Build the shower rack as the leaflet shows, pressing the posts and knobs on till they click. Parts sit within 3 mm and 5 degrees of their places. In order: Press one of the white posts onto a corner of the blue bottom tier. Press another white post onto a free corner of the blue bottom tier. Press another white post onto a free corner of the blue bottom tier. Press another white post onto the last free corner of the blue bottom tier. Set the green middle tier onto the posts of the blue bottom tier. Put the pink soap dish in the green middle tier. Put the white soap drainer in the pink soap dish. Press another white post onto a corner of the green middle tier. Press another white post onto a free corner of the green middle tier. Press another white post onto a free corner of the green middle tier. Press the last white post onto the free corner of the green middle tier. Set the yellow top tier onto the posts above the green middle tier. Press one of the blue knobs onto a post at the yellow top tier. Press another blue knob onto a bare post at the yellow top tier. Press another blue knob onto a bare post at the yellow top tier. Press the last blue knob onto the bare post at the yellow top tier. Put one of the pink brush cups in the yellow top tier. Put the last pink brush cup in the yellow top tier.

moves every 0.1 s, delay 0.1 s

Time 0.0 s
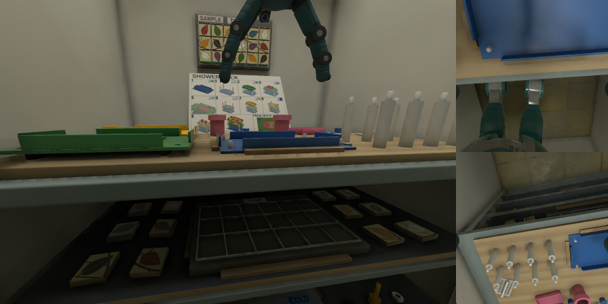C512 R584438277500600500400500498126t500425646i512574647m488574647e615413217 L518481314500600500600500502126t500575645i512426647m488426647e445440305 E500512

hold
R500498500 L500497500
R500492499e495489494 L500491500e501495499
R500484498501500500500e492479490 L500483499501500500500e501488498
R500477498e491473490 L500477499e501482497
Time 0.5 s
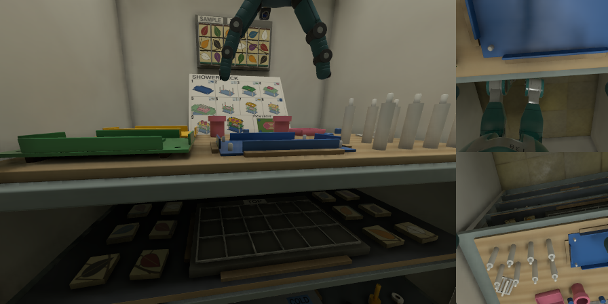C512 R584437276500600500400500498126t500425646i512574647m488574647e614413216 L518480314500600500600500502126t500575645i512426647m488426647e445441304 E500512

R500473498e491472493 L500473499e502479495
R500476499e494474494 L500475500e502478495
R500479499501500500500e497476495 L500479500501500500500e501479495
R500480499e498476494 L500480500e500479494
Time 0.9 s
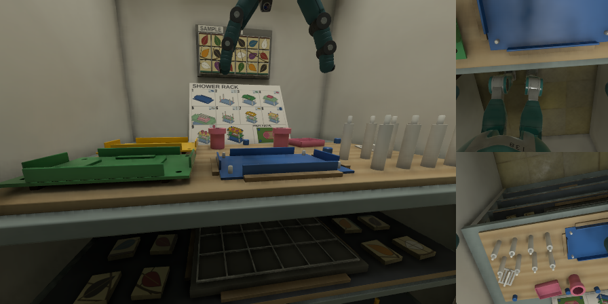C512 R584436274500600501400500498126t500425646i512574647m488574647e610411212 L518479312500600501600500502126t500575645i512426647m488426647e446442301 E500512

R500480499e498474494 L500479499e501478493
R500478499e497472494 L500478499e501476491
R500478499e496472494 L500478500e501475490
R500480499e496473494 L500479500e501476489
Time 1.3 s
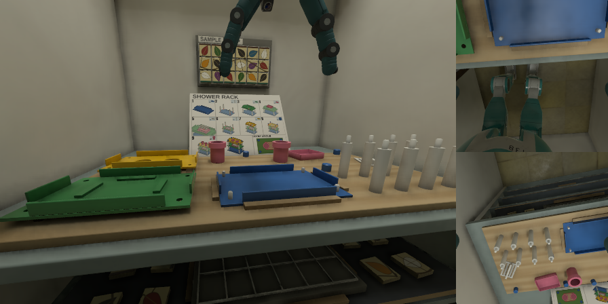C512 R584438272500600502400500498126t500425646i512574647m488574647e609410208 L518480311500600502600500502126t500575645i512426647m488426647e447443296 E500512

R500481500e497473495 L500481500e501478489
R500482502e497472496 L500483500e502479487
R500487503e497472497 L500489501499500500500e502481486
R501495505499500500500e497479500 L500498502e503489489
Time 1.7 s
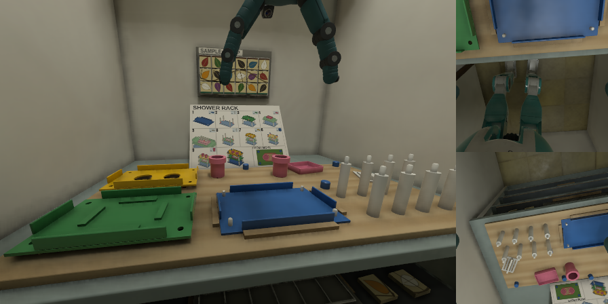C512 R584442271500600502400500498126t500425646i512574647m488574647e607411204 L518484309500600502600500502126t500575645i512426647m488426647e447445290 E500512

R501502505498500500500 L500504502498500500500
L500506502
hold
hold
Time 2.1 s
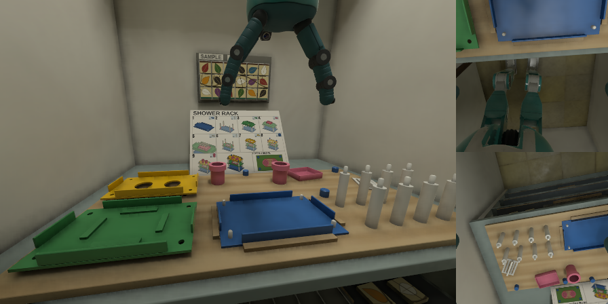C512 R584446273500600499400500498126t500425646i512574647m488574647e606409205 L518490310500600499600500502126t500575645i512426647m488426647e448448287 E500512

R500498498
Lt500501500i500499500m500499500
Lt500507496i500493497m500493497
Lt500516490i500483491m500483491
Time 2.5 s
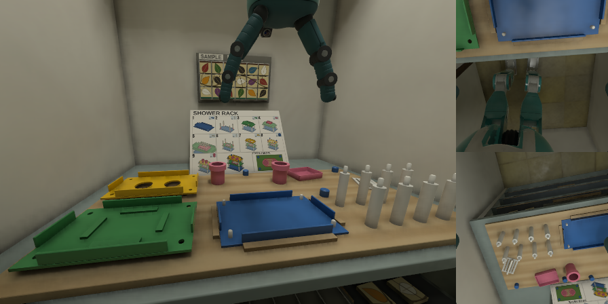C512 R584446273500600500400500498126t500425646i512574647m488574647e606409205 L518489310500600500600500502126t500576645i512425646m488425646e448447287 E500512

Lt500523483i500476485m500476485
Lt500521483i500478484m500478484
Li500486489m500486489
L500499500
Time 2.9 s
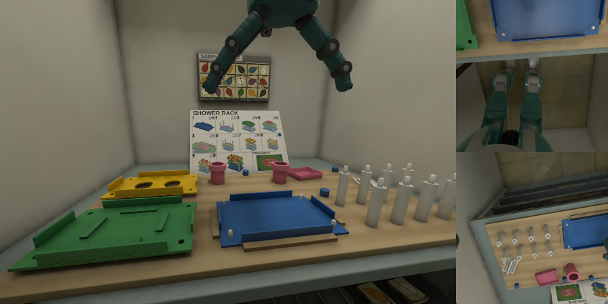C512 R584446273500600500400500498126t500425646i512574647m488574647e606409205 L518489310500600500600500502126t500598629i512402632m488402632e448447287 E500512

hold
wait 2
R501499500
R505500501501500502500
R510501502502499503500
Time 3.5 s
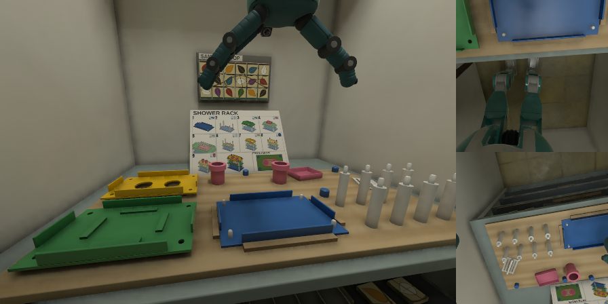C512 R584446273500600500400500498126t500425646i512574647m488574647e606409205 L518489310500600500600500502126t500602626i512398629m488398629e448447287 E500512

R515501503503498504500e512509495
R519502503504498506500e514510494
R521505505505497507500e518514494
R524507506505496507500e520518496
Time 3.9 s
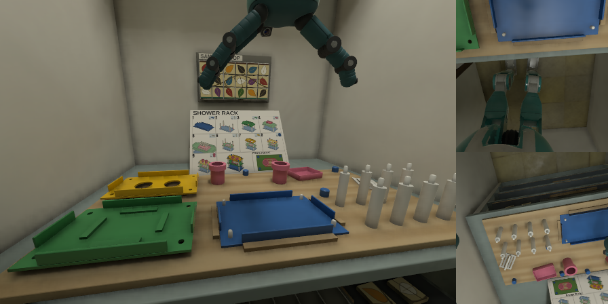C512 R590446274493600504400494496126t500425646i512574647m488574647e612413203 L518489310500600500600500502126t500602626i512398629m488398629e448447287 E500512

R526511508505495508500e522521499
R527514511506494509500e524524500
R527518513506493509500
R525524515506492509500
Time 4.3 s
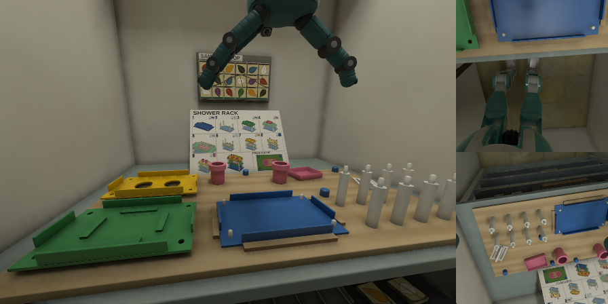C512 R601451278480597512403481488126t500425646i512574647m488574647e621422203 L518489310500600500600500502126t500602626i512398629m488398629e448447287 E500512

R521528519506490509500e523531511
R516532523506488508500e523533519
R510536527505486507500e520533524
R503537530505485506500e515530527
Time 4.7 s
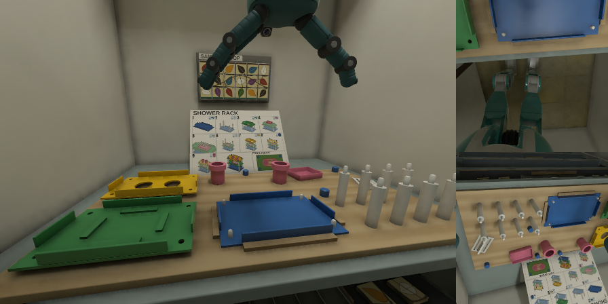C512 R610463286464592515409470471126t500425646i512574647m488574647e632436208 L518489310500600500600500502126t500602626i512398629m488398629e448447287 E500512

R495540532505484505500e511527532
R488539534505482504500e507525535
R481538534505480502500e503523539
R474537535505479499500e497518542
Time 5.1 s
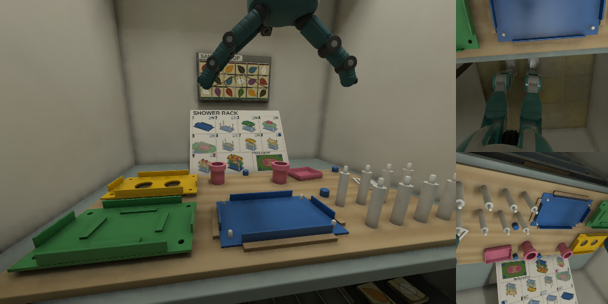C512 R608480300453588511422465447126t500425646i512574647m488574647e637448222 L518489310500600500600500502126t500602626i512398629m488398629e448447287 E500512

R470536534504479497500e493512543
R467530532505478496500e488507543
R466528529505478494500e484502543
R466523527506478492500e481497539
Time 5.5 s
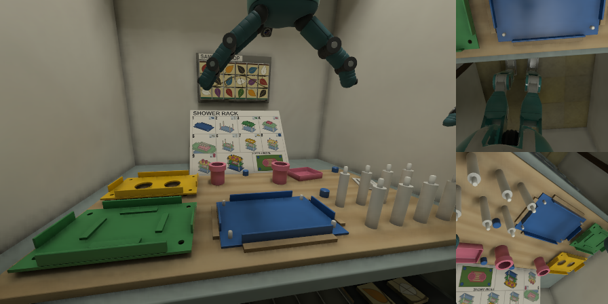C512 R596495315453588501443471423126t500425646i512574647m488574647e634455241 L518489310500600500600500502126t500602626i512398629m488398629e448447287 E500512

R467520525506478491500e478493537
R470515522506478490500e476490534
R474513519505479489500e475489530
R478509517505481489500e475486525
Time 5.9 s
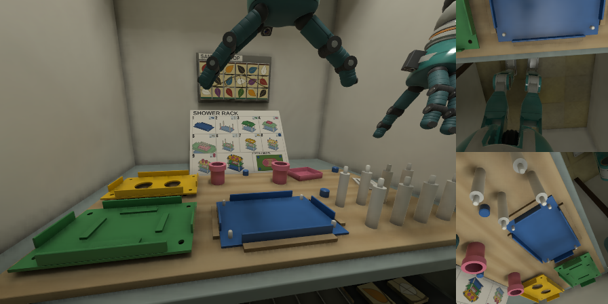C512 R582504326466594495470484406126t500425646i512574647m488574647e624452257 L518489310500600500600500502126t500602626i512398629m488398629e448447287 E500512

R481505516505483489500e475484521
R485503514505484489500e477485518
R488500513505486489500e479486514
R491499511504488490500e481487511
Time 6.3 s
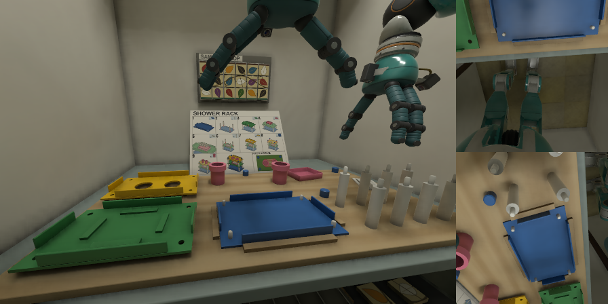C512 R574507333484599495495494400126t500425646i512574647m488574647e613446267 L518489310500600500600500502126t500602626i512398629m488398629e448447287 E500512

R494497510503490492500e482486508
R496499507502492493500e486490506
R496496506503494495500e491493503
R498498503502496497500e495496502
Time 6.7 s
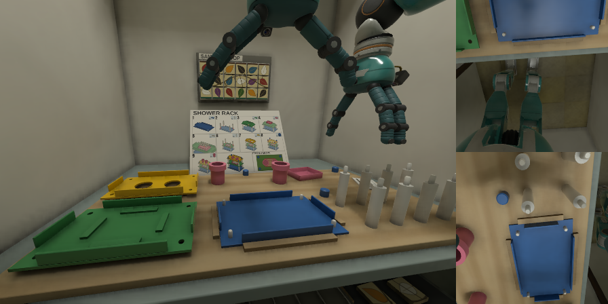C512 R571506337497600498511499401126t500425646i512574647m488574647e605440271 L518489310500600500600500502126t500602626i512398629m488398629e448447287 E500512

hold
R500501500
hold
hold
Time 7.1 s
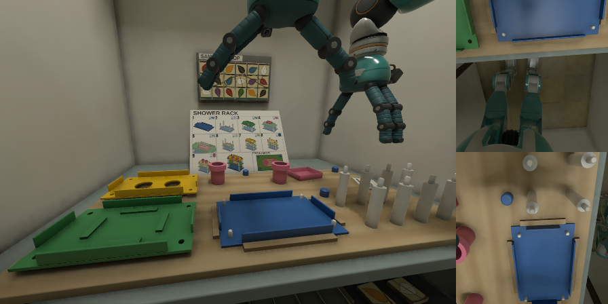C512 R570506338500600500514500401126t500425646i512574647m488574647e604439272 L518489310500600500600500502126t500602626i512398629m488398629e448447287 E500512

hold
Le499494498
Le498482494
Le498474491
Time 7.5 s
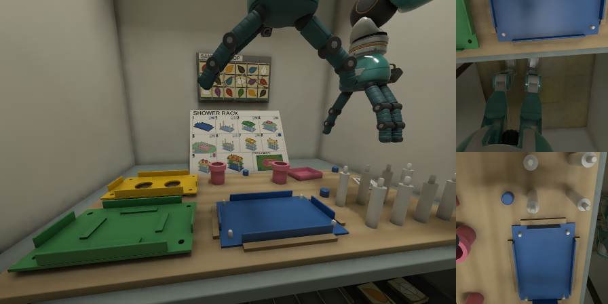C512 R570506338500600500514500401126t500425646i512574647m488574647e604439272 L518489310500600500600500502126t500602626i512398629m488398629e448446287 E500512

Le500472489
Le502472487
Le503473486
R500501500 L499501500e505475486
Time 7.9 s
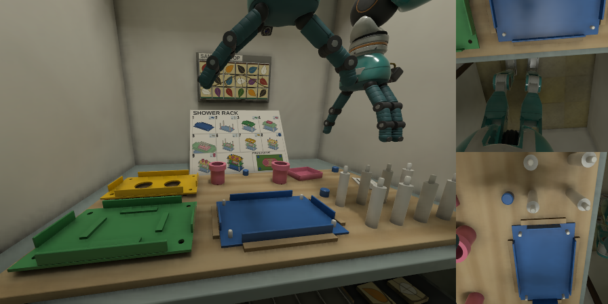C512 R570505338500600500514500401126t500425646i512574647m488574647e604439272 L518489310500600500600500502126t500602626i512398629m488398629e449434282 E500512

L499501500e507476485
Le509477484
Le511479484
Le511480483
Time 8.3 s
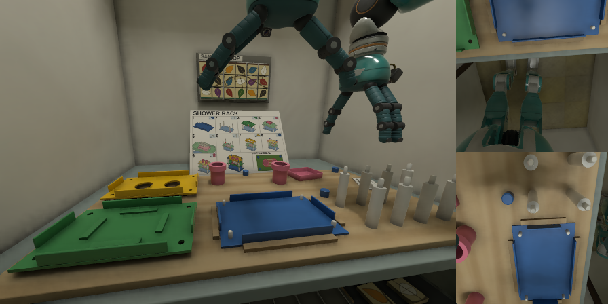C512 R570506338500600500514500401126t500425646i512574647m488574647e604439272 L518489310500600500600500502126t500602626i512398629m488398629e452424276 E500512

Le515482484
L500499500e511486486
Le506493493
hold
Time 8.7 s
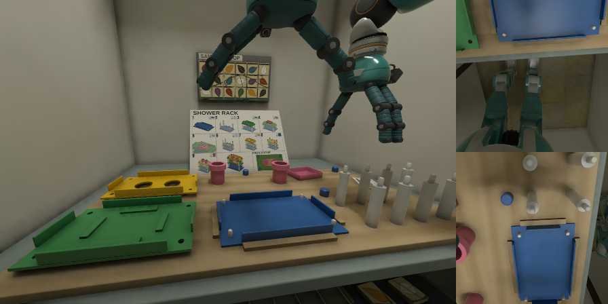C512 R570506338500600500514500401126t500425646i512574647m488574647e604439272 L518489310500600500600500502126t500602626i512398629m488398629e457417269 E500512

hold
hold
Rt500501500i500499500m500499500 L499498501500499500500t500499501i500501501m500501501
Rt500509500i500491500m500491500 L494490504500493500500t500491508i500511506m500511506
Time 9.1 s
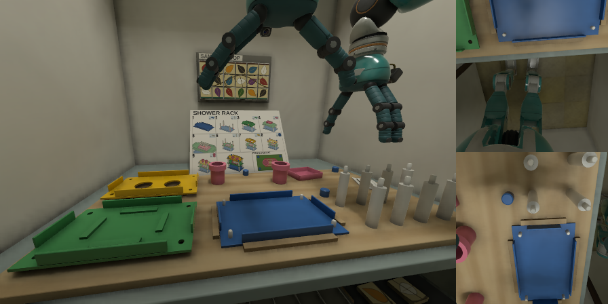C512 R570506338500600500514500401126t500425646i512574647m488574647e604439272 L518489310500600500600500502126t500602626i512398629m488398629e457416268 E500512

Rt500512500i500488500m500488500 L486482508500485500500t500488510i500513508m500513508
Rt500511500i500489500m500489500 L474483516500478500500t500491507i500506504m500506504
Rt500508499i500490499m500490499 L463490524500473500500t500492505i500506503m500506503
Rt500507500i500490500m500490500 L457496528500471500500t500498502i500503503m500503503
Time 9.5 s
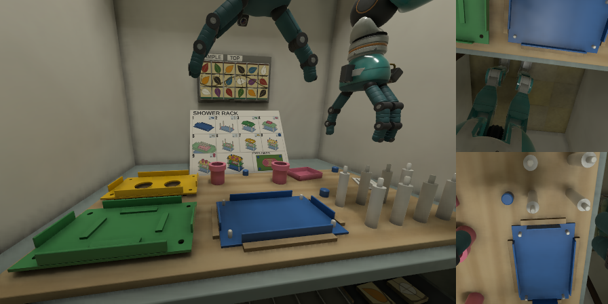C512 R570506338500600500514500401107t500437646i512561647m488561647e604439272 L509483315501600500596499527126t500592634i512408635m488408635e454414267 E500512

Rt500506500i500496500m500496500 L455500529500471501500t500496503i500507504m500507504
Rt500506500i500496500m500496500 L456502529500471501500t500481509i500518508m500518508
Rt500499501i500496500m500496500 L456502528500471500500t500498501i500504502m500504502e480507508
Rt500512501i500485500m500485500 L456502528500471500500t500503498i500496498m500496498e478511510
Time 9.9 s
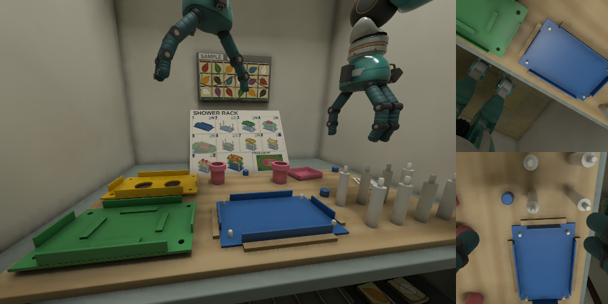C512 R570506338500600500514500401093t500444646i512554647m488554647e604439272 L490483327500600500575500566126t500581640i512420641m488420641e445415269 E500512

Rt500502500i500499500m500499500e501502500 L456502529500471501500i500491496m500491496e480515511
Rt500508499i500495500m500495500 L456501529500471501500e482517512
Rt500497499i500506500m500506500 L457500529501471501500e484517510
L457506528500471501500t500501500
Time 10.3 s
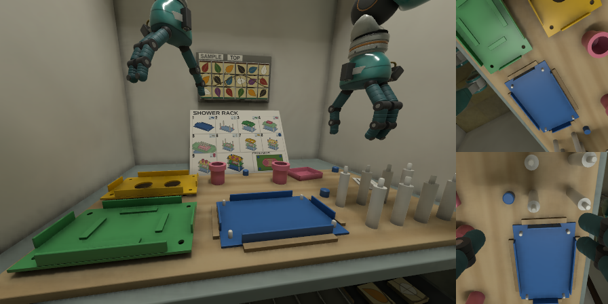C512 R570505338500600501514501401081t500450646i512548647m488548647e604440271 L470483340500600500539500592126t500588636i512413638m488413638e436421273 E500512

L460505527501473500500e490519512
L470509519501478500500e491516509
L481513511500484501500
L491507506500492501500
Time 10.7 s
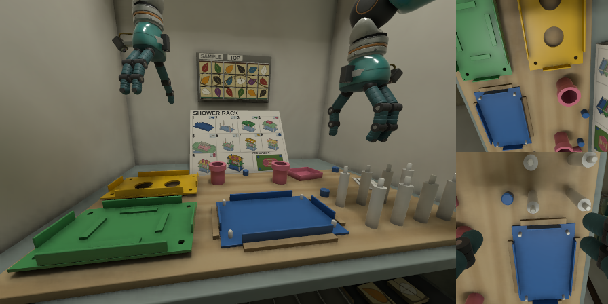C512 R570506338500600500514500401088t500447646i512552647m488552647e604440272 L455487349500600500503500600126t500589636i512412638m488412638e431429278 E500512

L498504502
L501501500500500500500
hold
R500502500t500506500i500497500m500497500
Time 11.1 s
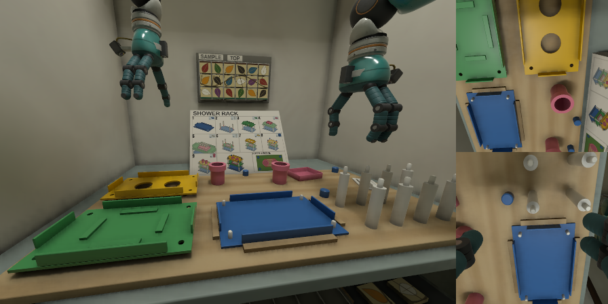C512 R570506338500600500514500401088t500447646i512552647m488552647e604440272 L454488350500600500498500600126t500589637i512412638m488412638e431431279 E500512

R499513502t500514500i500489500m500489500
R499525504500500499500
R499529503t500508500i500489500m500489500e497509507
R499528501t500503500i500489500m500489500e498507505
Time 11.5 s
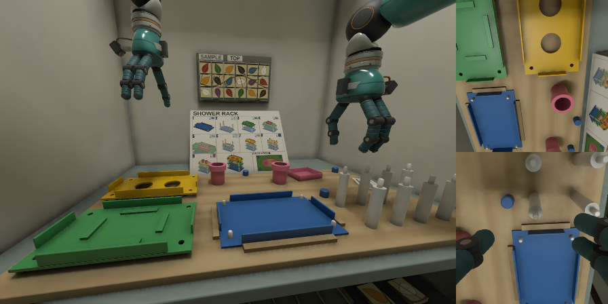C512 R570513339501600500514500401067t500459646i512543647m488543647e604442273 L454488350500600500498500600126t500589637i512412638m488412638e431431279 E500512

R500527500t500502500i500488500m500488500
R501526499t500507500i500488500m500488500
R500526500t500512500i500487500m500487500
R500524500t500512500i500489500m500489500
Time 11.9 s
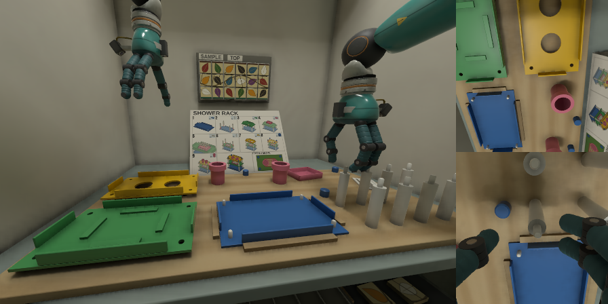C512 R570525339501600500514500401050t500463646i512530647m488530647e603446275 L454488350500600500499500600126t500589637i512412638m488412638e431431279 E500512

R500519500t500513499i500494499m500494499
R500514500t500506499i500496499m500496499
R500507500t500501499
Rt500505499i500494499m500494499
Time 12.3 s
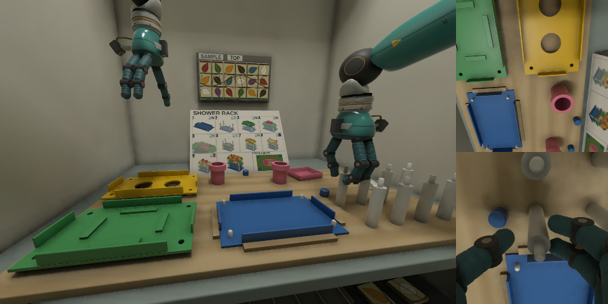C512 R570532339501600500514500401029t500476645i512522646m488522646e603450277 L454488350500600500499500600126t500589637i512412638m488412638e431431279 E500512

Rt500502500i500499500m500499500
Rt500508498i500495499m500495499
Rt500499500i500501500m500501500
Rt500503501i500496501m500496501
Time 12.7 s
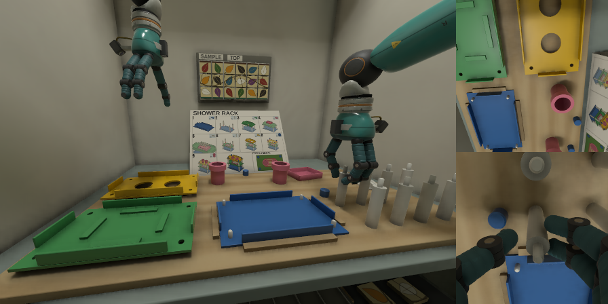C512 R570533339501600500514500401021t500480644i512518646m488518646e603450277 L454488350500600500499500600126t500589637i512412638m488412638e431431279 E500512

Rt500508502i500497501m500497501
Rt500509501
Rt500505500i500495500m500495500
Rt500501499i500499499m500498499
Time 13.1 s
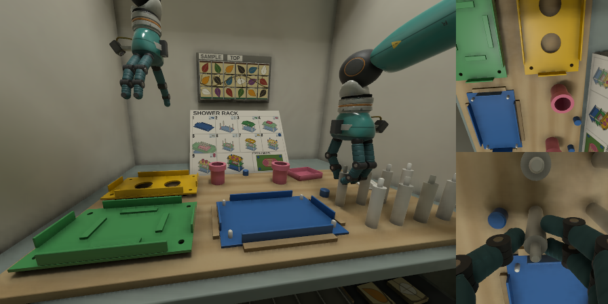C512 R570533339501600500514500401013t500486646i512515647m488516647e603450277 L454488350500600500499500600126t500589637i512412638m488412638e431431279 E500512

Rt500504498i500496499m500495498
Rt500509496i500495498m500493497
Rt500511495i500493497m500492497
R500497500
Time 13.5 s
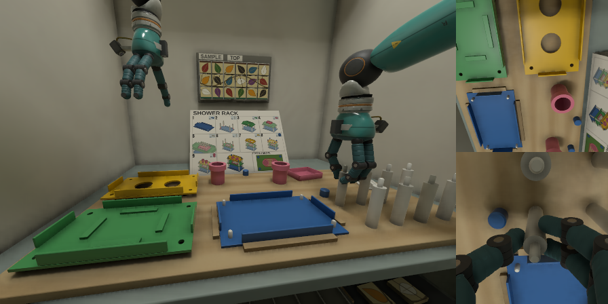C512 R570533339501600500514500401010t500487645i512514646m488514646e603450277 L454488350500600500499500600126t500589637i512412638m488412638e431431279 E500512

R500487500t500510496i500493497m500491497
R497475500i500493498
R488468500
R477467500
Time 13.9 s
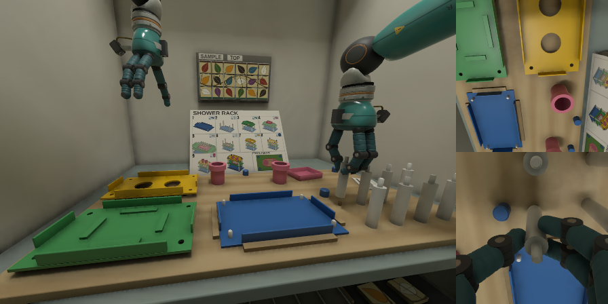C512 R569525339500600501514500401009t500487645i512513646m488514646e603448276 L454488350500600500499500600126t500589637i512412638m488412638e431431279 E500512

R464473499
R455481499e474487510
R450489499499500500500
R449493499
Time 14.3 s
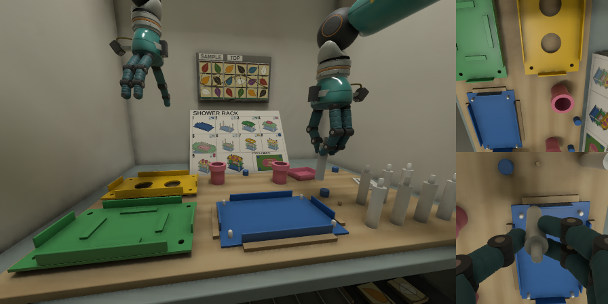C512 R553515339501600500514500401009t500487645i512513646m488514646e596442278 L454488350500600500499500600126t500589637i512412638m488412638e431431279 E500512

R449497499
R449499499
R448500499500500501500
R448500499
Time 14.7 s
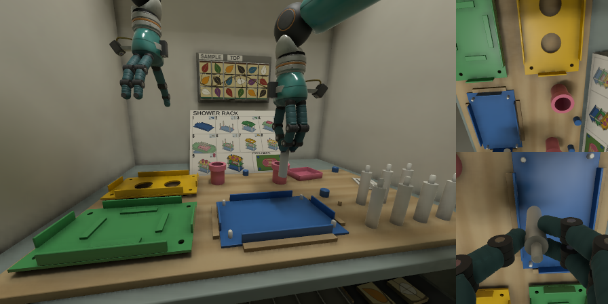C512 R530513338501600499514499401009t500487645i512513646m488514646e581441284 L454488350500600500499500600126t500589637i512412638m488412638e431431279 E500512

R449499499
R450500498
R452506498
R457511499
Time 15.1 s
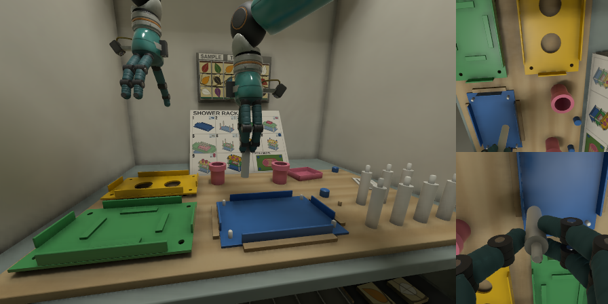C512 R508514337500600499514499401009t500487645i512513646m488514646e564443288 L454488350500600500499500600126t500589637i512412638m488412638e431431279 E500512

R471516500e473509502
R485517500
R494511500
hold
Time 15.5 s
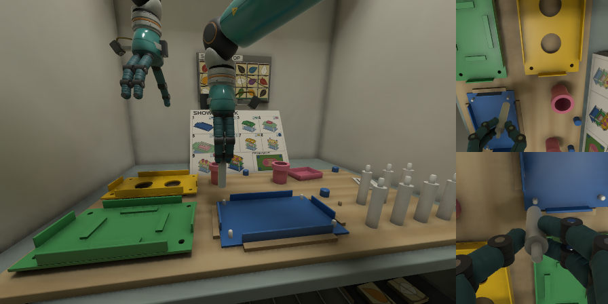C512 R497520337500600499514499401009t500487645i512513646m488514646e552447289 L454488350500600500499500600126t500589637i512412638m488412638e431431279 E500512

hold
hold
R502509499500500499500
R504517498500500498500
R503517498
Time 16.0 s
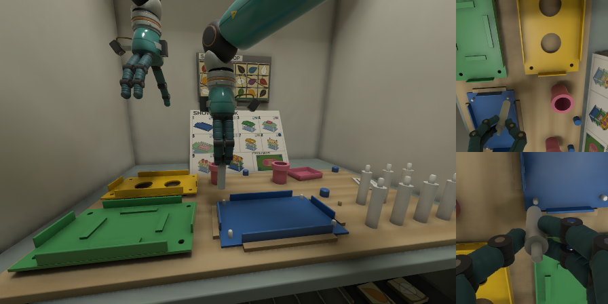C512 R497522337500600500514499401009t500487645i512513646m488514646e552448289 L454488350500600500499500600126t500589637i512412638m488412638e431431279 E500512

R501512499
R500511500
R500511500
R500510500
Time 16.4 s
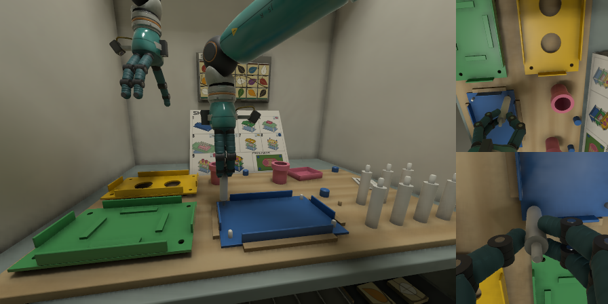C512 R498528336502600499514499401009t500487645i512513646m488514646e552451290 L454488350500600500499500600126t500589637i512412638m488412638e431431279 E500512

R500509500
R500506500
hold
Ri500492497m500491496
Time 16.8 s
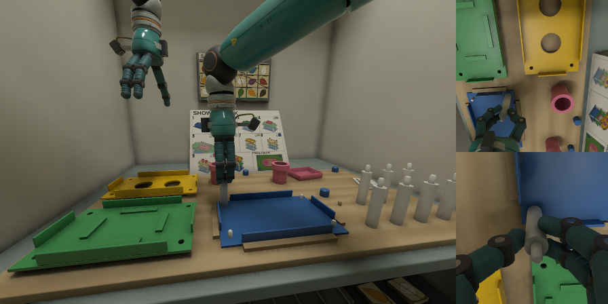C512 R498531336502600500514499401009t500487645i512513646m488514646e552453290 L454488350500600500499500600126t500589637i512412638m488412638e431431279 E500512

hold
Rt500513495i500490496m500488496
R501506500t500522489i500483492m500481492
R501511500t500527484i500478489m500477489
R501515499t500527484m500477489
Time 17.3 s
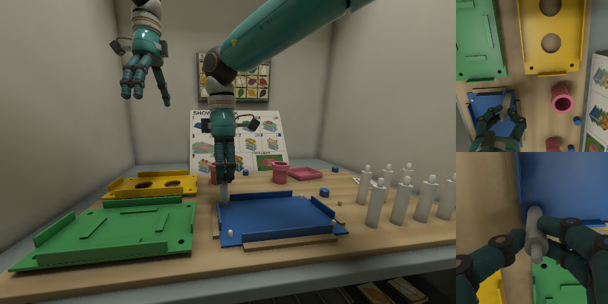C512 R498532337501600500514500401007t500488644i512512645m488513646e552453290 L454488350500600500499500600126t500589637i512412638m488412638e431431280 E500512

R501519499t500527484i500479490
R501519499m500478490
R501518499
hold
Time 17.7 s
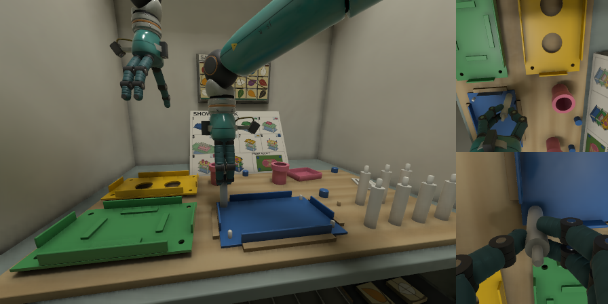C512 R497533337501600500514500401006t500489644i512512645m488513645e551454291 L454489350500600500499500600126t500589637i512412638m488412638e431431280 E500512

R501518499
hold
hold
R501513499t500520489i500484493m500483493
R501509499t500507497i500494498m500494498
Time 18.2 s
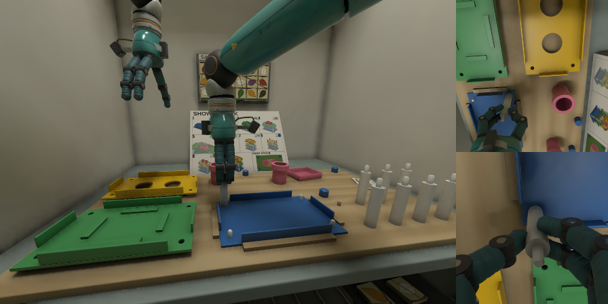C512 R497533337501600500514500401006t500489643i512512645m488513645e551454291 L454489350500600500499500600126t500589637i512412638m488412638e431431280 E500512

R501506499t500499500i500501500m500501500
R501504499500500499500t500498500i500502500m500502500
R501503499t500497500i500503500m500503500
R500499500t500497500i500504500m500504500
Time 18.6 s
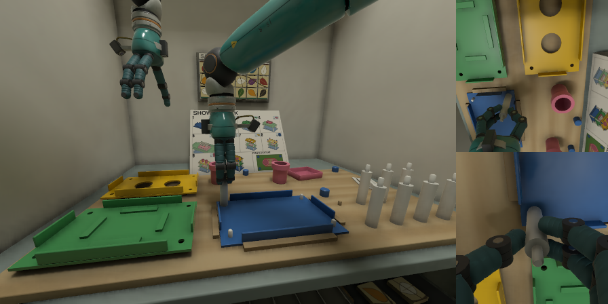C512 R498532336502600499514499401011t500486644i512514644m488515645e551454291 L454488350500600500499500600126t500589637i512412638m488412638e431431280 E500512

R500488500t500486501i500515501m500514501
R500476500t500485501i500514501 L500500500
R501467500t500488501i500510501m500509501
R503465499t500495501i500504501
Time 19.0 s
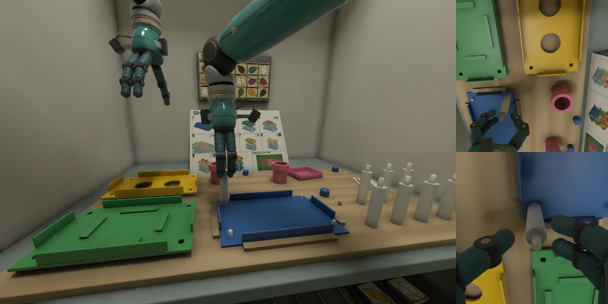C512 R498525336502600500514500401036t500474645i512526645m488527646e552451290 L454487350500600500498500600126t500589637i512412638m488412638e431430279 E500512

R511471498
R522481495
R535492493
R546500491
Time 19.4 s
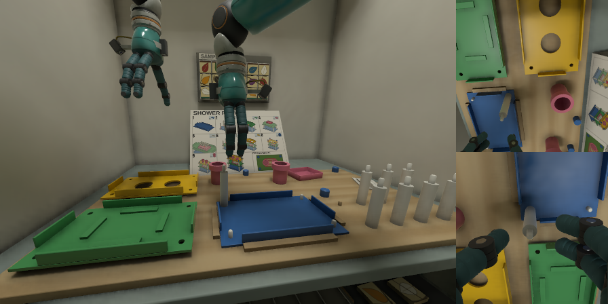C512 R505514335502600500514500401040t500471645i512528646m488528646e558443288 L454488350500600500499500600126t500589637i512412638m488412638e431431279 E500512

R550503489
R550504489500500501500e545491488
R549504490
R549504490
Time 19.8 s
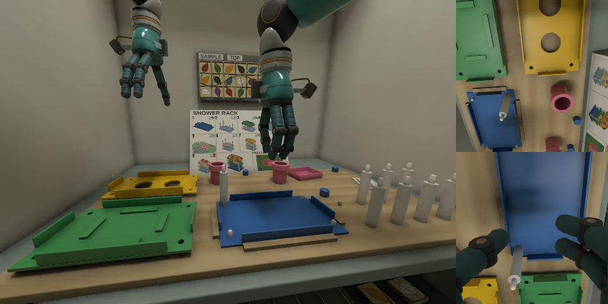C512 R526515330501600500514500401040t500471646i512528646m488528646e578439284 L454488350500600500499500600126t500589637i512412638m488412638e431431279 E500512

R550504489499500500500
R550504489
R549504489
R548504489
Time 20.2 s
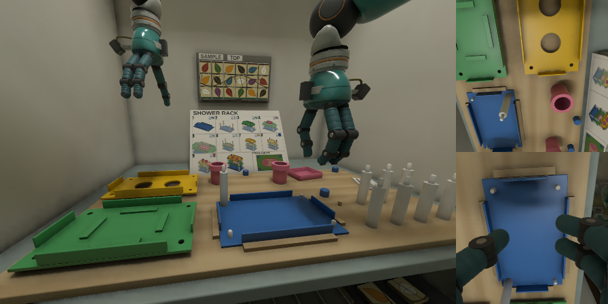C512 R548516326501600500514500401040t500471646i512528646m488528646e596438276 L454488350500600500499500600126t500589637i512412638m488412638e431431279 E500512

R547504490500500501500e531503478
R544504491e528502477
R535502493e521503482
R526502494e514502487
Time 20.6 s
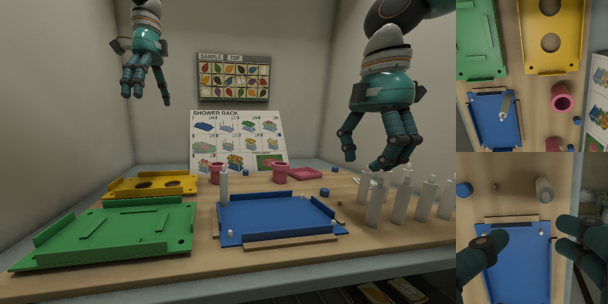C512 R568518322499600501514501401040t500471646i512528646m488528646e611439266 L454488350500600500499500600126t500589637i512412638m488412638e431431279 E500512

R514502497
hold
hold
hold
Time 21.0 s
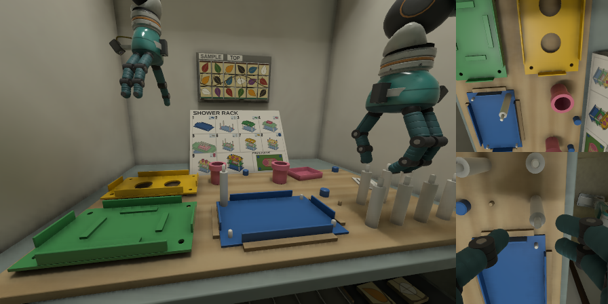C512 R573518321500600501514501401040t500471646i512528646m488528646e615440262 L454488350500600500499500600126t500589637i512412638m488412638e431431279 E500512

R500513500499500499500t500505500i500496500m500496500
R499525499
R499529499t500505500i500496500m500496500
R500525500t500504500i500496500m500496500
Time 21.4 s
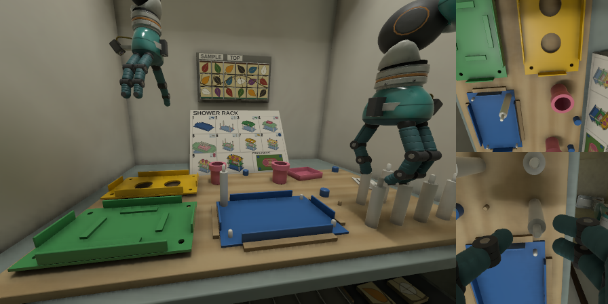C512 R573525320501600499514499401033t500475645i512525646m488525646e614441264 L454488350500600500499500600126t500589637i512412638m488412638e431431279 E500512

R500520500i500496500m500496500
R500514500t500504499i500498500m500498500
R500508500t500512496i500491498m500492498
Rt500503499i500498500m500499500
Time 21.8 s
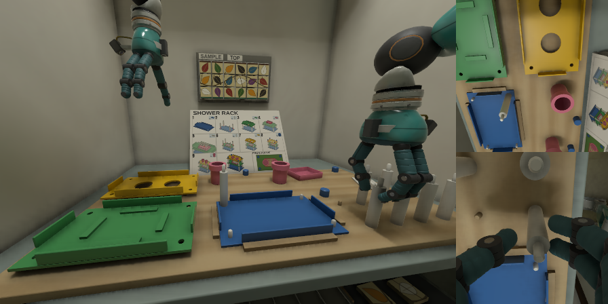C512 R573533320501600499514499401026t500479645i512522646m488522646e614445266 L454488350500600500499500600126t500589637i512412638m488412638e431431279 E500512

Rt500508497i500493498m500494498
Rt500493502i500503501m500502501
Rt500499502i500498501m500499501
Rt500499503i500498502m500493502
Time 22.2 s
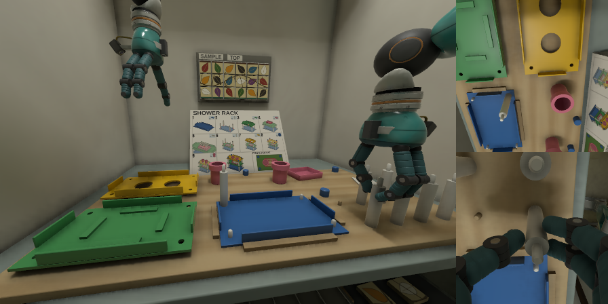C512 R573533320501600500514500401018t500483644i512518645m488518645e614445266 L454488350500600500499500600126t500589637i512412638m488412638e431431279 E500512

hold
Rt500504500i500495500m500495500
Rt500501499i500498499
Rt500505498i500497498m500497498
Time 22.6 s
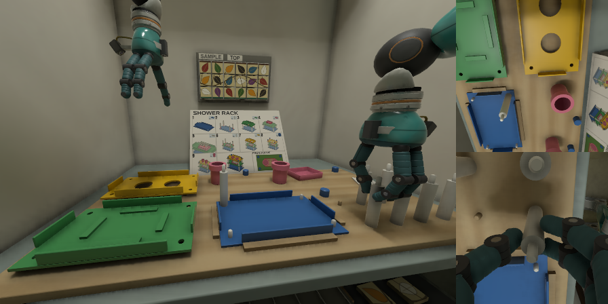C512 R573533320500600500514500401013t500484646i512514647m488513647e614445266 L454488350500600500499500600126t500589637i512412638m488412638e431431279 E500512

Rt500506498i500497498m500495498
Rt500507498i500496499
R499498500i500495499m500494498
R499488500t500507497
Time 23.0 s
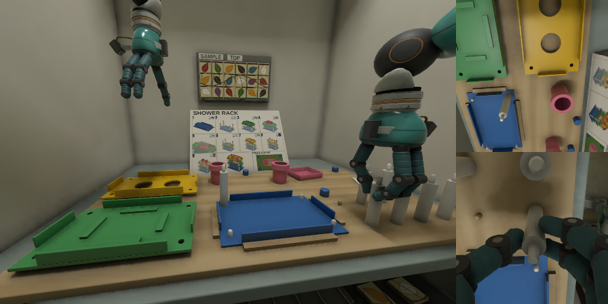C512 R573533320501600500514500401010t500486645i512514646m488513646e614445266 L454488350500600500499500600126t500589637i512412638m488412638e431431279 E500512

R498476500t500507497i500494498m500493497
R490468499t500508497
R479467497i500494498e490482500
R466472496
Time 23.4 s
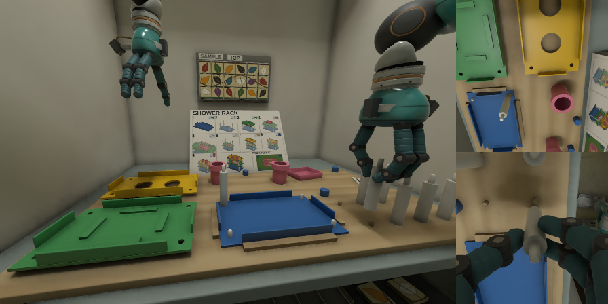C512 R569522320500600500514500401010t500486645i512513646m488512646e614442265 L454488350500600500499500600126t500589637i512412638m488412638e431431279 E500512

R456480495
R451489494
R450493494
R450496493
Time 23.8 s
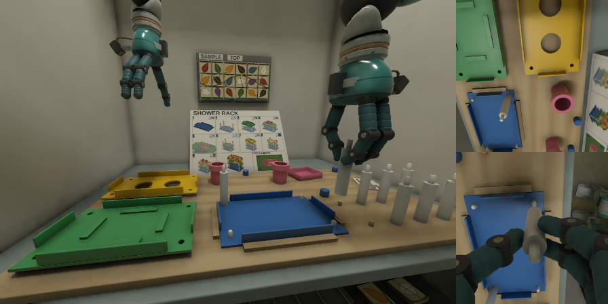C512 R550514318501600500514499401010t500486645i512513646m488512646e605436269 L454488350500600500499500600126t500589637i512412638m488412638e431431279 E500512

R449498494500500500500e466493517
R449499494e463494517
R449499494e462495515
R450500494
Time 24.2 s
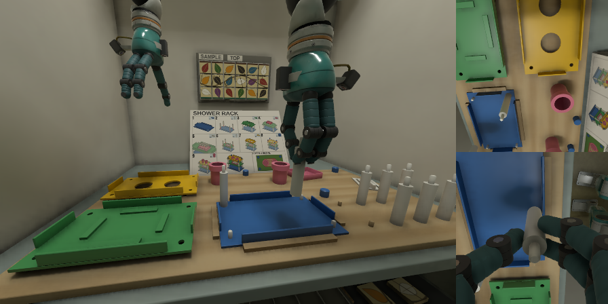C512 R528514314501600499514499401010t500486645i512513646m488512646e590433277 L454488350500600500499500600126t500589637i512412638m488412638e431431279 E500512

R450499494
R452506494
R457511494
R470515496
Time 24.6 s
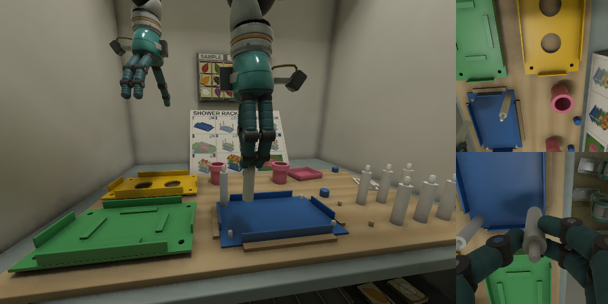C512 R507515312501600499514499401010t500486645i512513646m488512646e573434282 L454488350500600500499500600126t500589637i512412638m488412638e431431279 E500512

R484517498
R495512500
hold
hold
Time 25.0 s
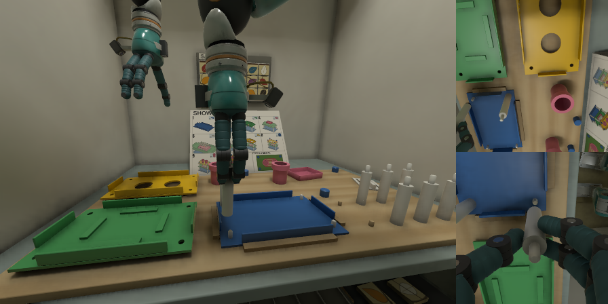C512 R500521311501600499514499401010t500486645i512513646m488512646e565437285 L454488350500600500499500600126t500589637i512412638m488412638e431431279 E500512

R500500499
R500502499
R502509498501500498500
R503516497502500497500
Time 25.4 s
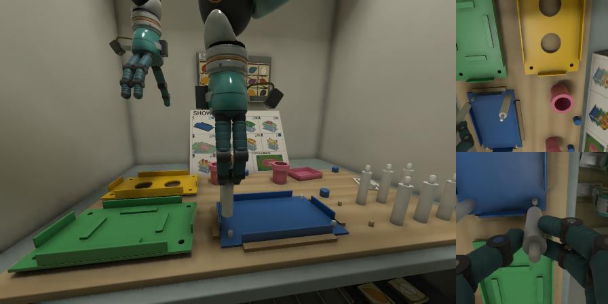C512 R501521311501600500514500401010t500486645i512513646m488512646e565437285 L454488350500600500499500600126t500589637i512412638m488412638e431431279 E500512

R501517498502500498500
R500514499
R500511500
R500510500
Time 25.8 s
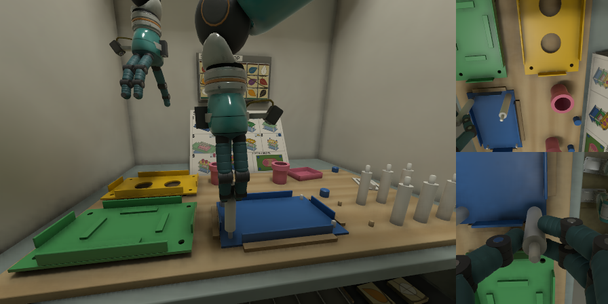C512 R501528310504600502514501401010t500486645i512513646m488512646e563439286 L454488350500600500499500600126t500589637i512412638m488412638e431431279 E500512

R500510500
R501510500
hold
hold
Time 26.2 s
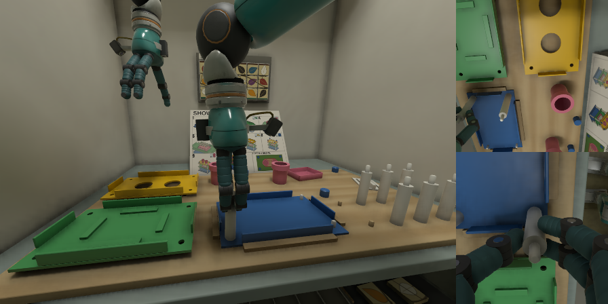C512 R501532310504600502514501401009t500486645i512513646m488512646e562441287 L454488350500600500499500600126t500589637i512412638m488412638e431431279 E500512

Rt500508497i500493497m500493498
Rt500510496i500492497m500492498
R500502500t500514494i500489495m500489496
R500506500t500523488i500482492m500482492e496500500
R500510500t500528484i500478489m500477489
R500515499
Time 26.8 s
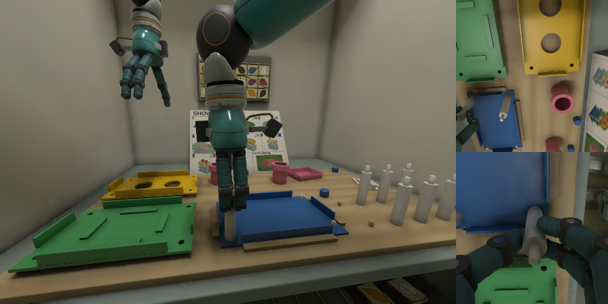C512 R501533310504600502514502401007t500487644i512512645m488511646e562441287 L454488350500600500499500600126t500589637i512412638m488412638e431431279 E500512

R501518499
R501518499i500479491
hold
hold
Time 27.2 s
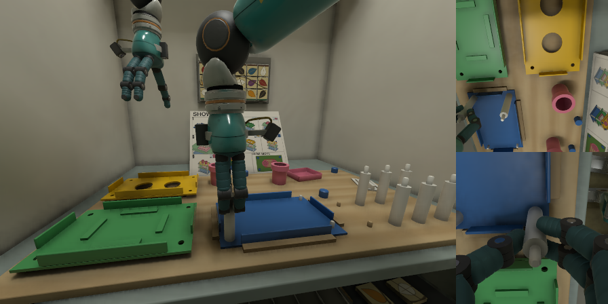C512 R501534311503600503514502401007t500488644i512512645m488511645e561442287 L454489350500600500499500600126t500589637i512412638m488412638e431432280 E500512

hold
hold
R501513499t500521490i500484494m500483493
R501509499t500507497i500494498m500494498
R501506499t500499500i500501500m500501500
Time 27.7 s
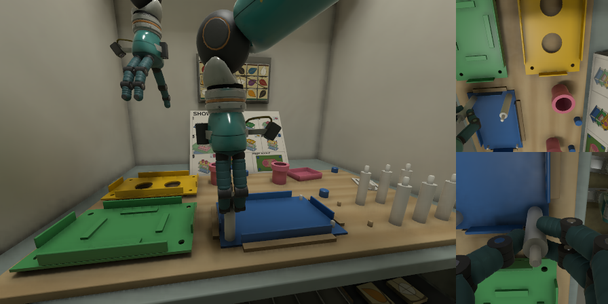C512 R501533311503600502514502401007t500488644i512512645m488511645e562442287 L454489350500600499499501600126t500589637i512412638m488412638e431432280 E500512

R501504499t500498500i500502500m500502500
R501502499t500497500i500503500m500503500
R500498500t500497500i500504500m500504500
R500487500t500487501i500514501m500516501
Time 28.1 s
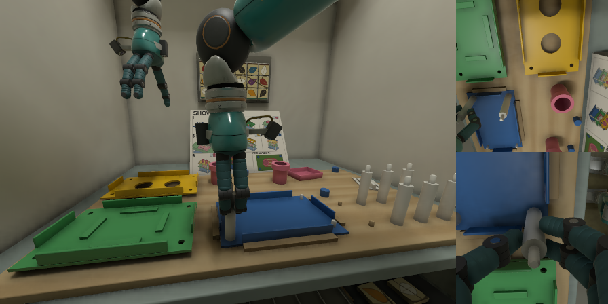C512 R501533310504600502514501401013t500484644i512515645m488513645e562442287 L454488350500600500499500600126t500589637i512412638m488412638e431431279 E500512

R501474500t500485501m500516501
R502462501t500489501i500510501m500511501
R505455502t500496501
R514454506i500502501
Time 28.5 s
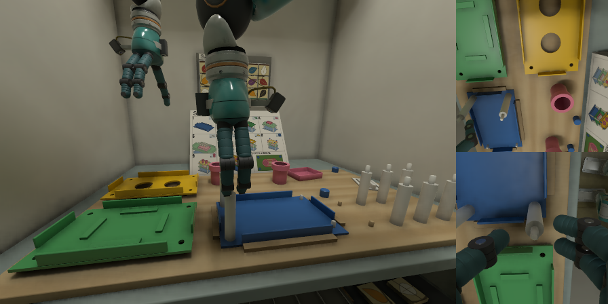C512 R502520310504600502514502401040t500471645i512527646m488528646e564436285 L454488350500600500499500600126t500589637i512412638m488412638e431431279 E500512

R525459509
R536469513499500501500
R544480516
R548490518e533499490
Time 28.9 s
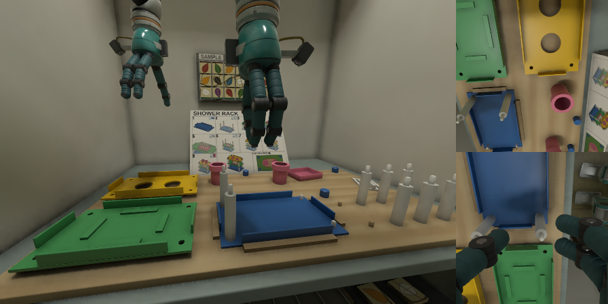C512 R514504315503600502514501401040t500471646i512528647m488528646e574430280 L454488350500600500499500600126t500589637i512412638m488412638e431431279 E500512

R549498518
R549503518500500500500
R549507518
R549510518499500500500
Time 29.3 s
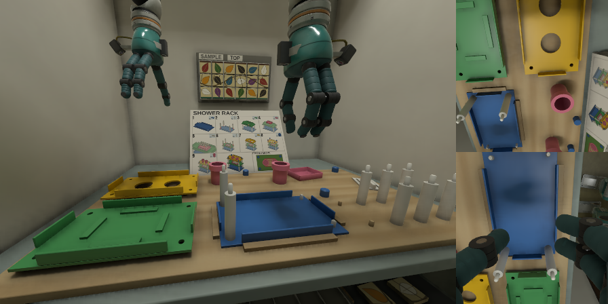C512 R535503323502600501514501401040t500471646i512528647m488528646e589431276 L454488350500600500499500600126t500589637i512412638m488412638e431431279 E500512

R549511518
R549511518500500501500
R548512518e518509493
R548512518500500500500
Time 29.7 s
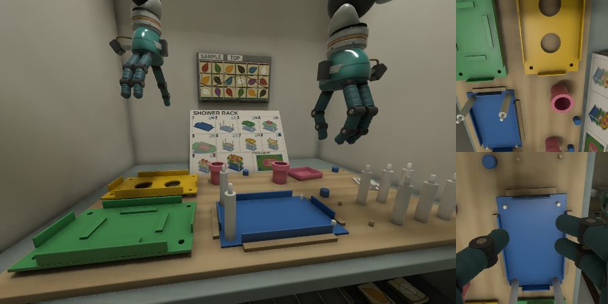C512 R557507331501600501514500401040t500471646i512528647m488528646e600437273 L454488350500600500499500600126t500589637i512412638m488412638e431431279 E500512

R548511518
R547513517
R543513516500500500500
R532515511
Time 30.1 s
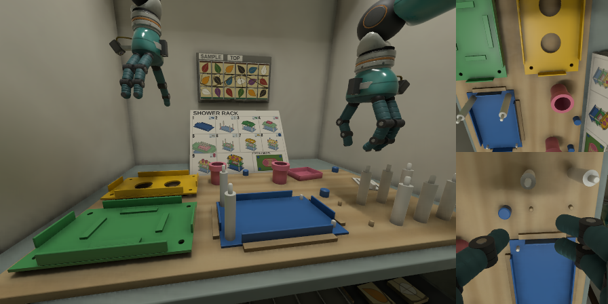C512 R578513339501600500514500401040t500471646i512528647m488528646e606442271 L454488350500600500499500600126t500589637i512412638m488412638e431431279 E500512

R519516506500500500500
R508511503
hold
hold
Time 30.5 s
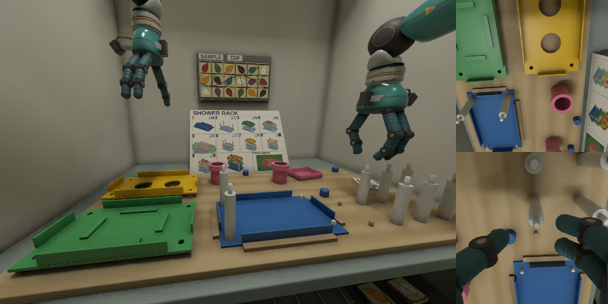C512 R585518341500600500515500401040t500471646i512528647m488528646e608446272 L454488350500600500499500600126t500589637i512412638m488412638e431431279 E500512

hold
hold
R499513500t500505500i500496500m500496500
R499526500i500495500m500495500
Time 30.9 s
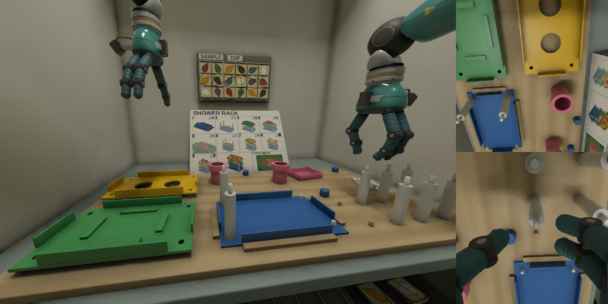C512 R585518341500600500514500401040t500471646i512528647m488528646e608446272 L454488350500600500499500600126t500589637i512412638m488412638e431431279 E500512

R500530500499501501500t500505500i500495500
R500526500t500504500i500495500m500495500
R500520500500500500500t500505499m500497500
R500514500t500513495i500490497m500491497
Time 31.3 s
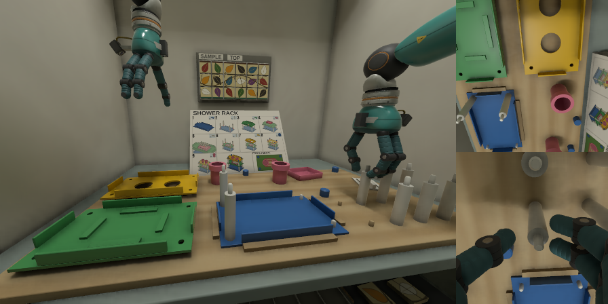C512 R585530341500600499514499401028t500477646i512523647m488522646e608451273 L454488350500600500499500600126t500589637i512412638m488412638e431431279 E500512

R500507500t500504499i500497499m500497499
Rt500497501i500500501m500500501
Rm500503502
Ri500503501
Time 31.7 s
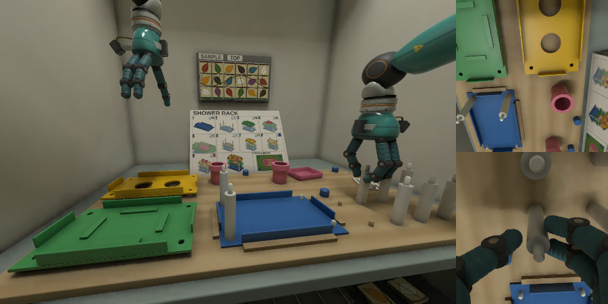C512 R585533341500600500514500401021t500481644i512519646m488519646e608453274 L454488350500600500499500600126t500589637i512412638m488412638e431431279 E500512

Rt500503501i500496500m500496500
Rt500510500i500494500m500495500
Rt500505500m500495500
Rt500506500i500495500m500495500
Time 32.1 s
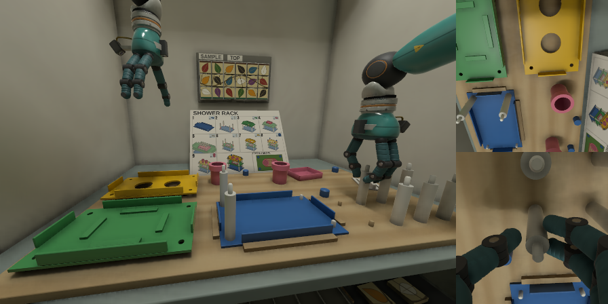C512 R585533341500600500514500401015t500484646i512516647m488517647e608453274 L454488350500600500498500600126t500589637i512412638m488412638e431431279 E500512

Ri500495500m500495500
Rt500503499i500498499m500498499
Rt500507497i500495498m500496498
R500501500t500511494i500492496m500493496
R500499500t500512494i500491496m500492496
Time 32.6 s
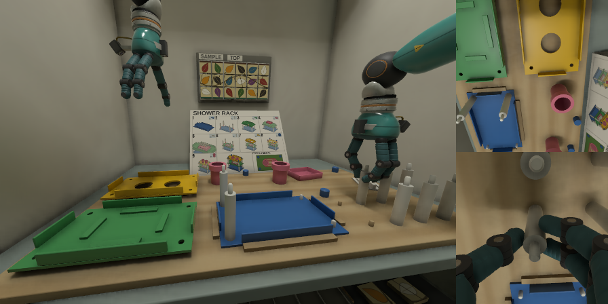C512 R585533341500600500514500401011t500486646i512514647m488514647e608453274 L454488350500600500499500600126t500589637i512412638m488412638e431431279 E500512

R500488500i500491496m500491497
R498476500t500511496i500491497e499486496
R491467501
R482464501500500499500
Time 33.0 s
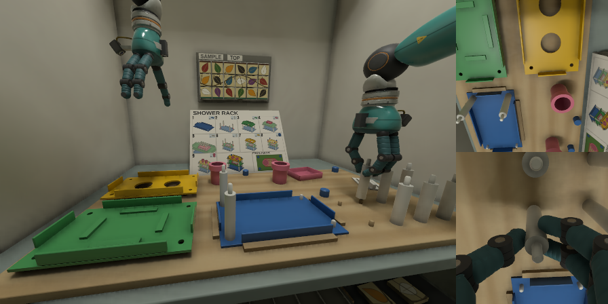C512 R584527341500600500514500401009t500488645i512513646m488514646e608450273 L454488350500600500499500600126t500589637i512412638m488412638e431431279 E500512

R469469503
R458479503500500499500
R452489504
R451496504501500499500
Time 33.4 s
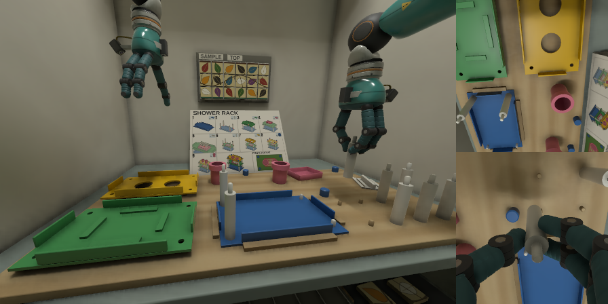C512 R572514342501600500514500401009t500488645i512513647m488514646e602444275 L454488350500600500499500600126t500589637i512412638m488412638e431431279 E500512

R453504504
R457510503e472501514
R470516502
R484517502
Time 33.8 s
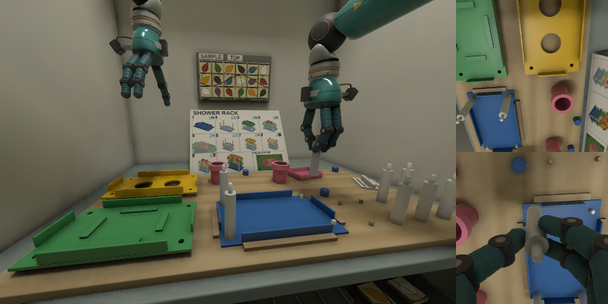C512 R552516343502600501514500401009t500488645i512513647m488514646e590443282 L454488350500600500499500600126t500589637i512412638m488412638e431431279 E500512

R495513500500499500500
R499504500
hold
R500500500
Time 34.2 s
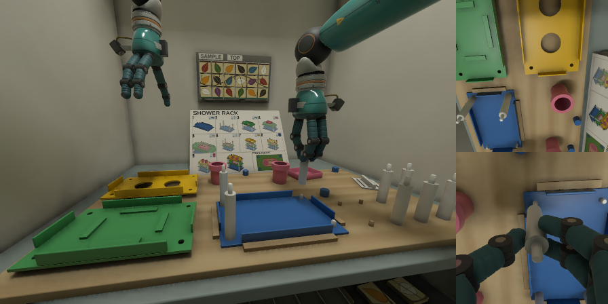C512 R547520344502600501515500401009t500488645i512513647m488514646e587445283 L454488350500600500499500600126t500589637i512412638m488412638e431431279 E500512

R501501500
R502508500499500501500
R502516499
R501517499499500501500
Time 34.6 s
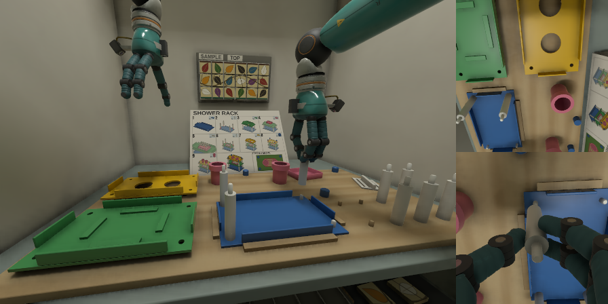C512 R548522344502600500515500401009t500488645i512513647m488514646e587446284 L454488350500600500499500600126t500589637i512412638m488412638e431431279 E500512

R500512500
R500510500
R500510500
R500511500
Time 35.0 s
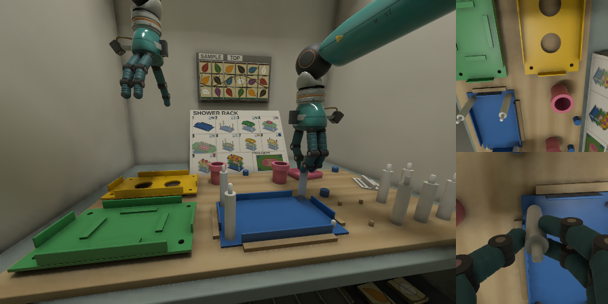C512 R548528344501600499515499401009t500488645i512513647m488514646e588449285 L454488350500600500499500600126t500589637i512412638m488412638e431431279 E500512

R500510500
R500506500
hold
hold
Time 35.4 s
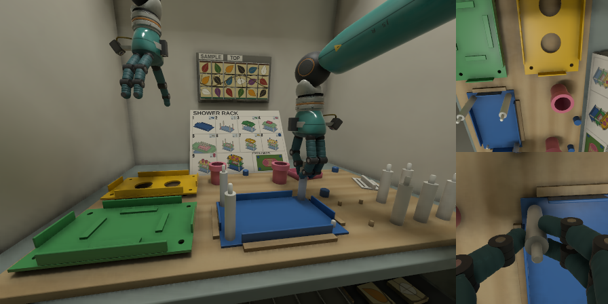C512 R548531344501600499515499401009t500488645i512513646m488514646e587451285 L454488350500600500498500600126t500589637i512412638m488412638e431431279 E500512

hold
R500506500t500513494i500488495m500489496
R500511499t500522488i500481491m500482492
R501515499t500528483i500476488m500477489
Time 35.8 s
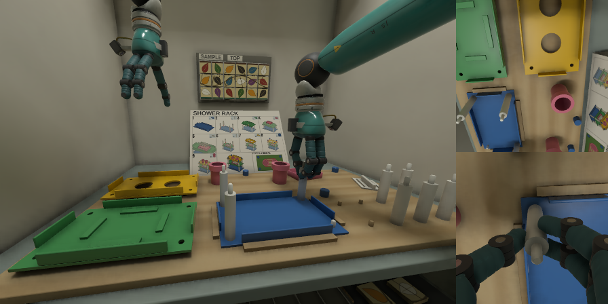C512 R548532344501600500515500401008t500488645i512513646m488514646e587451285 L454488350500600500499500600126t500589637i512412638m488412638e431431280 E500512

R502519499t500527484i500477489
R502519499t500527484
hold
hold
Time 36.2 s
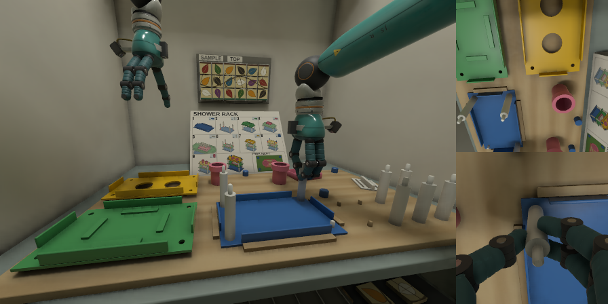C512 R548533344500600500514500401006t500489644i512513645m488513645e587452286 L454489350500600500499500600126t500589637i512412638m488412638e431431280 E500512

hold
hold
R501513499t500520489i500482493m500483493
R501509499t500507497i500494498m500494498
R501506499t500499500i500501500m500501500
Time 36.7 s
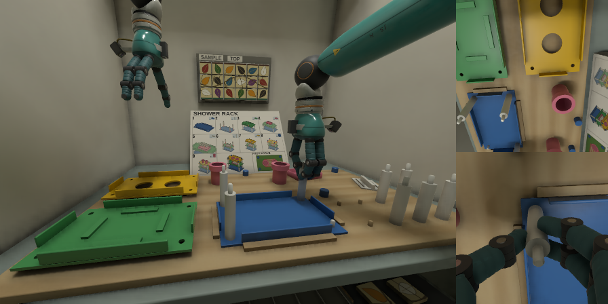C512 R548532344501600500515500401007t500489643i512513645m488513645e587452286 L454489350500600499499501600126t500589637i512412638m488412638e431431280 E500512

R501504499t500498500i500502500m500502500
R500502500t500497500i500503500m500503500
R500498500t500497500i500504500m500504500
R500487500t500485501i500514501m500514501
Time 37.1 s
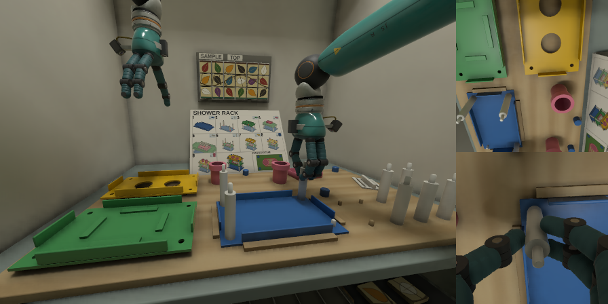C512 R548532344501600499515499401013t500486644i512516645m488516645e588452286 L454488350500600500499500600126t500589637i512412638m488412638e431431279 E500512

R500475500i500514501m500514501
R501464499i500510501m500509501
R503458499t500495501
R507454497e503477490
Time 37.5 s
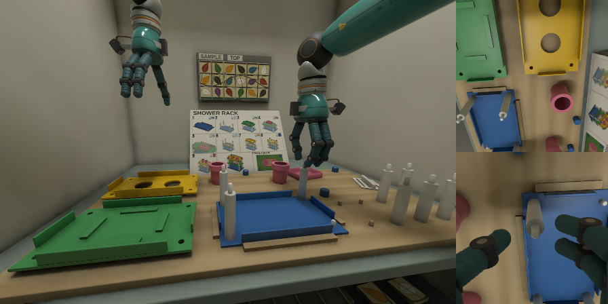C512 R548520343501600500515500401039t500472645i512528646m488528646e588447284 L454487350500600500499500600126t500589637i512412638m488412638e431430279 E500512

R513456493e508477487
R522466487
R531480483
R538496480500501500500
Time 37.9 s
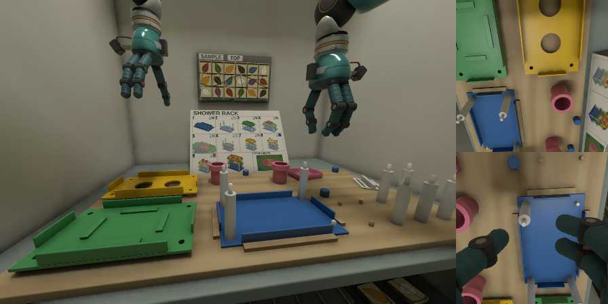C512 R556503339501600500515500401041t500471646i512529646m488528646e593438278 L454488350500600500499500600126t500589637i512412638m488412638e431431279 E500512

R541509478
R542517478
R541520478
R539522479
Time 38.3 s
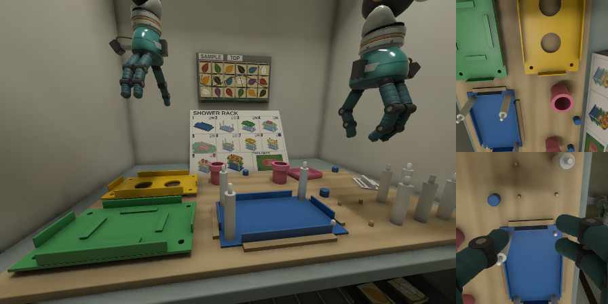C512 R573507330501600500514500401041t500471646i512529646m488528646e608438267 L454488350500600500499500600126t500589637i512412638m488412638e431431279 E500512

R535522481e523506478
R525521486500500501500
R514518492
R506512497
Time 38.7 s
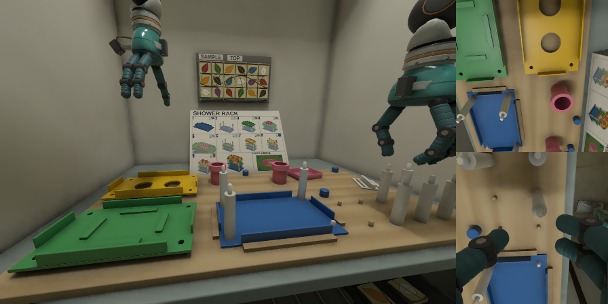C512 R586516323500600501514501401041t500471646i512529646m488528646e619441258 L454488350500600500498500600126t500589637i512412638m488412638e431431279 E500512

R501504500
hold
hold
R500515500499500500500t500504500i500496500m500496500
R500528500499499499500t500505500i500495500
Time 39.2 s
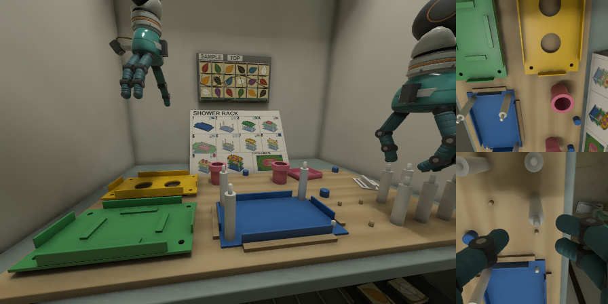C512 R587518322500600500514500401041t500471646i512529646m488528646e620442258 L454488350500600500499500600126t500589637i512412638m488412638e431431279 E500512

R500530500t500505500m500496500
R500525500500500500500t500505500i500495500m500496500
R500520500t500503500i500496500m500496500
R500514500t500508498i500494499m500495499
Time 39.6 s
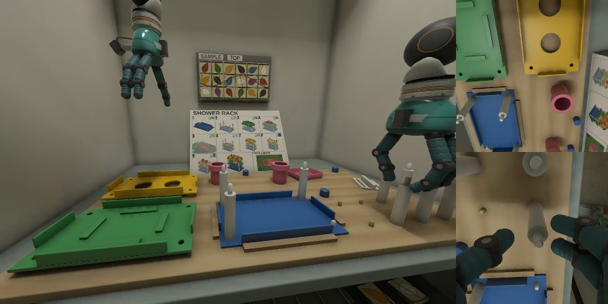C512 R587529322501600499514499401031t500476646i512524646m488524646e619446260 L454488350500600500499500600126t500589637i512412638m488412638e431431279 E500512

R500508500t500501500i500498500m500498500
hold
Rm500500501
hold
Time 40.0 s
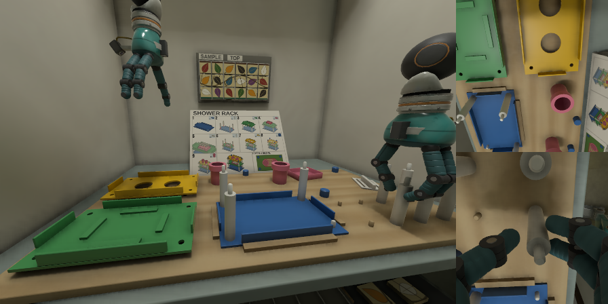C512 R587533323501600499514499401023t500480645i512520646m488521646e619448261 L454488350500600500499500600126t500589637i512412638m488412638e431431279 E500512

Rt500504500i500496500m500497500
Rt500505500i500490500m500490500
Rt500505500i500495500m500495500
Rt500505500i500495500m500495500
Rt500505500i500497500m500496500
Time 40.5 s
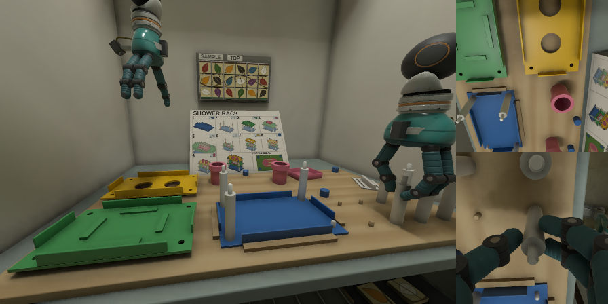C512 R587533323501600499514499401014t500483645i512514647m488515647e619448261 L454488350500600500498500600126t500589637i512412638m488412638e431431279 E500512

Rt500502499i500498499m500498499
Rt500505497i500495498m500494498
Rt500510495i500492496m500491496
R500498500t500511495i500492497
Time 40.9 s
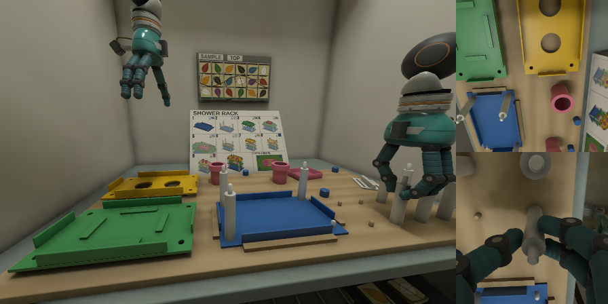C512 R587533323501600499514499401011t500485645i512513646m488513646e619448261 L454488350500600500499500600126t500589637i512412638m488412638e431431279 E500512

R500488500i500492497
R499477500m500492497
R492467499e497484495
R483464498
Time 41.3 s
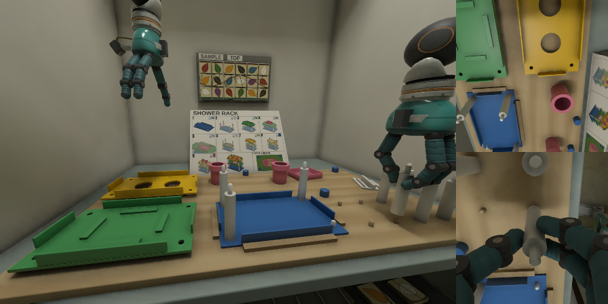C512 R587526322500600500514499401009t500486644i512512646m488513646e620446260 L454488350500600500499500600126t500589637i512412638m488412638e431431279 E500512

R470469497500500499500
R459479496
R453488495
R452496494
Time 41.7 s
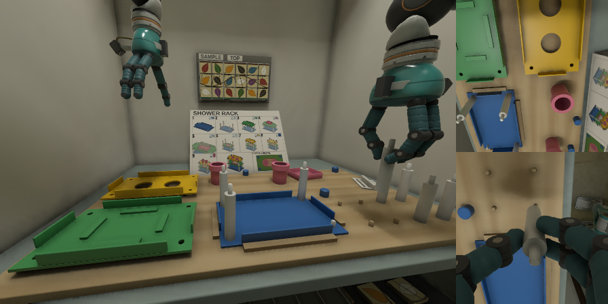C512 R573514321501600500514500401009t500486644i512512646m488513646e615440261 L454488350500600500499500600126t500589637i512412638m488412638e431431279 E500512

R453503495500500500500
R458509495e477496518
R471515497500500500500
R485517498
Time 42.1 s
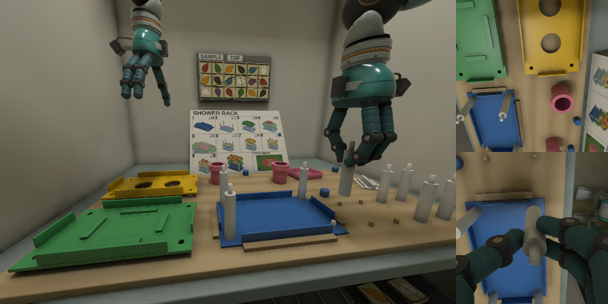C512 R554516318502600500514499401009t500486644i512512646m488513646e606437269 L454488350500600500499500600126t500589637i512412638m488412638e431431279 E500512

R494512499
hold
hold
hold
R502510499501500501500
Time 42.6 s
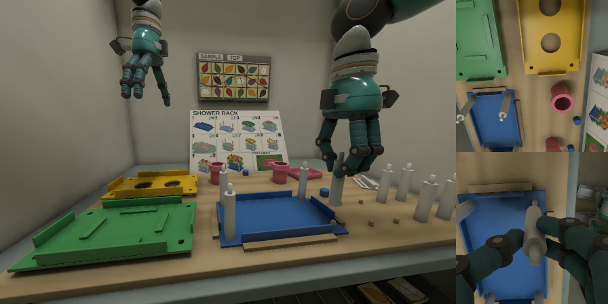C512 R551520318502600500514499401009t500486644i512512646m488513646e603439272 L454488350500600500499500600126t500589637i512412638m488412638e431431279 E500512

R503519498
R503518498
R501513499
R500511500
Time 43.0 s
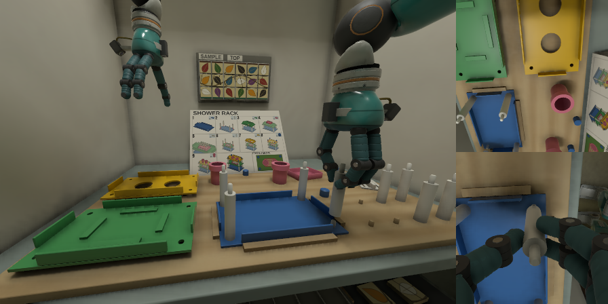C512 R552526317501600500514500401009t500486644i512512646m488513646e604441272 L454488350500600500499500600126t500589637i512412638m488412638e431431279 E500512

R500511500
R500510500
R500509500
R500506500
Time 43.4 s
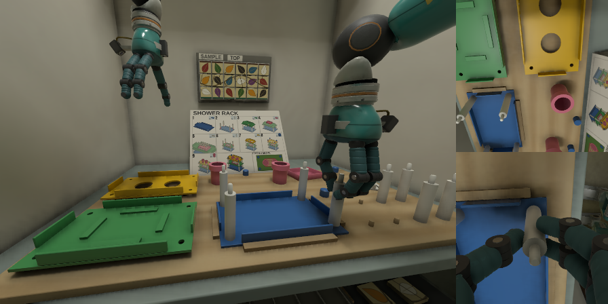C512 R552531317501600501514500401009t500486644i512512646m488513646e604443274 L454488350500600500499500600126t500589637i512412638m488412638e431431279 E500512

hold
hold
hold
R500506500t500512495i500490496m500489495
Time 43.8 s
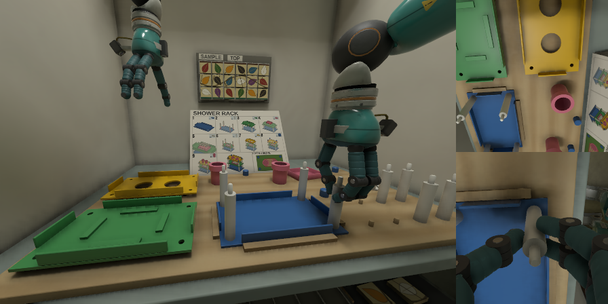C512 R552532318501600501514501401009t500486644i512512646m488513646e604444274 L454488350500600500499500600126t500589637i512412638m488412638e431431279 E500512

R500510500t500521490i500483493m500482492
R501515499t500527485i500479490m500478489
R502518498m500478490
R501518499t500526485i500479490
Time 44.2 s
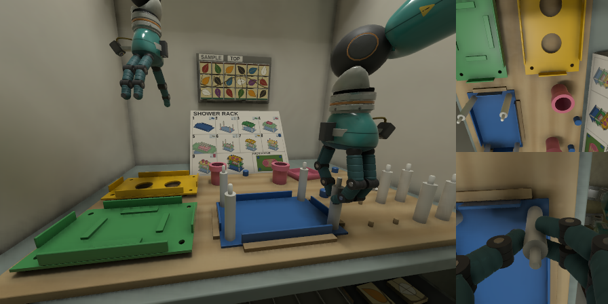C512 R552533318501600502514501401007t500488643i512511645m488512645e604445275 L454488350500600500498500600126t500589637i512412638m488412638e431431280 E500512

hold
hold
hold
hold
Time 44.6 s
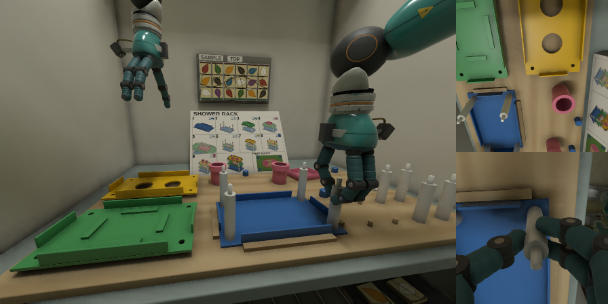C512 R552534318501600501514501401007t500488643i512511645m488512645e604445275 L454489350500600500499500600126t500589637i512412638m488412638e432432280 E500512

R501513499t500520490i500483493m500483493
R501509499t500507497i500494498m500494498e499500501
R501506499t500499500i500501500m500501500e499498500
R500504499t500498500i500502500m500502500
R500502499t500497500i500503500m500503500
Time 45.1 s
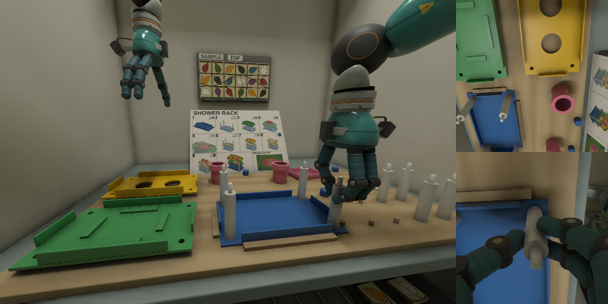C512 R552533318501600501514500401009t500486643i512512644m488514645e603444275 L454488350500600500499500600126t500589637i512412638m488412638e431431280 E500512

R500498499t500497500i500504500m500504500
R500488500t500487501i500514501m500513501
R500476500t500484502i500514502m500513502
R500465501t500489502
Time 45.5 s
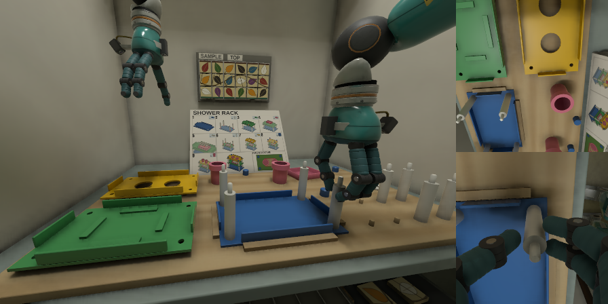C512 R552530317501600501514501401025t500479644i512520645m488521645e604443274 L454487350500600500499500600126t500589637i512412638m488412638e431430279 E500512

R499458503i500505501
R498456510
R496458517499499500500e490486499
R493465528e481491508
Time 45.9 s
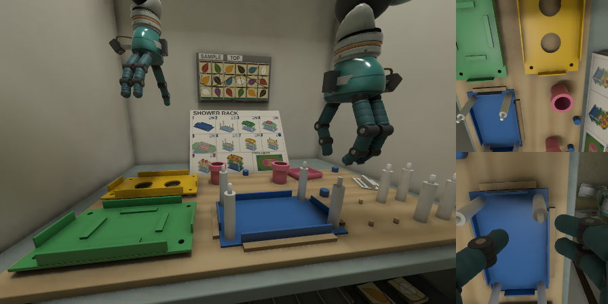C512 R551511320501600501514501401040t500471645i512528646m488528647e604437270 L454488350500600500498500600126t500589637i512412638m488412638e431431279 E500512

R492474537500499500500e475497515
R491487543e469505522
R490494547500499500500
R490503545
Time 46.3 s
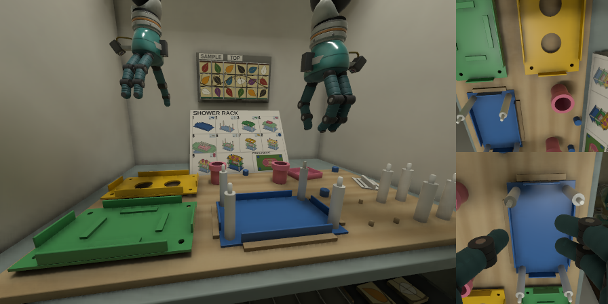C512 R547501337500600500516500401040t500471645i512528646m488528647e594435276 L454488350500600500499500600126t500589637i512412638m488412638e431431279 E500512

R491510540
R494516528
R498518515
R500512506
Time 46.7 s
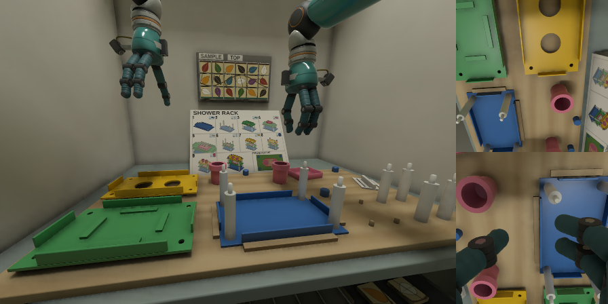C512 R544506351500600500517499401040t500471645i512528646m488528647e579443285 L454488350500600500499500600126t500589637i512412638m488412638e431430279 E500512

hold
hold
hold
R500501501500499500500
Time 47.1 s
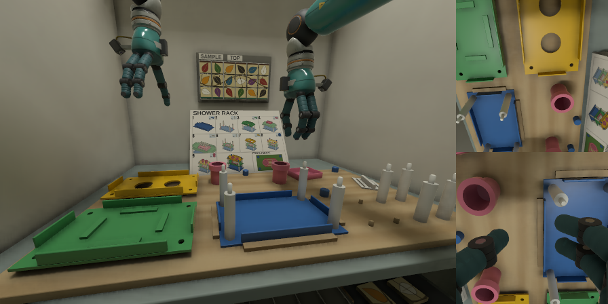C512 R544507352500600500516500401040t500471645i512528646m488528647e578445286 L454488350500600500498500600126t500589637i512412638m488412638e431431279 E500512

hold
R500501500 B500499500
B499496501
B499491503
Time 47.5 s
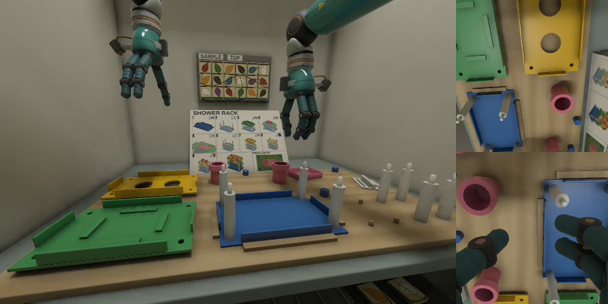C512 R544508352500600500517500402040t500471645i512528646m488528647e578445286 L454488350500600500499500600126t500589637i512412638m488412638e431431279 E500512

B498486505
B498481506
B497477506
B497474507
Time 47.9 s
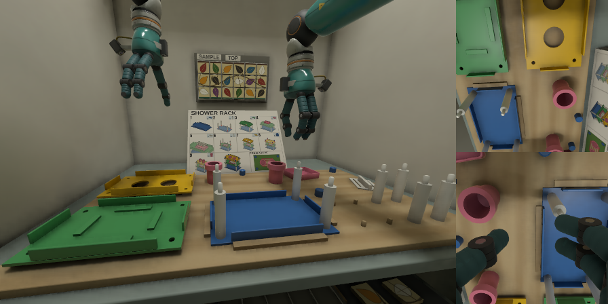C512 R544508352501600500517500402040t500471645i512528646m488528647e577445286 L454488350500600500499500600126t500589637i512412638m488412638e430431280 E500512

B496471509
B496468510
B496466511
B496464511
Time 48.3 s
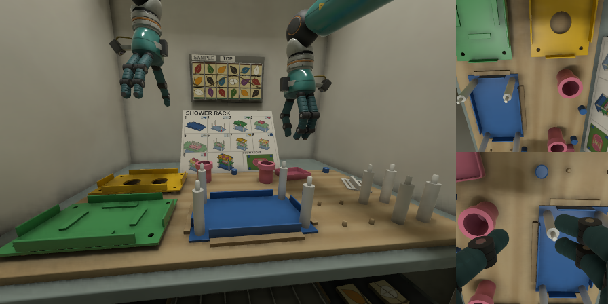C512 R544508352500600500517500402040t500471645i512528646m488528647e577445286 L454488350500600500499500600126t500589637i512412638m488412638e430431280 E500512

B496463511
B496463511
B495463511
B495464511
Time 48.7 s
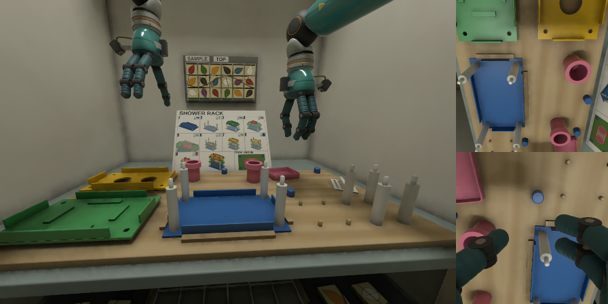C512 R544508352500600500517500402040t500471645i512528646m488528647e576445286 L454488350500600500499500600126t500589637i512412638m488412638e429431280 E500512

B496466510
B496468509
B497471509
B497474508
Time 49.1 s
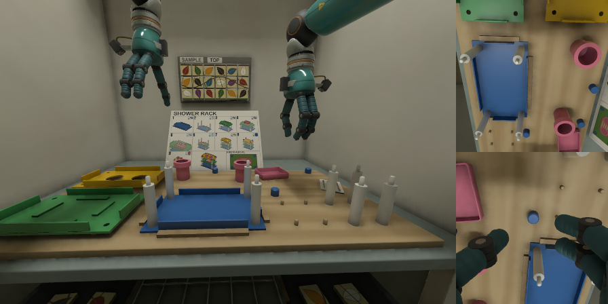C512 R544508352500600500517500402040t500471645i512528646m488528647e577445286 L454488350500600500499500600126t500589637i512412638m488412638e430431280 E500512

B497478507
B498482506
B498487504
B499491502
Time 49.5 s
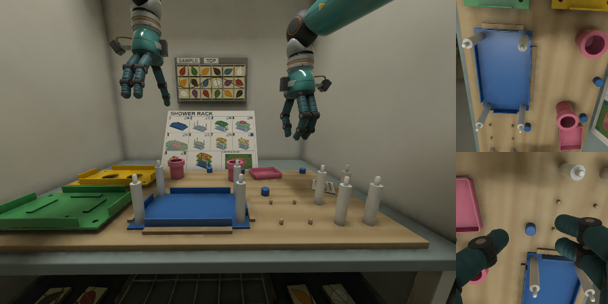C512 R544508352500600500517500402040t500471645i512528646m488528647e577445286 L454488350500600500499500600126t500589637i512412638m488412638e430431280 E500512

R499500500
hold
hold
hold
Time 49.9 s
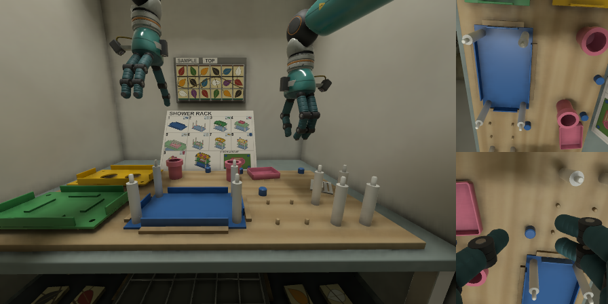C512 R544508352500600500517500402040t500471645i512528646m488528647e578445286 L454488350500600500499500600126t500589637i512412638m488412638e431431279 E500512

hold
hold
hold
hold
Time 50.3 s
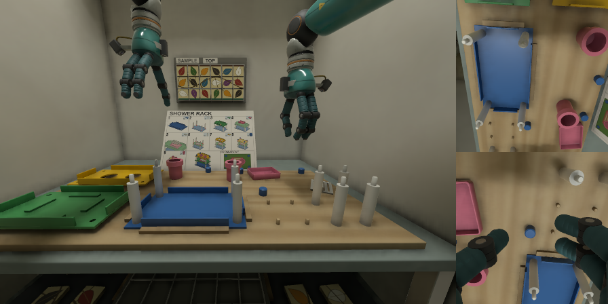C512 R544508352500600500517500402040t500471645i512528646m488528647e578445286 L454488350500600500499500600126t500589637i512412638m488412638e431431279 E500512

Rt500494500i500507500m500506500 L491507496
Rt500486500i500515500m500514500 L481516492
Rt500480500i500520500m500519500 L472523488
L467527485e461503490
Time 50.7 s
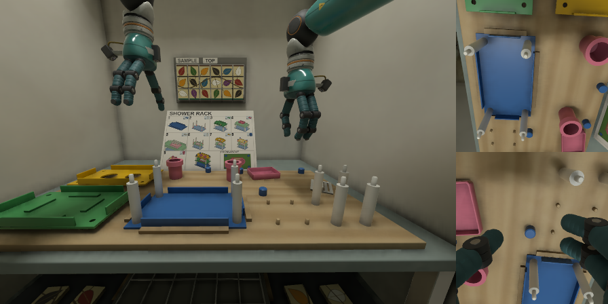C512 R544508352500600500517500402056t500463645i512536647m488536647e578445286 L448493348500600500499500600126t500589637i512412638m488412638e427430278 E500512

Rt500491500 L464529484
L463531484
Rm500502500 L463532483e465509488
L463532483e464514487
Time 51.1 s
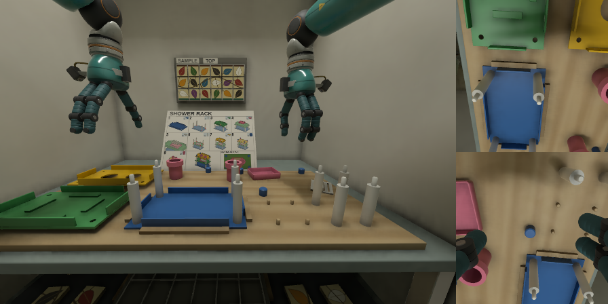C512 R544508352500600500517500402080t500451646i512548646m488548647e578445286 L433506341500600500499500600126t500589637i512412638m488412638e410431273 E500512

L463531484
L464529485
L465532484500501500500
L468531485e475517488
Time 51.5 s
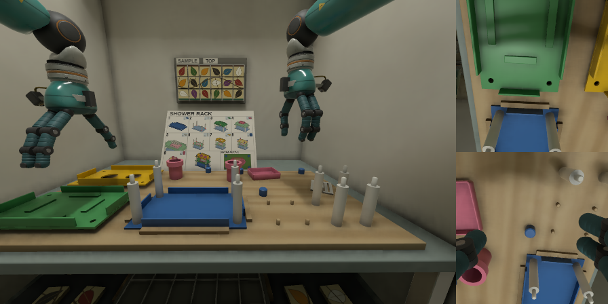C512 R544508352500600500517500402081t500450646i512548646m488548647e578445286 L417520334500600500499500600126t500589637i512412638m488412638e397437267 E500512

L477527490e481516491
L487521494
L495512498
L499503500
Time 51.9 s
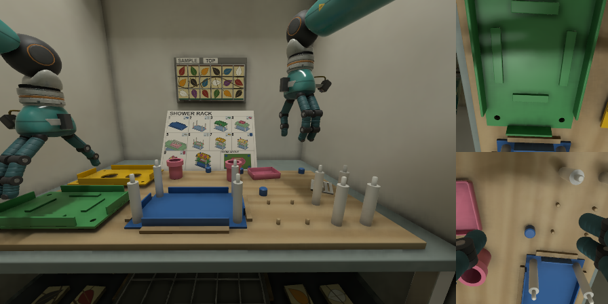C512 R544508352500600500517500402081t500450646i512548646m488548647e578445286 L408530330500600500499500600126t500589637i512412638m488412638e389443264 E500512

hold
hold
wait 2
L500511501500499499500t500496503i500505503m500505503
L499523502
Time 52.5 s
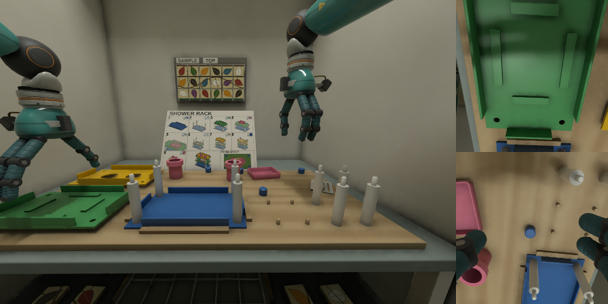C512 R544508352500600500517500402081t500450646i512548646m488548647e578445286 L408530330500600500499500600126t500589637i512412638m488412638e389443264 E500512

L499527502t500498501i500502501m500502501
L500523501t500492504i500506503m500506503
L501518500t500498501i500501501m500501501
L500513499t500491505i500506503m500506503
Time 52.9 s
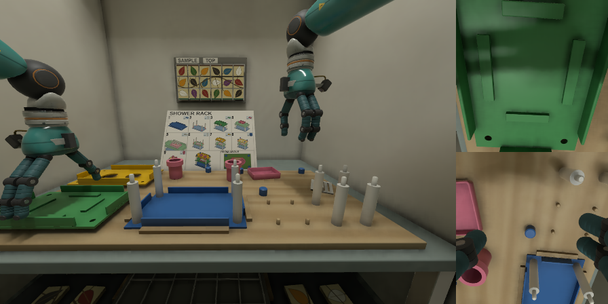C512 R544508352500600500517500402081t500450646i512548646m488548647e578445286 L408540331501600500498500600126t500585639i512416640m488416640e389448266 E500512

L500507500t500481508i500514506m500514506
Lt500499501i500502501m500502501
Lt500507496i500496498m500496498
Lt500509496i500494498m500494498
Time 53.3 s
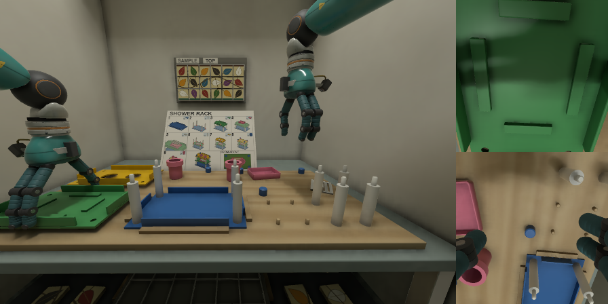C512 R544508352500600500517500402081t500450646i512548646m488548647e578445286 L408544331501600500498500600126t500577644i512422643m488422643e389450267 E500512

Rt500496500i500504500m500504500 Lt500501500i500498500m500498500
Rt500492500i500508500m500508500 Lt500487506i500508504m500508504
Lt500492504i500504502m500504502
Lt500494503i500506503m500506503
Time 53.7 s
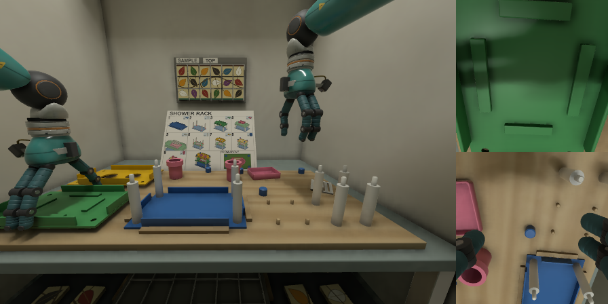C512 R544508352500600500517500402087t500447646i512551647m488551647e578445286 L408544331501600500498500600126t500580642i512419643m488419643e389450267 E500512

hold
Lt500487504i500511504m500511504
Lt500478507i500517506m500517506
Lt500477507i500518506m500518506
L500498500t500477507i500518506m500518506
L500487500
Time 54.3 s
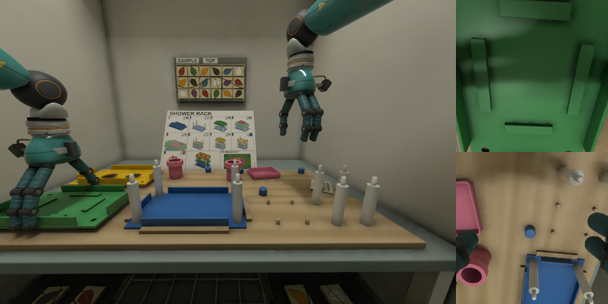C512 R544508352500600500517500402096t500443646i512556647m488556647e578445286 L408544331501600500498500600126t500576644i512422644m488422644e389450267 E500512

L501472500
L506458500
L511451500e504477493
L519450501
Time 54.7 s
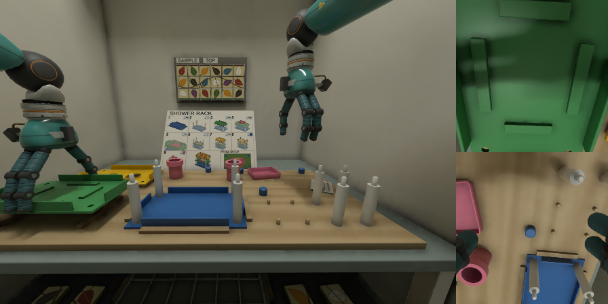C512 R544508352500600500517500402096t500443646i512556647m488556647e578445286 L409533330501600500498500600126t500576645i512422644m488422644e389445265 E500512

L528453502
L538463502
L546472501
L552483501
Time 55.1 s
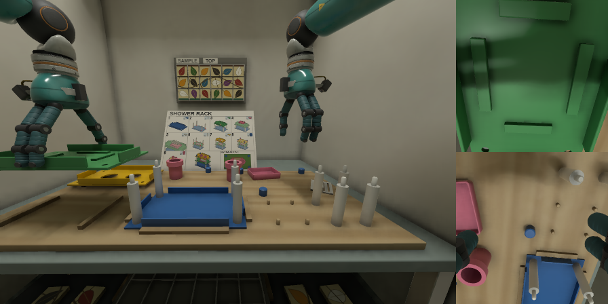C512 R544508352500600500517500402096t500443646i512556647m488556647e578445286 L420514331501600500498500600126t500576645i512422644m488422644e393437264 E500512

L554491502e530489516
L555498502500501500500
L555502501
L555503501500500500500
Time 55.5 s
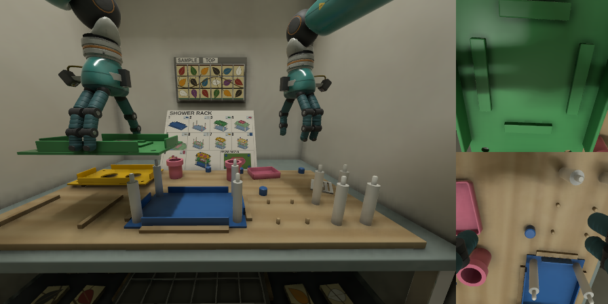C512 R544508352500600500517500402096t500443646i512556647m488556647e578445286 L444509332500600500499500600126t500576645i512422644m488422644e405432271 E500512

L555505502
L554506502
L550506502
L537510501e530504509
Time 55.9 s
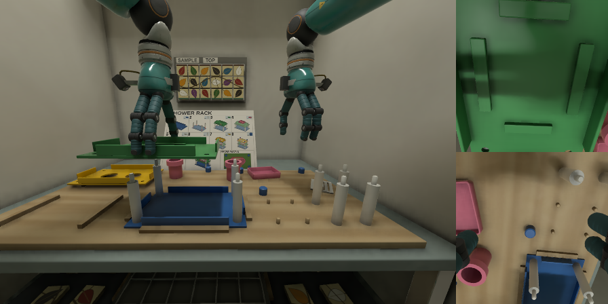C512 R544507352500600500517500402096t500443646i512556647m488556647e578445286 L468511333500600500499500600126t500576645i512422644m488422644e421433278 E500512

L523513500e519505506
L510509500
hold
hold
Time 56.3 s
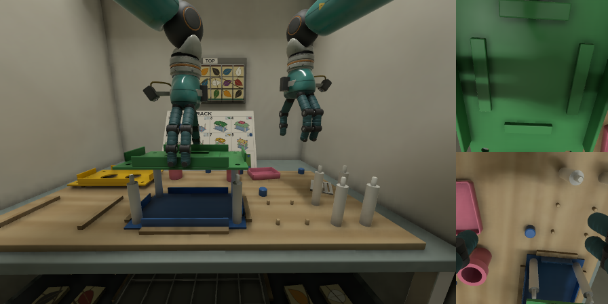C512 R544508352500600500517500402096t500443646i512556647m488556647e578445286 L479516333500600499499501600126t500576645i512422644m488422644e430436282 E500512

L500498500
hold
L500504501
L500507502501500500500
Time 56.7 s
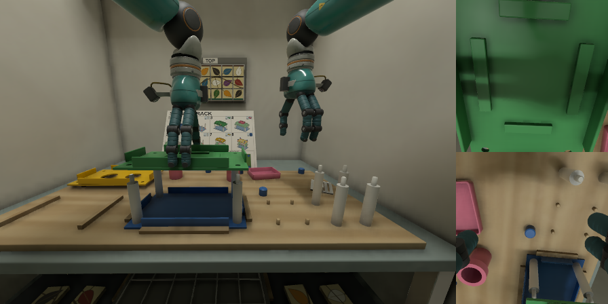C512 R544508352500600500517500402096t500443646i512556647m488556647e578445286 L479516333500600500499500600126t500576645i512422644m488422644e430435282 E500512

L500509501
L500508500
L500509500
L500509500
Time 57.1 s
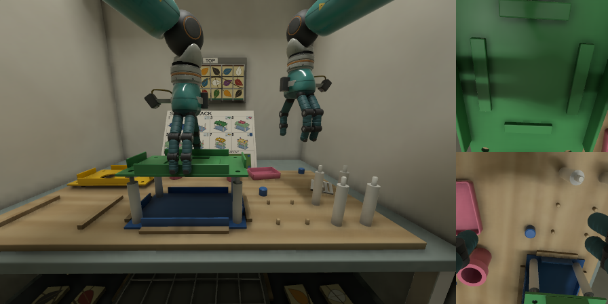C512 R544508352500600500517500402096t500443646i512556647m488556647e578445286 L479520334500600501499499600126t500576645i512422644m488422644e430437282 E500512

L500508500
L500507500
hold
hold
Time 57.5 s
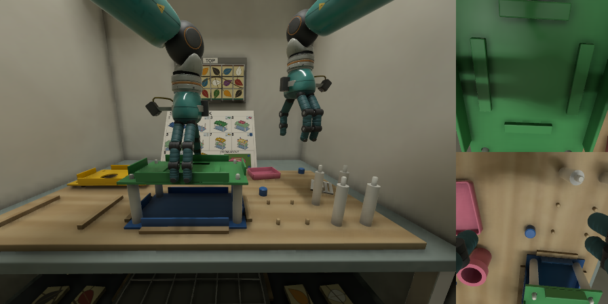C512 R544508352500600500517500402096t500443646i512556647m488556647e578445286 L480523334500600501499499600126t500576645i512422644m488422644e431439283 E500512

hold
Lt500489504i500509504m500509504
Lt500499500i500500501m500500501
Lt500501499i500499499m500499499
Lt500503498i500498498m500498498
L500499500t500504498i500497497m500497497
Lt500508495i500493495m500493495
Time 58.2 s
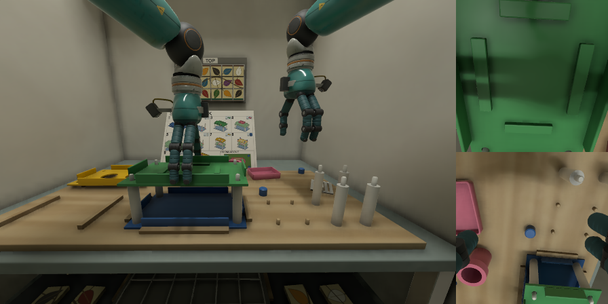C512 R544508352500600500517500402096t500443646i512556647m488556647e578445286 L480524334500600501499499600126t500579643i512420643m488420643e431439283 E500512

L500499500i500494497m500494497
L500497500i500497499m500497499
L500488500i500499500m500499500
L500479500
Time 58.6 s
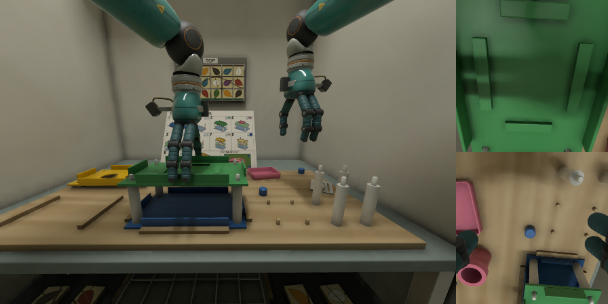C512 R544508352500600500517500402096t500443646i512556647m488556647e578445286 L480523334500600501499499600126t500586639i512414639m488414639e430439283 E500512

L501469503500503500500
L502464508500506500500
L505468516499507500500
L507478524499507501500
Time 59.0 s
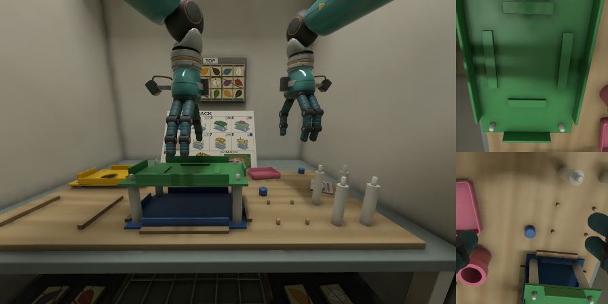C512 R544508352500600500517500402096t500443646i512556647m488556647e578445286 L480510335500600501503499600126t500587638i512414640m488414640e431434281 E500512

L509491532500506501500
L510500534500506500500
L508508526500505500500
L505511516501504500500
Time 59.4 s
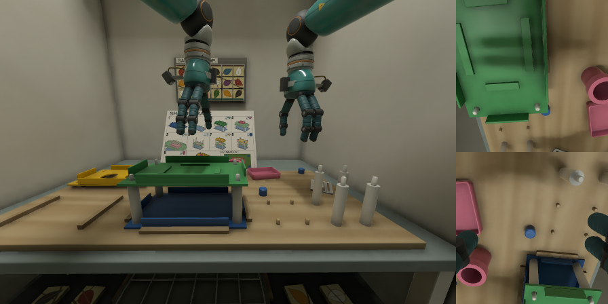C512 R544508352500600500517500402096t500443646i512556647m488556647e578445286 L483505348500600499513501599126t500587638i512414640m488414640e443442285 E500512

L502507508
hold
hold
hold
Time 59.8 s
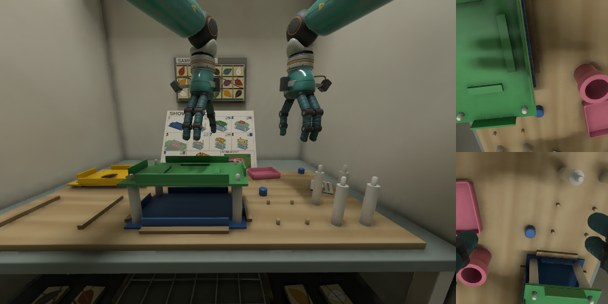C512 R544508352500600500517500402096t500443646i512556647m488556647e578445286 L485508352500600500517500599126t500587638i512414640m488414640e448447287 E500512

hold
B501502500
B503506500
B506511500
B508516500
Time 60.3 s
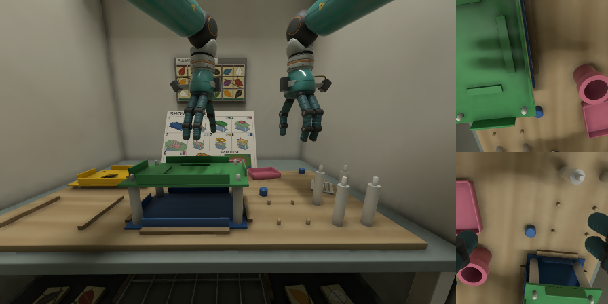C512 R544508352500600500517500402096t500443646i512556647m488556647e578445286 L485508352500600500517500599126t500587638i512414640m488414640e447447287 E500512

B510520500
B511524500
B513527500
B515530500
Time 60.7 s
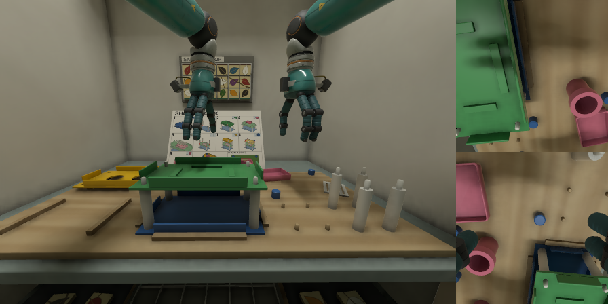C512 R544508352500600500517500402096t500443646i512556647m488556647e578445286 L485508352500600500517500599126t500587638i512414640m488414640e447447287 E500512

B516532500
B517534500
B517536501
B518537501
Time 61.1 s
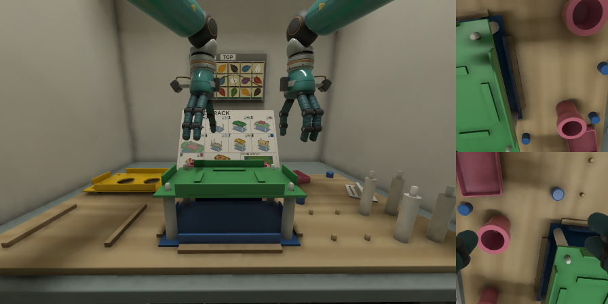C512 R544508352500600500517500402096t500443646i512556647m488556647e578445286 L485508352500600500517500599126t500587638i512414640m488414640e447447287 E500512

B518538500
B518537500
B518536500
B518535500
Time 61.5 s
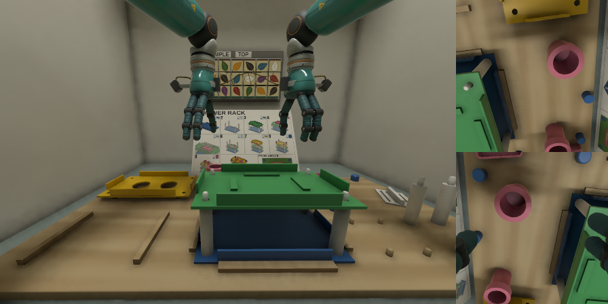C512 R544508352500600500517500402096t500443646i512556647m488556647e578445286 L485508352500600500517500599126t500587638i512414640m488414640e448447287 E500512

B516533500
B515531500
B514528500
B512525500
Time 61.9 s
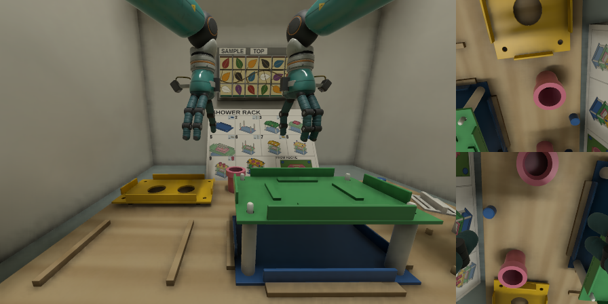C512 R544508352500600500517500402096t500443646i512556647m488556647e578445286 L485508352500600500517500599126t500587638i512414640m488414640e448447287 E500512

B510521500
B508517500
B506512500
B504508500
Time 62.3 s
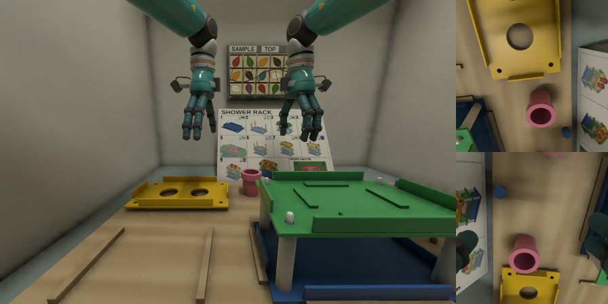C512 R544508352501600500517500402096t500443646i512556647m488556647e578445286 L485508352500600500517500599126t500587638i512414640m488414640e448447287 E500512

hold
hold
hold
E494500
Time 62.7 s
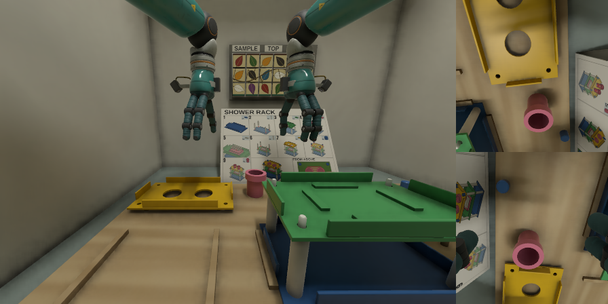C512 R544508352500600500517500402096t500443646i512556647m488556647e578445286 L485508352500600500517500599126t500587638i512414640m488414640e448447287 E500512

E473500
E442499
E413499
E401499
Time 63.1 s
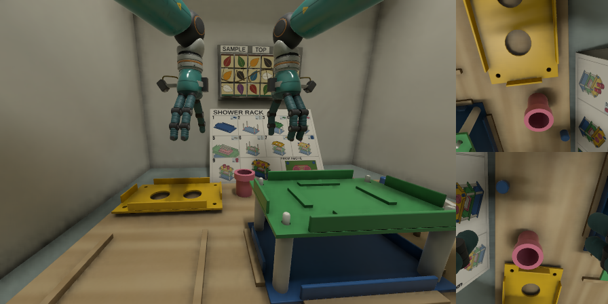C512 R532508356500600500527500404096t500443646i512556647m488556647e572445293 L473508350500600500507500600126t500587638i512414640m488414640e442447282 E494512

E411499
E441500
hold
hold
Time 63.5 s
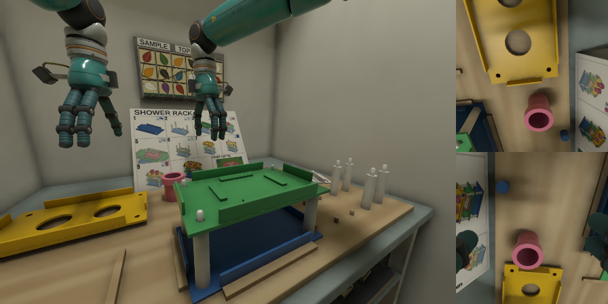C512 R482508358500600500561500420096t500443646i512556647m488556647e543445315 L429508331500600500469500595126t500587638i512414640m488414640e426447256 E472512

hold
hold
hold
hold
R510504506 Lt500502499i500498498m500498498
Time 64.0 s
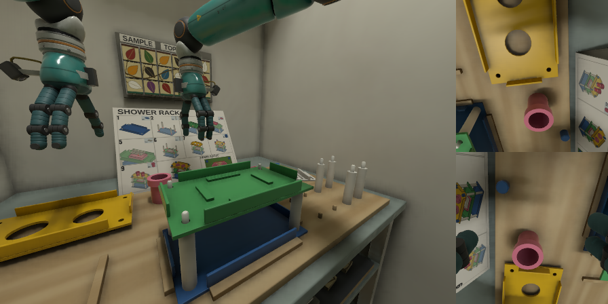C512 R477508357500600500564500423096t500443646i512556647m488556647e539445317 L425508328500600500466500594126t500587638i512414640m488414640e425447253 E470512

R520508512
R529512518
R534513522 Lt500501499
R537515524500501500500
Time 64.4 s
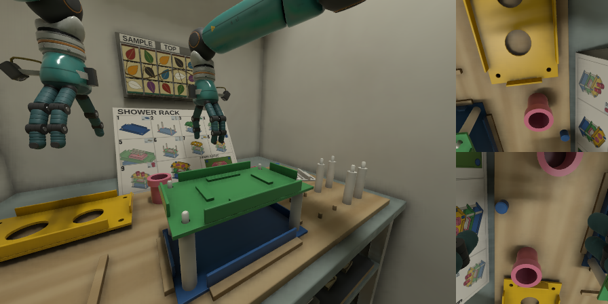C512 R486512363500600500564500423096t500443646i512556647m488556647e545446319 L425508328500600500466500594126t500588637i512413638m488413638e425447253 E470512

R538516524
R539517524
R539516525
R538516525
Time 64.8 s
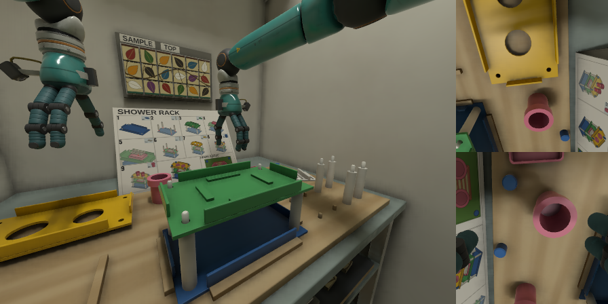C512 R503519374500600500563500422096t500443646i512556647m488556647e554451321 L425508328500600500466500594126t500589637i512412638m488412638e425447253 E470512

R537516524500501500500
R536517523
R533517521
R523518515
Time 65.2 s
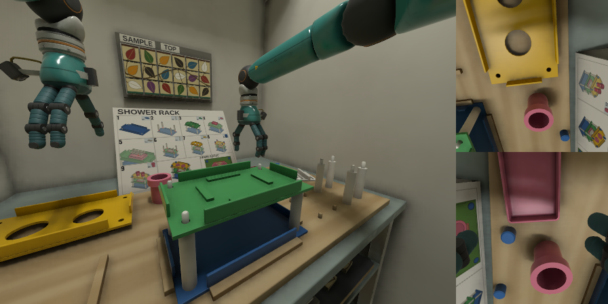C512 R519526384500600500562500422096t500443646i512556647m488556647e560457323 L425508328500600500466500594126t500589637i512412638m488412638e425447253 E470512

R513516509
R505510504
hold
hold
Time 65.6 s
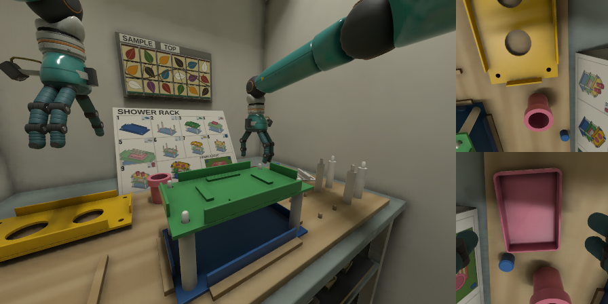C512 R524531388500600500562500422096t500443646i512556647m488556647e561462324 L425508328500600500466500594126t500589637i512412638m488412638e425447253 E470512

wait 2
R499512501t500505500i500496500m500497500
R499524502500499500500i500495500m500496500
R499528502
R499523501i500498500m500499500
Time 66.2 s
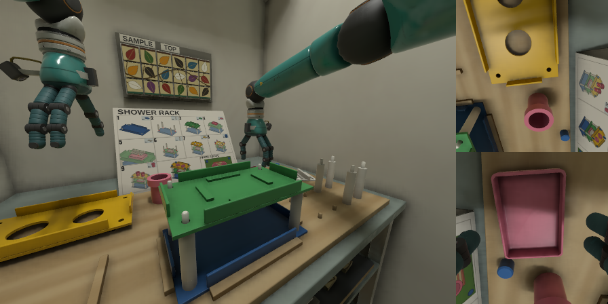C512 R524537388500600500563500422091t500446646i512553646m488554647e559465324 L425508328500600500466500594126t500589637i512412638m488412638e425447253 E470512

R500518500500500500500t500509500i500493500m500494500
R500513500t500499500i500498500m500499500
R500507500t500508500i500492500m500491500
Rt500496500i500503500m500501500
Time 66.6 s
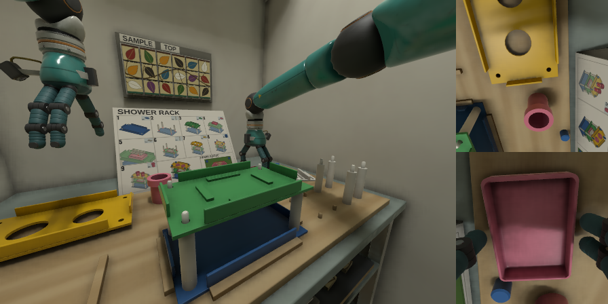C512 R524545389500600500563500422081t500451646i512548646m488550647e558470324 L425508328500600500466500594126t500589637i512412638m488412638e425447253 E470512

R500500500
hold
R500500500t500504500i500495500m500496500
Rt500506500i500495500m500496500
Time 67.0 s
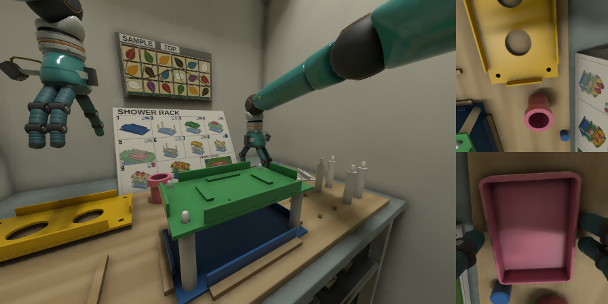C512 R524545389500600500563500422085t500448646i512550647m488550647e558471324 L425508328500600500466500594126t500589637i512412638m488412638e425447253 E470512

Ri500495500m500496500
Rt500503500i500495500m500496500
Ri500495500m500496500
Ri500495500m500496500
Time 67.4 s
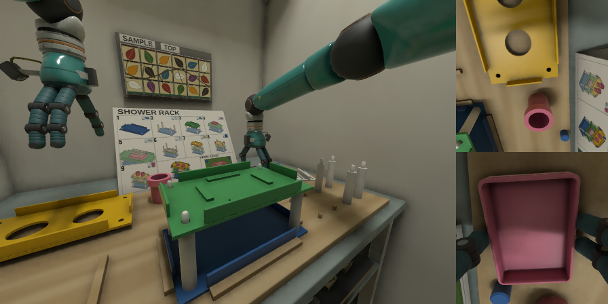C512 R524545389500600500563500422074t500454646i512545647m488545647e558471324 L425508328500600500466500594126t500589637i512412638m488412638e425447253 E470512

Rt500497500i500501500m500495500
Ri500501500
Rt500503500i500498500m500499500
Rt500508500i500494500m500496500
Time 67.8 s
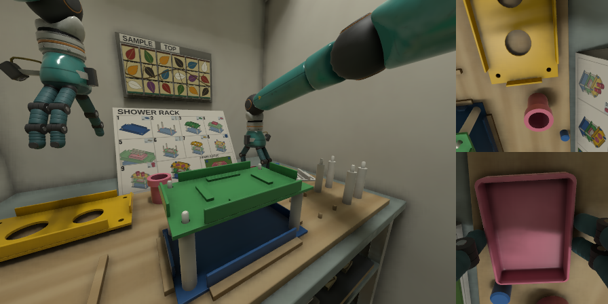C512 R524545389500600500563500422075t500451646i512544647m488542647e558470324 L425508328500600500466500594126t500589637i512412638m488412638e425447253 E470512

Rt500513499i500490499m500493499
Rm500491499
R500498500t500512499i500490499m500490499
R500488500m500490499
R499475498500501500500
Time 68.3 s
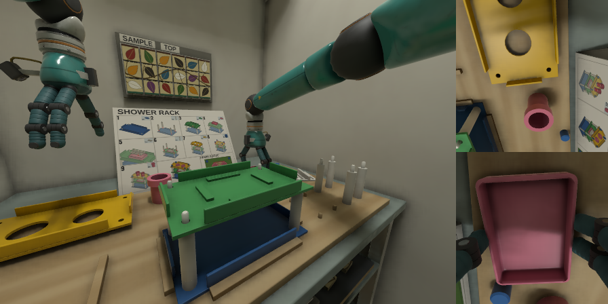C512 R524545389500600500563500422070t500454646i512542646m488542647e558470324 L425508328500600500466500594126t500589637i512412638m488412638e425447253 E470512

R498463492500502500500e509471498
R496456486500502500500
R494456477500502500500
R492462469499502500500
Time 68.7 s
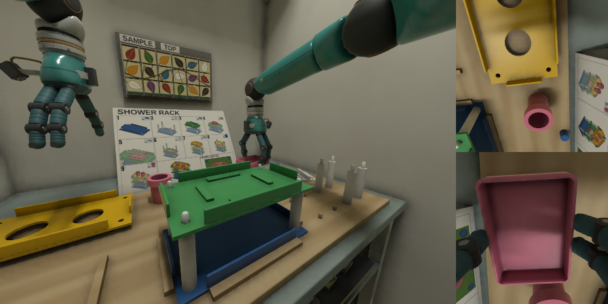C512 R523530385500600501561501421070t500454646i512542646m488542647e562459323 L425508328500600500466500594126t500589637i512412638m488412638e425447253 E470512

R490467463499502500500
R488472458500503500500
R487479454
R487484453499502500500
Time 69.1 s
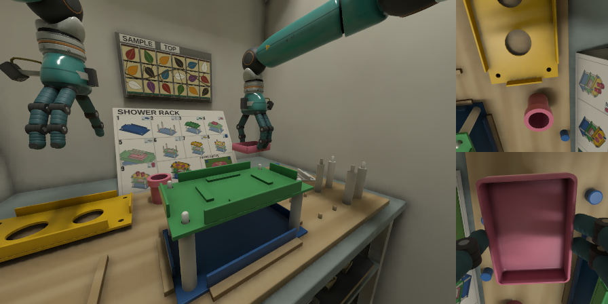C512 R518516370500600501558501419070t500454646i512542646m488542647e572446319 L425508328500600500466500594126t500589637i512412638m488412638e425447253 E470512

R486487452499502500500
R486490451499502500500
R486491450499503500500e507486492
R486492450e503486493
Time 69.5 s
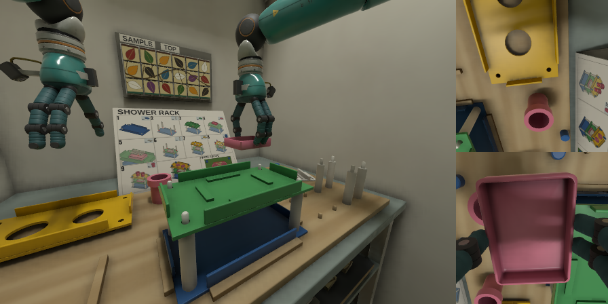C512 R513510349500600501556501417070t500454646i512542646m488542647e579440315 L425508328500600500466500594126t500589637i512412638m488412638e425447253 E470512

R486494450499502500500e499489495
R486499451499503500500e497490496
R487506455
R489516461499502500500
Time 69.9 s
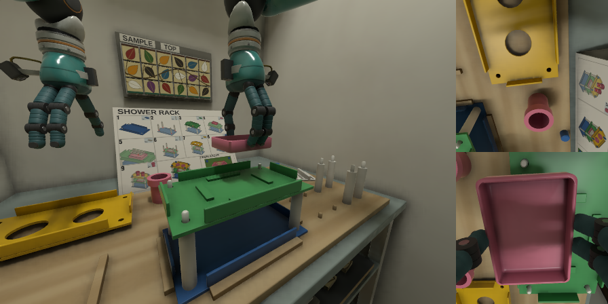C512 R507507327500600501553501415070t500454646i512542646m488542647e579434313 L425508328500600500466500594126t500589637i512412638m488412638e425447253 E470512

R492520474
R496520487499501500500
R499513496
hold
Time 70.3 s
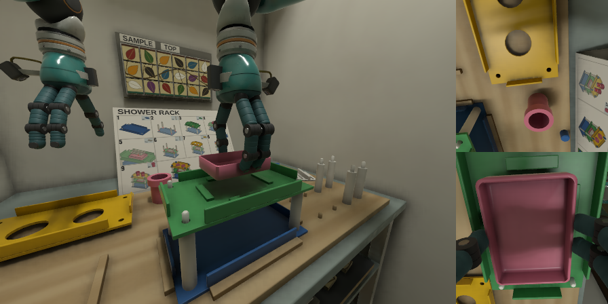C512 R504515315500600500551500414070t500454646i512542646m488542647e574434314 L425508328500600500466500594126t500589637i512412638m488412638e425447253 E470512

hold
R500500500
R501501500
R502506500500501500500
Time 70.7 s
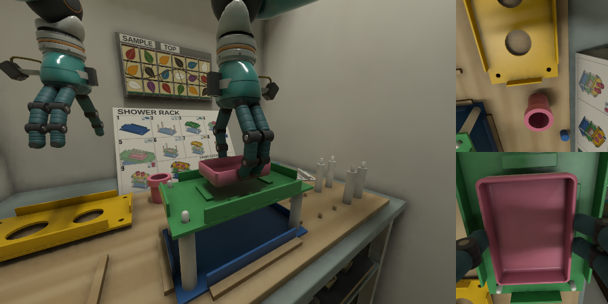C512 R503516314500600500551500414070t500454646i512542646m488542647e574435314 L425508328500600500466500594126t500589637i512412638m488412638e425447253 E470512

R503511500501501500500
R502511499
R501507499
R500506500
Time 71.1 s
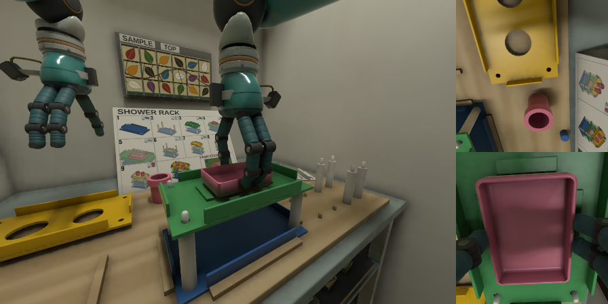C512 R504520314500600501550500413070t500454646i512542646m488542647e574436315 L425508328500600500466500594126t500589637i512412638m488412638e425447253 E470512

R500506500
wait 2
Rt500509500i500493500m500493500
R500500500t500503500i500498500m500498500
Rt500499500i500501500m500501500
Rt500498500i500502500m500502500
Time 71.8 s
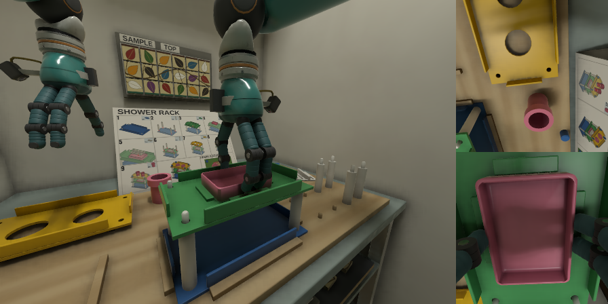C512 R504522314500600500550500413073t500453646i512543646m488543647e574437315 L425508328500600500466500594126t500589637i512412638m488412638e425447253 E470512

Rt500497500i500503500m500503500
R500499501t500496500i500504500m500504500
Rt500492500i500509500m500509500
R500496500t500495500
R500490500
R500484500
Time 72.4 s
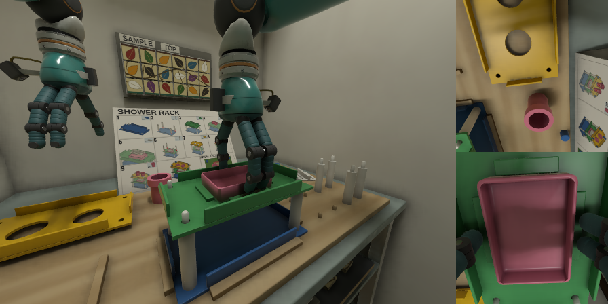C512 R504521314500600501550500413087t500446646i512550647m488550647e574437315 L425508328500600500466500594126t500589637i512412638m488412638e425447253 E470512

R500482500
R500483500e503491495
R500490499
hold
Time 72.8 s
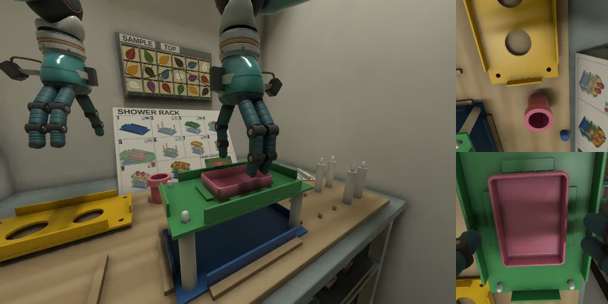C512 R504514314500600501550501413089t500446646i512552646m488552647e576434313 L425508328500600500466500594126t500589637i512412638m488412638e425447253 E470512

hold
hold
R506495507500497500500t500510500i500491500m500492500
R514491515500493500500t500514500i500488500m500488500
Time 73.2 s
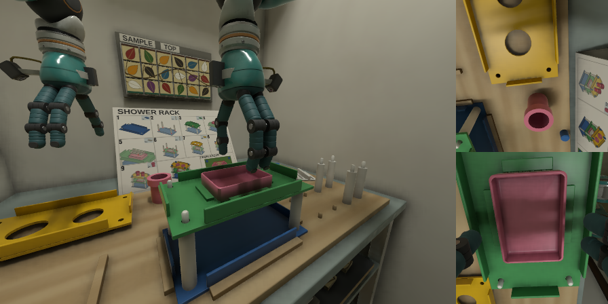C512 R505513314500600501550500414089t500446646i512552646m488552647e576433313 L425508328500600500466500594126t500589637i512412638m488412638e425447253 E470512

R524496525500490500500t500512500i500488500
R531503534500487500500i500488500m500488500
R536507538500485500500t500503500i500488500m500488500
R537508540500484500500t500503500i500488500m500488500e525510494
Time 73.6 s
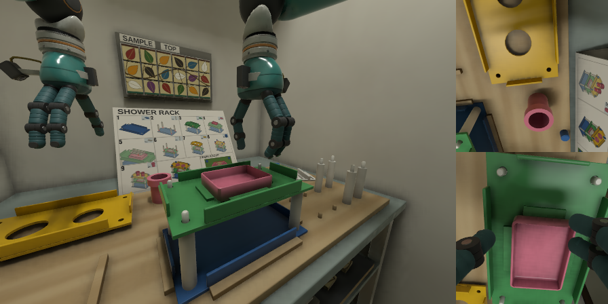C512 R516512327500600500564501423063t500459646i512538647m488539647e585436312 L425508328500600500466500594126t500589637i512412638m488412638e425447253 E470512

R537508540500484500500t500509500i500488500m500488500
R536508539500484500500t500512500i500490500m500489500
R537509539500484499500t500512500i500495500m500494500
R536508540501484500500t500502500i500499500m500498500
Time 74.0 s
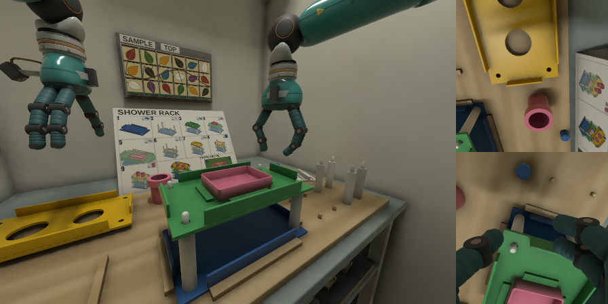C512 R532516344499600499580500441040t500468646i512525647m488525647e595442310 L425508328500600500466500594126t500589637i512412638m488412638e425447253 E470512

R536508540501484500500t500504499i500495499m500495499
R536508539500484500500t500504500i500498500m500498500
R536508539500484500500t500505499m500497499e499506503
R537508539501484499500t500508498i500496499m500495499
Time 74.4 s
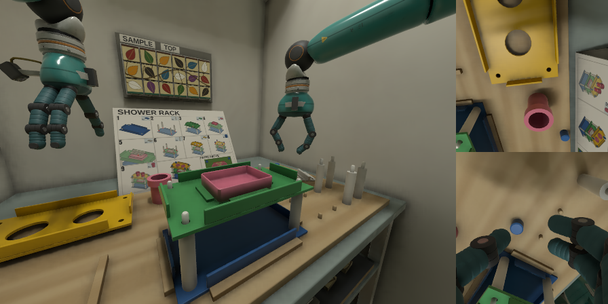C512 R548519362499600499592501461031t500473646i512522646m488522646e599446309 L425508328500600500466500594126t500589637i512412638m488412638e425447253 E470512

R536508539501484499500t500501500i500499500m500499500
R536510539500485500500t500504499i500497499m500497499
R534513537500485500500t500499501i500502501m500503501
R531517534501485500500
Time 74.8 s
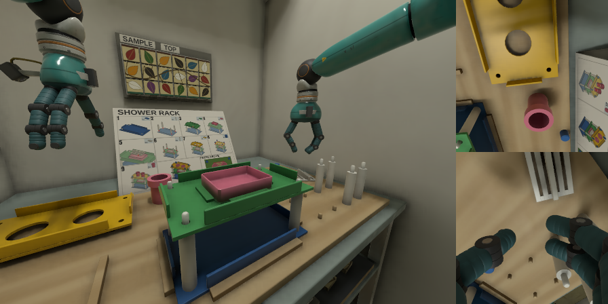C512 R564523379499600499599501483025t500478645i512520646m488519646e596451313 L425508328500600500466500594126t500589637i512412638m488412638e426447253 E470512

R522521524501488500500
R512521513501491499500
R505513505501495499500
hold
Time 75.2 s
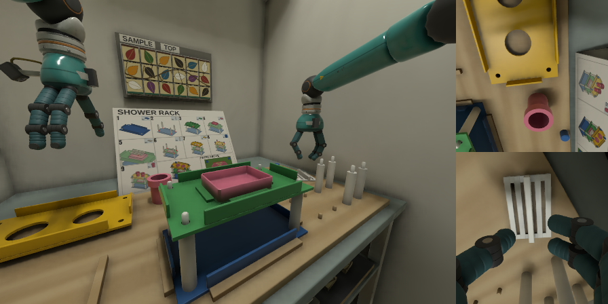C512 R572532387500600499600500500028t500477645i512522647m488522647e591459317 L425508328500600500466500594126t500589637i512412638m488412638e426447253 E470512

hold
R500500500
R500502500t500504500i500495500m500495500
R498510501t500505500
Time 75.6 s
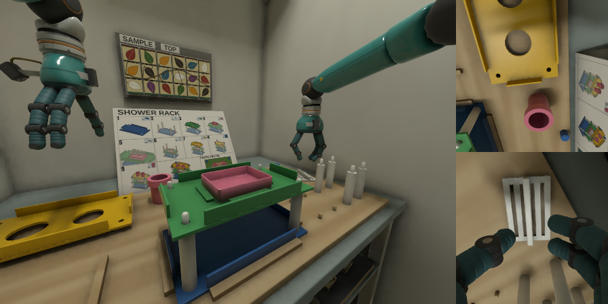C512 R572532388500600500600500500028t500477645i512522647m488522647e591459317 L425508328500600500466500594126t500589637i512412638m488412638e426447253 E470512

R496519501
R496523500t500503499i500497499m500497499
R498523500t500506498i500495498m500495498
R500519500t500501500i500499500m500499500
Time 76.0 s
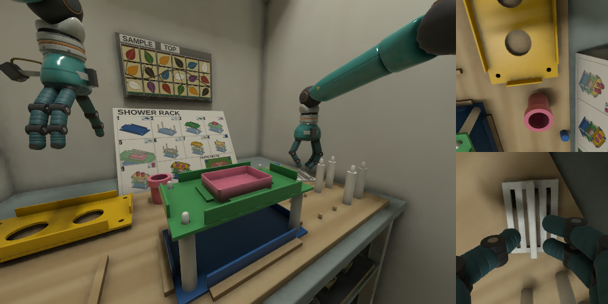C512 R570540388500600500600500500018t500482645i512517646m488517646e589463318 L425508328500600500466500594126t500589637i512412638m488412638e426447253 E470512

R500513500
R500506500i500502501m500502501
R500502500
hold
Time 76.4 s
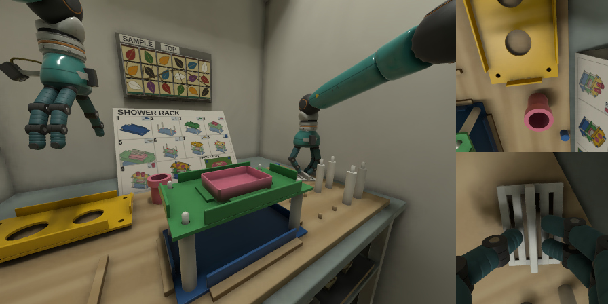C512 R571545388500600500600500500016t500483645i512516646m488516647e588466319 L425508328500600500466500594126t500589637i512412638m488412638e426447253 E470512

hold
Rt500504500i500495500m500495500
hold
Rt500504500i500495500m500495500
Rt500504500i500495500m500495500
Rt500504500i500495500m500495500
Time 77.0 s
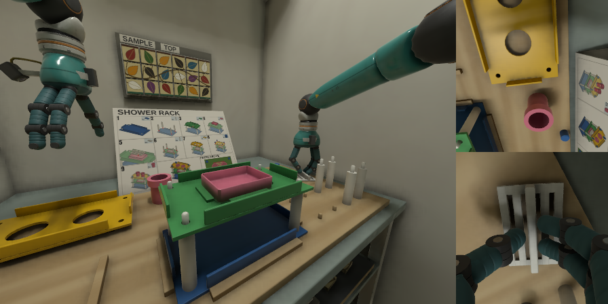C512 R570545388500600500600500500009t500486645i512512647m488512647e589466319 L425508328500600500466500594126t500589637i512412638m488412638e426447253 E470512

Rt500504500i500495500m500495500
Rt500501500i500499500m500499500
Rt500504498i500497498m500496498
Rt500508496i500494496m500494496
Rt500510495i500492496m500492496
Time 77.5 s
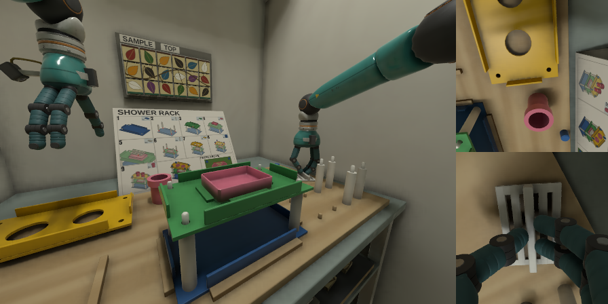C512 R571545388500600500600500500004t500488646i512509647m488509647e589466319 L425508328500600500466500594126t500589637i512412638m488412638e426447253 E470512

R500493500500501500500t500506497i500495498m500496498e500493500
R499481499500503500500t500504498i500497499m500497499e502486498
R495469495500507500500i500499500m500499500
R490457490500511500500t500501500i500499500m500499500
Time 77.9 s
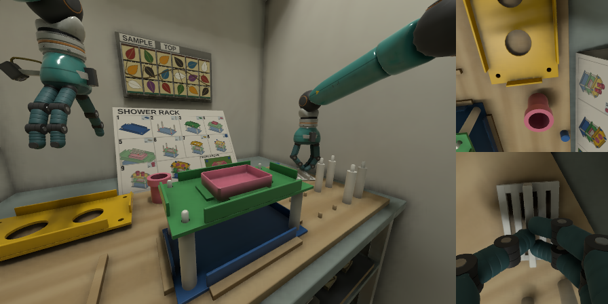C512 R570541388500600500600500498000t500494643i512505645m488505645e589462319 L425508328500600500466500594126t500589637i512412638m488412638e425447253 E470512

R484457481500513500500t500499503i500499502m500499502
R477462474500514500500
R471470469500514500500t500501502m500499501
R468476465500514500500t500502499i500498499m500498499
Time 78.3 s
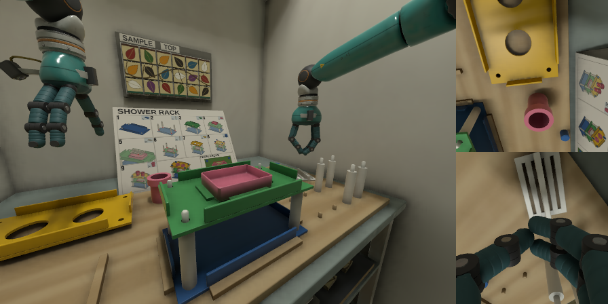C512 R563523380500600501598500479000t500493645i512505646m488505647e595451314 L425508328500600500466500594126t500589637i512412638m488412638e425446253 E470512

R469482465499514500500t500507497i500494498m500494498
R480491479t500510495i500491496m500491496e501491496
R494498494t500508496i500493497m500493497
Rt500501500i500499500m500499500
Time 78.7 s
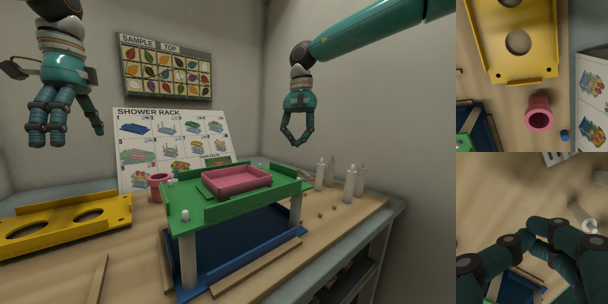C512 R552516367500600501593500463000t500495645i512503646m488503646e598446310 L425508328500600500466500594126t500589637i512412638m488412638e425447253 E470512

Rt500501500m500499500
R500500500500501500500
Rm500499499
Ri500499499
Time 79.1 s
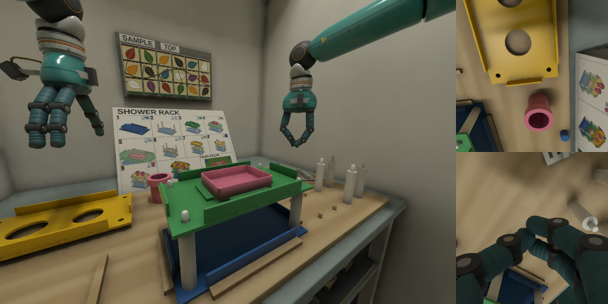C512 R552516367500600500593500462000t500494645i512503647m488503647e598445310 L425508328500600500466500594126t500589637i512412638m488412638e425447253 E470512

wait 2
Rt500501499
Rt500495500i500505500m500505500
Rt500487501i500514501m500514501
Rt500483501i500518501m500518501
Ri500515500
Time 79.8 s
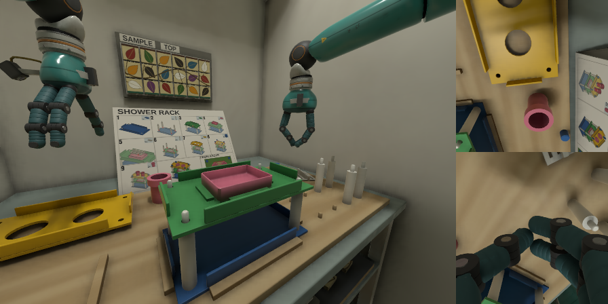C512 R552516367500600500592500462000t500490645i512508646m488508646e598445310 L425508328500600500466500594126t500589637i512412638m488412638e425447253 E470512

hold
hold
hold
hold
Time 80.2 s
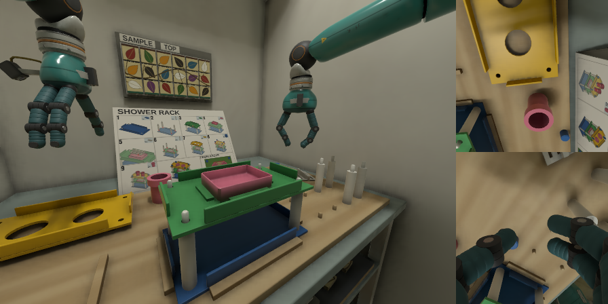C512 R552516367500600500593500462028t500477646i512522646m488522647e598446310 L425508328500600500466500594126t500589637i512412638m488412638e425447253 E470512

hold
R507505508500496500500
R516510517500491500500
R524515526500487500500
R528518532500485500500
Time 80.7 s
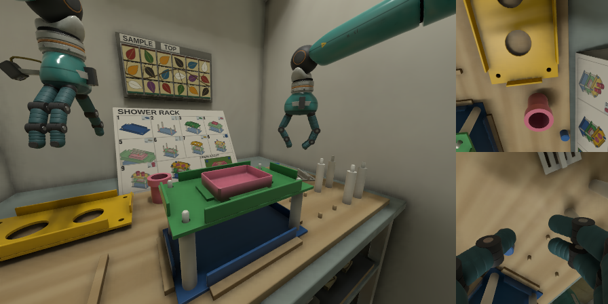C512 R555518371500600500595500468028t500477646i512522646m488522647e597447311 L425508328500600500466500594126t500589637i512412638m488412638e425447253 E470512

R530520533500484500500
R528521530500484500500
R521521522500487500500
R512519513501490500500
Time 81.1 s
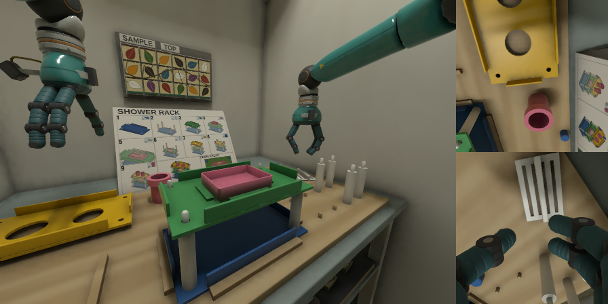C512 R567526384500600499600500491028t500477646i512522646m488522647e592455316 L425508328500600500466500594126t500589637i512412638m488412638e425447253 E470512

R505511506
hold
R500500500500500499500
hold
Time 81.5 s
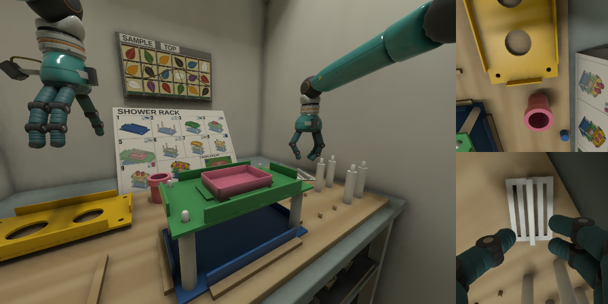C512 R570532388500600500600500500028t500477646i512522646m488522647e590459317 L425508328500600500466500594126t500589637i512412638m488412638e425447253 E470512

R500500500500500500500
R500501500t500505499i500496500m500495499
R499510501i500495500
R498521501t500505500
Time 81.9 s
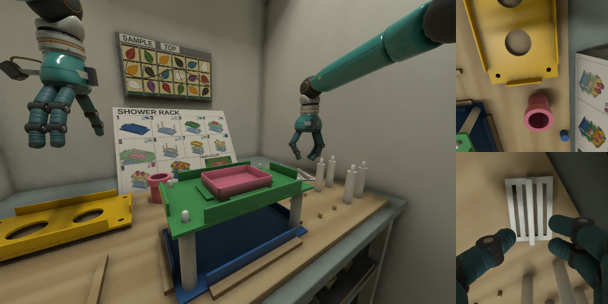C512 R570532388500600500600500500027t500478646i512522646m488521647e590459317 L425508328500600500466500594126t500589637i512412638m488412638e425447253 E470512

R499525500t500501500i500499500m500499500
R499523500t500504499i500497499m500496499
R500518500t500502500i500499500m500499500
R500513500t500505498i500496499m500496499
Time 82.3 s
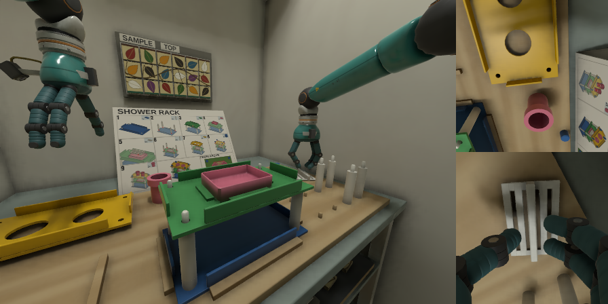C512 R570541388500600500600500500019t500482645i512518646m488517646e589463319 L425508328500600500466500594126t500589637i512412638m488412638e425447253 E470512

R500507500t500499501i500500501m500501501
R500502500
Rt500497501
hold
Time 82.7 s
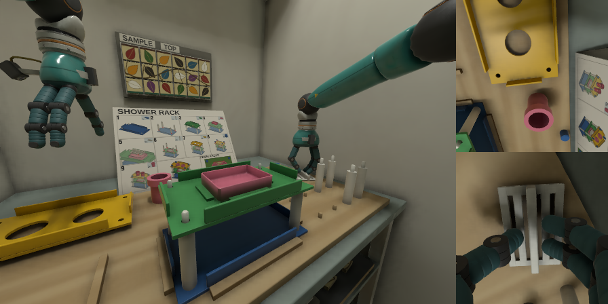C512 R570545388500600500600500500017t500483645i512517647m488517647e588465319 L425508328500600500466500594126t500589637i512412638m488412638e425447253 E470512

hold
R501502499
R501504498
hold
hold
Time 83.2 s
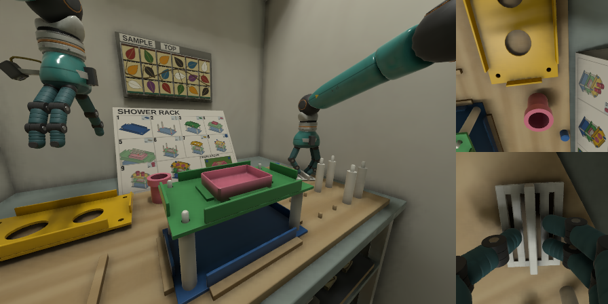C512 R570546388500600500600500500018t500482645i512517647m488517647e589465319 L425508328500600500466500594126t500589637i512412638m488412638e425447253 E470512

hold
Rt500505500i500494500m500494500
hold
Ri500494500
Rt500505500i500494499m500494499
Rt500505500i500494499m500494499
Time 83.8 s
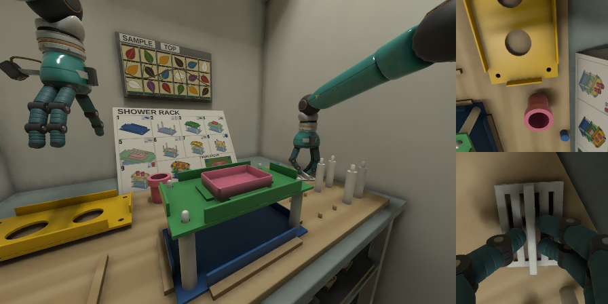C512 R570546388500600500600500500008t500487645i512512647m488512647e589465319 L425508328500600500466500594126t500589637i512412638m488412638e425447253 E470512

Rt500500501i500494500m500494500
Rt500503498i500497499m500497499
R500500500500500501500t500508496i500494497m500495497
R500501500t500512494i500493496m500493496
hold
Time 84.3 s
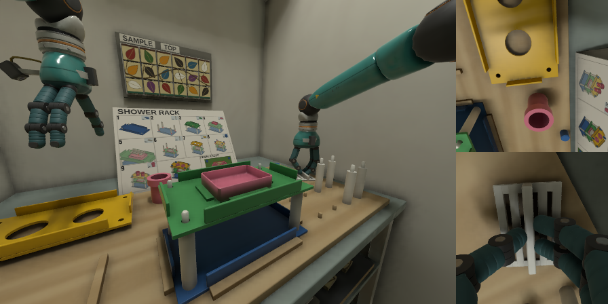C512 R570546388500600500600500500004t500487646i512509647m488509647e589465319 L425508328500600500466500594126t500589637i512412638m488412638e425447253 E470512

R500493500500501500500t500511495i500492497m500492497e499493500
R499481499500504500500
R495467496500507500500
R491458490500510500500
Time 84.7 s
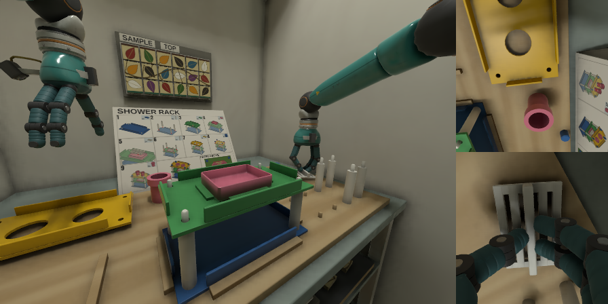C512 R570542387499600500600501497003t500489645i512509647m488509646e589462318 L425508328500600500466500594126t500589637i512412638m488412638e425446253 E470512

R484457482500513500500
R477462474500514500500
R471468469500514500500
R468475466499514500500
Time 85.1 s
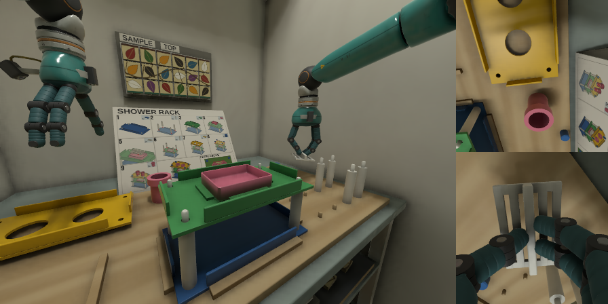C512 R563524380499600501598501479003t500489645i512509647m488509647e595451314 L425508328500600500466500594126t500589637i512412638m488412638e425446253 E470512

R466480464499514500500e505483491
R465485462499515500500
R464488461500515500500
R464492461499514500500
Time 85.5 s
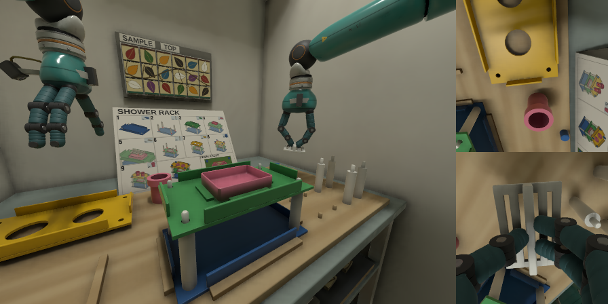C512 R549515364500600500591500459003t500489645i512509647m488509647e598445309 L425508328500600500466500594126t500589637i512412638m488412638e425447253 E470512

R463493462499514501500
R463494461500514501500
R463495461500514500500e486489503
R463495461499515500500e482488504
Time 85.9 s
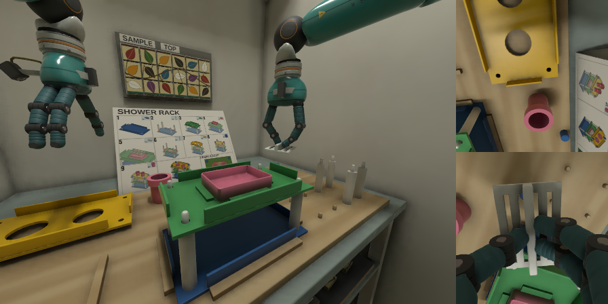C512 R533512347500600501581501441003t500489645i512509647m488509647e597442309 L425508328500600500466500594126t500589637i512412638m488412638e425447253 E470512

R463495461499515501500e480488504
R464495461499514501500
R465496461499514500500
R465498462500514500500
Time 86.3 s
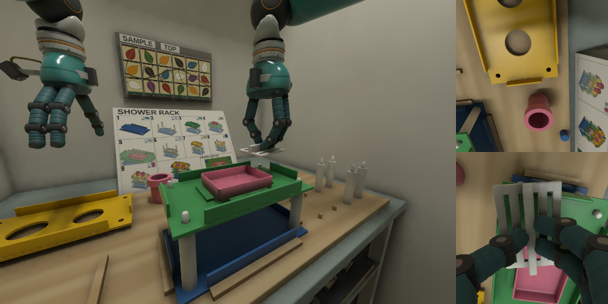C512 R517510329499600500566501425003t500489645i512509647m488509647e588436311 L425508328500600500466500594126t500589637i512412638m488412638e425447253 E470512

R471501469500512500500
R480507479499509501500
R489509488499506501500
hold
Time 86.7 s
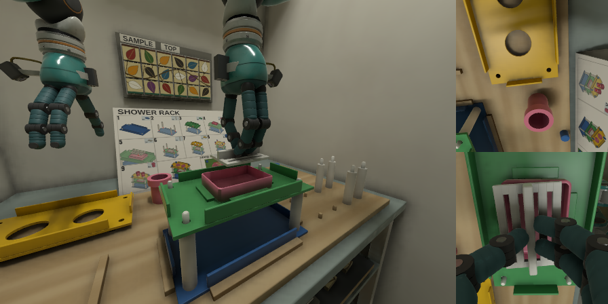C512 R505511316500600500552500415003t500489645i512509647m488509647e577433313 L425508328500600500466500594126t500589637i512412638m488412638e426447253 E470512

R500502500
hold
hold
hold
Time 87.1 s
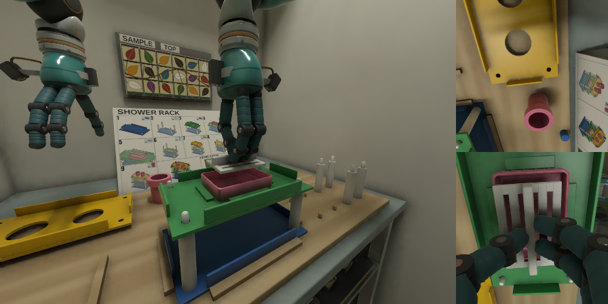C512 R504512315499600500550500413003t500489645i512509647m488509647e576434313 L425508328500600500466500594126t500589637i512412638m488412638e425447253 E470512

R500506499498500498500
R499513498496500497500e490501503
R499515499496500498500e491502503
R500511500e496505503
R501509500500500500500
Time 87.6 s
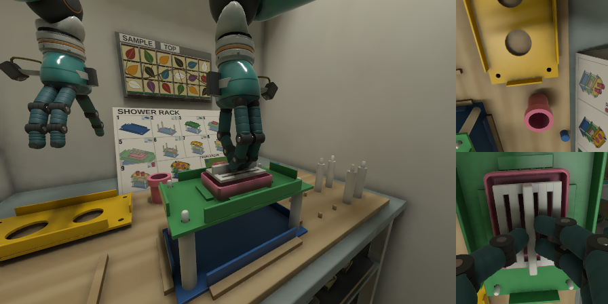C512 R504517314502600495550495414003t500489645i512509647m488509647e573434314 L425508328500600500466500594126t500589637i512412638m488412638e425447253 E470512

R500509500
R500509500
R499506500
hold
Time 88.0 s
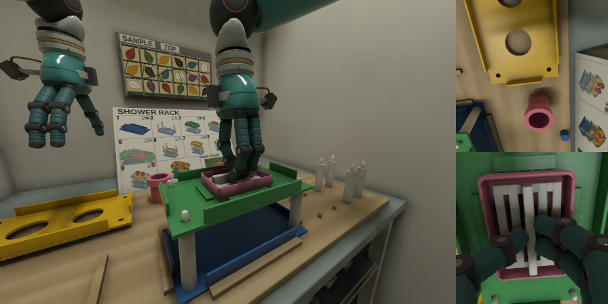C512 R504521314502600495550495414003t500489645i512509647m488509647e572436315 L425508328500600500466500594126t500589637i512412638m488412638e425447253 E470512

R500501500
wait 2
R500500500t500508497i500494497m500494497
R500499500t500503499i500498499m500498499
Rt500499500i500501500m500501500
Rt500498500i500502500m500502500
Rt500497500i500503500m500503500
Rt500496500i500504500m500504500
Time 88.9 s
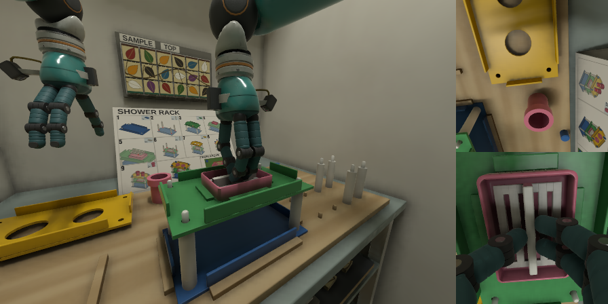C512 R504521314502600495550495414007t500487645i512511647m488511647e572436315 L425508328500600500466500594126t500589637i512412638m488412638e425447253 E470512

R500499500t500497500i500504500m500504500
R500497500t500499500
R500489500i500502500
R500482500m500501500
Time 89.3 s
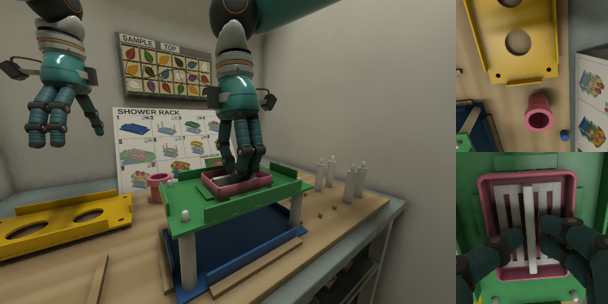C512 R504520314502600495550495414014t500484645i512514647m488515647e572436315 L425508328500600500466500594126t500589637i512412638m488412638e425447253 E470512

R500481500t500499500
R500483500
R500490500
hold
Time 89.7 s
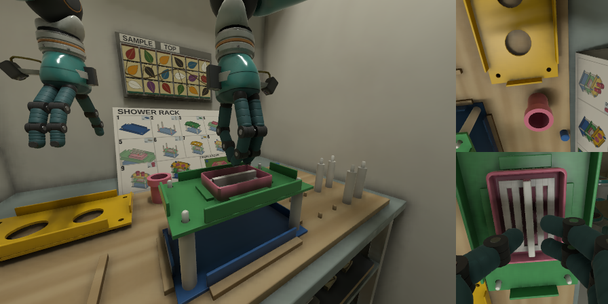C512 R504513314502600495550495414015t500483645i512515647m488515647e574434314 L425508328500600500466500594126t500589637i512412638m488412638e425447253 E470512

hold
R500500500
R502500501t500496500i500504500m500504500
R511500507t500488500i500513500m500513500
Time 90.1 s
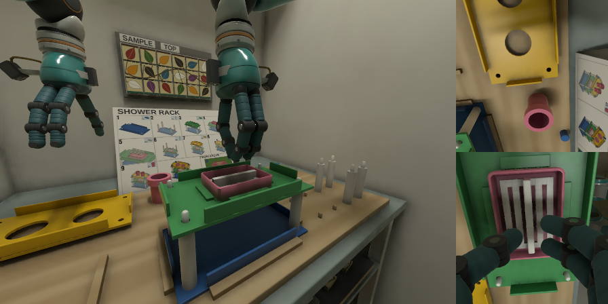C512 R504512314502600495550495414015t500483645i512515647m488515647e574433313 L425508328500600500466500594126t500589637i512412638m488412638e425447253 E470512

R521501514t500488500
R531501521501500500500
R538501526e533504491
R541501529501500500500
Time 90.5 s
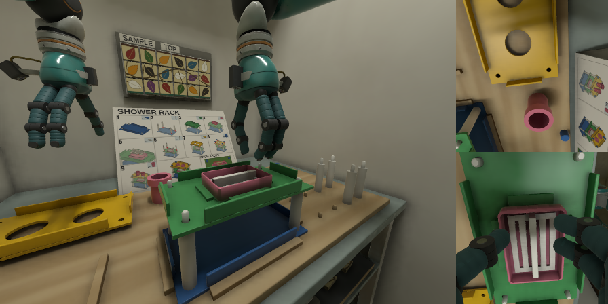C512 R514512321502600496550496414039t500471645i512527647m488527647e582435312 L425508328500600500466500594126t500589637i512412638m488412638e425447253 E470512

R542501529501500500500
R543501529501500500500
R543501530
R543501530501500500500
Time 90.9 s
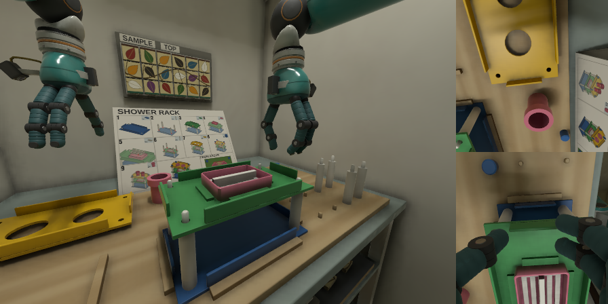C512 R533513334501600497550497414041t500471645i512528647m488528647e597439307 L425508328500600500466500594126t500589637i512412638m488412638e425447253 E470512

R542501530
R542501529502500500500
R542501529
R542502529e511502491
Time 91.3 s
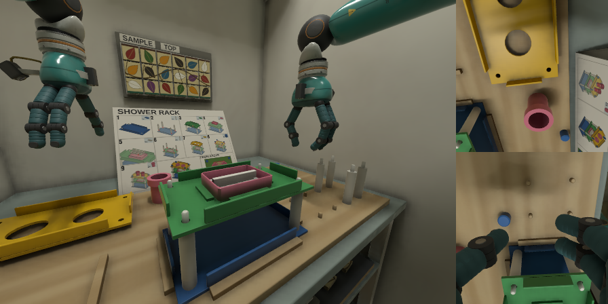C512 R551513348501600499550499413041t500471645i512528647m488528647e607443303 L425508328500600500466500594126t500589637i512412638m488412638e425447253 E470512

R538504526501500500500
R528508520
R518512512
R508508506
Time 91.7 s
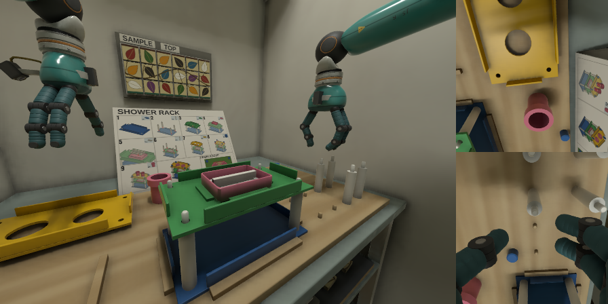C512 R566516358500600499550499414041t500471645i512528647m488528647e611445300 L425508328500600500466500594126t500589637i512412638m488412638e425447253 E470512

hold
hold
R499500499
R499503500t500504500i500495500m500495500
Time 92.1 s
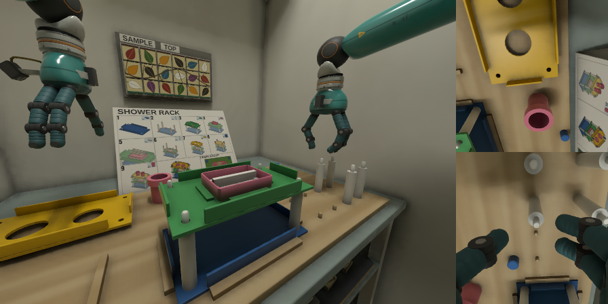C512 R567517358500600500550500414041t500471645i512528647m488528647e611446301 L425508328500600500466500594126t500589637i512412638m488412638e425447253 E470512

R499514500t500505500i500494500
R498526499501499500500m500495500
R499529499t500505500i500495500m500495500
R500525500500500501500t500502499i500497499m500498499
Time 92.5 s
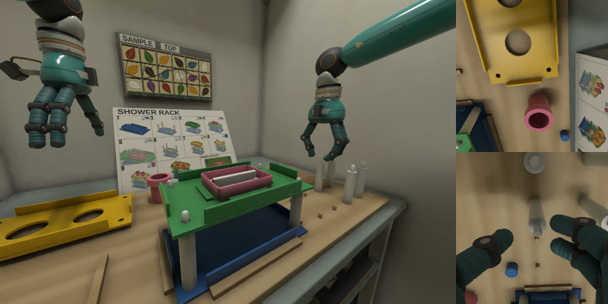C512 R566525358501600501551500414031t500475645i512523647m488524647e611447301 L425508328500600500466500594126t500589637i512412638m488412638e425447253 E470512

R500519500t500506499i500495499m500495499
R500514500t500501500i500498500m500498500
R500507500t500505499i500496499m500496499
Rt500499501i500501501m500501501
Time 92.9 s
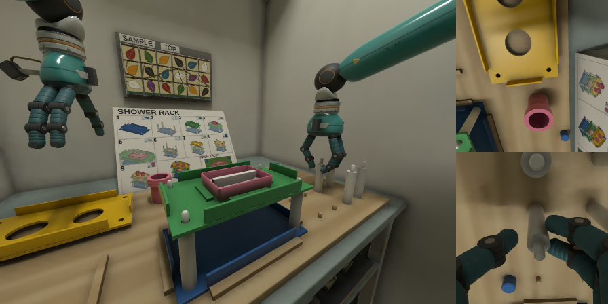C512 R566533358500600500551500414023t500479645i512519646m488520646e610449303 L425508328500600500466500594126t500589637i512412638m488412638e425447253 E470512

R500500500i500502500
hold
Rt500503500i500496500m500496500
R501500500t500505500m500494500
R501500501
Rt500505500i500495500m500495500
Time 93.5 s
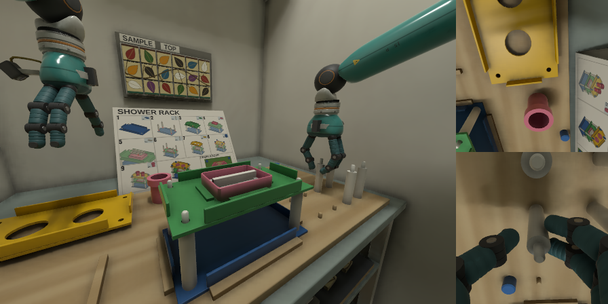C512 R566533358500600500551500414019t500481645i512518647m488518647e610449303 L425508328500600500466500594126t500589637i512412638m488412638e425447253 E470512

R500498500t500505500i500495500m500495500
R500487500t500502500i500498500m500498500
R499474500t500504498i500498498m500496498
R494463498t500508496i500494497m500493497
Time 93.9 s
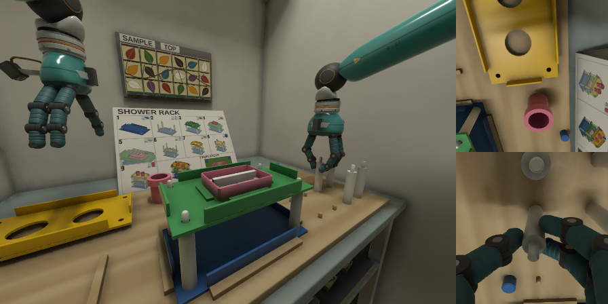C512 R567530358500600500551500414012t500485646i512514647m488514647e610448303 L425508328500600500466500594126t500589637i512412638m488412638e425447253 E470512

R488457494500500499500t500511495i500492497m500491496
R479458490
R471462486t500510496i500492497e492488501
R463469483m500491497e487487505
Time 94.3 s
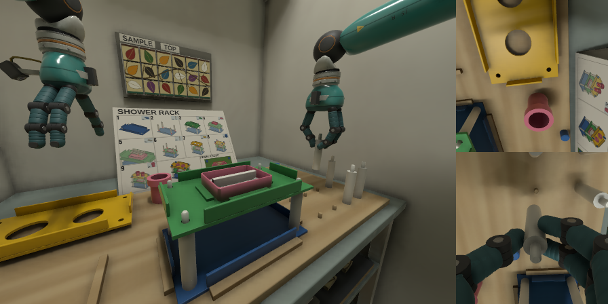C512 R561513356500600501551501414009t500486645i512513646m488513646e611445301 L425508328500600500466500594126t500589637i512412638m488412638e425447253 E470512

R459475481e483486507
R456481480
R455485479
R454490478
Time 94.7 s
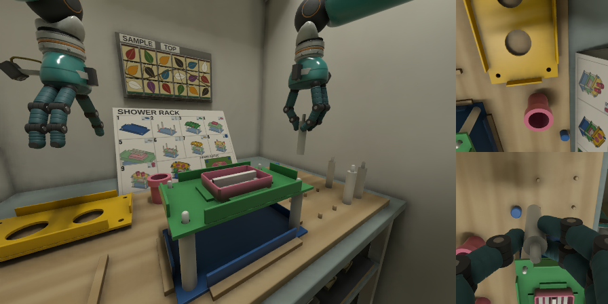C512 R544502348501600501551500414009t500486645i512513646m488512646e604440303 L425508328500600500466500594126t500589637i512412638m488412638e425447253 E470512

R454492478
R453494478500500500500e469486511
R453495478e465485509
R453496478
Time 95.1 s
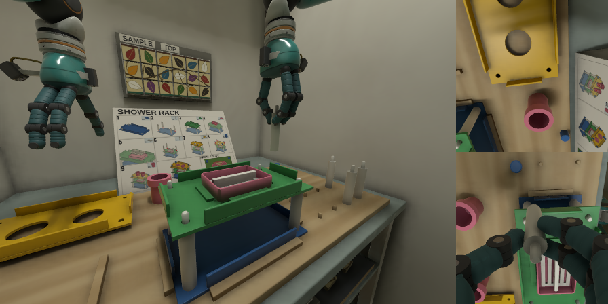C512 R524498338501600501551500414009t500486645i512513646m488512646e592435308 L425508328500600500466500594126t500589637i512412638m488412638e425447253 E470512

R453498478
R453497478500501500500
R453497478
R453496478e457491501
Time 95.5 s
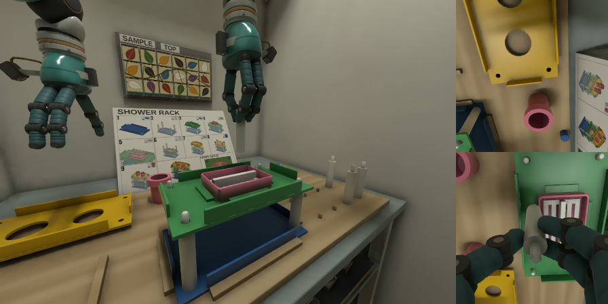C512 R504497328502600501550500414009t500486645i512513646m488512646e575430311 L425508328500600500466500594126t500589637i512412638m488412638e425447253 E470512

R453497478e457491498
R455498479e458495497
R459499480e461496495
R470505485e470499496
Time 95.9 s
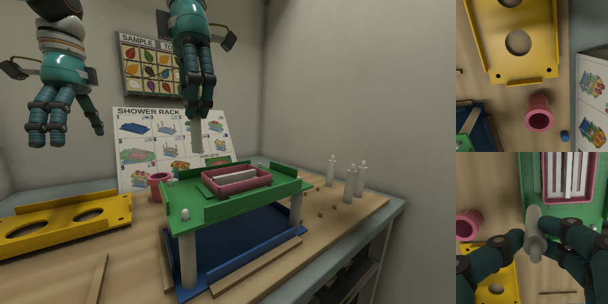C512 R483495318502600501550500413009t500486645i512513646m488512646e556427311 L425508328500600500466500594126t500589637i512412638m488412638e425446253 E470512

R482512491500500500500e480506501
R491508497e491504501
hold
hold
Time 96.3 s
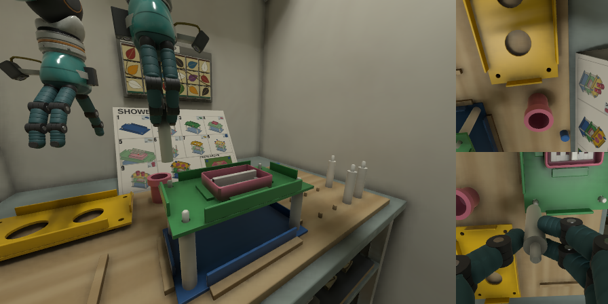C512 R474498314502600501550500413009t500486645i512513646m488512646e546427310 L425508328500600500466500594126t500589637i512412638m488412638e425447253 E470512

hold
R503508499499500501500
R505516498498500502500
R504516499
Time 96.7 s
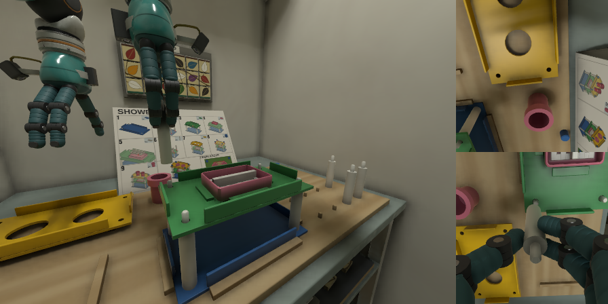C512 R474499313501600500550500413009t500486645i512513646m488512646e547428310 L425508328500600500466500594126t500589637i512412638m488412638e425447253 E470512

R501513500
R500511500
R500511499
R500510500
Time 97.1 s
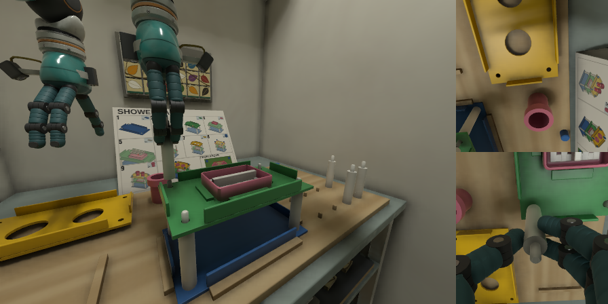C512 R475505313500600499550499413009t500486645i512513646m488512646e548430312 L425508328500600500466500594126t500589637i512412638m488412638e425447253 E470512

R500509500
R500506500
hold
R500501500
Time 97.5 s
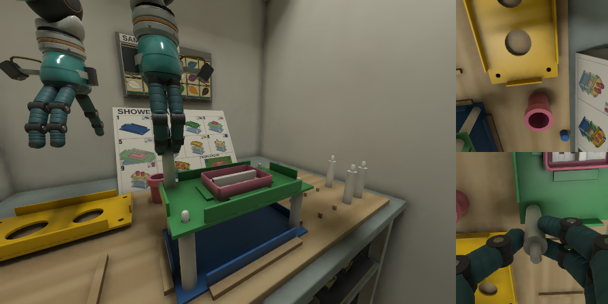C512 R475509313500600499550499413009t500487645i512513646m488512646e547432313 L425508328500600500466500594126t500589637i512412638m488412638e425447253 E470512

hold
R500502500t500513494i500490496m500489495
R500506500t500522489i500483493m500482491
R500510500t500527485i500478490m500477488
R501514500t500527485
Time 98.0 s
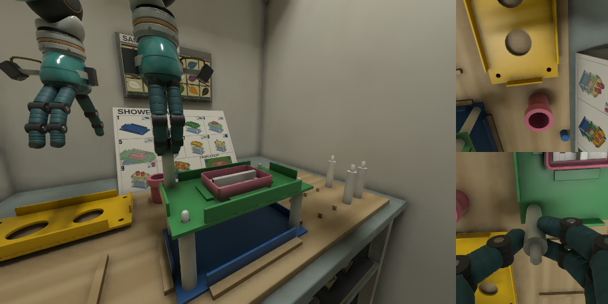C512 R475509313500600500550500413007t500487644i512512645m488511646e547432313 L425508328500600500466500594126t500589637i512412638m488412638e425447253 E470512

R501518500
R502518500i500479490m500479490
R502517500t500526485
hold
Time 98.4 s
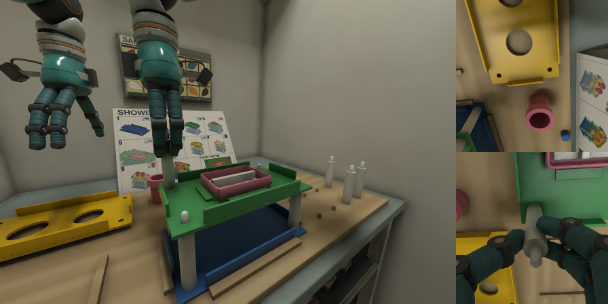C512 R474510314499600500550500413006t500488643i512512645m488511645e546433313 L425508328500600500466500594126t500589637i512412638m488412638e425447253 E470512

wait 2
R502512500t500520490i500484494m500484493
R502508500t500507497i500494498m500494498
R502506500t500499500i500501500m500501500
R501504500t500498500i500502500m500502500
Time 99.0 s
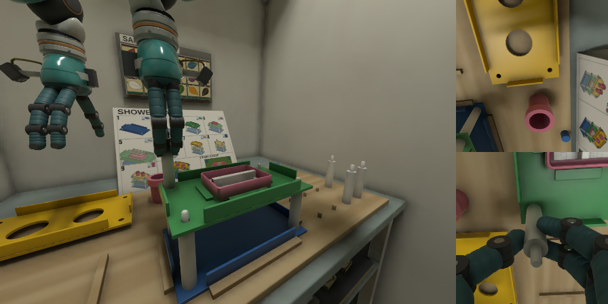C512 R474510313499600499550500413007t500487643i512512645m488511645e547433313 L425508328500600500466500594126t500589637i512412638m488412638e425447253 E470512

R501502500t500497500i500503500m500503500
R501498500t500497500i500504500m500504500
R501487500t500487501i500514501m500515501
R500475500t500486502i500513502m500518501
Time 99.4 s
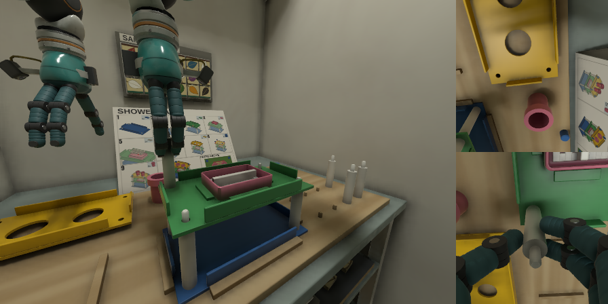C512 R475510313500600499550499413014t500484643i512515645m488514645e547432313 L425507328500600500466500594126t500589637i512412638m488412638e425446253 E470512

R500466500t500490501m500512501e504485492
R502464501t500495501m500504501e505484491
R511473504
R523484507
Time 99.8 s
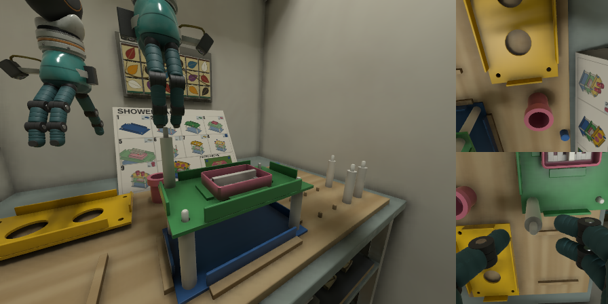C512 R475496313500600499550499413040t500471645i512527646m488529646e549427310 L425508328500600500466500594126t500589637i512412638m488412638e425446253 E470512

R536499510
R544507513
R548511514
R549512514
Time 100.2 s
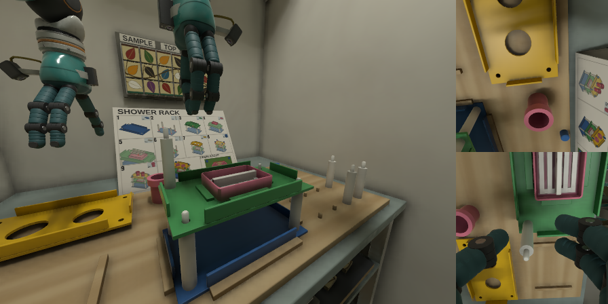C512 R490494317500600499550500413040t500471645i512528647m488528647e563427311 L425508328500600500466500594126t500589637i512412638m488412638e425447253 E470512

R549512514e545509496
R549512514e544509493
R549512513e543512491
R549512514e542514489
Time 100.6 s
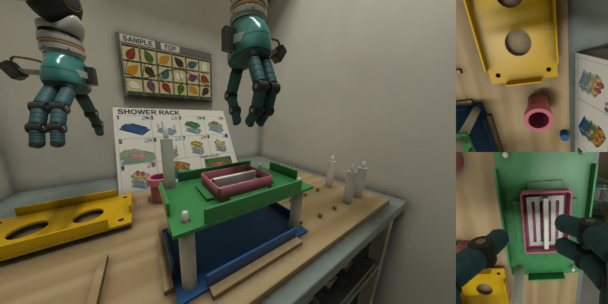C512 R511499324499600499550500413040t500471645i512528647m488528647e584431309 L425508328500600500466500594126t500589637i512412638m488412638e425447253 E470512

R550512514e539515487
R549512514e538516485
R549511514e537517483
R549511514e533516482
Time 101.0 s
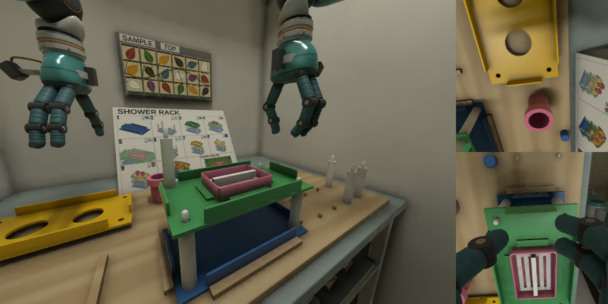C512 R533504330500600499550500413040t500471645i512528647m488528647e602437304 L425508328500600500466500594126t500589637i512412638m488412638e425446253 E470512

R549512514e531515480
R549512514501499499500e529515479
R548511514e525514479
R547511513
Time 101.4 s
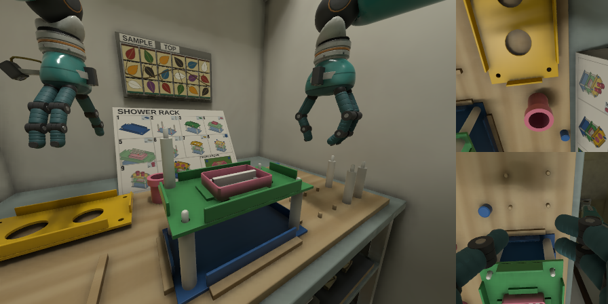C512 R554509336500600500551500414040t500471645i512528647m488528647e616445295 L425508328500600500466500594126t500589637i512412638m488412638e425447253 E470512

R544511512
R538511511
R524513507
R511515503
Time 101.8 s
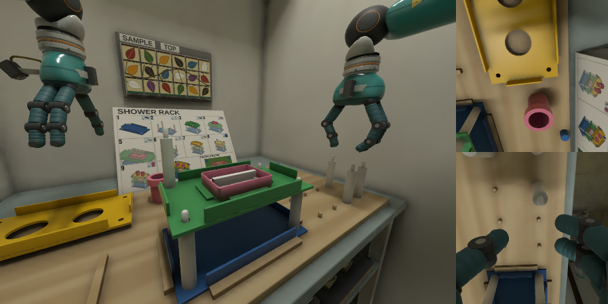C512 R573513342500600500551500414040t500471645i512528647m488528647e624450288 L425508328500600500466500594126t500589637i512412638m488412638e425446253 E470512

R504510501
hold
hold
R499513499t500504500i500496500m500495500
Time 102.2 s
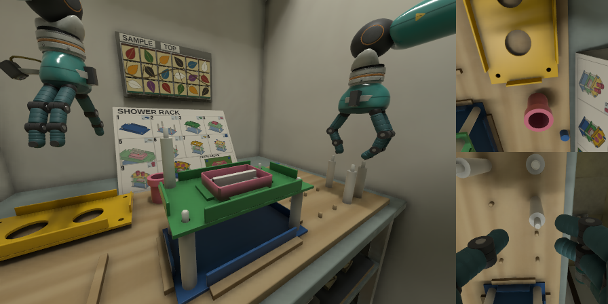C512 R576518343500600500551500414040t500471645i512528647m488528647e625450287 L425508328500600500466500594126t500589637i512412638m488412638e425446253 E470512

R499526499500501500500i500495500
R499529500t500504500m500495500
R499525500t500504500i500495500m500496500
R500519500t500502500i500498500
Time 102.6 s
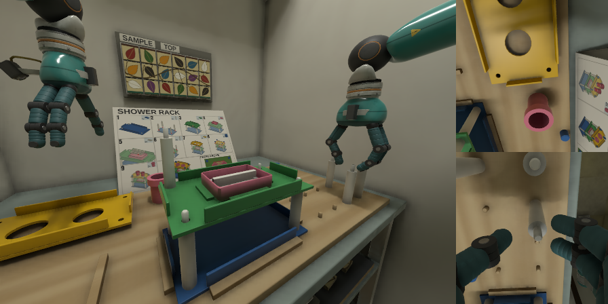C512 R576526342500600500550500413033t500474645i512524647m488524647e624450288 L425508328500600500466500594126t500589637i512412638m488412638e425446253 E470512

R500514499t500512496i500491497m500490497
R500507500t500503499i500498499m500497499
R500502500t500511496i500491497m500490497
Rt500496502i500503501m500504501
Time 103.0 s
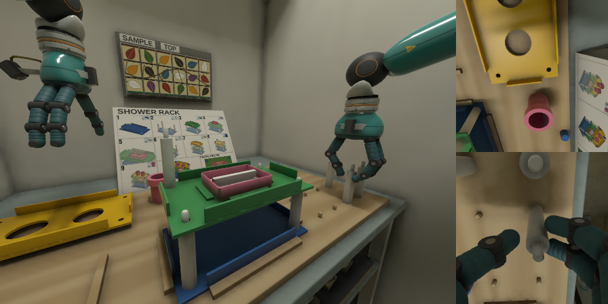C512 R576532342500600500550500413018t500482643i512518645m488517645e623450290 L425508328500600500466500594126t500589637i512412638m488412638e425446253 E470512

hold
Rt500494503i500505502
Rm500503501
hold
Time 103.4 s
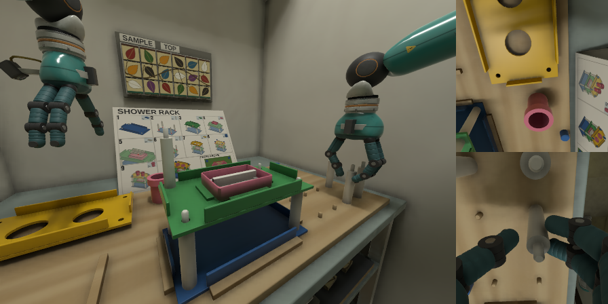C512 R576532342500600500550500413024t500479645i512520646m488520646e623450290 L425508328500600500466500594126t500589637i512412638m488412638e425446253 E470512

Rt500505500i500496500m500496500
Rt500506500
Rt500504498i500497499m500497499
Rt500503500i500497500m500497500
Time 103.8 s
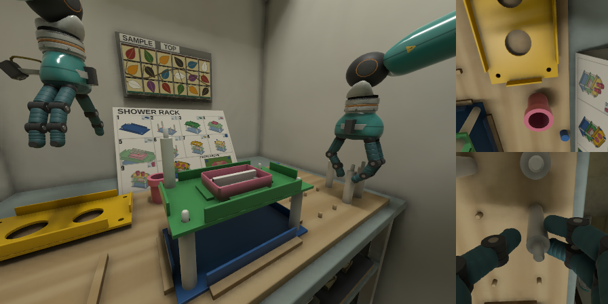C512 R576532342500600500550500413018t500483645i512517646m488517646e623450289 L425508328500600500466500594126t500589637i512412638m488412638e425446253 E470512

Rt500504500i500496500m500496500
Rt500503501i500497501
Rt500504500i500496500m500496500
Rt500501500i500499500m500499500
Rt500505498i500497499m500497499
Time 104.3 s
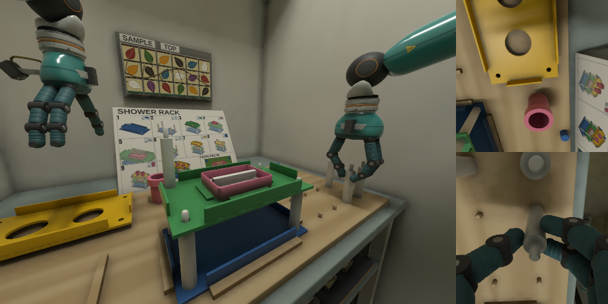C512 R576532342500600500550500413012t500486646i512514647m488514647e623450290 L425508328500600500466500594126t500589637i512412638m488412638e425446253 E470512

Rt500510495i500494497m500493497
R500498500t500512495i500492497m500492497
R500487500t500510496i500492497
R498474500t500510496i500491497m500492497
R492463496
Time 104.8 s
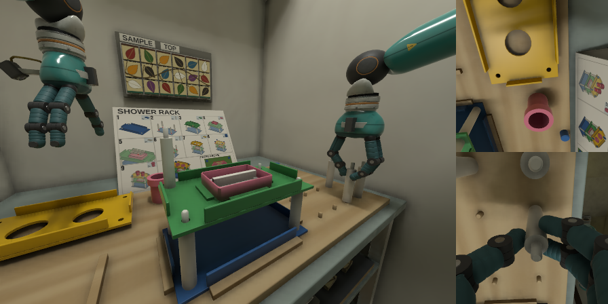C512 R576530342500600500550500413009t500488645i512514646m488514646e624450289 L425508328500600500466500594126t500589637i512412638m488412638e425446253 E470512

R484459491
R475461486
R468467482
R462474479
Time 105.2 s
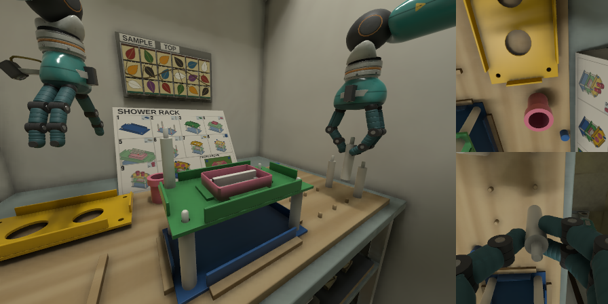C512 R569513339500600501550501413009t500488645i512514646m488514646e624449288 L425508328500600500466500594126t500589637i512412638m488412638e425446253 E470512

R459479477
R457483476e481485515
R457486475
R456488475
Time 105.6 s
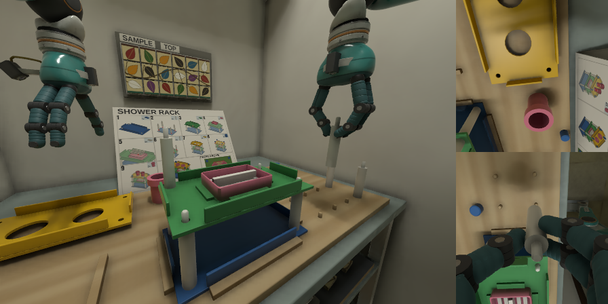C512 R552504329500600501550500413009t500488645i512514646m488514646e618445293 L425508328500600500466500594126t500589637i512412638m488412638e425447253 E470512

R456491475
R455491475
R456491475e464479515
R456491475e461478513
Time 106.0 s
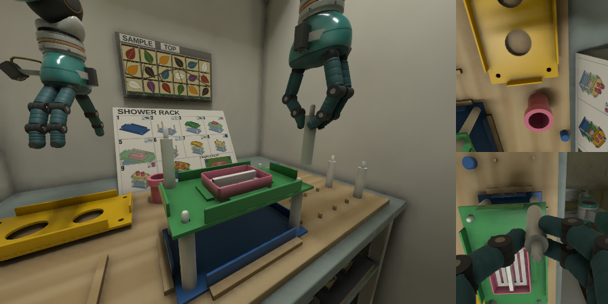C512 R533499317501600501550500413009t500488645i512514646m488514646e605437301 L425508328500600500466500594126t500589637i512412638m488412638e425447253 E470512

R456491475e460479511
R455492475
R456491475500499500500
R456492475
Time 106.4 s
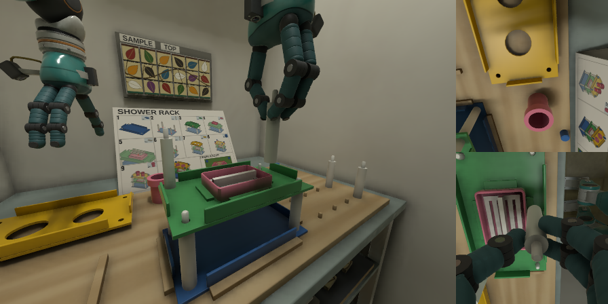C512 R514495306501600500550500413009t500488645i512514646m488514646e587428306 L425508328500600500466500594126t500589637i512412638m488412638e425447253 E470512

R456493475e452485501
R458498476e455487499
R463504479e459492498
R475511486
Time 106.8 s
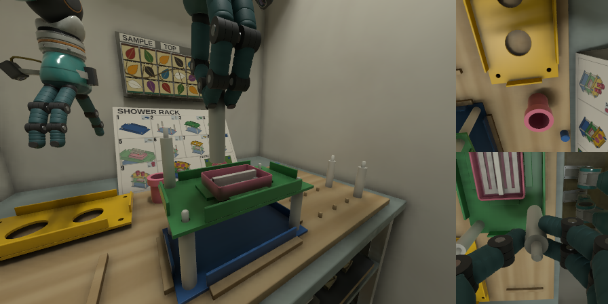C512 R495493295502600501551500414009t500488645i512514646m488514646e566421307 L425508328500600500466500594126t500589637i512412638m488412638e425447253 E470512

R487516493
R496509497
R500503499
hold
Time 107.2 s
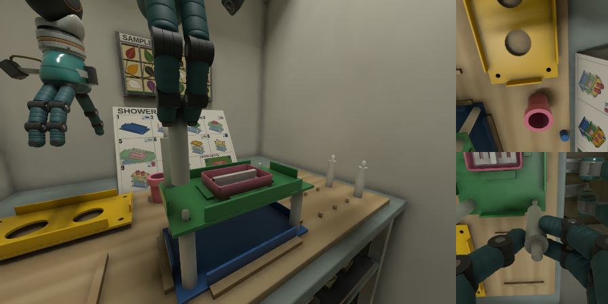C512 R487497291501600500551500414009t500488645i512514646m488514646e557421307 L425507328500600500466500594126t500589637i512412638m488412638e425446253 E470512

hold
R501509501
R502517501
R501517501499500499500
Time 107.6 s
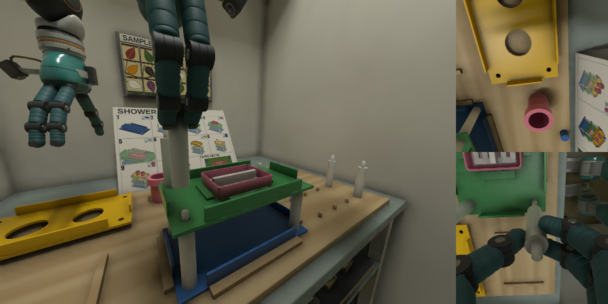C512 R488499291501600501551500414009t500488645i512514646m488514646e557422308 L425508328500600500466500594126t500589637i512412638m488412638e425446253 E470512

R500513500
R500511500500500500500
R500510500
R500510500
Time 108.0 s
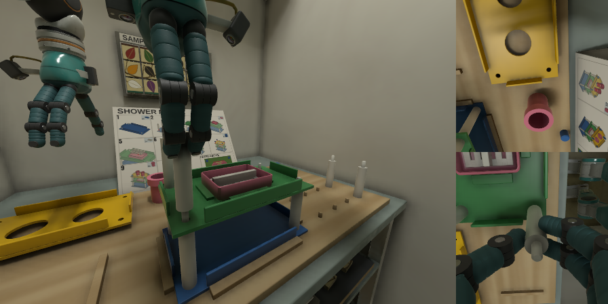C512 R488505291502600500551499414009t500488645i512514646m488514646e555424309 L425508328500600500466500594126t500589637i512412638m488412638e425446253 E470512

R501509500
R500506500
hold
hold
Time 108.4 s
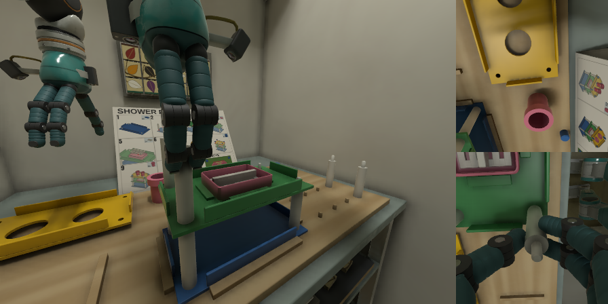C512 R488508291501600500551499414009t500488645i512514646m488514646e555425310 L425508328500600500466500594126t500589637i512412638m488412638e425446253 E470512

hold
R501506500t500517492i500485493m500486494
R501510500t500526485i500477489m500478490
R501515500t500527485i500477489m500478490
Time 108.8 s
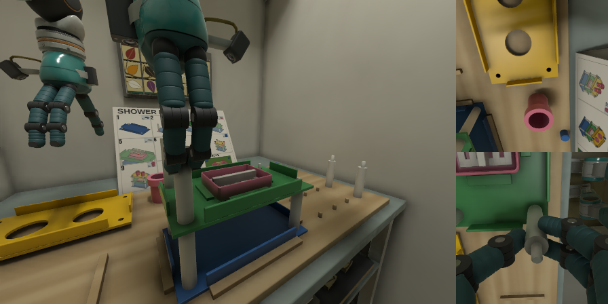C512 R488509291501600500551500414008t500488644i512513645m488513645e555426310 L425508328500600500466500594126t500589637i512412638m488412638e425446253 E470512

R501518500t500527484i500478490
R502517500
R502517500
hold
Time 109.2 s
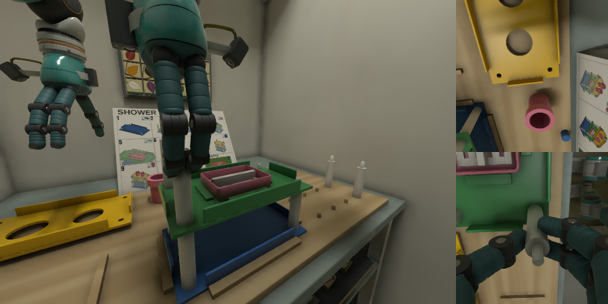C512 R487510291500600500551500414006t500489643i512513645m488513645e554426311 L425508328500600500466500594126t500589637i512412638m488412638e425447253 E470512

R499501501500500500500 L499501501
hold
R499502501
hold
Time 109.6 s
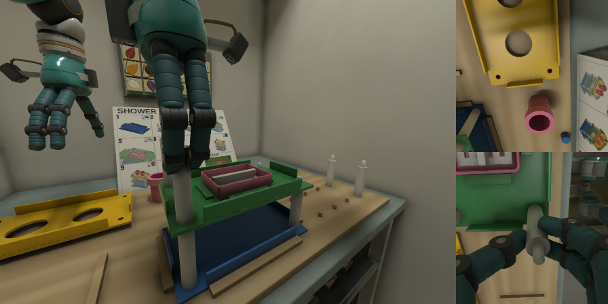C512 R487509291501600500551499414007t500489643i512513645m488513645e554426311 L425508328500600500466500594126t500589637i512412638m488412638e424447253 E470512

hold
R499506500t500523488i500481492m500481492 L500501501
R500509500t500510496i500492497m500492497
R500507501t500499500i500501500m500501500
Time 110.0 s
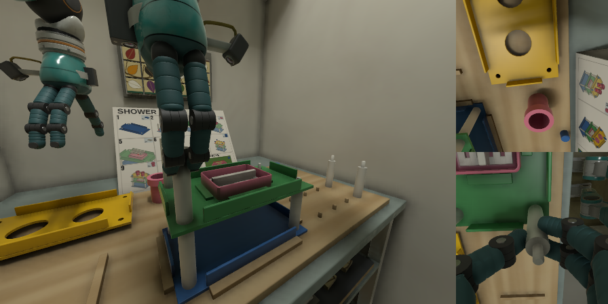C512 R487509291500600500551500414007t500489643i512513645m488513645e554426311 L425508328500600500466500594126t500589637i512412638m488412638e425446253 E470512

R500505501t500498500i500502500m500502500
R500503501t500497500i500503500m500503500
R500499501t500496500i500503500m500504500
R500487500t500487501i500511501m500511501
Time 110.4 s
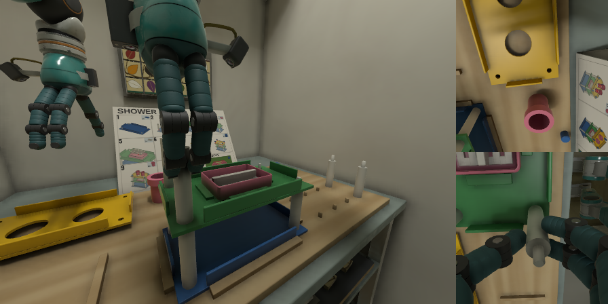C512 R487510291501600500551500414013t500486644i512517645m488516645e554426311 L425508328500600500466500594126t500589637i512412638m488412638e425447253 E470512

R500474500t500486501i500514501m500515501
R501461501t500489501i500510501m500511501
R504454504t500494501m500505501e515484490
R511453509i500501500e521486489
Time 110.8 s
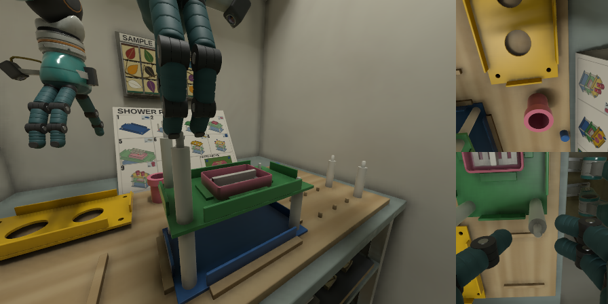C512 R488497292500600500551500414039t500473645i512528646m488529646e558423309 L425508328500600500466500594126t500589637i512412638m488412638e425446253 E470512

R519457516m500499500e527490491
R529468523t500499500e534501497
R536479529e539506498
R540493532
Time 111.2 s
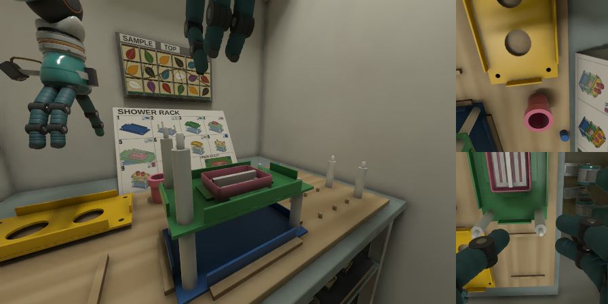C512 R498480300500600500551500414040t500471645i512529646m488528647e570420305 L425508328500600500466500594126t500589637i512412638m488412638e425447253 E470512

R541500533
R541508533
R541512532
R540515532
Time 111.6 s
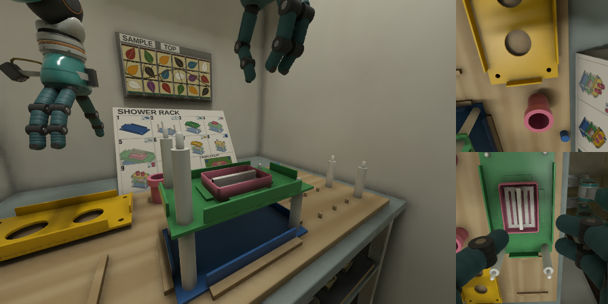C512 R515481314500600500551500414041t500471645i512529646m488528647e587426305 L425508328500600500466500594126t500589637i512412638m488412638e425447253 E470512

R539517532e530516493
R539519531
R539520531
R538521531500501500500
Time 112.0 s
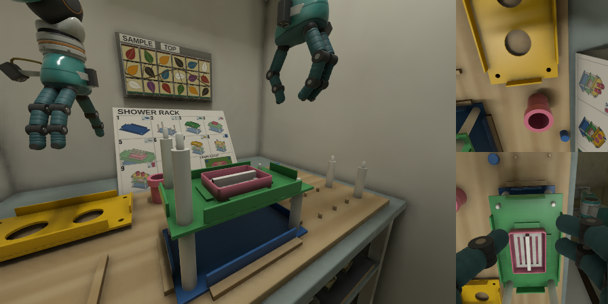C512 R533489328500600500551500414041t500471645i512529646m488528647e601434303 L425508328500600500466500594126t500589637i512412638m488412638e425447253 E470512

R538521531
R538521530
R538522530
R538522530
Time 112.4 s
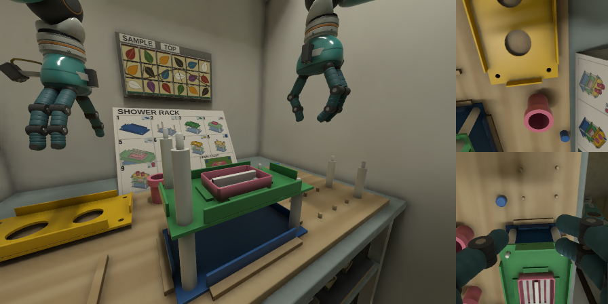C512 R549498342500600499551500414041t500471645i512529646m488528647e610441300 L425509328500600500466500594126t500589637i512412638m488412638e425447253 E470512

R538521531
R538521531
R538521530
R537521529e499503502
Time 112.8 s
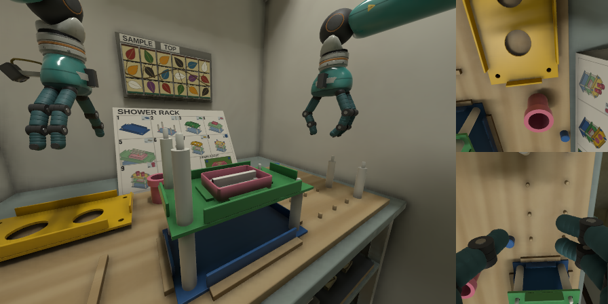C512 R566507355500600499550500414041t500471645i512529646m488528647e614445298 L425509328500600500466500594126t500589637i512412638m488412638e425447253 E470512

R534521527e497502504
R524521520e496503505
R514520511
R506512505
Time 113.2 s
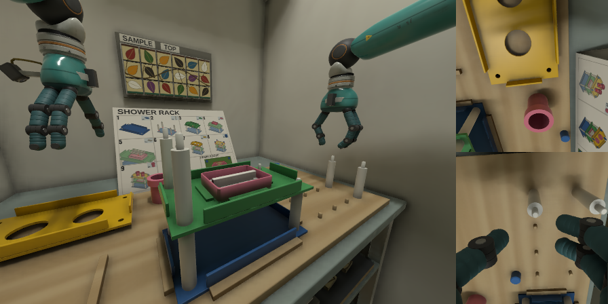C512 R579517365500600499550500414041t500471645i512529646m488528647e613447300 L425509328500600500466500594126t500589637i512412638m488412638e425447253 E470512

hold
hold
hold
R500512499t500504500i500496500m500496500
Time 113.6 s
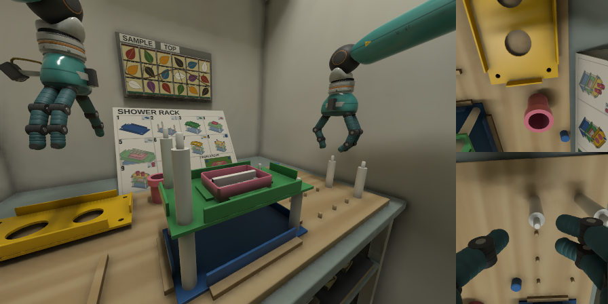C512 R580518366500600500550500414041t500471645i512529646m488528647e612448300 L425508328500600500466500594126t500589637i512412638m488412638e425447253 E470512

R500523499m500495500
R499527500t500504500i500496500m500495500
R499524500t500504500i500496500m500495500
R500519500t500504500i500496500
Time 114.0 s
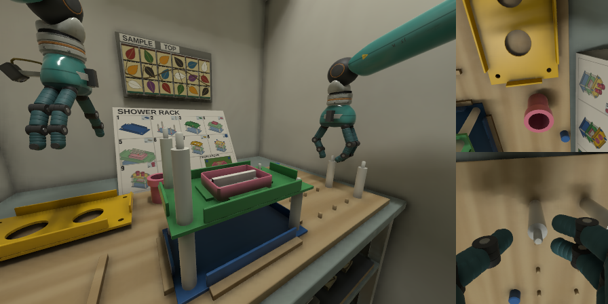C512 R579527366500600500550500414033t500475645i512525646m488524647e612449301 L425508328500600500466500594126t500589637i512412638m488412638e425447253 E470512

R500514500t500503499i500498499m500497499
R500507500t500512496i500491497m500490497
Rt500503500i500498500m500497500
R500500500t500509497i500493498m500493498
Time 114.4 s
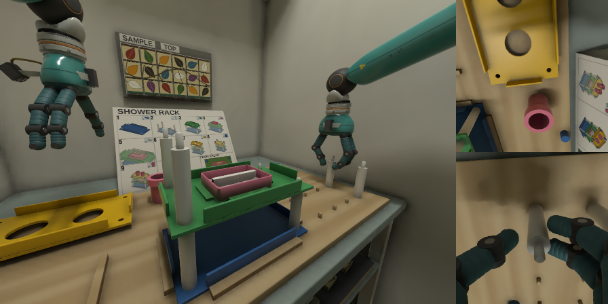C512 R579532366500600500550500414019t500482643i512519645m488517645e611450303 L425508328500600500466500594126t500589637i512412638m488412638e425447253 E470512

Rt500495503i500503502m500504502
Rt500500502i500499501m500499501
R501500500t500500503i500493502m500498502
R502500501t500504501i500492501
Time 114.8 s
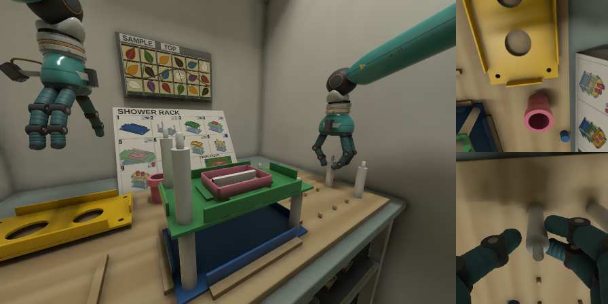C512 R579532366500600500550500414019t500482645i512519646m488517646e611450303 L425508328500600500466500594126t500589637i512412638m488412638e425447253 E470512

Rt500505500i500496500m500495500
R500498500t500503499m500498499
R500489500t500507497i500496498m500495498
R498477499t500510495i500492497m500492497
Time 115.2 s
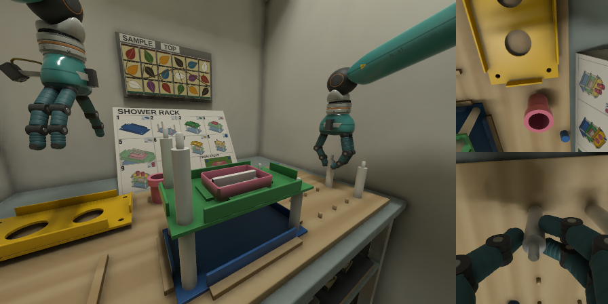C512 R580532366500600500550500414012t500485646i512514647m488514647e611450303 L425509328500600500466500594126t500589637i512412638m488412638e425447253 E470512

R491466497t500508497i500493498m500494498
R483462493500500499500m500493497
R473464489
R465470485
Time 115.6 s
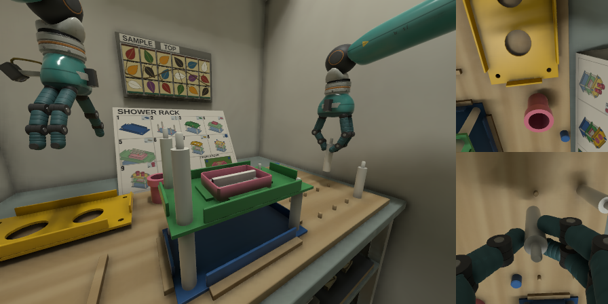C512 R575517364500600500550500414010t500486645i512513647m488514646e612448301 L425508328500600500466500594126t500589637i512412638m488412638e425447253 E470512

R459476483m500494498e490489503
R457480482500500500500e487488506
R456483482e485489507
R456486481500500500500
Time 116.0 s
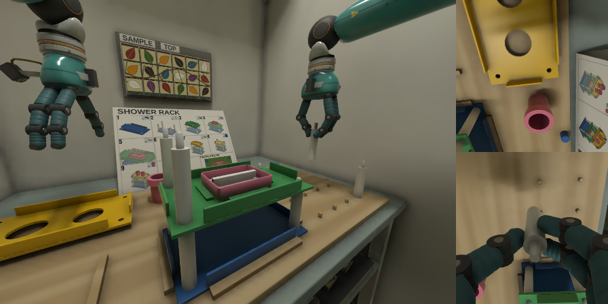C512 R557507356501600501550500414010t500486645i512513647m488513646e609444302 L425508328500600500466500594126t500589637i512412638m488412638e425447253 E470512

R456487481
R456486481500500500500
R456486481
R456487482
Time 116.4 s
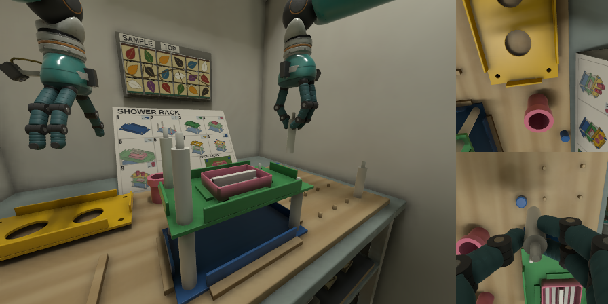C512 R538501348502600501550500414010t500486645i512513647m488513646e600439306 L425508328500600500466500594126t500589637i512412638m488412638e425447253 E470512

R458488483e471487509
R463492484500500499500
R473499488
R483507493
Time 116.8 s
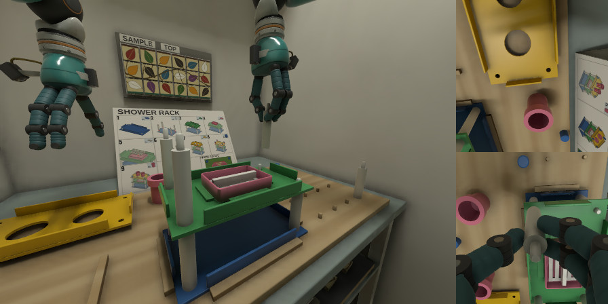C512 R521497340503600501550500414010t500486645i512513647m488513646e589434309 L425509328500600500466500594126t500589637i512412638m488412638e425447253 E470512

R492506497
hold
hold
hold
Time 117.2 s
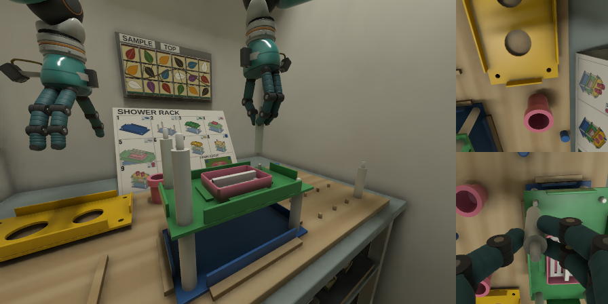C512 R518498339503600501550500414010t500486645i512513647m488513646e585434311 L425509328500600500466500594126t500589637i512412638m488412638e425447253 E470512

R502507500
R504515499500500499500
R503516499
R501512500
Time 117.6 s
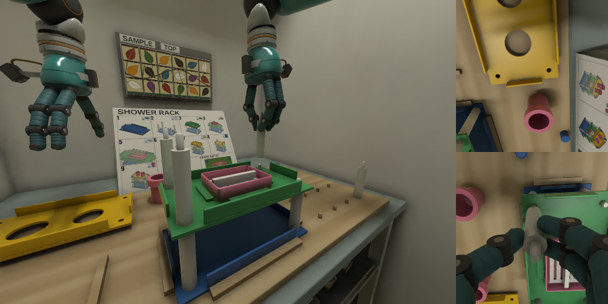C512 R519503339503600501550499414010t500486645i512513647m488513646e586435311 L425509328500600500466500594126t500589637i512412638m488412638e425447253 E470512

R501510500
R500510500
R500510500
R500510500
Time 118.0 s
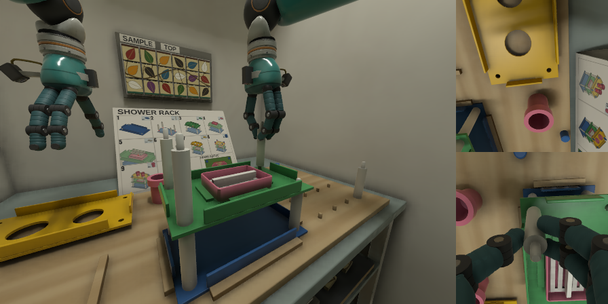C512 R519507339503600501550499414010t500486645i512513647m488513646e586437312 L425509328500600500466500594126t500589637i512412638m488412638e425447253 E470512

R500506500
hold
Rt500509497i500493497m500493498
Rt500510496i500492496m500492497
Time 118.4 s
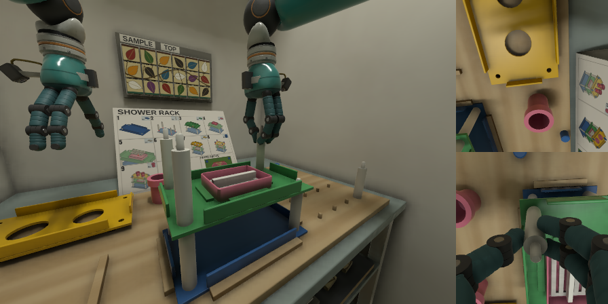C512 R519509339503600501550499414009t500487645i512512646m488513646e585438312 L425509328500600500466500594126t500589637i512412638m488412638e425447253 E470512

R500502500t500514494i500489495m500489496
R500506500t500523488i500482491m500481492
R501510500t500528484i500477489m500477489
R501514500m500477489
R501518500m500477489
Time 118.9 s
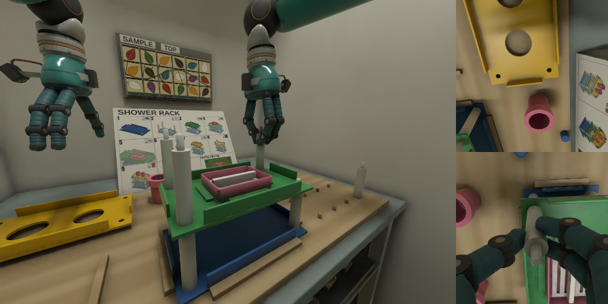C512 R519510339503600502550500414007t500488644i512511645m488513646e585438313 L425509328500600500466500594126t500589637i512412638m488412638e425447253 E470512

R501518499t500527484i500479490
R501517499
hold
hold
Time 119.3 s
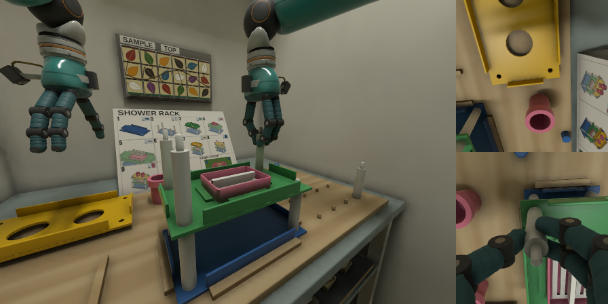C512 R519510340503600502550500414006t500488644i512511645m488513645e585439313 L425509328500600500466500594126t500589637i512412638m488412638e425448254 E470512

hold
R501512499t500521489i500484493m500483493e498500501
R501509499t500507497i500494498m500494498
R501506499t500499500i500501500m500501500
R501504499t500498500i500502500m500502500
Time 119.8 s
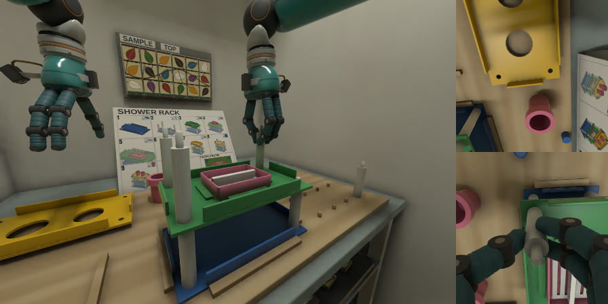C512 R519509339503600501550500414007t500488643i512511645m488513645e585437313 L425509328500600500466500594126t500589637i512412638m488412638e425447254 E470512

R500502500t500497500i500503500m500503500
R500498500t500497500i500504500m500504500
R500486500t500486501i500514501m500514501
R500474500i500516501m500515501
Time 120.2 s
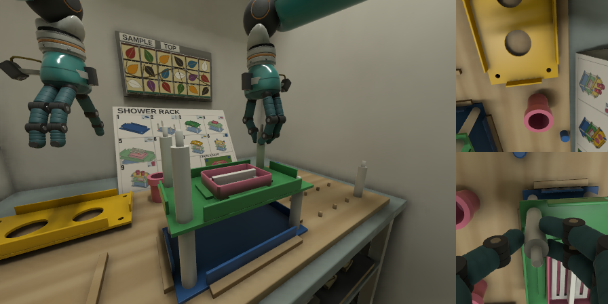C512 R519509339503600501550499414014t500484644i512515645m488516645e585437312 L425508328500600500466500594126t500589637i512412638m488412638e425446253 E470512

R500464500t500489501i500511501m500510501
R501459501i500505501
R508466501
R516478502e512495492
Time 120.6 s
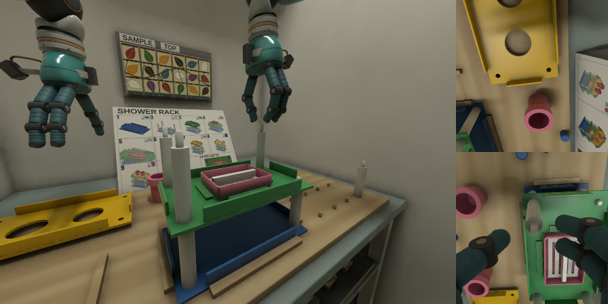C512 R519495339503600501550500414040t500472645i512528646m488529646e586433310 L425508328500600500466500594126t500589637i512412638m488412638e425446253 E470512

R529495505e522501490
R541509507e531509489
R547519507499500500500e535515488
R547521507499500501500
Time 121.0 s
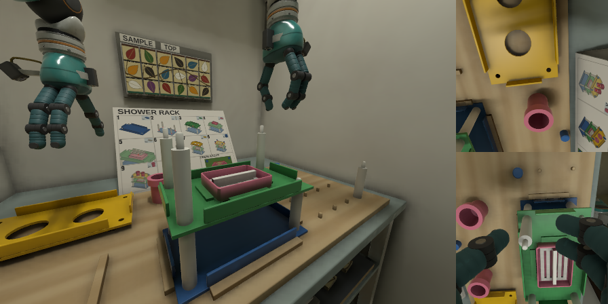C512 R531491341503600501550500414041t500471645i512528646m488529646e595434306 L425508328500600500466500594126t500589637i512412638m488412638e425447253 E470512

R547523507
R548523507
R548522507500500501500
R547522507
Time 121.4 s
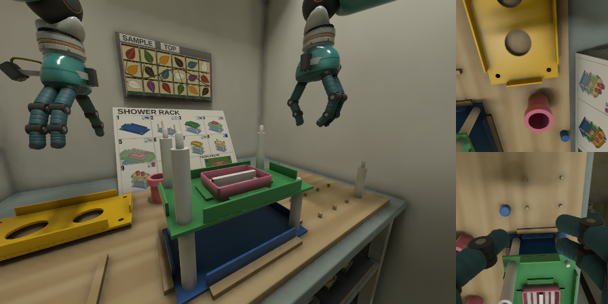C512 R552500344502600500550499414041t500471645i512528646m488529646e610442299 L425508328500600500466500594126t500589637i512412638m488412638e425447253 E470512

R548523507
R547523507
R546521507499500500500
R543520506
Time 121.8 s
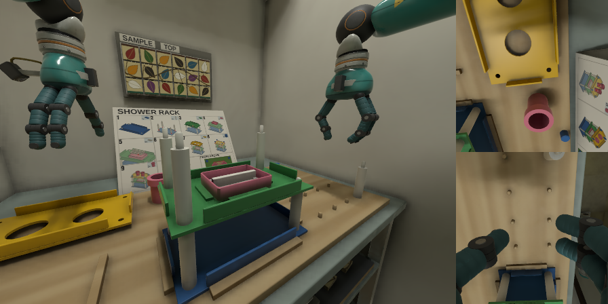C512 R573510347501600500550500414041t500471645i512528646m488529646e621448291 L425508328500600500466500594126t500589637i512412638m488412638e425447253 E470512

R535517505500500500500
R525512504
R513506502
R504502501500500500500
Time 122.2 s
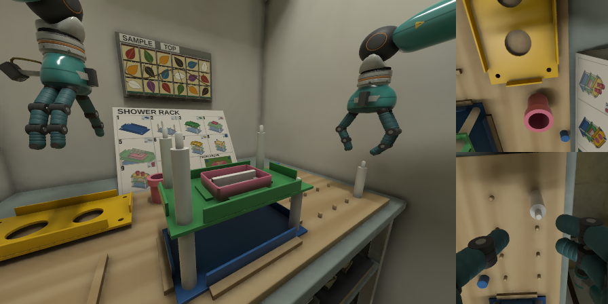C512 R588517350500600500550500414041t500471645i512528646m488529646e625450286 L425508328500600500466500594126t500589637i512412638m488412638e425447253 E470512

hold
hold
hold
hold
R499513500t500504500i500495500m500496500
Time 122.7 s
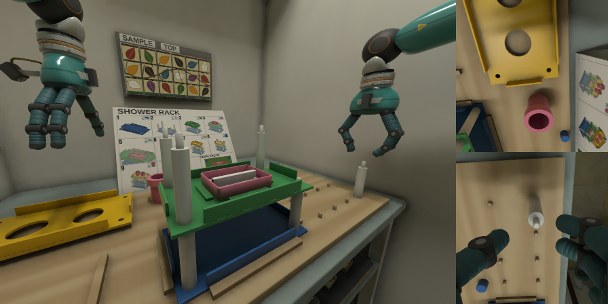C512 R589518350500600500550500414041t500471645i512528646m488529646e626450286 L425508328500600500466500594126t500589637i512412638m488412638e425447253 E470512

R499525500
R499528499i500495500m500496500
R500525499t500504500i500495500m500496500
R500519500m500496500
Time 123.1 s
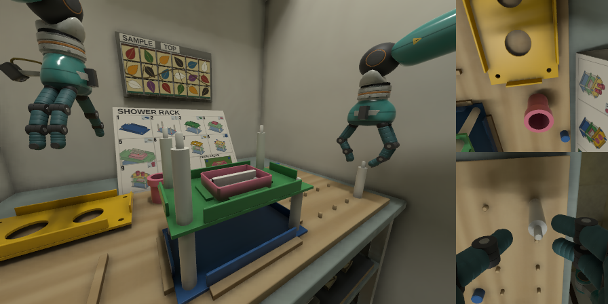C512 R589526350500600499550499414033t500475645i512524646m488525646e625451287 L425508328500600500466500594126t500589637i512412638m488412638e425447253 E470512

R500514500t500500501i500501500m500499500
R500508500t500507498i500494498m500495499
Rt500501500i500499500m500498500
Rt500507498i500494499m500495499
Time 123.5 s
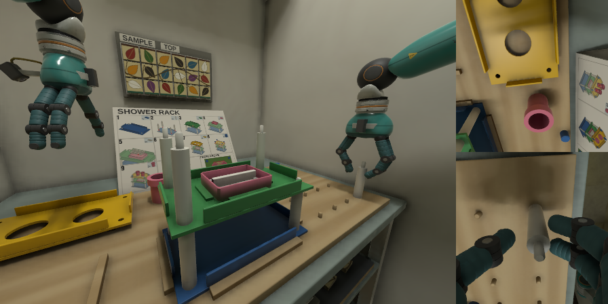C512 R589532350500600500550500414028t500477645i512522646m488522646e624451289 L425508328500600500466500594126t500589637i512412638m488412638e425447253 E470512

Rt500498501i500501501m500500501
Rt500504500i500497500m500497500
Rt500504501i500497501m500495501
Rt500506501m500491501
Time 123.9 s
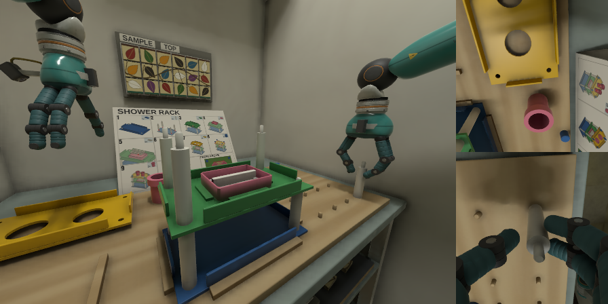C512 R589532350500600500550500414020t500481645i512518646m488519646e624451288 L425508328500600500466500594126t500589637i512412638m488412638e425447253 E470512

Rt500503501i500496501m500496501
Rt500504500i500495500m500495500
Rt500502499i500498499m500498499
Rt500505498i500497498m500495498
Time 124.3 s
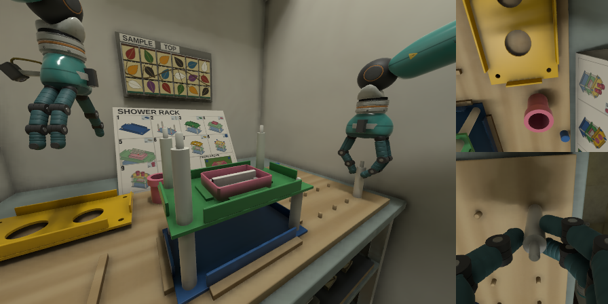C512 R589532350500600500550500414012t500485646i512514647m488514647e624451288 L425508328500600500466500594126t500589637i512412638m488412638e425447253 E470512

Rt500508496i500495497m500493497
R500498500
R500486500t500509496i500494498m500493497
R498473499501500500500t500508497
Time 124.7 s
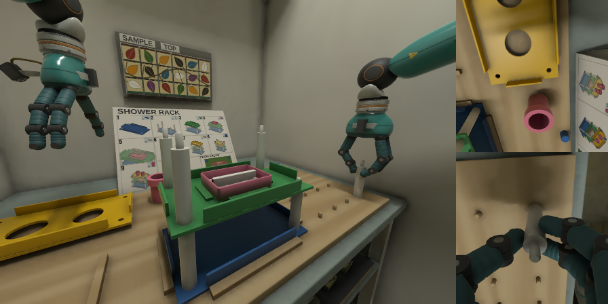C512 R589531350500600500550500414010t500486645i512514646m488513647e624451288 L425508328500600500466500594126t500589637i512412638m488412638e425447253 E470512

R489463494
R478458488t500508497m500493497
R468462482t500509497i500493498m500492497
R460470478500500499500t500510496i500492498m500491497
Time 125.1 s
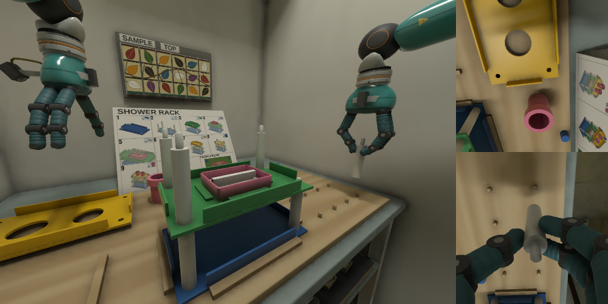C512 R582515346500600501550501414009t500487645i512514646m488513646e626450286 L425508328500600500466500594126t500589637i512412638m488412638e425447253 E470512

R456476476t500511496
R454480474i500492497
R454483474
R453484474500500500500e482488516
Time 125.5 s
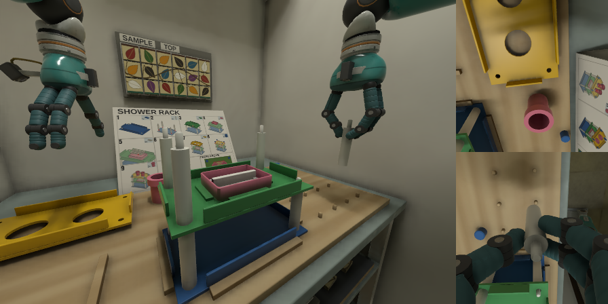C512 R563505335501600501550501414009t500487645i512514647m488513647e623448289 L425508328500600500466500594126t500589637i512412638m488412638e425447253 E470512

R453484474e478483517
R453484474e474481518
R455487475499500499500e472482519
R459489477e471483517
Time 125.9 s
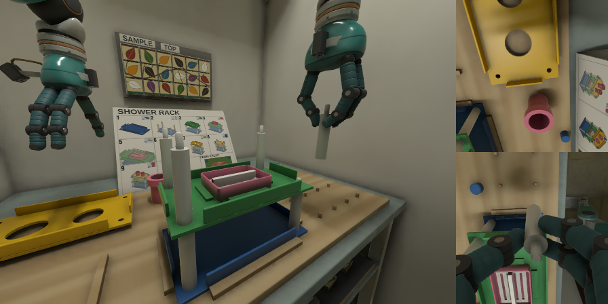C512 R543498323502600502550500414009t500487645i512513646m488513647e614441296 L425509328500600500466500594126t500589637i512412638m488412638e425447253 E470512

R469497483500500500500e477487512
R481505489
R491505495
hold
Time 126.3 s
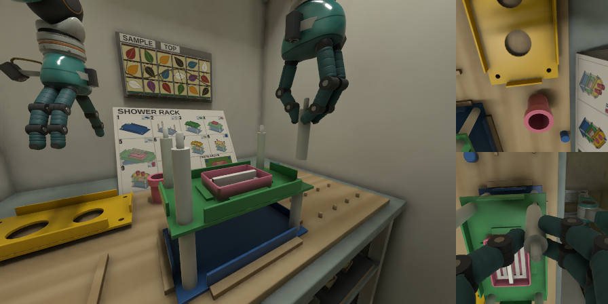C512 R531498317503600502550500414009t500487645i512513646m488513647e603436302 L425508328500600500466500594126t500589637i512412638m488412638e425447253 E470512

hold
hold
R502509500499500501500
R503517500498500501500
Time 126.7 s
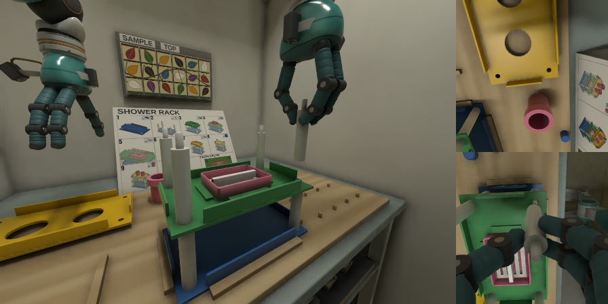C512 R531498317502600501550500414009t500487645i512513646m488513647e603436302 L425508328500600500466500594126t500589637i512412638m488412638e425447253 E470512

R502517500
R501513500
R500511499
R500510499
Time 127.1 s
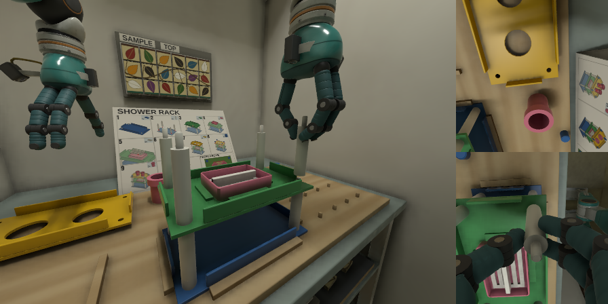C512 R532505317502600500550499414009t500487645i512513646m488513647e603438303 L425508328500600500466500594126t500589637i512412638m488412638e425447253 E470512

R500510500
R500509501
R500506500
hold
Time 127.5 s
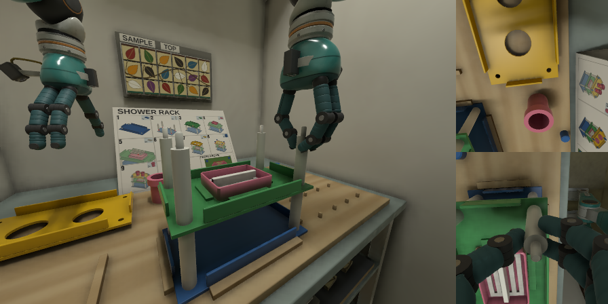C512 R532509317502600500550499414009t500487645i512513646m488513647e603439304 L425508328500600500466500594126t500589637i512412638m488412638e425447253 E470512

hold
hold
R500506500t500513494i500490496m500488495
R500511500t500522488i500483492m500481491
R501515500t500528484i500478490m500477489
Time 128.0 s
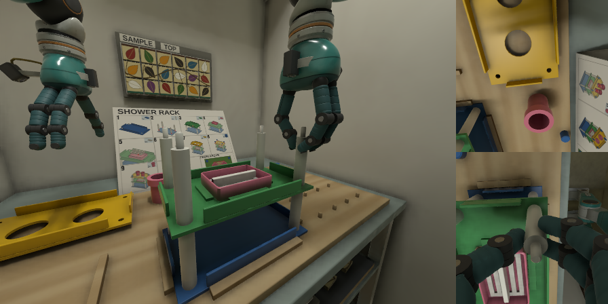C512 R532509317501600500550499414008t500487645i512513646m488512646e603439304 L425508328500600500466500594126t500589637i512412638m488412638e425447253 E470512

R501518500t500527484i500478490m500477489
R501518500
R501517500499500500500
hold
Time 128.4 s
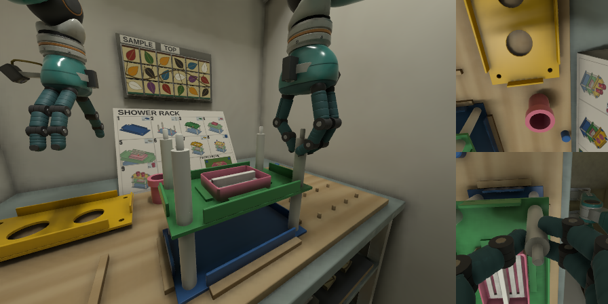C512 R531510317501600501550500414006t500489643i512513645m488512645e603440305 L425509328500600500466500594126t500589637i512412638m488412638e425447254 E470512

hold
hold
R501513500t500513494i500488496m500488496
R501509500t500500501i500499500m500499500
R501506500t500499500i500501500m500501500
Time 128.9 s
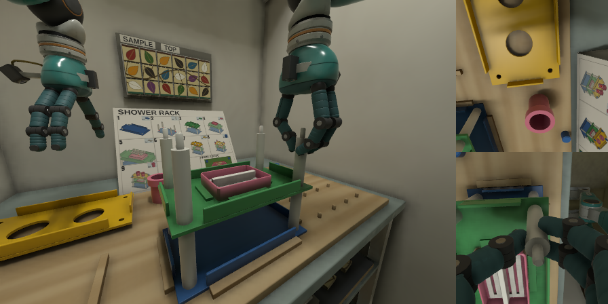C512 R531510317501600500551500414006t500489643i512514645m488512645e603440305 L425509328500600500466500594126t500589637i512412638m488412638e425447254 E470512

R501504500t500498500i500502500m500503500
R501501500t500497499i500503500m500504500
R501497500t500491501i500508501m500510501
R501486500t500484501i500515501m500516500
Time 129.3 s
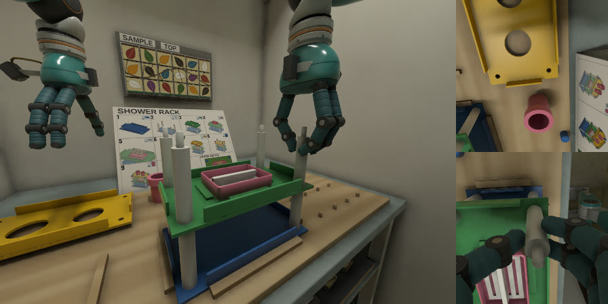C512 R532510316501600500551499414012t500486643i512516645m488514645e603440304 L425508328500600500466500594126t500589637i512412638m488412638e425446253 E470512

R500474501t500487502i500511501m500513501e501490494
R500462500m500507500
R499454501
R498457504
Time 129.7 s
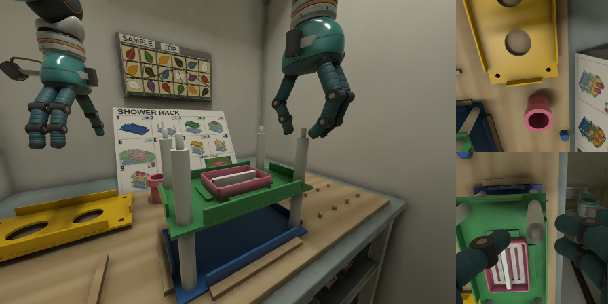C512 R532500316501600500551500414039t500472645i512528646m488528646e604437302 L425508328500600501466499594126t500589637i512412638m488412638e425447253 E470512

R495465510500501499500
R490480519500506499500
R485493527500511500500
R483505533500515500500e477495511
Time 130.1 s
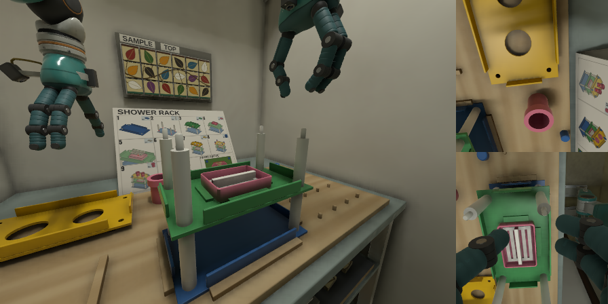C512 R529485321501600500547499412040t500471645i512528646m488528646e600433302 L425508328500600500466500594126t500589637i512412638m488412638e425447253 E470512

R483512536500517500500e476497512
R482515536500518500500e475500513
R482516535501519501500e474501513
R482517535501518500500
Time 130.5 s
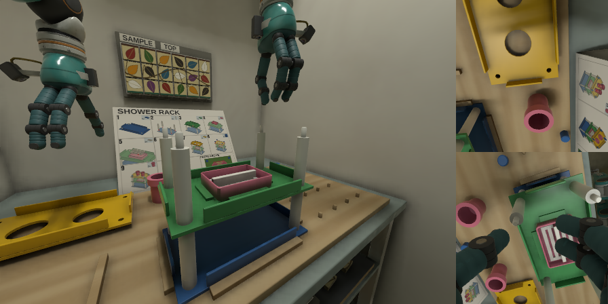C512 R522488336501600499524499403040t500471645i512528646m488528646e590432307 L425508328500600500466500594126t500589637i512412638m488412638e425446253 E470512

R482516535501518500500
R482517535501518501500
R483517535501518501500
R483517535501518500500
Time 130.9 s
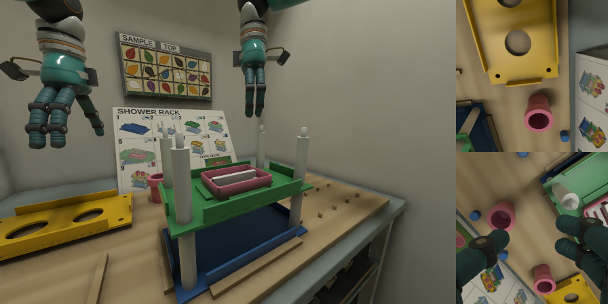C512 R514495351500600499496499400040t500471645i512528646m488528646e577434313 L425508328500600500466500594126t500589637i512412638m488412638e425446253 E470512

R482517534501518500500
R483518533501518500500
R484521530501517500500
R488525523501511501500
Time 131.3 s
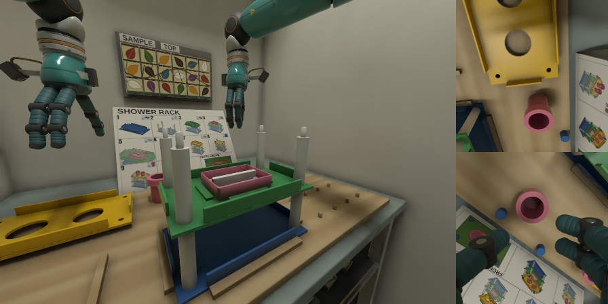C512 R506502366500600499469499405040t500471645i512528646m488528646e562440318 L425508328500600500466500594126t500589637i512412638m488412638e425447253 E470512

R493529515501505501500
R497528507
R499525502500500500500
R500515500
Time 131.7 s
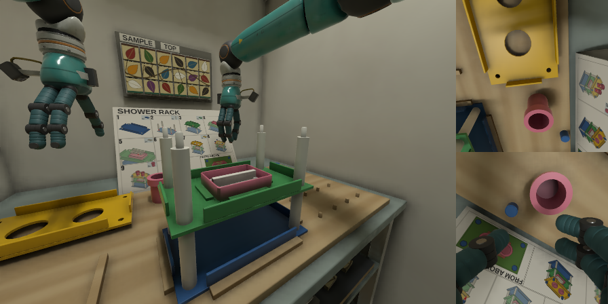C512 R502514373500600500459500409040t500471645i512528646m488528646e555448321 L425508328500600500466500594126t500589637i512412638m488412638e425447253 E470512

hold
hold
hold
B499496504
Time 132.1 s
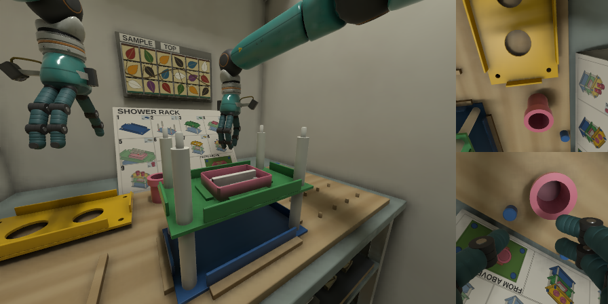C512 R502518373500600500459500409040t500471645i512528646m488528646e555450321 L425508328500600500466500594126t500589637i512412638m488412638e425447253 E470512

B498488511
B496480519
B495474525
B495471528
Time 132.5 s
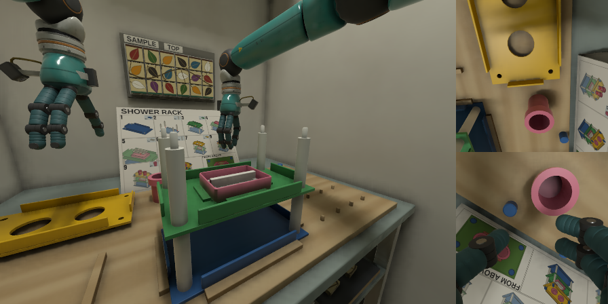C512 R502518373500600500459500409040t500471645i512528646m488528646e555450320 L425508328500600500466500594126t500589637i512412638m488412638e424447253 E470512

B495469530
B495469530
B495472527
B496478521
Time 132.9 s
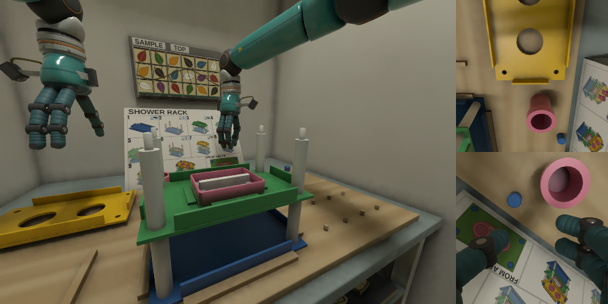C512 R502518373500600500459500409040t500471645i512528646m488528646e554450320 L425508328500600500466500594126t500589637i512412638m488412638e424447253 E470512

B497485515
B498493508
hold
hold
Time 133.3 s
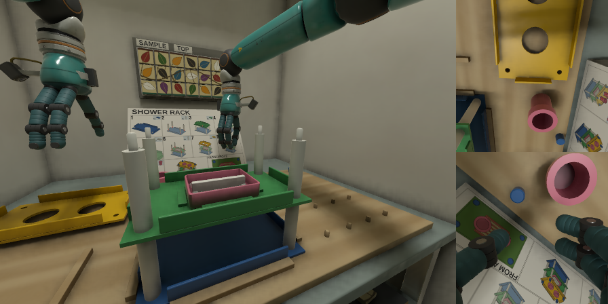C512 R502518373499600500459499409040t500471645i512528646m488528646e554450321 L425508328500600500466500594126t500589637i512412638m488412638e425447253 E470512

hold
hold
hold
hold
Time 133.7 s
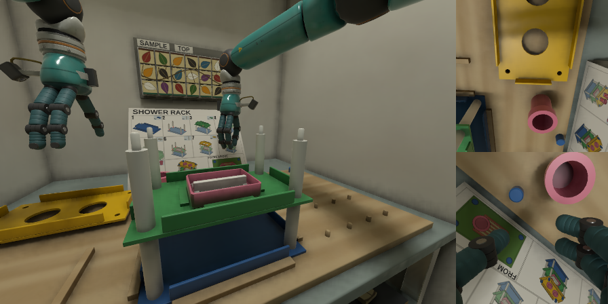C512 R502518373500600500459500409040t500471645i512528646m488528646e555450321 L425508328500600500466500594126t500589637i512412638m488412638e425447253 E470512

hold
L496508499
L491517498
L486526497
L483531496
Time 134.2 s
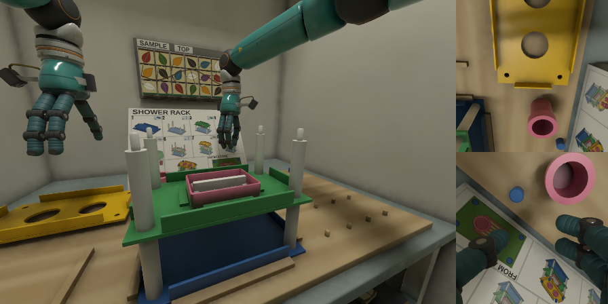C512 R502518373499600500459500409040t500471645i512528646m488528646e555450321 L424512327500600500466500594126t500589637i512412638m488412638e423448253 E470512

L482533495
L483530496500499500500
L487524497
L491518498
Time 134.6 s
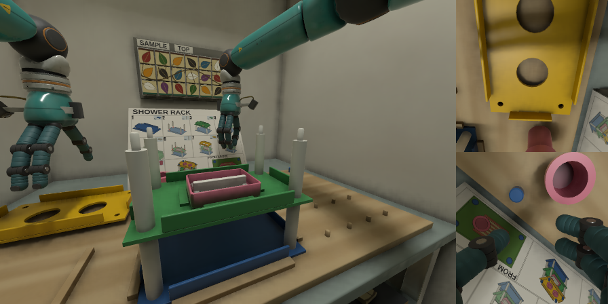C512 R502518373500600500459500409040t500471645i512528646m488528646e555450321 L416525326500600500465500594126t500589637i512412638m488412638e418455252 E470512

L495509499
hold
L500500500
hold
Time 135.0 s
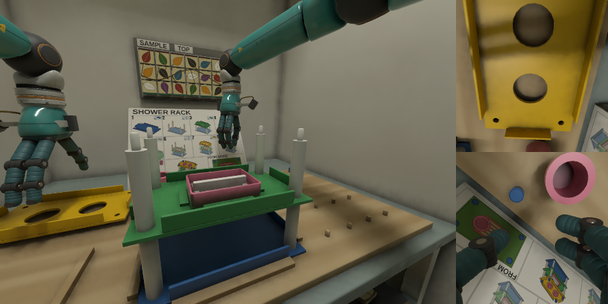C512 R502518373500600500459500409040t500471645i512528646m488528646e555450321 L414530325500600500465500594126t500589637i512412638m488412638e417457252 E470512

L500503500t500497503i500504503m500504503
L500512501t500496503
L500522501t500498501i500502501m500502501
L500525501t500493504i500505503m500505503
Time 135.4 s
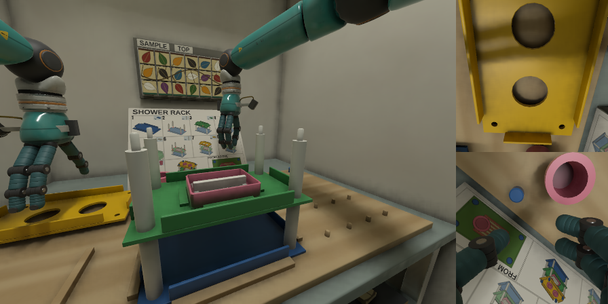C512 R502518373500600500459500409040t500471645i512528646m488528646e555450321 L414534325500600500465500594126t500586639i512415640m488415640e417459252 E470512

L500523501t500499500i500501500m500501500
L500518500t500493504i500505503m500505503
L500514500t500486506i500511505m500511505
L500507500t500481507i500514506m500514506
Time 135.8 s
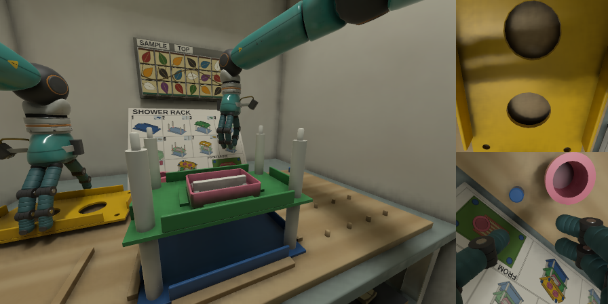C512 R502518373500600500459500409040t500471645i512528646m488528646e555450321 L413543325500600500465500594126t500581641i512419642m488419642e418465253 E470512

Lt500505498i500497499m500497499
Lt500509496i500494498m500494498
Lt500510495i500494497m500494497
Lt500499502i500502502m500502502
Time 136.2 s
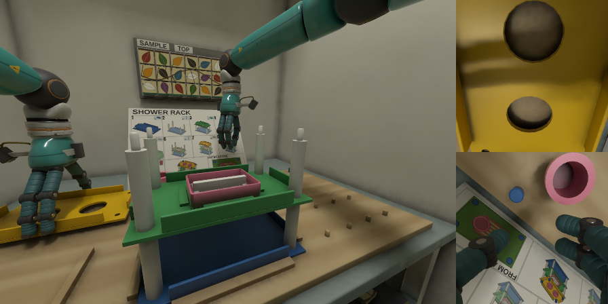C512 R502518373500600500459500409040t500471645i512528646m488528646e555450321 L414544325500600500465500594126t500583641i512418642m488418642e418466253 E470512

Lt500491505i500507504m500507504
Lt500489506i500507504m500507504
Lt500491503i500508503m500508503
Li500506502m500506502
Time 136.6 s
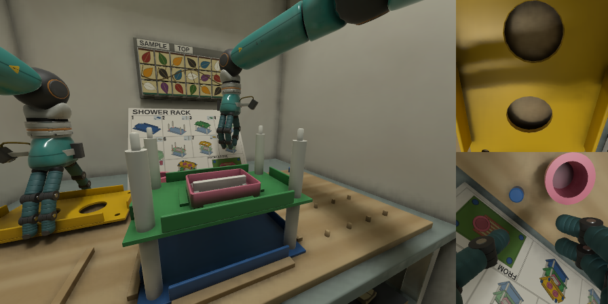C512 R502518373500600500459500409040t500471645i512528646m488528646e555450321 L414544325500600500465500594126t500578644i512421644m488421644e418466253 E470512

Lt500486505i500513505m500513505
Lt500476507i500519506m500519506
Lt500474508i500520507m500520507
L500498500
L500486500t500475507
L501472500
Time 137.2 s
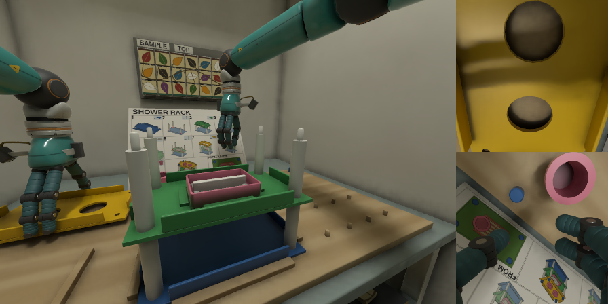C512 R502518373500600500459500409040t500471645i512528646m488528646e555450321 L414543325500600500465500594126t500577644i512423645m488423645e418466253 E470512

L502460500
L503455499
L505450499
L509448499
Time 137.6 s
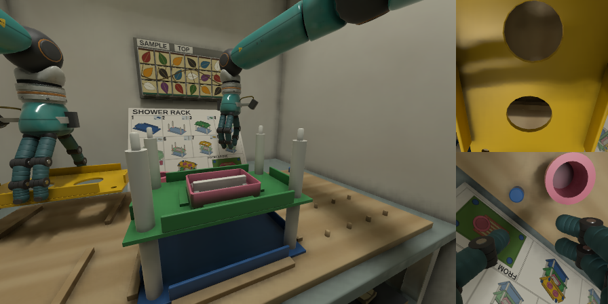C512 R502518373500600500459500409040t500471645i512528646m488528646e555450321 L415526325500600500465500594126t500577644i512422645m488422645e417457252 E470512

L513448498
L518450496e510471496
L524453495e512471495
L530456494e512473495
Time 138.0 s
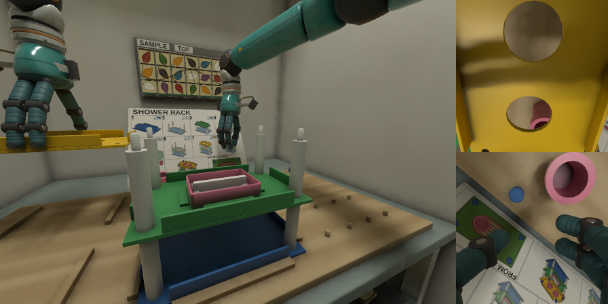C512 R502518373500600500459500409040t500471645i512528646m488528646e555450321 L421503324500600500465500594126t500577644i512422645m488422645e420444249 E470512

L537464492e512476495
L542471491e513477495
L547478490e514479495
L550488489e515483497
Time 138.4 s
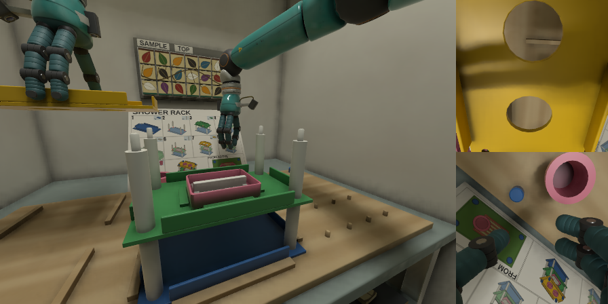C512 R502518373500600500459500409040t500471645i512528646m488528646e555450321 L438489320500600500465500594126t500577644i512422645m488422645e425433247 E470512

L552494489
L552499489
L552501489500500499500
L551502489
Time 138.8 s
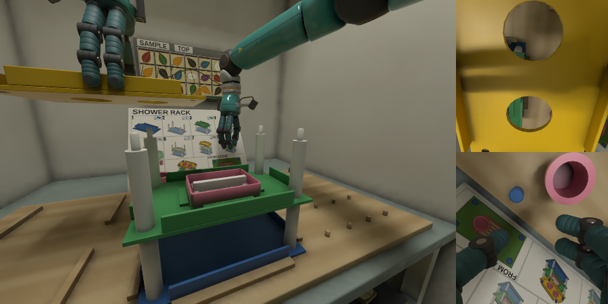C512 R502518373500600500459500409040t500471645i512528646m488528646e555450321 L461487316500600500465500594126t500577644i512422645m488422645e432426246 E470512

L552503489
L552503489
L550504490
L547505490
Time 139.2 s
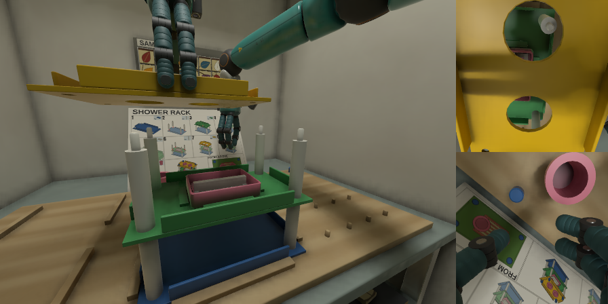C512 R502518373500600500459500409040t500471645i512528646m488528646e555450321 L484488311500600500465500594126t500577644i512422645m488422645e442424248 E470512

L535509492
L522512495
L509509498
L502503500
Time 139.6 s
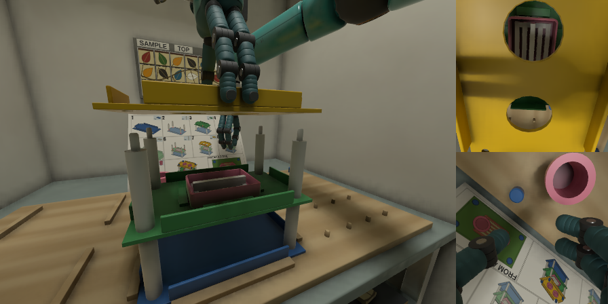C512 R502518373500600500459500409040t500471645i512528646m488528646e555450321 L497492308500600500465500594126t500577644i512422645m488422645e451424250 E470512

hold
hold
L502505499
L502511499499501500500e502503502
L501512500e503503502
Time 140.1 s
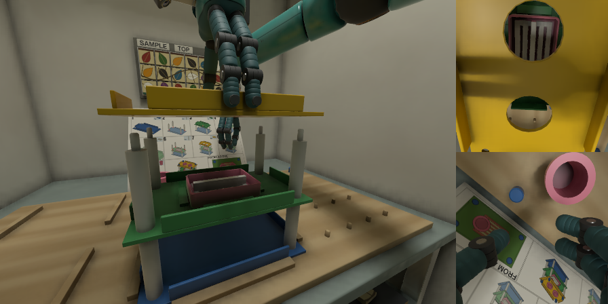C512 R502518373500600500459500409040t500471645i512528646m488528646e555450321 L498494308500600500465500594126t500577644i512422645m488422645e451425250 E470512

L500509500
L500508500
L500510500
L500513500
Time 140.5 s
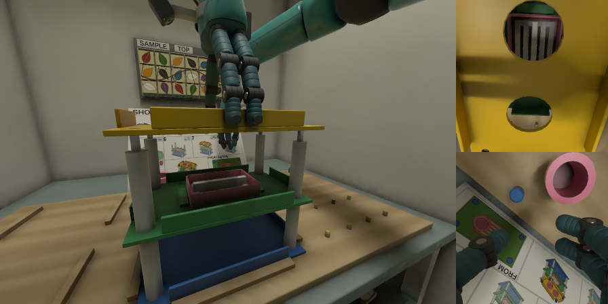C512 R502518373499600500459500409040t500471645i512528646m488528646e555450321 L498497308500600500466500594126t500577644i512422645m488422645e452426251 E470512

L500515500
L500516500
hold
hold
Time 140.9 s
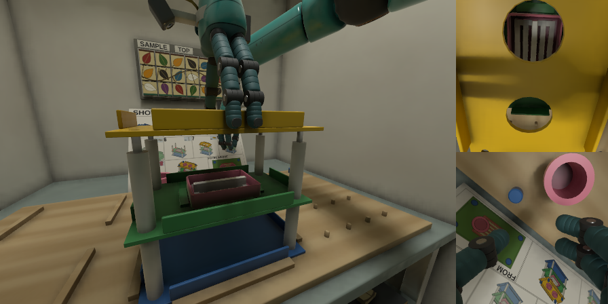C512 R502518373500600500459500409040t500471645i512528646m488528646e554450321 L498498309501600500466500594126t500577644i512422644m488422644e452427252 E470512

L500506499
L500497500
L500491500500500500500
L500487500501500499500
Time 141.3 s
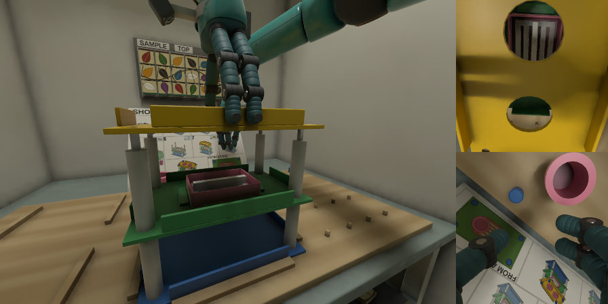C512 R502518373500600499459499409040t500471645i512528646m488528646e554450321 L498497309501600499466501594126t500577644i512422645m488422645e452426251 E470512

L500489499
L500495500
hold
hold
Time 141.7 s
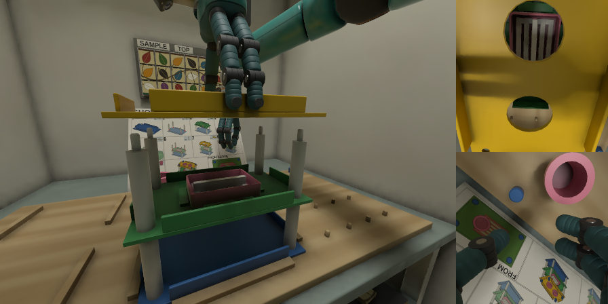C512 R502518373499600500459500409040t500471645i512528646m488528646e555450321 L498493309501600500466500594126t500577644i512422645m488422645e451425250 E470512

hold
hold
L500504499
L499509499499500501500
L499511499
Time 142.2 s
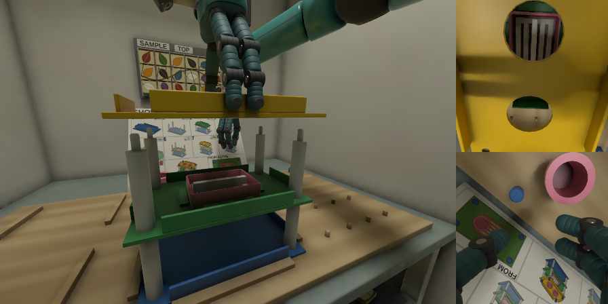C512 R502518373499600500459500409040t500471645i512528646m488528646e555450321 L498494308501600500466500594126t500577644i512422645m488422645e451425250 E470512

L500510500
L500509500
L500510500
L500513500
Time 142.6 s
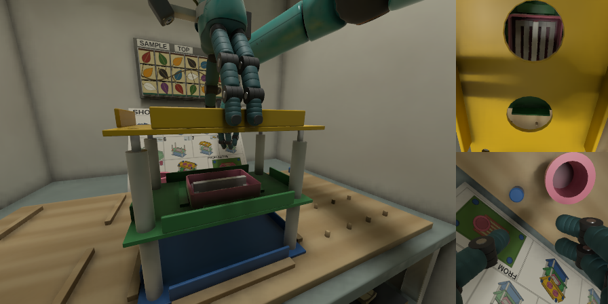C512 R502518373499600500459500409040t500471645i512528646m488528646e555450321 L498498308501600500466500594126t500577644i512422645m488422645e452426251 E470512

L500515500
L500516499
hold
hold
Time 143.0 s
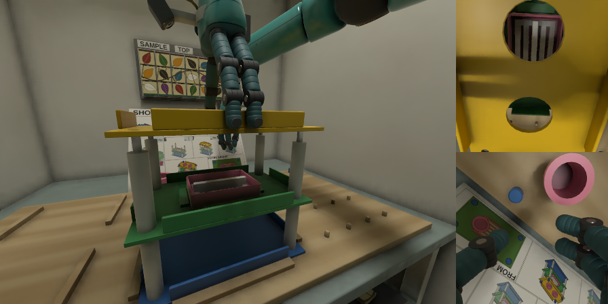C512 R502518373500600500459500409040t500471645i512528646m488528646e554450321 L498498309501600500466500594126t500577644i512422644m488422644e451427252 E470512

hold
L500506499
L500497499
L500491500500500500500
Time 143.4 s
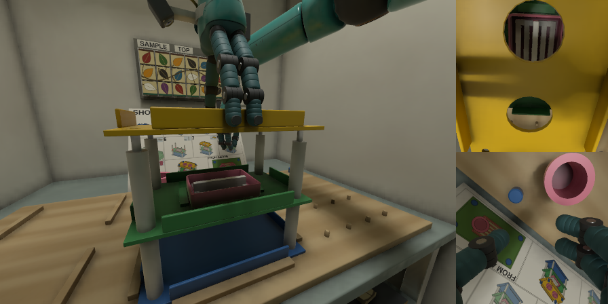C512 R502518373500600500459499409040t500471645i512528646m488528646e554450321 L498497308501600499466501594126t500577644i512422645m488422645e451426252 E470512

L500487500
L500489499
L500495499
L500498500
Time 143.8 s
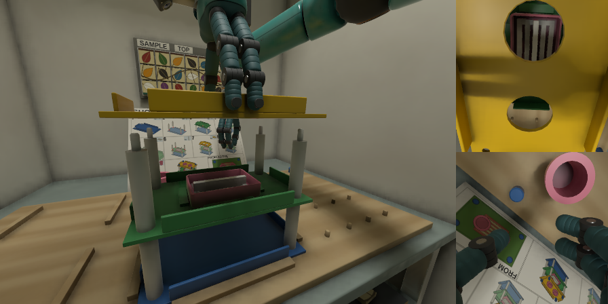C512 R502517373499600500459500409040t500471645i512528646m488528646e555449321 L498493308501600500466501594126t500577644i512422645m488423645e451425250 E470512

hold
hold
hold
L500506501
L500511501
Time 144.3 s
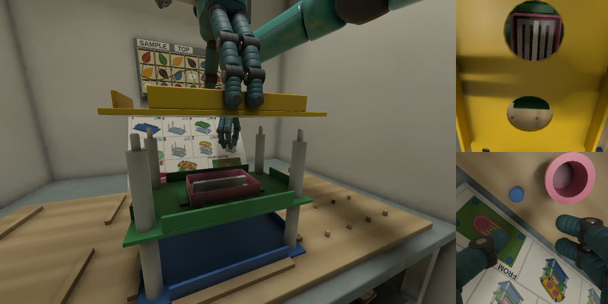C512 R502518373499600500459500409040t500471645i512528646m488528646e555450321 L498493308501600500466500594126t500577644i512422645m488423645e451425250 E470512

L500512501
L500510501
L500509500
L500510499
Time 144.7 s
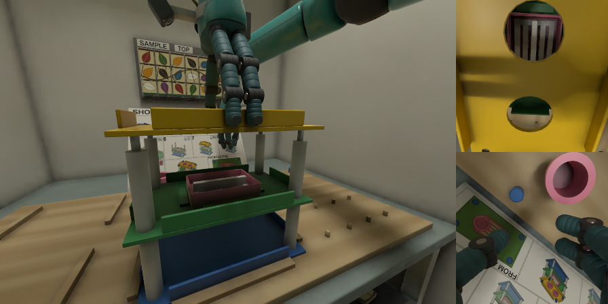C512 R502518373499600500459500409040t500471645i512528646m488528646e555450321 L498498309501600500466500594126t500577644i512422645m488422645e451427251 E470512

L500513499
L500515499
L500516499
hold
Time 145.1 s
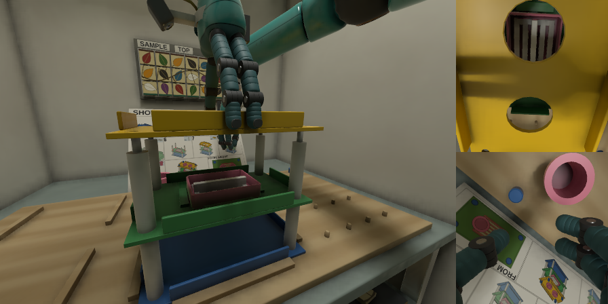C512 R502518373500600500459500409040t500471645i512528646m488528646e555450321 L498498309502600500466500594126t500577644i512422645m488422645e451427252 E470512

hold
hold
L500506499
L500497499
L500492500500500500500
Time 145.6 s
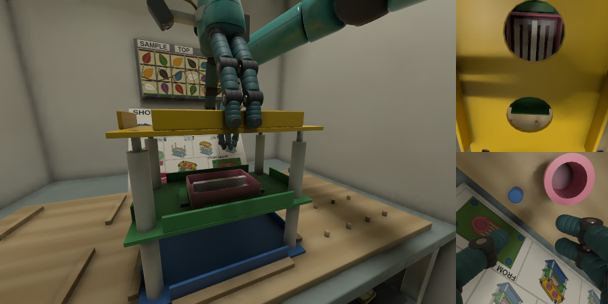C512 R502518373500600500459499409040t500471645i512528646m488528646e554450321 L498498309502600500466501594126t500577644i512422645m488422645e451427252 E470512

L500487500501500499500
L500488500
L501494500
hold
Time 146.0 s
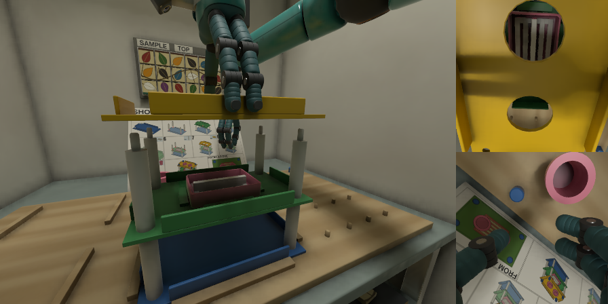C512 R502517373499600500459500409040t500471645i512528646m488528646e555449321 L498494309502600501466500594126t500577644i512423645m488423645e450425251 E470512

hold
hold
hold
L499505499
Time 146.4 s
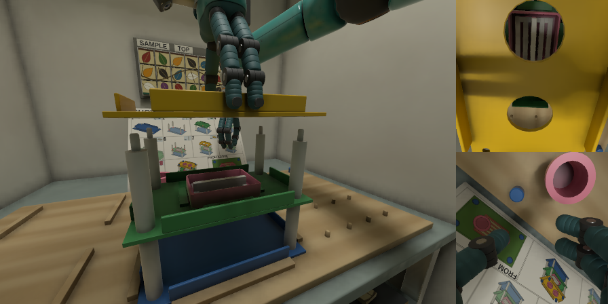C512 R502518373499600500459500409040t500471645i512528646m488528646e555450321 L498493309502600500466500594126t500577644i512423645m488423645e451425250 E470512

L499510498499500501500
L499511499
L500510500
L500509500e501501501
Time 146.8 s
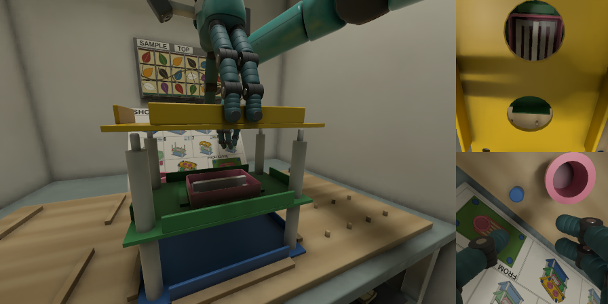C512 R502518373499600500459500409040t500471645i512528646m488528646e555450321 L498497308501600500466501594126t500577644i512423645m488423645e451426251 E470512

L500509500e502501501
L500513500
L500515500
L499516500
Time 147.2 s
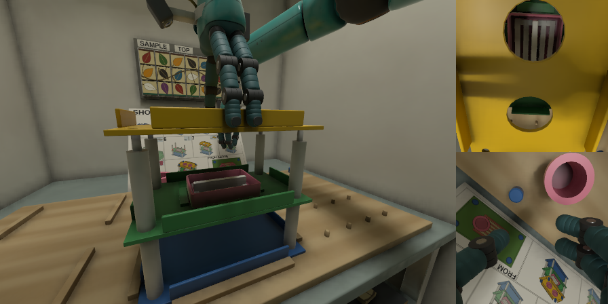C512 R502518373500600500459500409040t500471645i512528646m488528646e555450321 L498498309502600500466500594126t500577644i512422645m488422645e451426251 E470512

hold
L500515499
hold
L500513499
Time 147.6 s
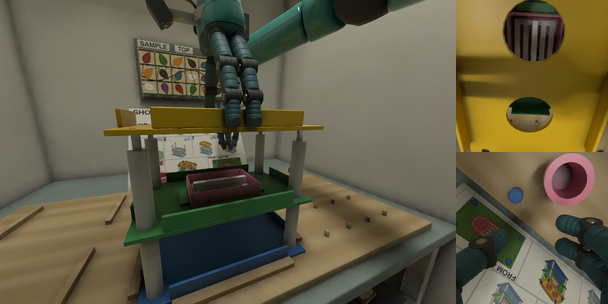C512 R502518373500600500459500409040t500471645i512528646m488528646e555450322 L498498309502600500466500594126t500577644i512422644m488422644e451426252 E470512

L500506499
L500497500
L499491500500500500500
L499487500
L500489500501500500500
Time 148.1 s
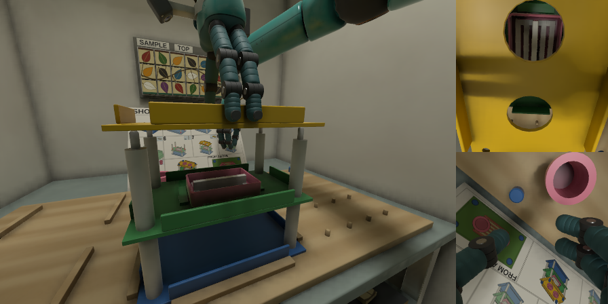C512 R502518373500600500459499409040t500471645i512528646m488528646e555449321 L498496308502600500466501594126t500577644i512422645m488423645e451425251 E470512

hold
hold
hold
L499500500
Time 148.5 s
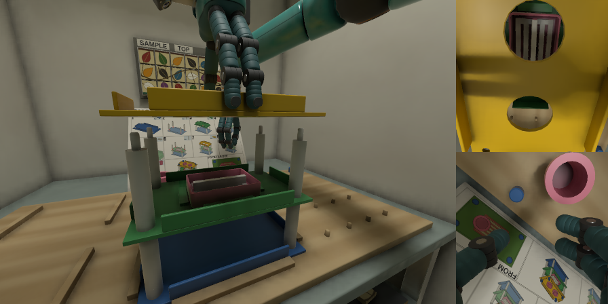C512 R502517373499600500459500409040t500471645i512528646m488528646e555449321 L498493308502600501466500594126t500577644i512422645m488423645e451424250 E470512

hold
hold
hold
hold
L500501500
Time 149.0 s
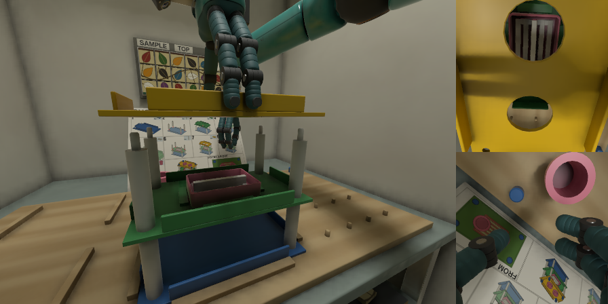C512 R502517373499600500459500409040t500471645i512528646m488528646e555449321 L498493308502600501466500594126t500577644i512422645m488423645e451424250 E470512

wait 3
L500505501
L500509502499499500500
L500510501
L500509501500500500500
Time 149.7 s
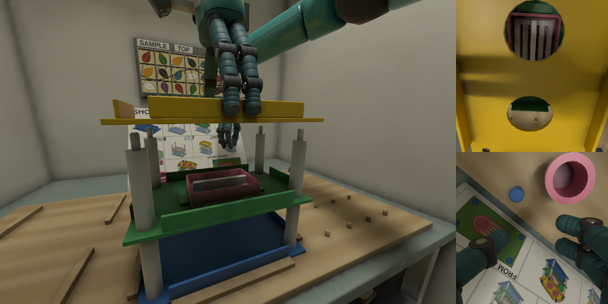C512 R502517373500600500459500409040t500471645i512528646m488528646e555449321 L498496309502600500465501594126t500577644i512422645m488423645e451425251 E470512

L500509500
L500509499
L500508500
L500507500
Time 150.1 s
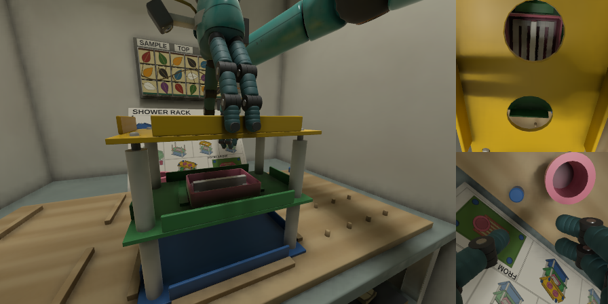C512 R502517373500600500459500409040t500471645i512528646m488528646e555449321 L498500309502600500465501594126t500577644i512422645m488423645e451427252 E470512

L500504500
hold
L500501500
hold
R498501500 Lt500481506i500514505m500514505
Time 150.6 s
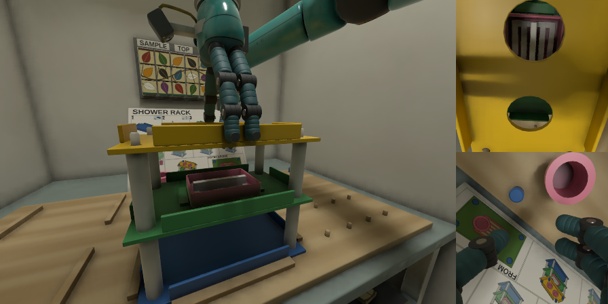C512 R502518373499600500459500409040t500471645i512528646m488528646e555450321 L498501309502600500465501594126t500577644i512422645m488423645e451428252 E470512

R490504499 Lt500494503i500505502m500505502
R479509497 L500500500t500501500i500499500m500499500
R467514496 Lt500502499i500498499m500498499
R459517496 Lt500502498i500497498m500497498
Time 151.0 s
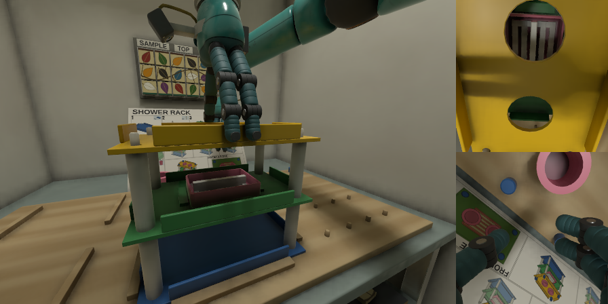C512 R496520372500600500459499409040t500471645i512528646m488528646e551451321 L498501309502600500465501594126t500580643i512421644m488421644e451428252 E470512

R458519495 Lt500503497i500496497m500496497
R461520495 Lt500508495i500493495m500493495
R472519497501500500500 L500498500t500506496i500495496m500495496
R484518498 L500496500t500504498i500497498m500497498
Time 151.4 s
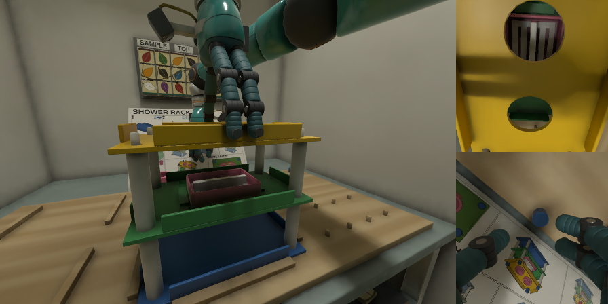C512 R479529370500600499459499409040t500471645i512528646m488528646e533460319 L498501309502600500465501594126t500585639i512416641m488416641e451428252 E470512

R493510500 L500485500
L498474500
R500500500 L490463501
L480459501
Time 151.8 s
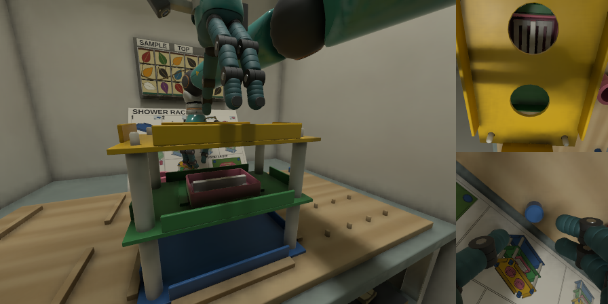C512 R476532370500600500459500409040t500471645i512528646m488528646e528464317 L497493309502600500465501594126t500587638i512414639m488414640e450425251 E470512

L468463502
L458472503
L451481503
L448487503e475496490
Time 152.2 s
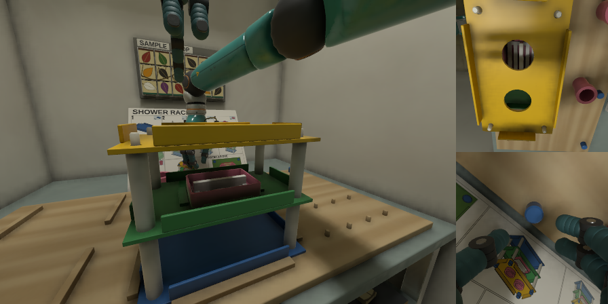C512 R476532370500600500459500409040t500471645i512528646m488528646e528464318 L482478310502600500465501594126t500587638i512414639m488414640e444421246 E470512

L446493503500500501500
L447495503
L447498503
L446499503
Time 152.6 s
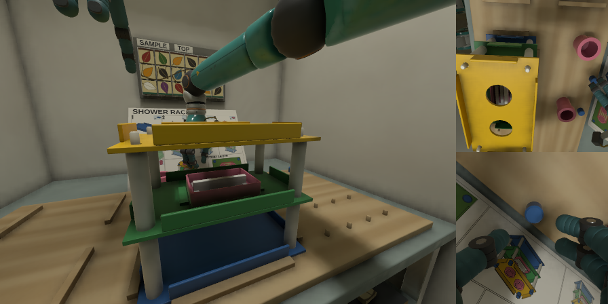C512 R476532370500600500459500409040t500471645i512528646m488528646e528464318 L458475311502600500465500594126t500587638i512414639m488414640e432420242 E470512

L446500503
L447499503
L448500503500500501500
L451502503
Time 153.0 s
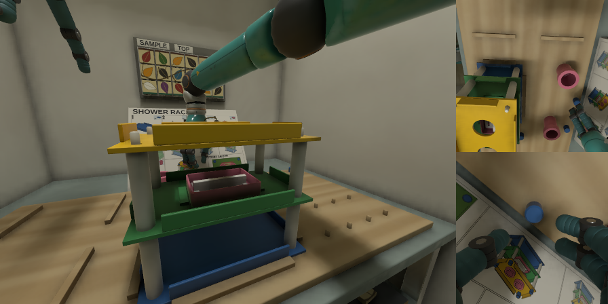C512 R476532370500600500459500409040t500471645i512528646m488528646e529464318 L435474312502600500465500594126t500587638i512414639m488414640e422424239 E470512

L464507503
L478511501
L490508501
L497503500
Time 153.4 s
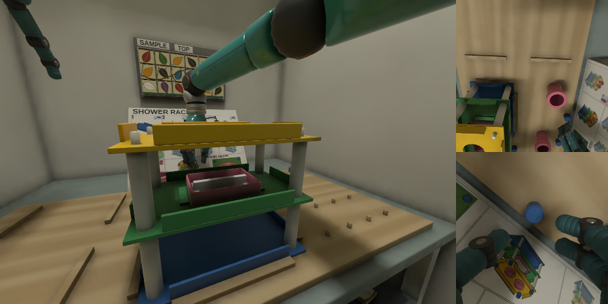C512 R476532370500600500459500409040t500471645i512528646m488528646e529464318 L421478312501600500465500594126t500587638i512414639m488414640e417428238 E470512

hold
hold
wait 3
L501499500
hold
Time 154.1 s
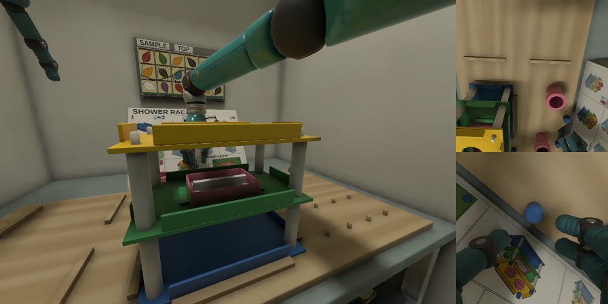C512 R476532370500600500459500409040t500471645i512528646m488528646e528464318 L420478312501600500465500594126t500587638i512414639m488414640e416428238 E470512

hold
hold
R501511500t500504500i500496500m500496500
R503522500
R503527499t500504500m500496500 L500501501
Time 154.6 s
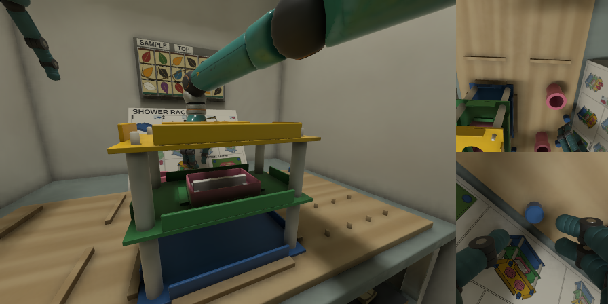C512 R476534370500600500459500409039t500472645i512528646m488528646e529465318 L421478312501600500465500594126t500587638i512414639m488414640e416428238 E470512

R501524500500501500500t500500501i500501500m500501500
R499518500t500508498i500495499m500495499
R500513500t500501500i500498500m500498500
R500506500t500508498i500494499m500494499
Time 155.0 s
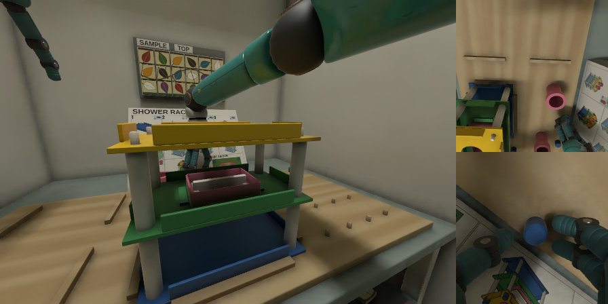C512 R477544370500600500458500409032t500476645i512525646m488525646e528470318 L421478313501600500465500594126t500587638i512414639m488414640e417428238 E470512

Rt500497501i500500501m500500501
hold
Rt500496501
Rt500504500i500497500m500497500
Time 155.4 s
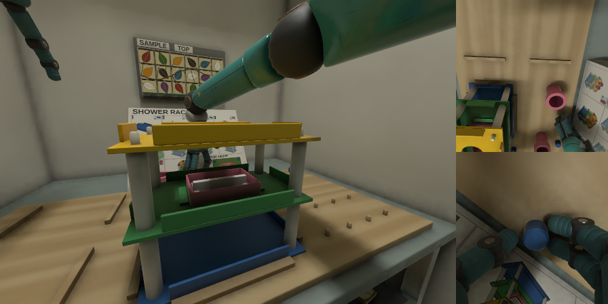C512 R477546370500600500458500409027t500478645i512522646m488522646e528471318 L421478313501600500465500594126t500587638i512414639m488414640e417428238 E470512

Rt500505500i500495500m500495500
hold
Rt500504500i500496500m500495500
Rt500504500i500495500m500495500
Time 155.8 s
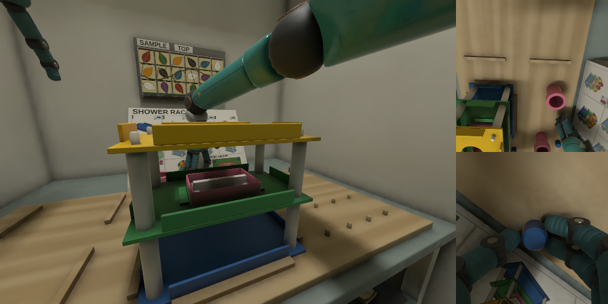C512 R477546370500600500458500409020t500481645i512518646m488518647e528471318 L421478313501600500465500594126t500587638i512414639m488414640e417428238 E470512

Rt500505500m500495500
Rt500499500i500495500m500500499
Rt500501500i500499500m500498500
R500501500t500507497i500496498m500494498
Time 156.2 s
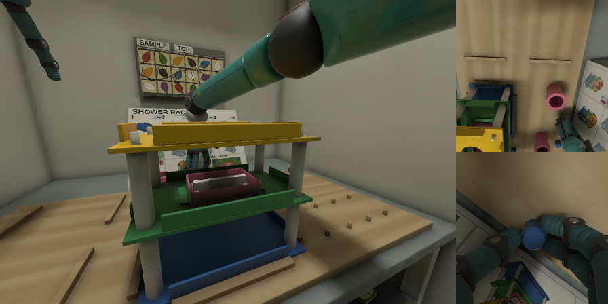C512 R477546370500600500458500409017t500482646i512515647m488517647e528471318 L421478313501600500465500594126t500587638i512414639m488414640e417428238 E470512

Rt500513495i500493497m500490497
R500499500
R500488499
R500475499t500510496
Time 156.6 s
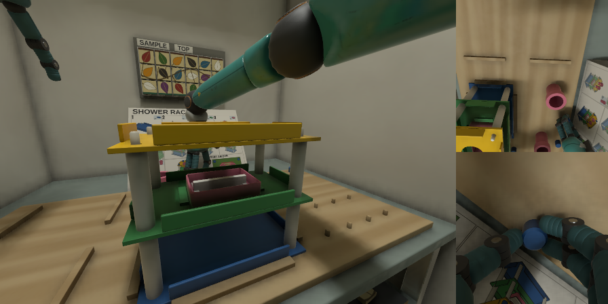C512 R477545370500600500458500409014t500484645i512514646m488516647e528471318 L421478313501600500465500594126t500587638i512414639m488414640e417428238 E470512

R500462496
R500456492
R500453488
R500454482
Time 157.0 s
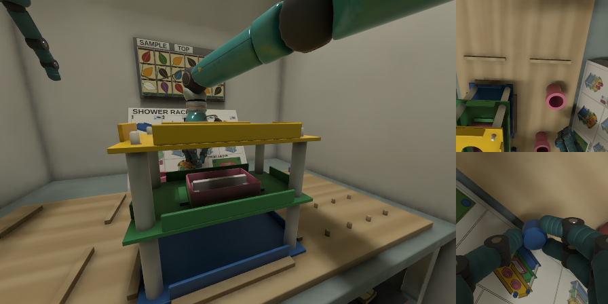C512 R477528368500600500458500409014t500484645i512514646m488516647e532461319 L421478313501600500465500594126t500587638i512414639m488414640e417428238 E470512

R500455476
R500458471e515464494
R500462467
R500465464
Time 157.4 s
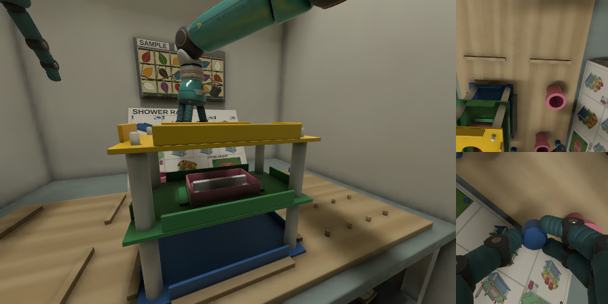C512 R477509356500600501458500409014t500484645i512514646m488516647e539446317 L421478313501600500465500594126t500587638i512414639m488414640e417429238 E470512

R500470460
R499471458t500511496i500493497m500490496
R499474456t500510497
R500477454i500493498m500491497
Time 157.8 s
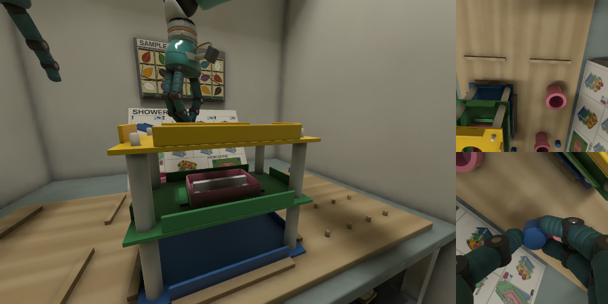C512 R477496338500600501458500409013t500484645i512514646m488516647e546434314 L421478313501600500465500594126t500587638i512414639m488414640e417429238 E470512

R500479453t500510496i500494498
R500480453t500512495i500493498m500490497
R500482453t500510496i500494498m500491497
R500485452e502481487
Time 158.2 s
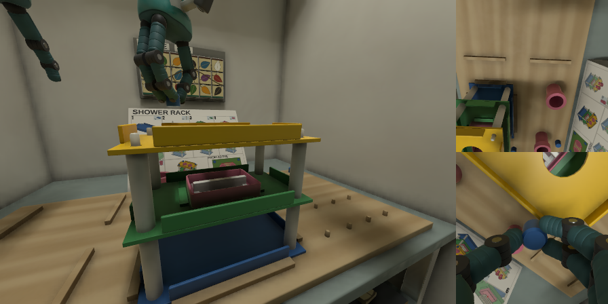C512 R477487318500600501458501409013t500485645i512514646m488516647e550425309 L421478313501600500465500594126t500587638i512414639m488414640e417429238 E470512

R499490451
R499496451
R499507457499499500500
R500518466
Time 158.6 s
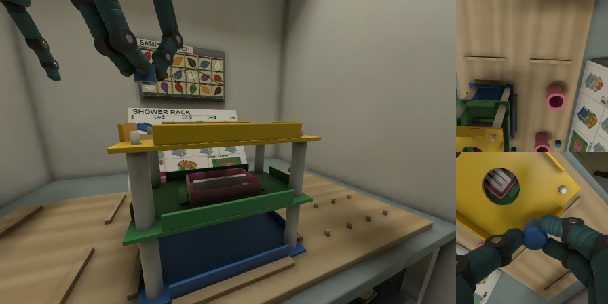C512 R477484297500600501459501409014t500484645i512514646m488516647e551417304 L421478313501600500465500594126t500587638i512414639m488414640e417428239 E470512

R500523479
R500522491
R500514498
hold
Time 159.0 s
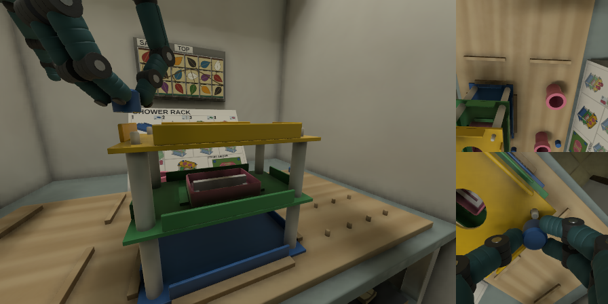C512 R477493289500600500459500409014t500484645i512514646m488516647e548418304 L421478313501600500465500594126t500587638i512414639m488414640e417428238 E470512

hold
hold
R504504498500500501500
R507509496500500502500
R506510497
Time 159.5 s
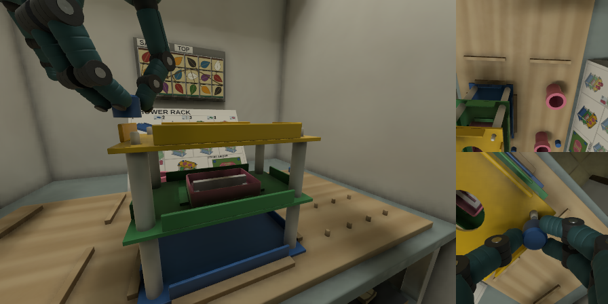C512 R478494288500600500459500409014t500484645i512514646m488516647e549418304 L421478313501600500465500594126t500587638i512414639m488414640e417428238 E470512

R502509499
R500510500
R500510500
hold
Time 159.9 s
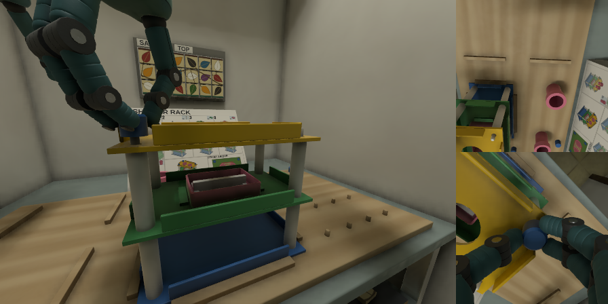C512 R479498288498600500459499409014t500484645i512514646m488516647e549419305 L421478313501600500465500594126t500587638i512414639m488414640e417428238 E470512

R500501500
Rt500511495i500492497m500489496
Rt500513495i500491497m500488496
Rt500510496i500493498m500490497
Rt500503499i500498499m500497499
R500500500t500499500i500501500m500501500
Rt500498500i500502500m500502500
Rt500497500i500504500m500503500
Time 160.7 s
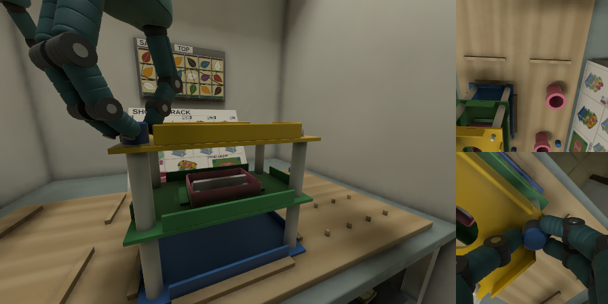C512 R479499288498600500459499409016t500483645i512515646m488517647e549420306 L421478313501600500465500594126t500587638i512414639m488414640e417428239 E470512

Rt500496500i500505500m500504500
R500499500t500488500i500513500m500512499
R500498500i500511500
R500496500i500508500m500507500
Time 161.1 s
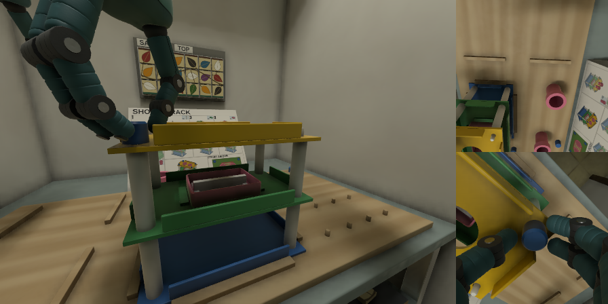C512 R479499288498600500459499409030t500476645i512523646m488524647e549420305 L421478313501600500465500594126t500587638i512414639m488414640e417428238 E470512

R500488500
R499482498
R494486487500500499500
R490495476e483490488
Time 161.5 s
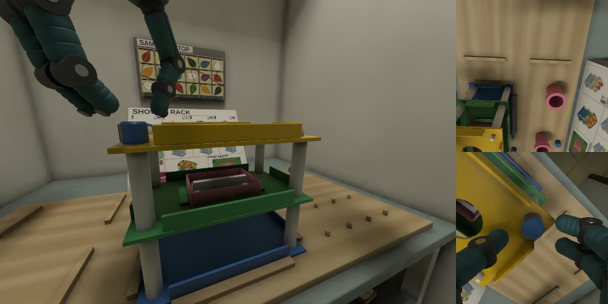C512 R479494287498600500459499409041t500470645i512528646m488528647e550418304 L421478313501600500465500594126t500587638i512414639m488414640e417428238 E470512

R492501482
R497505493500500499500
R500510500
R501513501
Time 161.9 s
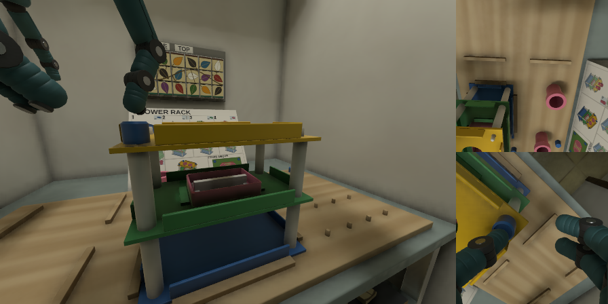C512 R476495281500600500459500409041t500470645i512528646m488528647e545416301 L420478313501600500465500594126t500587638i512414639m488414640e417428239 E470512

R500514500
R500516500
R501516500
R501515500t500500502
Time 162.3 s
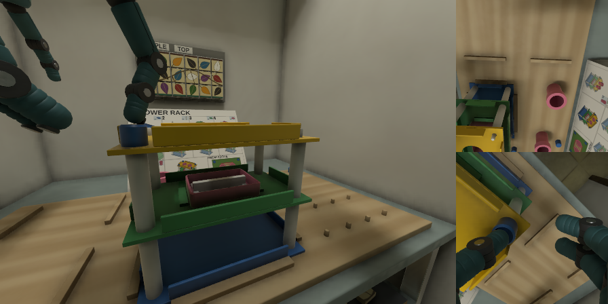C512 R476497281500600502459502409040t500471644i512528646m488528647e543416302 L421478313501600500465500594126t500587638i512414639m488414640e416429239 E470512

Rt500499503
hold
Rt500499504
Rt500498504
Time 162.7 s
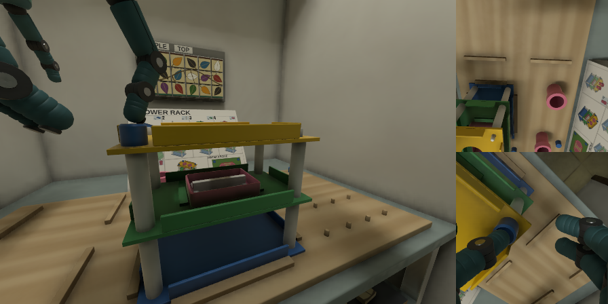C512 R476497281500600503459503409040t500472644i512528646m488528647e543416301 L420478313501600500465500594126t500587638i512414639m488414640e416429239 E470512

hold
R501516500
R501517500t500498503
L499499501
Rt500497503
R501518500
Rt500497503
hold
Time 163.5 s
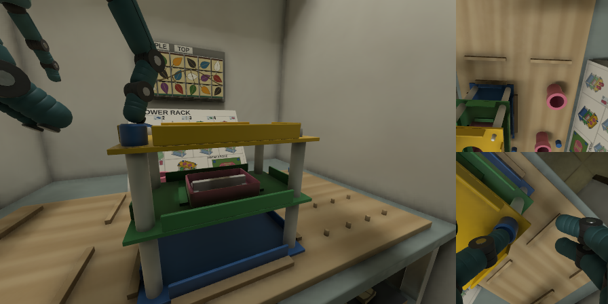C512 R476497281501600504459504409040t500471645i512528646m488528647e543416301 L420478313501600500465500594126t500587638i512414639m488414640e416429239 E470512

hold
R501508501
R501498501t500497503
R501487502496497501500
R502475503497494501500
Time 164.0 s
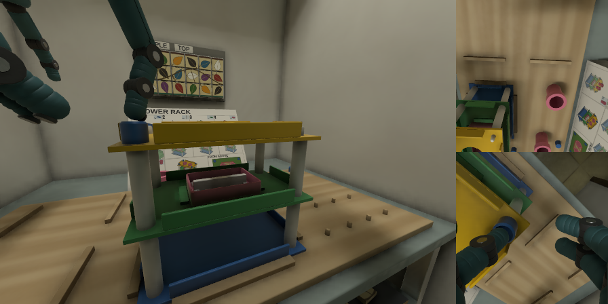C512 R476495281501600502460502409042t500469648i512528646m488528647e543415301 L420478313501600500465500594126t500587638i512414639m488414640e416428239 E470512

R505466510498490501500t500501498
R507464521499486500500t500502497
R511473534499483500500
R514485544500482500500t500501499
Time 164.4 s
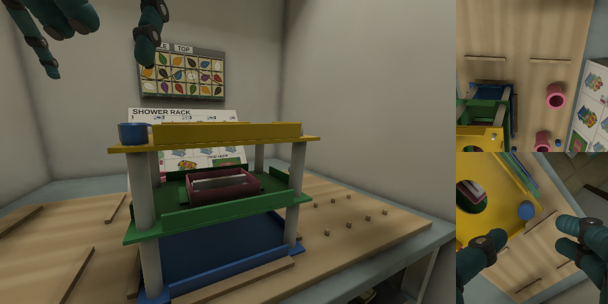C512 R478480287500600500476500403042t500470646i512528646m488528647e550415302 L421477313501600501465500594126t500587638i512414639m488414640e416428238 E470512

R516497549500483500500
R517504550500483500500
R516510549500482499500e516515511
R515514548500482499500
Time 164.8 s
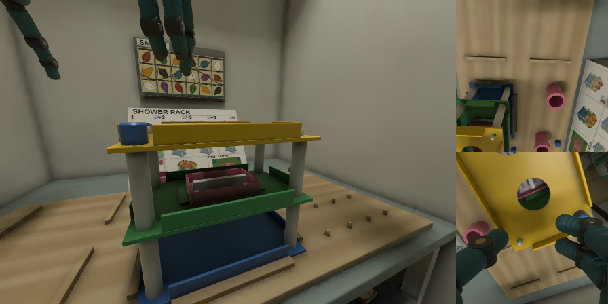C512 R485479308499600500502500400041t500470646i512528646m488528647e559421308 L421477313501600500465500594126t500587638i512414639m488414640e416428238 E470512

R515516548501482500500
R516518547500482500500
R516519547500482500500
R515521546501482500500
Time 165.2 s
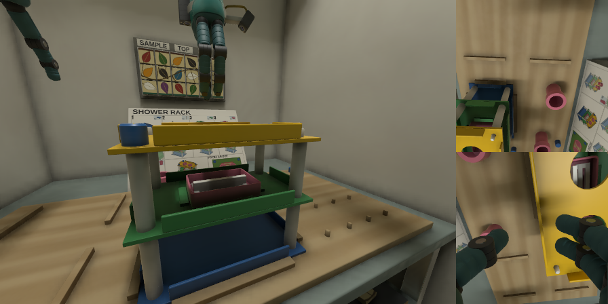C512 R492486329500600499529499404041t500470646i512528646m488528647e564429313 L421478313501600500465500594126t500587638i512414639m488414640e417428238 E470512

R515522545501482500500
R515523545500482500500
R515525544500482500500
R514528542501482500500
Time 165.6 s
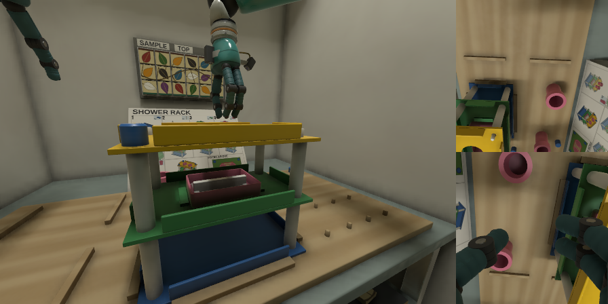C512 R499496349500600499553499415041t500470646i512528646m488528647e566438317 L421478313501600500465500594126t500587638i512414639m488414640e417428238 E470512

R513530541501482500500
R513532539501482500500
R512536536501482500500
R511540532500483500500
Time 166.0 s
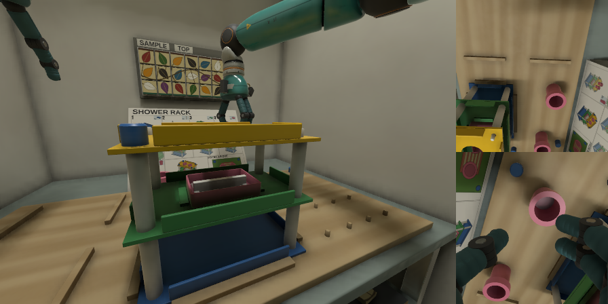C512 R505509367500600500574500433041t500470646i512528646m488528647e564447321 L420478313501600500465500594126t500587638i512414639m488414640e417428238 E470512

R508542525500483500500
R505542518501484500500e490522504
R503536511501487500500e493517503
R502527505501490500500
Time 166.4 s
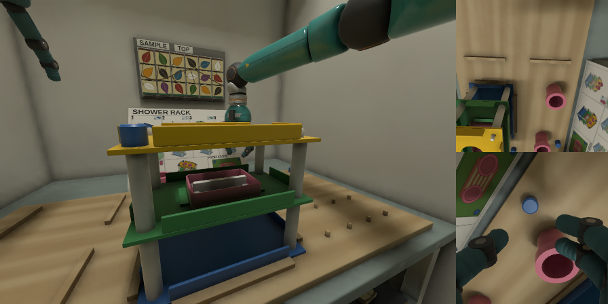C512 R508527377500600500588500452041t500470646i512528646m488528647e559459323 L421478313501600500465500594126t500587638i512414639m488414640e417429238 E470512

R501517501
R500504500500498500500
hold
hold
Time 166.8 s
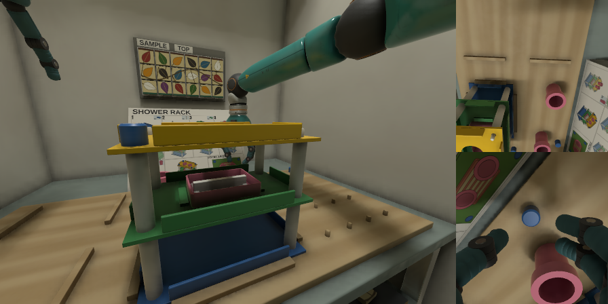C512 R508532378500600500591500459041t500470646i512528646m488528647e558462324 L421478313501600500465500594126t500587638i512414639m488414640e417428238 E470512

R497512501t500505500i500496500m500495500
R496523501500501500500
R497527501t500505500i500496500m500495500
R499523500t500502499i500499500m500498499
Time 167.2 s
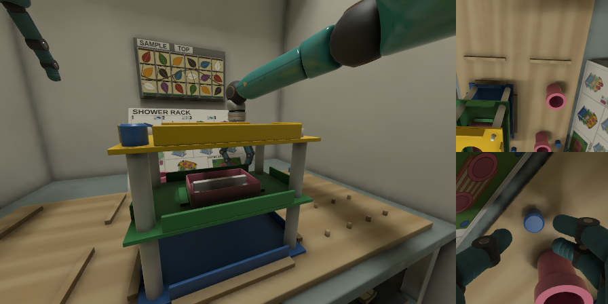C512 R507539378500600500591500458034t500474646i512525646m488525647e557465324 L420478313501600500465500594126t500587638i512414639m488414640e417429238 E470512

R500518500t500507498i500495499m500495499
R501513500t500501500i500498500m500499500
R500507500
hold
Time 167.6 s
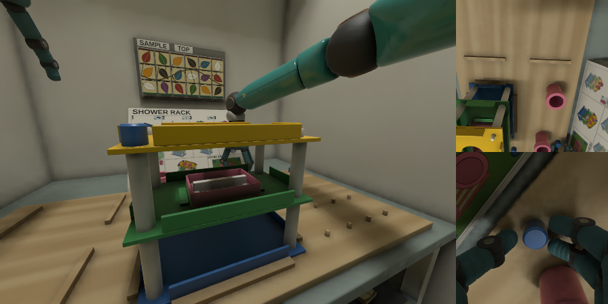C512 R507546378500600500591500458027t500478645i512522646m488522646e555469324 L421478313501600500465500594126t500587638i512414639m488414640e417428238 E470512

hold
Rt500504500i500497500m500496500
Rt500505500i500496500m500495500
Rt500505500m500495500
Rt500505500i500496500m500495500
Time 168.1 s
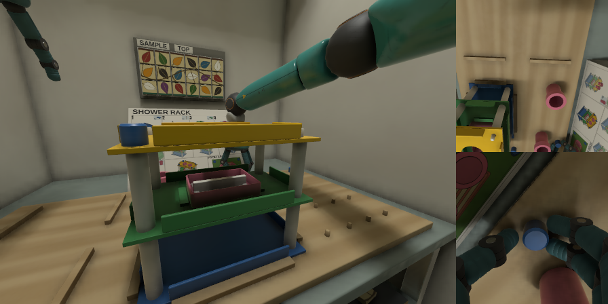C512 R507546378500600500591500458022t500480645i512520646m488519647e555470324 L420478313501600500465500594126t500587638i512414639m488414640e417428238 E470512

Rt500505500i500496500m500495500
Rt500505500i500496500m500495500
Rt500499500i500496501m500500499
Ri500496500m500500499
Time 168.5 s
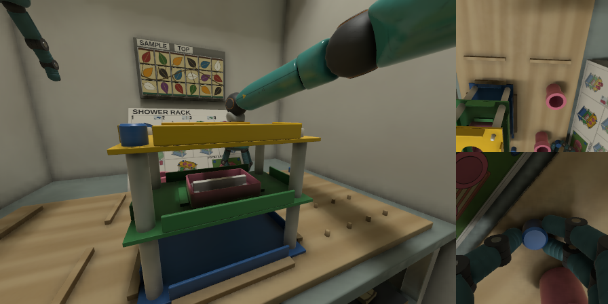C512 R507546378500600500591500458016t500484646i512517646m488516647e555470324 L420478313501600500465500594126t500587638i512414639m488414640e417429238 E470512

R500501500t500507497i500497499m500494498
Rt500514495i500495497m500490497
R500499500i500495497m500490497
R500488500i500494497
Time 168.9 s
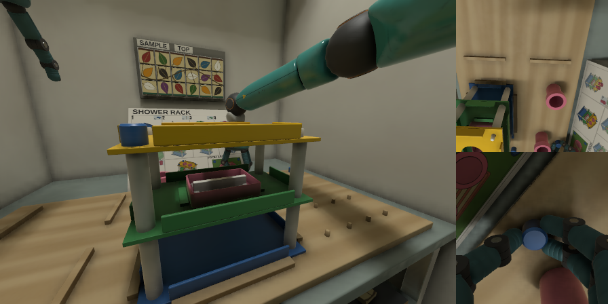C512 R507546378500600500591500458014t500485645i512515646m488516647e555470324 L420478313501600500465500594126t500587638i512414639m488414640e417429238 E470512

R499474499m500490497
R498462497i500493498
R496456493
R493454488
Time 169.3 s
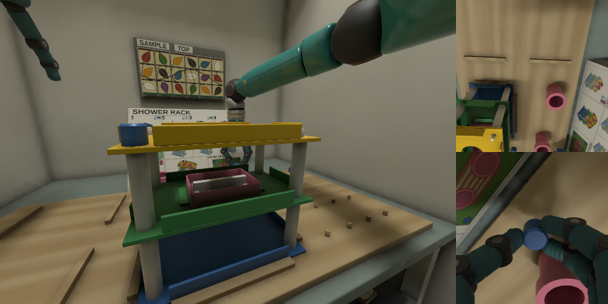C512 R506534377500600500591500458014t500485645i512516646m488516647e557464324 L421478313501600500465500594126t500587638i512414639m488414640e417428238 E470512

R491454483
R487456478
R484459473
R482465468e500475493
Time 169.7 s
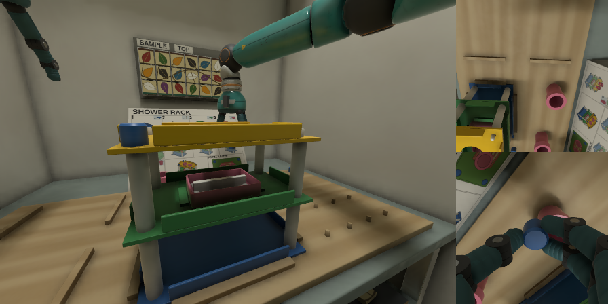C512 R502514369500600500591500458014t500485645i512516646m488516647e560453322 L420478313501600500465500594126t500587638i512414639m488414640e417429238 E470512

R480469465
R478474462
R477479460
R476481459
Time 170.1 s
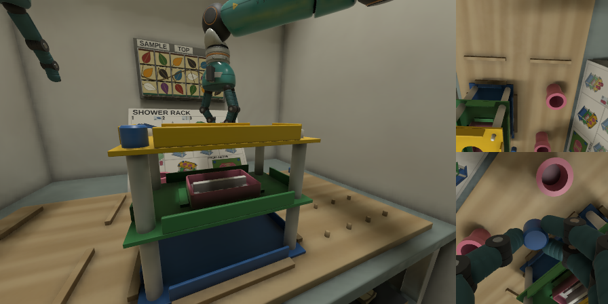C512 R493502353500600500591500458014t500485645i512516646m488516647e559444319 L420478313501600500465500594126t500587638i512414639m488414640e417429238 E470512

R475483458
R475485457
R475486457
R476486458
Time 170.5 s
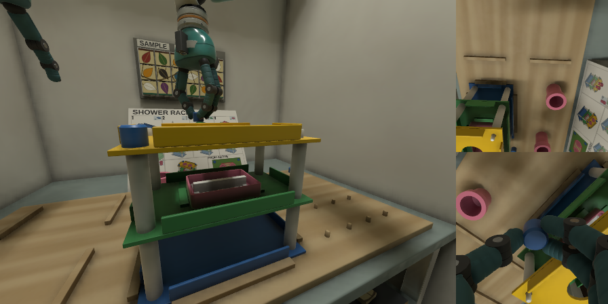C512 R482494334500600500591500458014t500485645i512516646m488516647e555438317 L421478313501600500465500594126t500587638i512414639m488414640e417429238 E470512

R475487458500499500500e481486491
R476492459e480486490
R479498463t500510496m500489496e482491492
R486507475e487499497
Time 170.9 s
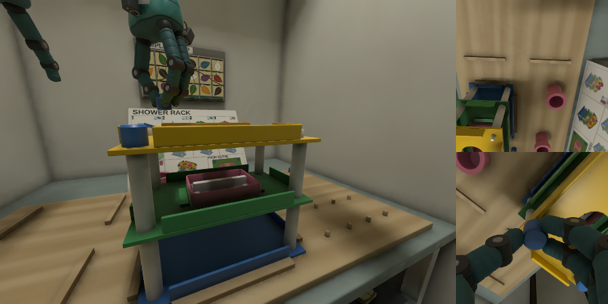C512 R472490316500600501591500459014t500485645i512516646m488516647e547432313 L420478313501600500465500594126t500587638i512414639m488414640e417429238 E470512

R492513487
R497511495
hold
R500500500
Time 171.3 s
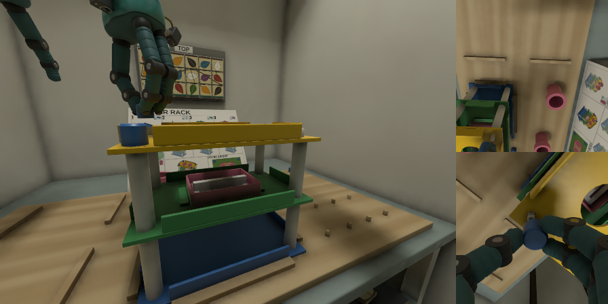C512 R469493310500600500591500459014t500485645i512515646m488516647e543433312 L421478313501600500465500594126t500587638i512414639m488414640e417429238 E470512

hold
R500501501499500501500
R500505504498500501500
R500509506497500501500
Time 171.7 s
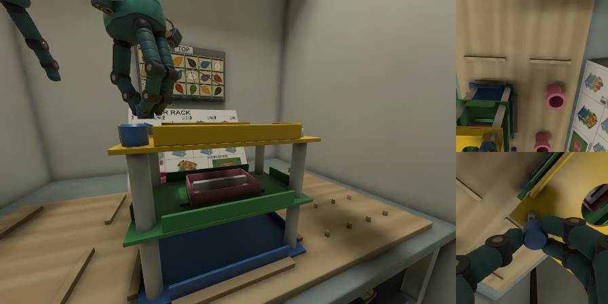C512 R469494311499600499591500459014t500485645i512515646m488516647e543433313 L420478313501600500465500594126t500587638i512414639m488414640e417429238 E470512

R500510505
R500509502
R500509499
R500509499
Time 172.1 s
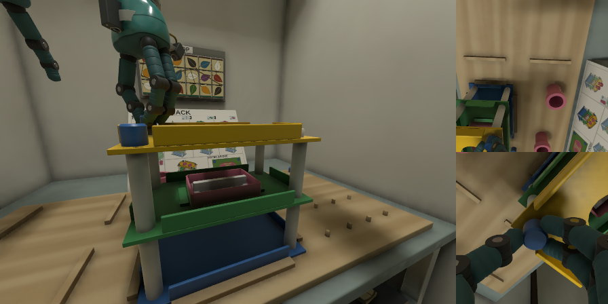C512 R469498312499600497591500459014t500485645i512515646m488516647e544436314 L421478313501600500465500594126t500587638i512414639m488414640e417429238 E470512

R499506500
hold
Rm500488495
Rt500512495i500492497m500487495
Rt500510496i500493497m500490496
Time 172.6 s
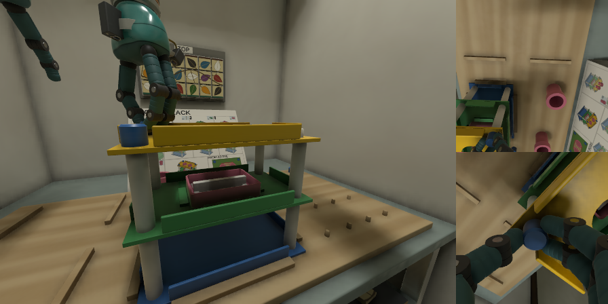C512 R468500312499600497591500459013t500485645i512515646m488516647e543437315 L420478313501600500465500594126t500587638i512414639m488414640e417429238 E470512

Rt500503499i500498499m500497499
R500500500t500499500i500501500m500501500
Rt500498500i500502500m500502500
Rt500497500i500504500m500503500
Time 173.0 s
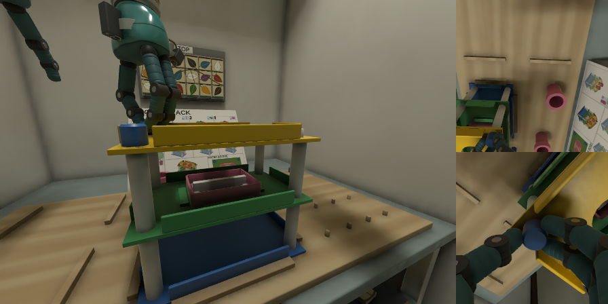C512 R468500312499600497591500459016t500484646i512516646m488517647e543437315 L420478313501600500465500594126t500587638i512414639m488414640e417429238 E470512

Rt500496500i500505500m500504500
Rt500487500i500513501m500512500
R500499500t500489500i500509501m500510500
R500496500m500507500
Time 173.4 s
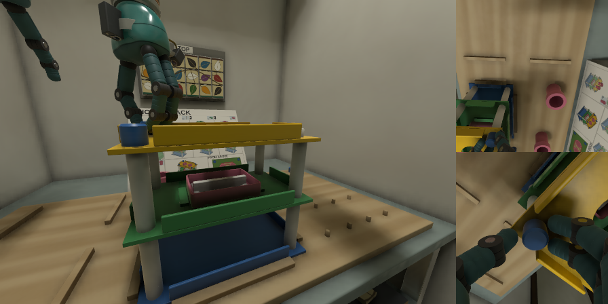C512 R469500312499600497591500459031t500476646i512524646m488524647e543437315 L421478313501600500465500594126t500587638i512414639m488414640e417429238 E470512

R500487500i500502500
R502480499501500500500
R514485494
R525495490501500499500
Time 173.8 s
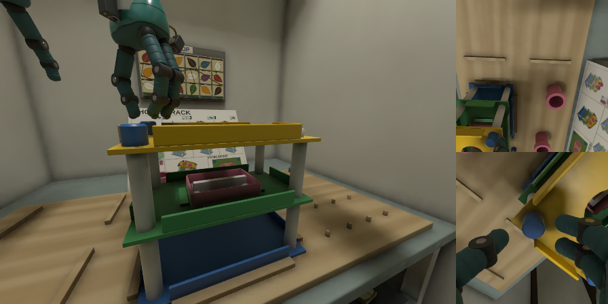C512 R470494312499600498591500459040t500471646i512528647m488528647e544434314 L421478313501600500465500594126t500587638i512414639m488414640e417429238 E470512

R519502493501500499500
R506506498501500500500
R500510500
R500513500
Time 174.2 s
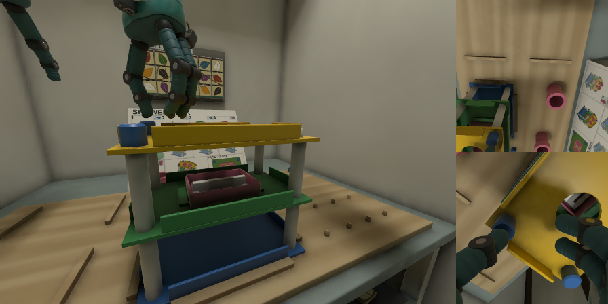C512 R476495309499600500591501459040t500471646i512528647m488528647e550433314 L420478313501600500465500594126t500587638i512414639m488414640e417429238 E470512

R500515500
R501517499
R502517499
Rt500497502
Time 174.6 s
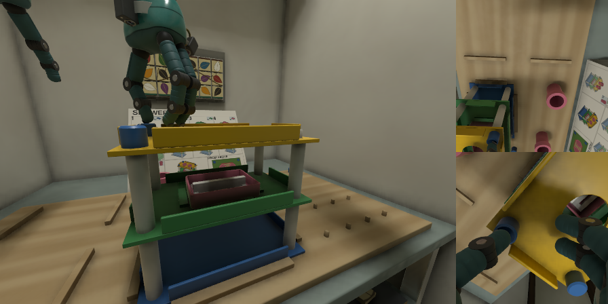C512 R475497310496600501591504459039t500473644i512528647m488528647e551434315 L421478313501600500465500594126t500587638i512414639m488414640e416429239 E470512

hold
Rt500496503
Rt500495504
hold
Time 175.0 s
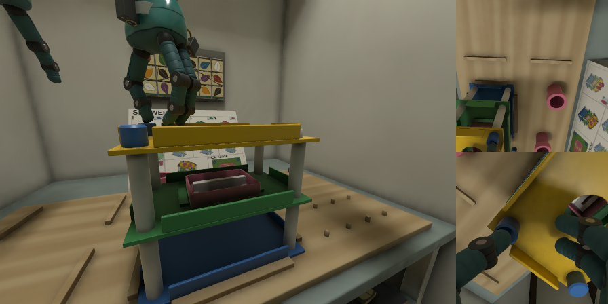C512 R475497310495600502591505459038t500473644i512528647m488528647e551434315 L420479313501600500465500594126t500587638i512414639m488414640e416429239 E470512

R502514499t500495504
R502508499t500494504
R502499499
R502489500498498496500t500494503
R503478503500495497500e498489494
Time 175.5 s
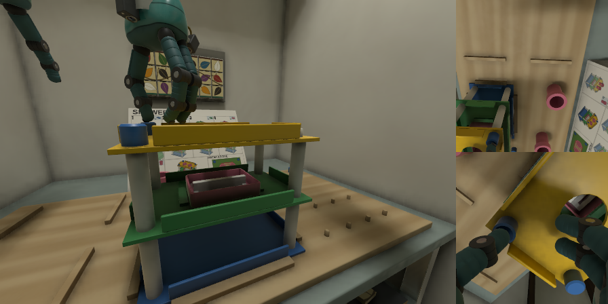C512 R476496309497600501591503459040t500471647i512528647m488528647e551434315 L420478313501600500465500594126t500587638i512414639m488414640e416429239 E470512

R510470509501492498500t500501499e507488494
R519472517501490498500t500503498e516491496
R528484527501488499500t500504498
R535498534501487499500
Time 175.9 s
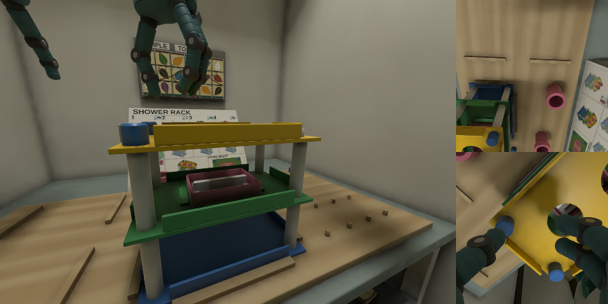C512 R480485313500600502595501469043t500468647i512528647m488528647e555430313 L421477313501600501465500594126t500587638i512414639m488414640e417428238 E470512

R538507536501486499500t500501499
R538512535502486499500
R536517534502487500500
R535519533502487500500
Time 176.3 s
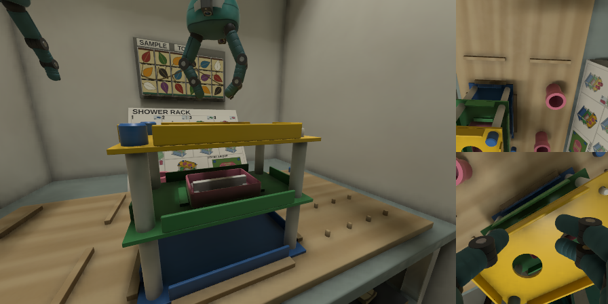C512 R496486328500600504599500489040t500471646i512528647m488528647e569434315 L421478313501600500465500594126t500587638i512414639m488414640e417428238 E470512

R536520534502486500500e529513499
R536520534502486500500e528511497
R536520533502486500500e524511497
R535521533502486500500
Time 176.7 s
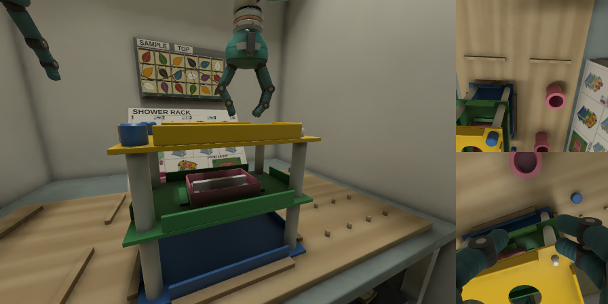C512 R512495343498600506600501509041t500471646i512528647m488528647e583440315 L421478313501600500465500594126t500587638i512414639m488414640e417428238 E470512

R535520533502486500500
R536521533502487500500
R536520533502487500500
R536520534502486501500
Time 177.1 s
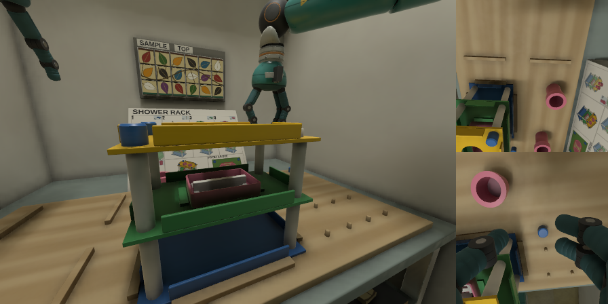C512 R527504358497600508596501530041t500471646i512528647m488528647e592446313 L420478313501600500465500594126t500587638i512414639m488414640e417428238 E470512

R536521533502486501500
R536521533502486501500
R535520533502486501500e504507500
R535520533502486501500e501509502
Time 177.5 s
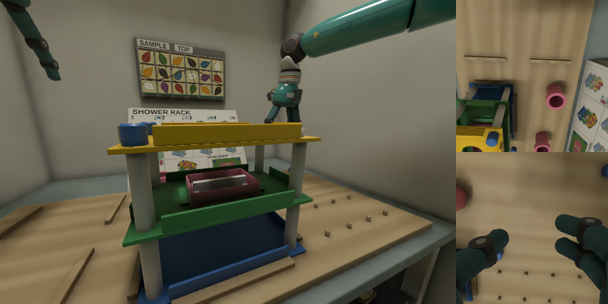C512 R543512373493599510587501549041t500471646i512528647m488528647e597451313 L421478313501600500465500594126t500587638i512414639m488414640e417428238 E470512

R535520533503486501500e499512504
R535522533502486501500
R532524531502487501500
R527528528502487501500
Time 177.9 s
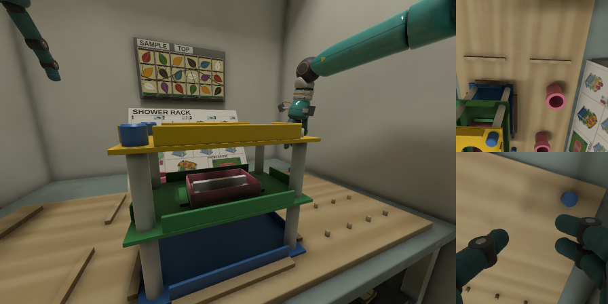C512 R558521388489599511575501566041t500471646i512528647m488528647e596456314 L421478313501600500465500594126t500587638i512414639m488414640e417428238 E470512

R517527520502489500500
R508523511501493500500
R502513505501496500500
hold
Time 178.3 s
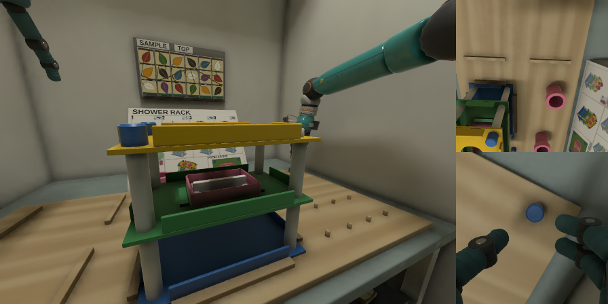C512 R566532396486599510564501576041t500471646i512528647m488528647e591465318 L421478313501600500465500594126t500587638i512414639m488414640e417429238 E470512

R500500500
hold
R500502500t500504500i500496500m500495500
R497510500t500505500i500495500
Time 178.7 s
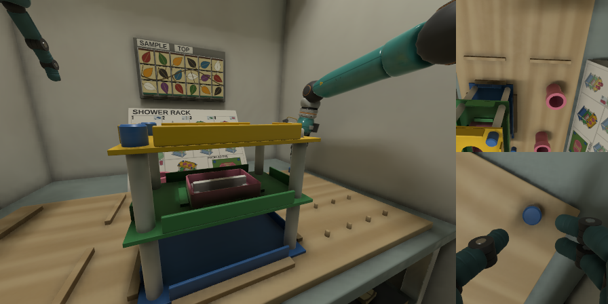C512 R566534397486598511563500577040t500471646i512528647m488528647e590466319 L420478313501600500465500594126t500587638i512414639m488414640e417429238 E470512

R495519501t500505500i500495500m500495500
R495523502t500504499i500497499m500497499
R496522502t500501500i500499500m500499500
R498518502
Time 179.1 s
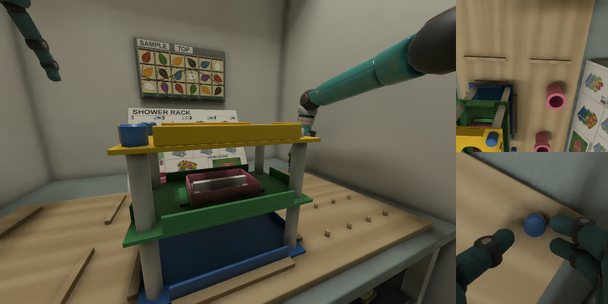C512 R564541397486598511563500577030t500476645i512523646m488523646e588469319 L420478313501600500465500594126t500587638i512414639m488414640e417429238 E470512

R498513501
R499507500
hold
hold
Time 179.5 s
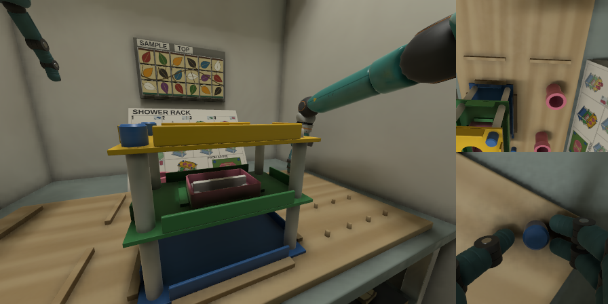C512 R564546398486598511563500577030t500476645i512523647m488523647e587473320 L421478313501600500465500594126t500587638i512414639m488414640e417429238 E470512

Rt500504500i500496500m500496500
Rt500505500i500495500m500495500
Rt500505500i500495500m500495500
Rt500505500i500495500m500495500
Rt500505500i500495500m500495500
Rt500505500i500495500m500495500
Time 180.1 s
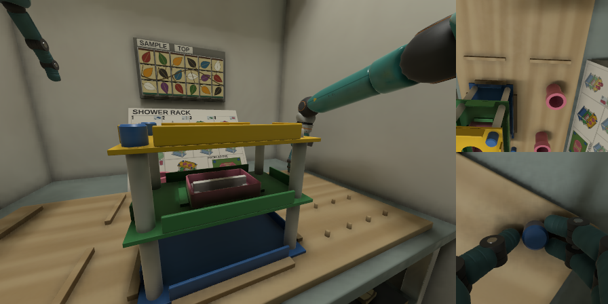C512 R564546398486598511563500577020t500481645i512518647m488518647e587473320 L420478313501600500465500594126t500587638i512414639m488414640e417429238 E470512

Rt500499500i500498500m500494500
Rt500505498i500496498m500496498
Rt500511495i500492496m500492496
Rt500515494i500491496m500492496
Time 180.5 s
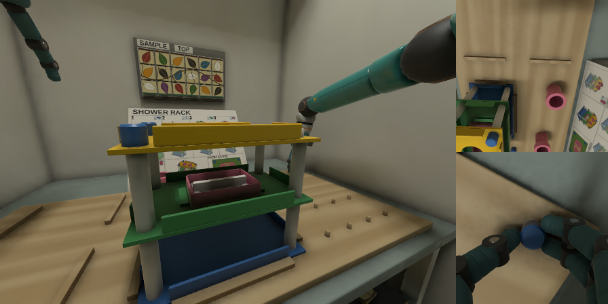C512 R564546398486598511563500577016t500482646i512516647m488515647e587473320 L420478313501600500465500594126t500587638i512414639m488414640e417429238 E470512

R500498500
R500487497i500491497m500491497
R499475493500499500500
R492466483500497500500t500513495
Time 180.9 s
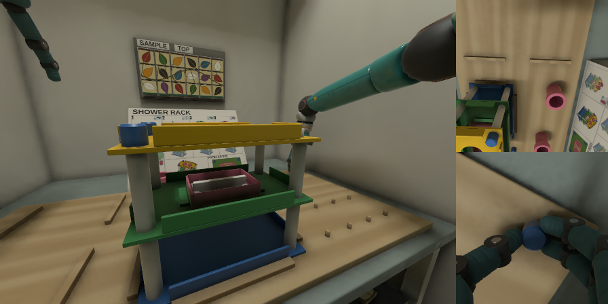C512 R564544397486598511563500577013t500484645i512515646m488515646e588471320 L421478313501600500465500594126t500587638i512414639m488414640e417429238 E470512

R484464473499496499500i500490497
R479465466499496500500m500490496
R475469463500496500500t500514494i500489496m500489496
R473471462500496500500e516478486
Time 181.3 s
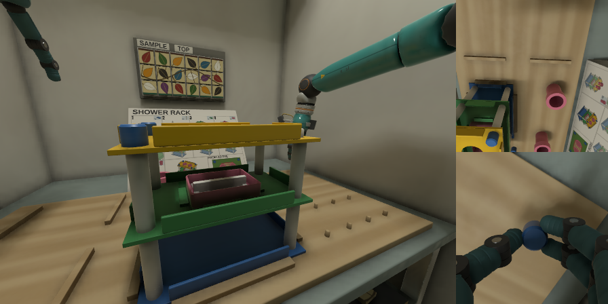C512 R558529387486599510559500580013t500485645i512515646m488515646e597460314 L420478313501600500465500594126t500587638i512414639m488414640e417429238 E470512

R472471462499496500500
R473471462499496500500
R473472462499496500500
R472471462499496501500
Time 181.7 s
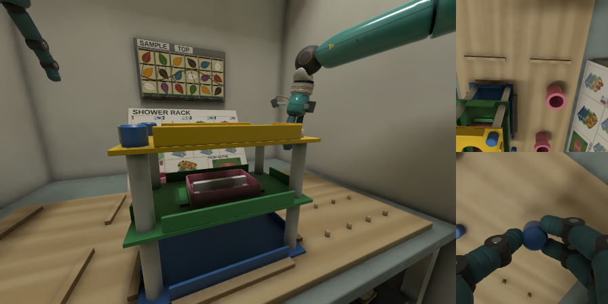C512 R546516370486599510555499584013t500485645i512515646m488515646e604452309 L420478313501600500465500594126t500587638i512414639m488414640e417429238 E470512

R472471462499496501500
R473472462499496500500
R473472462499496500500
R472471462500496500500
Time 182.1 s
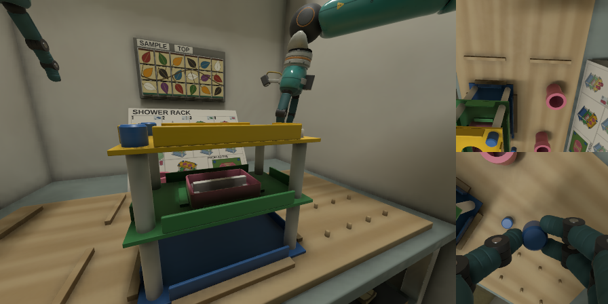C512 R534504353485599509550500587013t500485645i512515646m488515646e605448307 L421478313501600500465500594126t500587638i512414639m488414640e417429238 E470512

R473472462500496500500e491487502
R474478464499496500500e489487503
R477486467499496500500
R483499477
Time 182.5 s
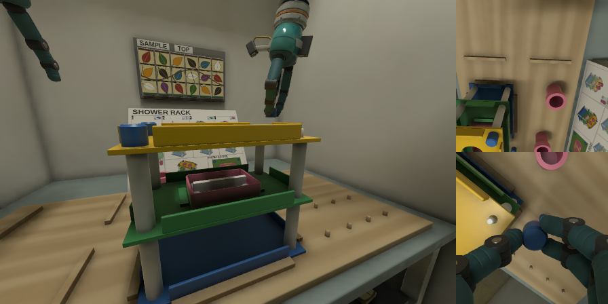C512 R523492337485599508544499590013t500485645i512515646m488515646e601443307 L421478313501600500465500594126t500587638i512414639m488414640e417429239 E470512

R490509487500498500500
R496509495
hold
R500501500499500501500
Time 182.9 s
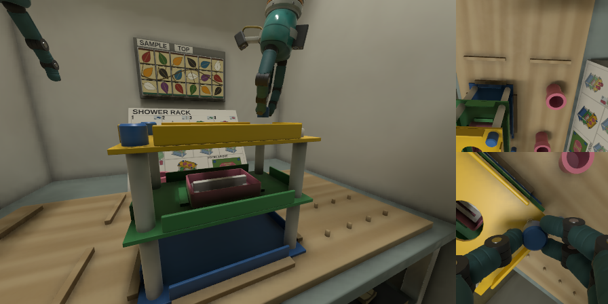C512 R518493330485599508542499591013t500485645i512515646m488515646e599443308 L420478313501600500465500594126t500587638i512414639m488414640e417429238 E470512

hold
hold
R498503499501500498500
R497507498501500497500
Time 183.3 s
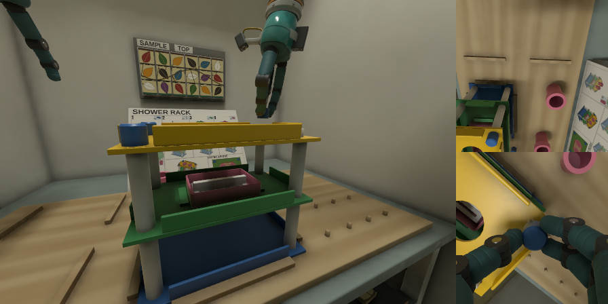C512 R518494330484599507542500591013t500485645i512515646m488515646e599443308 L421478313501600500465500594126t500587638i512414639m488414640e417429238 E470512

R497509499
R499510500500500499500
R500510500
R500509500
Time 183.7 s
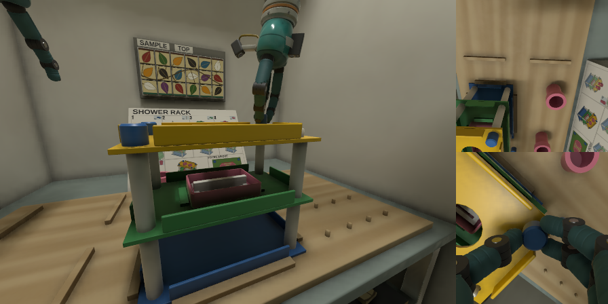C512 R517497329487599508541498591013t500485645i512515646m488515646e597443310 L420478313501600500465500594126t500587638i512414639m488414640e417429238 E470512

R500506500
hold
hold
hold
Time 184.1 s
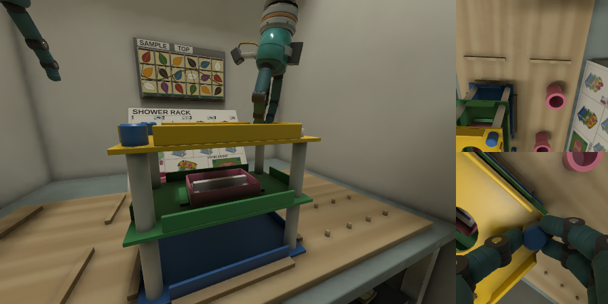C512 R517500329488599508541498591013t500485645i512515646m488515646e597444310 L420478313501600500465500594126t500587638i512414639m488414640e417429238 E470512

R500499500t500507497i500495498m500494498
Rt500501500i500499500m500499500
R500499500t500498500i500501500m500502500
Rt500497500i500503500m500503500
Rt500497500i500504500m500504500
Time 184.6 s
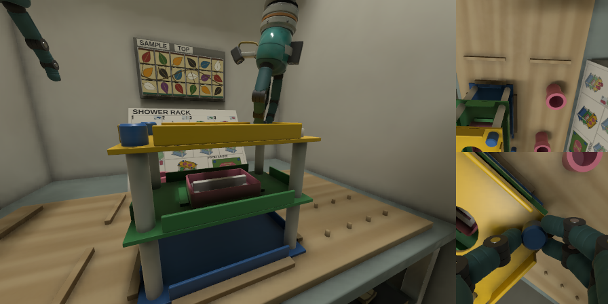C512 R517500329488599508541498591016t500483645i512516647m488516647e597444310 L420478313501600500465500594126t500587638i512414639m488414640e417429238 E470512

Rt500492500i500508500m500508500
R500499500t500490500i500511500m500511500
R500496500t500491500i500509500m500509500
R500487500499500498500
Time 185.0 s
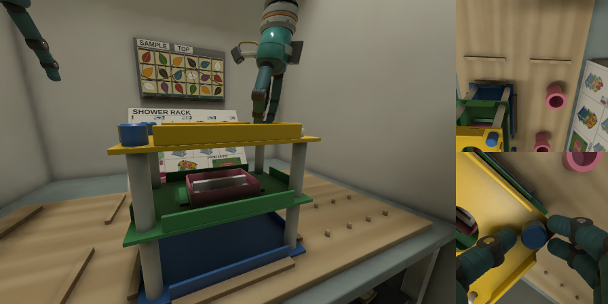C512 R517499329488599508541498591030t500476645i512523647m488523647e597444310 L420478313501600500465500594126t500587638i512414639m488414640e417429238 E470512

R500480503497500495500m500502500
R504485514497500494500
R509495524497500494500
R507502519496500494500
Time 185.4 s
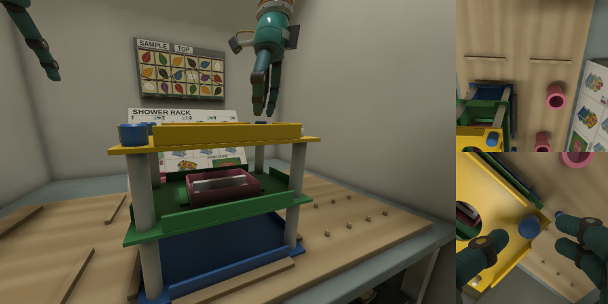C512 R518493332493600505541499591040t500471645i512528647m488528647e594442311 L421478313501600500465500594126t500587638i512414639m488414640e417429238 E470512

R502506508497500495500
R500510501499500497500e495499502
R500513499
R500514499
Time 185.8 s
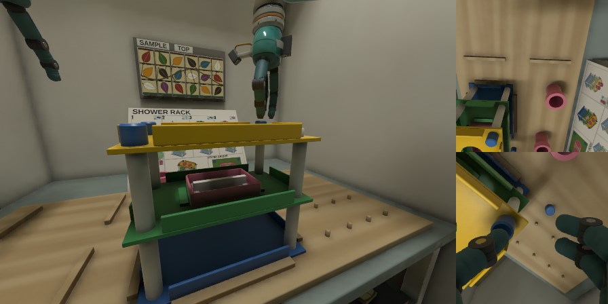C512 R520495336500600500541500591041t500471645i512528647m488528647e590443313 L420478313501600500465500594126t500587638i512414639m488414640e417428238 E470512

R501517500
R501516502
Rt500496503
Rt500495504
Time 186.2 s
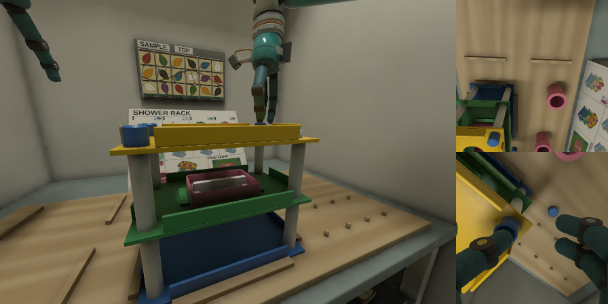C512 R519497336499600499541501591037t500474643i512528647m488528647e590444314 L420478313501600500465500594126t500587638i512414639m488414640e417429239 E470512

Rt500494504
Rt500493504
R502515502502501498500t500492504
R501514502
R501507502t500491504
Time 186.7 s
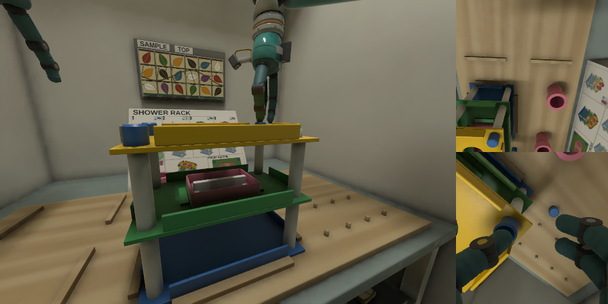C512 R519497336498600499541502591038t500474644i512528647m488528647e590444314 L420478313501600500465500594126t500587638i512414639m488414640e416429239 E470512

R501497502502501498500t500491504
R501487502502504498500
R501476501502509498500t500494502
R507470505501514498500t500503499
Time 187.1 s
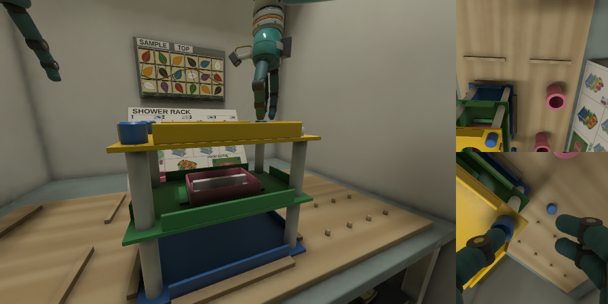C512 R520494337500600499543501590045t500466648i512528647m488528647e590443313 L420478313501600500465500594126t500587638i512414639m488414640e416428238 E470512

R513474511499518497500t500505498
R521489519498521497500
R525506524498523498500t500503498e507500497
R523524520498525498500
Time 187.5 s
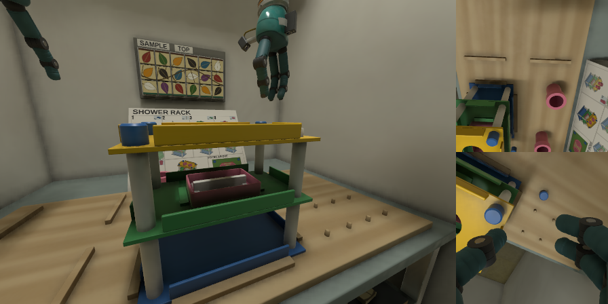C512 R525484341503600498565500576042t500469646i512528647m488528647e590440312 L421478313501600500465500594126t500587638i512414639m488414640e417428238 E470512

R518537512498526498500
R512547505497526498500
R508550501497527498500
R505551497497527498500
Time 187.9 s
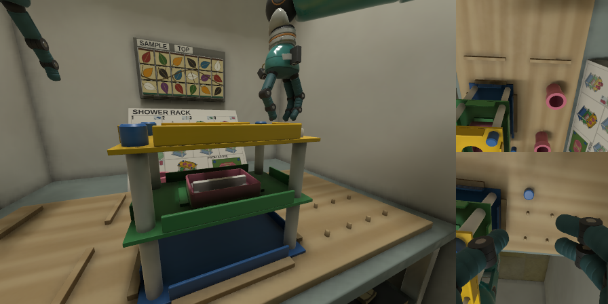C512 R533499347504600492589500546041t500471645i512528647m488528647e594444312 L421478313501600500465500594126t500587638i512414639m488414640e417428238 E470512

R503550495497527499500
R501547494497526500500
R500543494497524500500e502510502
R500536495498520500500e500507502
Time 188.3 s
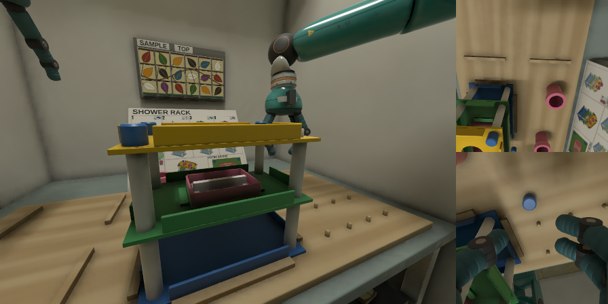C512 R535520345501599486600500507041t500471645i512528647m488528647e596451313 L421478313501600500465500594126t500587638i512414639m488414640e417428238 E470512

R500527496498515500500
R500515498499508501500
R500506499
hold
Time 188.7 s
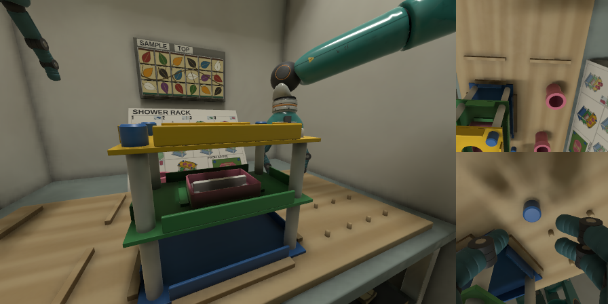C512 R535532343498598483599500484041t500471645i512528647m488528647e596454314 L420478313501600500465500594126t500587638i512414639m488414640e417429238 E470512

hold
R499513500t500504500i500496500m500495500
R498525499i500495500
R499528497t500504500i500495500m500495500
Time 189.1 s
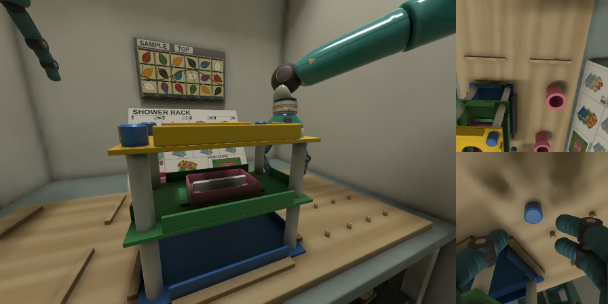C512 R534534344497599483599500484040t500471645i512528647m488528647e596455314 L421478313501600500465500594126t500587638i512414639m488414640e417429238 E470512

R499523497i500498500m500498500
R500518497t500507499i500495499m500495499
R500513497t500502500i500498500m500498500
R500507498t500507498i500493498m500493498
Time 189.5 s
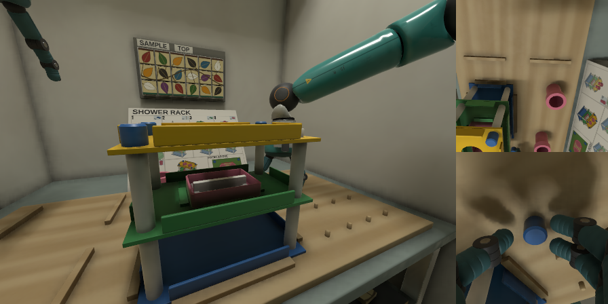C512 R534545342497599483599500484030t500476645i512523646m488523647e594459316 L421478313501600500465500594126t500587638i512414639m488414640e417429238 E470512

Rt500498500i500501500m500502500
Rt500498501
Rm500504501
Rt500502501i500497501m500497501
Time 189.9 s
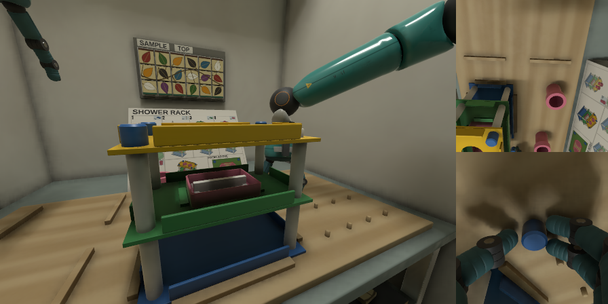C512 R534546342497599483599500484026t500478645i512521646m488521646e594460316 L421478313501600500465500594126t500587638i512414639m488414640e417429238 E470512

Rt500505500
Rt500505500m500495500
Rt500505500i500495500m500494500
Rt500505500i500495500m500494500
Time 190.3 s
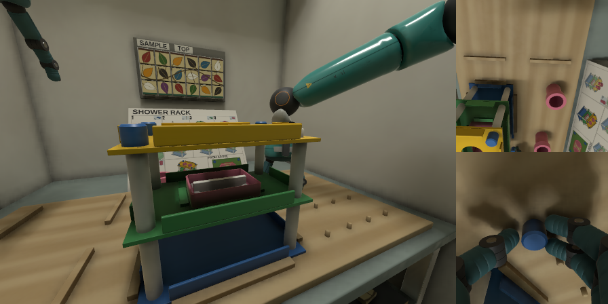C512 R534546342497599483599500484021t500481645i512519647m488519647e594460316 L420478313501600500465500594126t500587638i512414639m488414640e417429238 E470512

Rt500502500i500495500m500498500
Rt500499500i500495500m500500499
Ri500497500
Rt500507497i500496498m500493498
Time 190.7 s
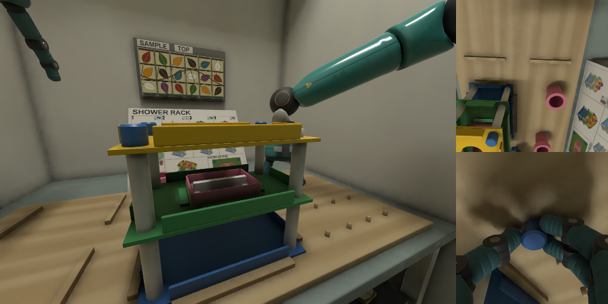C512 R534546342497599483599500484016t500482646i512514647m488517647e594459316 L420478313501600500465500594126t500587638i512414639m488414640e417429238 E470512

Rt500513495i500494497m500490497
R500498500t500512496
R500487502500501499500t500512496i500494498m500491497
R500473505500502499500m500490497
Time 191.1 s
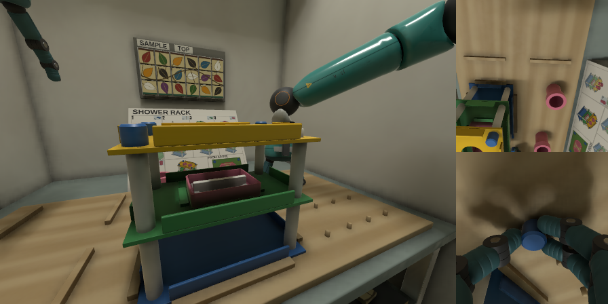C512 R534546342497599483599500484014t500484645i512513646m488516647e594459316 L420478313501600500465500594126t500587638i512414639m488414640e417429238 E470512

R501461506500503500500
R501454504499504500500
R499449502499504500500e503480493
R499447500500504500500
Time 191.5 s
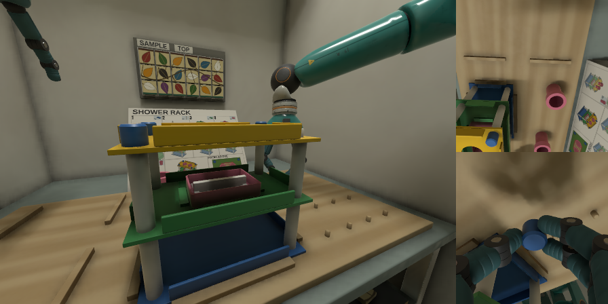C512 R534530344497599483598500480013t500484645i512513646m488516647e596454314 L421478313501600500465500594126t500587638i512414639m488414640e417429238 E470512

R498447495500504500500
R497449490500505500500
R495452482500505500500i500493497m500489496
R493455475499505500500
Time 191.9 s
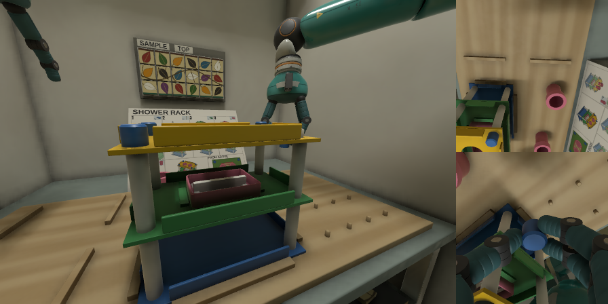C512 R533507342495599484596500473013t500484645i512513646m488516647e598447310 L420478313501600500465500594126t500587638i512414639m488414640e417429238 E470512

R491462466499504499500
R490470459499504499500t500513495i500492497m500488496
R489478454500504500500t500514494i500491497m500487495
R489485452500505500500t500515494m500486495e504489491
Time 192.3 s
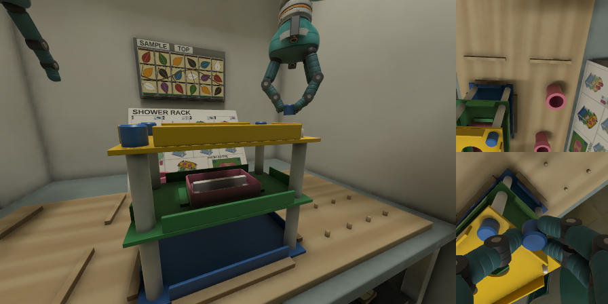C512 R530491327495599484594499467013t500484645i512513646m488516647e600442307 L420478313501600500465500594126t500587638i512414639m488414640e417429238 E470512

R489495454499504500500
R491505461499504500500i500491496
R494515474499503500500
R497519487499502501500t500512495i500492497m500488495
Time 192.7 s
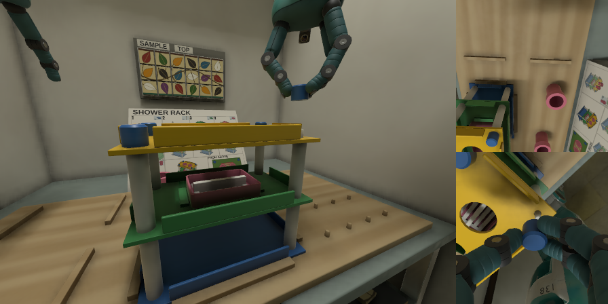C512 R526488308494599484592499461013t500484645i512513646m488516647e602438304 L420478313501600500465500594126t500587638i512414639m488414640e417429239 E470512

R499513496t500511496i500494498m500489496
Rt500510496
R500500500500500500500
hold
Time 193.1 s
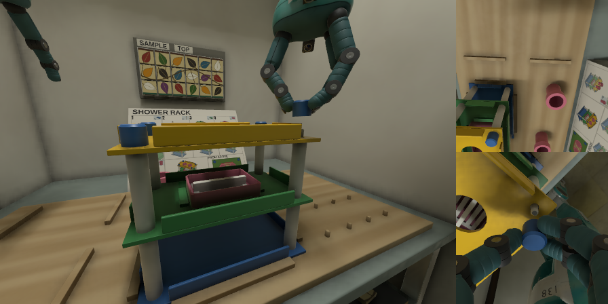C512 R525493304493598484591500459013t500484645i512513646m488516647e602439304 L421478313501600500465500594126t500587638i512414639m488414640e417429238 E470512

R500501501
R502506503500500502500
R505511505501500505500
R505512504
R502510501
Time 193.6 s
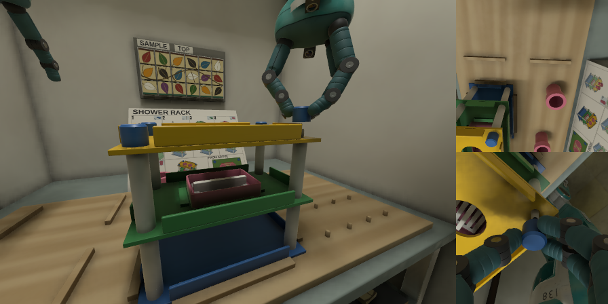C512 R526496306490598484591503459013t500484645i512513646m488516647e605441303 L420478313501600500465500594126t500587638i512414639m488414640e417429238 E470512

R499510500
R499509500
R500506500
hold
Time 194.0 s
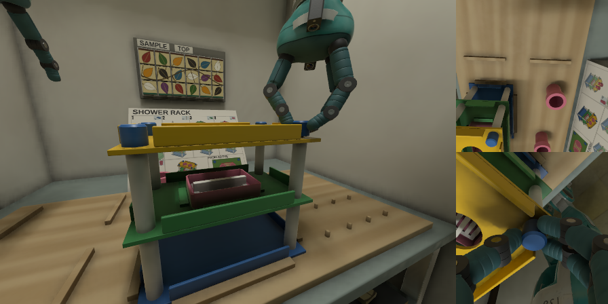C512 R526500306489598485591504459013t500484645i512513646m488516647e606442303 L420478313501600500465500594126t500587638i512414639m488414640e417429238 E470512

Rt500512495m500488495
Rt500514495i500492497m500487495
Rt500511496i500494498m500490496
Rt500504499i500498499m500496499
R500500500t500499500i500501500m500501500
Rt500498500i500502500m500502500
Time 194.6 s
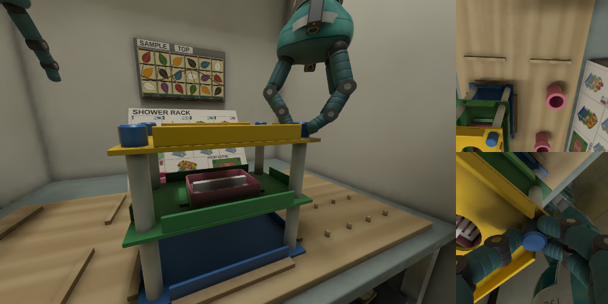C512 R526500306489598485591504459013t500484645i512513646m488516646e606442303 L420478313501600500465500594126t500587638i512414639m488414640e417429238 E470512

Rt500497500i500503500m500503500
Rt500496500i500505500m500504500
R500500500t500487500i500515500m500512500
R500499500t500490500i500513500m500510500
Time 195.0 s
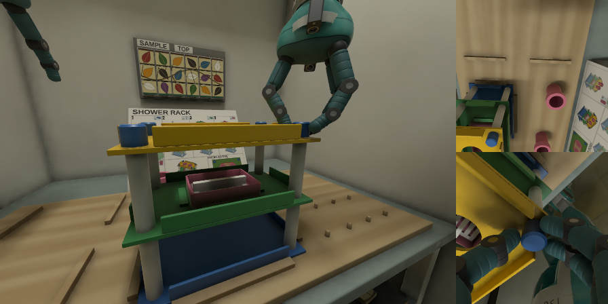C512 R526500306489598485591504459020t500481646i512516646m488519647e606442303 L421478313501600500465500594126t500587638i512414639m488414640e417429238 E470512

R500496500m500507500
R500487500503500498500
R502480499506500496500i500501500
R512484494507500495500
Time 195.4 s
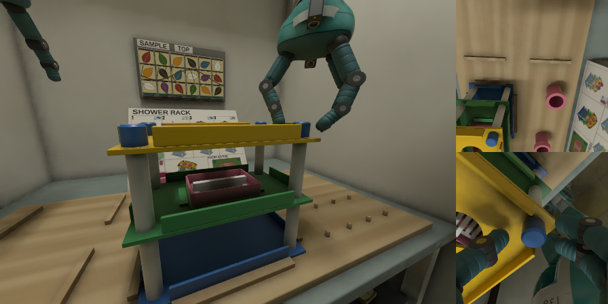C512 R526498306490599486591504459040t500471646i512528646m488528647e605441303 L421478313501600500465500594126t500587638i512414639m488414640e417429238 E470512

R522494489506500495500
R517501491506500495500
R506505497506500495500
R500510500504500496500
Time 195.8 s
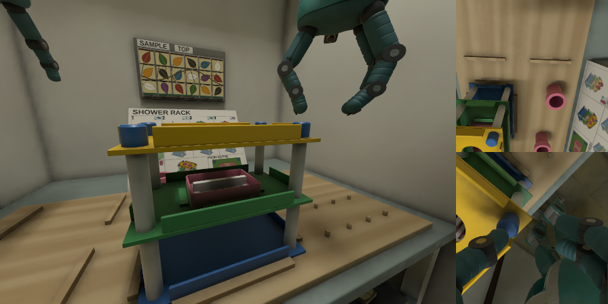C512 R533494303497600497591501459041t500471646i512528646m488528647e608440300 L421478313501600500465500594126t500587638i512414639m488414640e417429238 E470512

R499514500
R500515499
R502517499
R502517498t500497502
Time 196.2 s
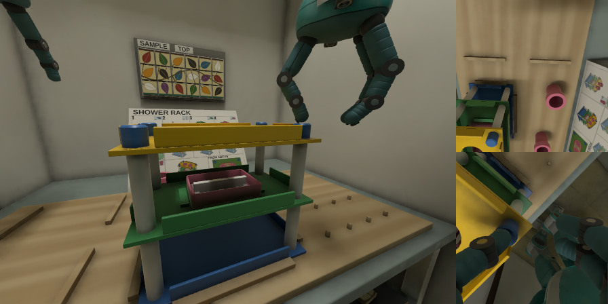C512 R532497303499600502591502459038t500473644i512528646m488528647e607441301 L420478313501600500465500594126t500587638i512414639m488414640e417429238 E470512

Rt500496503
Rt500494504
R500501501500500500500t500492504i500501500m500501500 L500500501
hold
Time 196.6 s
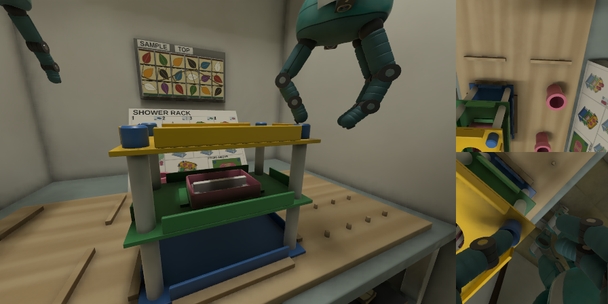C512 R532498304497600503591504458036t500475643i512528646m488528647e608441301 L420479313501600500465500594126t500587638i512414639m488414640e417429239 E470512

Rt500492503
Rt500493502
hold
R499502501t500493502
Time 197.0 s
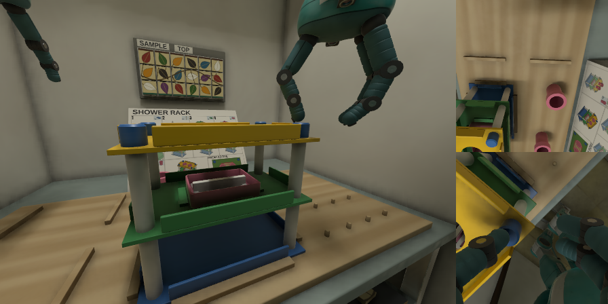C512 R532497304496600503591505458041t500471646i512529646m488529647e609441300 L420478313501600500465500594126t500587638i512414639m488414640e416429238 E470512

R500501501
R500501501
R500500501t500495501m500501500
R499492501t500490499i500509501m500509500
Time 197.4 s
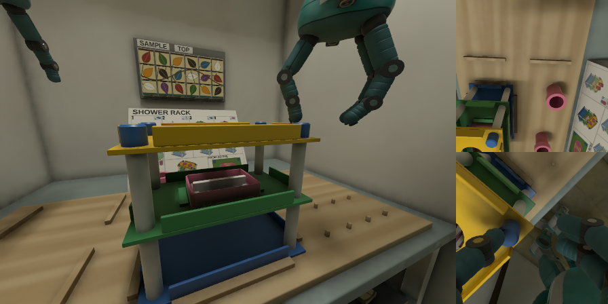C512 R532497304496600503591504458046t500466647i512529646m488529647e609441300 L420479313501600500465500594126t500587638i512414639m488414640e416429238 E470512

R498482503t500481497i500517500m500518500
R494480513499500499500t500486498i500517500m500517500
R489484527t500493499
R484493538
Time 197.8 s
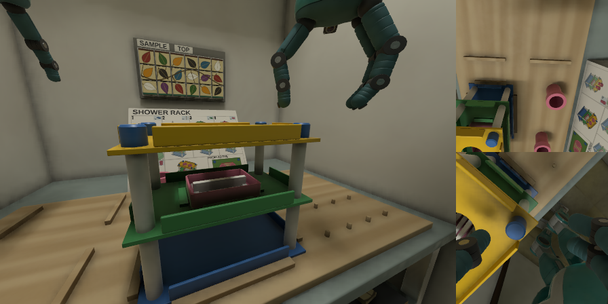C512 R531491306497600502591504458074t500451646i512542647m488542647e607440301 L420478313501600500465500594126t500587638i512414639m488414640e416429238 E470512

R482501545500500499500t500501500e477498515 L500501501
R481506548500500499500e474498515
R481508548
R481511547500500499500
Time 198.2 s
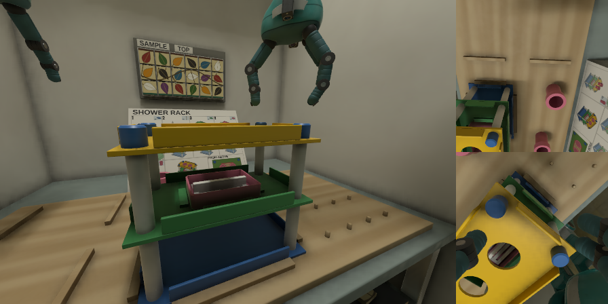C512 R523490325498600501591502458079t500451646i512547646m488547647e597439308 L421478313501600500465500594126t500587638i512414639m488414640e417429238 E470512

R481512547
R481516546
R482521544500500500500
R484528540
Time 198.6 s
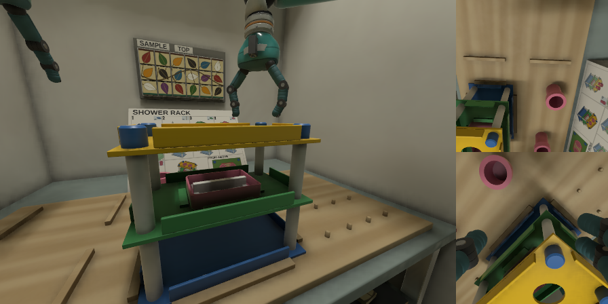C512 R515495345499600500591501458079t500451645i512547646m488547647e583442315 L420479313501600500465500594126t500587638i512414639m488414640e417429238 E470512

R486535535
R490541527501500499500
R493544518500500499500e484517507
R496539510
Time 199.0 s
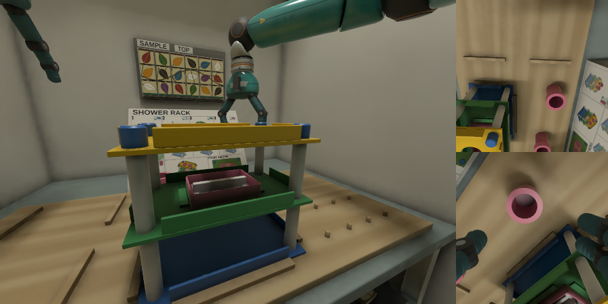C512 R509509360500600499591499458079t500451645i512547646m488547647e572450320 L420479313501600500465500594126t500587638i512414639m488414640e417429238 E470512

R499530504
R500518501
R500507500
hold
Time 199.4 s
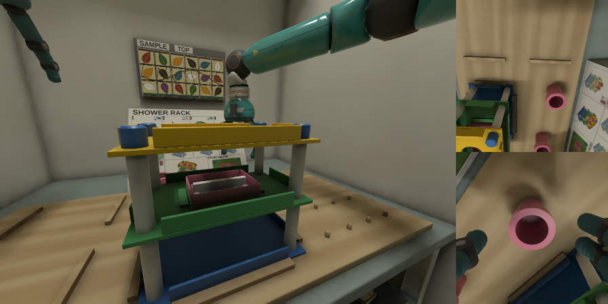C512 R508523363501600499591499458079t500451645i512547646m488547647e569455322 L420479313501600500465500594126t500587638i512414639m488414640e417429238 E470512

hold
R498505497t500502500i500498500m500499500
R496509494t500505500i500495500m500495500
R495510492t500505500
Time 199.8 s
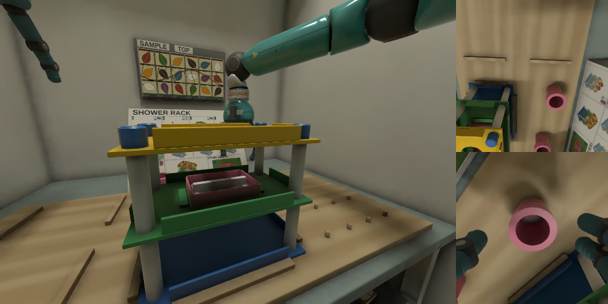C512 R507524362500600499591499458078t500452645i512547646m488547647e569456322 L420479313501600500465500594126t500587638i512414639m488414640e417429238 E470512

R496510493t500504500i500496500
R498515496501499500500
R499519499t500503500i500497500m500497500
R500517499t500501500i500499500m500499500
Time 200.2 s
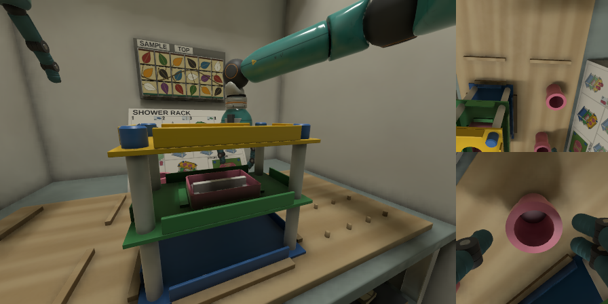C512 R506530360501600500591500459069t500456645i512542646m488542647e569458322 L420479313501600500465500594126t500587638i512414639m488414640e417429238 E470512

R500512500t500505500i500495500m500496500
R500506500t500499500i500501500m500501500
Rt500499500i500501500m500501500
Rt500498500m500501500
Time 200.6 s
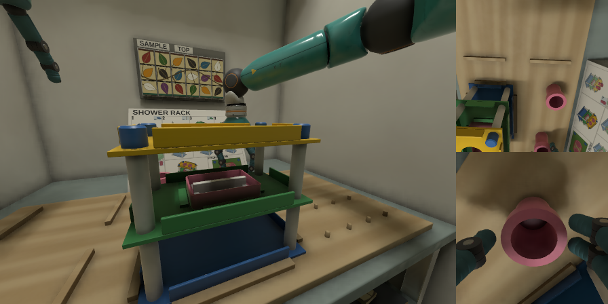C512 R506534360501600500591500459065t500459646i512540647m488541647e569460323 L420479313501600500465500594126t500587638i512414639m488414640e417429238 E470512

hold
Rt500504500i500496500m500496500
Rt500505500i500495500m500495500
Rt500505500i500495500
Rt500505500i500495500m500495500
Rt500505500i500495500m500495500
Rt500505500i500495500m500495500
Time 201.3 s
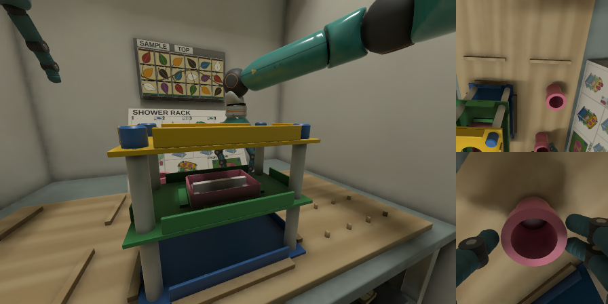C512 R506534360501600500591500459056t500463646i512536647m488536647e569460323 L420479313501600500465500594126t500587638i512414639m488414640e417429238 E470512

Rt500501500i500495500m500499500
Rt500502500i500499500m500498500
Rt500507499i500496499m500495499
Rt500512498i500493499m500492499
R500498500t500512497i500492498m500491498
R500486500t500512497i500491498m500490498
R500471500
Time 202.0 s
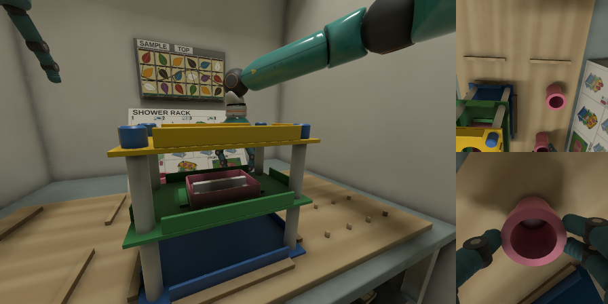C512 R506534360501600500591500459051t500466646i512533647m488534647e569460323 L420479313501600500465500594126t500587638i512414639m488414640e417429238 E470512

R500460499
R500454498i500491499
R500449497
R500447495e501476493
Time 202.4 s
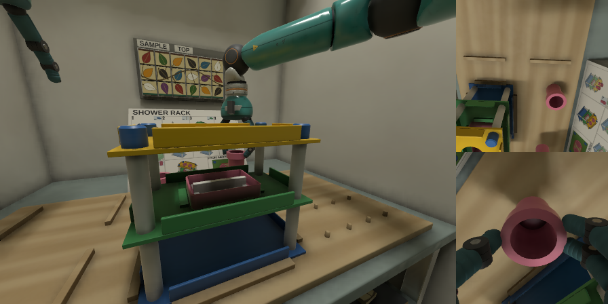C512 R506518359500600500591500459050t500466645i512533646m488534647e570453321 L420479313501600500465500594126t500587638i512414639m488414640e417429238 E470512

R500446491499501500500e500475492
R500446488
R500448483500500500500
R501453477
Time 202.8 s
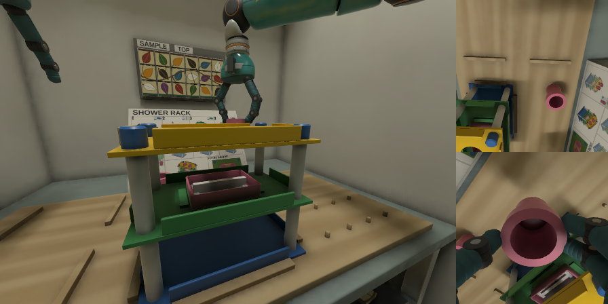C512 R506495355500600500591500458050t500466645i512533647m488534647e570443318 L420479313501600500465500594126t500587638i512414639m488414640e417429238 E470512

R501461468
R501470458
R501484451
R501496448e517490491
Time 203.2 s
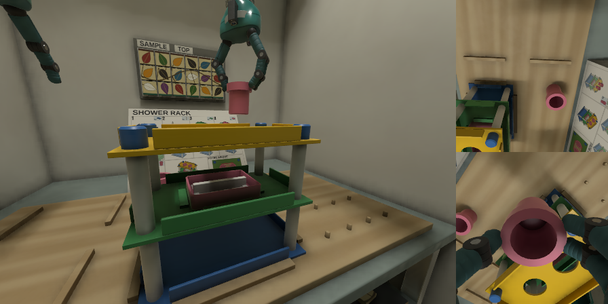C512 R507478342500600500591500459050t500466645i512533647m488534647e574436314 L420479313501600500465500594126t500587638i512414639m488414640e417429238 E470512

R501503447
R500506450
R500510463
R500513477499500501500
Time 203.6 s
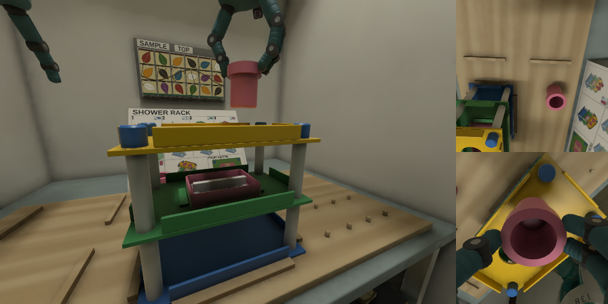C512 R507477319500600501591500459050t500466645i512533647m488534647e580432311 L420479313501600500465500594126t500587638i512414639m488414640e417429238 E470512

R500510489
hold
R500500500499500500500
hold
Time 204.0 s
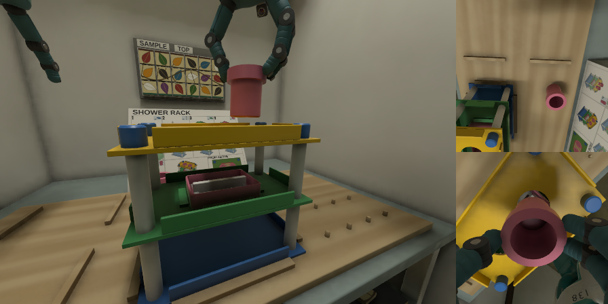C512 R507481313500600500591501459050t500466645i512533647m488534647e581433311 L420479313501600500465500594126t500587638i512414639m488414640e417429238 E470512

R500502500
R500511500500500499500
R500519500500500498500
R500519500
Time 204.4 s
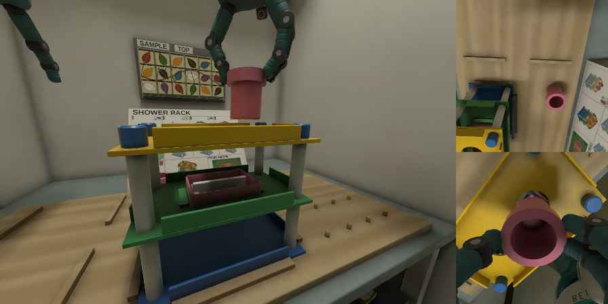C512 R507483313500600500591500459050t500466645i512533647m488534647e581433312 L420479313501600500465500594126t500587638i512414639m488414640e417429238 E470512

R500516500
R500517500
R500520500e499504502
R500521500
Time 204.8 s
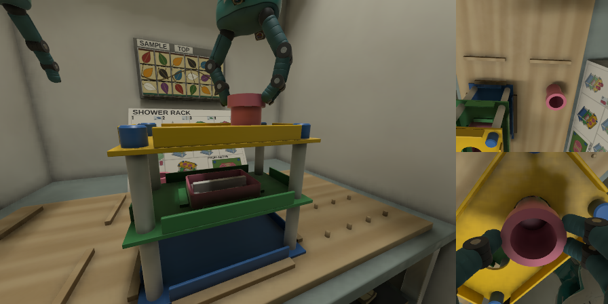C512 R507491313501600500591499459050t500466645i512533647m488534647e581436313 L420479313501600500465500594126t500587638i512414639m488414640e417429238 E470512

R500520500
R500516500
R500511499
R500506500
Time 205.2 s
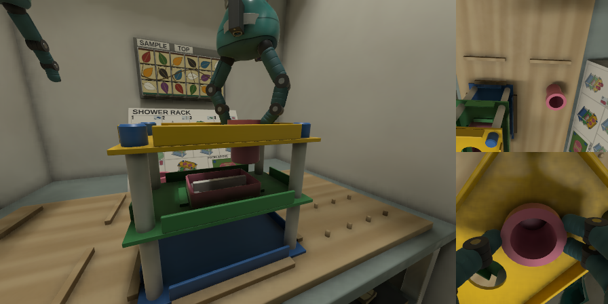C512 R507499313501600500591499459050t500466645i512533647m488534647e581438314 L420478313501600500465500594126t500587638i512414639m488414640e417429238 E470512

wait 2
R500500500t500506499i500495499m500495499
Rt500500501i500499500m500499500
Rt500499500i500502500m500502500
Rt500497500i500503500m500503500
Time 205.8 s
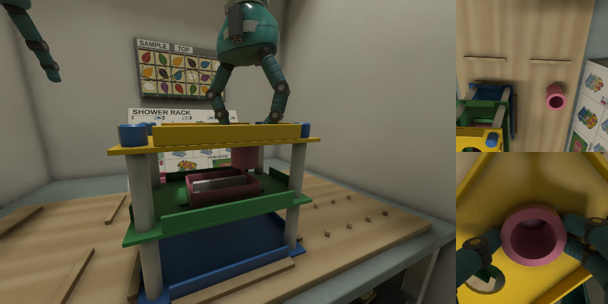C512 R507500313501600500591499459054t500464646i512534647m488535647e581439314 L420479313501600500465500594126t500587638i512414639m488414640e417429238 E470512

Rt500497499i500504500m500504500
R500499500t500492500i500508500m500508500
Rt500488500i500512500m500511500
R500496500t500490500
R500485501t500494500
R498474502
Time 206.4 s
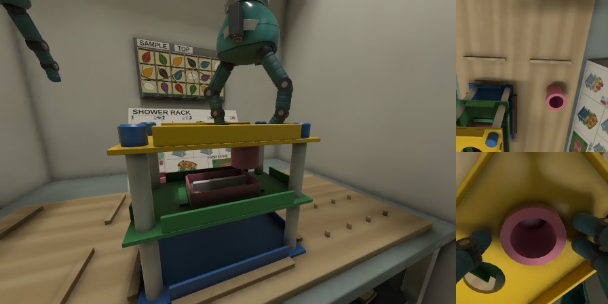C512 R507500312501600500591499459075t500453645i512545647m488545647e581438314 L420478313501600500465500594126t500587638i512414639m488414640e417429238 E470512

R492467506
R484467512
R472478520e471491502
R463492527e461496505
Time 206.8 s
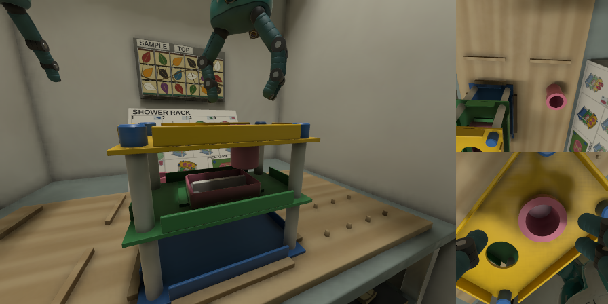C512 R504487315501600500591499459079t500452645i512547647m488547647e577435314 L420478313501600500465500594126t500587638i512414639m488414640e417429238 E470512

R459505531e457504507
R459515531e458510507
R460518530
R461523530
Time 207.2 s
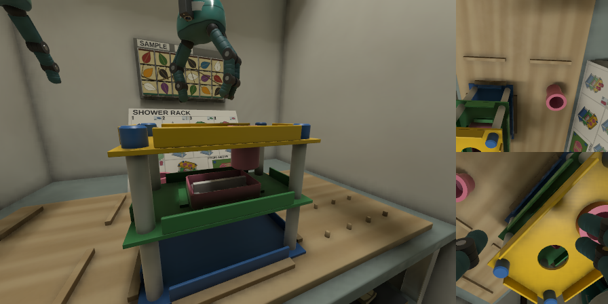C512 R487487328502600499591498459079t500452645i512547647m488547647e559436316 L420479313501600500465500594126t500587638i512414639m488414640e417429238 E470512

R462526529501500501500
R463529528
R465532526
R468536524
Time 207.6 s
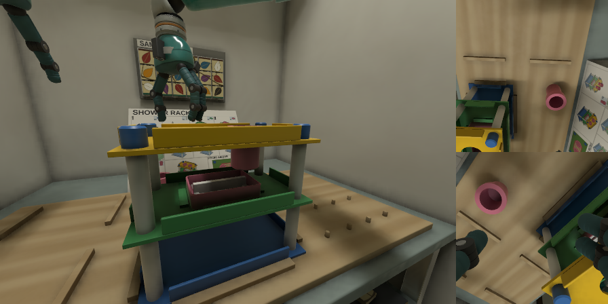C512 R470498340501600499591498459079t500452645i512547647m488547647e540444316 L420479313501600500465500594126t500587638i512414639m488414640e417429238 E470512

R474541520
R480543515
R488537509
R495528505
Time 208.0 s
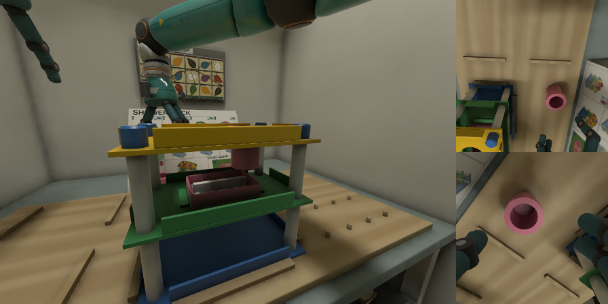C512 R458515349501600499591498459079t500452645i512547647m488547647e523457313 L420479313501600500465500594126t500587638i512414639m488414640e417429238 E470512

R498515502
hold
hold
hold
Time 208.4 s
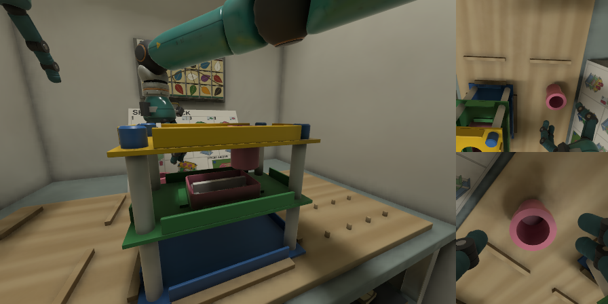C512 R457522350501600499591499459079t500452645i512547647m488547647e521461313 L421479313501600500465500594126t500587638i512414639m488414640e417429238 E470512

R499505497500500501500t500505500i500496500m500496500
R497510494t500506500i500495500m500495500
R496511493i500495500
R496511493t500502500i500498500m500498500
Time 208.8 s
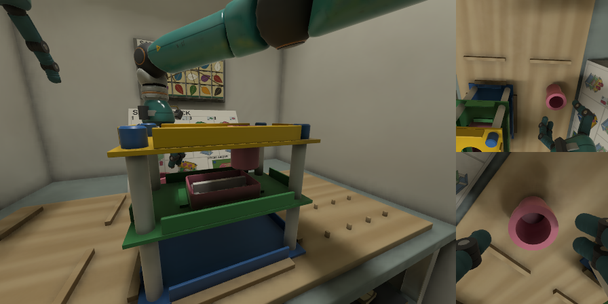C512 R456525348500600500591500459071t500456645i512544647m488544647e522462314 L420479313501600500465500594126t500587638i512414639m488414640e417429238 E470512

R498516495t500505500i500495500m500495500
R499519498t500502500i500498500m500498500
R500517500t500507500i500494500m500495500
R500512500t500498500i500501500m500501500
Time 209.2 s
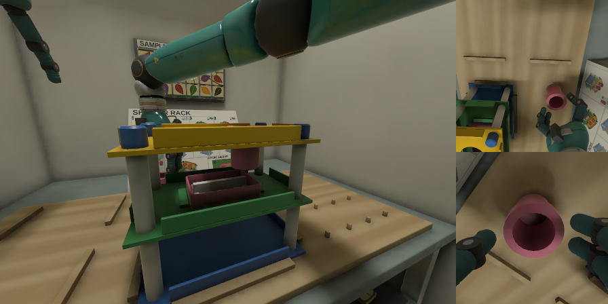C512 R455532347500600500591500459064t500459645i512541647m488541647e521465314 L420479313501600500465500594126t500587638i512414639m488414640e417429238 E470512

R500506500i500501500
hold
hold
R500500500
Rt500504500i500496500m500496500
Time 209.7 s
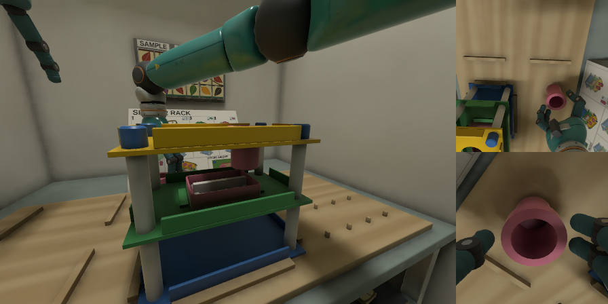C512 R455534347500600500591500459066t500458645i512541647m488541647e521467314 L420479313501600500465500594126t500587638i512414639m488414640e417429238 E470512

Rt500505500i500495500m500495500
Rt500505500i500495500
Rt500505500i500495500m500495500
Rt500505500i500495500m500495500
Rt500505500i500495500m500495500
Rt500501500i500495500m500499500
Rt500503500i500498500m500498500
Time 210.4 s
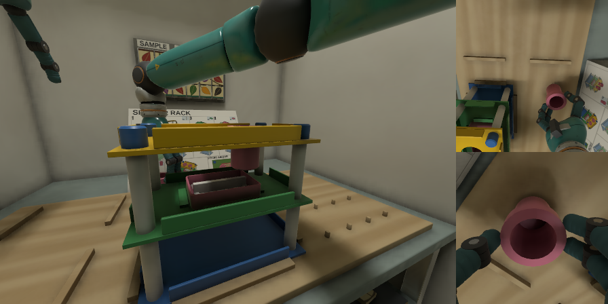C512 R455534347500600500591500459053t500464646i512533647m488535647e521467314 L420479313501600500465500594126t500587638i512414639m488414640e417429238 E470512

Rt500508499i500495499m500495499
Rt500512497i500493498m500492498
R500498500i500492498m500491498
R500487500t500512497i500491498m500490498
R500474499
R501463498
R502457497m500491499
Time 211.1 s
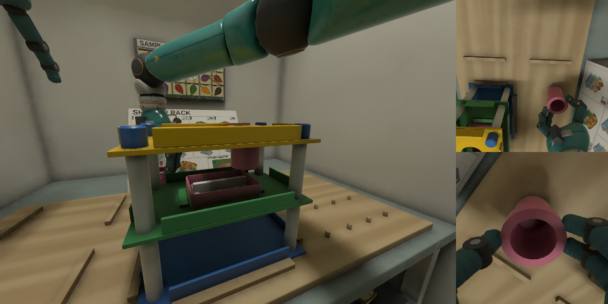C512 R455529346500600500591500459051t500466645i512533646m488534646e522464314 L420479313501600500465500594126t500587638i512414639m488414640e417429238 E470512

R504452496
R505451493500500500500
R508451490
R510452487
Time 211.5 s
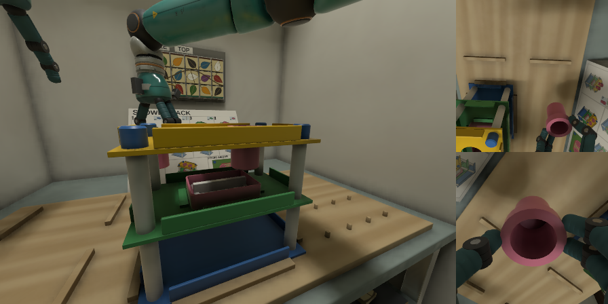C512 R457508345499600500591500459051t500466645i512533646m488534647e525453313 L420479313501600500465500594126t500587638i512414639m488414640e417429238 E470512

R513454484e518470497
R517458479500500500500
R521463474
R523467470
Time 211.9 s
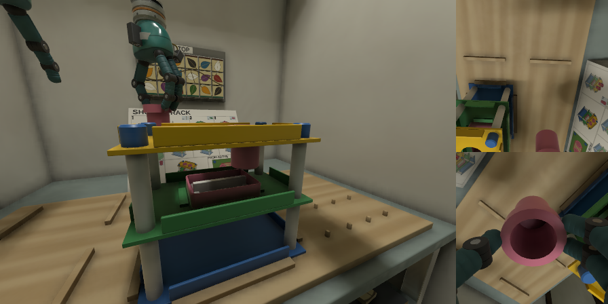C512 R462488337499600500591501459051t500466645i512533646m488534647e532440313 L420479313501600500465500594126t500587638i512414639m488414640e417429239 E470512

R526474466
R528481463
R530485462
R530490462
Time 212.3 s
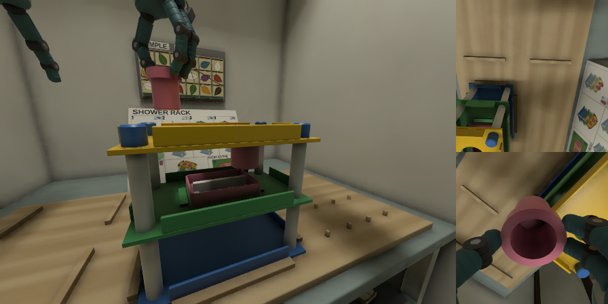C512 R474477323499600501591501459050t500466645i512533646m488534647e547431313 L420479313501600500465500594126t500587638i512414639m488414640e417429238 E470512

R527500465
R523509470e524497499
R515516480e516500500
R507518490
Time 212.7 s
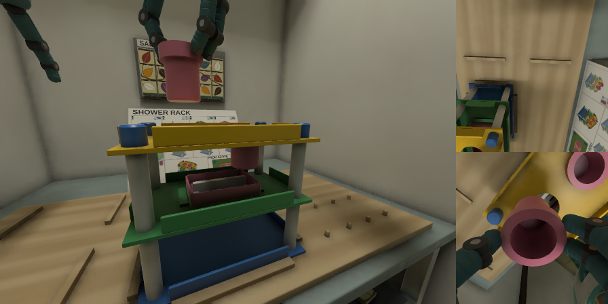C512 R486476308499600501591501459050t500466645i512533646m488534647e560428312 L420479313501600500465500594126t500587638i512414639m488414640e416429238 E470512

R502513497
hold
hold
R500500500
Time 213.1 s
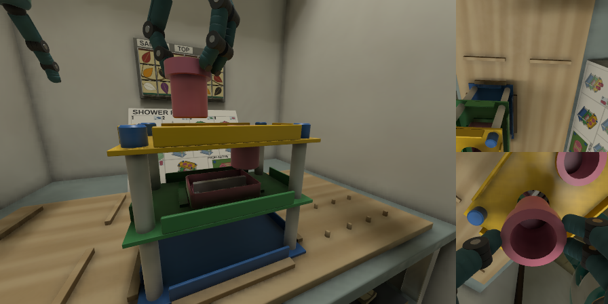C512 R488481305500600500591501459050t500466645i512533646m488534647e562430313 L420479313501600500465500594126t500587638i512414639m488414640e417429238 E470512

R500502500
R500510500499500500500
R500518501498500499500
R500518501
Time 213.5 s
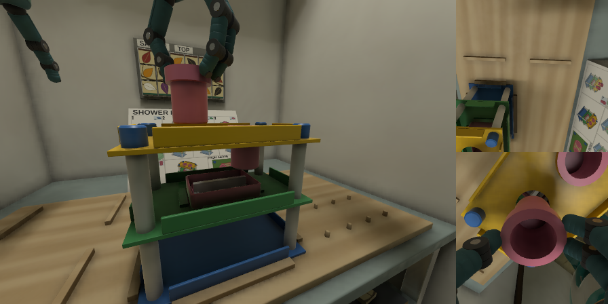C512 R488484305500600499591500459050t500466645i512533646m488534647e562430313 L420479313501600500465500594126t500587638i512414639m488414640e417429238 E470512

R500515500
R500517500
R500520500
R500522500
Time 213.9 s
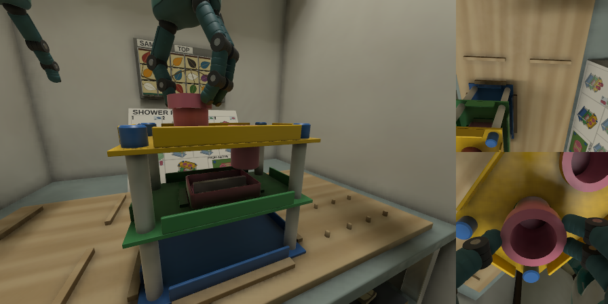C512 R488492305500600499591499459050t500466645i512533646m488534647e561434315 L420479313501600500465500594126t500587638i512414639m488414640e417429238 E470512

R500520500
R500516500
R500511499
R500506500
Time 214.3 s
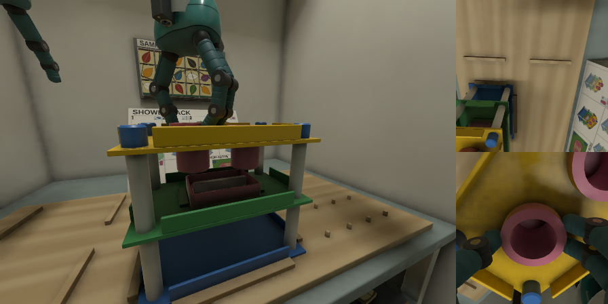C512 R488500305500600499591499459050t500466645i512533646m488534647e561437317 L420479313501600500465500594126t500587638i512414639m488414640e417429238 E470512

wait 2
Rt500509499i500493499m500493499
R500500500t500503500i500498500m500498500
Rt500499500i500501500m500501500
Rt500498500i500502500m500502500
Rt500497500i500503500m500503500
Rt500496500i500504500m500504500
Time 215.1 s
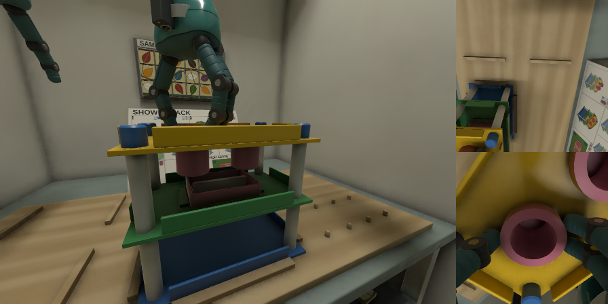C512 R488501305500600499591499459055t500464645i512535646m488536647e561438317 L420479313501600500465500594126t500587638i512414639m488414640e417429238 E470512

R500499500t500492500i500508500m500508500
R500496500
R500485501e502491496
R500474501m500502500
R500464500
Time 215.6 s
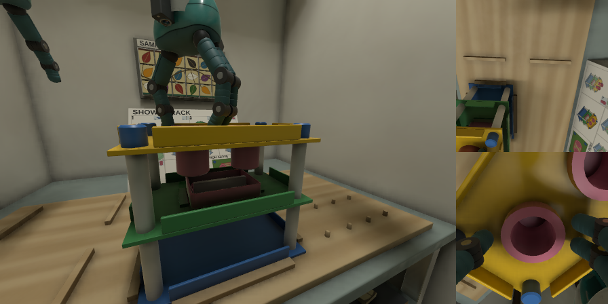C512 R488498305500600499591499459069t500456645i512542646m488543647e561436316 L420479313501600500465500594126t500587638i512414639m488414640e417429238 E470512

R500459499501500500500
R500463499
R500473500501500500500
R500486500
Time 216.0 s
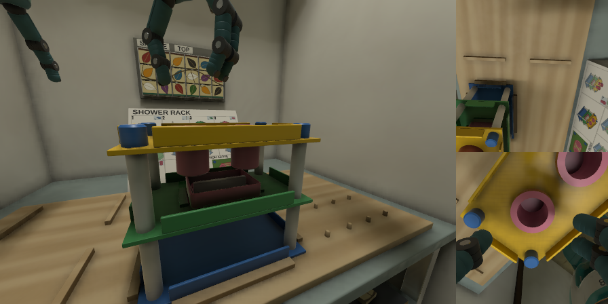C512 R488482305500600500591500459070t500456645i512543646m488543647e561430313 L420478313501600500465500594126t500587638i512414639m488414640e417429238 E470512

hold
hold
hold
hold
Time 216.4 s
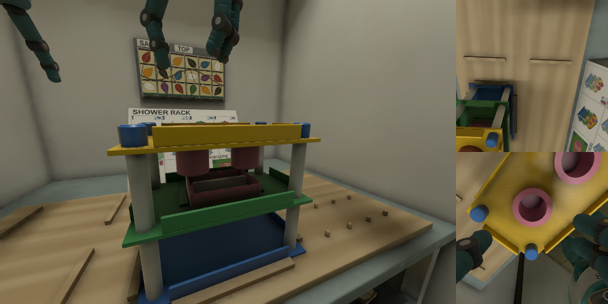C512 R488478305500600500591500459070t500456645i512543646m488543647e561429312 L420479313501600500465500594126t500587638i512414639m488414640e417429238 E470512

hold
hold
hold
hold
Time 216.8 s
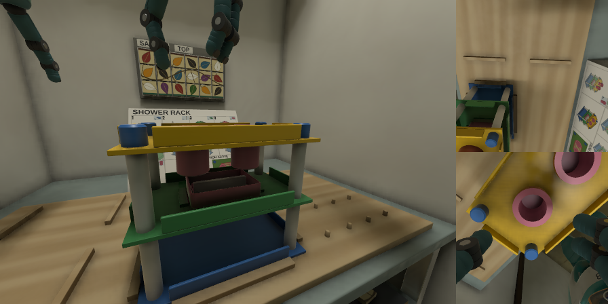C512 R488478305500600500591500459070t500456645i512543646m488543647e561429312 L420479313501600500465500594126t500587638i512414639m488414640e417429238 E470512

hold
hold
hold
hold
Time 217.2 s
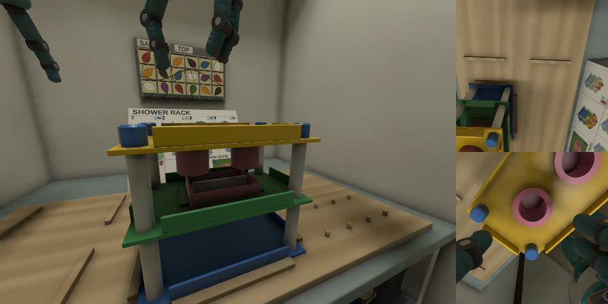C512 R488478305500600500591500459070t500456645i512543646m488543647e561429312 L420479313501600500465500594126t500587638i512414639m488414640e417429238 E470512

done
